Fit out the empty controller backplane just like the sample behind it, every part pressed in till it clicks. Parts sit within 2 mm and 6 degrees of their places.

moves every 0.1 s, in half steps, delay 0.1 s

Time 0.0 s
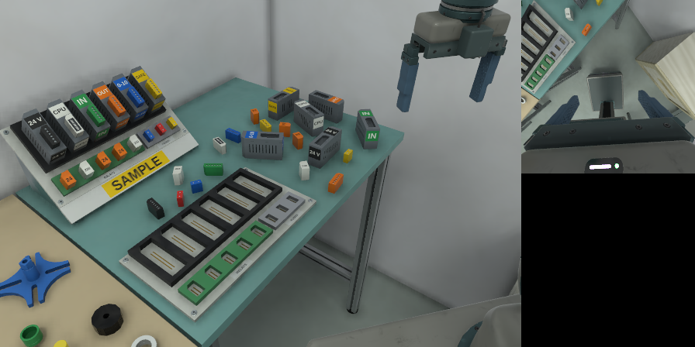C538 R567576389500600499598500520110e570476311

hold
B503500495
B510500481
B520499461
R503502504 B528499444
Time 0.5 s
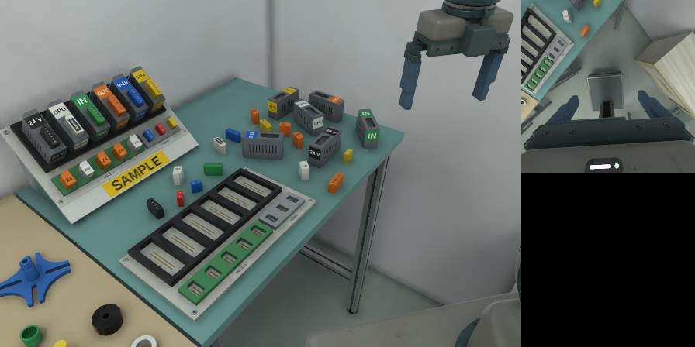C538 R571576392500600500599500515110e570476315

B533498436
B534498435
B531498440
B525499453
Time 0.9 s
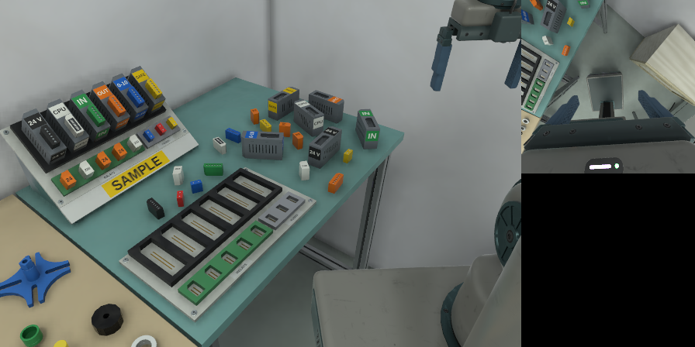C538 R590577405500600499600500497110e574476329

B516499471
R498498498 B508500491
B507500512
B514500531
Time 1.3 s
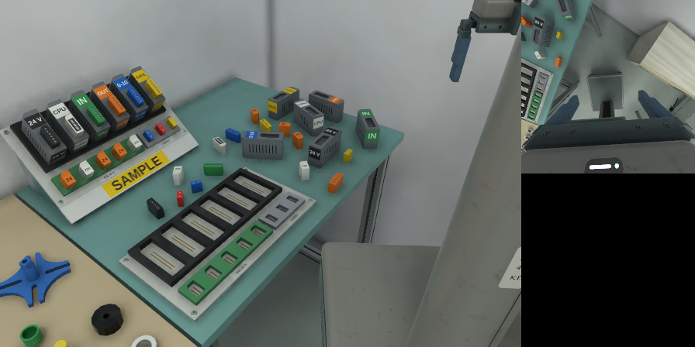C538 R594576409500600499600500493110e576476334

R498500502 B524501548
R497502505 B532502561
B537502569
B538502570
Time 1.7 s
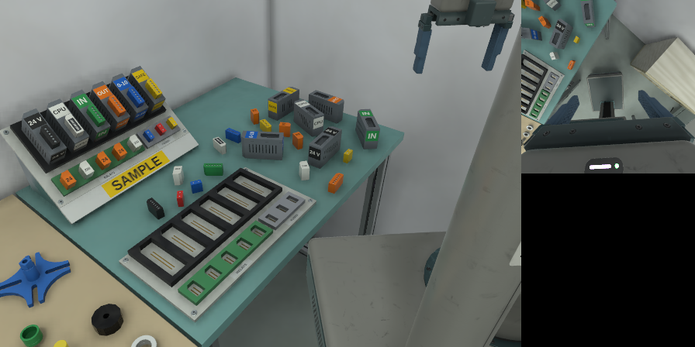C538 R577576423500600499600500509110e571476346

B536502566
B530502558
B523501544
B513501525
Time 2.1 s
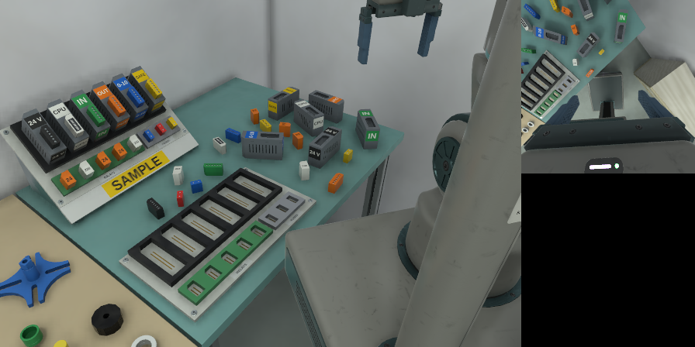C538 R558577435500600499597500525110e565476358

hold
R504498499
hold
hold
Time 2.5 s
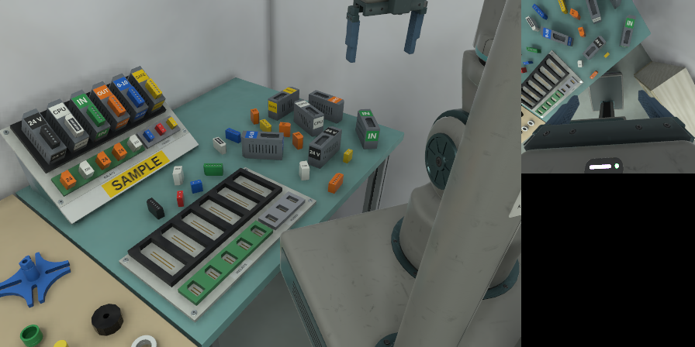C538 R557576436500600499596500527110e564476359

R500502500
hold
hold
hold
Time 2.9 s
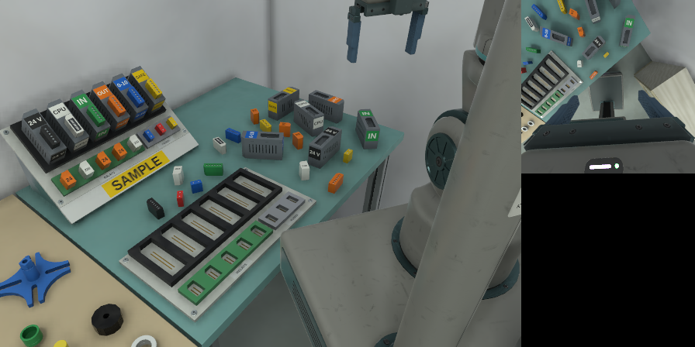C538 R557577436500600499596500526110e564476359

R498522502500502500460
R497546505500506500460
R490574512500514500460
R481590521500526500477
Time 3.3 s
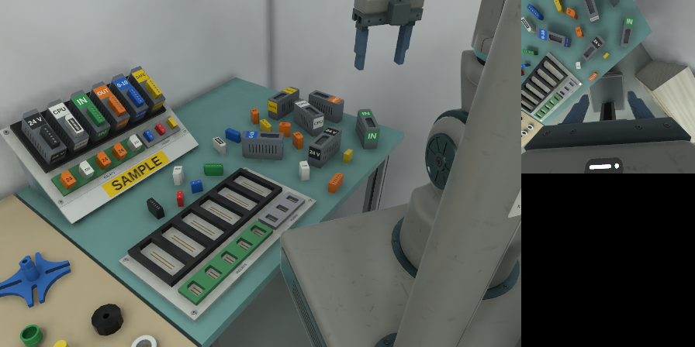C538 R556583437500600499597500524061e564476362

R471598533500540500500
R462598542500552500500
R457592549500560502500
R453588552502566502500
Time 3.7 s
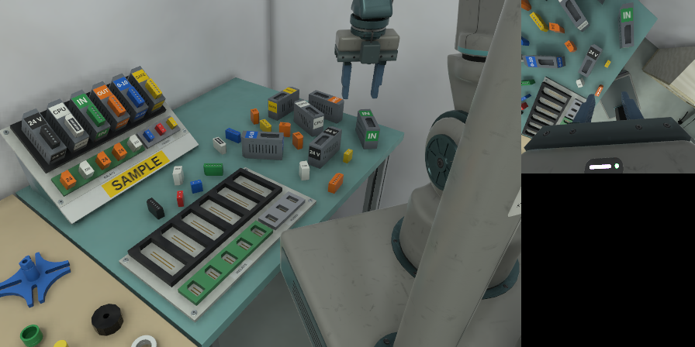C538 R549605445500600499599500487048e558483385

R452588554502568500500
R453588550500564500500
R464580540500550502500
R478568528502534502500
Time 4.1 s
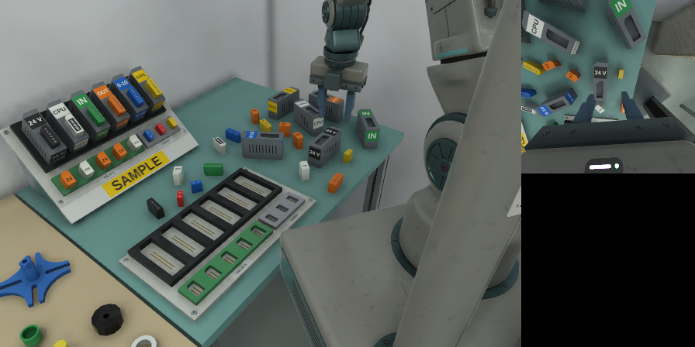C538 R540623455500600499584499446048e548494403

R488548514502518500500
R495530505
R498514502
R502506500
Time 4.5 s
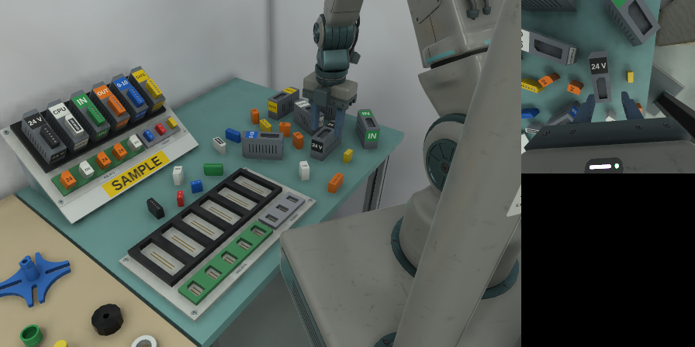C538 R538630457500600499580500440048e545499408

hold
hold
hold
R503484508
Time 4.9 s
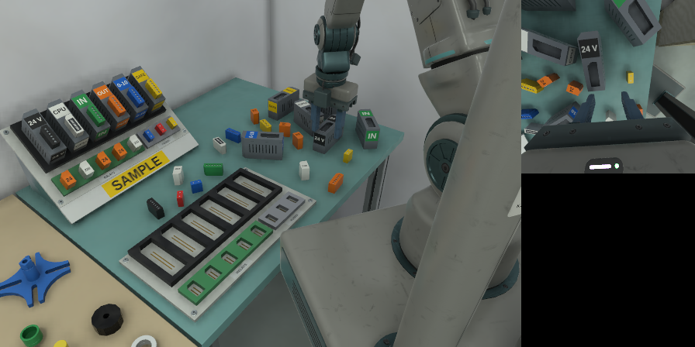C538 R538631457500600499580500440048e545499408

R505470519
R513468545500498500500
R520482562
R519504558500498500500
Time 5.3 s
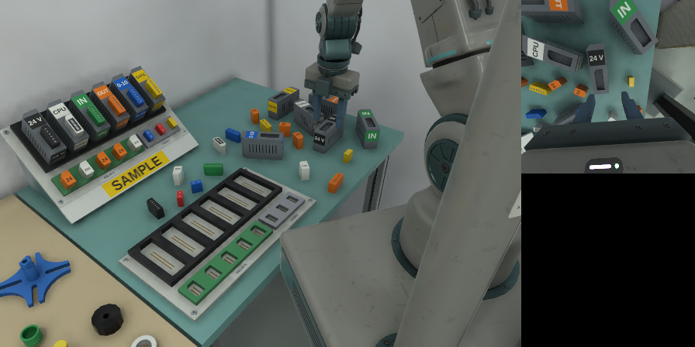C538 R541625465500600499580500441048e547499409

R512522539
R505526519
R501520506
R500512500
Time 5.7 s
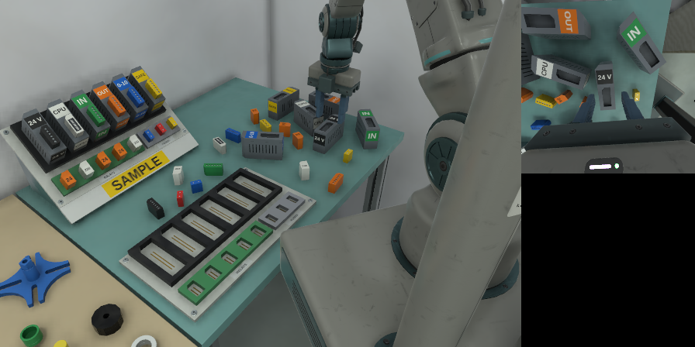C538 R542630470500600499581500441048e547503413

hold
R500502500
hold
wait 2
R503502504
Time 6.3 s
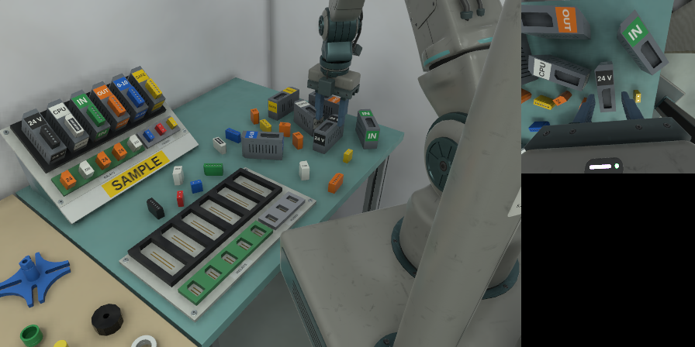C538 R542631470500600500581500441048e547504414

R504504510
R504508512
R504512510
R503524506
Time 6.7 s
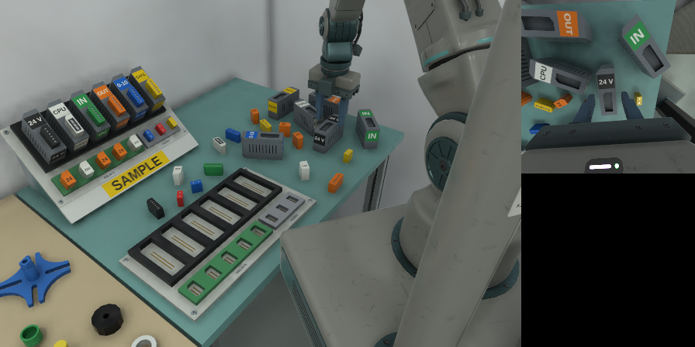C538 R543632472500600499581500441048e547505415

R500534502
R500534500
R500524500
R500510500
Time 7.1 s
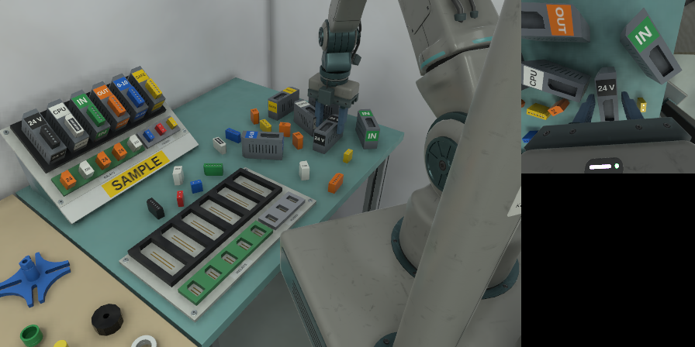C538 R543638472500600499581500441048e547509419

R500504500
hold
hold
R500500500500500500467
hold
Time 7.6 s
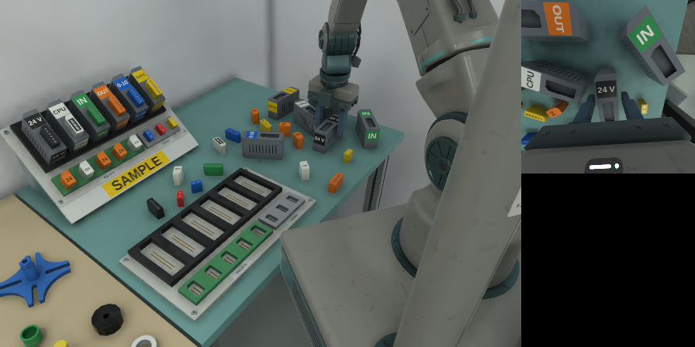C538 R543639472500600500581500441048e547509420

hold
hold
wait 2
R500478500
R497452496
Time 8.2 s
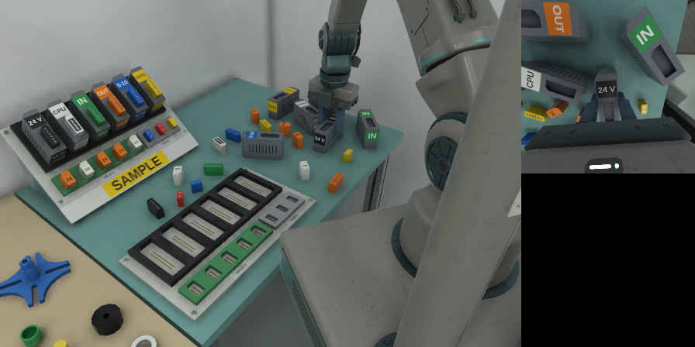C538 R543639472500600499581500441034e547510420

R485426482500492500500
R468416464500484500500
R447428444500474500500
R432450428500468500500
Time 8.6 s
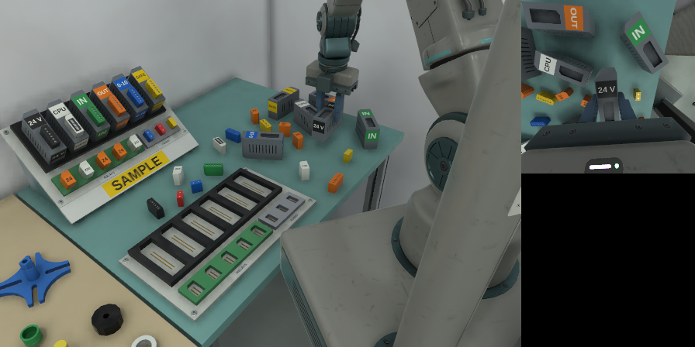C538 R539624467500600500585500447034e546498408

R423472419500464500500
R420484417498462500500
R420494415498462500500
R420500413500462500500
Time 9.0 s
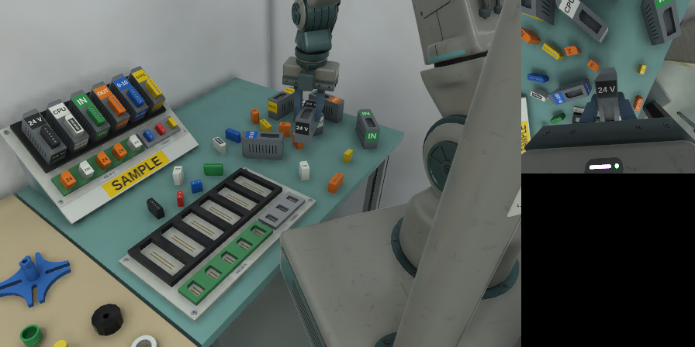C538 R523619451500600499596500471034e542492397

R418502414500462500500
R418502414500460500500
R420504415498460500500
R420504415498462500500
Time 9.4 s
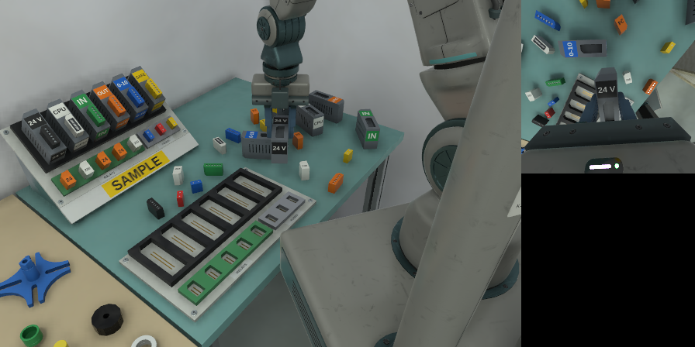C538 R506619433500600500600500499034e536490389

R420504415500462500500
R420504415500462500500
R420504413500462500500
R420504413500462500500
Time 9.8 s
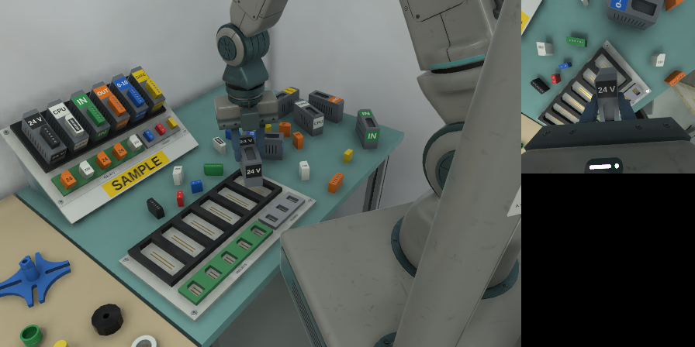C538 R490621415501600500596500526034e528490383

R420504413500462502500
R420504415498462502500
R420506415498460500500
R420508415500460500500
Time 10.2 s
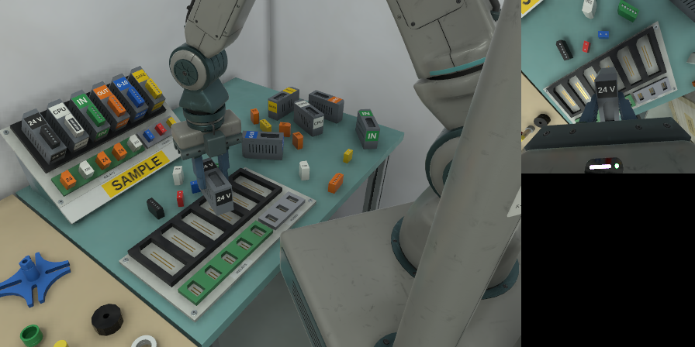C538 R473622398500600499586500552034e520492378

R420512415500462500500
R425516419500464500500
R439524435500470500500
R456530452500480502500
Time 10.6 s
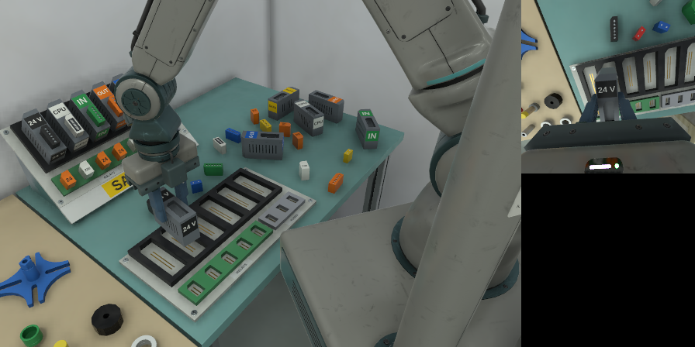C538 R459624383501600500571500571034e512496374

R478530475500490502500
R493526491
R500514500
R502506502
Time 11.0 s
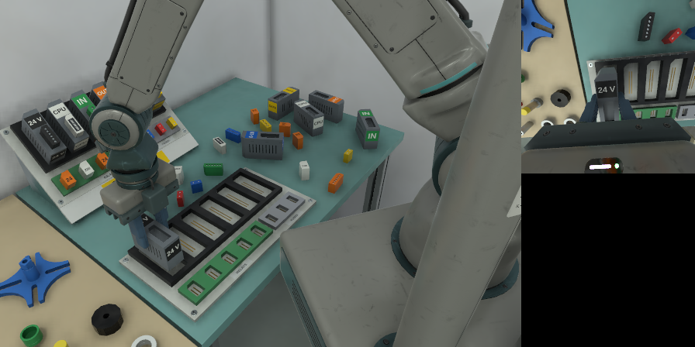C538 R453631376500600500563500577034e504501372

hold
hold
R500498500
hold
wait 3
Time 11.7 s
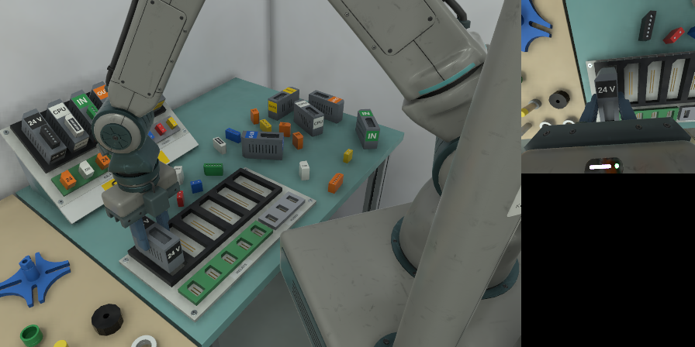C538 R453631376500600500564500577034e504501372

R503500504500498500500
R503504508
R503508506
R502508502
R500508500
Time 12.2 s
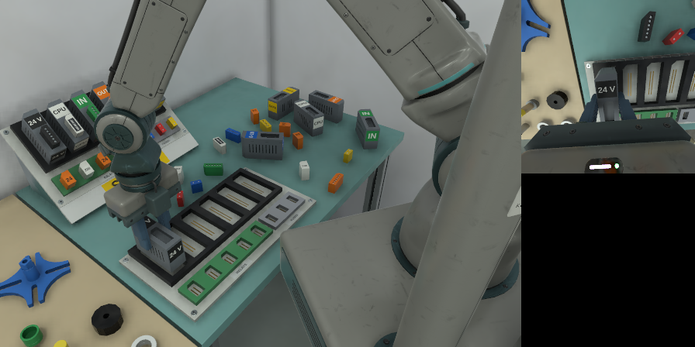C538 R453633377500600500563500578034e504502373

R500510500
R500518500
R502522500
R500526500
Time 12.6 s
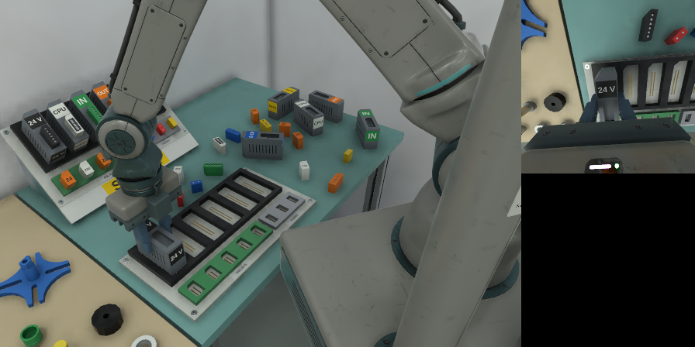C538 R454635377500600500563500578034e502504373

R500526500
R500526500
R500518500
R500510500
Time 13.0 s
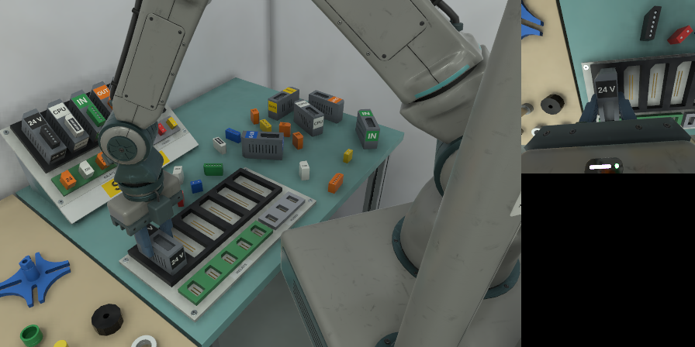C538 R454637377500600500563500578034e501505373

R500502500
R500500500
hold
hold
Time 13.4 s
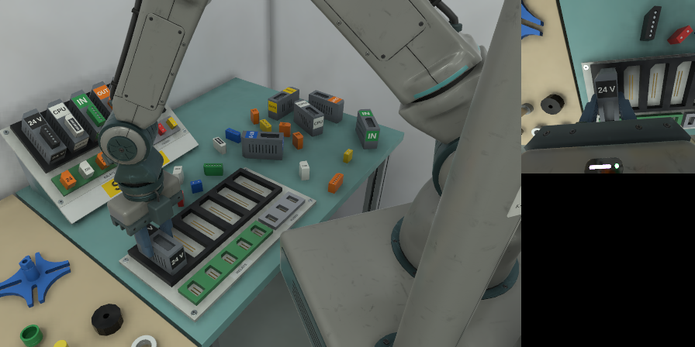C538 R454637377500600500563500578034e501504373

R500502500498500500510
R500502500498500500508
hold
hold
hold
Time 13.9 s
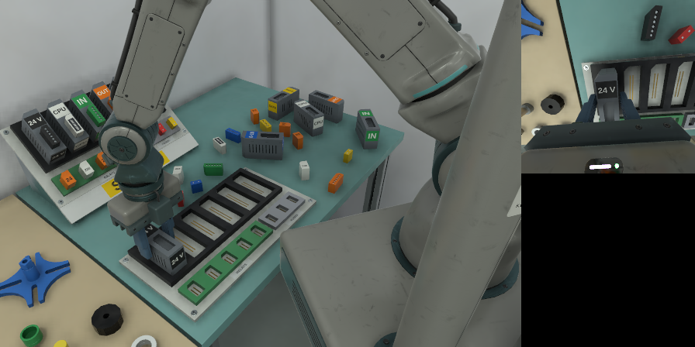C538 R453637377500600499563500578042e501505374

hold
R500478500
R502454500
R507442507
R515448520500502500500
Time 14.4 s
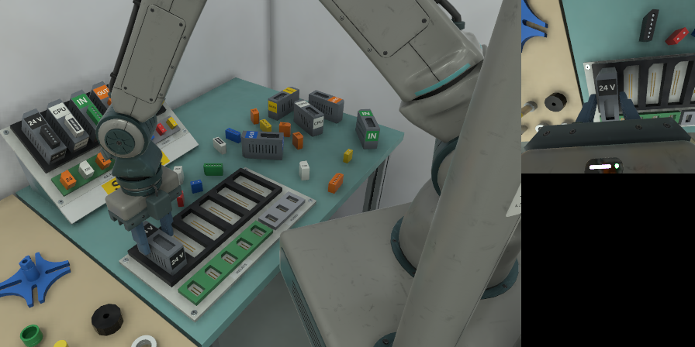C538 R454631377500600499563500578042e506500373

R532462548500504500500
R550474573500508500507
R561484590500510498500
R565490595500510498500
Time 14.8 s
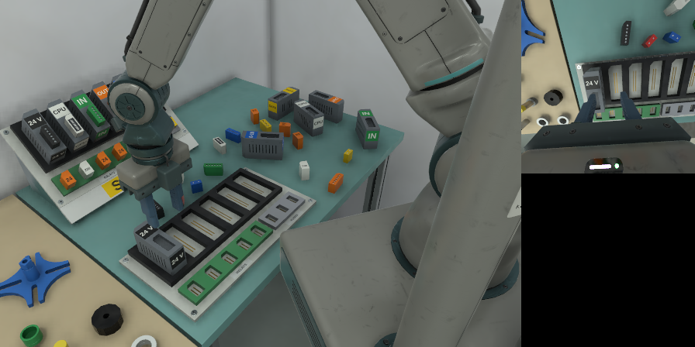C538 R461624388500600499566501575049e515495378

R565494595500508500500
R566496597502510500500
R566498597502510500500
R566500597500510500500
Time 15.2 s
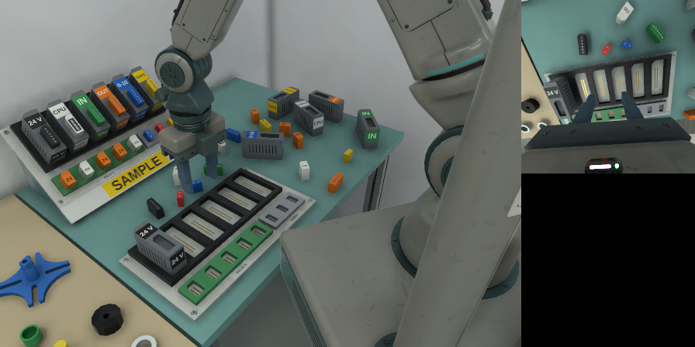C538 R474623408500600500571500570049e524494387

R565500595500510500500
R566500597500510500500
R565498595500508500500
R566500597500510498500
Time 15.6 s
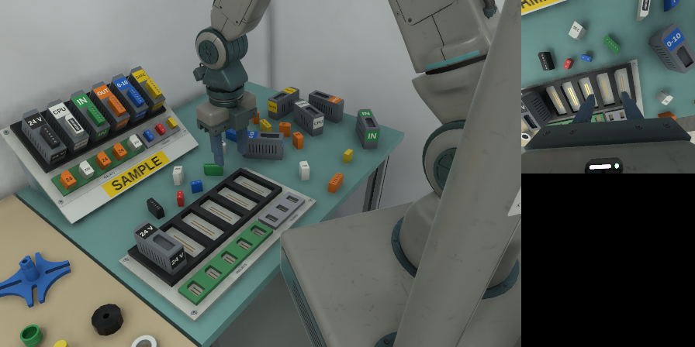C538 R488623428500600499576501565049e532495396

R566500597502510500500
R565500595502510500500
R567498595500510500500
R566500597500510500500
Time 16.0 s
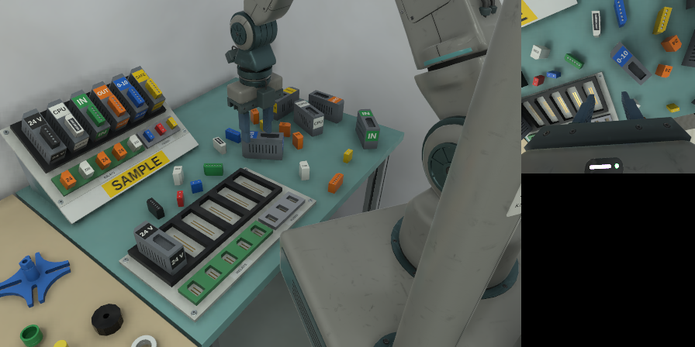C538 R501623448500600499580500560049e539498404

R566500597500510500500
R565500595502508500500
R565500595502508500500
R565502595500510500500
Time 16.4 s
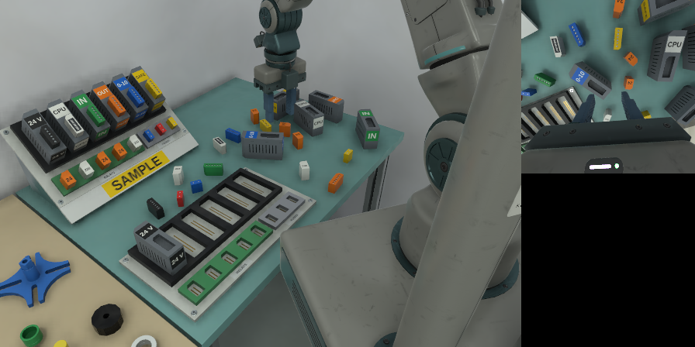C538 R515623468500600499584500555049e546503413

R565508595500510500500
R563512591500510500500
R552520577502508500500
R540528559502506500500
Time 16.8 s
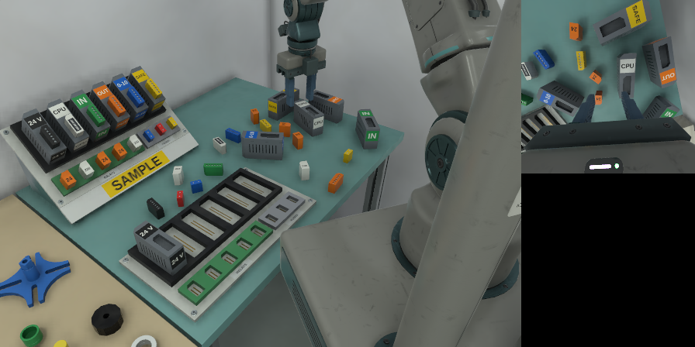C538 R528624487500600499587501549049e551512423

R521530533
R508524513
R500514502
R500506498
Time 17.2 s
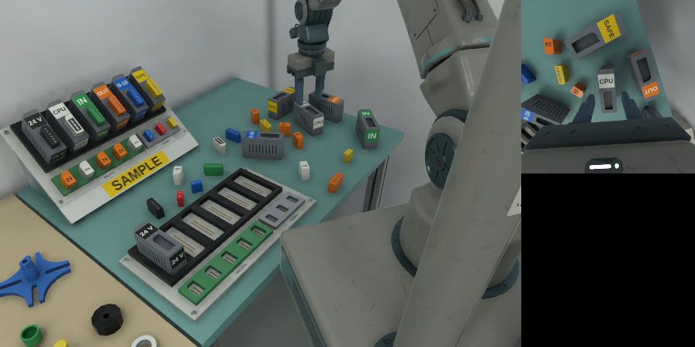C538 R532630493500600499588500547049e552517427

hold
hold
hold
R500508500
R498518498500502500500
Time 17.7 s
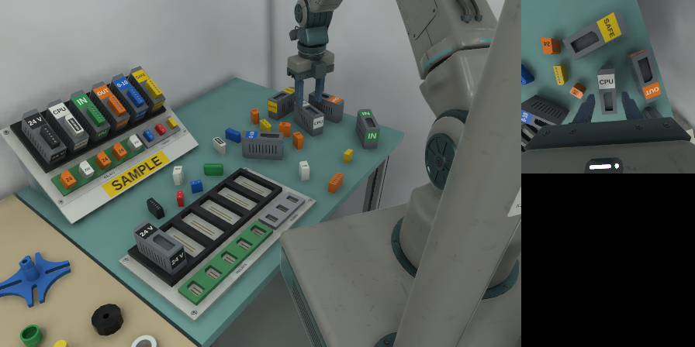C538 R532630493500600500588500547049e552517427

R498532498
R498538500
R500536500
R500524500
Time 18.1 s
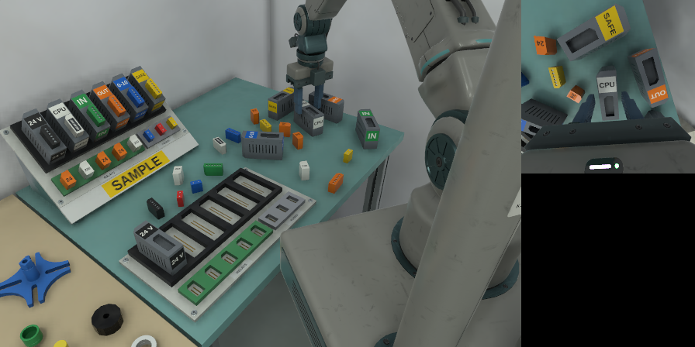C538 R531637493500600499589500546049e551521429

R500512500
hold
hold
hold
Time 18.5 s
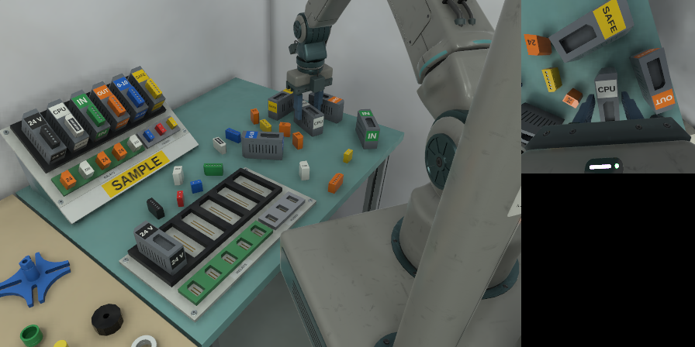C538 R531639493500600500589500546049e551522430

R500500500500500500467
hold
hold
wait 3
R500478498
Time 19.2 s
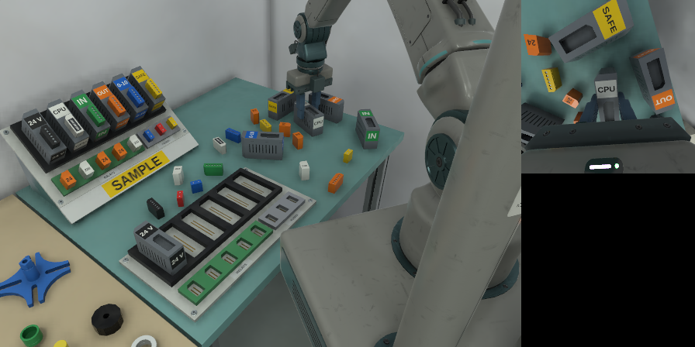C538 R531639493500600500589500546034e551522430

R499454496
R492430485500498500500
R479422469500496500500
R461432443500494500500
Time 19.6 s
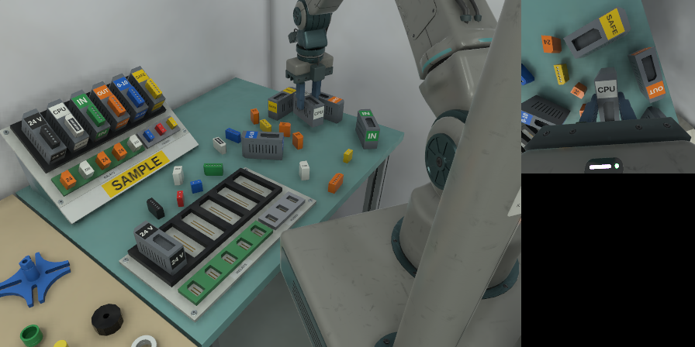C538 R529627490500600500588500548034e551514424

R447450421500492500500e488442449
R439470408498490500500
R437482407498490500500
R437490405500490500500
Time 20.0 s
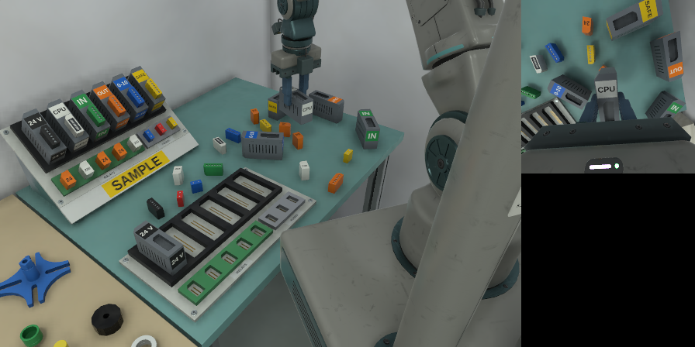C538 R518620472500600500585500553034e548503413

R437496405500490500500
R437498405500490500500
R437500405498490500500
R436500403498488500500
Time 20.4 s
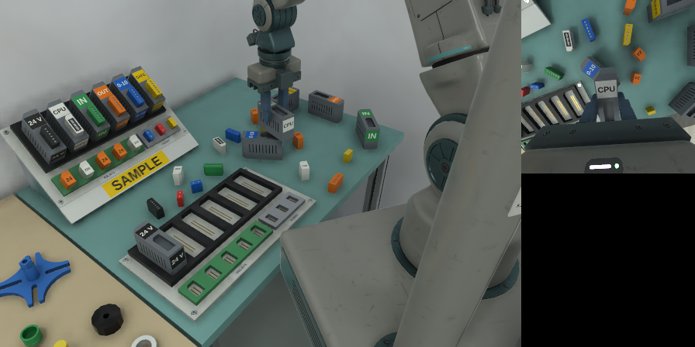C538 R506619455500600500581500558034e543498406

R436500403500488500500
R437500405500490500500
R437500405500490500500
R437498405498490500500
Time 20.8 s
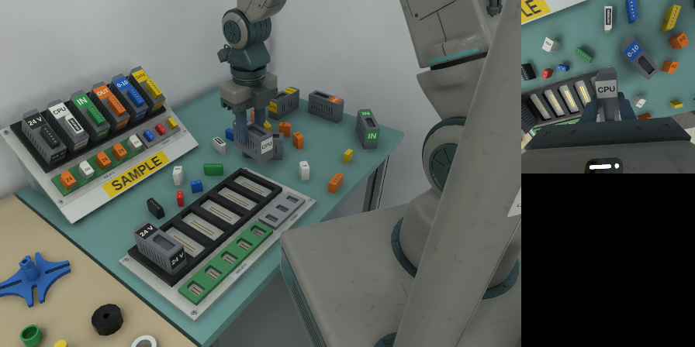C538 R492620432500600500576500565034e534493395

R436498403498490500500
R436500403500490500500
R437502405500490500500
R437504405500488500500
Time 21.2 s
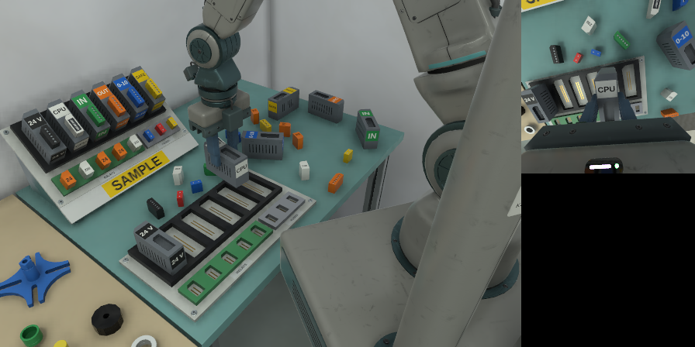C538 R479620413500600500571500570034e527492387

R437508405498488500500
R437516405498490500500
R439526410500492500500
R455540430500492500500
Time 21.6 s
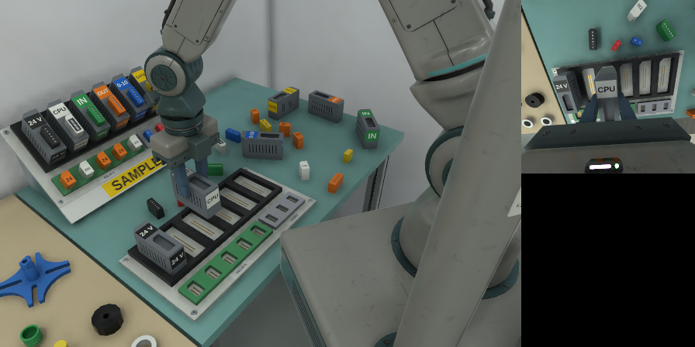C538 R467622395501600499566500575034e520493382

R470546452
R486540478
R495528493
R500514500
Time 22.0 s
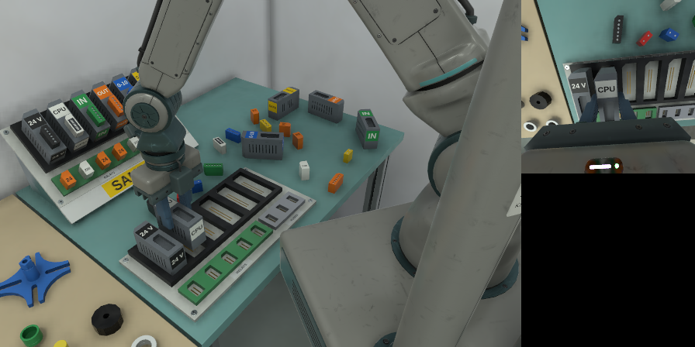C538 R462631387501600499564500577034e510499379

R500506500
hold
hold
hold
hold
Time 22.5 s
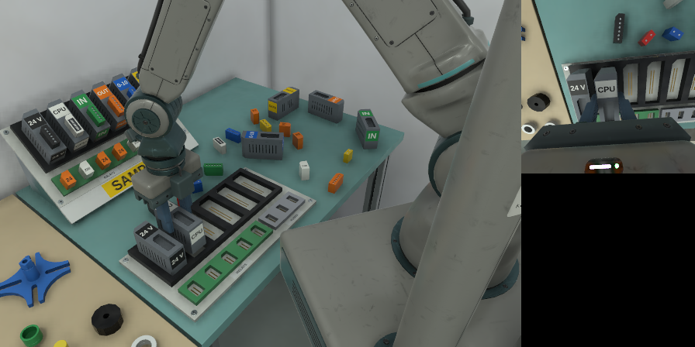C538 R462632387501600499564500577034e509500379

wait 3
R502500502500498500500
R505504503
R503506504
R500506502
R500508500
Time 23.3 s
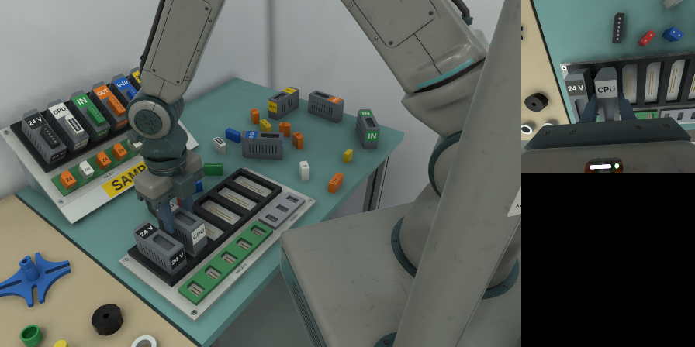C538 R462633387501600499563500577034e509500379

R502510500
R502516500
R500520500
R502526500
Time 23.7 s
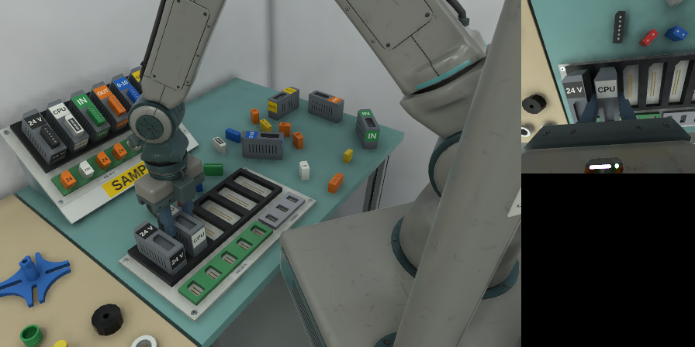C538 R462636387500600499563500577034e507502380

R502528500
R502526500
hold
R502510502
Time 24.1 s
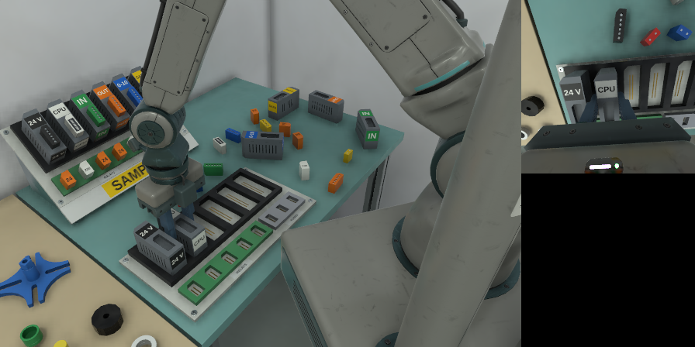C538 R462637387500600500563500577034e506503380

R502502502
hold
hold
R500498500500500500500
hold
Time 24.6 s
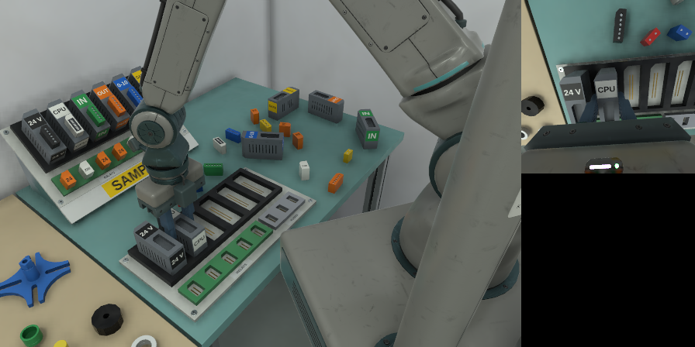C538 R462637387500600500563500577034e506503380

hold
hold
R500500500500500500510
R500500500500500500508
hold
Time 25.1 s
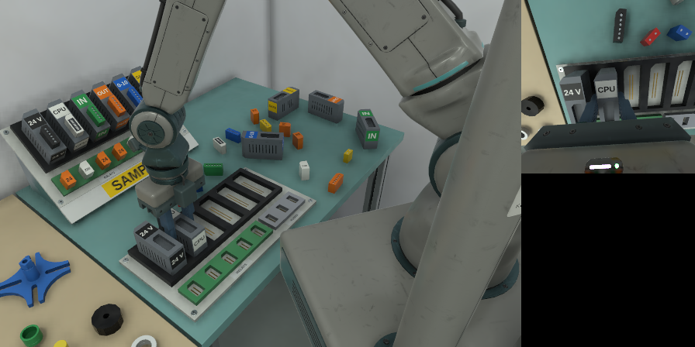C538 R462637387500600500563500577043e506503380

hold
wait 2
R502478502
R504458501
R509446505500502500500
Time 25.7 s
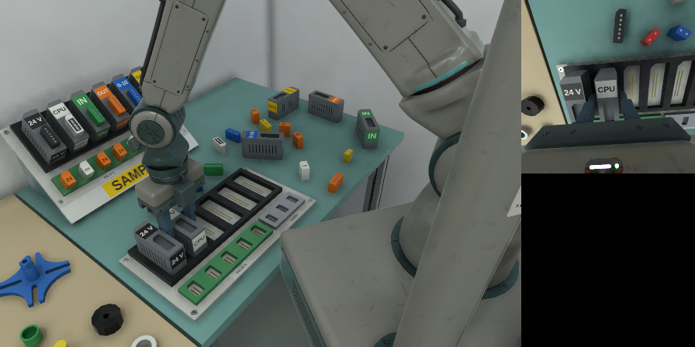C538 R462634387500600500563500577042e509500379

R516448514500504500500
R538458535500510500500
R565472555500514500507
R582484568500518500500
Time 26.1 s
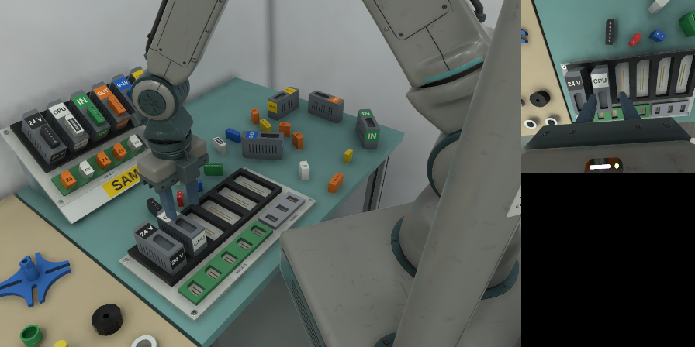C538 R468625392500600500567500574042e519494380

R586490574500520500500
R589494575500522498500
R591496575500520498500
R589500575500520500500
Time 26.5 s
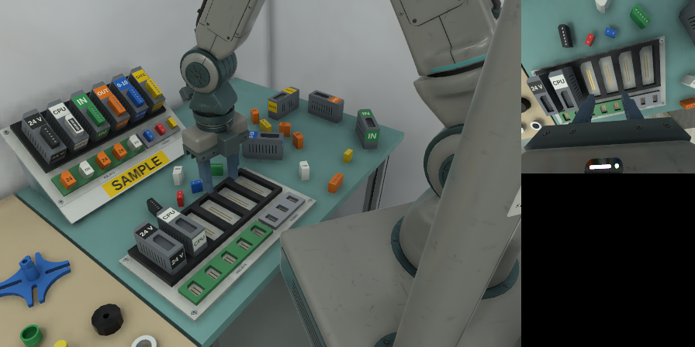C538 R485623407501600500577500564049e529490385

R588500573500520500500
R589500575500520500500
R588500573500520500500
R590500573500522500500
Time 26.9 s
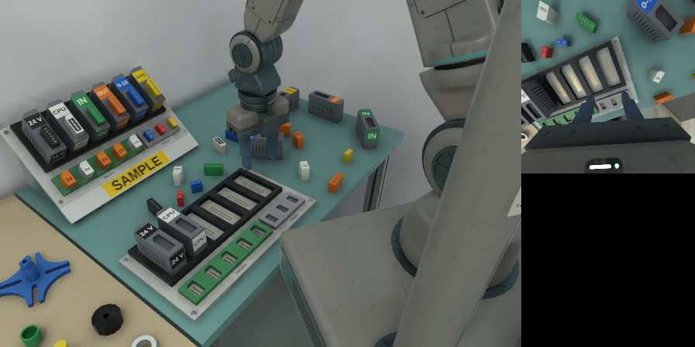C538 R504623422500600499585500552049e539489391

R591500575500522498500
R589500575500520498500
R589500575500520500500
R588500573502520500500
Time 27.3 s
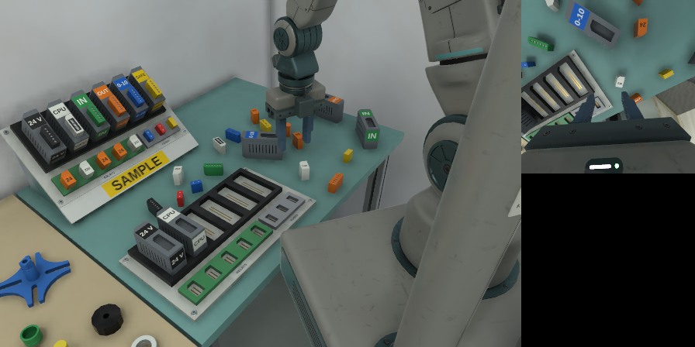C538 R522623438500600499592500539049e548491398

R590500573502522500500
R588500573500522500500
R589500575500520500500
R589500575500520500500
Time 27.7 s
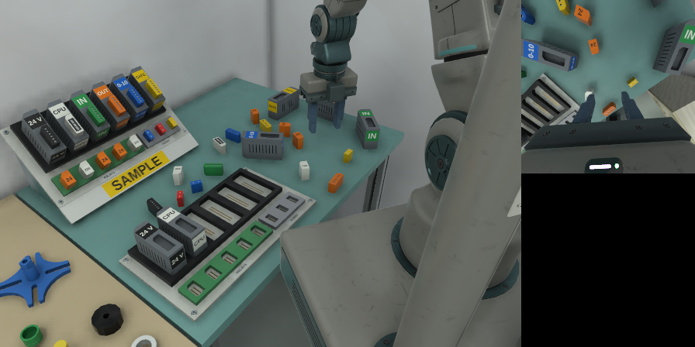C538 R540623453500600499597501524049e556494404

R588504573500520500500
R588508573500520498500
R586512572502520498500
R572520560502518500500
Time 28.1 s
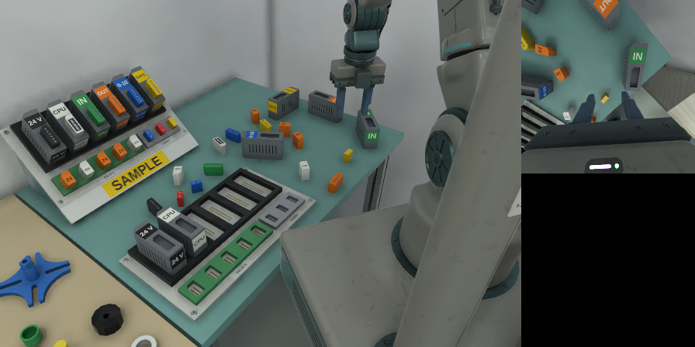C538 R558624468500600499599500510049e564500412

R553528544502512500500
R528528524500506500500
R509524509
R500514500
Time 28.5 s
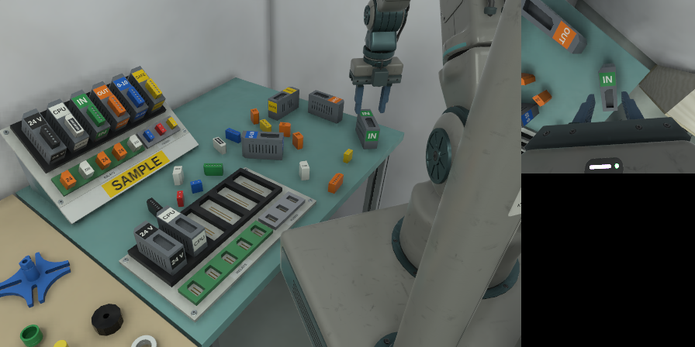C538 R568629476500600499600500503049e567504418

hold
R500502500
hold
hold
hold
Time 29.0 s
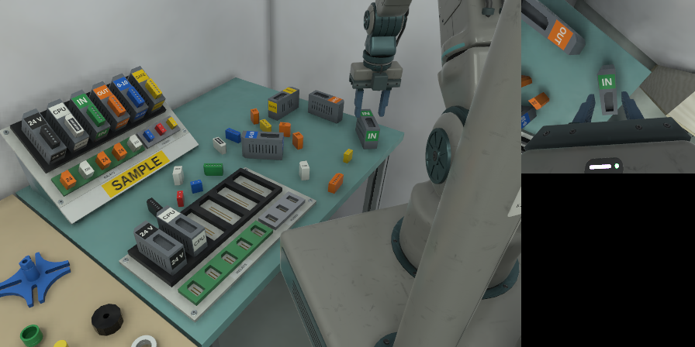C538 R568631476500600499600500503049e567506419

R500506500
R500514502500502500500
R500526502
R500534500
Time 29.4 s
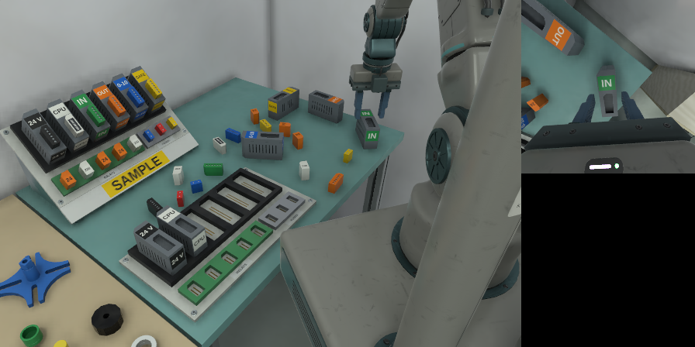C538 R568634477500600499600500502049e567507420

R500534498
R500524500
R500512500
hold
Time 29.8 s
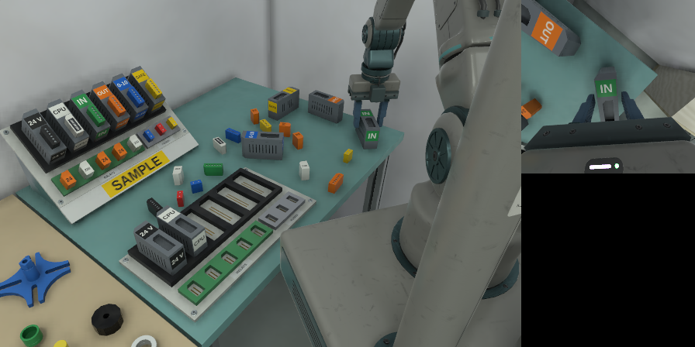C538 R568639476500600499600500502049e567510423

hold
R500500500500500500467
hold
hold
hold
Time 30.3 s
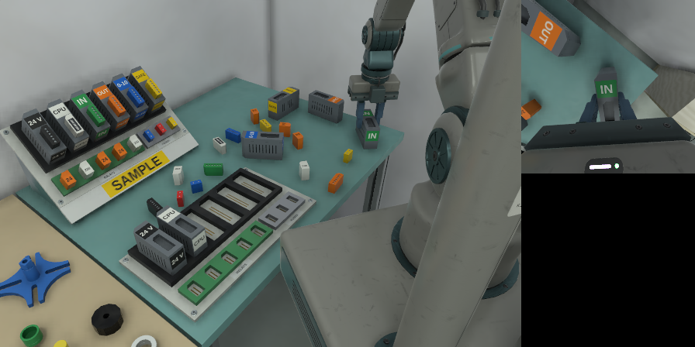C538 R568639476500600499600500502033e567510423

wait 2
R500478500
R498458498
R488450490502496500500
R472456476500492500500
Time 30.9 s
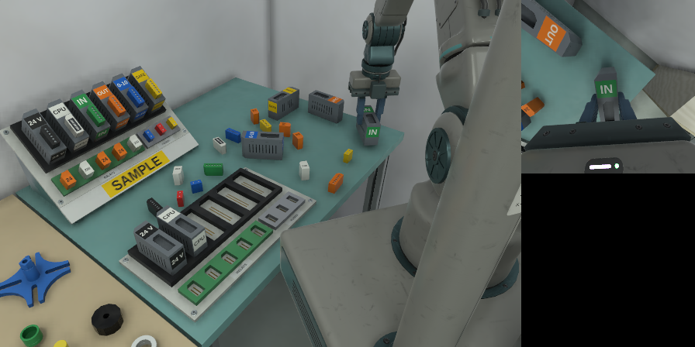C538 R567634476500600499600500502034e567506419

R447466458500486500500
R426474441500482500500
R415484432500480500500
R412488431500478500500
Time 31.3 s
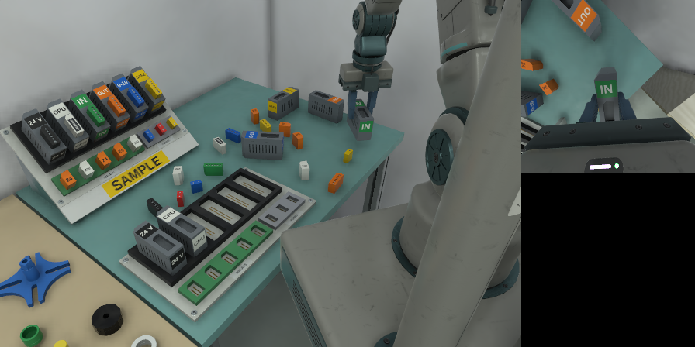C538 R558628468500600500599500511034e563500413

R412492429498478500500
R412494429498478500500
R412496427500478500500
R410496429500478500500
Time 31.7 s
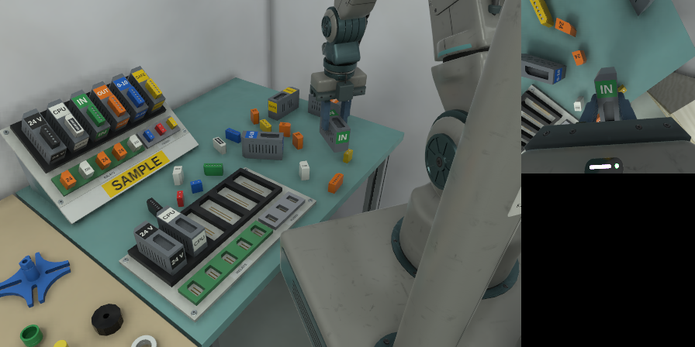C538 R538626452500600499596500528034e552494404

R410496427500478500500
R412496429498478500500
R412496429498478500500
R412496429500476500500
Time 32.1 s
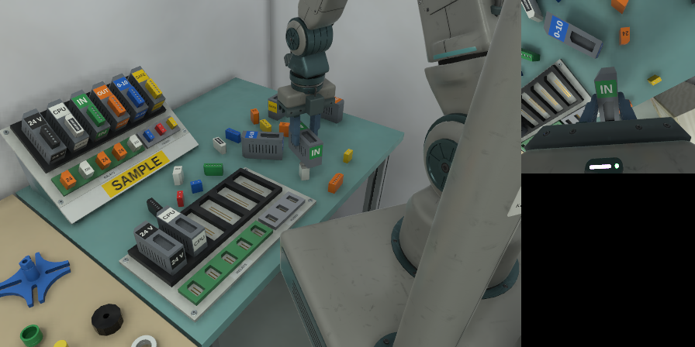C538 R519625437501600499590500543034e543491397

R412496427500476500500
R412496427500478500500
R412496429500478502500
R410498429500478502500
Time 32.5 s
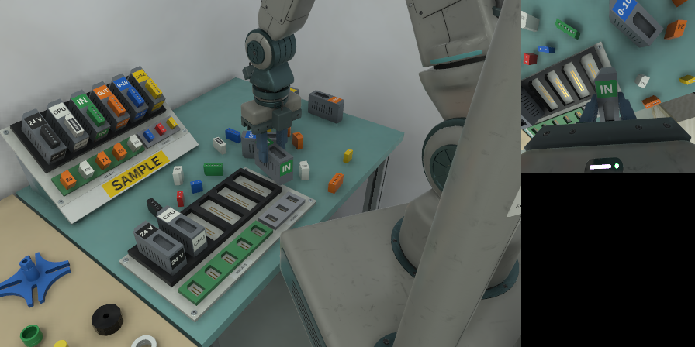C538 R501625422501600500582499557034e534491390

R410498429498478500500
R412500429498478500500
R414506428500478500500
R417510432500480500500
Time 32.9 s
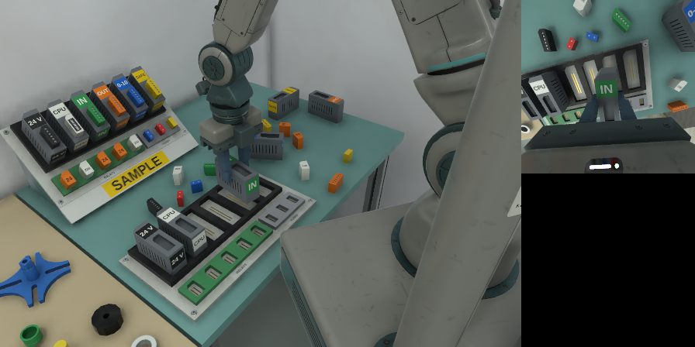C538 R483625407501600499572500570034e524493384

R433520444500484500500
R454528463500488500500
R477528481
R493522495500498502500
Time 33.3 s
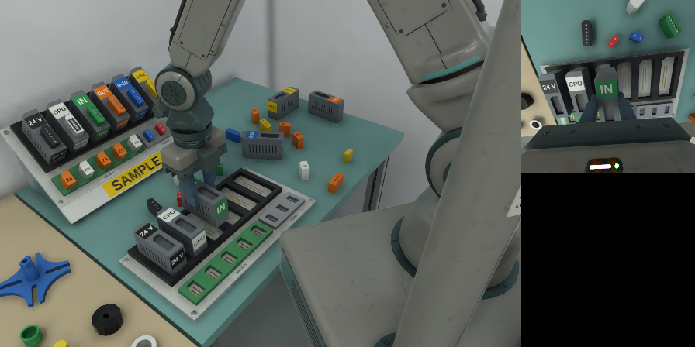C538 R470629397501600500564499577034e515497382

R500514500
hold
hold
hold
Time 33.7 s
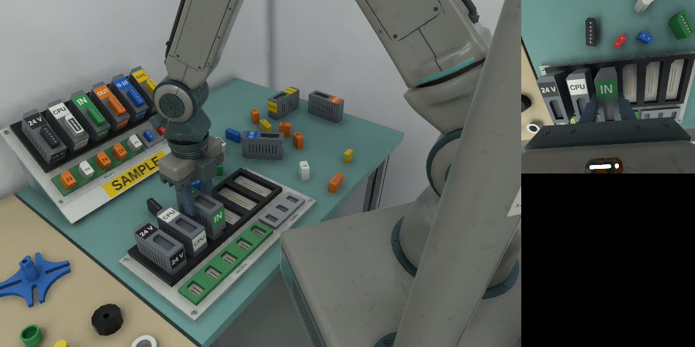C538 R470632397500600500564500577034e514498383

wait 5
R502504500
R502508502
R500512502
R500514500
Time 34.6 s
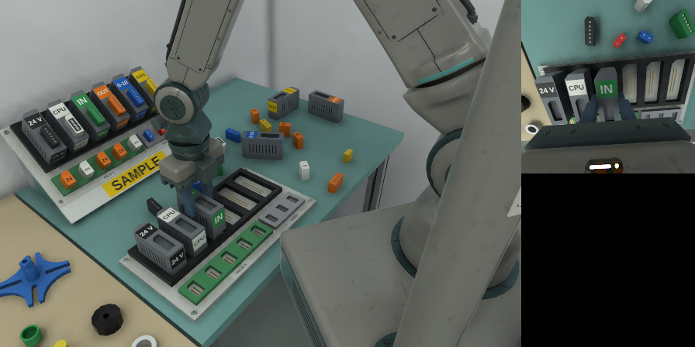C538 R470633397500600500564500577034e513499383

R500518500
R502522500
R500526500
R500528500
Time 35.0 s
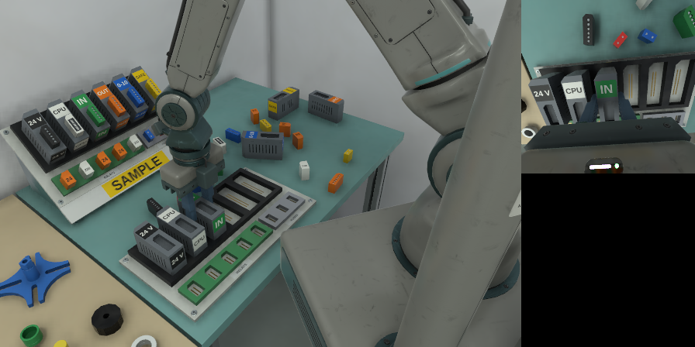C538 R470636397500600500564500577034e511501384

R500526500
R502520500
R502512500
R502504500
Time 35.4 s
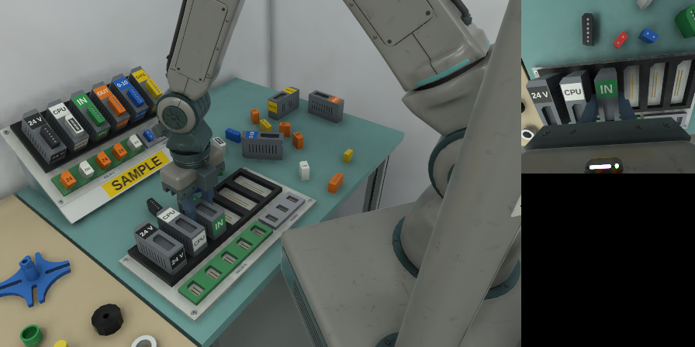C538 R470637397500600500564500577034e510501384

R502502500
hold
hold
R502502500498500500510
R502502500498500500508
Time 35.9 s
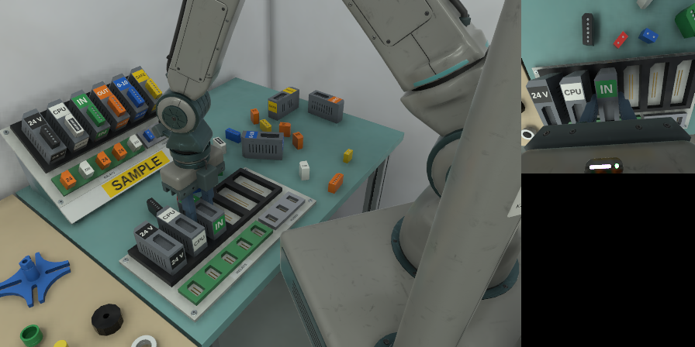C538 R470637397500600500564500577036e511501384

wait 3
R500500500
hold
hold
R500478500e516488500
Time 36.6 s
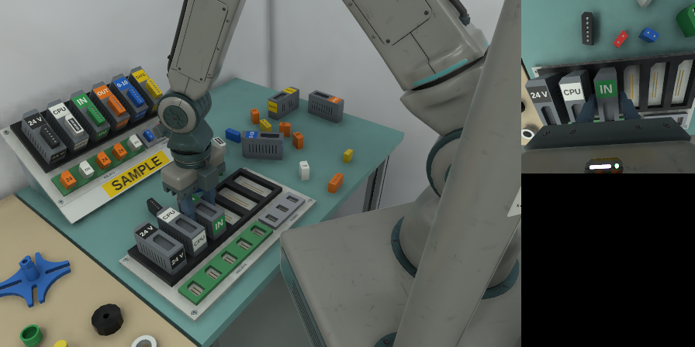C538 R470637397500600499564501577042e511501385

R500458500e529476493
R505446505500504500500e535470489
R512450514500512498500e535472490
R526460538500532498500e536476500
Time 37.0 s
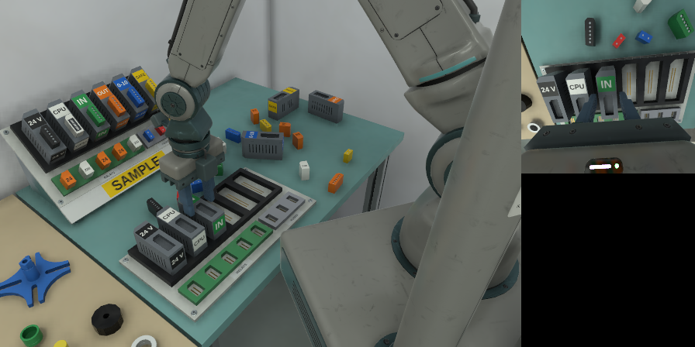C538 R471629398500600499565500576042e517496383

R544472564500552500507
R557482582500568500500
R563490589500574500500
R563494593500576500500
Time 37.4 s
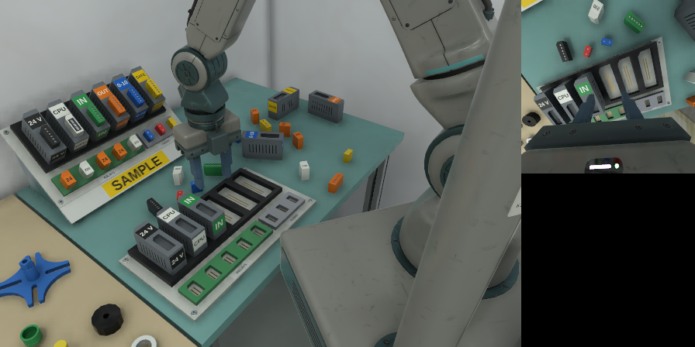C538 R480623411500600499589500545049e524493386

R565496593500578500500
R565498593500578500500
R565500593500578500500
R565500593500576500500
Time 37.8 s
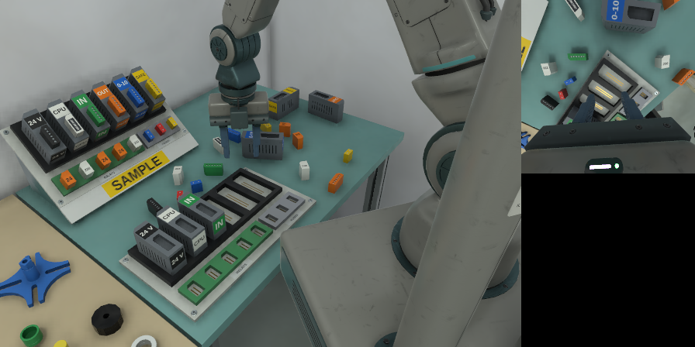C538 R493623430500600499600500491049e528494392

R565500593500576500500
R565500593500576500500
R563500593500578500500
R565500593500578500500
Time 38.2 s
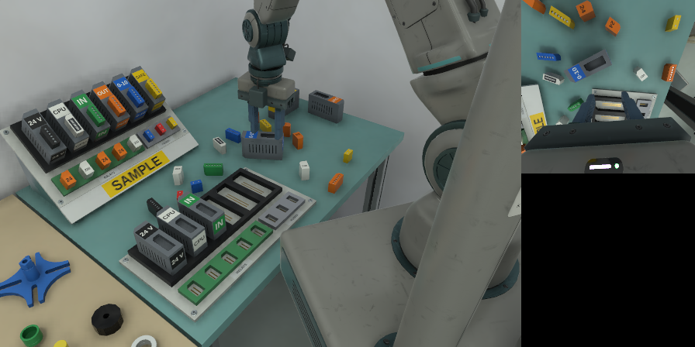C538 R506623450499600499580500440049e530498399

R565500591502576500500
R565500593502576500500
R563500593500576500500
R565500593500578500500
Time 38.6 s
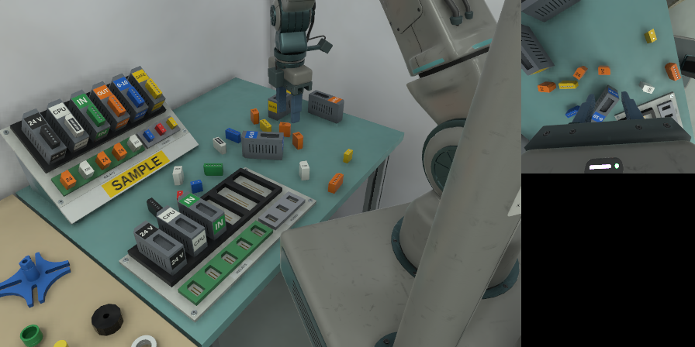C538 R520623469499600500535500406049e531504408

R565500591500578500500
R565502591500576500500
R563504591500576500500
R563508593502576500500
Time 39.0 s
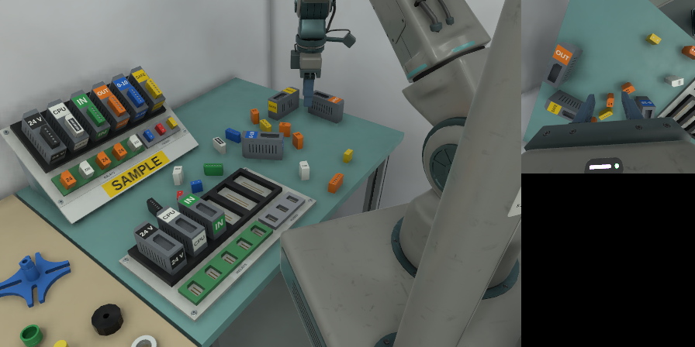C538 R531623486499600499487499401049e531511415

R560512588502574500500
R550522571502560500500
R536528551500542500500
R518528527500522500500
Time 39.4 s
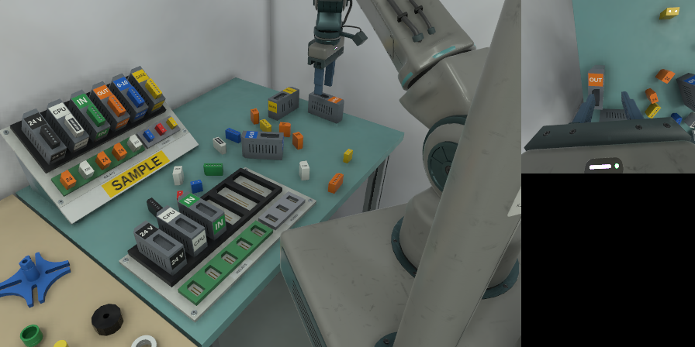C538 R544627505500600500437500422049e535527428

R508524511502508500500
R500514500
R500506498
hold
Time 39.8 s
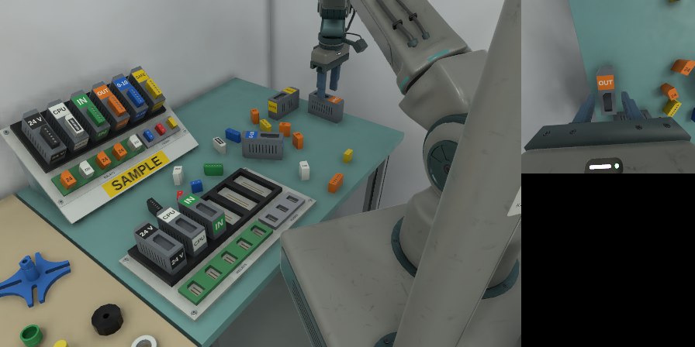C538 R546631507500600500432500426049e535530430

hold
hold
R500506502
R503514506
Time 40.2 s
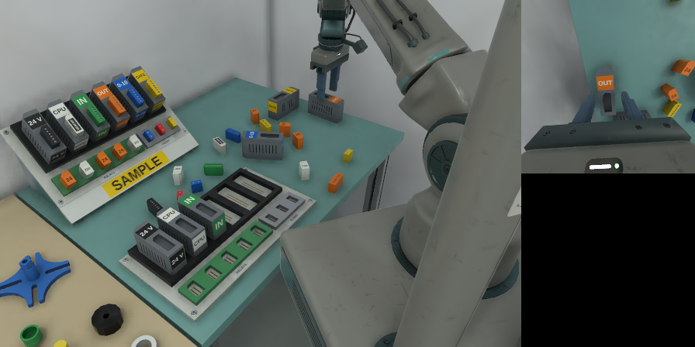C538 R546631507500600501433500426049e535530430

R503528506
R502536502
R500534500
R500524500
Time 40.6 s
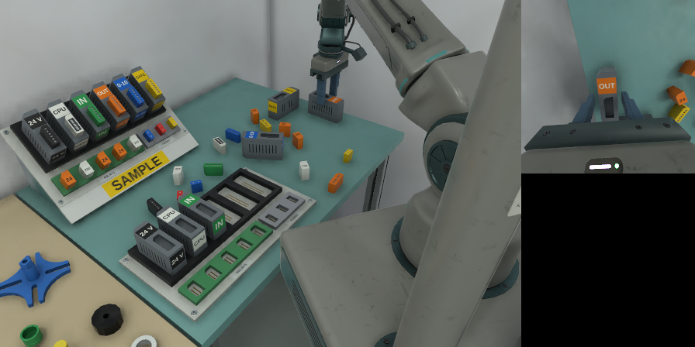C538 R546637508500600500433500426049e535534432

R500514500
hold
hold
hold
R500498500500502500467
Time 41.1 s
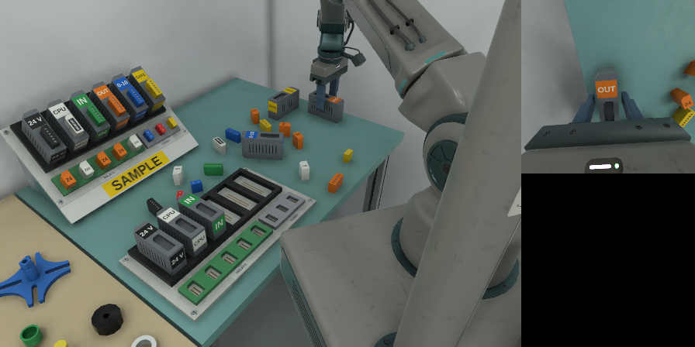C538 R546639508500600501433500426049e535535432

hold
hold
hold
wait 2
R500476500
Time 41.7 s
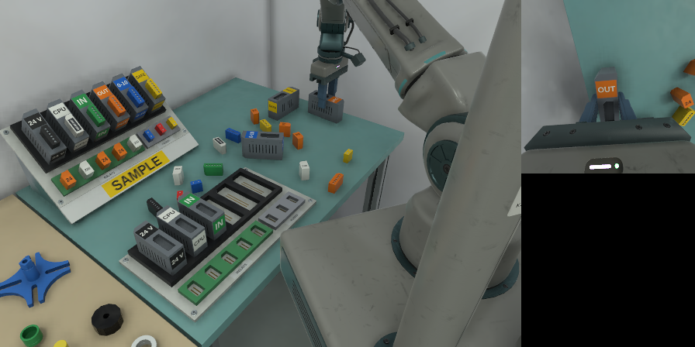C538 R546639508500600501432500427034e535535432

R499452496500496500500
R487430480500482500500
R473426460500464500500
R456434438500444500500
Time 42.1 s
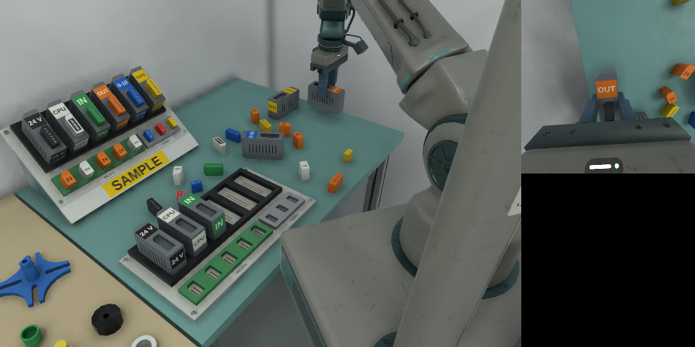C538 R545629505500600501438500421034e535529429

R447452421500428500500
R440470412498420500500
R439482410498420500500
R439490410500420500500
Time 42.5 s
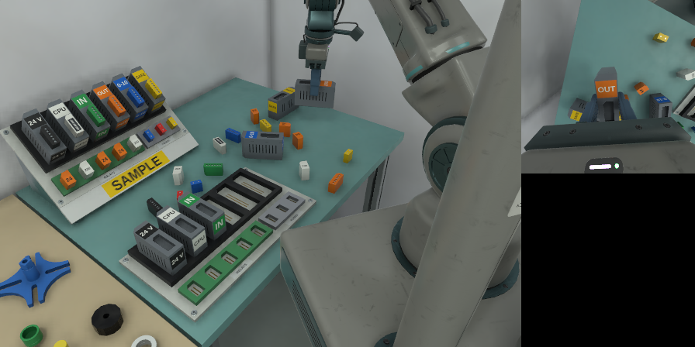C538 R532620487499600500492500400034e532510415

R439494410500418500500
R439498410500418498500
R439500410500420498500
R440500412498420500500
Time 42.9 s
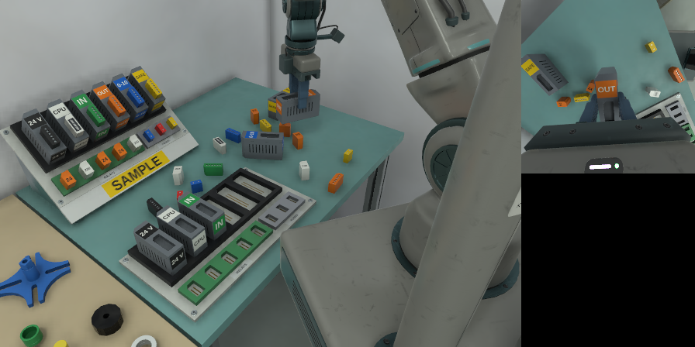C538 R521619470500600500543501410034e532502407

R440498412498418500500
R440498412500418500500
R439500410500420500500
R439500410500420500500
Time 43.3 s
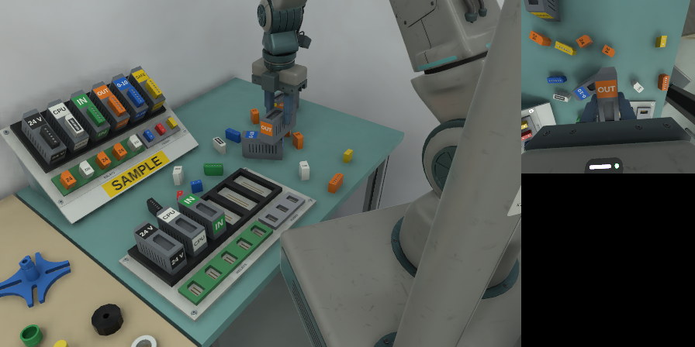C538 R507619450499600500589500455034e532495396

R441500410500420498500
R439500410500420498500
R439502410500420500500
R440504412498420500500
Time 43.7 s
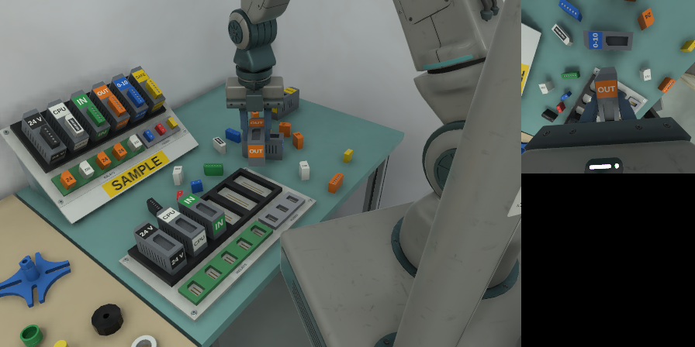C538 R495620431500600500599500512034e530492390

R440508412498420500500
R439516410500420500500
R442526414500422500500
R455536432500438500500
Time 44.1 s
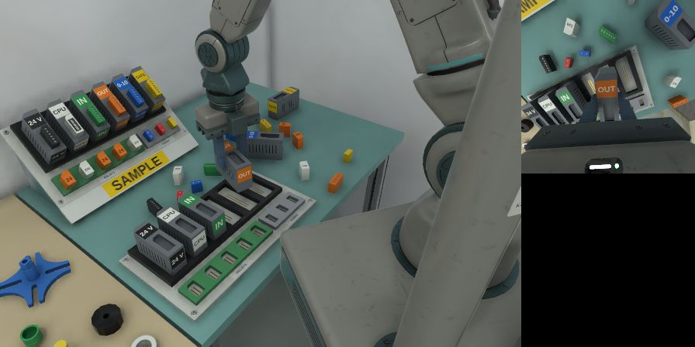C538 R482623413501600500577500564034e526492386

R469544456500458500500
R484540478500480500500
R495530493
R500514500
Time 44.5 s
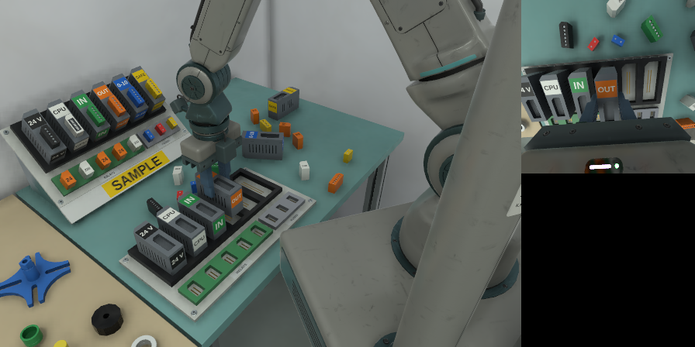C538 R478631407501600500563500578034e519497388

R502506500
hold
hold
hold
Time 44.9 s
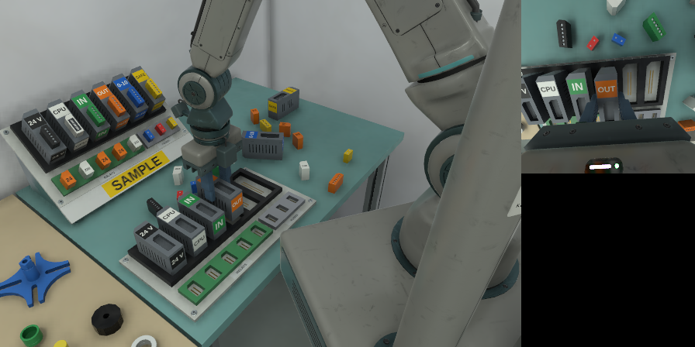C538 R478632407501600500563500577034e519497388

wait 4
R500502502
R500506502500498500500
R500512502
R500514500
R500518500
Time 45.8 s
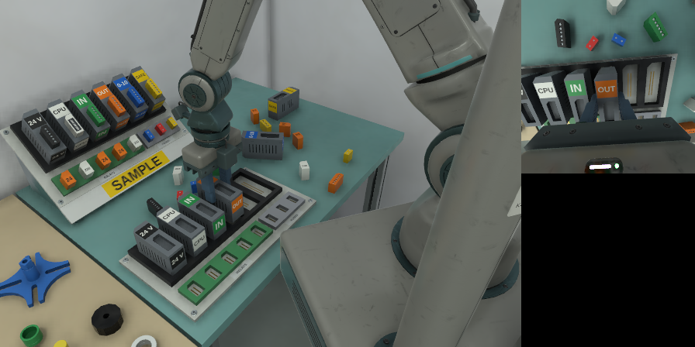C538 R478634407501600500563500578034e517499389

R500522500
R500526500
R500528500
R500526500
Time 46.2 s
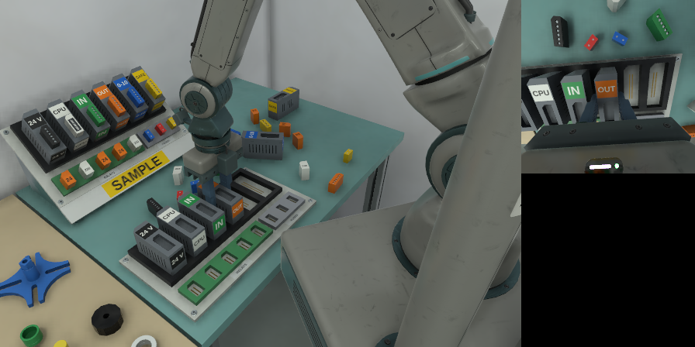C538 R478637407501600500563500578034e515500390

R500518500
R500512500500500500500
R500504500
R500502500
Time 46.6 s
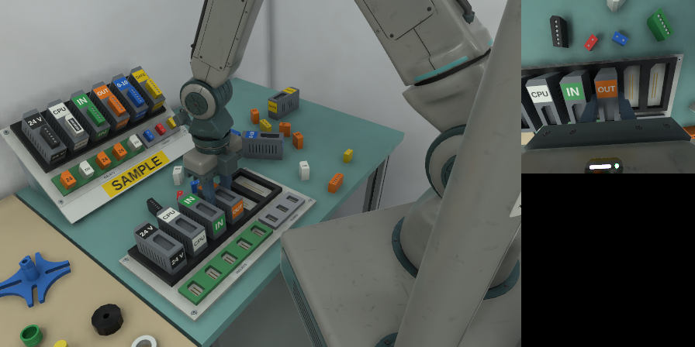C538 R478637407500600500563500578034e516500390

hold
hold
R500502500500500500510
R500502500500500500508
hold
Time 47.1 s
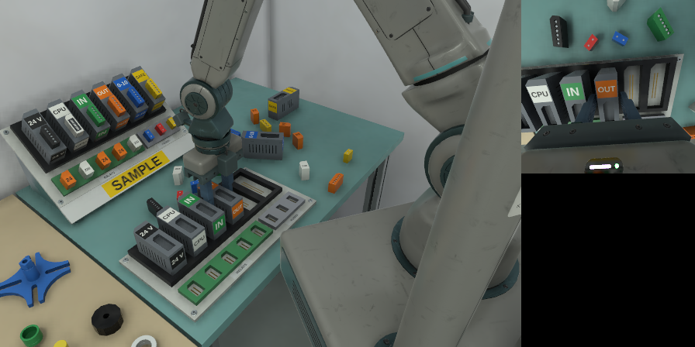C538 R478637407500600499563500578043e516500390

hold
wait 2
R500476500
R502454502
R505442509500498500500
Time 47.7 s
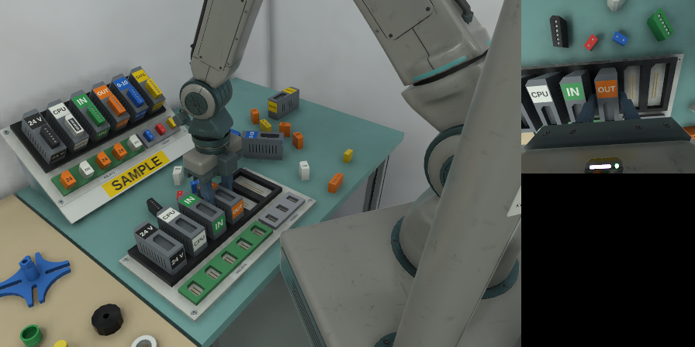C538 R478634407500600500563500578042e518498388

R512446522500494500500
R523458555500484500500
R536472586500476500507
R545484604500470500500
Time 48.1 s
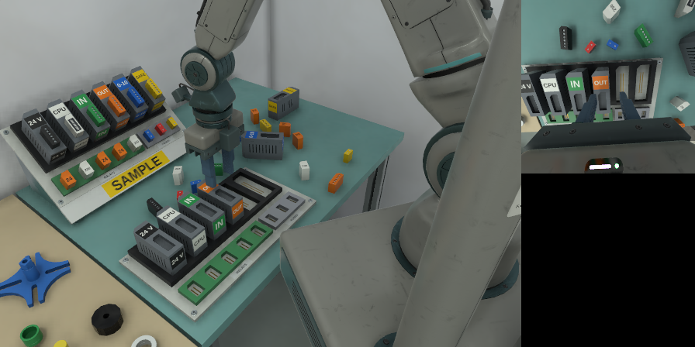C538 R482624415500600500556500583042e528494391

R548492610500470500500
R550498610500470500500
R548500610500468500500
R548504610502468498500
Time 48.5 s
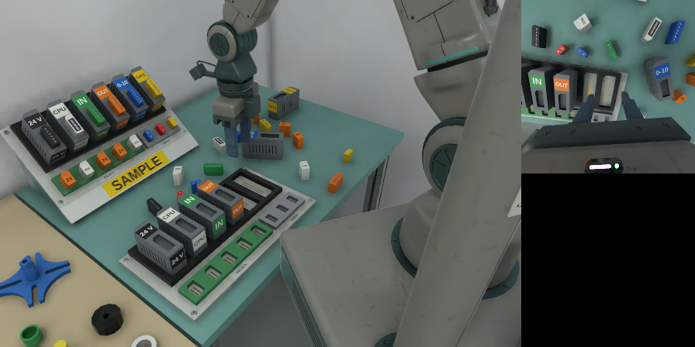C538 R491623437500600499537501593049e537498403

R545510606502470500500
R538522589500474500500
R531530568500480500500
R516530538
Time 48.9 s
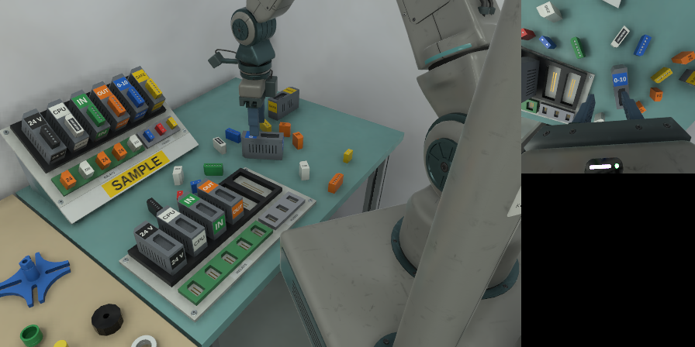C538 R500626457500600499518501598049e542505414

R506526513
R500516500502500500500
hold
hold
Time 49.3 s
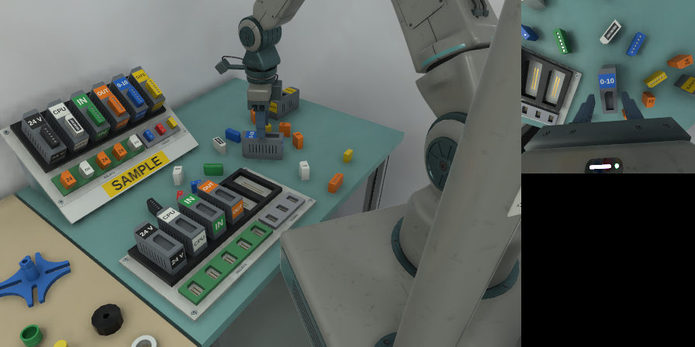C538 R501630460501600500515500599049e542507416

R500500500
hold
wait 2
R500506502
R500514502
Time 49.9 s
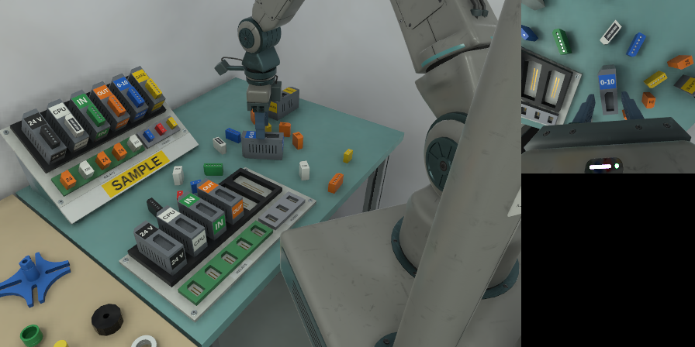C538 R501631460501600500515500599049e541508416

R500528502
R500536500
R500536500
R498524500
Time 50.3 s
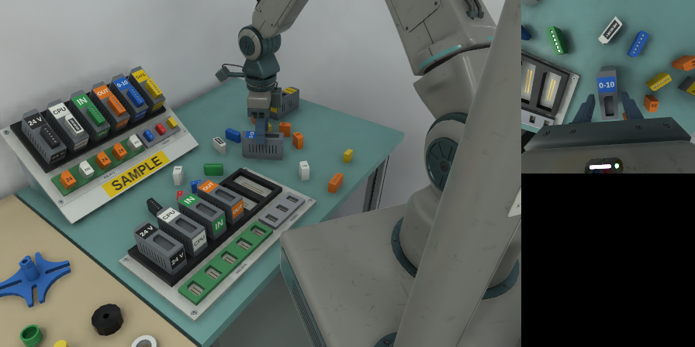C538 R501637461501600500515500599049e540511419

R500512500
hold
hold
hold
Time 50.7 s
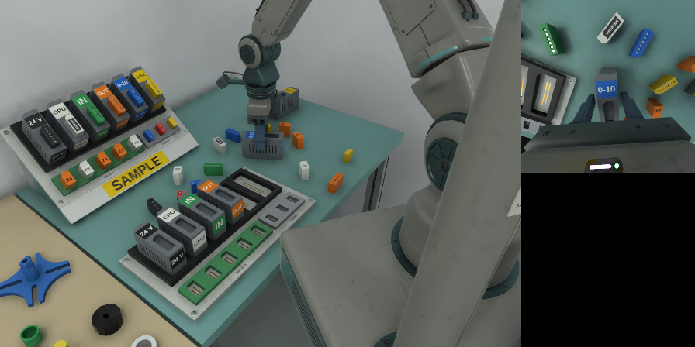C538 R501639461501600500515500599049e539512420

R500500500500500500467
hold
hold
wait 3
R500482498
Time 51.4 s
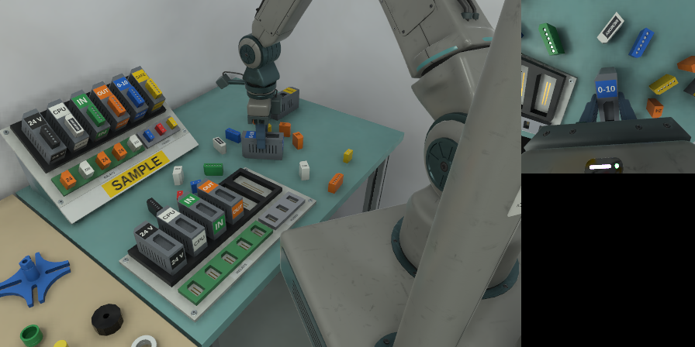C538 R501639461501600500515500599034e539512420

R496464490500502500500
R489454465500512500500
R480458438500522500500
R471464416500530500500
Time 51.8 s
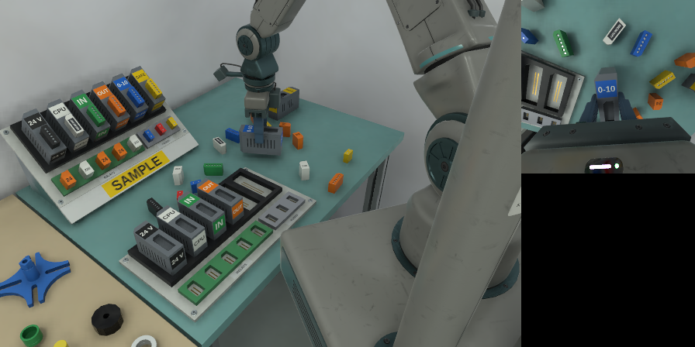C538 R499631454501600500523500597034e539506413

R468470402498534500500
R468478398498536500500
R466484396500536500500
R466490398500536500500
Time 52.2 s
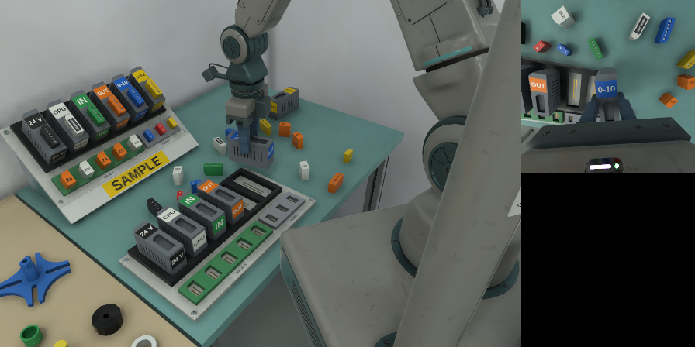C538 R493627436500600500544500590034e535499403

R468498402498534500500
R476512425498526500500
R484524452500516500500
R492528477500508500500
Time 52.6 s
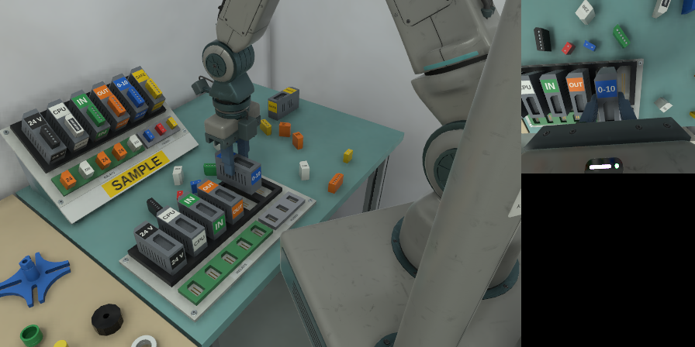C538 R487628418501600500563500578034e526495392

R497524492
R500514500
hold
hold
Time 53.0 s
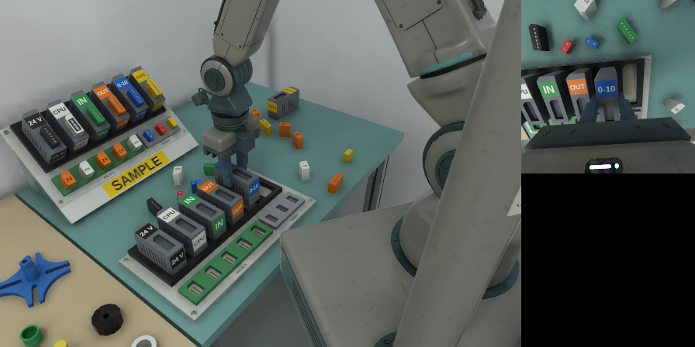C538 R486632417500600500564500577034e524497393

hold
R500500500
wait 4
R502502500
R502506502
R502510502
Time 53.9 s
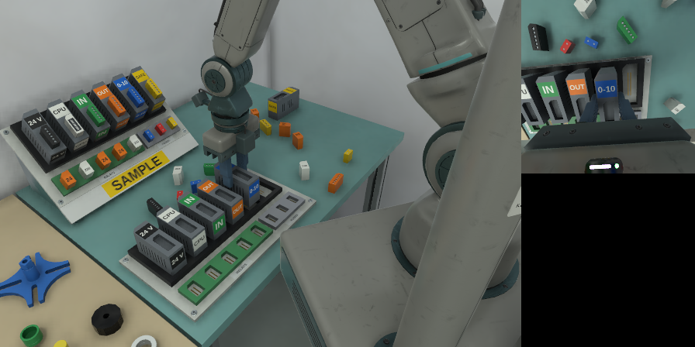C538 R487633417500600500563500577034e523497393

R500514502
R500520500
R500524500
R500526500
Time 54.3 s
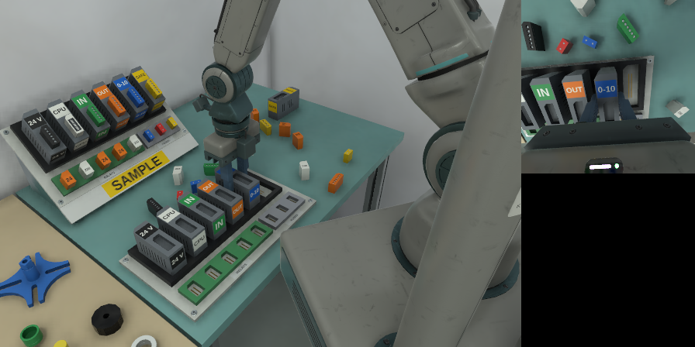C538 R487636417500600500563500577034e522499395

R500528500
R500524500
hold
R502512500
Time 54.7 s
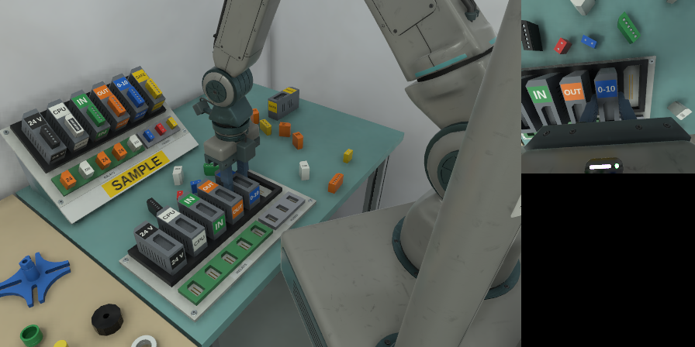C538 R487637417500600500563500577034e521500395

R502504500
R502502500
hold
hold
R500500500
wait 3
R500500500500500500510
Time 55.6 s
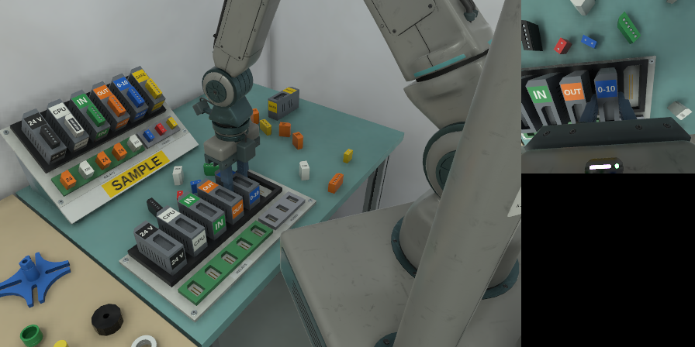C538 R487637417500600500563500577034e521500395

R500500500500500500508
hold
hold
hold
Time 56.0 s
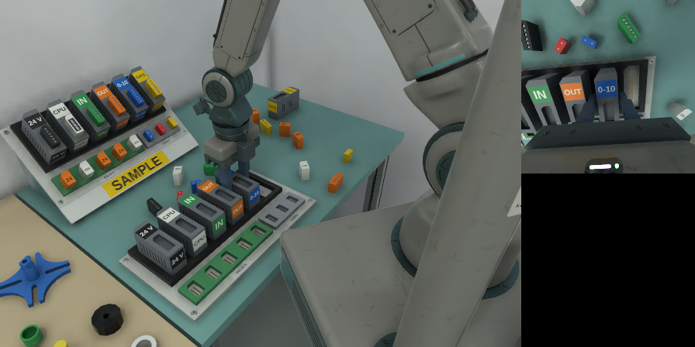C538 R487637417500600500563500577042e521500395

hold
R502480500
R502458500
R503446508498504500500
R507450519498510500500
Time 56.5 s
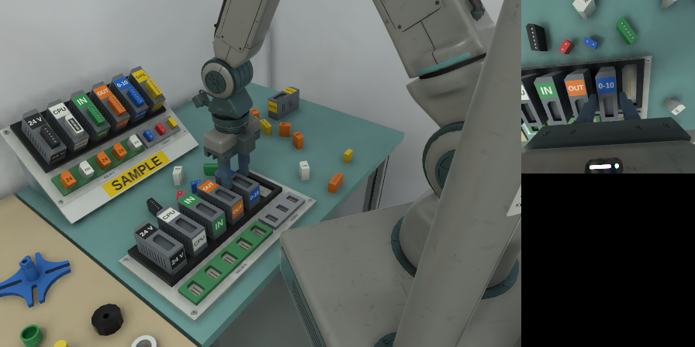C538 R487630417500600500564500577042e525496392

R516462550500524500500
R525472579500538500507
R534484600500546500500
R535490608500550500500
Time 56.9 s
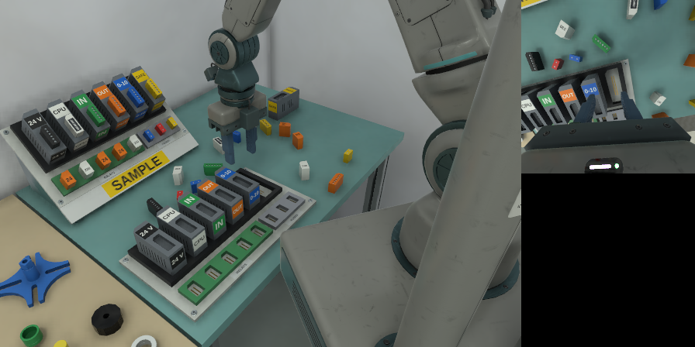C538 R491624432500600500580500559049e530495395

R535494608500552500500
R533496610500552500500
R535500610500552500500
R535500610500552500500
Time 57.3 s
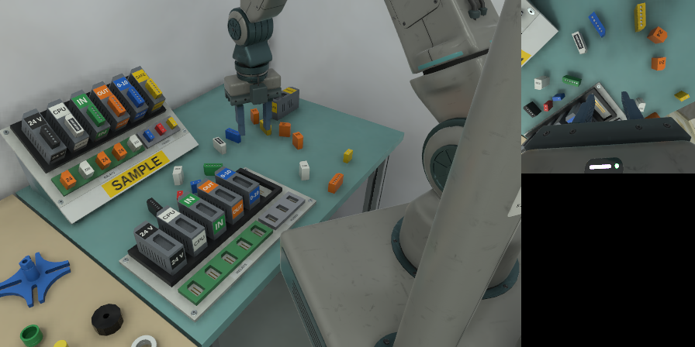C538 R498623455500600499597500526049e532500404

R535500608500552500500
R535500610500552500500
R535500610500552500500
R535500610502552500500
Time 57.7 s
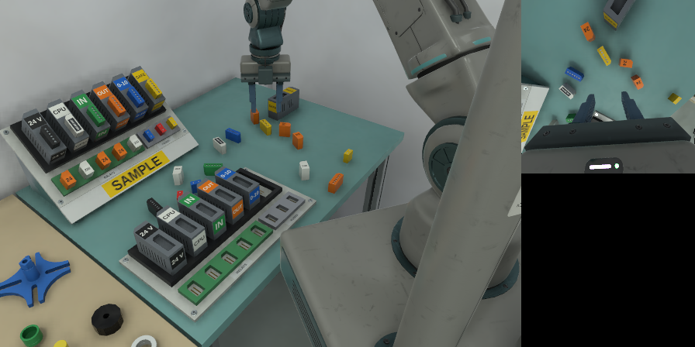C538 R505623477500600499599500488049e532510414

R533502608502552500500
R533504608502552500500
R535508608500552502500
R534512604500550502500
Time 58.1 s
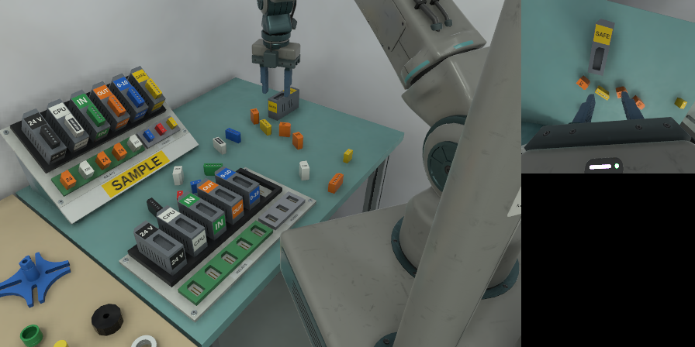C538 R512624500500600499588500452049e533524425

R530520586502540500500
R520528566502530500500
R508528535502516500500
R504524514
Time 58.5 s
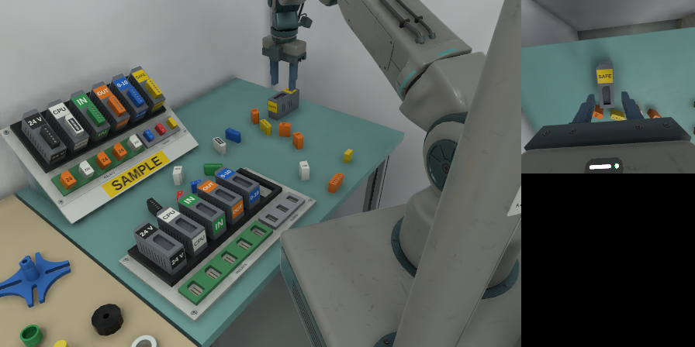C538 R517629514500600499575499433049e534539433

R500514502
R500506500500500502500
R500502500
hold
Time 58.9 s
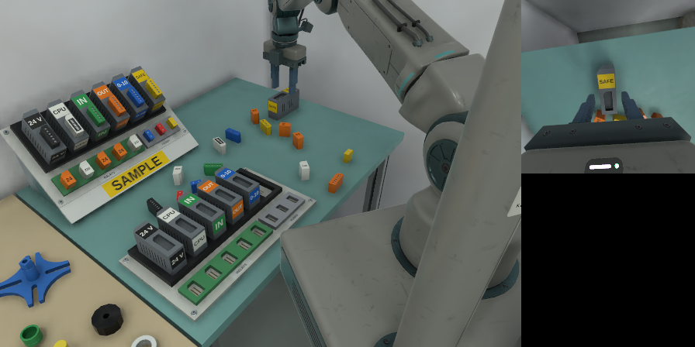C538 R517631514499600499574500433049e535540434

hold
R500500500
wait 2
R500506502
R500514502
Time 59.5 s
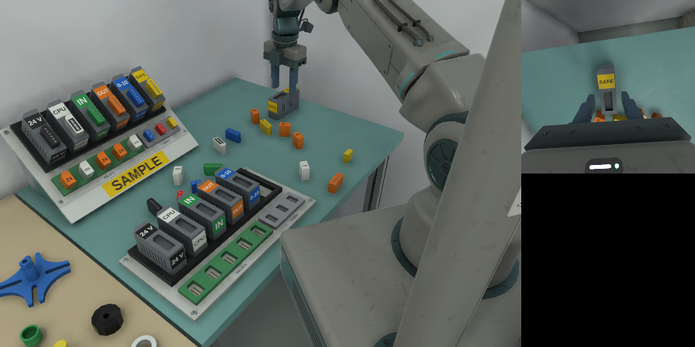C538 R517631514499600499575500433049e534540434

R500528502
R500536500
R500534500
R500524500
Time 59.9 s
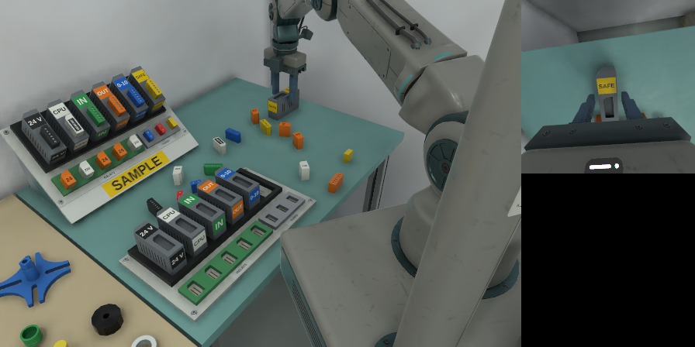C538 R517638514499600499575500433049e534544435

R500512500
hold
hold
hold
R500498500500500500467
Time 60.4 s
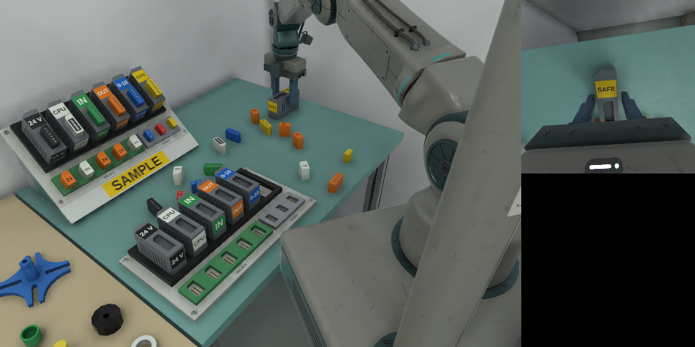C538 R517639514499600499575500433049e534545436

hold
R500500500
hold
hold
hold
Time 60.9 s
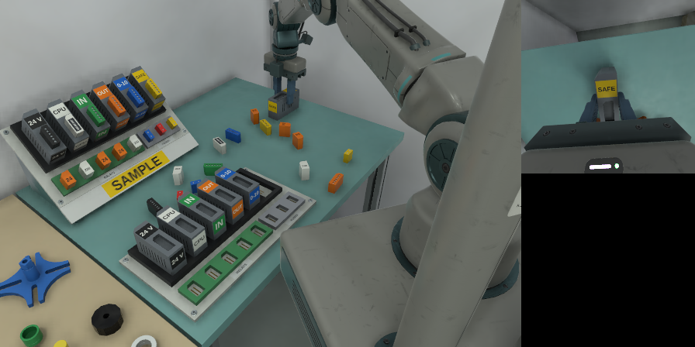C538 R517639514499600499575500433033e534545436

R500478500
R500456498
R496442486502492500500
R493446467500482500500
R484456436500466498500
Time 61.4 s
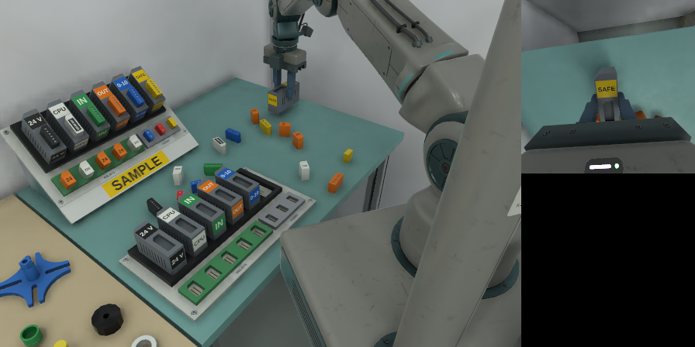C538 R517632513499600500576500435034e534540434

R478468408500452498500
R471478391500444500500
R473484389500442500500
R473490389498442498500
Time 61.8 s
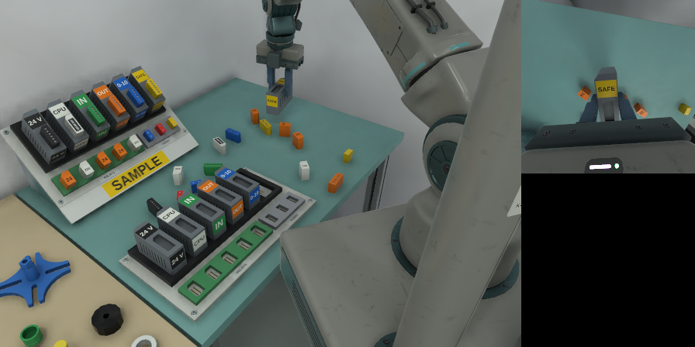C538 R511625494499600500594501466034e533517421

R471494389498442498500
R471496389498442500500
R472496387500440500500
R472498387500440500500
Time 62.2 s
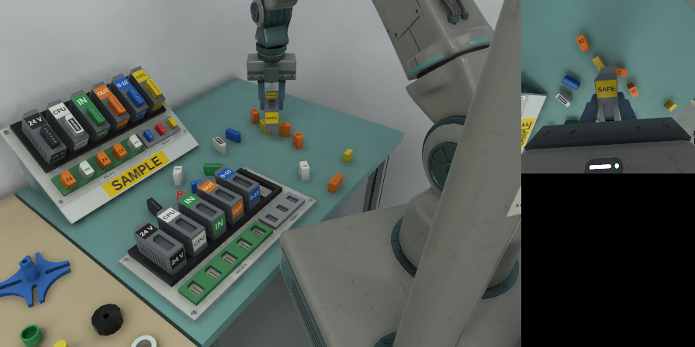C538 R506624471500600500600500508034e534505410

R470498387500442500500
R471500389498442498500
R473502391498442498500
R473508391500442500500
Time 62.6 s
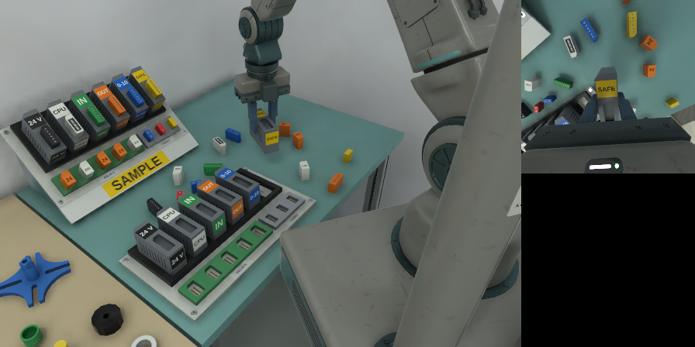C538 R500624447500600500587500549034e533497401

R474512397500446500500
R479522418500458500500
R486530448498474500500
R494532477498488500500
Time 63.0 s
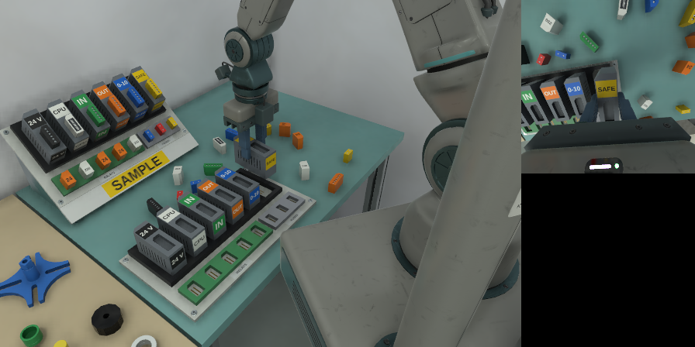C538 R495626430500600500568500574034e532495396

R499524494
R500514500
R500506500500500500500
hold
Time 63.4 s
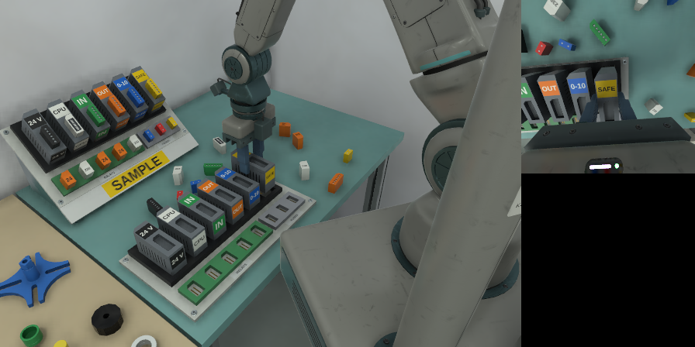C538 R495632427500600499563500577034e529497398

hold
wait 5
R500502502
hold
R500506502
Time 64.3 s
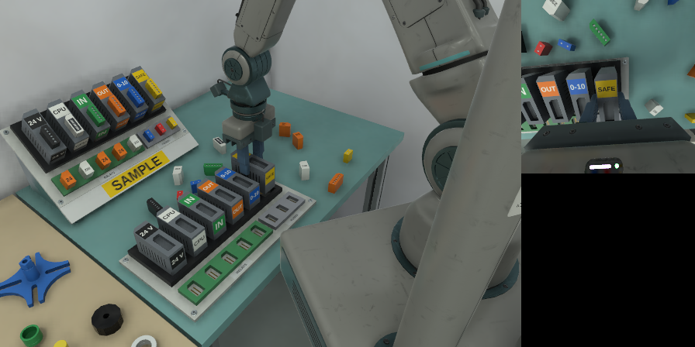C538 R495632427500600499563500577034e529498398

R500506502
R500508500
R500510500
R502516500
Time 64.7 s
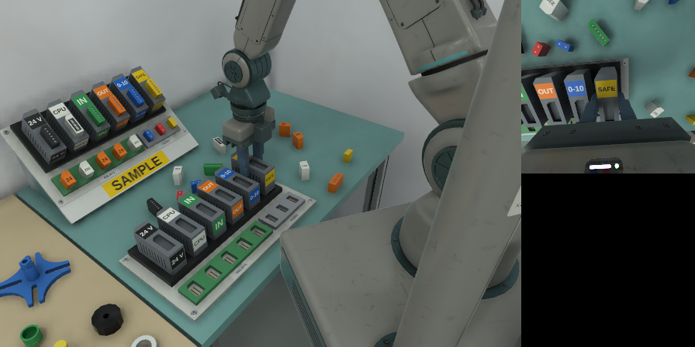C538 R495634427500600499563500577034e528499399

R500522500
R500526500
R500528500
hold
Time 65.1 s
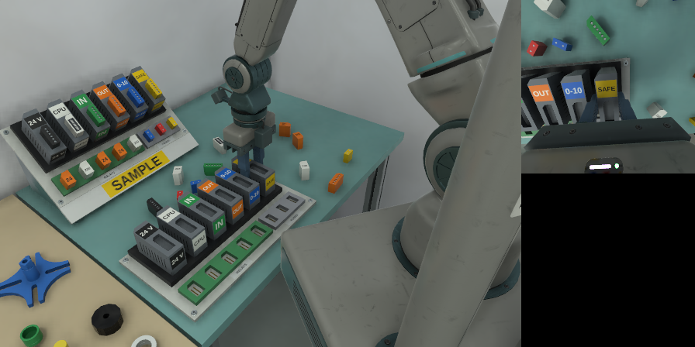C538 R495637427500600499563500577034e526501401

hold
R500510500
R500504500
R500502500
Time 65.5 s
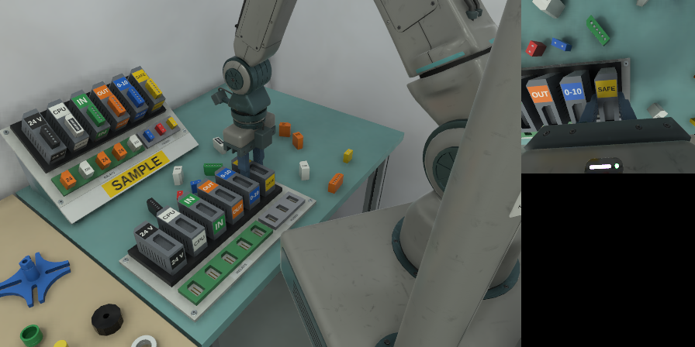C538 R495637427500600499563500577034e527500400

hold
hold
R500502500500500500510
R500502500500500500508
hold
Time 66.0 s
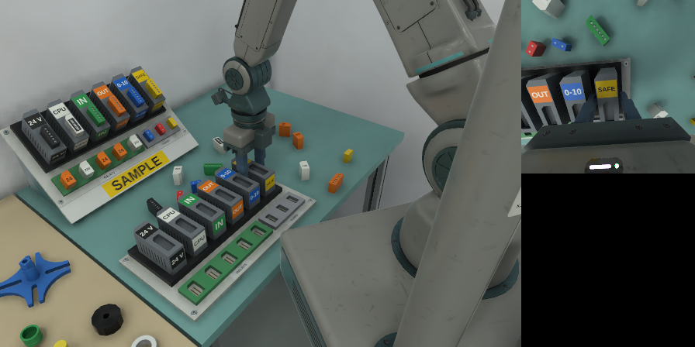C538 R495637427500600499563500577042e526501400

hold
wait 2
R502478500
R500456500
R493444497
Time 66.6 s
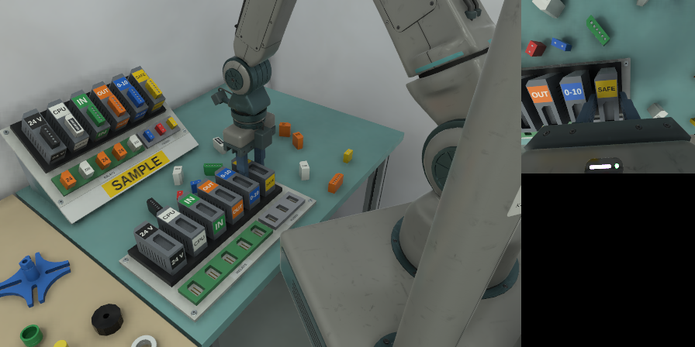C538 R495634427500600499563500577042e529498398

R479450493
R447466484500504500500
R419484474500508500489
R400500467500510500500
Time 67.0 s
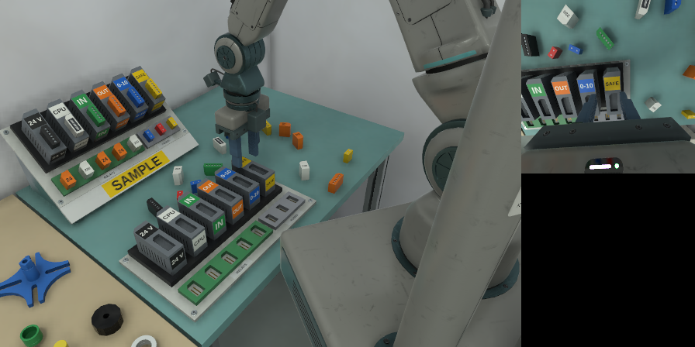C538 R488625425500600500565500576042e527495393

R393510466500510500500
R393514466500510500500
R393518466500510500500
R393522466500510500500
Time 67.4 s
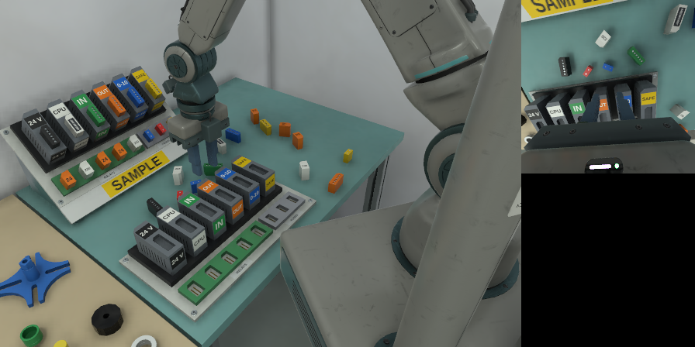C538 R466627418501600500570500571031e513502390

R398528467500510502500
R415534473500508502500
R438538479
R468536489500502500500
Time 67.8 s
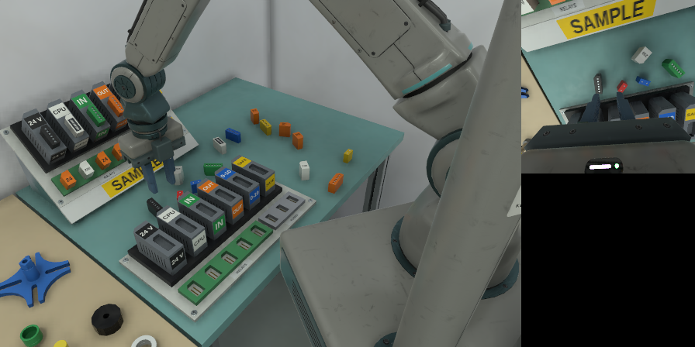C538 R447634412501600500575500567031e501512387

R490526498
R500514502
R500506502
hold
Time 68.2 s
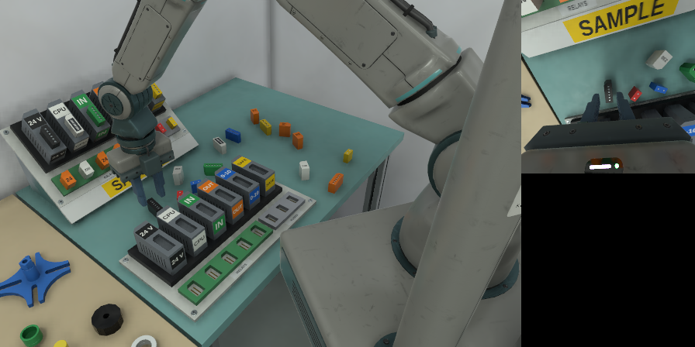C538 R444638411501600500575500566031e499515388

hold
hold
R502508502
R500518502
R500526502
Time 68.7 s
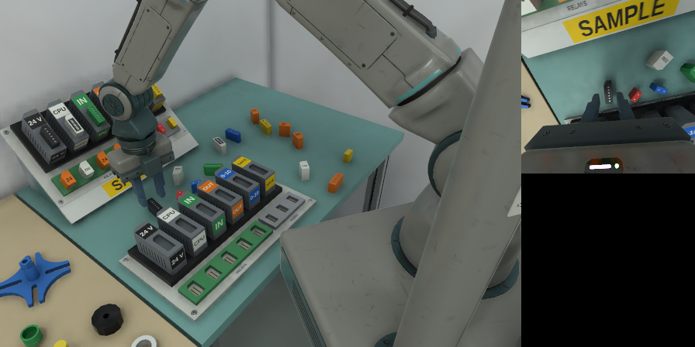C538 R444639411501600500575500566031e498515388

R500528500
R502524500
R500514500
R500506500
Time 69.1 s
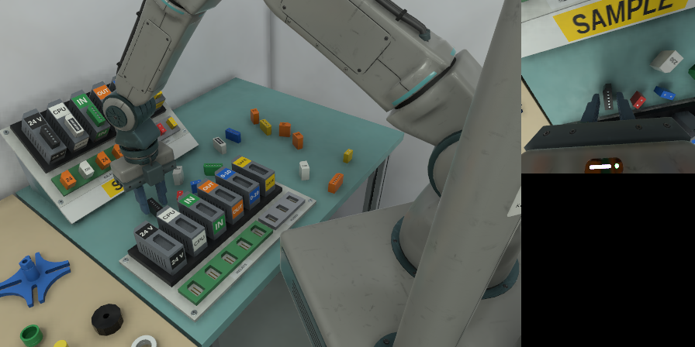C538 R444645411501600500575500566031e496519389

hold
hold
hold
R500500500500500500469
hold
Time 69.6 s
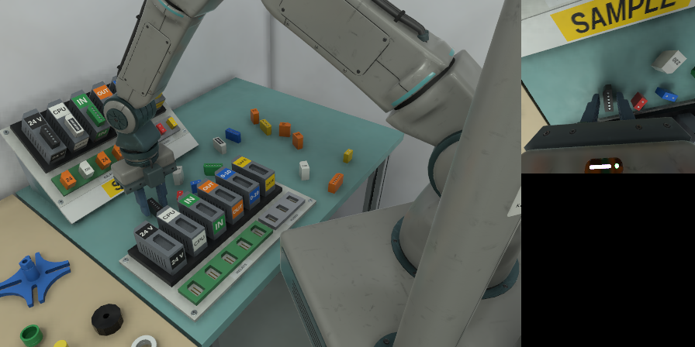C538 R444645411501600500575500566031e496519389

hold
hold
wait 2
R502480500
R502456498
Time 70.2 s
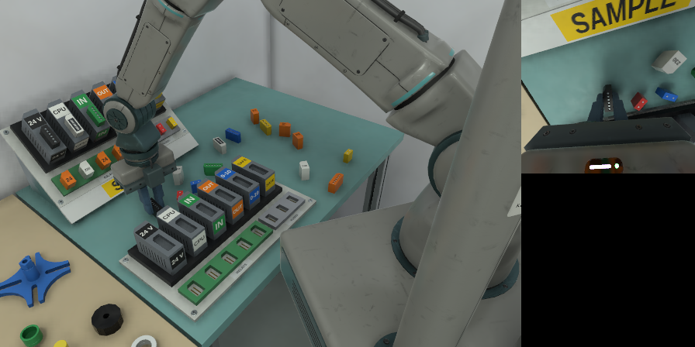C538 R444645411501600500575500566015e496518389

R506428485500498500500
R513414466500496500500
R521416442500492500500
R528428423500490500500
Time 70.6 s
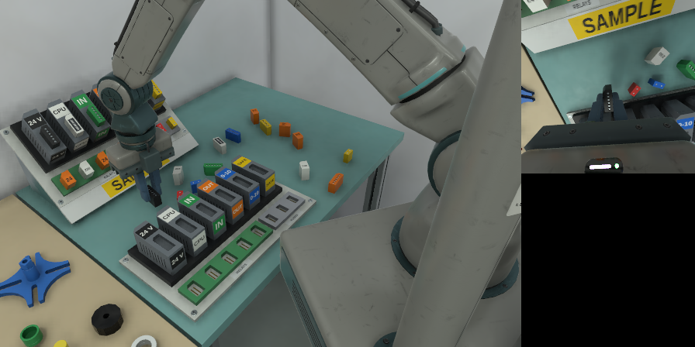C538 R446630406500600500574500568015e504506383

R530448408500488500500
R533462402500488498500
R535476399498488498500
R534490404498488500500
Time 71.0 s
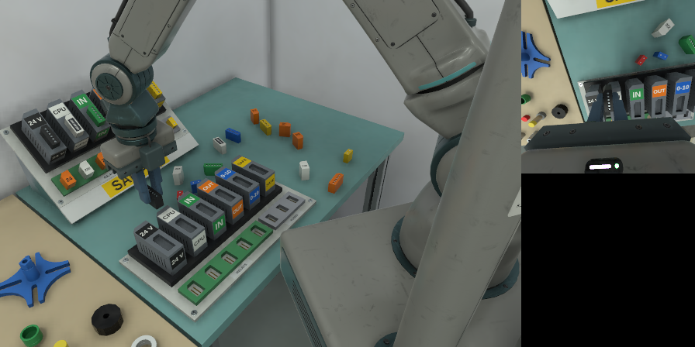C538 R452620388500600500567500574015e511496372

R525512427500492500500
R517530455500494498500
R507534481
R503528493
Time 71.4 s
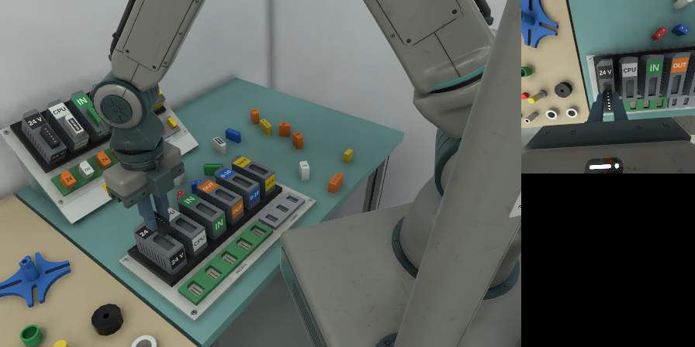C538 R457623374501600500563500578015e510495367

R500514500
R500506500
hold
hold
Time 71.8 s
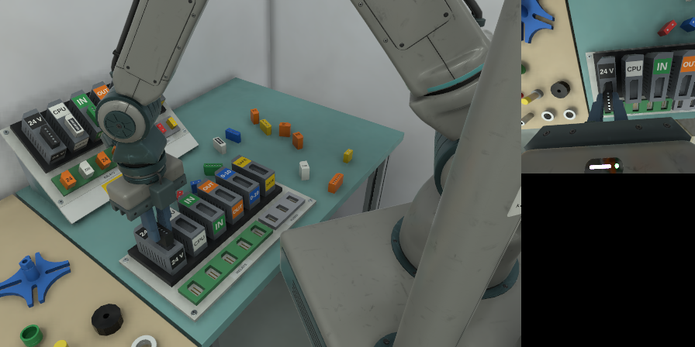C538 R457626374501600499563500578015e509496368

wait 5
R500502502
R499504504
R499506504
R500508502
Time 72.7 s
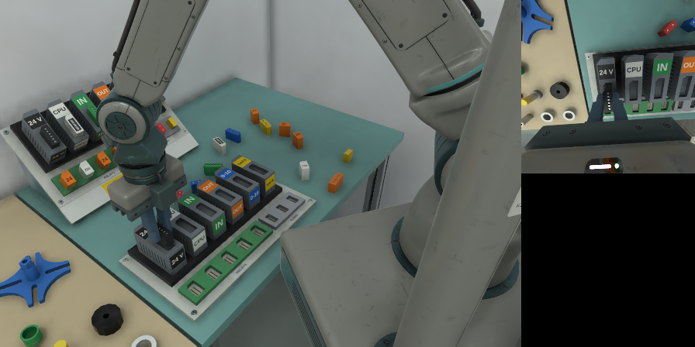C538 R457627374501600499563500578015e508497368

R502508500
R502510500
R500512500
R500516500
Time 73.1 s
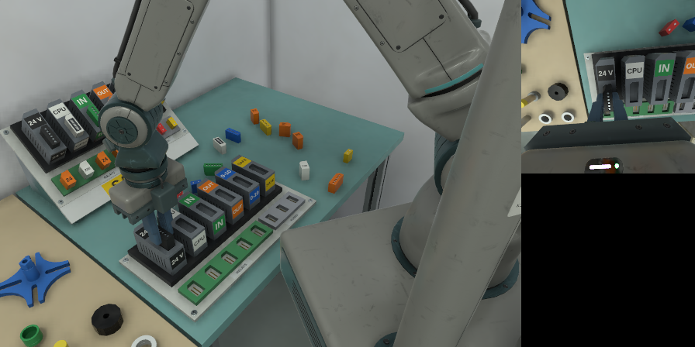C538 R457629375501600499563500578015e507498369

R500518500
R500520500
R500520500
R500518500
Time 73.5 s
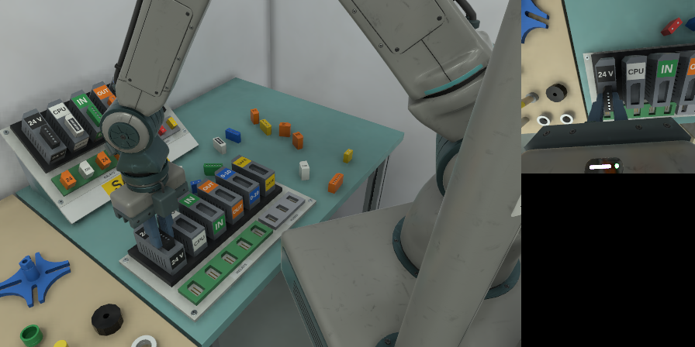C538 R457630374501600500563500578015e506499369

R500510500
R500502500
R500500500
hold
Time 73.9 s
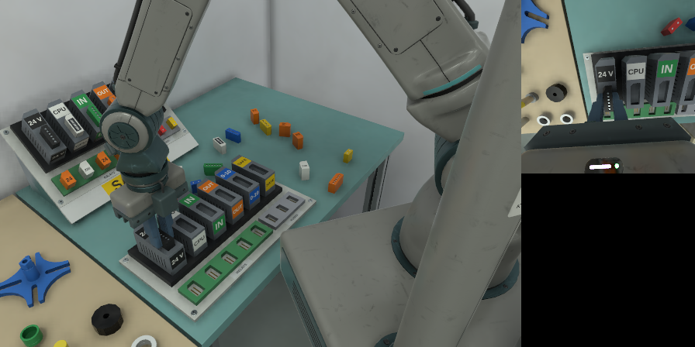C538 R457630374501600500563500578015e506499368

hold
R500500500500500500510
hold
hold
hold
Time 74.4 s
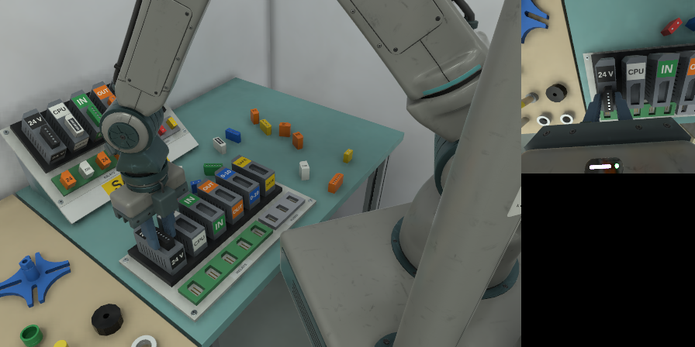C538 R457630374501600500563500578025e506499368

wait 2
R500480500
R500460502500498500500
R504454514500488502500
R507464529500474500505
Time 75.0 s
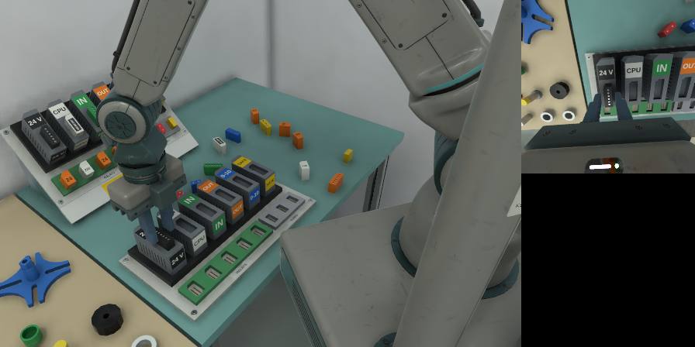C538 R457624375500600500560500580025e510495368

R511478555500454500500
R514490575500436500500
R518498588500426500500
R518504592500422498500
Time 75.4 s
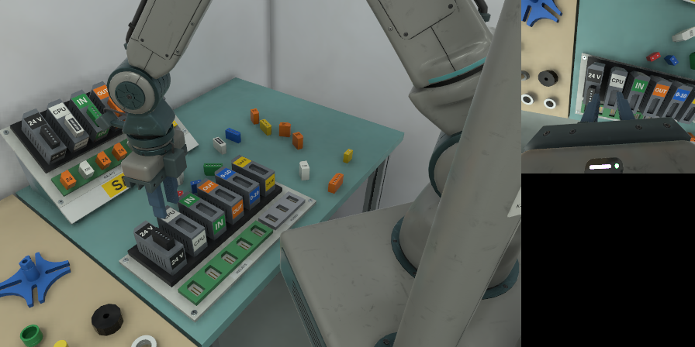C538 R460621389500600500523500597030e515495379

R517508595502420500500
R517510595502418500500
R518510592500418500500
R518512592500420500500
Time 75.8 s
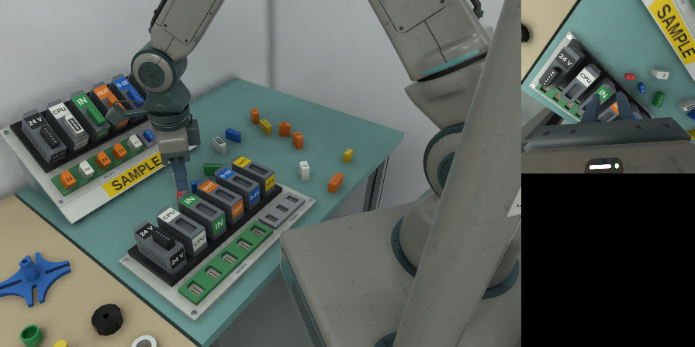C538 R463623408501600500466500594030e520499394

R519512594502420500500
R518512592502420500500
R518512592500420500500
R518514592500420500500
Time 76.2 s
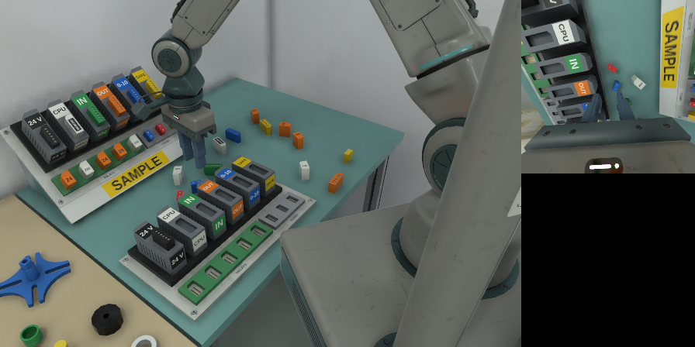C538 R467625427501600500420500561030e527506408

R518514592500420500500
R518514592502420500500
R518516592502420500500
R518518592500420500500
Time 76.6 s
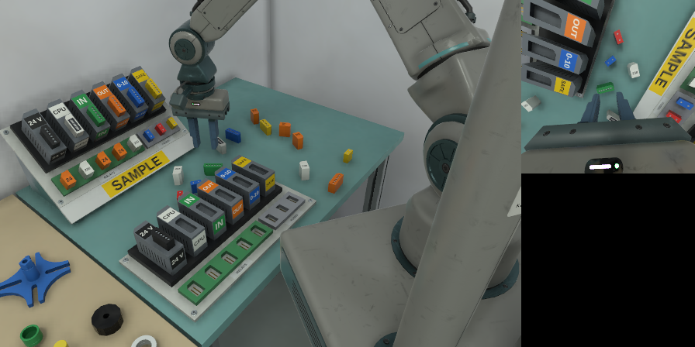C538 R470628444500600501401500515030e533513418

R516520591500420500500
R516524589500422500500
R514530575500434502500
R513534559500450502500
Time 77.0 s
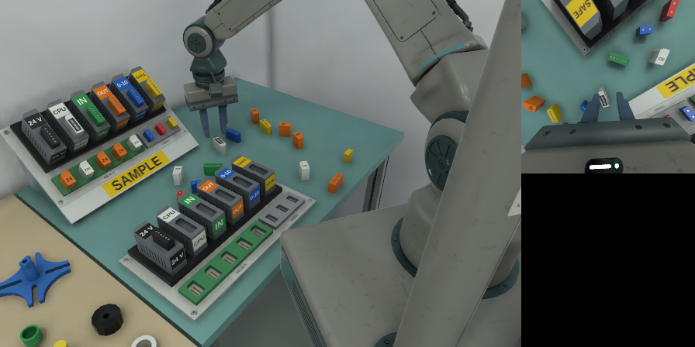C538 R473634464500600500410500455030e540529431

R507532531502470500500
R502526510
R498514498
R500506500
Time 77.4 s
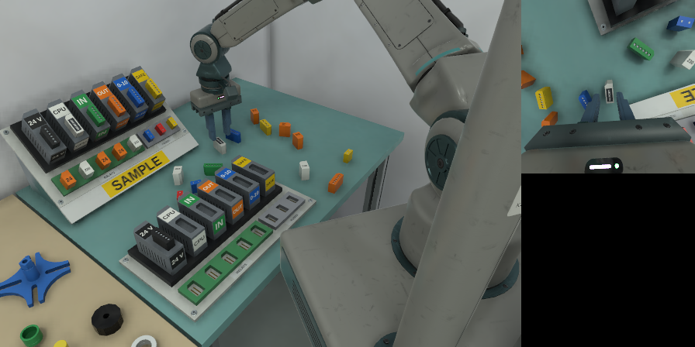C538 R474639468500600500417500444030e540534433

hold
hold
hold
R500506498
R500514498
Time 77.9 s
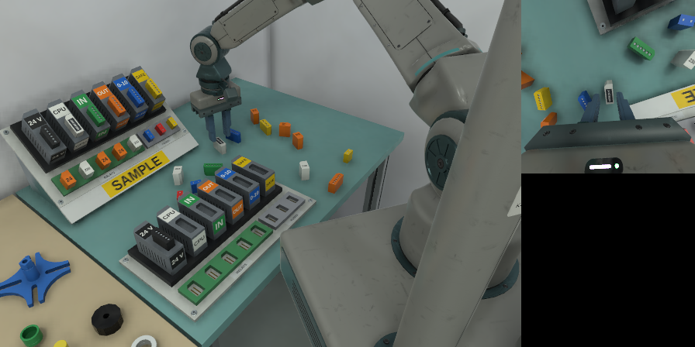C538 R474639468500600501417500444030e540534433

R498524498
R500526498
R500522498
R500514500
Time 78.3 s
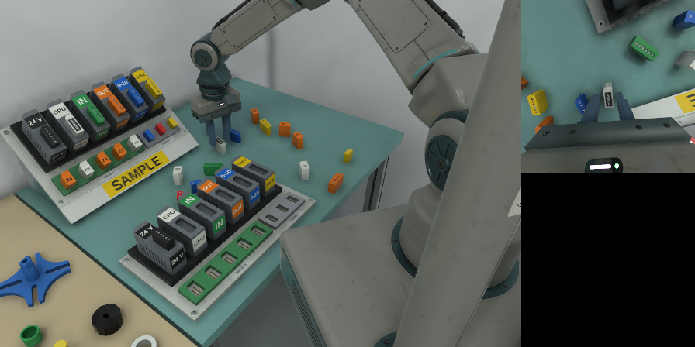C538 R474643468500600500417500444030e539536434

hold
hold
hold
R500500500500500500470
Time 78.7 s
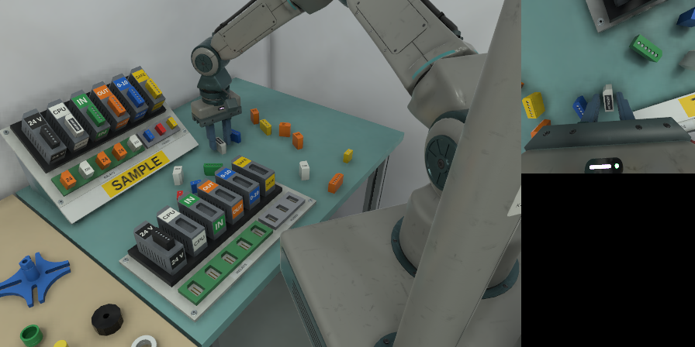C538 R474645468500600501417500444030e539537434

hold
hold
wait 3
R500484498500502500500e510494500
R499466492500508500500e511480494
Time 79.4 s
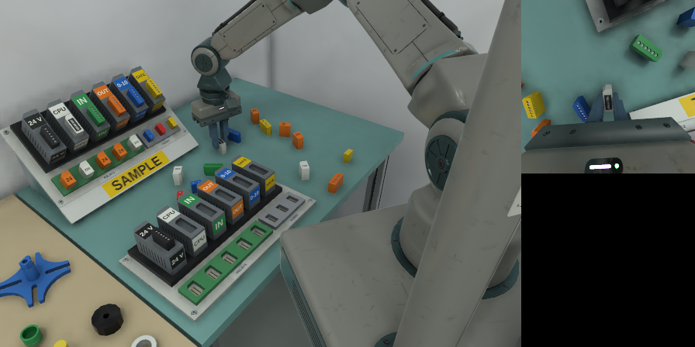C538 R474645468500600500417500444015e539537435

R498456472500528502500
R496458450500548500500
R493462432500564500500
R490466425498572500500
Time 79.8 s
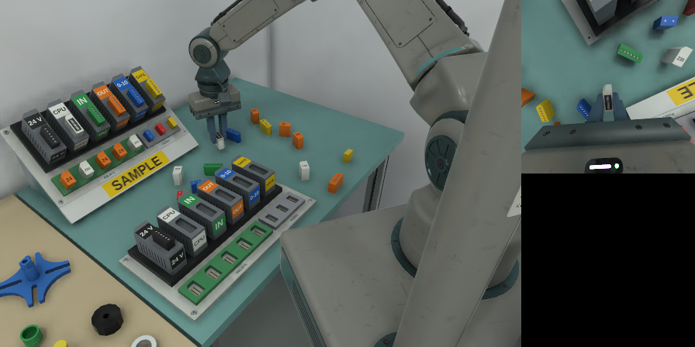C538 R473637461500600501406500466015e539527429

R490470421498576500500
R491472418498578500500
R491474418500578500500
R492474420500578500500
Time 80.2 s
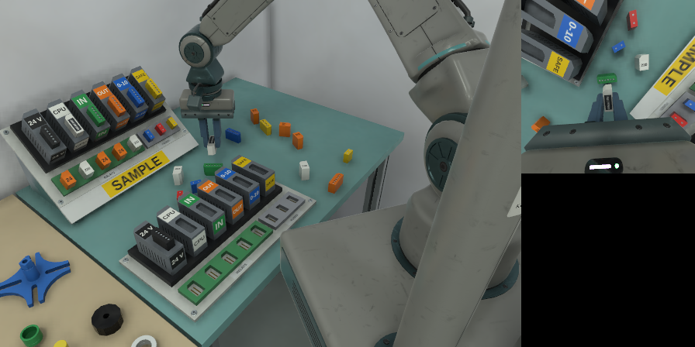C538 R471631445500600501402500520015e534514419

R492476420498578500500
R492476420498578500500
R491476418500578500500
R491478418500578500500
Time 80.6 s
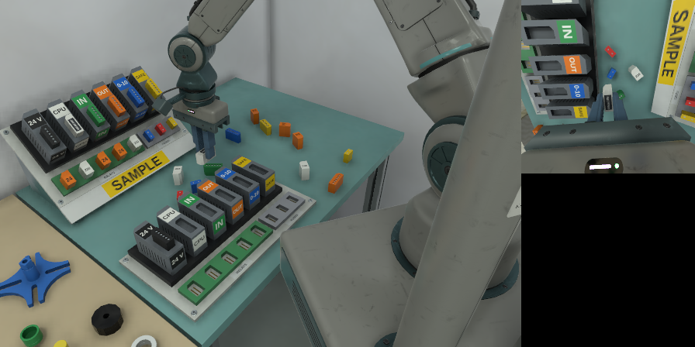C538 R470626428500600501428500569015e528504406

R491478418498578500500
R492480420498578500500
R492480420498576500500
R492482420498576500500
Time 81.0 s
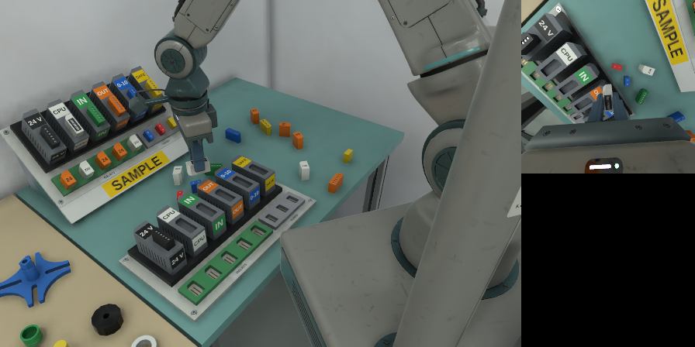C538 R468622414500600500469500595015e525498395

R492486420498578500500
R492490420500578498500
R492496420500576498500
R492504424498572500500
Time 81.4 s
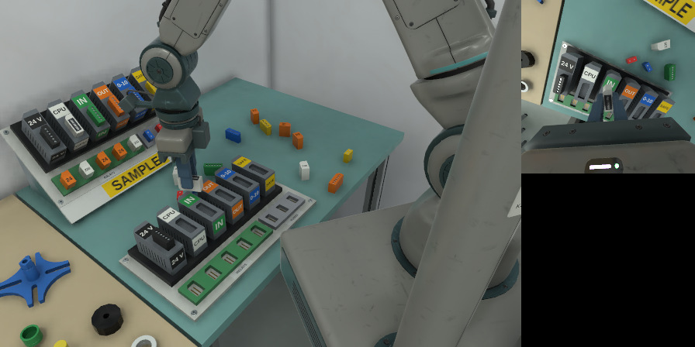C538 R466619395501600500530500595015e520492379

R495520442498556502500
R496532462500536500500
R497532482500518500500
R499526494
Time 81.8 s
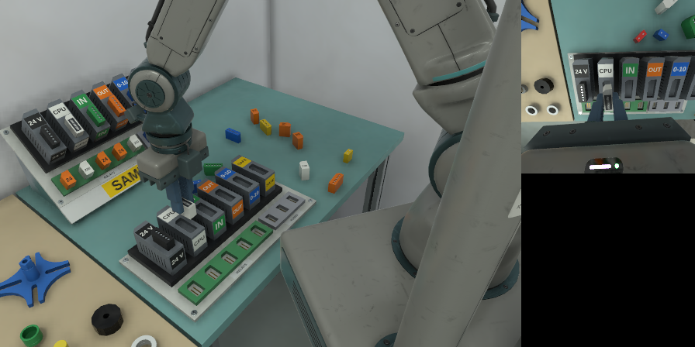C538 R465623384501600500561500579015e515494374

R502514500
R500506500
R500502500500500500500
hold
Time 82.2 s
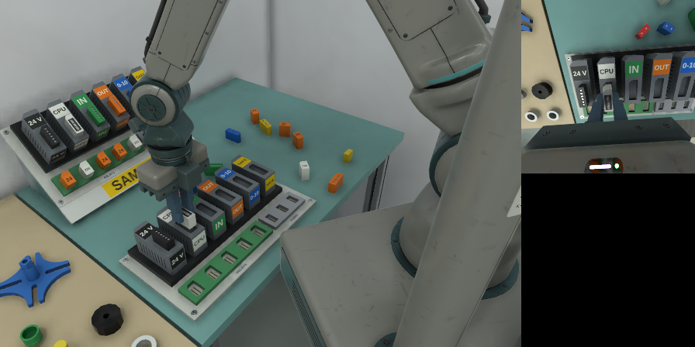C538 R465626384500600500562500578015e514495374

hold
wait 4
R500502502
R500504502
R500506502
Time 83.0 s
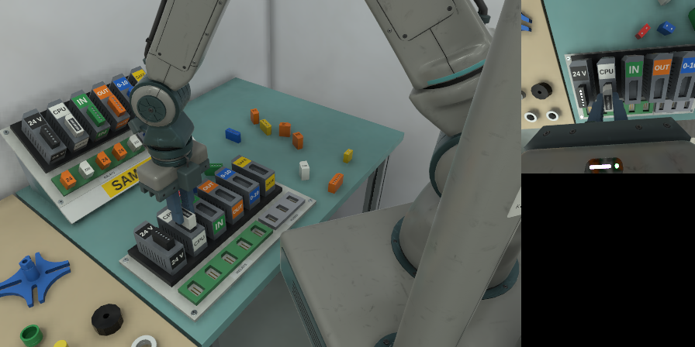C538 R465626384500600500562500578015e514495374

R500506502
R500508500
R500510500
R500514500
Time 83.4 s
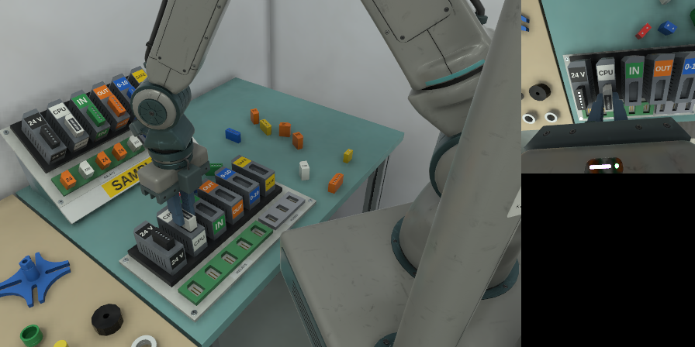C538 R465628384501600500562500578015e513496375

R500516500
R500522500
R500528500
R500526500
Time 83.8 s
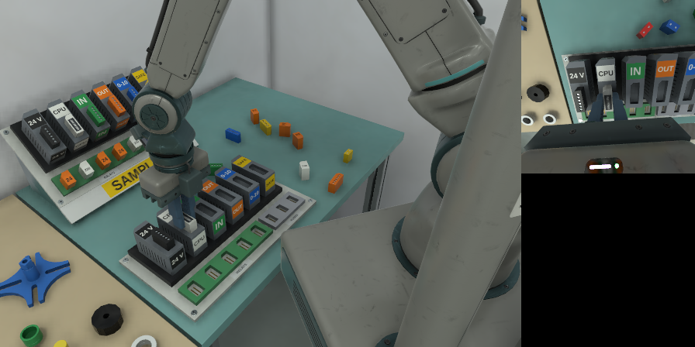C538 R465630384500600500562500578015e511497375

R502518500
R502510500
R502502500
R502500500
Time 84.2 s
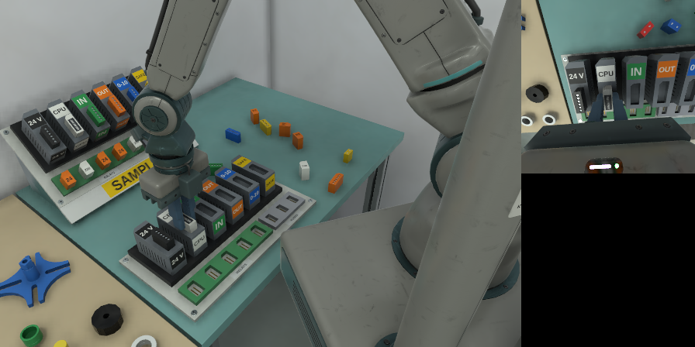C538 R465630384500600499562500578015e511497375

hold
hold
R502500500500500500510
hold
hold
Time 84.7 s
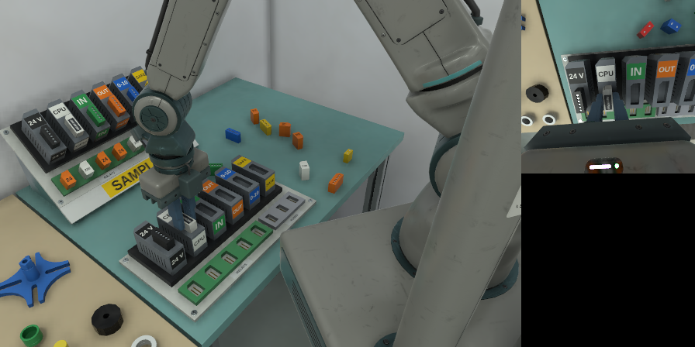C538 R466630384500600499562500578025e512497375

hold
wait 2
R500478500
R501458504
R503454520500494500500
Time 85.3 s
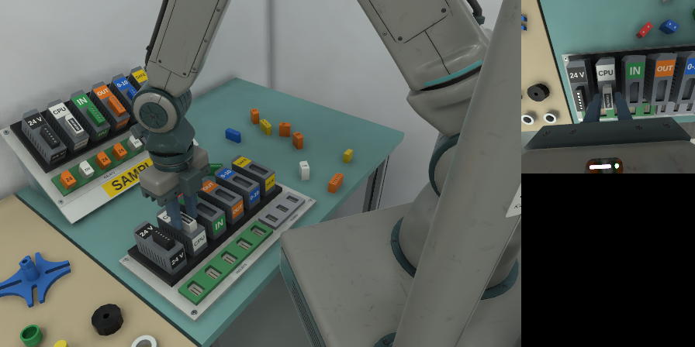C538 R465626385500600500562500578025e514494374

R505466542500488500505
R505486574500478500500
R510502600500470500500
R516514615500466498500
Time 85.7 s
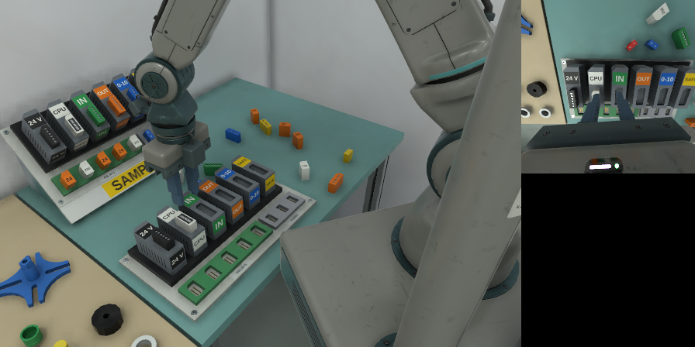C538 R466622395500600500553500585030e518493378

R514518617500464500500
R514524615502464500500
R514528615502464500500
R512532616500464500500
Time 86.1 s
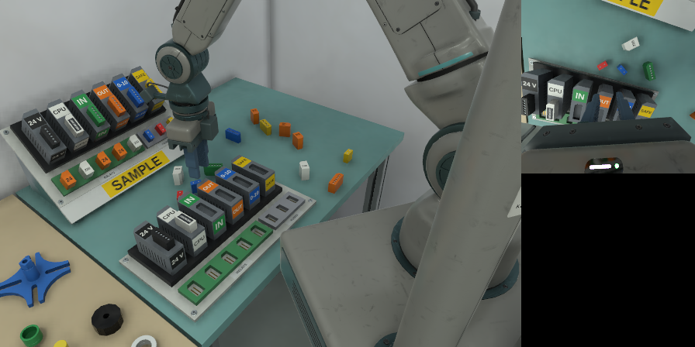C538 R469627422501600500526500596030e521501397

R513534611500466500500
R511540593500472502500
R509544569502478502500
R504538538502488500500
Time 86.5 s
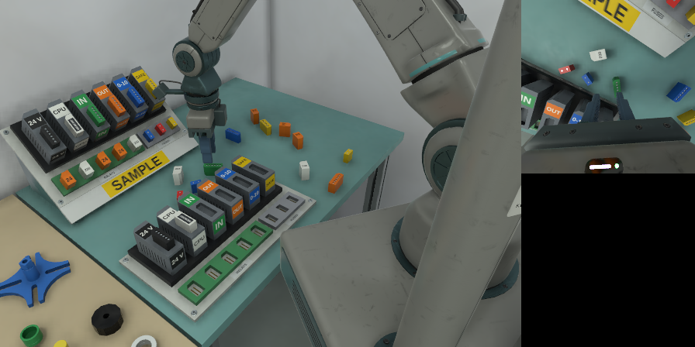C538 R471634440501600499508501600030e523509408

R502528512
R500514500
R500508500
hold
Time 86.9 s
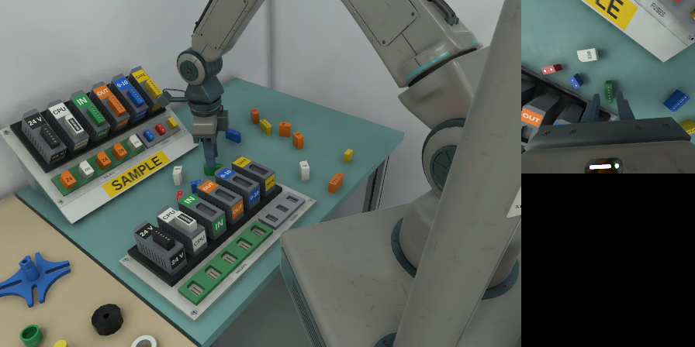C538 R472639443501600500504500600030e521515412

R500500500
hold
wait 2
R500506500
R500514500
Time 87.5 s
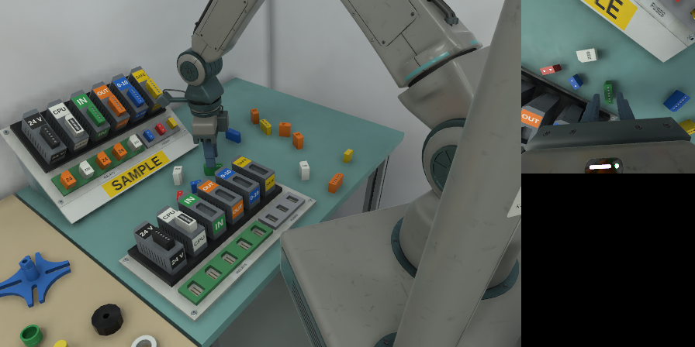C538 R472639443501600500504500600030e521515412

R500522500500498500500
R500526500
R500522500
R500514500
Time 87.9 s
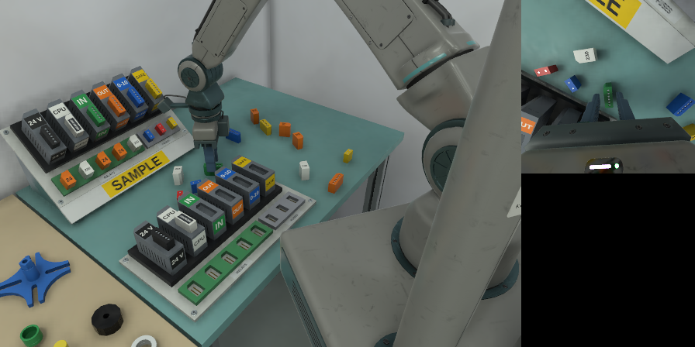C538 R472644443501600500503500600030e520518414

R500506500
hold
hold
hold
R500500500500500500470
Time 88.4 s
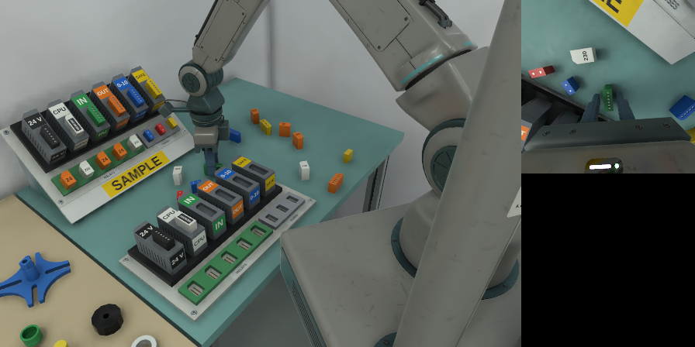C538 R472645443501600500503500600030e519518414

hold
hold
hold
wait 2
R500480498
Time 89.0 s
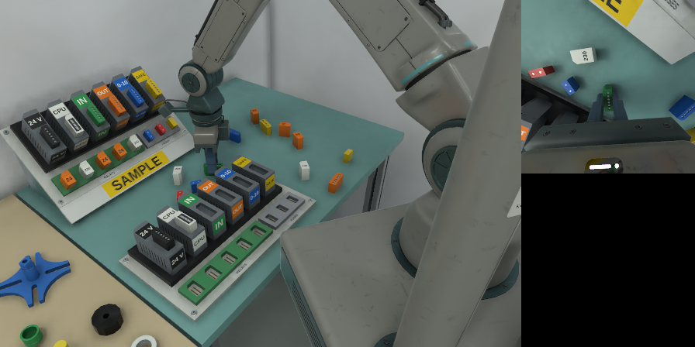C538 R472645443501600500503500600015e519518414

R501456496500502500500
R501428482500508500500
R503416465500514500500
R501418439500522500500
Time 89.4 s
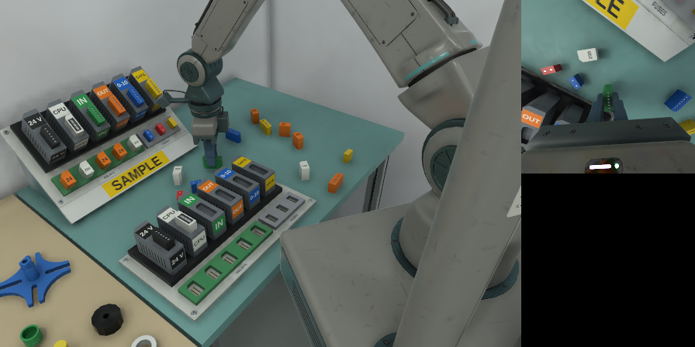C538 R472637442501600500506500600015e522513411

R503434418498530500500
R503454404498534500500
R505468400498536500500
R502478398500538500500
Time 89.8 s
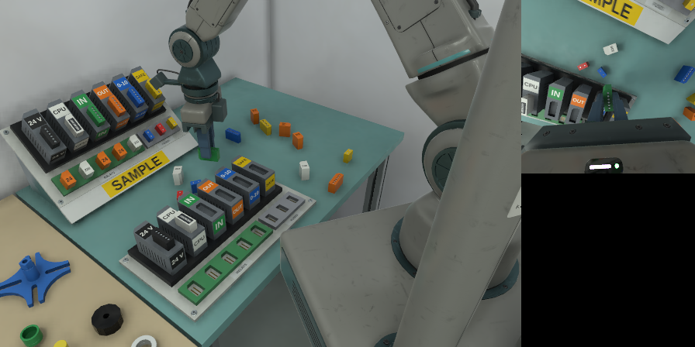C538 R472622424500600500528500596015e525497394

R502486398500538500500
R505494400498538498500
R503500404498536500500
R502514425500528500500
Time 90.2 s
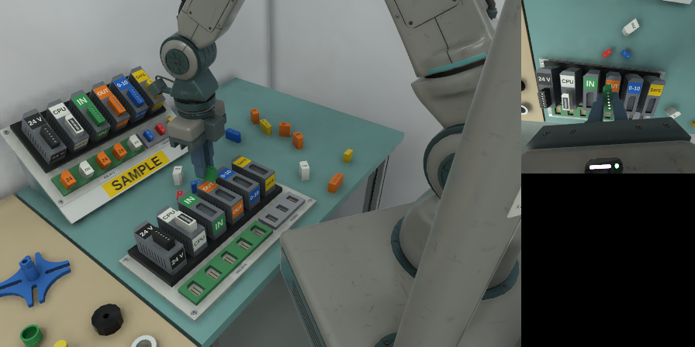C538 R473620403501600500553500585015e524492381

R502524449500518500500
R500528476498510500500
R501524492
R500514500
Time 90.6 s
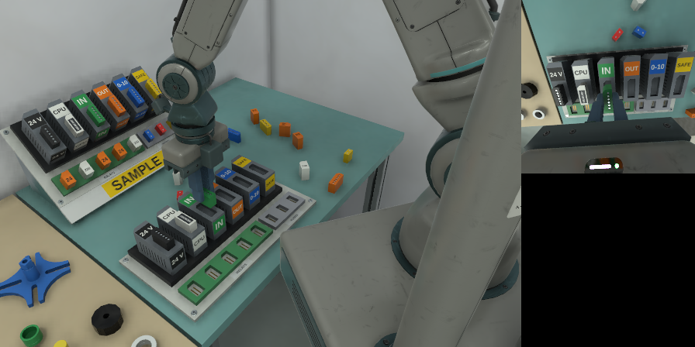C538 R474624394500600499563500578015e520493379

R500506500
hold
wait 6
R500502502
R500504502
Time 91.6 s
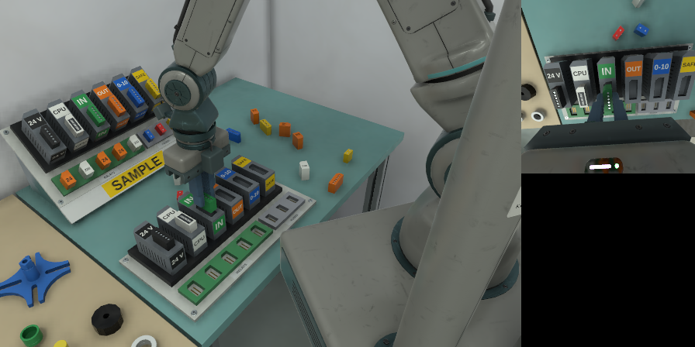C538 R474626394500600499563500578015e519493379

R500508502500502500500
R500508502
R500510500
R500510500
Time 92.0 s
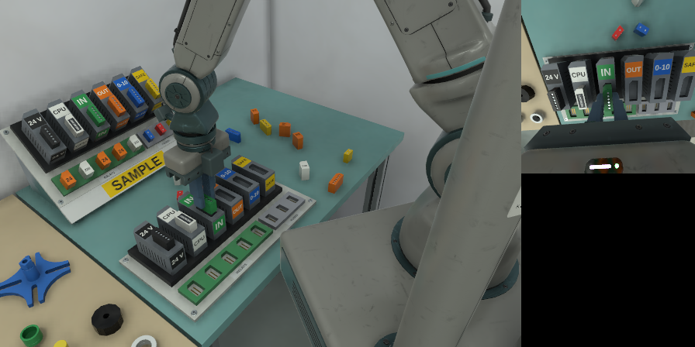C538 R474627394500600499564500577015e518494380

R500512500
R500516500
R500520500
R500520500
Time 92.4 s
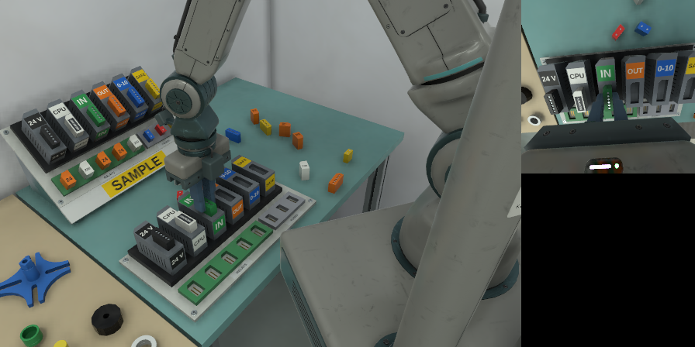C538 R473630394500600499564500577015e517495381

R500520500
hold
R500512500
R500504500
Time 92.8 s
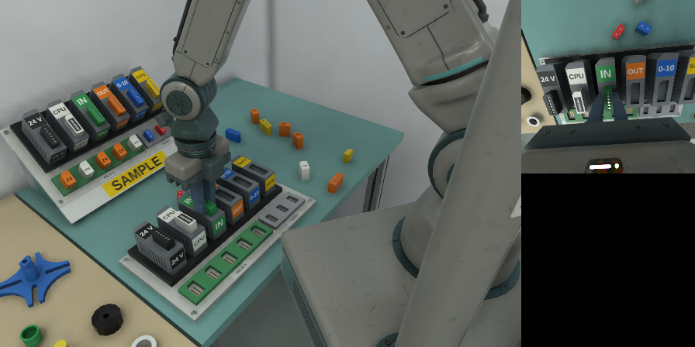C538 R474630394500600500564500577015e516496381

R500502500
hold
hold
R500502500500500500510
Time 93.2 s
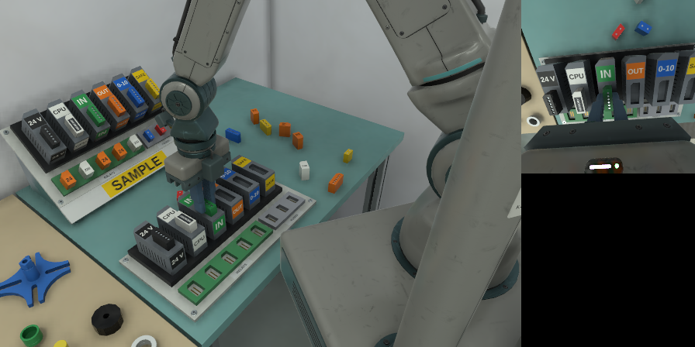C538 R473630394501600499564500577015e516495380

hold
hold
hold
hold
hold
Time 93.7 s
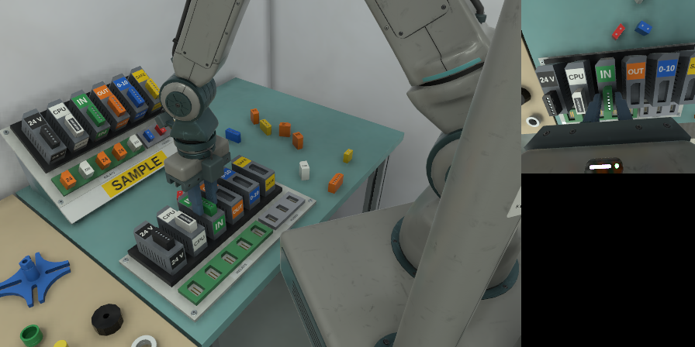C538 R473630394501600499564500577025e516496381

R500480500
R502462502
R513456506500508500500
R530466513500518500505
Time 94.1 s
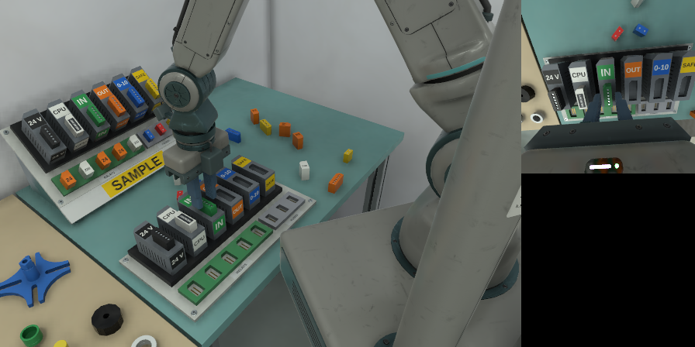C538 R474624395500600500565500576025e521492379

R555480528500534500500
R579494540500548500500
R594504546500558500500
R598510547500562500500
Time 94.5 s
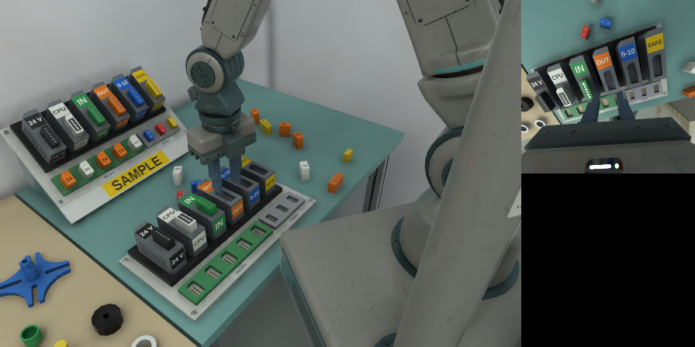C538 R489622402500600500585500552030e529488379

R598514547500562500500
R599516549500560500500
R599516549500560500500
R598518547500560500500
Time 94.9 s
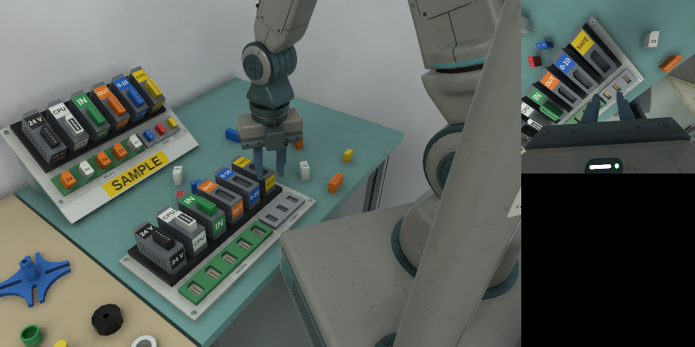C538 R509625412500600499599500511030e535487383

R597520548500560500500
R597524548500560498500
R597526548500560498500
R592530544500556500500
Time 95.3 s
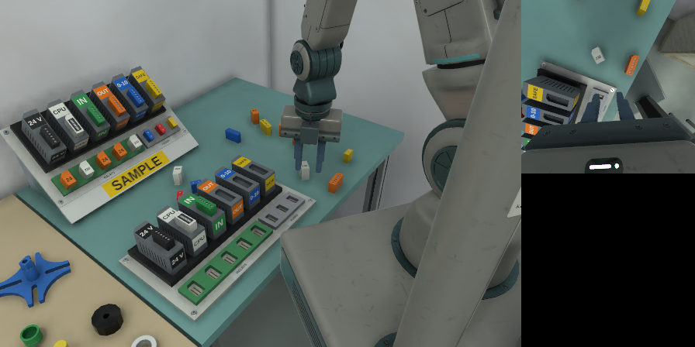C538 R529630422500600499595500468030e541489391

R575534537500546500500
R553538526500534500500
R526532514500518500500
R509524507
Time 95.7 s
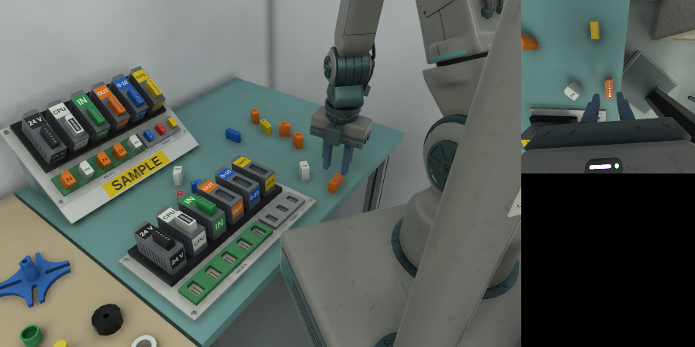C538 R541637427499600499583500445030e546494402

R502514502
hold
hold
R500500498
hold
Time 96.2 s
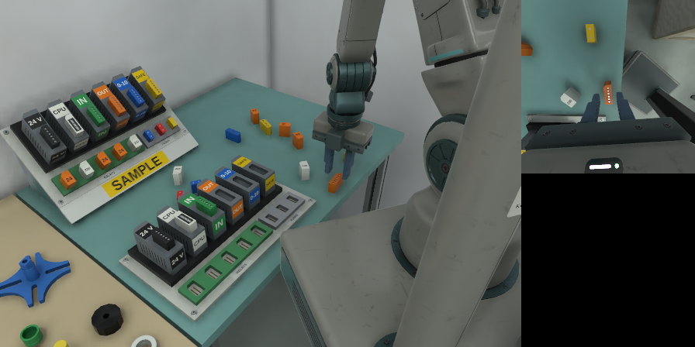C538 R541639428499600499583500445030e546495404

hold
hold
R498506500
R498514498
R500522498
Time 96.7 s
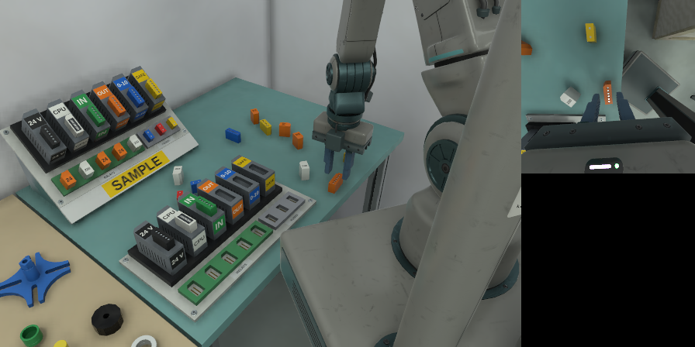C538 R541640427499600499583500445030e545496405

R500526500
R500522500
R500514500
R500506500
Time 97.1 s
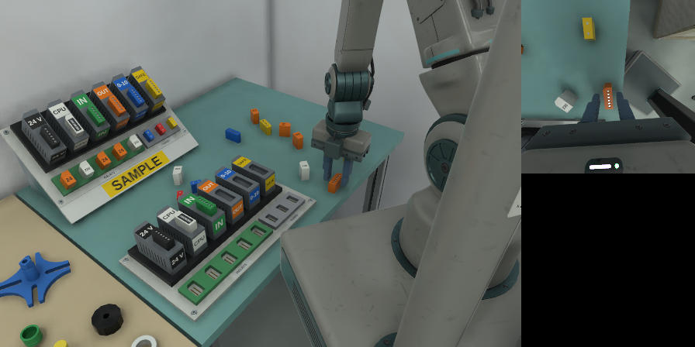C538 R540644427499600499583500445030e545500409

R500502500
hold
hold
R500500500500500500470
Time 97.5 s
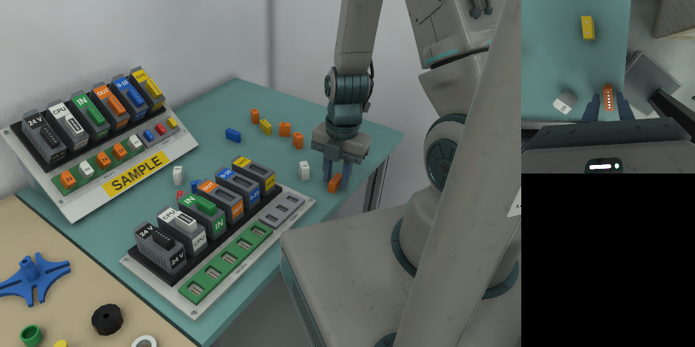C538 R540645427499600499583500445030e545500409

hold
hold
hold
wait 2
R498482498500498500500
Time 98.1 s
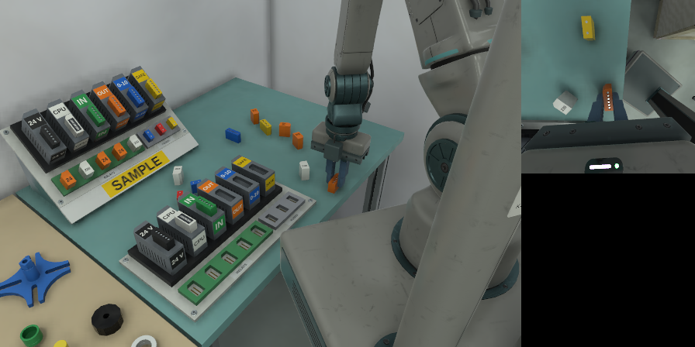C538 R540645427499600499583500445015e545500409

R491466495500494500500
R470452487500478500500
R444450476500460500500
R422450470500446498500
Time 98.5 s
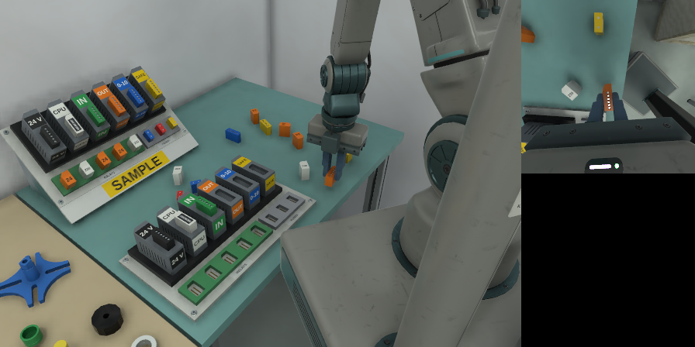C538 R534636425499600499591500458015e542493399

R412452465500438500500
R407456464500434500500
R407460464500432500500
R407462462500432500500
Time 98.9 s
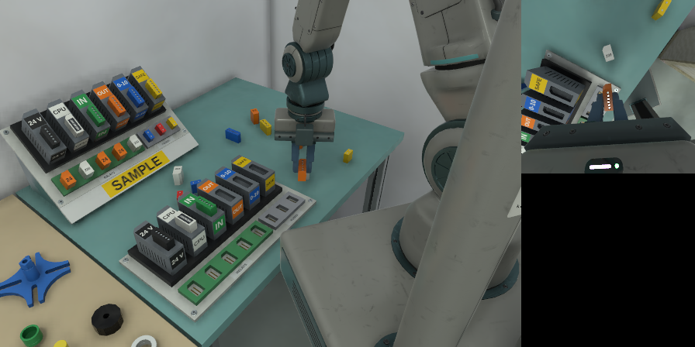C538 R516627417500600499600500503015e537488387

R405464462500432500500
R405466462500432500500
R403472461500432500500
R407482462500432500500
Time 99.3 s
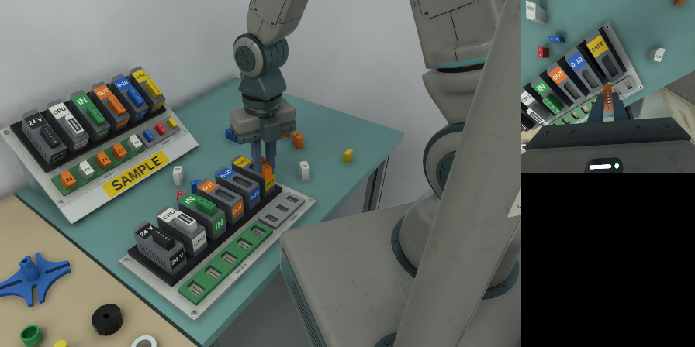C538 R499621411501600500589499545015e534487382

R414496465500438500500
R435514476498454502500
R461530484498472502500
R485532494
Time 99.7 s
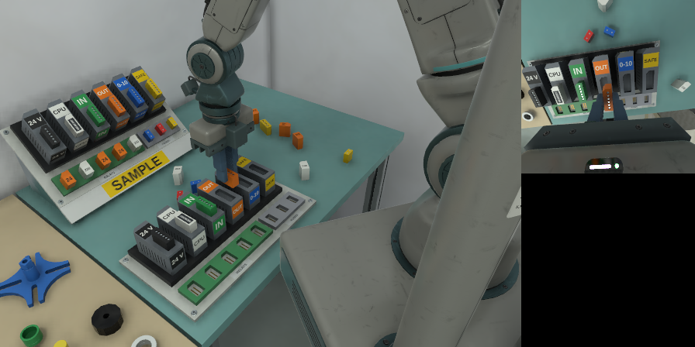C538 R483622404501600499564500577015e526490382

R496524499
R500514500
hold
hold
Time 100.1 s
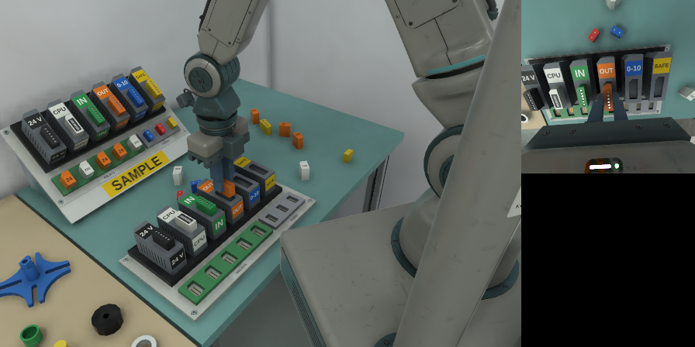C538 R482626404500600499564501577015e524492384

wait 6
R500502502500498500500
R500506502
R500508502500498500500
R500508502
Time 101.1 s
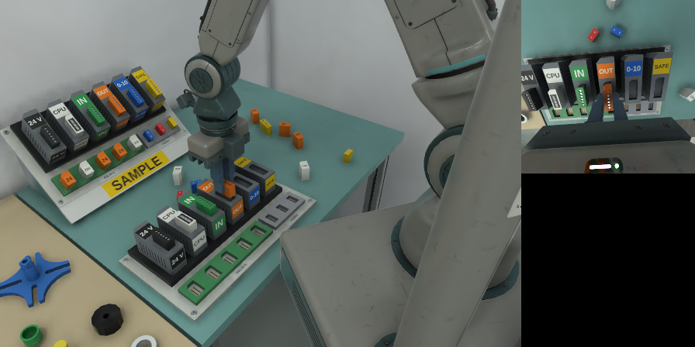C538 R482627404500600499563500578015e523493384

R500508500
R500510500
R500514500
R500516500
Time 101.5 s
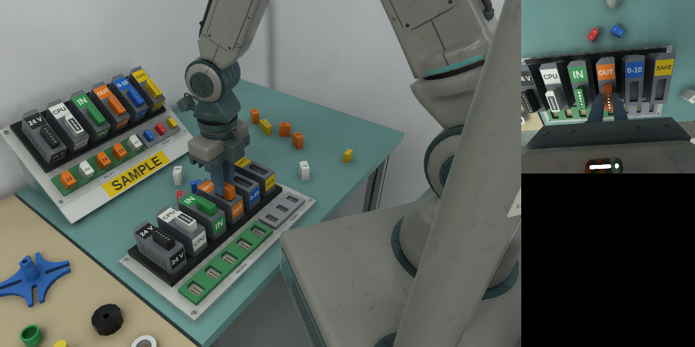C538 R482629404500600499563500578015e522494385

R500518500
R502520500
R500522500
hold
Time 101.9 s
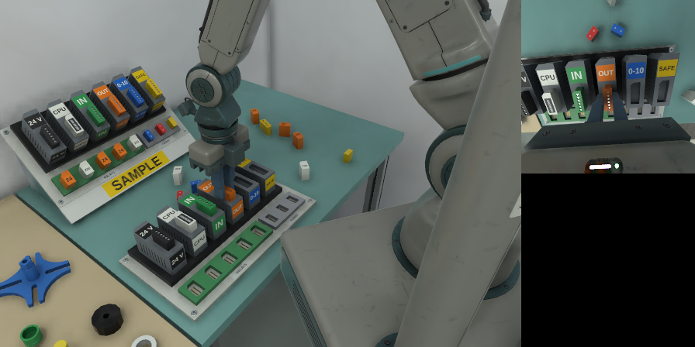C538 R482630404500600499563500578015e521495386

R500512500
R500504500
R502502500
hold
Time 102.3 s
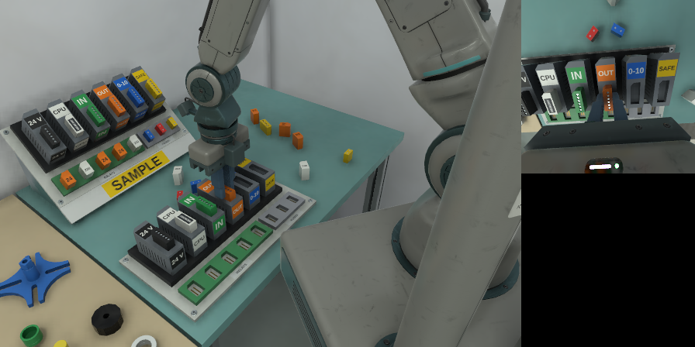C538 R482630404500600499563501578015e521495386

hold
R500502500502500500510
hold
hold
hold
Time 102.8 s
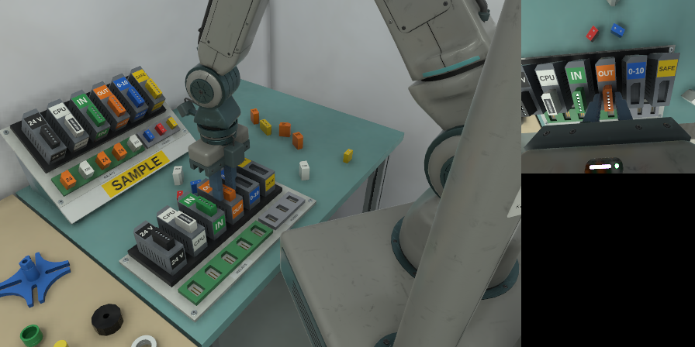C538 R482630404501600500563500578025e521495385

hold
hold
R502480500
R502460502500502500500
R502454510500512500500
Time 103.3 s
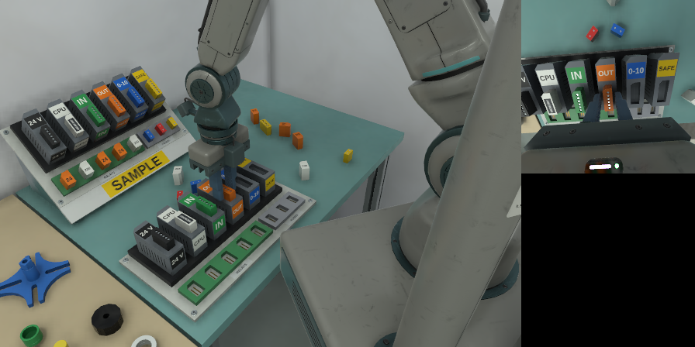C538 R482628404500600500563500578025e524493384

R499466522498526500505
R499482543498548500500
R501492557500566500500
R500498563500576500500
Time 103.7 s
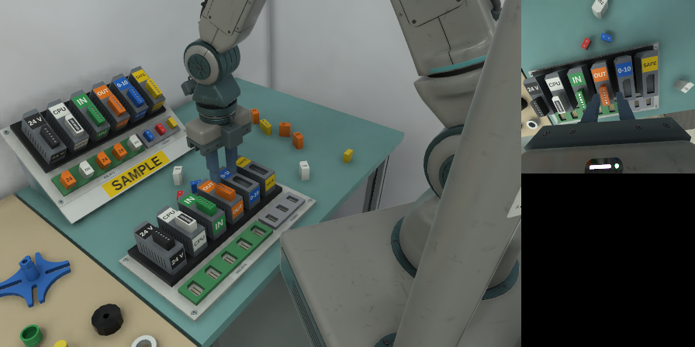C538 R482622410500600499580500560030e525492383

R500502565500578500500
R500506567500580500500
R502508566500580500500e486520525
R500508567500580500500e484522525
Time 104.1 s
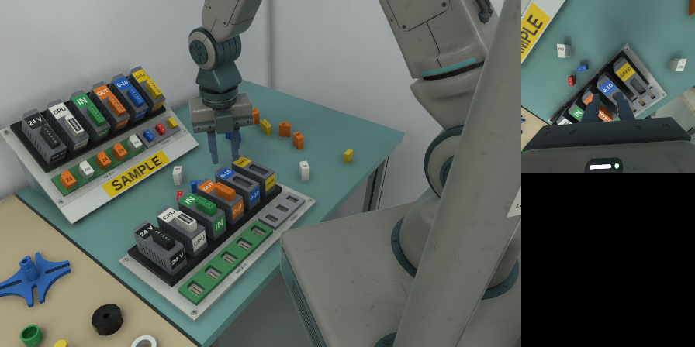C538 R482622424500600499600500507030e522495387

R500508567500580500500
R500510567500578500500
R500510567500578502500
R500510567500580502500
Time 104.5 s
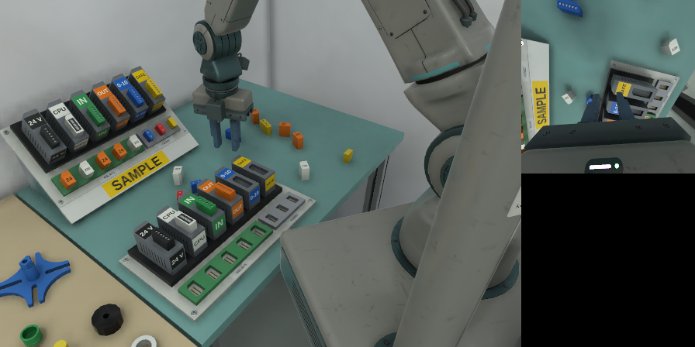C538 R482624438500600499588499452030e517501392

R500510567500580500500
R500512565500578500500
R500514567500578500500
R502514566500580500500
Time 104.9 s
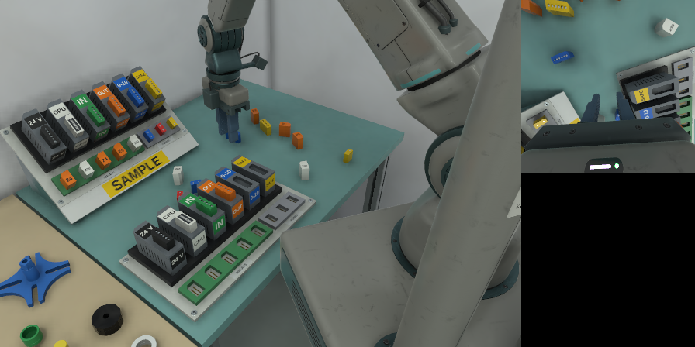C538 R482627451500600499548499412030e512508396

R500514567500580500500
R500516567502578500500
R500516567502578500500
R500520567500580500500
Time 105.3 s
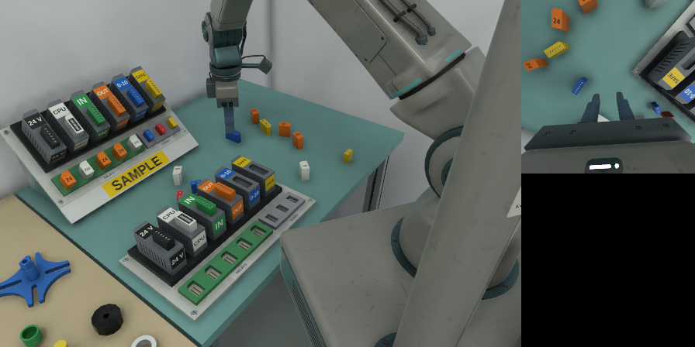C538 R482630465500600500492500400030e506518401

R500522565500578502500
R502528554500566502500
R501530542502550500500
R502530524502528500500
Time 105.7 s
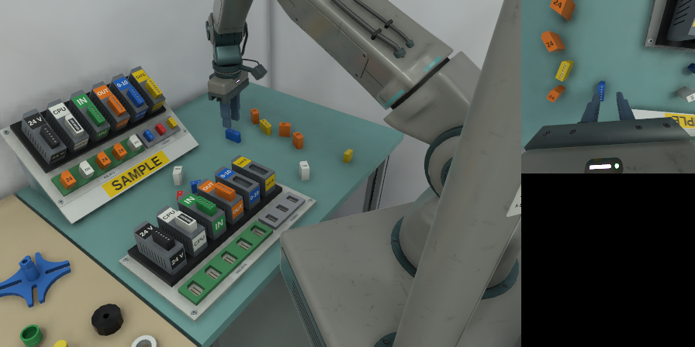C538 R482635478499600500444499417030e502529407

R499524508500510500500
R500514502
R500508500
hold
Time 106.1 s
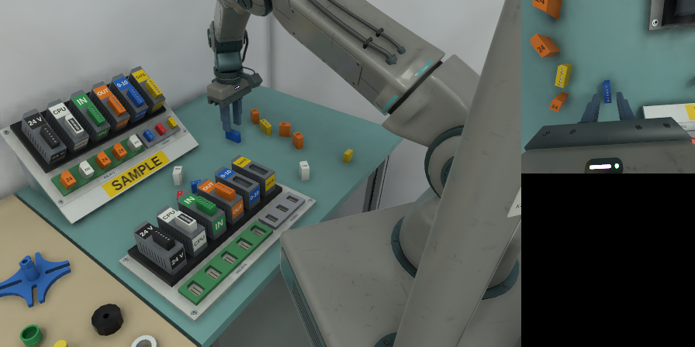C538 R482639480500600500437500422030e502532409

hold
hold
R502506500
R504516501500502500500
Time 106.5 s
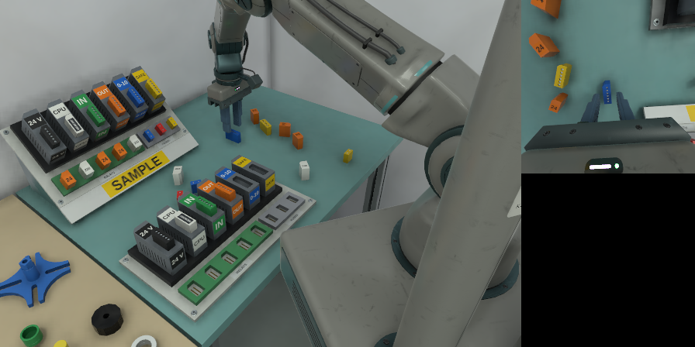C538 R482640480500600500438500422030e502532409

R504524501
R502528502
R500522500
R500516500
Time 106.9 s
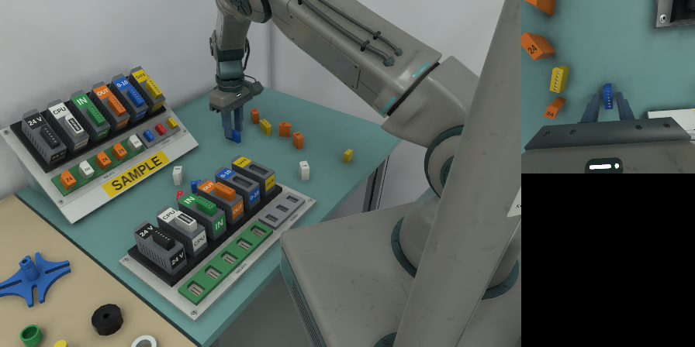C538 R483644480500600500437500422030e502534410

hold
hold
hold
R500500500500500500470
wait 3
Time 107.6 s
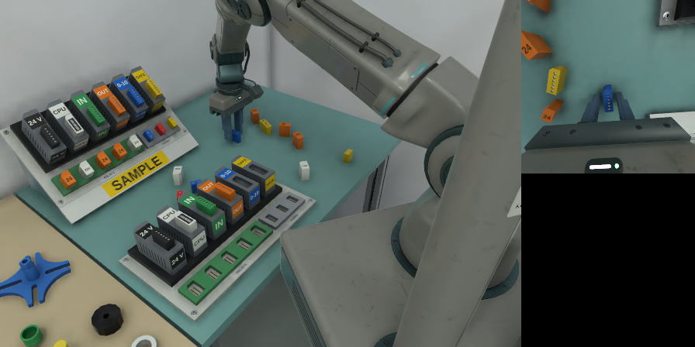C538 R482646480500600500437500422030e501536410

hold
hold
hold
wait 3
R502482498500496500500
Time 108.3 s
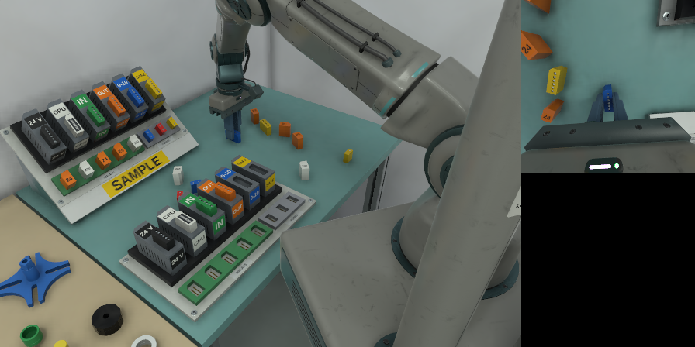C538 R482646480500600500437500422015e501536410

R503464491500488500500
R502454475502466500500
R503460457500444500500
R506466446500428500500
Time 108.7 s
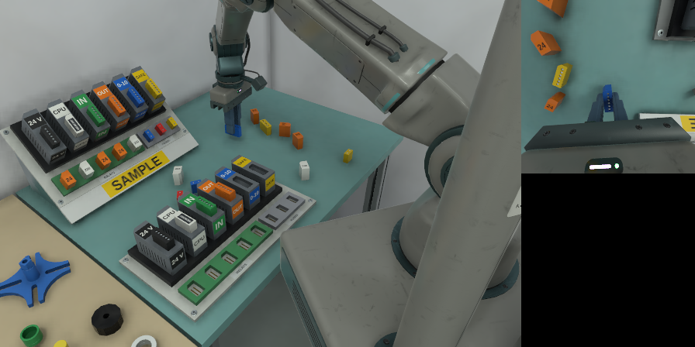C538 R483638475499600501456500410015e503527406

R509470442500420500500
R509472440500418500500
R507474438500418498500
R507476438500416498500
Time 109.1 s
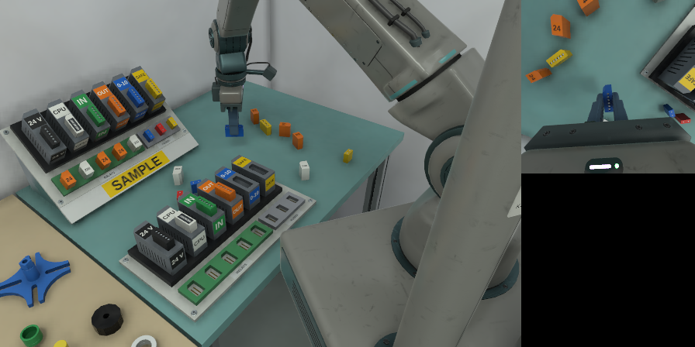C538 R485632463499600500513501401015e509515401

R507478438500416500500
R507478440500418500500
R507478440500418500500
R507480438500416498500
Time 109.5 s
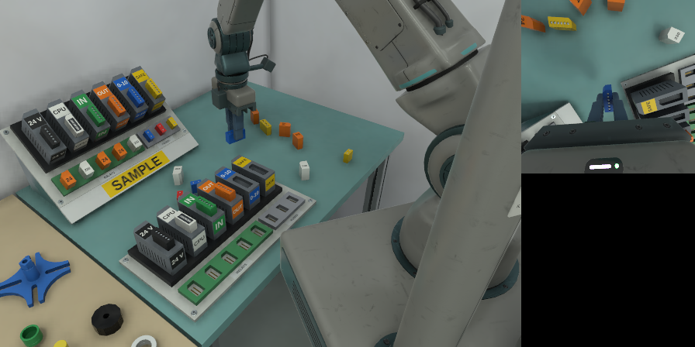C538 R486628452499600500561501421015e514507398

R507480438500416498500
R507480440500418498500
R509482440498418500500
R509484440498418500500
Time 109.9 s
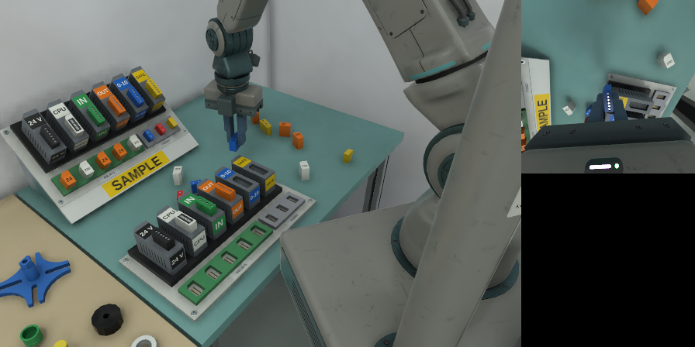C538 R487624438500600500597500476015e523498393

R507484438500418500500
R507486438500416498500
R507488438500416498500
R507494440500418500500
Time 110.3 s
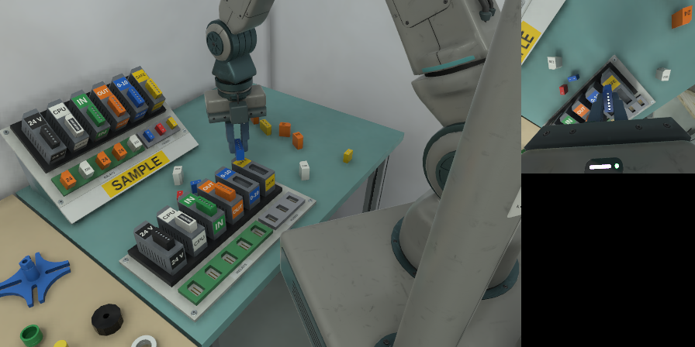C538 R489621425500600499593500536015e529492389

R507500442500422500500
R505510453500434500500
R503522465500452500500
R501528482500474500500
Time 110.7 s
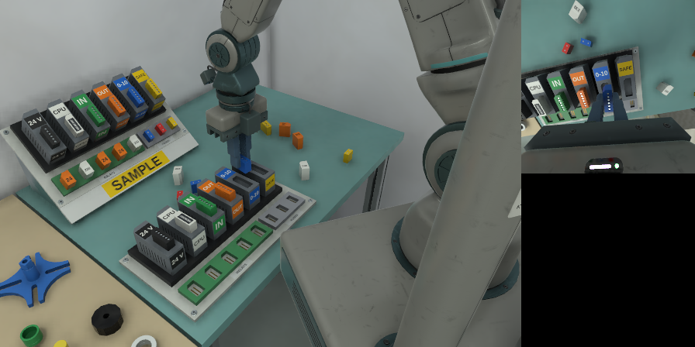C538 R490623415500600500567500574015e531491387

R501526492
R500516500
R502506500500500500500
hold
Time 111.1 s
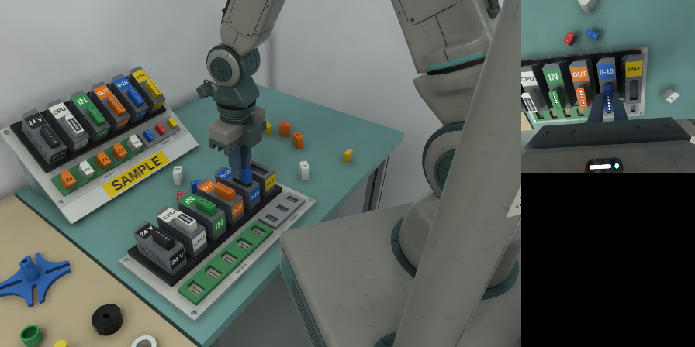C538 R490626414500600500564500577015e529492389

R500500500
hold
hold
hold
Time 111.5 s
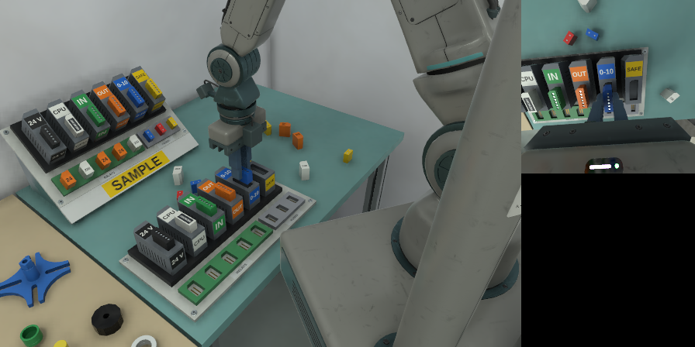C538 R490626414500600500564500577015e529493389

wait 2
R500500502
R500504502
R500506502
R500508502
R500508500
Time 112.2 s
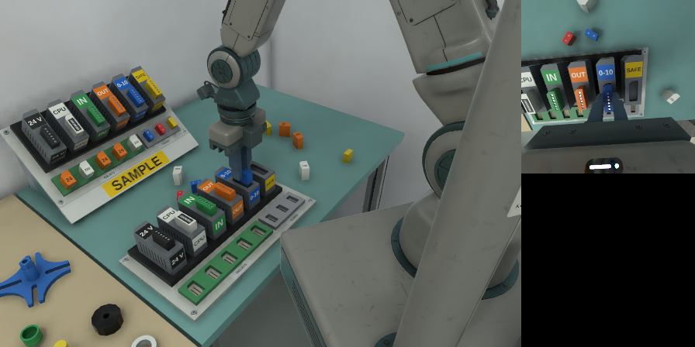C538 R490627414500600500564500577015e528493390

R500510500
R500512500
R500516500
R500520500
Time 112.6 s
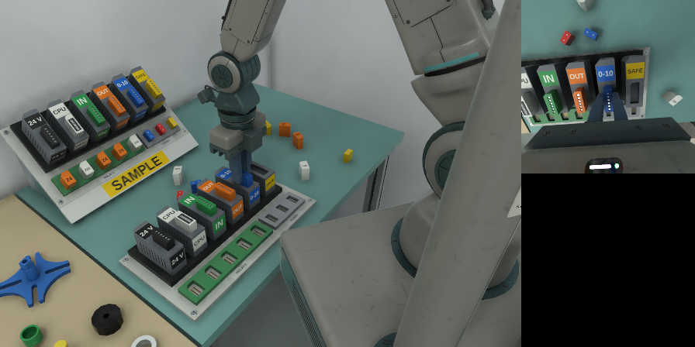C538 R490630414500600500563500577015e526495391

R502520500
R500520500
R500518500
R500510500
R500502500
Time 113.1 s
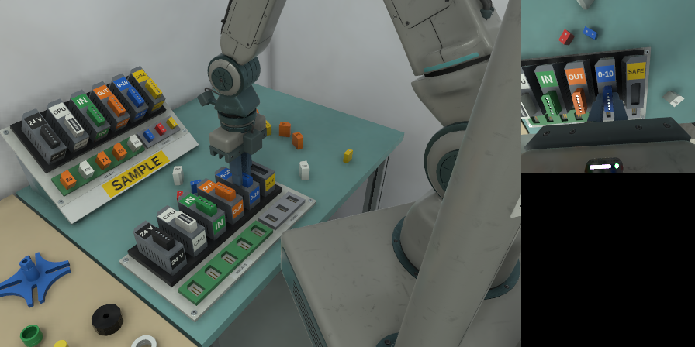C538 R490630414501600500563500577015e526495391

hold
R500500500
hold
hold
R500500500500500502510
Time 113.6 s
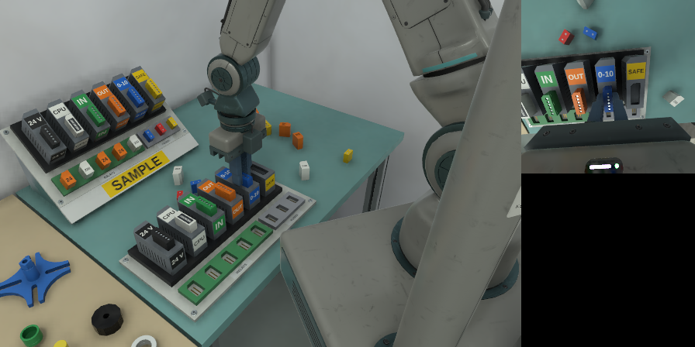C538 R490630414501600499563500577015e526495391

hold
hold
R500500500500500500500
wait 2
R500480500
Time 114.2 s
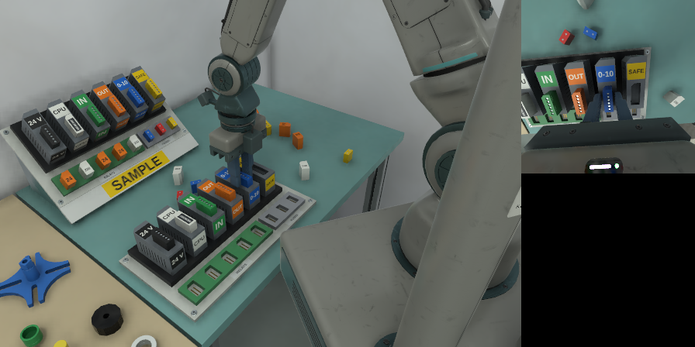C538 R490630414500600499563500577025e526495391

R502460502
R504454514500502500500
R507464529500506500505
R510480561500510500500
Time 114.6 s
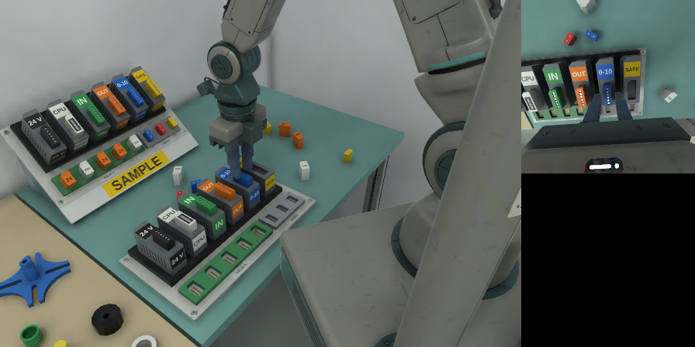C538 R490623416500600500564500577028e531491389

R518492586500514500500
R520504604500518500500
R521510608500518500500
R521514606500518500500
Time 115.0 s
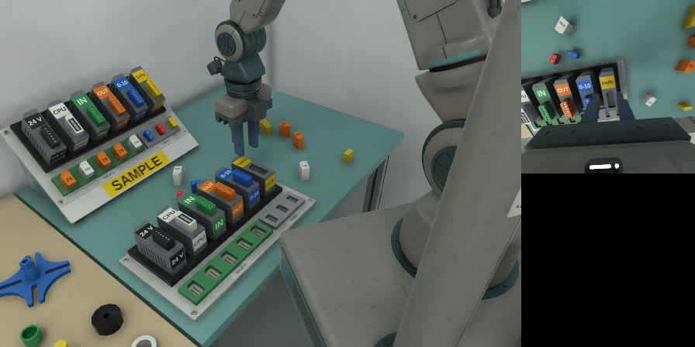C538 R493622434500600499572500569030e533495398

R521516608500518500500
R521518608500520500500
R519520606500518500500
R519520606502518500500
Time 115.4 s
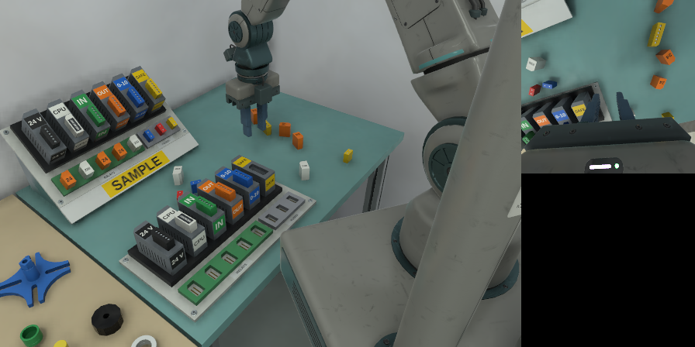C538 R498626456500600499581500559030e534504410

R521522606502518500500
R520526604502518500500
R518530600500518500500
R515536583500514502500
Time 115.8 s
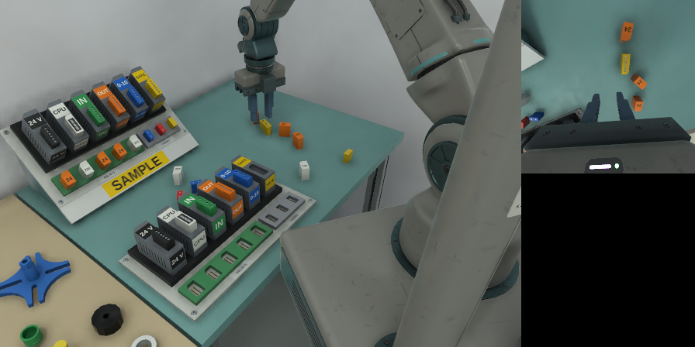C538 R501631478501600499587500548030e534517421

R512538561502510502500
R507532531
R502524510502502500500
R500514500
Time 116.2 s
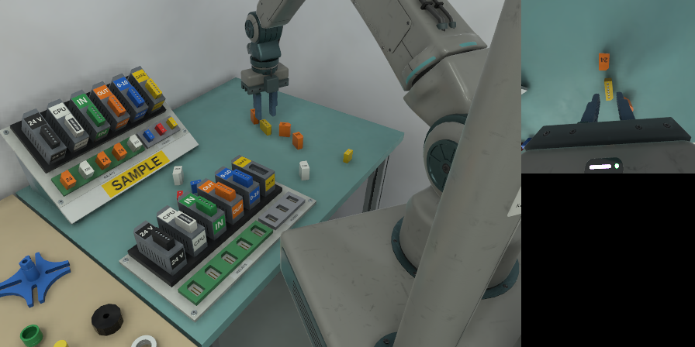C538 R503638489500600499590500543030e534525427

R500506500
hold
hold
hold
R500506500
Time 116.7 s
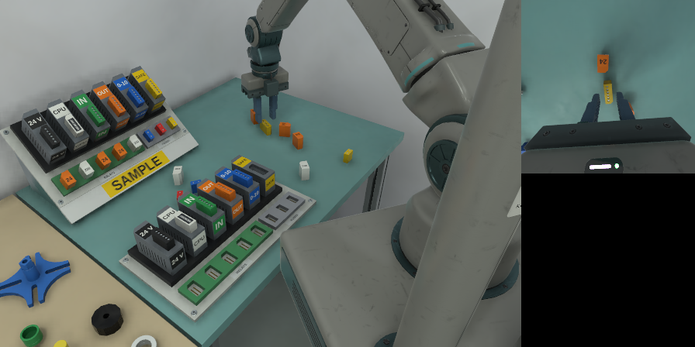C538 R503639489500600500590500543030e534526427

R500516502
R500524502
R500526502
R500522500
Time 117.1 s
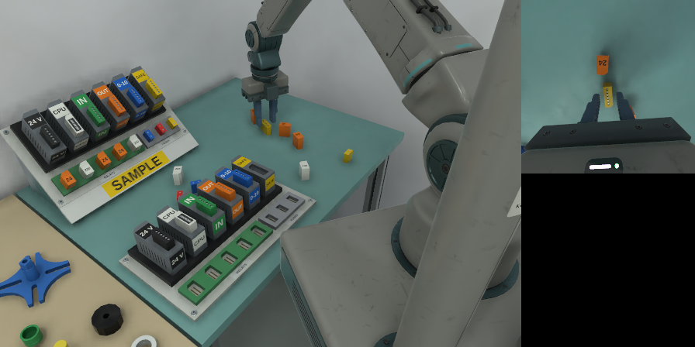C538 R503643489500600500590500543030e533528428

R500514500
R500508500
hold
hold
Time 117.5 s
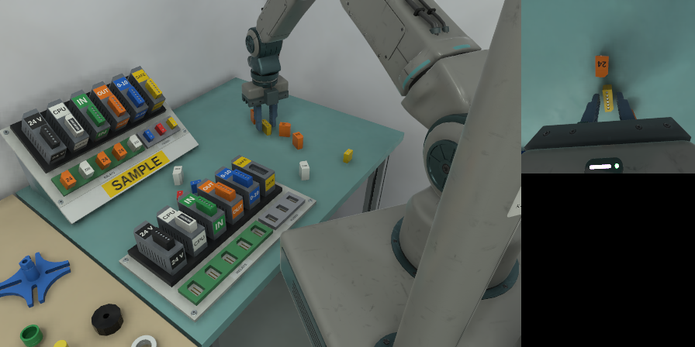C538 R503645489500600500590500543030e533530429

hold
R500498500500500500470
hold
hold
hold
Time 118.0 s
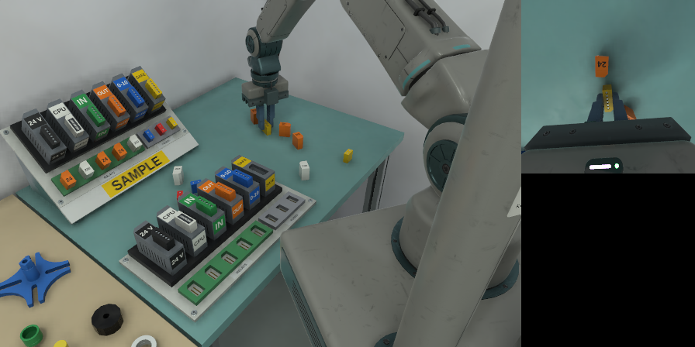C538 R503645489500600500590500543015e533530429

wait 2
R501484496500502500500
R501466492500510500500
R498456474500530500500
R495460456498550500500
R493464442498568500500
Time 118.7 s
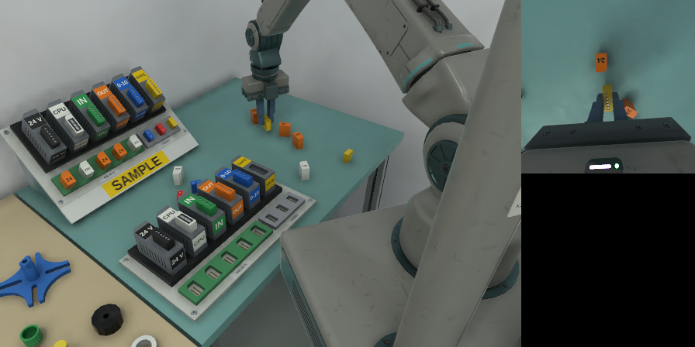C538 R503639486500600500596500529015e532522424

R494468436500576500500
R493472432500580500500
R495474432500580500500
R495476432498580500500
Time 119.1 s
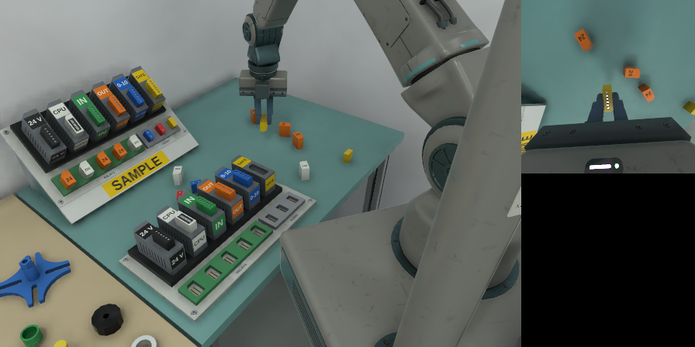C538 R502632472500600500597500475015e527511413

R493478432498580500500
R493480432498580500500
R493480432500580500500
R495480432500580500500
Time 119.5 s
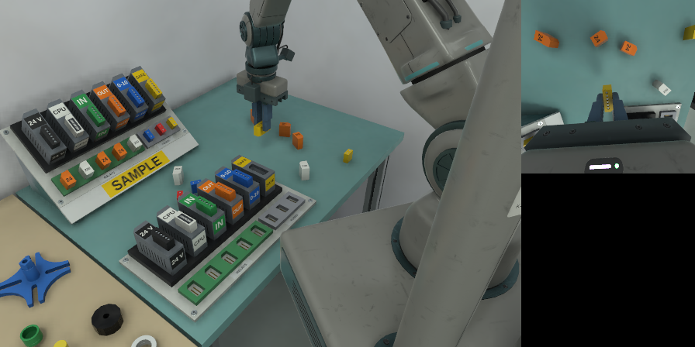C538 R501628458499600500568500427015e522504401

R495482432500580500500
R494482434498580500500
R494484434498580500500
R493484432498580500500
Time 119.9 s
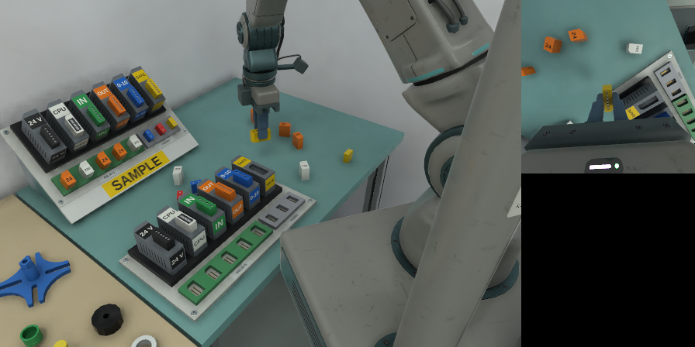C538 R500624445499600500517500401015e518498388

R495488432500580500500
R496490434500578500500
R496496436498576500500
R496506448498562500500
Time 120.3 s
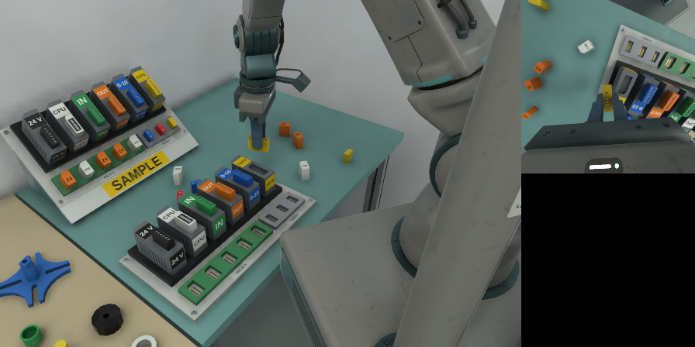C538 R499622431499600501461500408015e516494376

R496516462500546498500
R497522480500524498500
R499522492
R502514500
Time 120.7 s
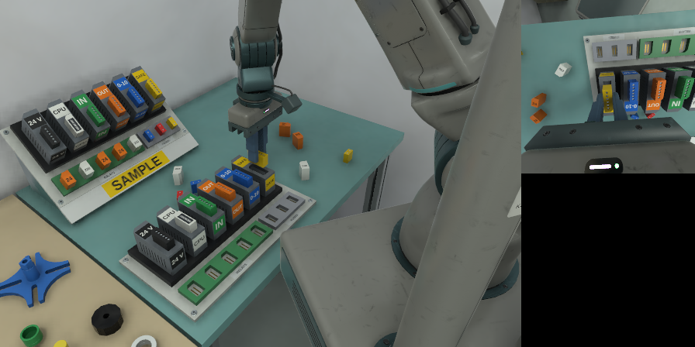C538 R498625424500600500437500422015e512496373

R500506502
R500502500
hold
hold
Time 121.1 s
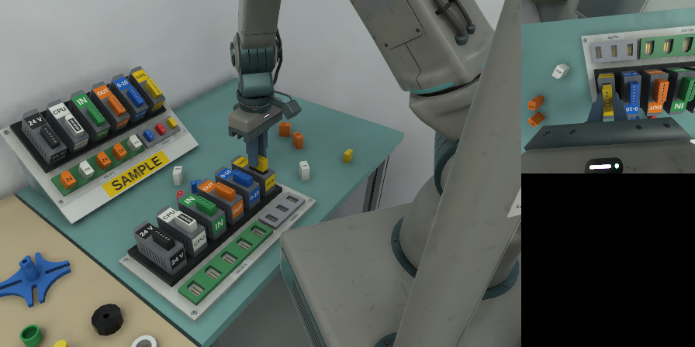C538 R498626424500600500437500422015e512496374

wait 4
R500502502500502500500
hold
R502504502
R502506502
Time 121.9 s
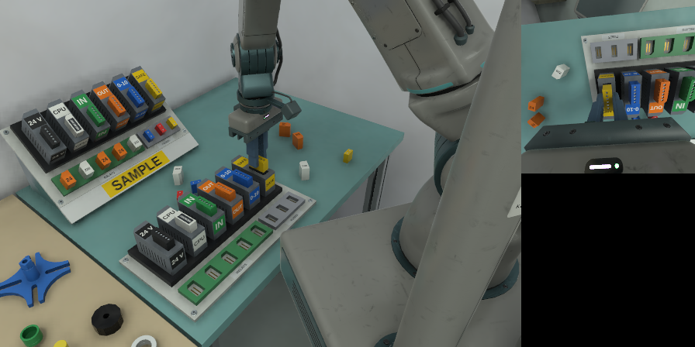C538 R498627424500600500436500423015e512496374

R502508500
R500508500
R500512500
R500516500
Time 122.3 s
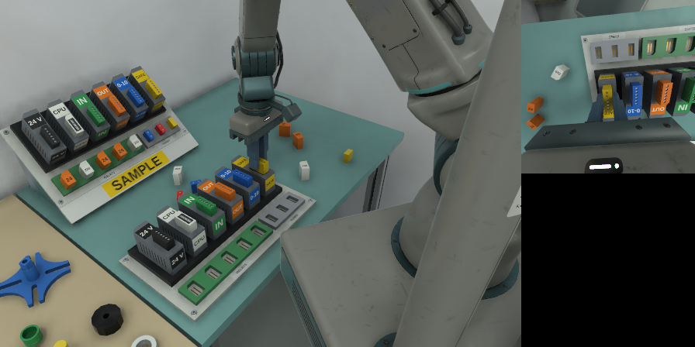C538 R499628424500600500436500423015e511497376

R500520500
R500520500
R500520500
R500518500
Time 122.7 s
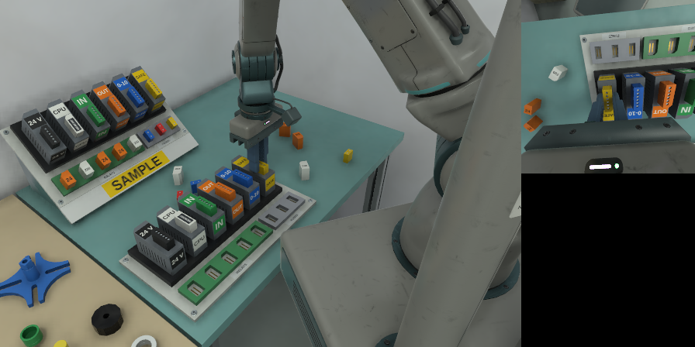C538 R498630424500600500436500423015e510498376

R500510500
R500504500
R500502500
hold
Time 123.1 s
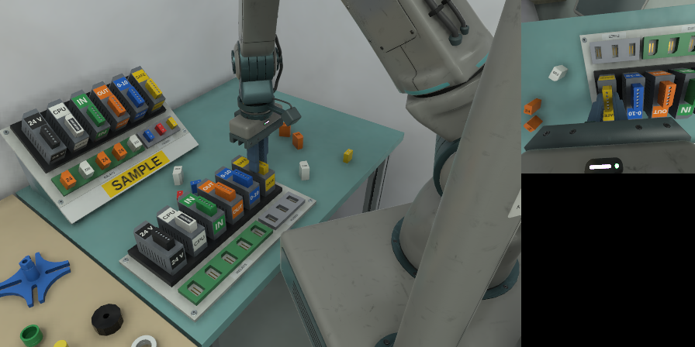C538 R498630424500600500437500423015e510498376

hold
R500502500500500502510
hold
hold
hold
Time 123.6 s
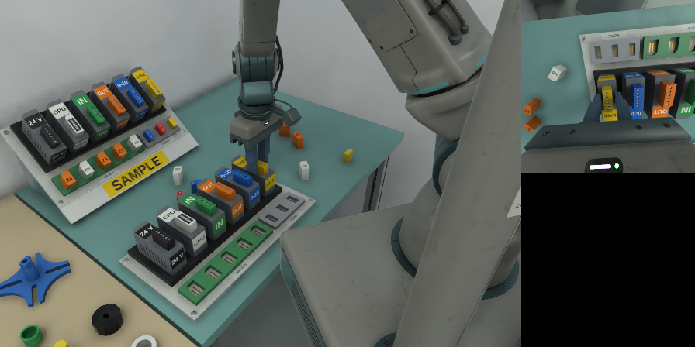C538 R498630424500600500437500423025e510498377

hold
hold
R500480500
R500462502
R504454512500498500500
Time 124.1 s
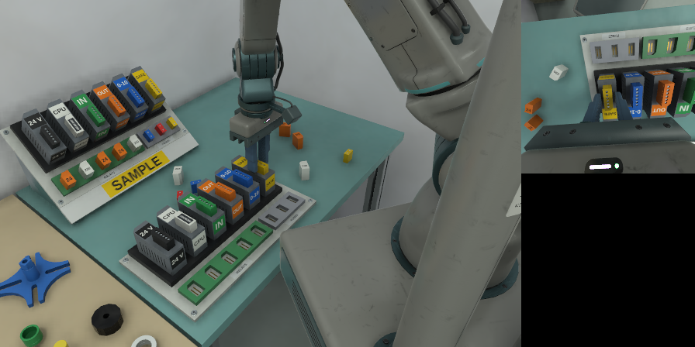C538 R498627424499600500436500423025e512496374

R511462529500494500507
R517478558500488500500
R525492583500482500500
R529506597500478500500
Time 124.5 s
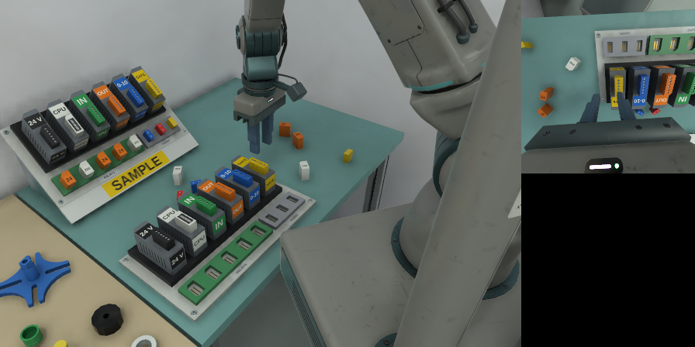C538 R501621435499600500443500418032e515496379

R532512602500478500500
R532514602502478500500
R532516602502478500500
R530520601500478500500
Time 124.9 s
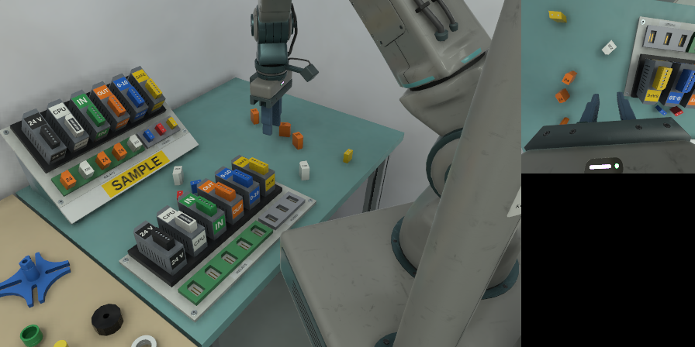C538 R508624456500600500457500410032e516503394

R530522601500478500500
R530526599502478500500
R529530595502478500500
R524536575500484502500
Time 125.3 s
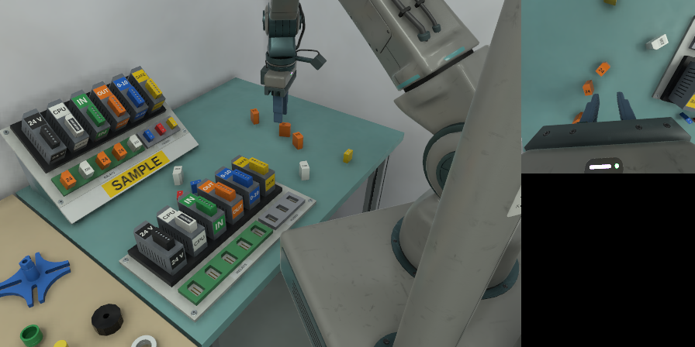C538 R513629474500600500470500405032e517511405

R517538554500488502500
R508532527
R502524510
R500514500
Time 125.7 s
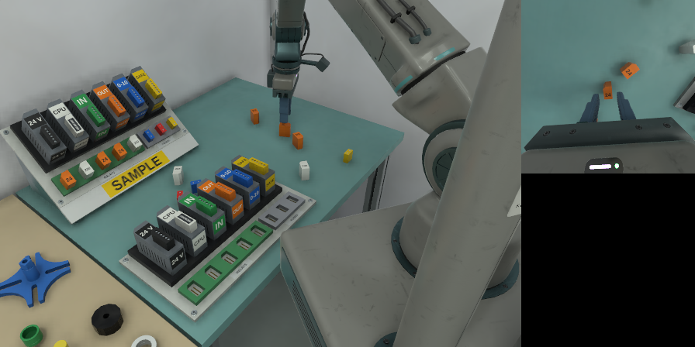C538 R516636484499600500477500403032e520521416

hold
hold
R500500500
hold
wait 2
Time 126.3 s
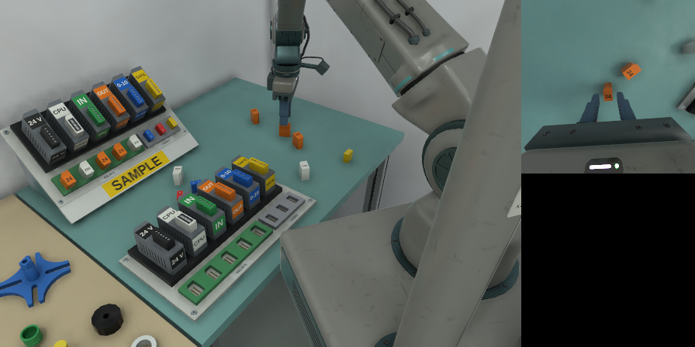C538 R516637484499600500477500403032e520521416

R500506500
R500514500
R500526500
R500532500
R500528500
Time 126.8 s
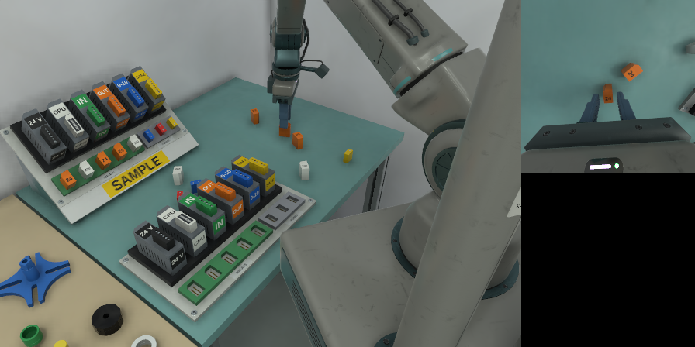C538 R516641484499600500477500403032e519524418

R500520500
hold
hold
hold
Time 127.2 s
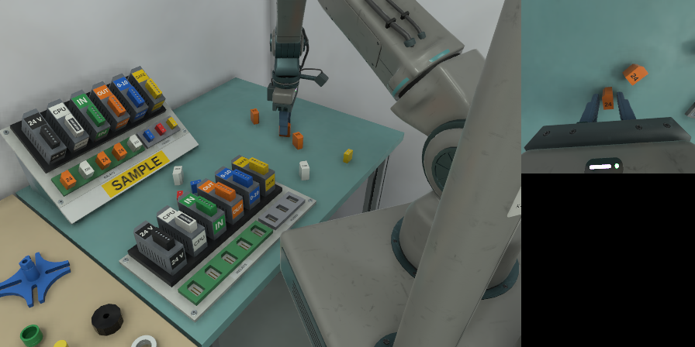C538 R516644484499600500477500403032e519526419

R502500500500502500468
hold
hold
hold
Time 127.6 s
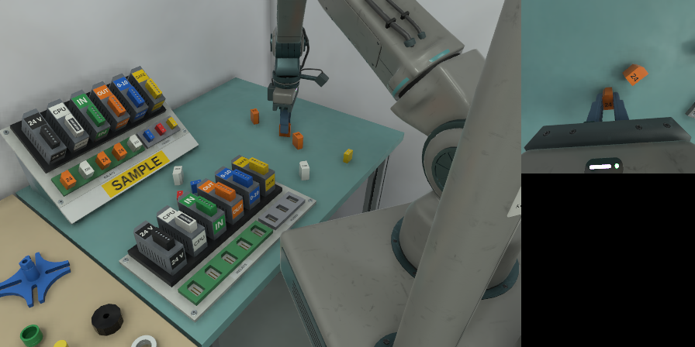C538 R516644484499600500476500403017e519525419

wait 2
R500478500
R497454496500496500500
R493426481500488500500
R486414460500476498500
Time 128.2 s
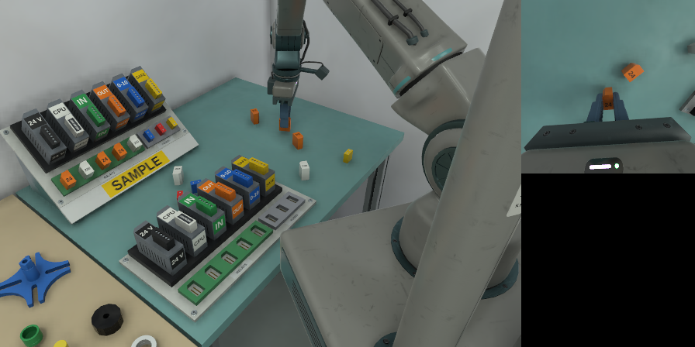C538 R516636482499600500479500402017e520520415

R476418437500462498500
R469434416500448500500
R464456402500440500500
R462470397500436500500
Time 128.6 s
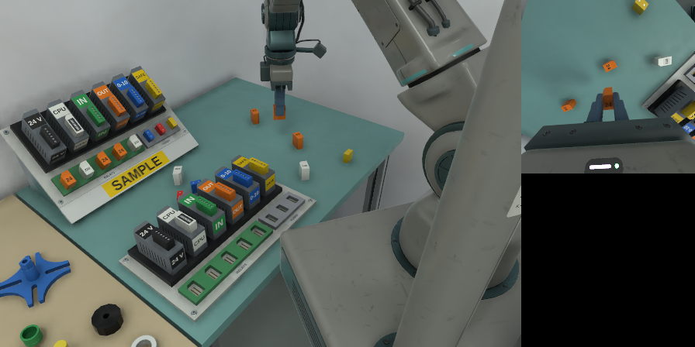C538 R510622466499600501513501401017e522504402

R461484393498434498500
R461492391498432498500
R461496391500432500500
R459498391500432500500
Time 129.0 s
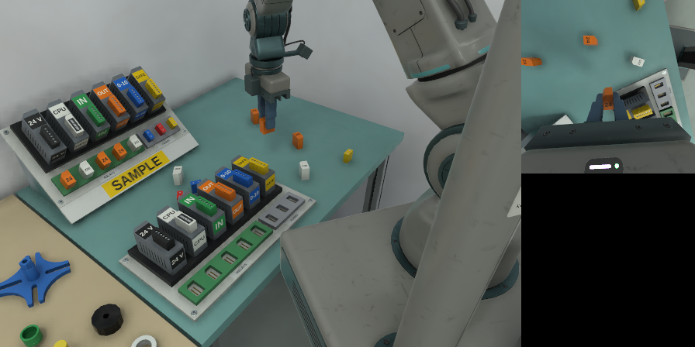C538 R502620444500600500558500419017e524495390

R461500391500432500500
R461500393498432500500
R461500393498434500500
R461500391500434498500
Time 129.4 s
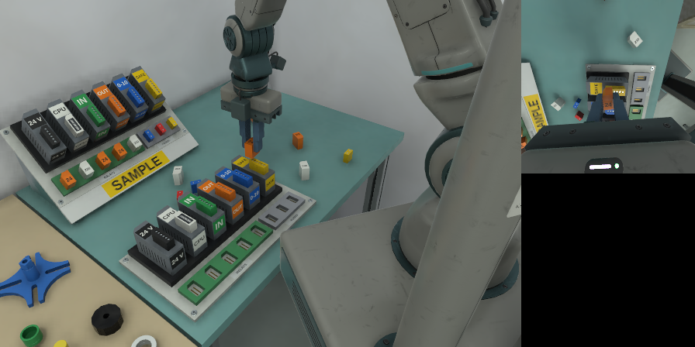C538 R494620422499600500590500456017e526490380

R458500389500432500500
R459498391500432500500
R461498393500432500500
R461500391500434500500
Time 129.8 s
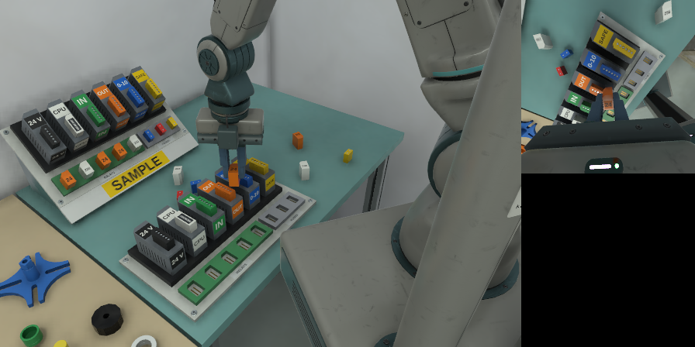C538 R485620399500600500600500503017e526487372

R461502391498434500500
R461506391498432498500
R461512393500432500500
R461520393500434500500
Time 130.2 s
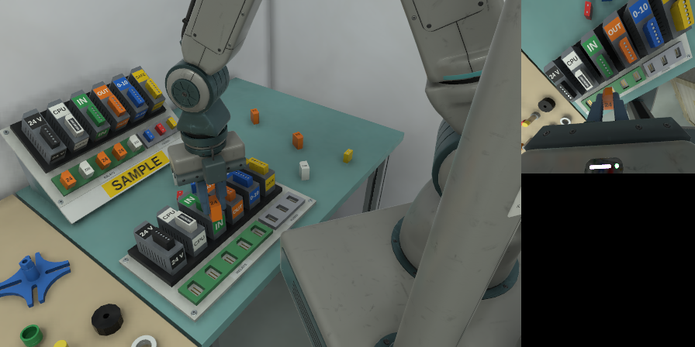C538 R477621377500600500587500550017e522487365

R464532402500442500500
R469546420500450500500
R480560448498468500500
R490562477498486500500
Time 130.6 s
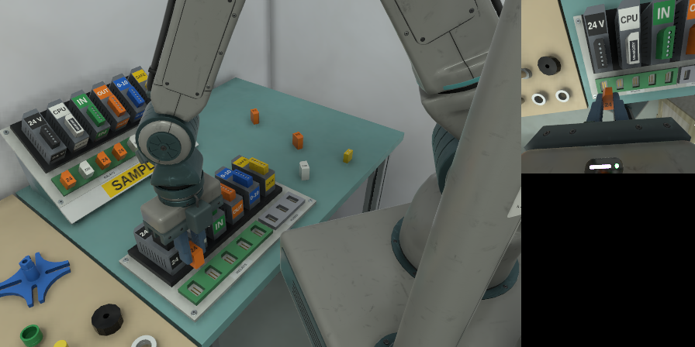C538 R471630360501600500564499577017e512493360

R497548496
R500532500500500502500
R502516500
hold
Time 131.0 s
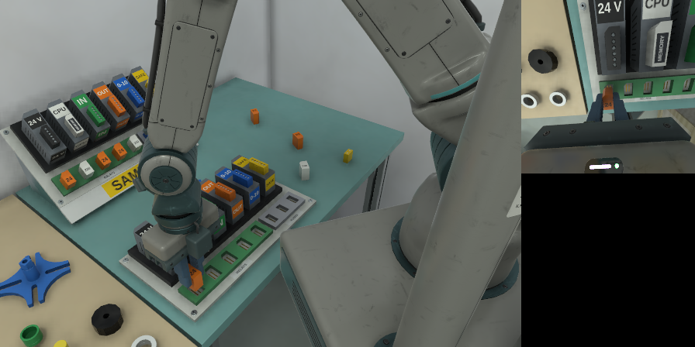C538 R471638359500600500563500578017e505498360

hold
hold
R500500500
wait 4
R500502502
R501504504
R501506504
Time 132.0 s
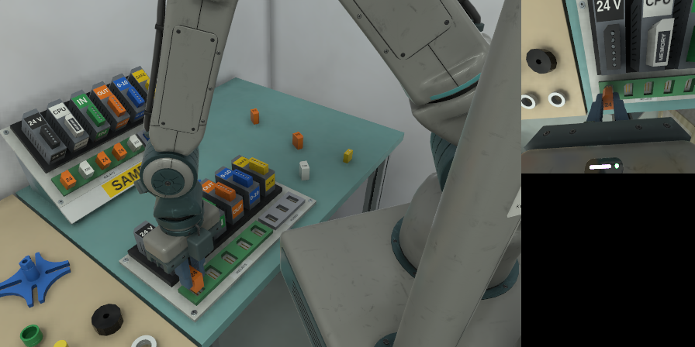C538 R471638360500600500563500578017e505498361

R500508502
R502510500
R502512498
R502514500
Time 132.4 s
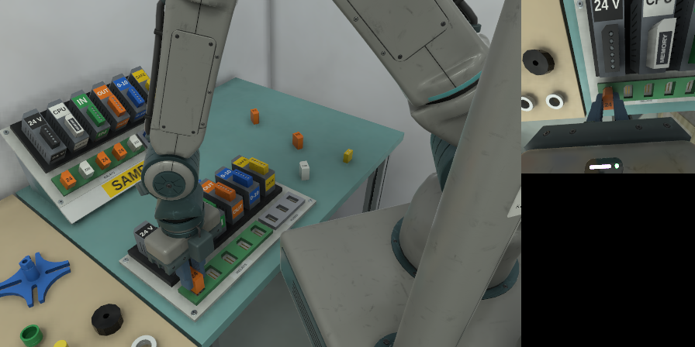C538 R471640360500600500563500578017e504499361

R500518500
R500524500
R500528500
R500526500
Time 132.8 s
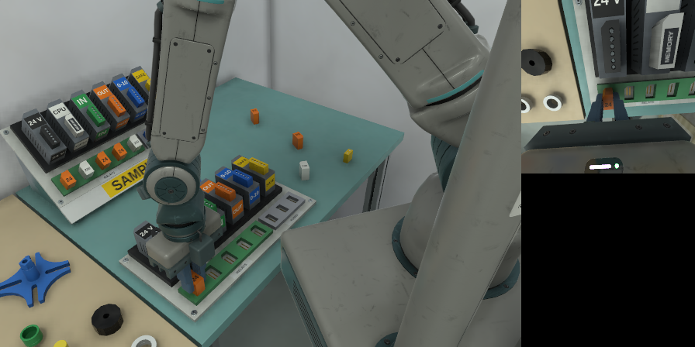C538 R471642360500600500563500578017e502501360

R500518500
R500510500
R500504500
R500502500
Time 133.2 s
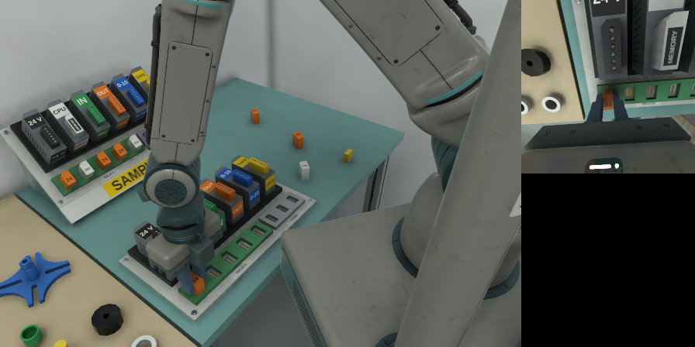C538 R471642360501600500563500578017e502501361

hold
hold
R500502500500500500510
hold
hold
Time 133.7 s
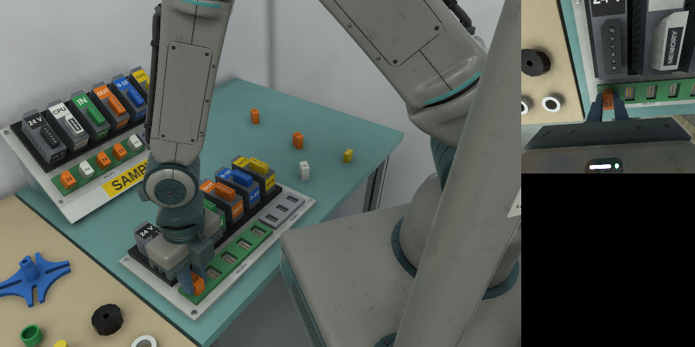C538 R471642360501600499563500578027e502501361

hold
hold
hold
R500478500
R502458502
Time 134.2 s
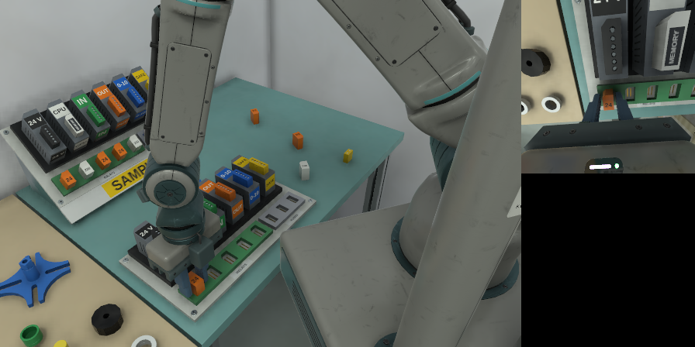C538 R471641360501600500563500578027e503500361

R507448509500502500500
R516452522500506500500
R532460548500514500500
R549470569500520500505
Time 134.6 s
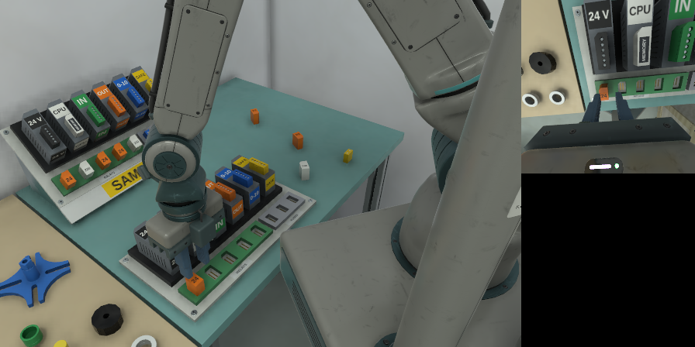C538 R474631364500600500566500575027e512493363

R558476584500524500500
R561482590500524500500
R561486592500524500500
R563488591500524500500
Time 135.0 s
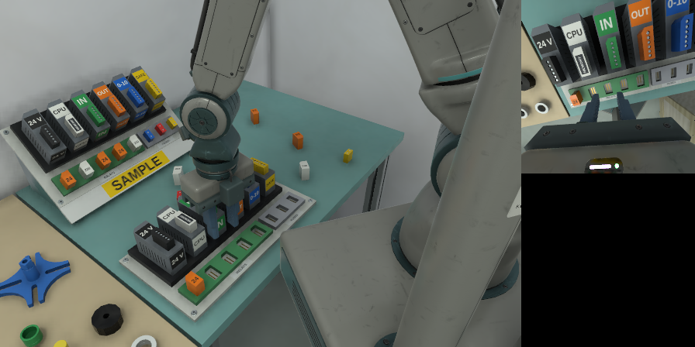C538 R486627382500600499578501562032e523489371

R563488591500526498500
R563490591500526498500
R561490592500526500500
R561490592502524500500
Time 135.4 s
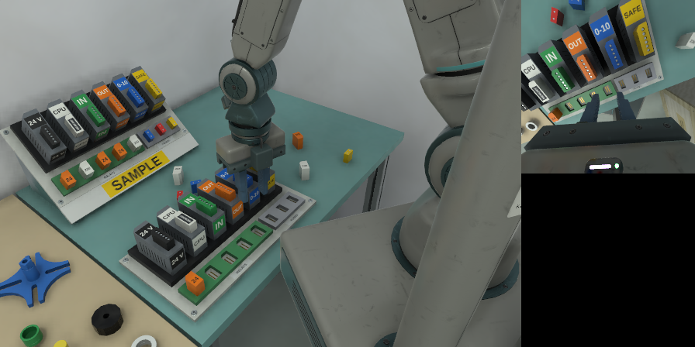C538 R499625401500600499588501547032e532487380

R563490591502524500500
R563494591500526500500
R563500591500526500500
R563506589500524498500
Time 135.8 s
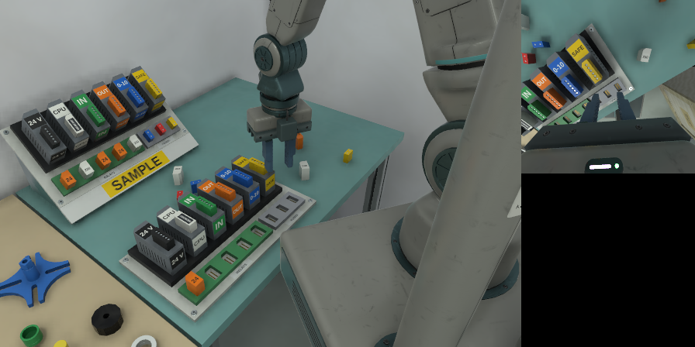C538 R512624420500600499595501530032e539488387

R560518586502524498500
R555532580502522500500
R542546560500516500500
R524552537500510500500
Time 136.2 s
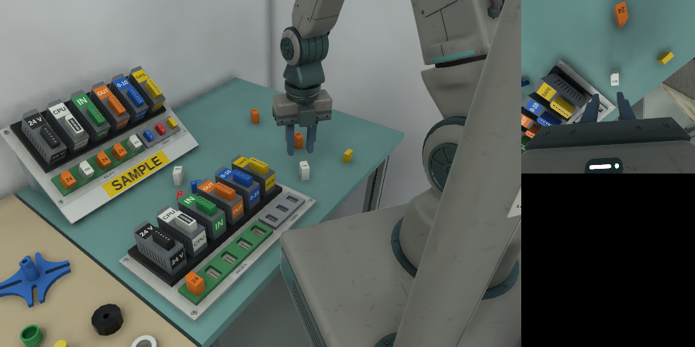C538 R523630436500600499599500516032e541493399

R508544515
R503528506
R502514500
R500506500
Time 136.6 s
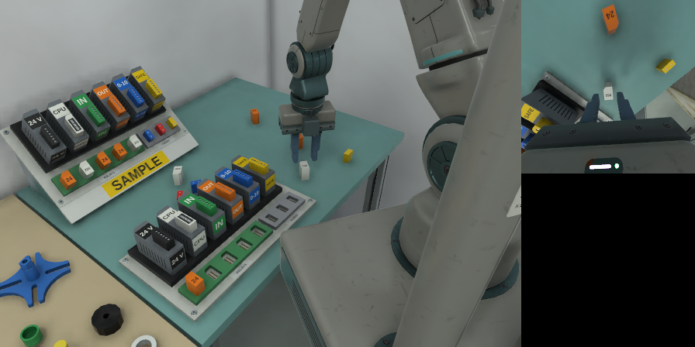C538 R524636438500600499599500514032e540498405

hold
hold
hold
R500508500
R500516500
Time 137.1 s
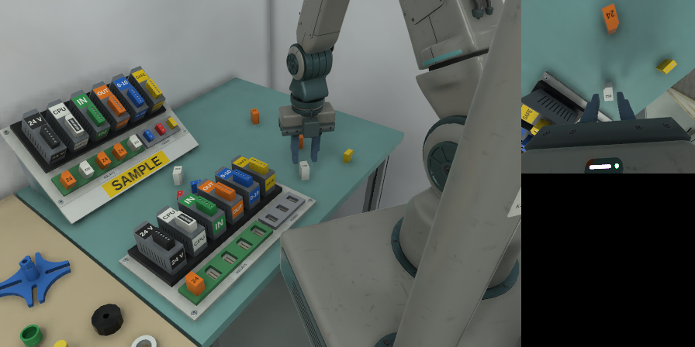C538 R524637438500600499599500514032e539498405

R500528500
R500534500
R500530500
R500520500
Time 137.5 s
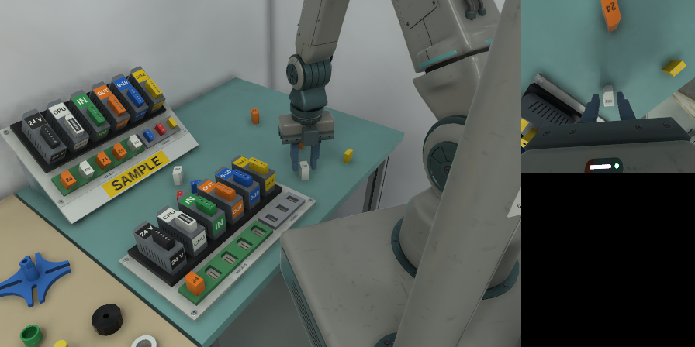C538 R524643438500600499599500514032e537502409

hold
hold
R500500500
hold
R500500500500500500468
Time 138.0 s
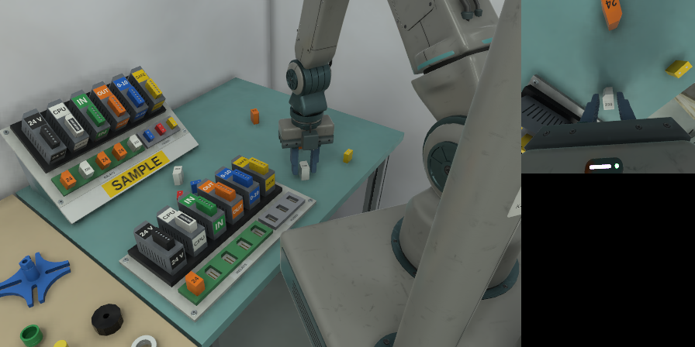C538 R524644438500600499599500514032e537503410

hold
hold
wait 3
R500478500
R497452494
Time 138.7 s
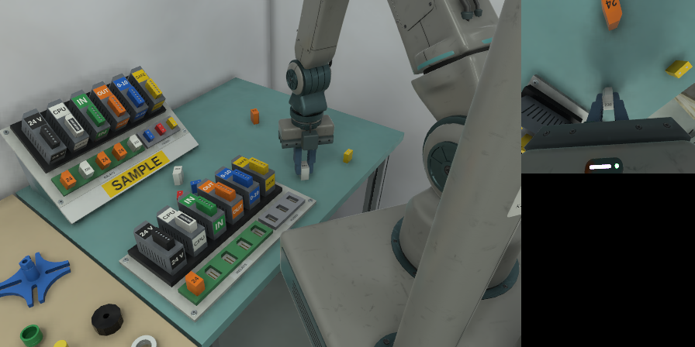C538 R524644438500600499599500514017e538502409

R486428476500494500500
R473420454500486500500
R455432432500478500500
R444452416500474500500
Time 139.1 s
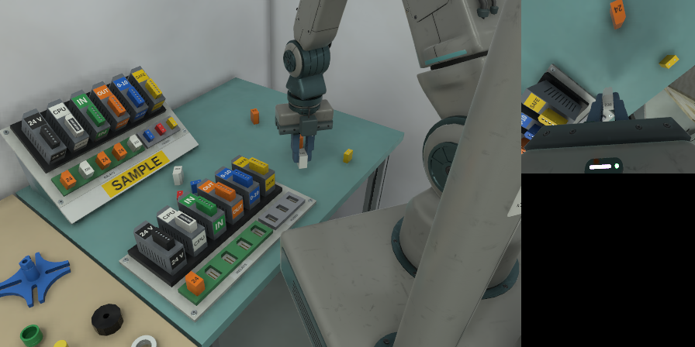C538 R520630432500600500598500520017e540491395

R437474407500472500500
R434486403498470500500
R434496401498470500500
R436502401500470500500
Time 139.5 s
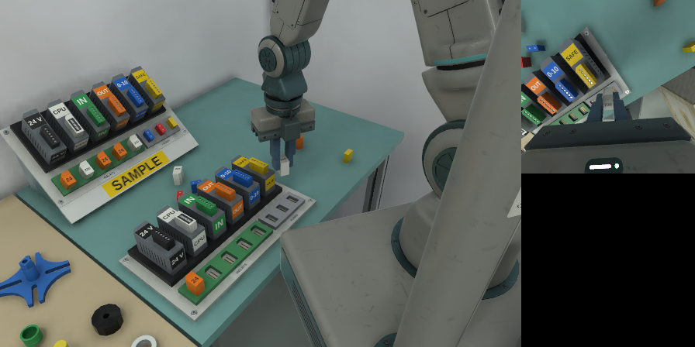C538 R507624413500600500592500540017e535487383

R436508401500470500500
R434508401500470500500
R434512401498470500500
R436514401498470500500
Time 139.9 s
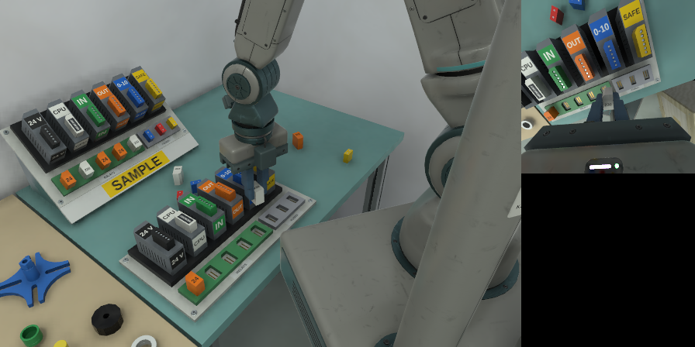C538 R494626392500600500581500559017e526488374

R436518403500472500500
R439524406500472500500
R449536423500476500500
R465544447498484500500
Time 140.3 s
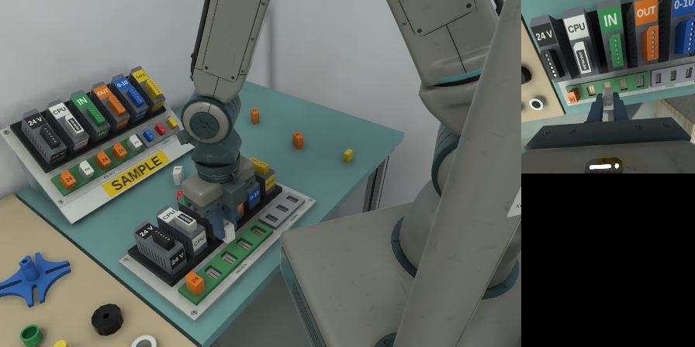C538 R481630372501600500567499574017e515492366

R482540473498492502500
R495528491
R500514500
R500506502
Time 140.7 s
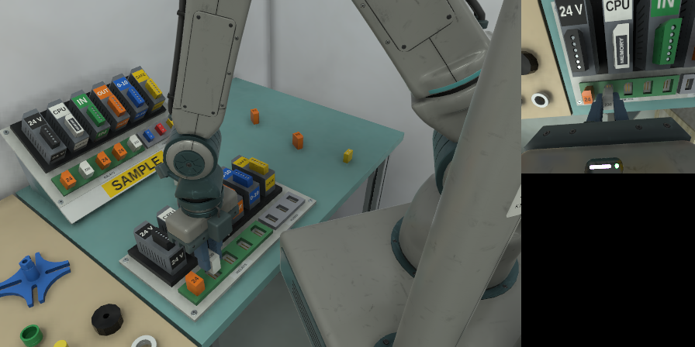C538 R478638367500600499563500578017e508496365

hold
hold
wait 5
R500502502
R502504502
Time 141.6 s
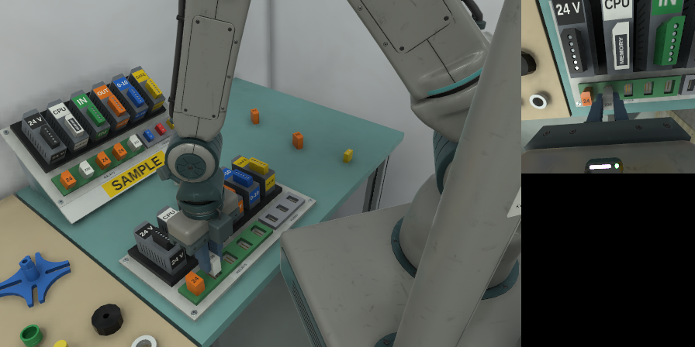C538 R478638368500600500563500577017e508497365

R502506502
R502508500
R500510500
R500510500
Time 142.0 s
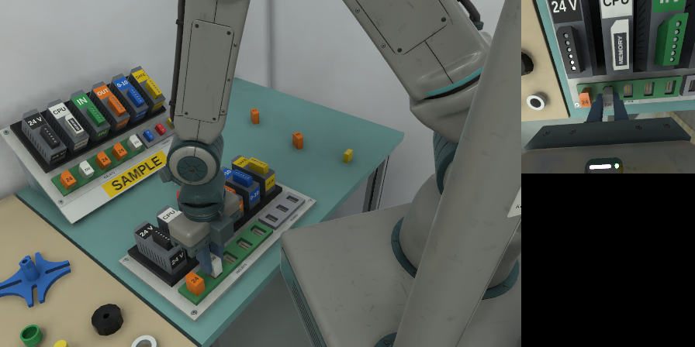C538 R478640368500600499563500577017e506498365

R500514500
R500518500
R500524500
R500528500
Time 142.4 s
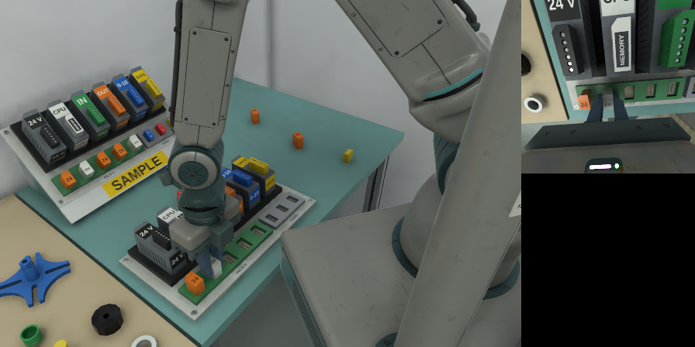C538 R478642368500600500563500577017e505499365

R500524500
hold
R502510500
R502502500
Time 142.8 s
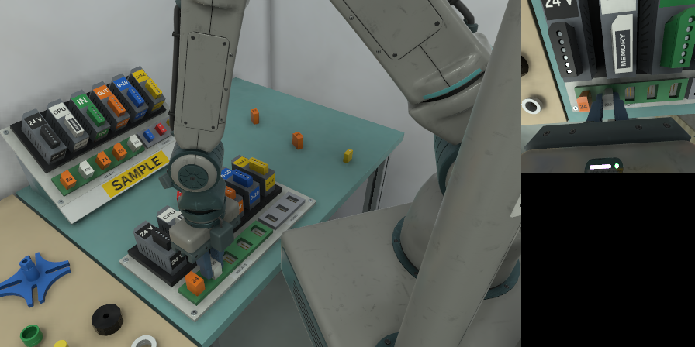C538 R478643368500600500563500577017e504500366

hold
R502500500
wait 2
R502502500500500500510
hold
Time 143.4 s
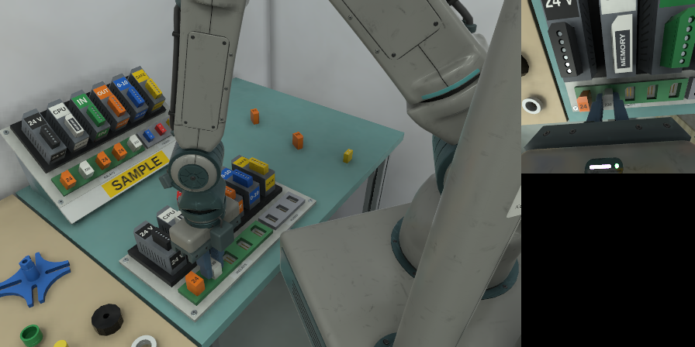C538 R478642368500600500563500577017e504500366

hold
hold
hold
hold
R498478500
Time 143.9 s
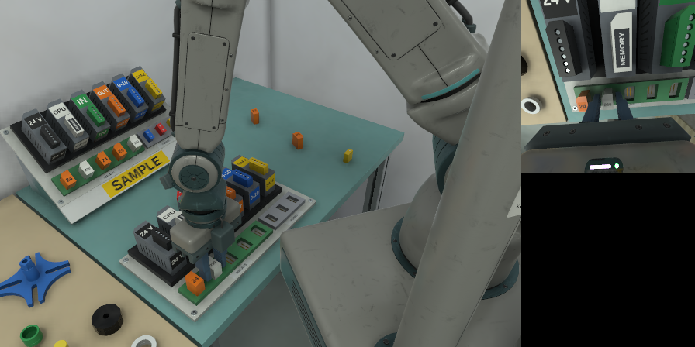C538 R478643368500600499563500577027e504500366

R500454502
R506434511e560458509
R514430526500504498500
R525440557500508498500
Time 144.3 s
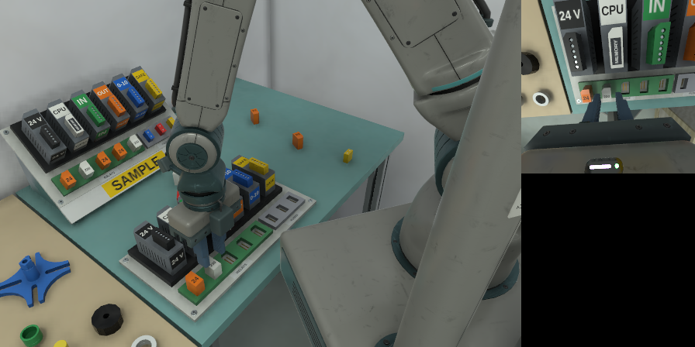C538 R479631370500600500564500577027e515492367

R537454581500512500505
R546470598500514500500
R547482604500514500500
R547492604500514500500
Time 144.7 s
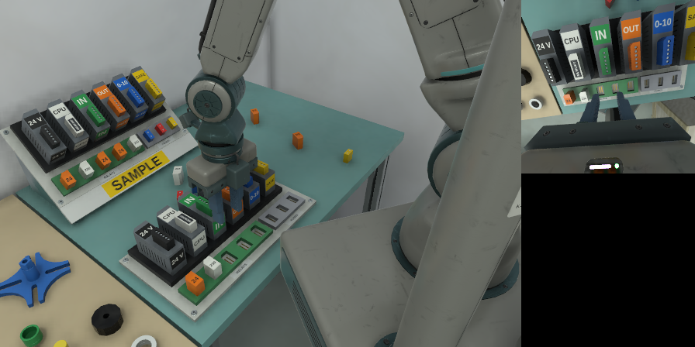C538 R487624389500600499571500571032e527488375

R547496604500514500500
R549498604502514498500
R547498604502514498500
R547498604500514500500
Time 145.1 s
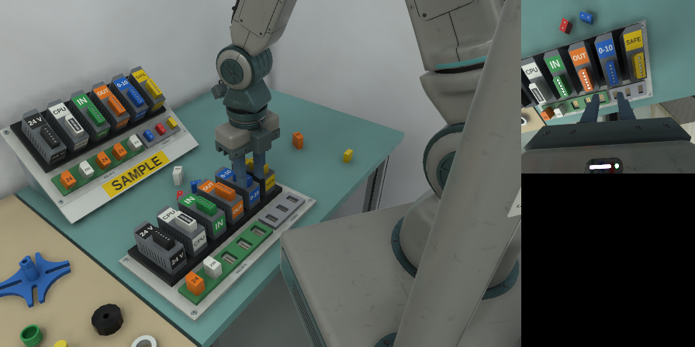C538 R497623410501600499578500563032e533488384

R549500606500514500500
R549500606502514500500
R546500602502514500500
R546500602500514500500
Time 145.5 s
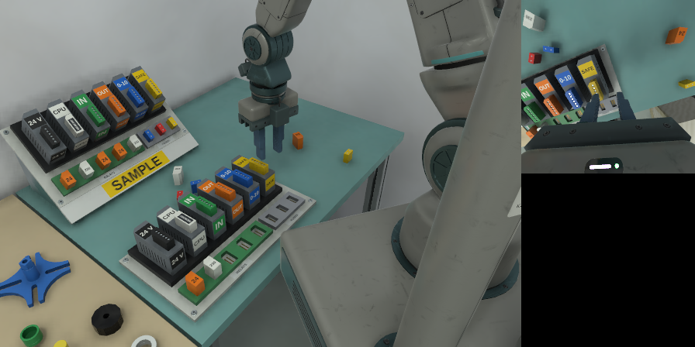C538 R506623432500600500583500555032e538491394

R549502604500514500500
R547506604500514500500
R546512602502514500500
R546520600502514500500
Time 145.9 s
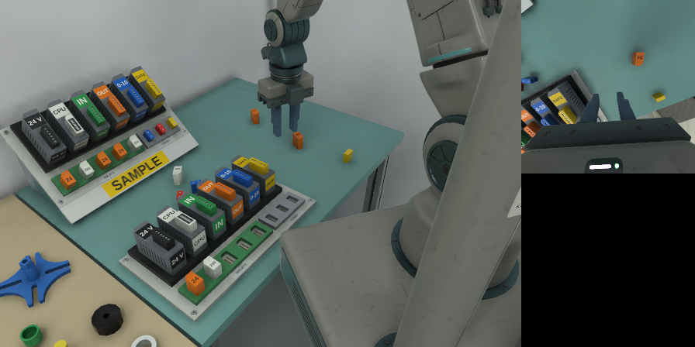C538 R516624453500600499589500546032e543497405

R543530594500514500500
R534544574500510500500
R522552549502506500500
R510544523
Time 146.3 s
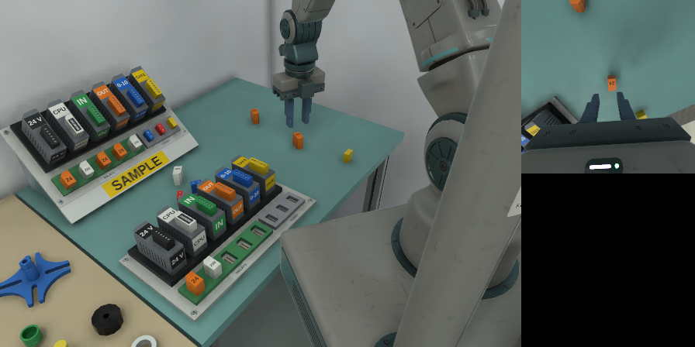C538 R523631468500600499592500540032e545504414

R501528508502502500500
R500514500
R500506498
hold
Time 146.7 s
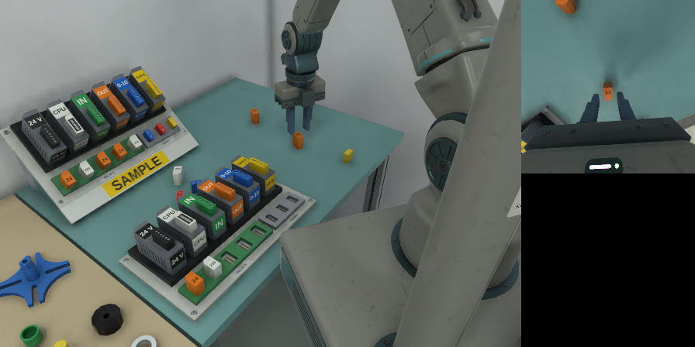C538 R523637470500600500592500539032e544509419

hold
hold
R500508500
R500518500500498500500
R500528500
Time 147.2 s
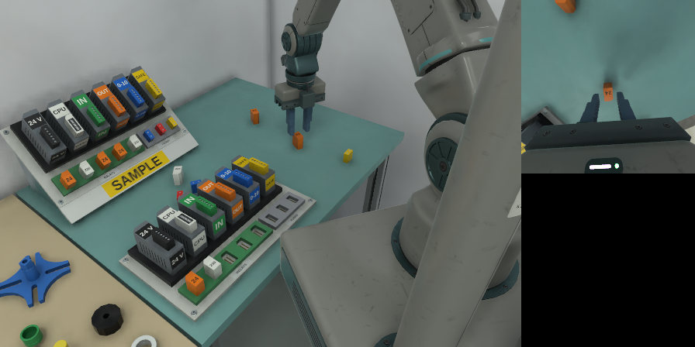C538 R523639469500600500592500539032e544510419

R500532500
R500530500
R500522500
hold
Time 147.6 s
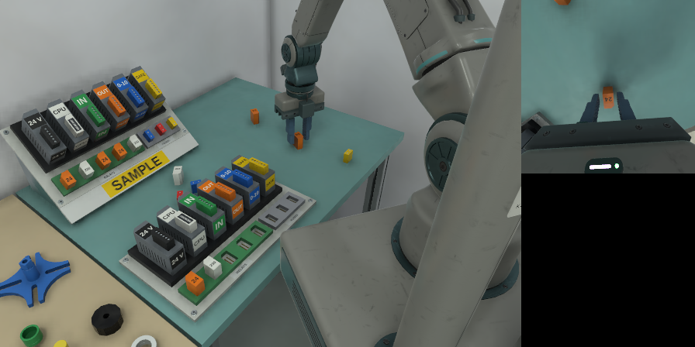C538 R523644470500600500592500540032e543514422

hold
hold
R500500500500500500468
hold
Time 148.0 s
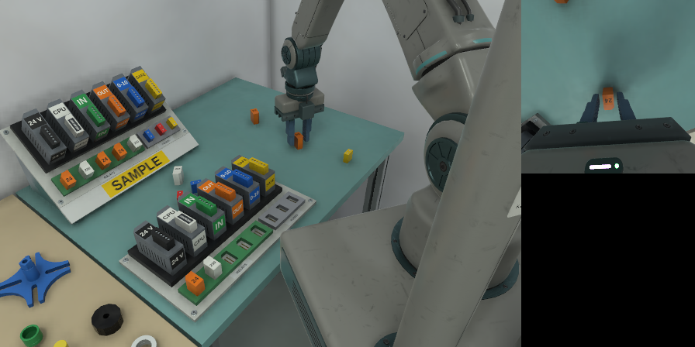C538 R523645469500600500592500540018e542514422

hold
hold
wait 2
R500478500
R499456496500496500500
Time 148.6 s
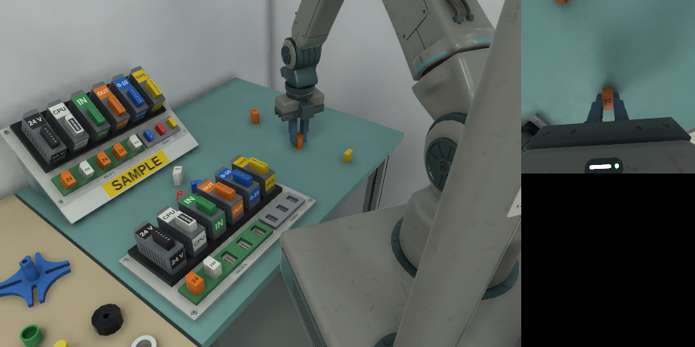C538 R523644470501600500592500540017e543513422

R493430481500480500500
R486420464500462500500
R478426447500442500500
R474444435498428500500
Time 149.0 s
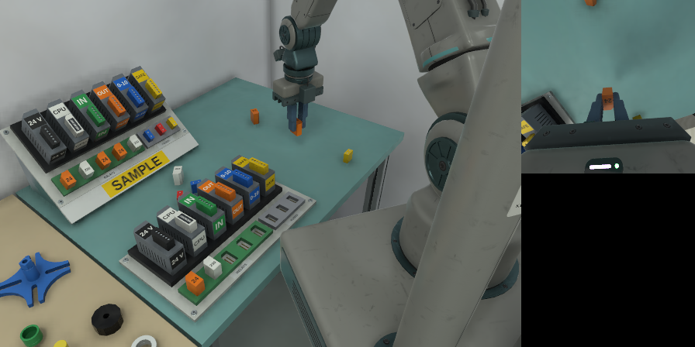C538 R521629463500600500579500561017e546502412

R471462432498422498500
R471472430500422498500
R469480430500422500500
R471486430500422500500
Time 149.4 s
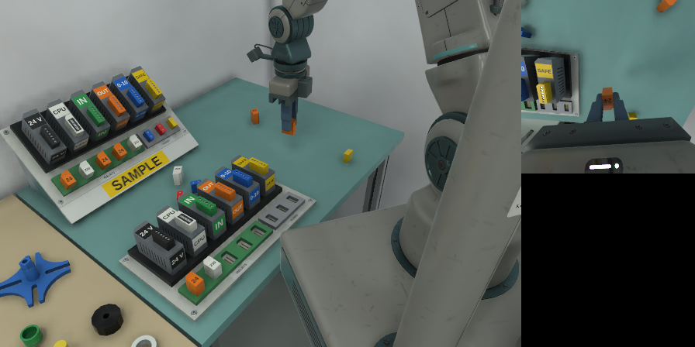C538 R514622448501600500534500594017e549495404

R471490430500422500500
R469494428500422500500
R469494430500422500500
R471496430498422498500
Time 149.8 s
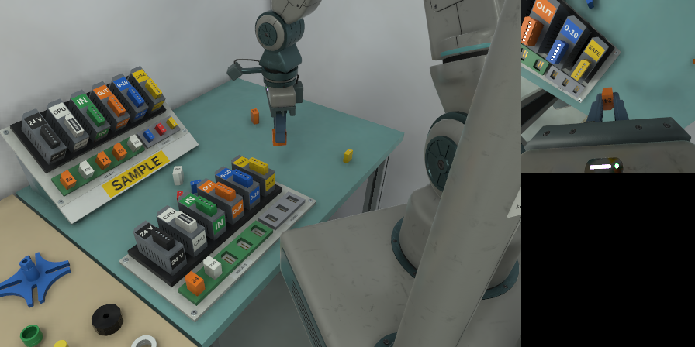C538 R508621434500600501478499598017e549492399

R471496430498422498500
R470498428500422500500
R469498430500422500500
R469496430500422500500
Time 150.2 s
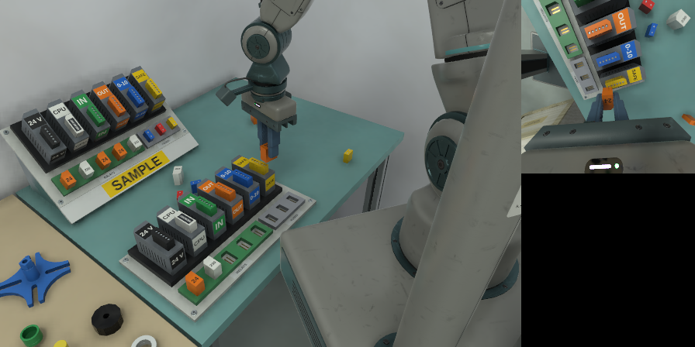C538 R502620419501600501429500570017e549490396

R469496430500422500500
R470498428500422500500
R471498430498422500500
R469500430498422500500
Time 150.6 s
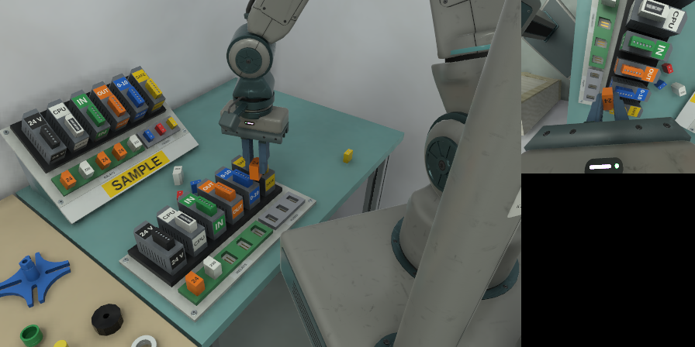C538 R496619404500600501402500521017e547489394

R471504430500422500500
R470508428500422500500e478512512
R469514430500424500500
R469522430500424500500
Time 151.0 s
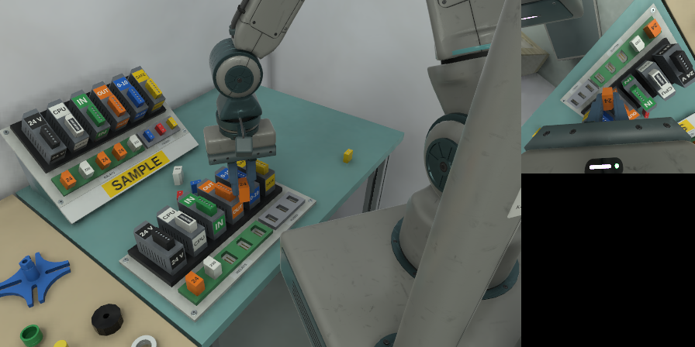C538 R490621390500600501406500466017e542491396

R471536430500424500500
R474550435500428500500
R481560454500448500500
R488562474500472500500
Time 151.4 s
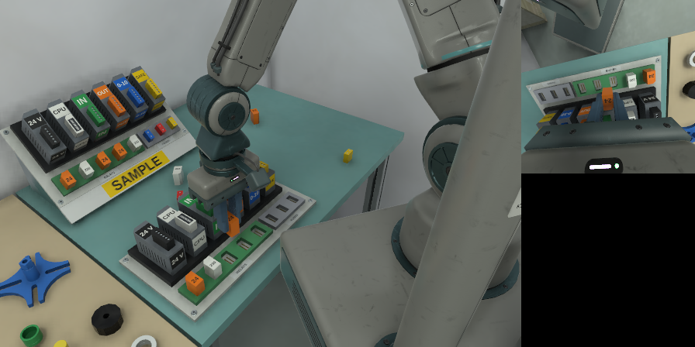C538 R485630377500600501433501426017e528499399

R494548489500488500500
R500532498
R500514502
R500506500
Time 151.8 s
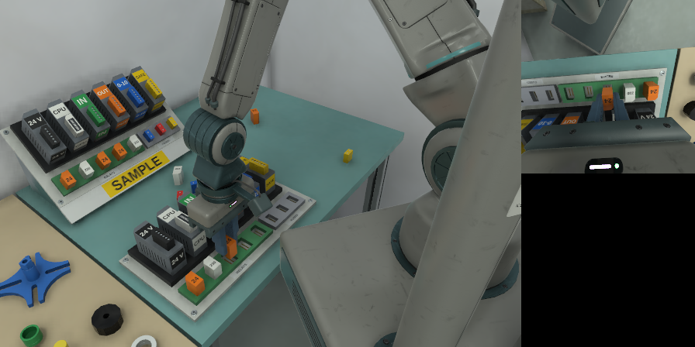C538 R484638376500600501437500422017e521503400

hold
hold
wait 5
R502504500
R502508500
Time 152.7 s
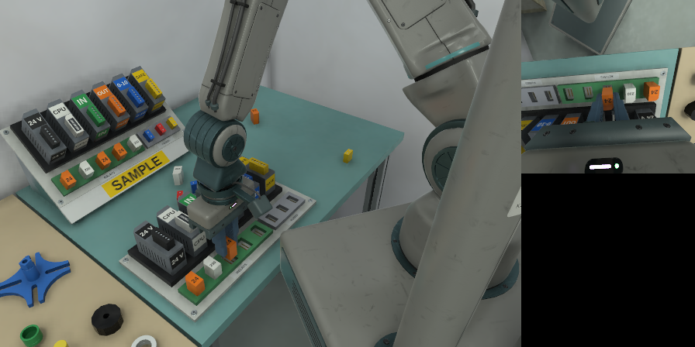C538 R484638376500600501437501422017e521504400

R502510500
R500512500
R500516500
R500518500
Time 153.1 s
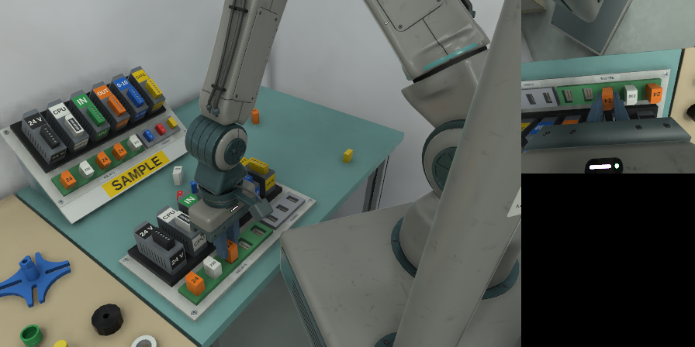C538 R484640376500600501437501422017e520505400

R500524502
R500528502
R500524502
hold
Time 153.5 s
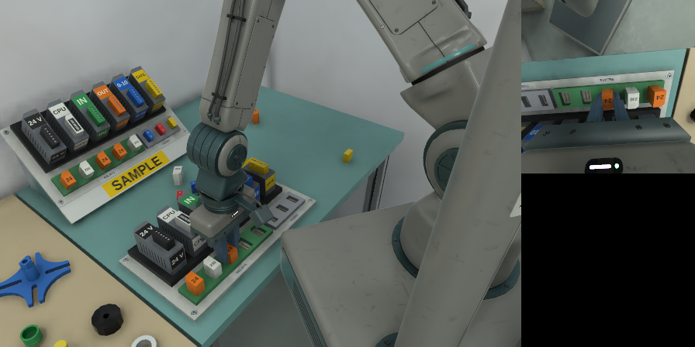C538 R484643376500600501437500422017e517506400

R500510500
R502502500
R502500500
hold
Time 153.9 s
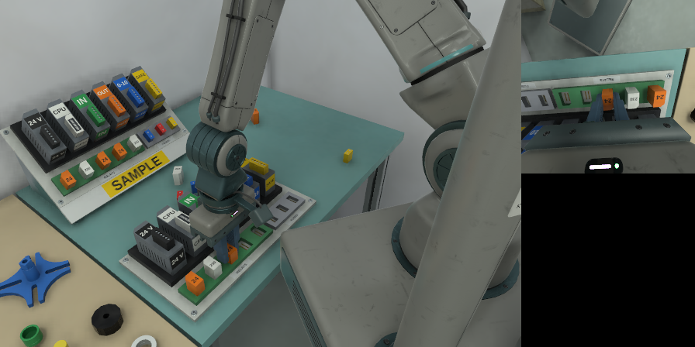C538 R484643376500600500437500422017e518506400

hold
R502500500500500500510
hold
hold
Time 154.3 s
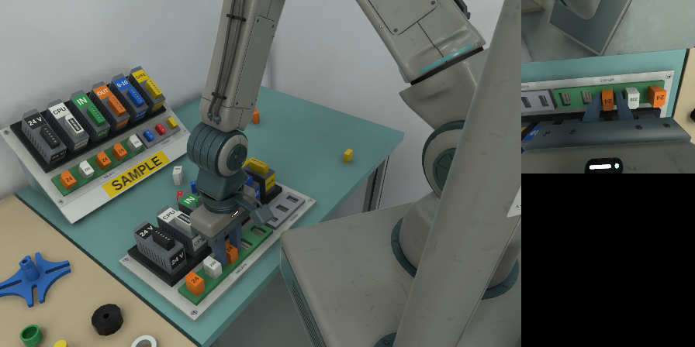C538 R484643376500600501437500422027e518506400

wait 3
R500478500
R500452502
R501428506
R502420516500502500505
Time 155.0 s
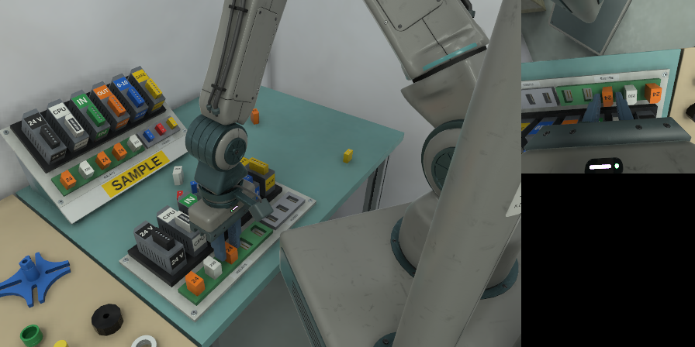C538 R484636376500600501437500422027e525501399

R505430546500506500500
R508448578498512500500
R510470604498514500500
R512486616500516500500
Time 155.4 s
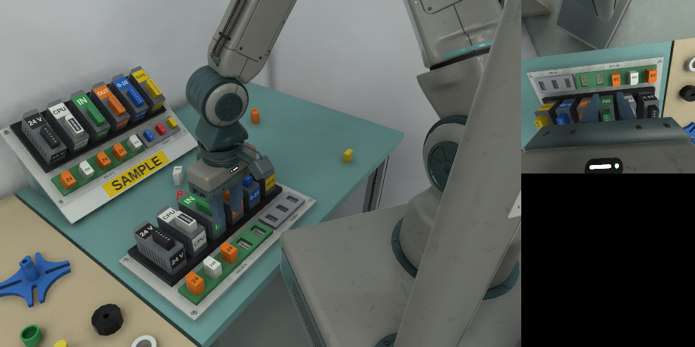C538 R485623387499600500433500426032e540496402

R512496618500516500500
R512502618500516498500
R512506618500516498500
R512508616502514500500
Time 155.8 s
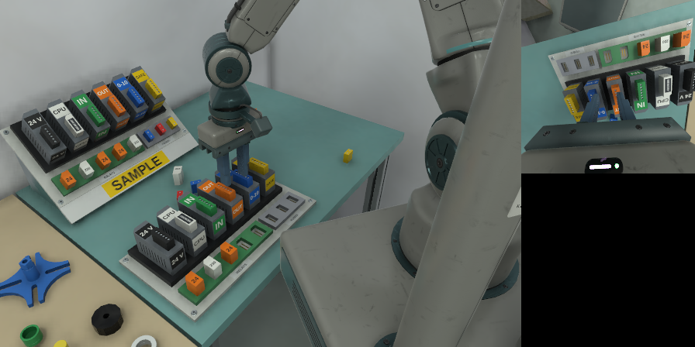C538 R487622411500600500425500434032e549501411

R512508618502514502500
R514508617502516500500
R512510618500516500500
R512508616500516500500
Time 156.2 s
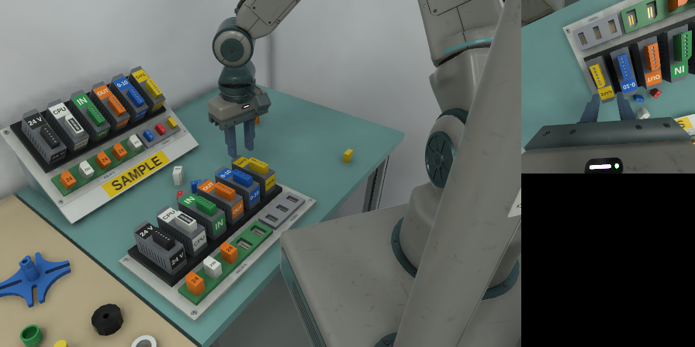C538 R490624435500600500418500443032e554508420

R512508616500516500500
R512508616502516500500
R512510616502516500500
R512510616502516500500
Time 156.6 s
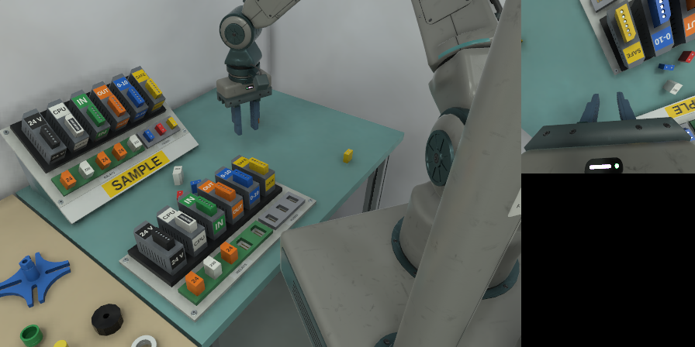C538 R492626456500600500413500451032e556515426

R512510616500514502500
R510512616500514502500
R512516616502516500500
R511520610502516500500
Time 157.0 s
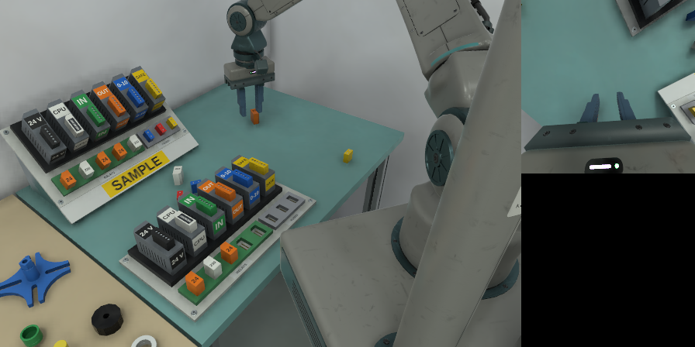C538 R494628484499600500408499462032e554531435

R509528594502512500500
R507534572502510500500
R502532540
R500524514
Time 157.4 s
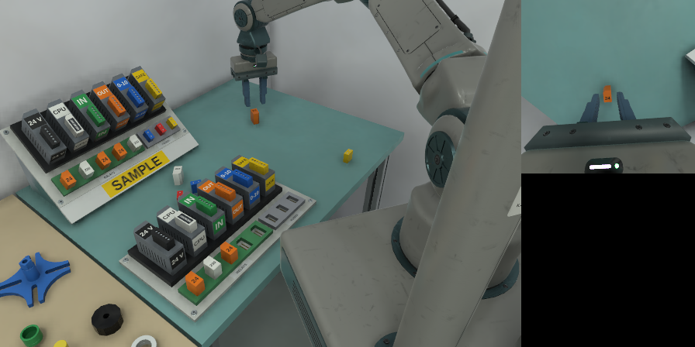C538 R496634501500600500405500470032e550545439

R498514500
R498506500
R498502500
hold
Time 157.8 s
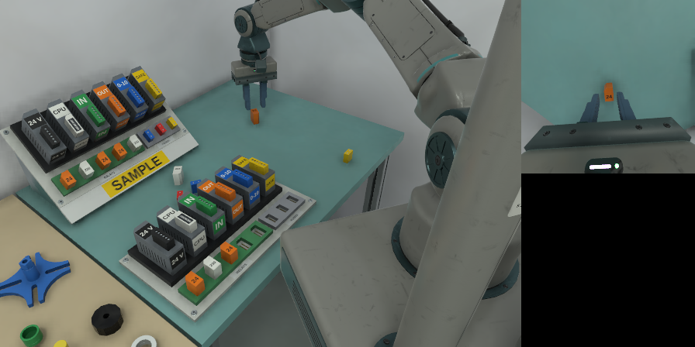C538 R496637502500600501405500470032e549546440

hold
R498508500
R498516500
R498528500500498500500
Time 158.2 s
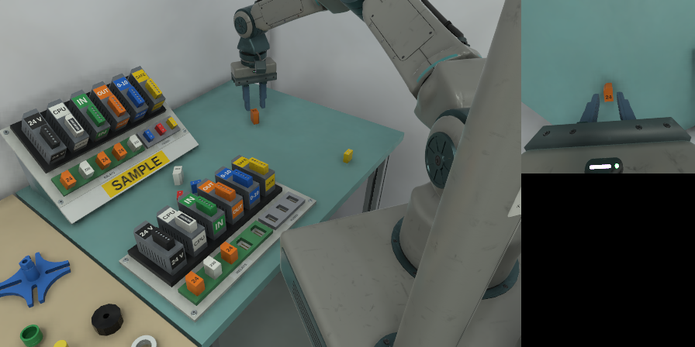C538 R496639502500600501405500470032e549547440

R500534500
R500530500
R500520500
hold
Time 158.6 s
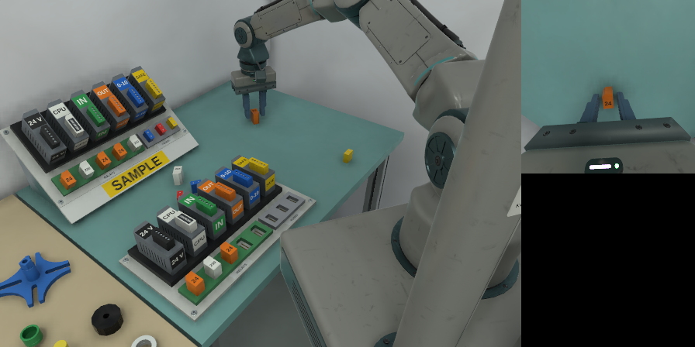C538 R495644502500600501405500469032e548550441

hold
R500500500
hold
R500500500500500500468
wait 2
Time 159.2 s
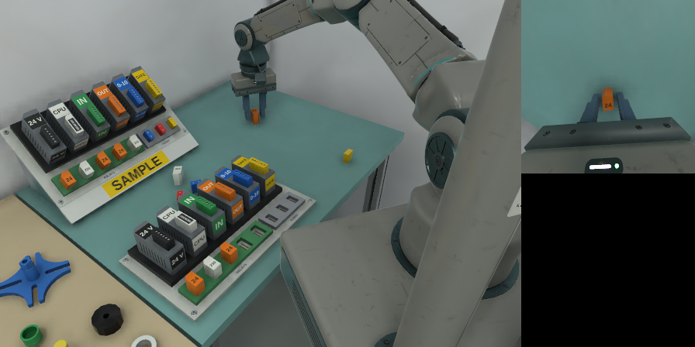C538 R495645502500600501405500469017e548550441

hold
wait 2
R500482498500502500500e508494501
R498464490500506500500
R499454466500522500500
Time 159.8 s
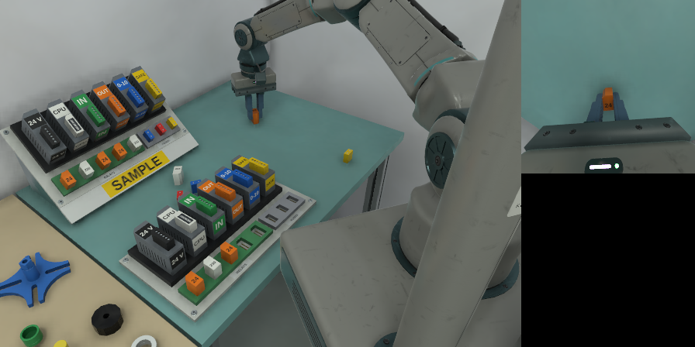C538 R495643502500600501405500470017e549548440

R496456438498538500500
R497460413500554500500
R496464399500562500500
R497466391498566500500
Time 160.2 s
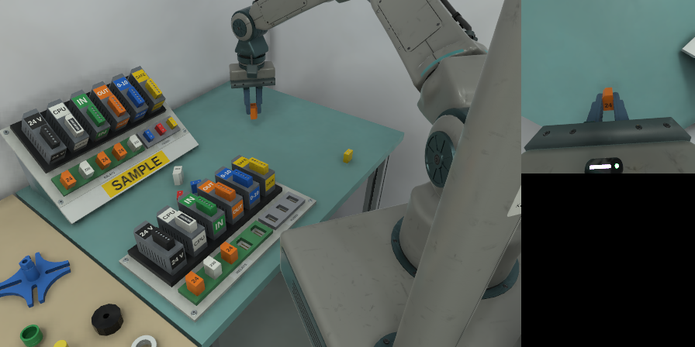C538 R495634488500600501400500500017e552530434

R495470389498568500500
R495472389498568500500
R495474389498568500500
R495474389498568500500
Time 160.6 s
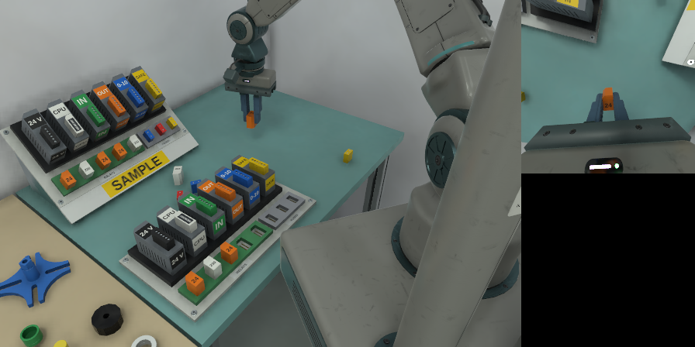C538 R494628465500600501411500546017e549512423

R493476390498568500500
R493476390500570500500
R495474389500570500500
R495474389498568500500
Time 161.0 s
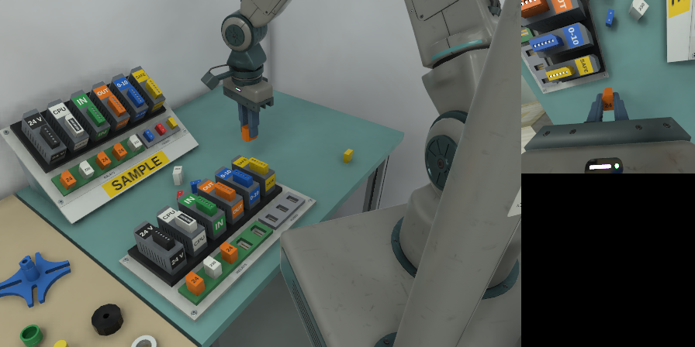C538 R493623443500600501444499583017e544499408

R495476389498568500500
R495476389498568500500
R495478389498568500500
R495484387498568500500
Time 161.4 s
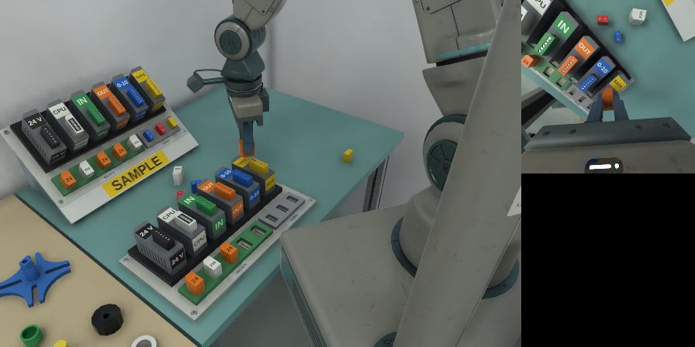C538 R492618420500600501490499599017e540489391

R495492387498570500500
R493506390498570500500
R495524393498566500500
R496552410498556500500
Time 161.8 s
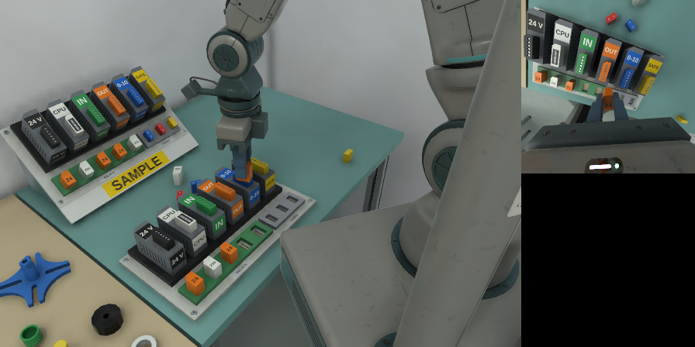C538 R491617397500600500539500592017e535485378

R497574428498544500500
R497580456500528500500
R499572480500514500500
R499552494
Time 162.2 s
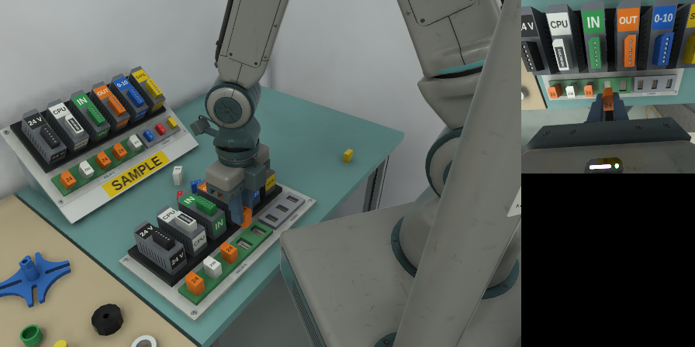C538 R491632384501600500562500578017e520492377

R500532500
R500514500
R500506500
hold
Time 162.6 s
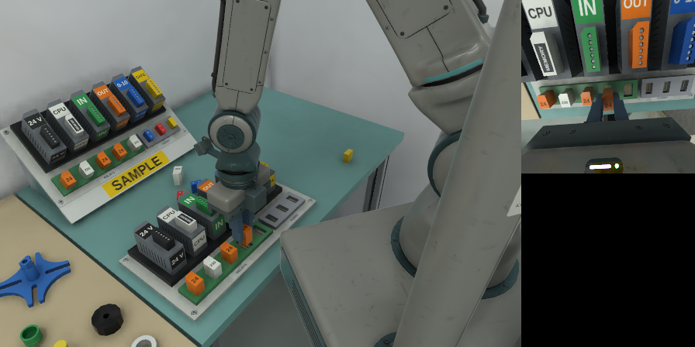C538 R491638384500600499563500578017e515495378

hold
hold
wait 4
R502502500
R502506500
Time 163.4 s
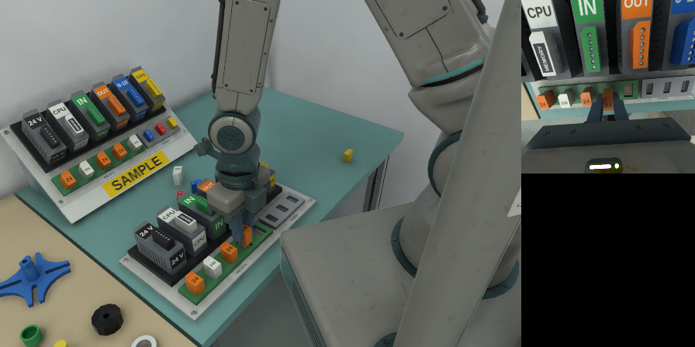C538 R491638384500600500563500578017e515495378

R502512500
R500514500
R500516500
R500518500
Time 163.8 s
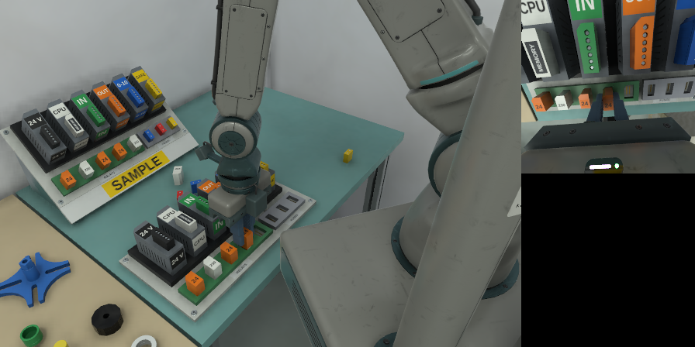C538 R491641384500600500563500578017e513497378

R500524500
R500528500
R500524500
R502518500500502500500
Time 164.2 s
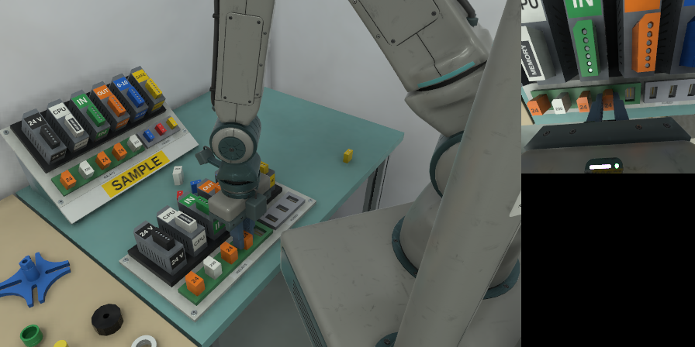C538 R491643384500600500563500578017e511498379

R502510500
R502502500
R502500500
hold
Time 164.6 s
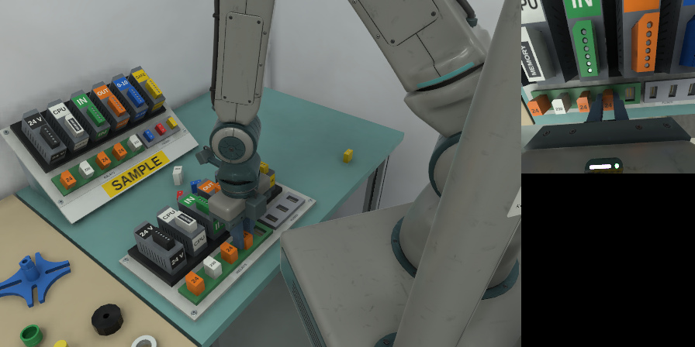C538 R491643384500600500563500577017e511498378

hold
R502500500500500500510
hold
hold
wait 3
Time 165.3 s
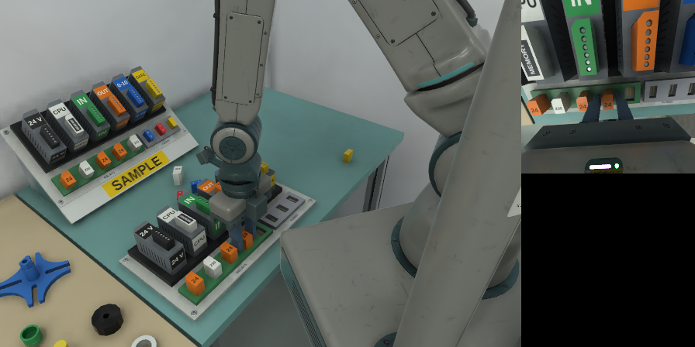C538 R491643384500600500563500577027e511498378

R500480500
R498456500
R500434500500498500500
R497426505500494500500
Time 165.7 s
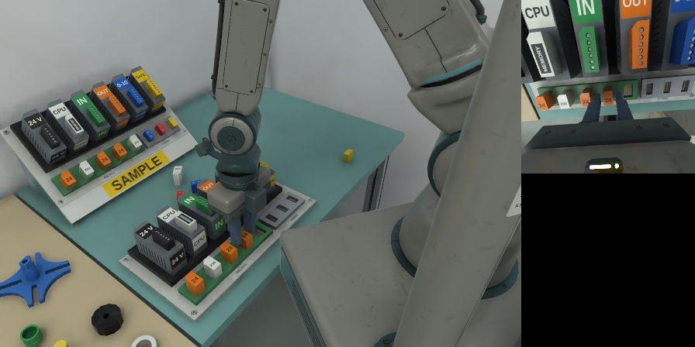C538 R491635384500600500563500578027e518493377

R485434521500476500500
R474448539500454500505
R464466552500438498500
R459480559500428498500
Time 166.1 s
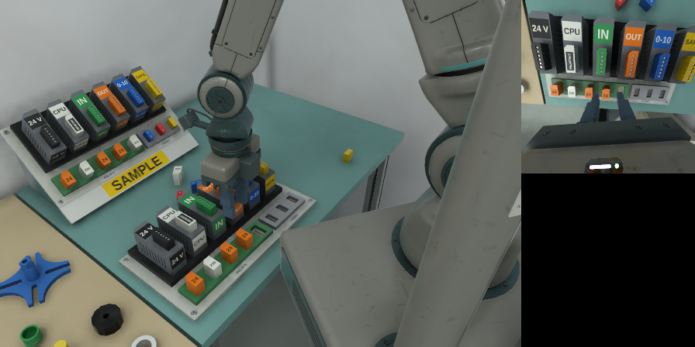C538 R486624391500600500539500592032e529488380

R455492562500424500500
R455498564500424500500
R455502564500424500500
R455504564502422500500
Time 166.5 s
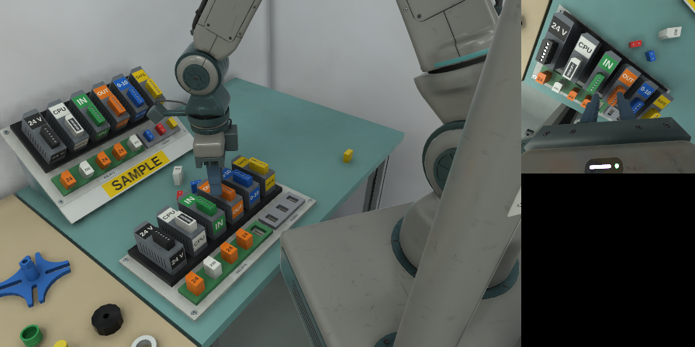C538 R477623403501600500485501599032e528494392

R455506564502422500500
R455508562500424500500
R455510562500424500500
R457512563500424502500
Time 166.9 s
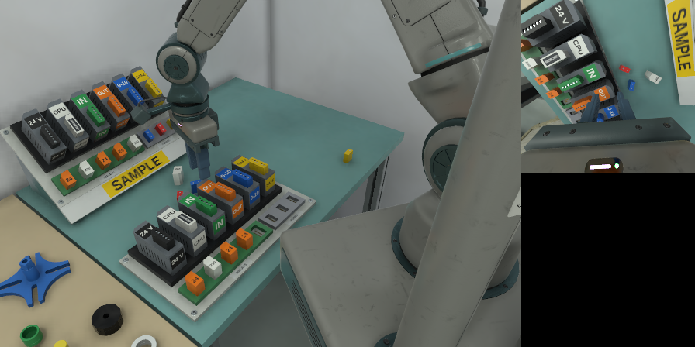C538 R467624416501600500435501576032e527503404

R455514562500424502500
R455516562502424500500
R455522562502424500500
R459526559500426502500
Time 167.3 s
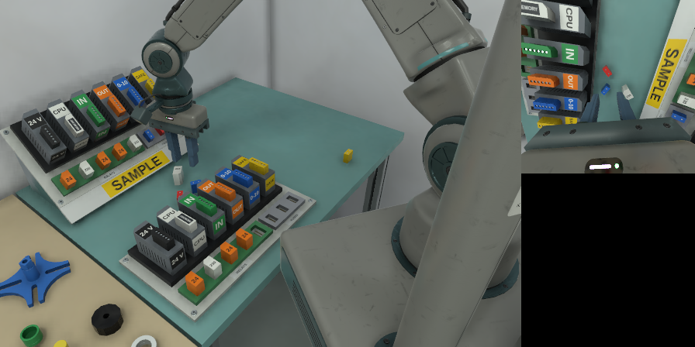C538 R458628429501600501405501531032e525515415

R467534550500440502500
R475540536502456500500
R485536519502476500500
R495526505
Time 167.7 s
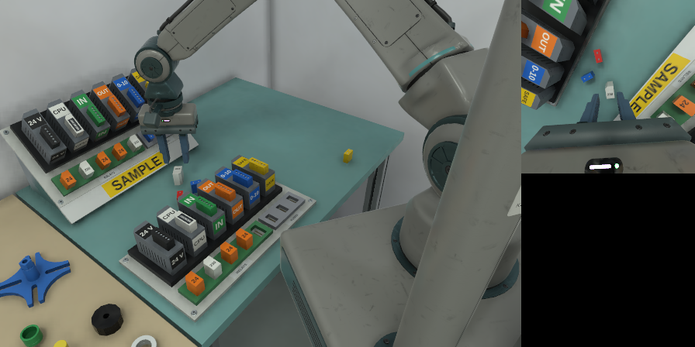C538 R452635437501600500400501498032e523526422

R500512500
hold
R500502500
hold
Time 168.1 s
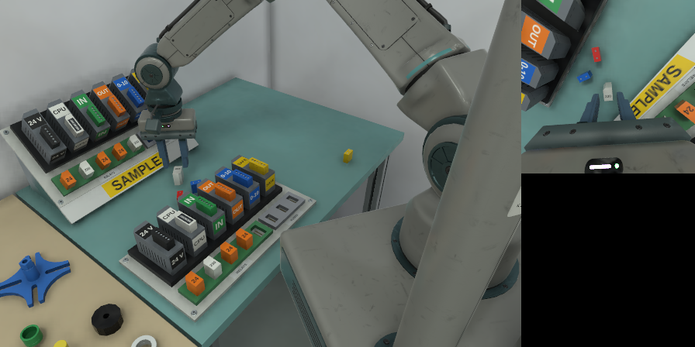C538 R452637437500600501400500498032e522527422

hold
hold
R500506500
R502514500500502500500
R502526500
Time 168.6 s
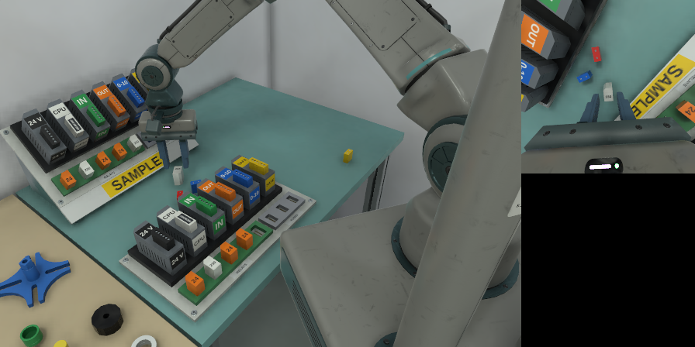C538 R452638437500600501400500499032e522528422

R500534500e496524511
R500530500
R500520500
R500508500
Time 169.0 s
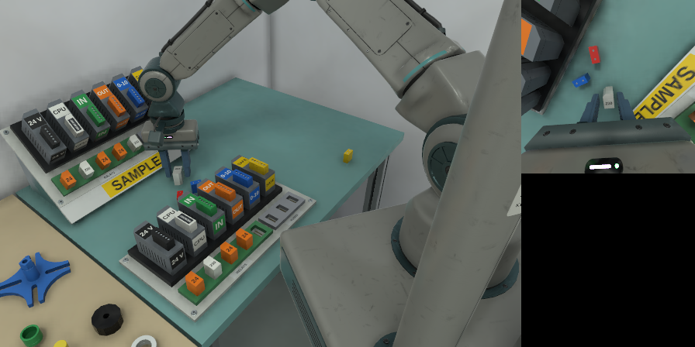C538 R452644437500600501400500499032e521532424

hold
hold
hold
R500500500500500500468
hold
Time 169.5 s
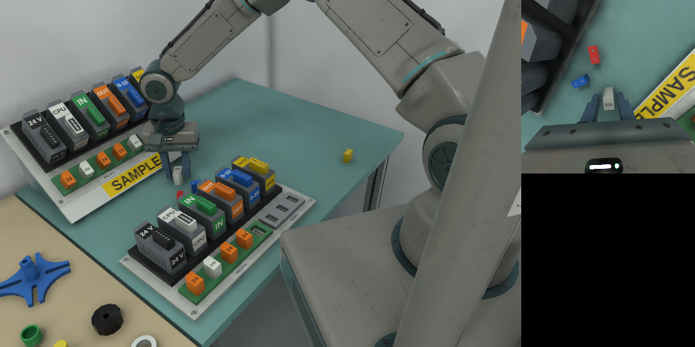C538 R452645437500600501400500499027e521532424

hold
hold
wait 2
R502478498500502500500
R507456493500508500500
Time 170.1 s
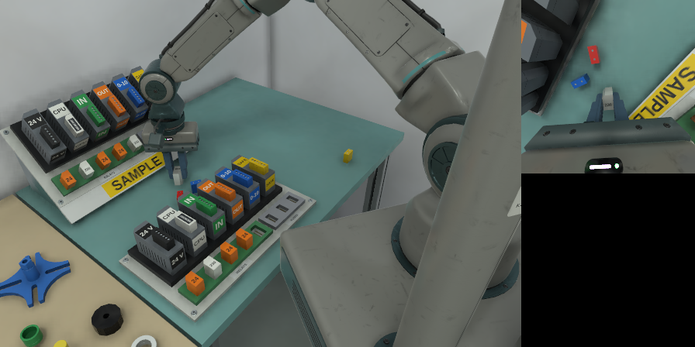C538 R452643437500600501400500499017e521531423

R521438479500530500500
R537436462498554500500
R549440450498570500500
R556450445500578500500
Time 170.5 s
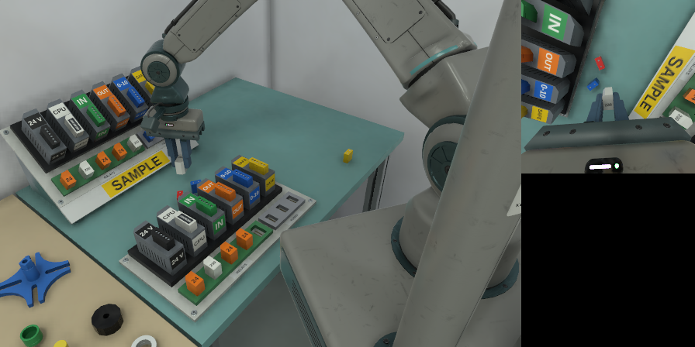C538 R459631430500600501405500532017e526517417

R558460442500580500500
R556464441498580500500
R556466443498580500500
R556470445498582498500
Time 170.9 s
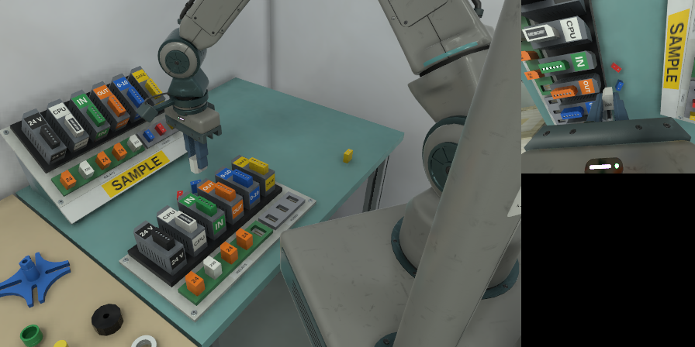C538 R471623418500600501438499579017e531501404

R556474443498582498500
R556476443498580500500
R556480443500580500500
R556488445500582500500
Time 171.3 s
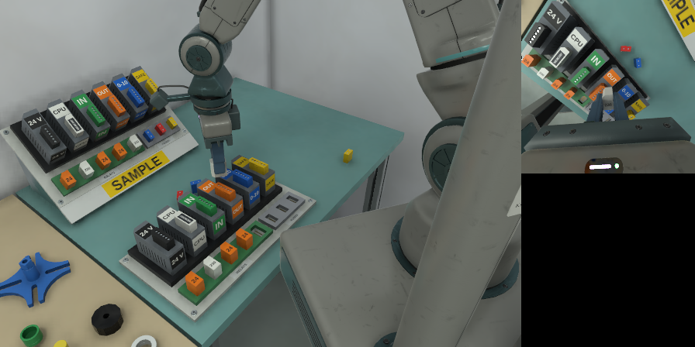C538 R483618407500600500492500600017e535490390

R554502445498582498500
R554516445498580500500
R551540450498572500500
R544564455500562500500
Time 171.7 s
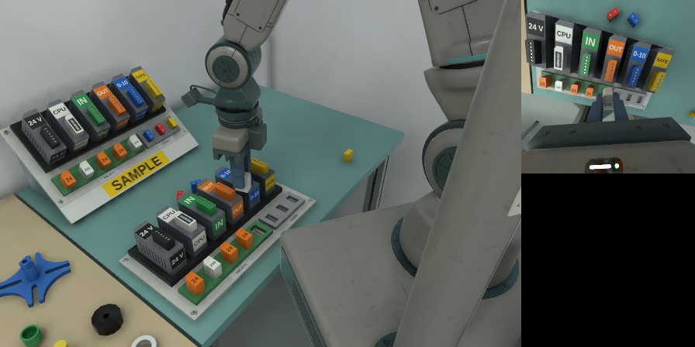C538 R492620397500600500542500591017e536486382

R528576471500542498500
R514574486500522498500
R505556495
R502536500
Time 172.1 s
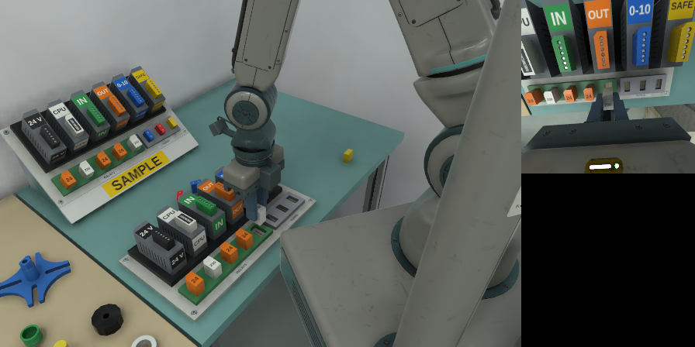C538 R498636392501600499564500577017e522493383

R500516500
R500506500500500502500
hold
hold
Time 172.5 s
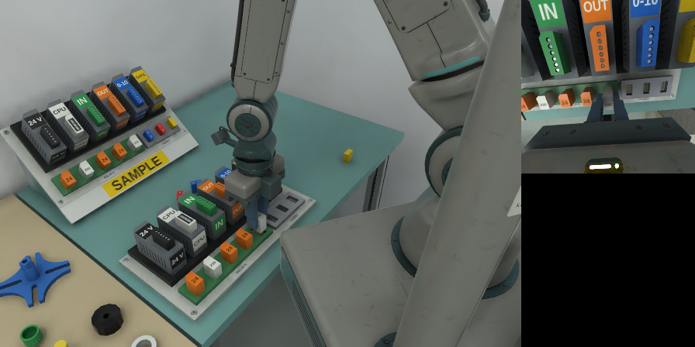C538 R498638392500600500564500577017e520494384

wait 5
R500504500
R500508502
R500512502
R500514502
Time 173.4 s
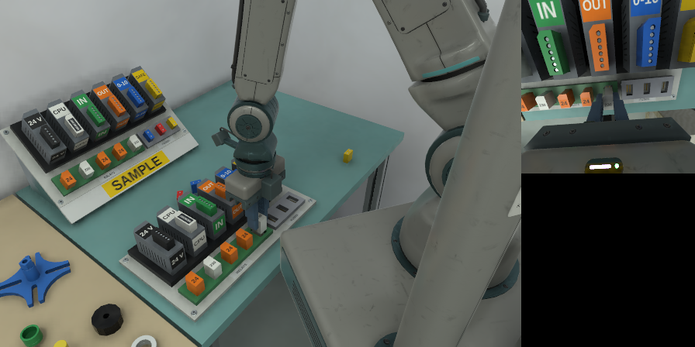C538 R498639392500600500564500577017e519495384

R500516500
R500518500
R500524500
R500528500
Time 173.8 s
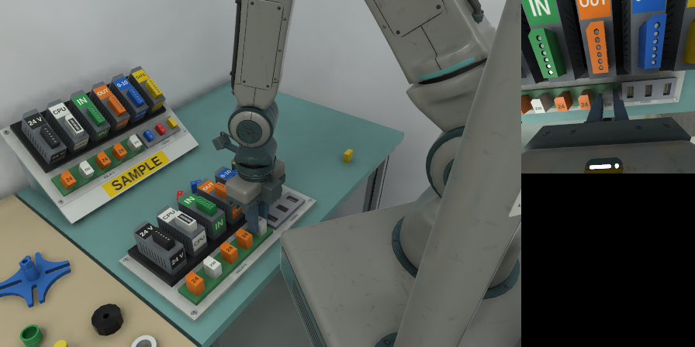C538 R498641392500600500564500577017e516497385

R500524500
R500518500
R500510500
R500502500
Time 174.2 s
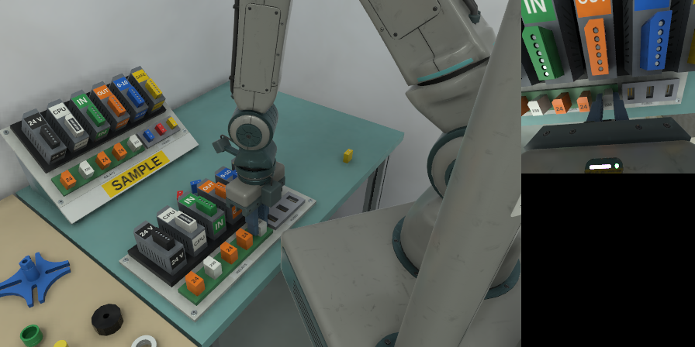C538 R498642392500600500564500577017e516498385

R500500500
hold
hold
R500500500500500500510
hold
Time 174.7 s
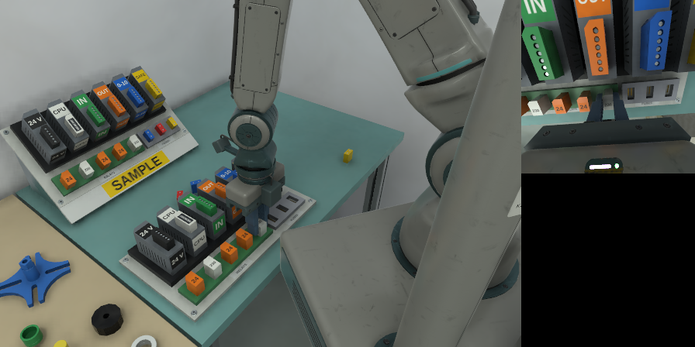C538 R498642392501600499564500577017e516498385

hold
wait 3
R500478500
R500452502500498500500
R493428509500492500500
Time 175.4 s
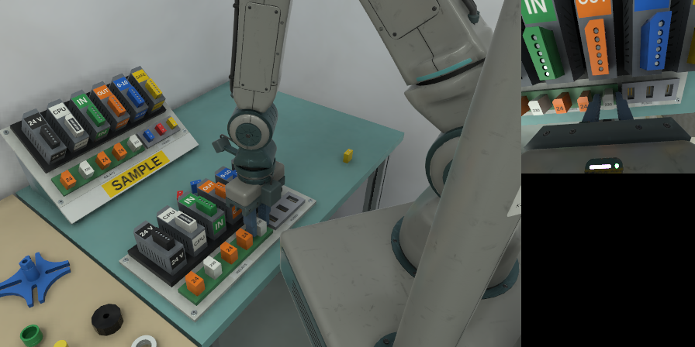C538 R498641392501600499564500577027e517497385

R481418521500482500500
R458430545500464500500
R439450566500446500500
R424474581500434500500
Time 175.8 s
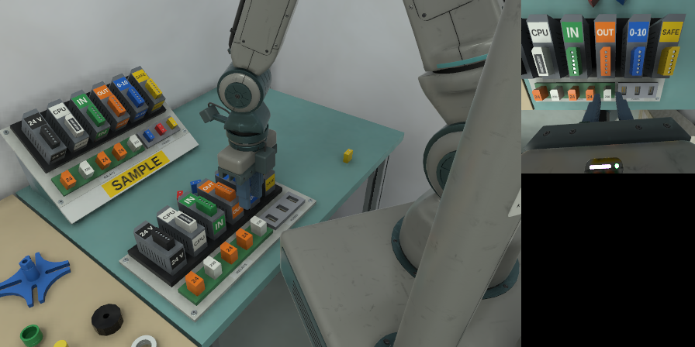C538 R493626396500600500553500585027e531489383

R418490586500430500500
R420502585500430500500
R422512585502430500500
R428528580502434500500
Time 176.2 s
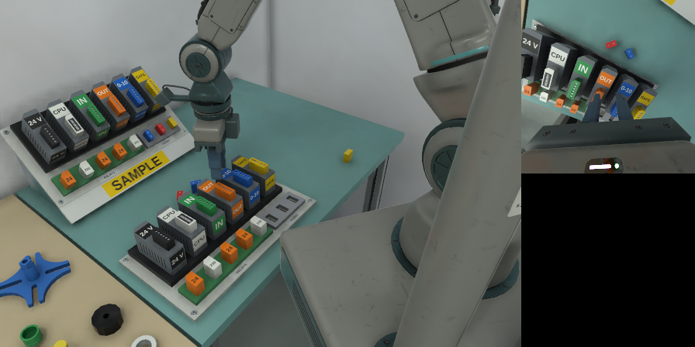C538 R475623415501600499501501600027e529499400

R436544569500444500500
R456558545500464500500
R479564521502482502500
R494550503
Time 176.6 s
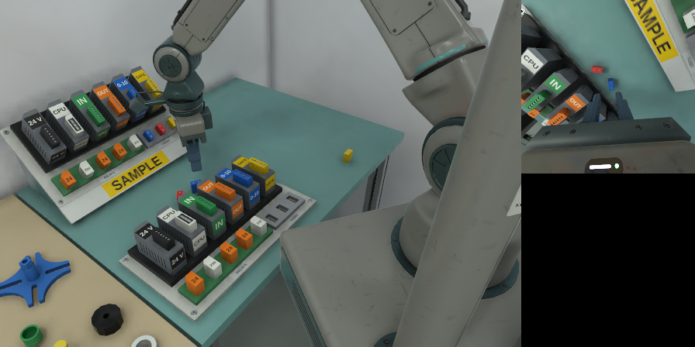C538 R464633428501600499467501594027e522512410

R500532500
R500516500500500500500
R500508500
hold
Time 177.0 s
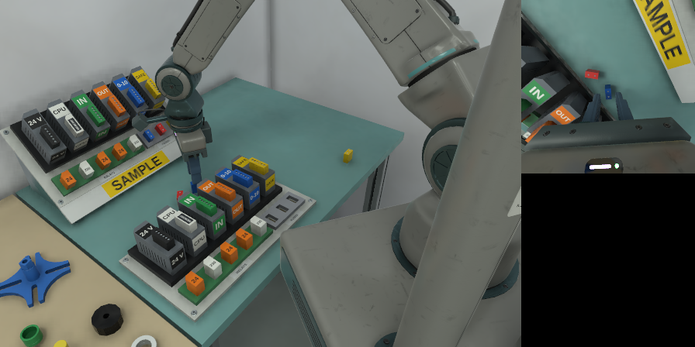C538 R464639428501600500466500594027e520515411

hold
hold
hold
R502506500
R502514500
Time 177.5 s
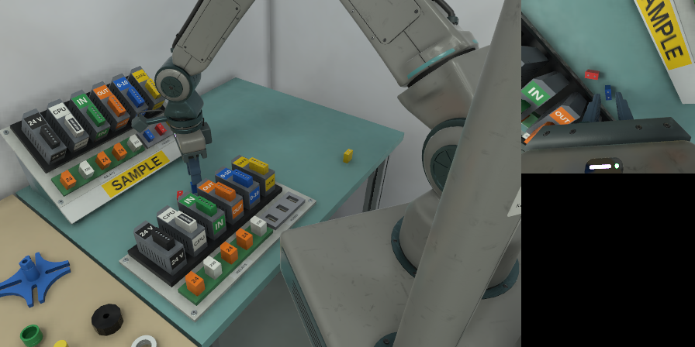C538 R464639428501600500465500594027e520515411

R502524500
R500526500
R500522500
R500514500
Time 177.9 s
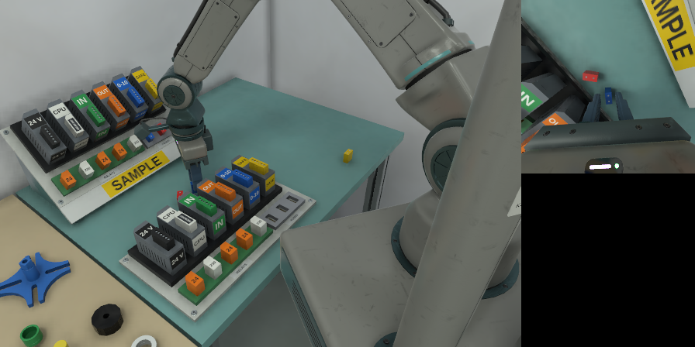C538 R464644428501600500465500594027e518518413

hold
hold
hold
R500500500500500500473
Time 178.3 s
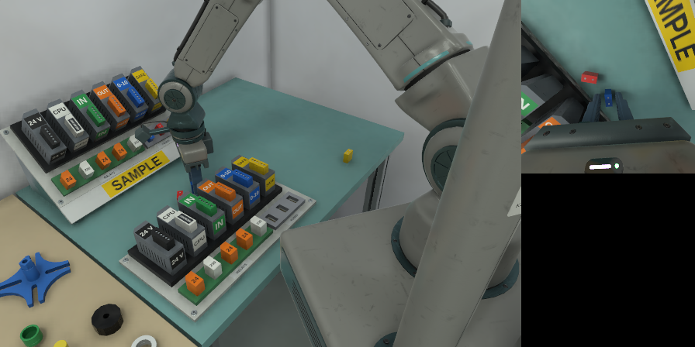C538 R464645428501600500465500594027e517518413

hold
hold
hold
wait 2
R502478500
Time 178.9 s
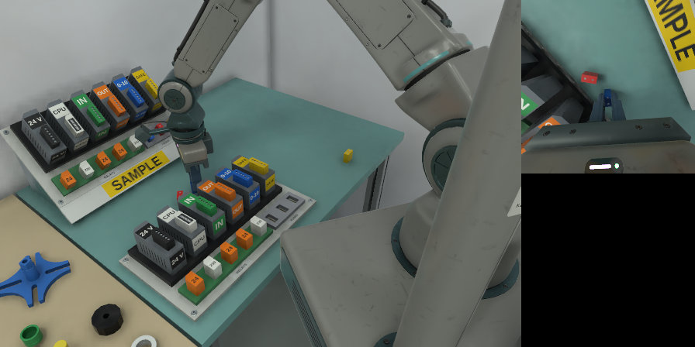C538 R464645428501600500465500594011e517518413

R502452500
R500426500
R502414498500502500500
R515422490500510500500
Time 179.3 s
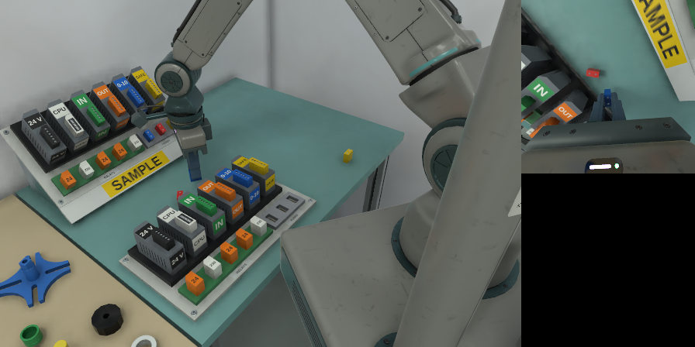C538 R464632428501600500466500594011e523510409

R533440479500522500500
R559458460498542500500
R578466445498558500500
R591474437500566500500
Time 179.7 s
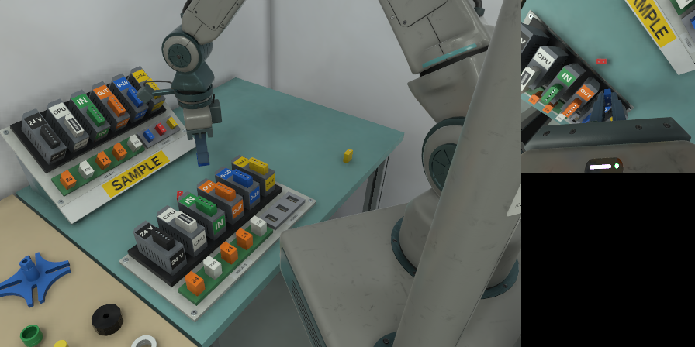C538 R475622420500600500493500600011e531498400

R593482435500568500500
R595494435498570500500
R593508437498568500500
R582536445498560498500
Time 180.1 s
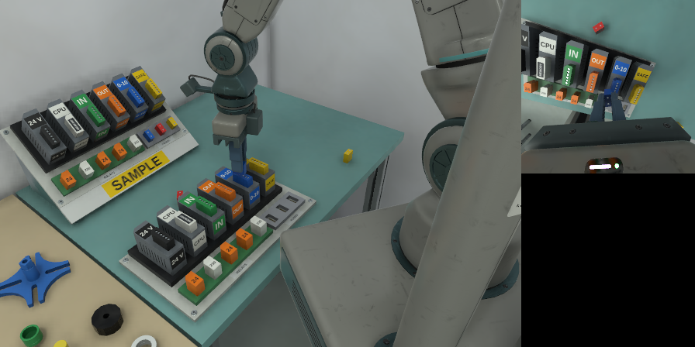C538 R494620407500600500541500591011e538487386

R568560453498550498500
R542574471500532498500
R522572484500516500500
R507556495
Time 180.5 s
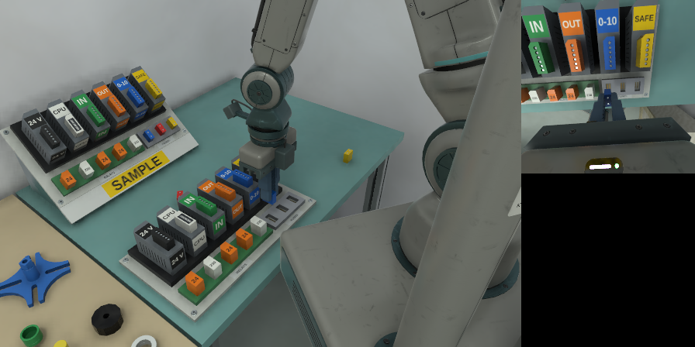C538 R504633400501600499563500578011e530491388

R502534500
R500516500
R500506500
hold
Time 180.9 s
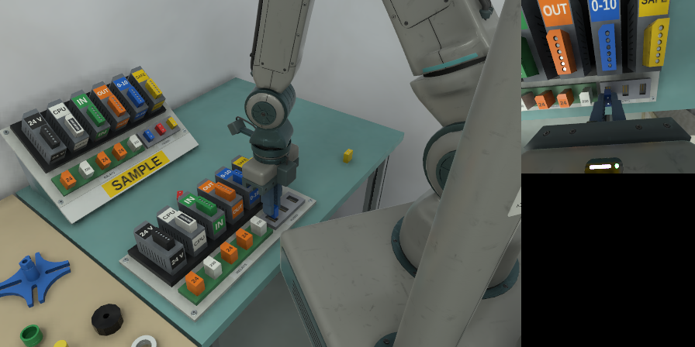C538 R504638400500600499563500578011e525495390

hold
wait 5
R500504500
R500508502500502500500
R500512502
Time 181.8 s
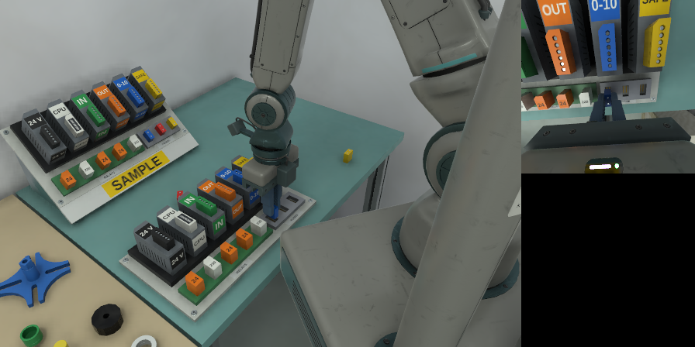C538 R505639400500600499563500577011e524495390

R500514500
R500516500
R500518500
R500524500
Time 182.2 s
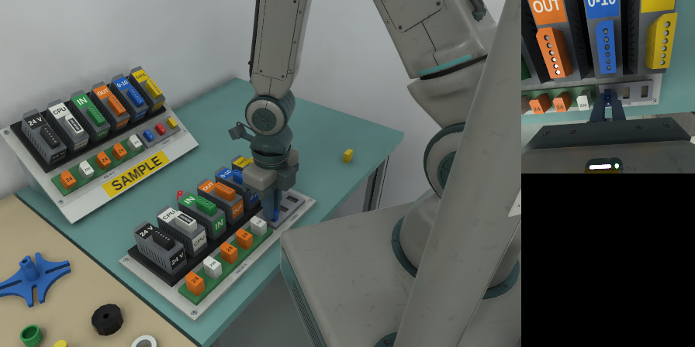C538 R505642400500600499564500577011e522497391

R500528500
R500522500
R500518500
R500510500
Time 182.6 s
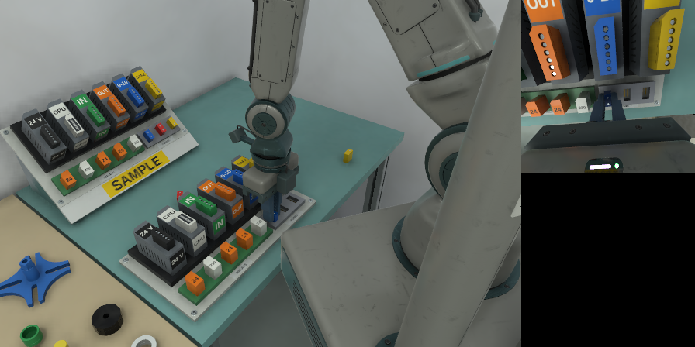C538 R505643400500600500564500577011e521498392

R500502500
R500500500
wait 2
R500500500500500500510
hold
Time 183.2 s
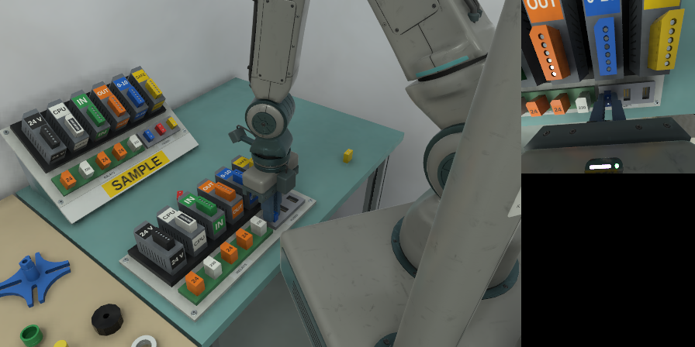C538 R505643400500600499564500577011e521498391

hold
hold
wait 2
R502478500
R498452500
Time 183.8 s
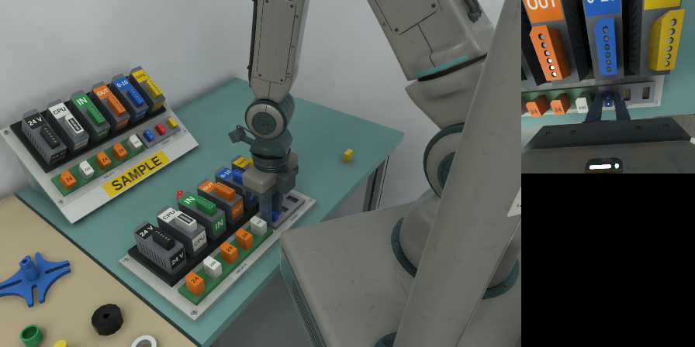C538 R505641400501600499564500577021e522497391

R488426504500506500500
R475418510500512500505e568456469
R448428520500524500500e541472477
R427450528500534500500
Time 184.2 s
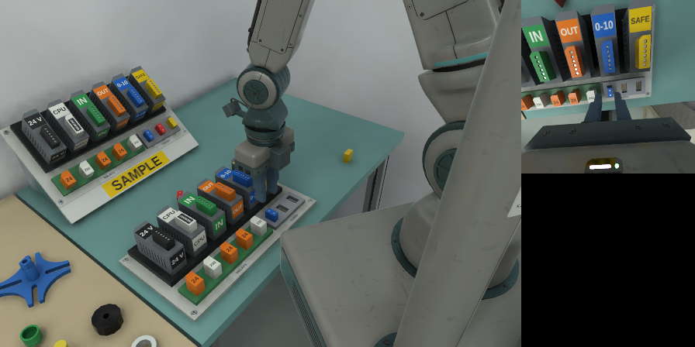C538 R499626402500600500570500571026e534488385

R414472530500540500500
R412488530498540500500
R414496532500540500500
R414502534500542500500
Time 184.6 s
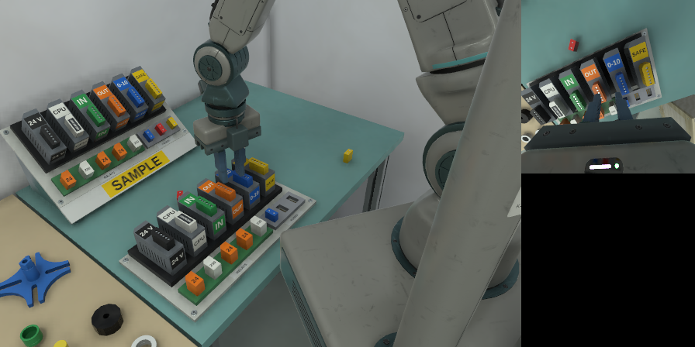C538 R481622409501600499588500548026e527492386

R412508532500542502500
R414514532500540502500
R418528531500538502500
R423540528500536500500
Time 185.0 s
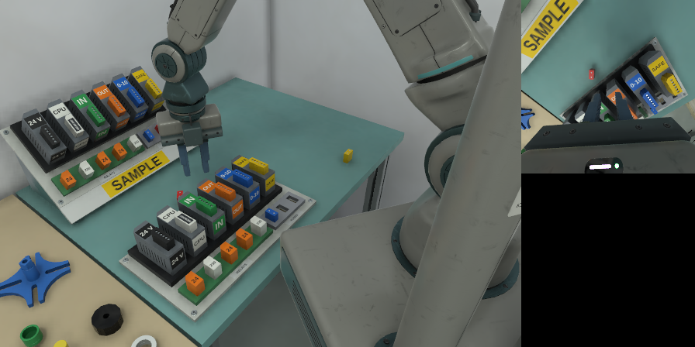C538 R464625415500600499598500521026e515500389

R447554520500524500500
R473562510500512502500
R492552503
R500532500
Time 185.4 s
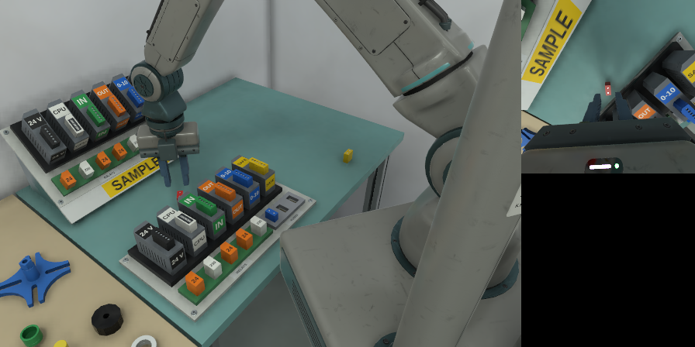C538 R456636418500600499600500509026e507509391

R500516500
hold
hold
R502500500
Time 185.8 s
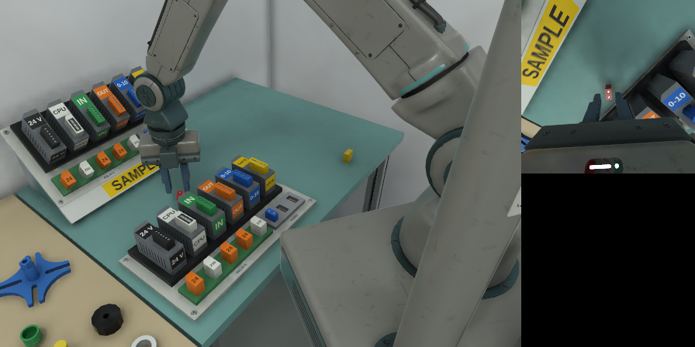C538 R456639418500600499600500509026e505511392

hold
hold
hold
R500506500
R502514500500502500500
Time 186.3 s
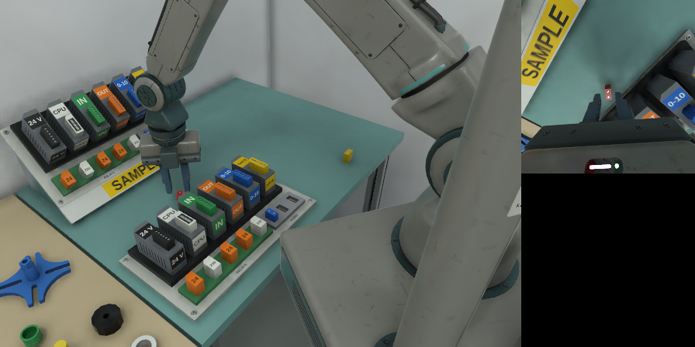C538 R456639418500600499600500509026e505511392

R502522502
R502526500
R500522500
R500514500
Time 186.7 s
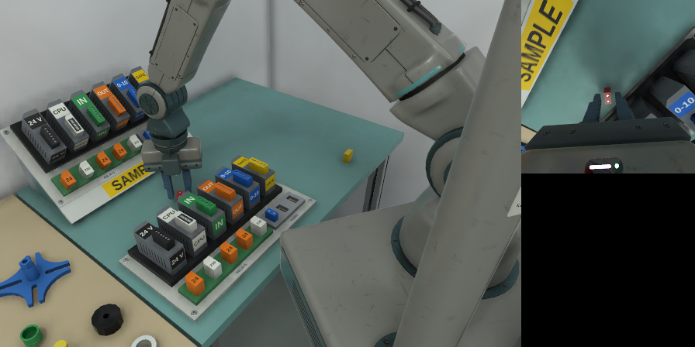C538 R456644418500600499600500508026e503514393

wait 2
R500500500
hold
R500500500500500500474
hold
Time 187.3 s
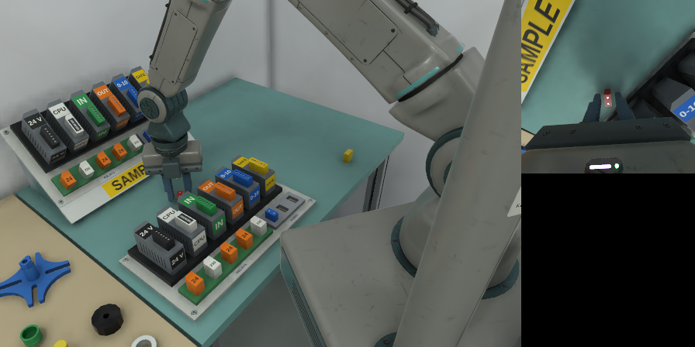C538 R456645418500600499600500508026e502515394

hold
hold
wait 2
R502478500
R502452500
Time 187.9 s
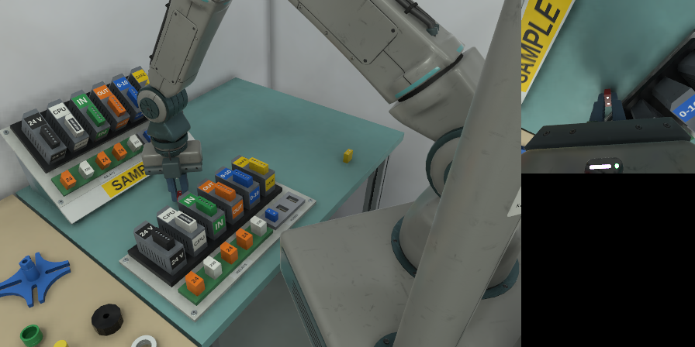C538 R456645418500600499600500508011e502515394

R502426500
R504414499500498500500
R518424497500492500500
R539442492500484498500
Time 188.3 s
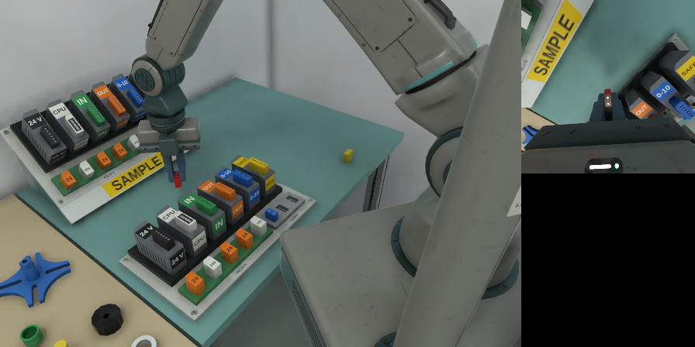C538 R458628418499600500599501511011e510504389

R565460486500472498500
R582470483500464500500
R594478479500462500500
R596482479500460498500
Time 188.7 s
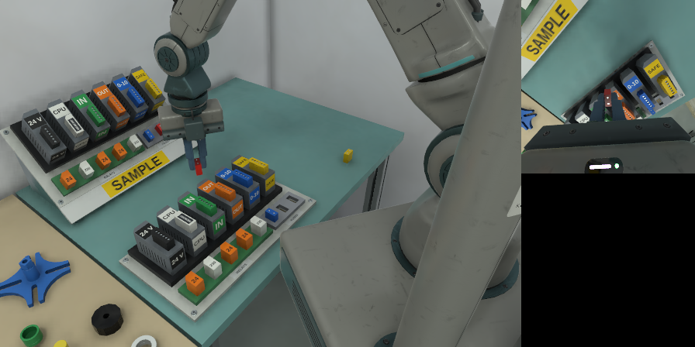C538 R474621415500600500594501533011e523494387

R594488479500460498500
R594492481500460500500
R594500481500460500500
R594512481500460498500
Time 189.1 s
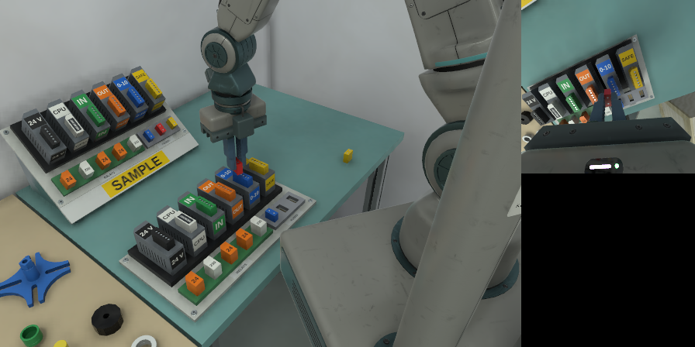C538 R493619410499600500581501559011e535487384

R588536482500464498500
R578558484500468498500
R555574489500478498500
R529574493500488500500
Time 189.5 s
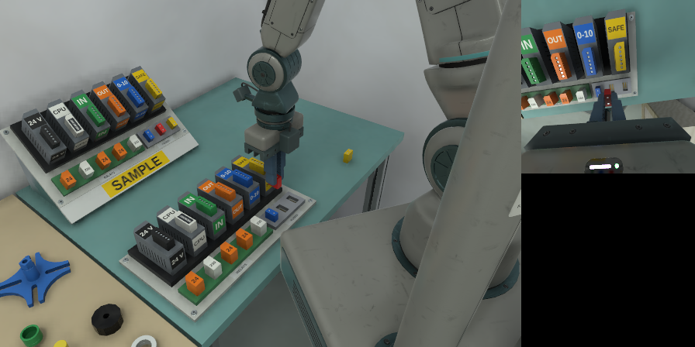C538 R509630407500600499566500576011e537489389

R510556496
R502534500
R500514500
R500506502
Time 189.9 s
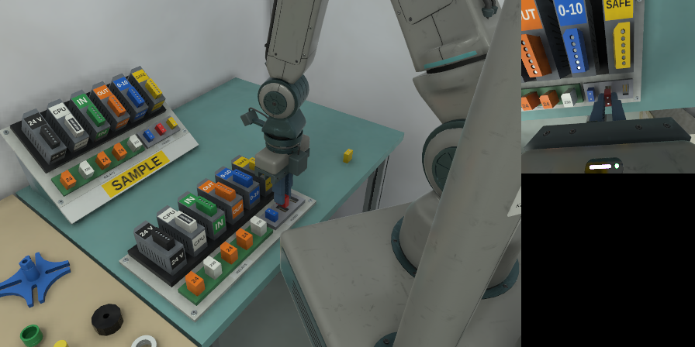C538 R510638407500600499564500577011e530494394

R500502500
hold
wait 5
R500502502500498500500
R502504502
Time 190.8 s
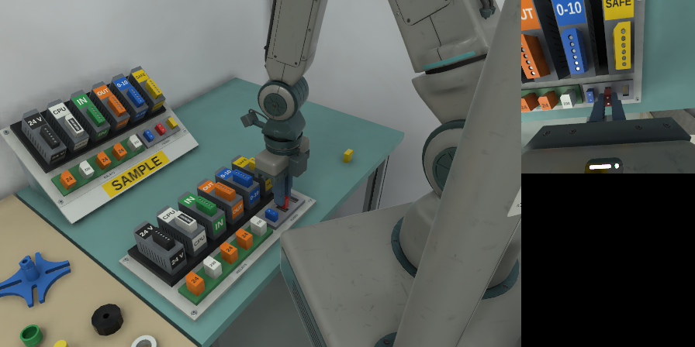C538 R510638407500600499564500577011e530495394

R502506502
R500508500
R500508500
R500510500
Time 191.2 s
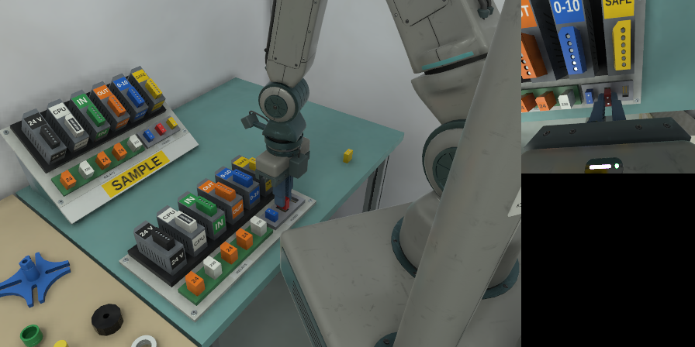C538 R510640407500600499564500577011e528496395

R500514500
R500518500
R500524500
R500528500
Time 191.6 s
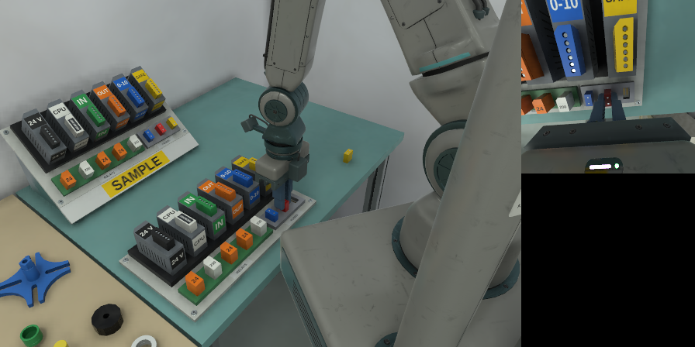C538 R510642407500600500564500577011e526498396

R500522500
R500518500
R500510500
R502502500
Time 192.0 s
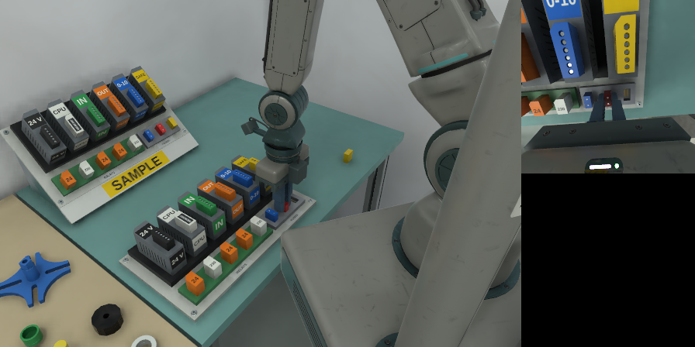C538 R510643407500600500563500577011e526498396

R502500500
hold
hold
R500500500500500498510
hold
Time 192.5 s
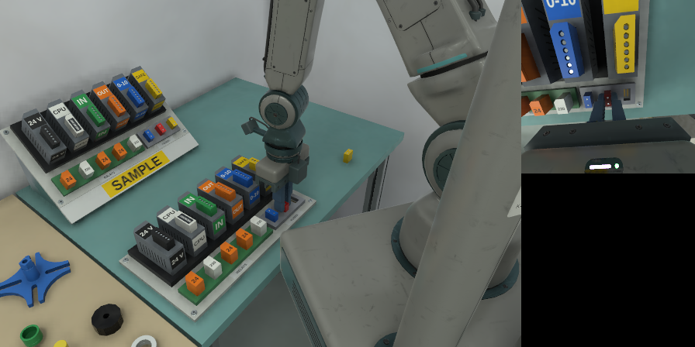C538 R510643407500600500563500577011e526498396

R500500500500500500500
hold
hold
hold
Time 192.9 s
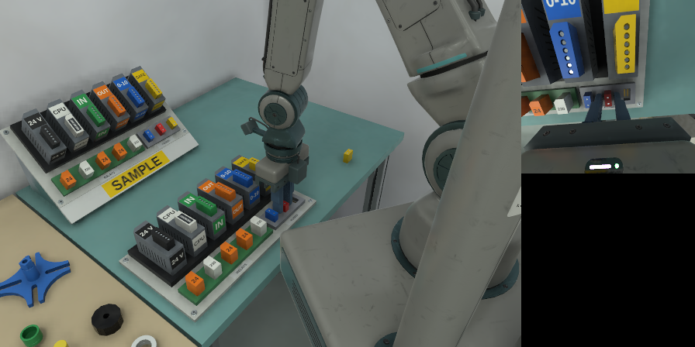C538 R510643407500600499563500577021e526498396

R500482500
R502462502500502500500
R512454510500510500500
R522460523500522500505
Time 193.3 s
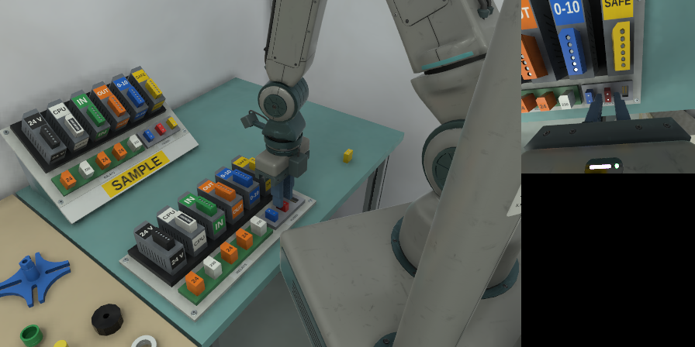C538 R511637408501600500566500575021e532493394

R539470544500542500500
R558478562500560500500
R570486574500570500500
R573492578500574500500
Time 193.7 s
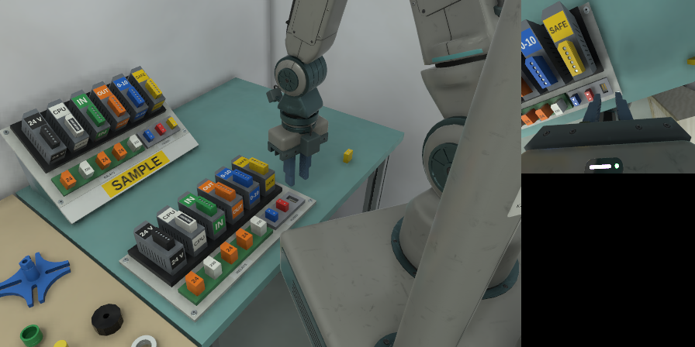C538 R520632417500600499586500551026e540491394

R571496578500574500500
R571498576500576500500e543510530
R571500576500576500500e539512530
R573502578500574500500e531516532
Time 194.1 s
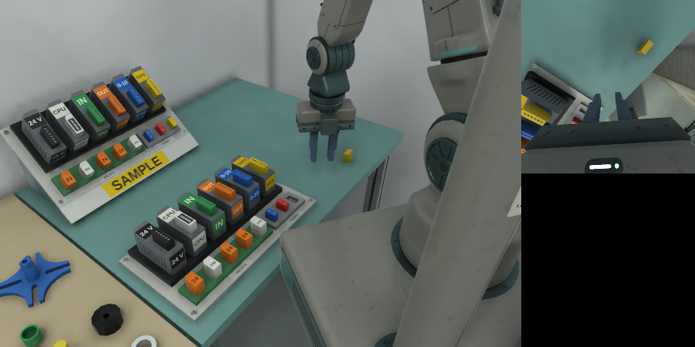C538 R536631435500600499600500492026e551493401

R571508578500572500500
R568514572500570500500
R556522558502556500500
R537528541502538500500
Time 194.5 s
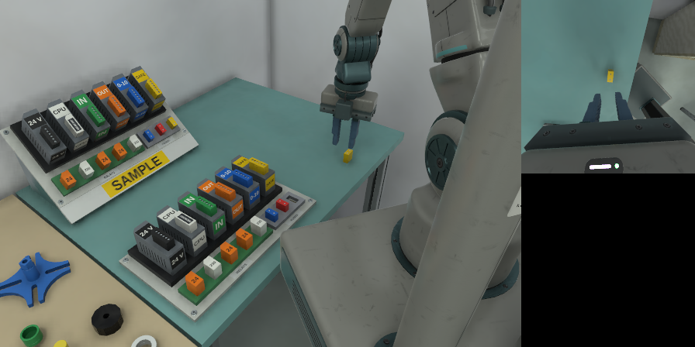C538 R548633449500600499587500450026e554496407

R517528520500520500500
R505522507
R500512502
R500506498
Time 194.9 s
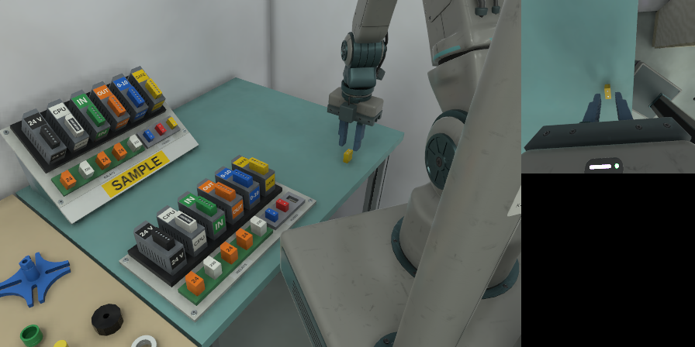C538 R552639453499600499580500439026e555501413

hold
hold
hold
R500508502
R500516502
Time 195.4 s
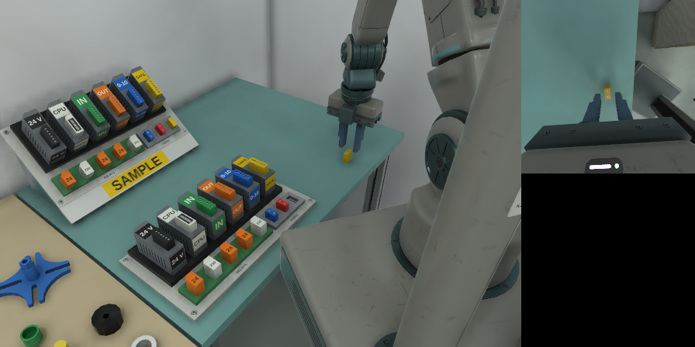C538 R552639452500600499580500440026e555501414

R500524500
R500526500
R500522500
R500514500
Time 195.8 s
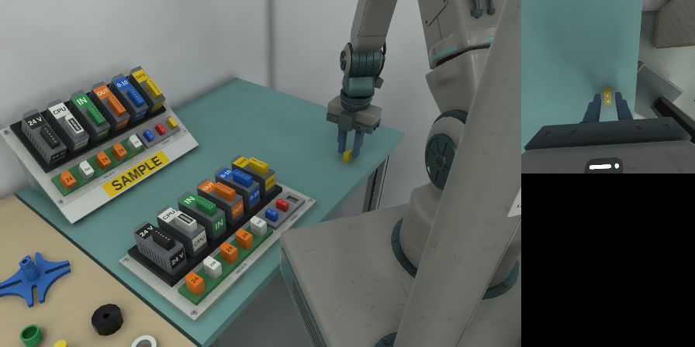C538 R552644453500600499580500440026e555505417

hold
hold
hold
R500500500500500500474
hold
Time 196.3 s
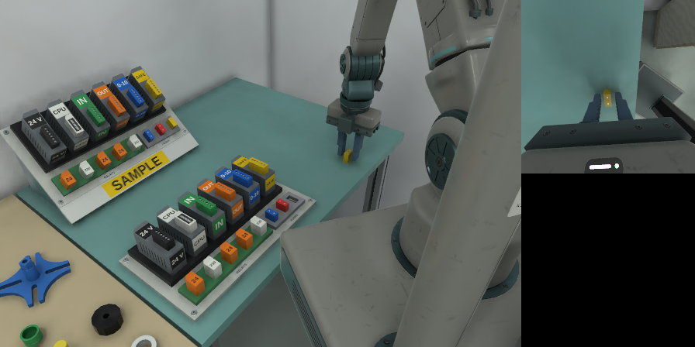C538 R552645452500600499580500440026e555505418

hold
hold
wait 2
R498482498500496500500
R493466493500490500500
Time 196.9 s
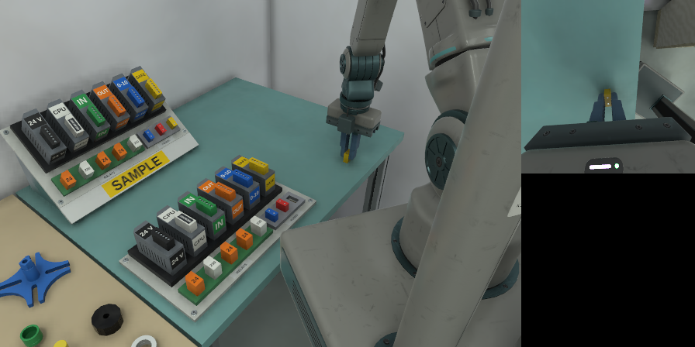C538 R552645452500600499580500440011e555505417

R476458473502470500500
R456462452500448500500
R442470438500432500500
R437476433500424498500
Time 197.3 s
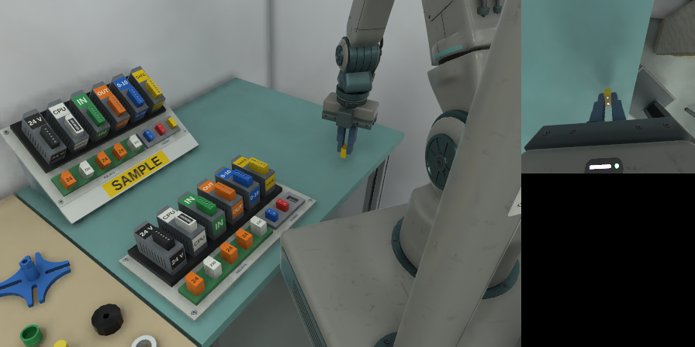C538 R546637446500600500593500463011e553497408

R434482429500420498500
R432486428500420500500
R434490429498420500500
R434492429498420500500
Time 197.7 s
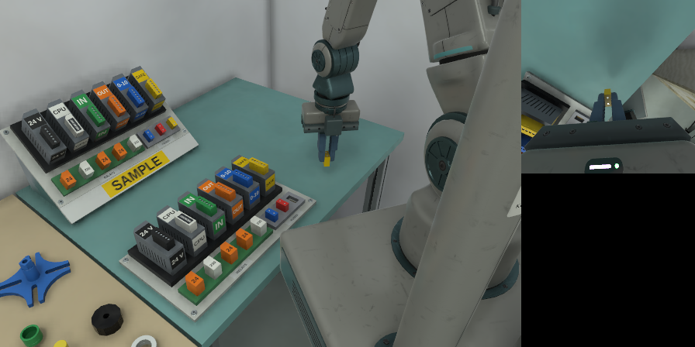C538 R534633433500600500599500512011e549493402

R434496429500422500500
R437502433500426500500
R449514447500440500500
R466526463500458500500
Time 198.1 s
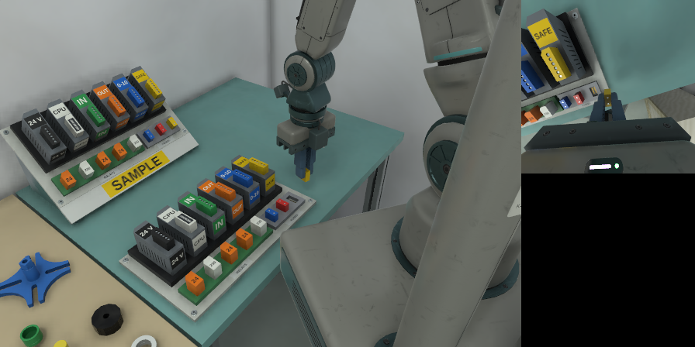C538 R520632419501600500577500563011e542491397

R483528480500478500500
R495524493
R500514500
R500508502
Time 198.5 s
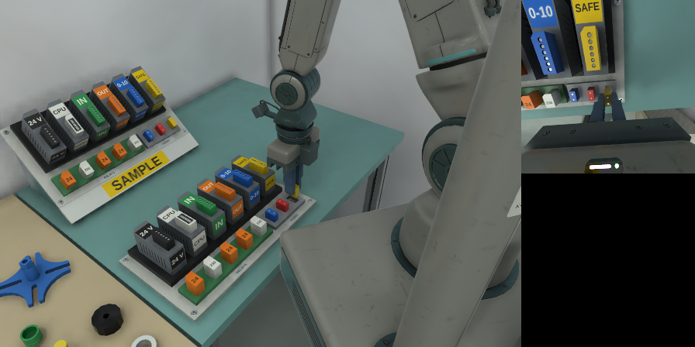C538 R516638413501600500563500578011e535495398

hold
hold
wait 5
R500502502
R500506502
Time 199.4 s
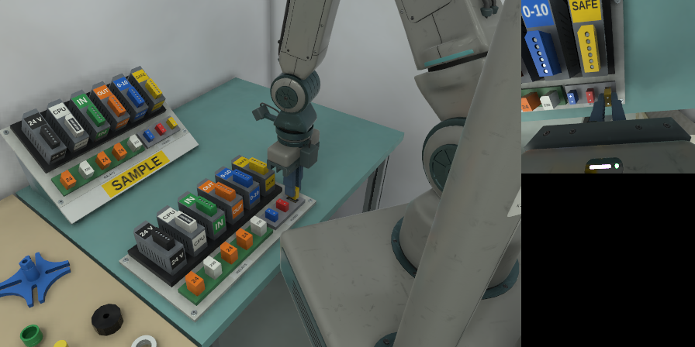C538 R516639414501600500563500577011e535495398

R500512502
R500514500
R500516500
R500518500
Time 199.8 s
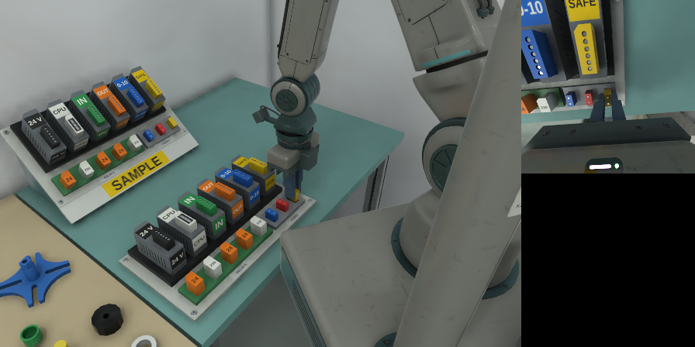C538 R516641414501600500563500577011e533497400

R500524500
R500528500
R500522500
R500518500
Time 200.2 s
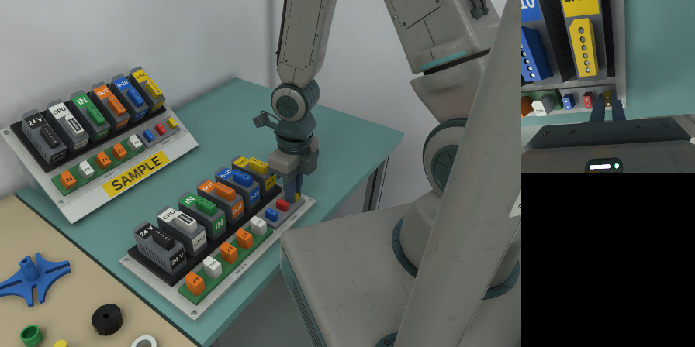C538 R516643414501600500563499577011e531499401

R500510500
R500502500
R500500500
hold
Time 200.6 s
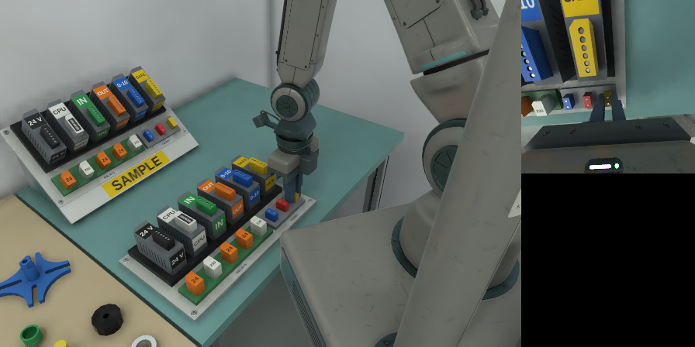C538 R516643414501600500563500577011e531498401

hold
R500500500500500500510
hold
hold
hold
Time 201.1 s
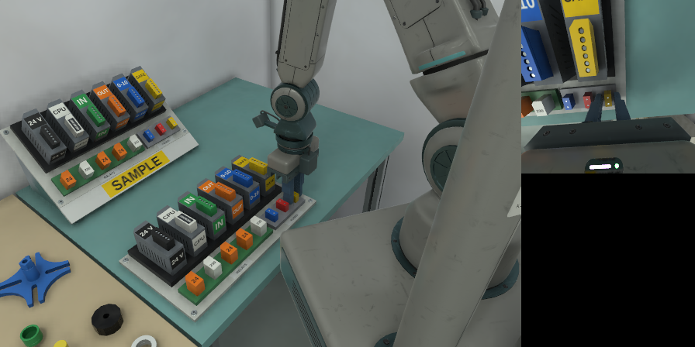C538 R516643414501600500563500577021e531498401

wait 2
R500478500
R500452500
R499420496
R495400493500500500540
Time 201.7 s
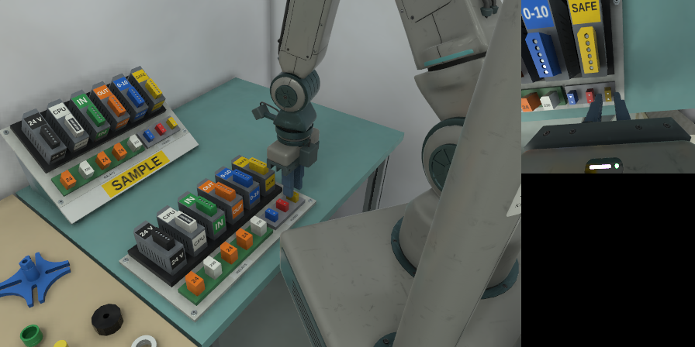C538 R516634414501600500563500577021e538492396

R488390488498500500540
R483388480498500500540
R471394470498500500540
R461402459500500500528
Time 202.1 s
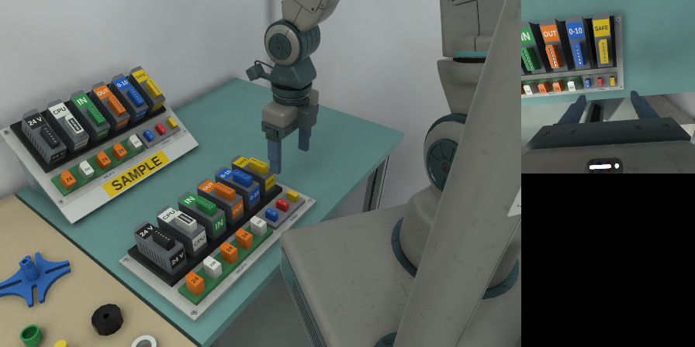C538 R513614411501600500564500577096e549483383

R456420454
R457442456
R466466467
R479482479
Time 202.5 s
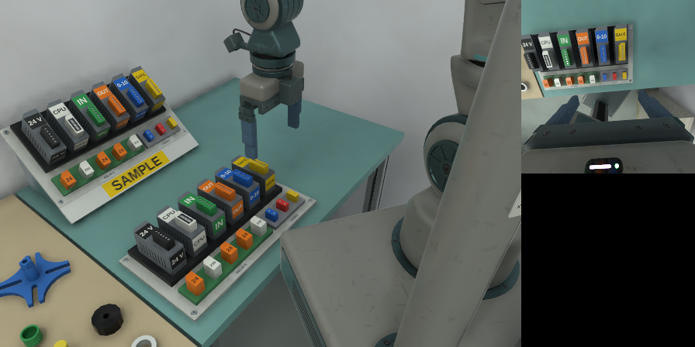C538 R504599402501600500564499577109e554477365

R490492489
R495496497
hold
hold
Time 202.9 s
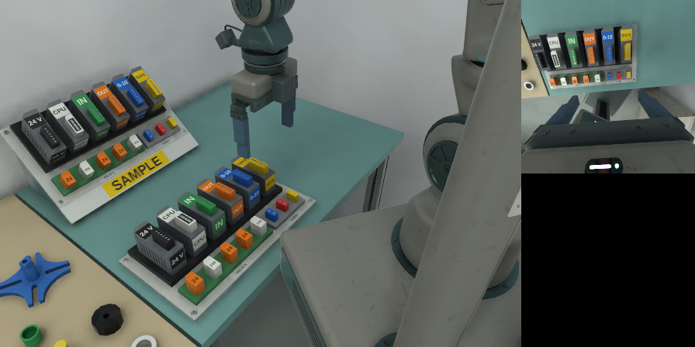C538 R502597400501600500564500577109e554477364

hold
hold
hold
hold
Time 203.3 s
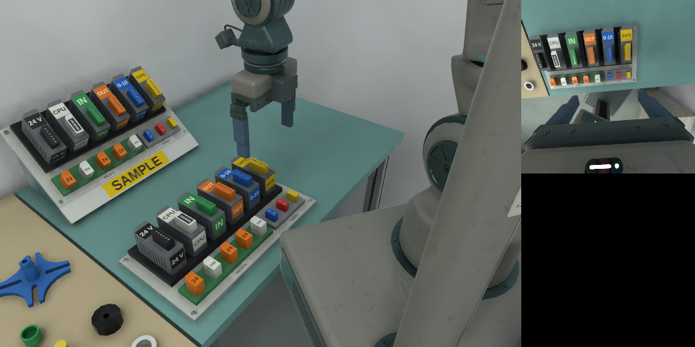C538 R503597400501600500564500577109e554477364

hold
hold
hold
hold
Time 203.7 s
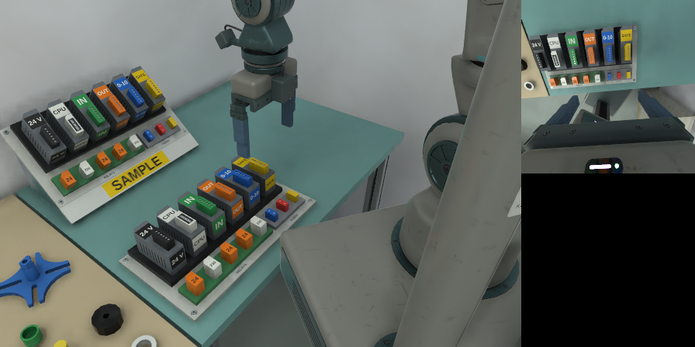C538 R503597400501600500564500577109e554477364

done
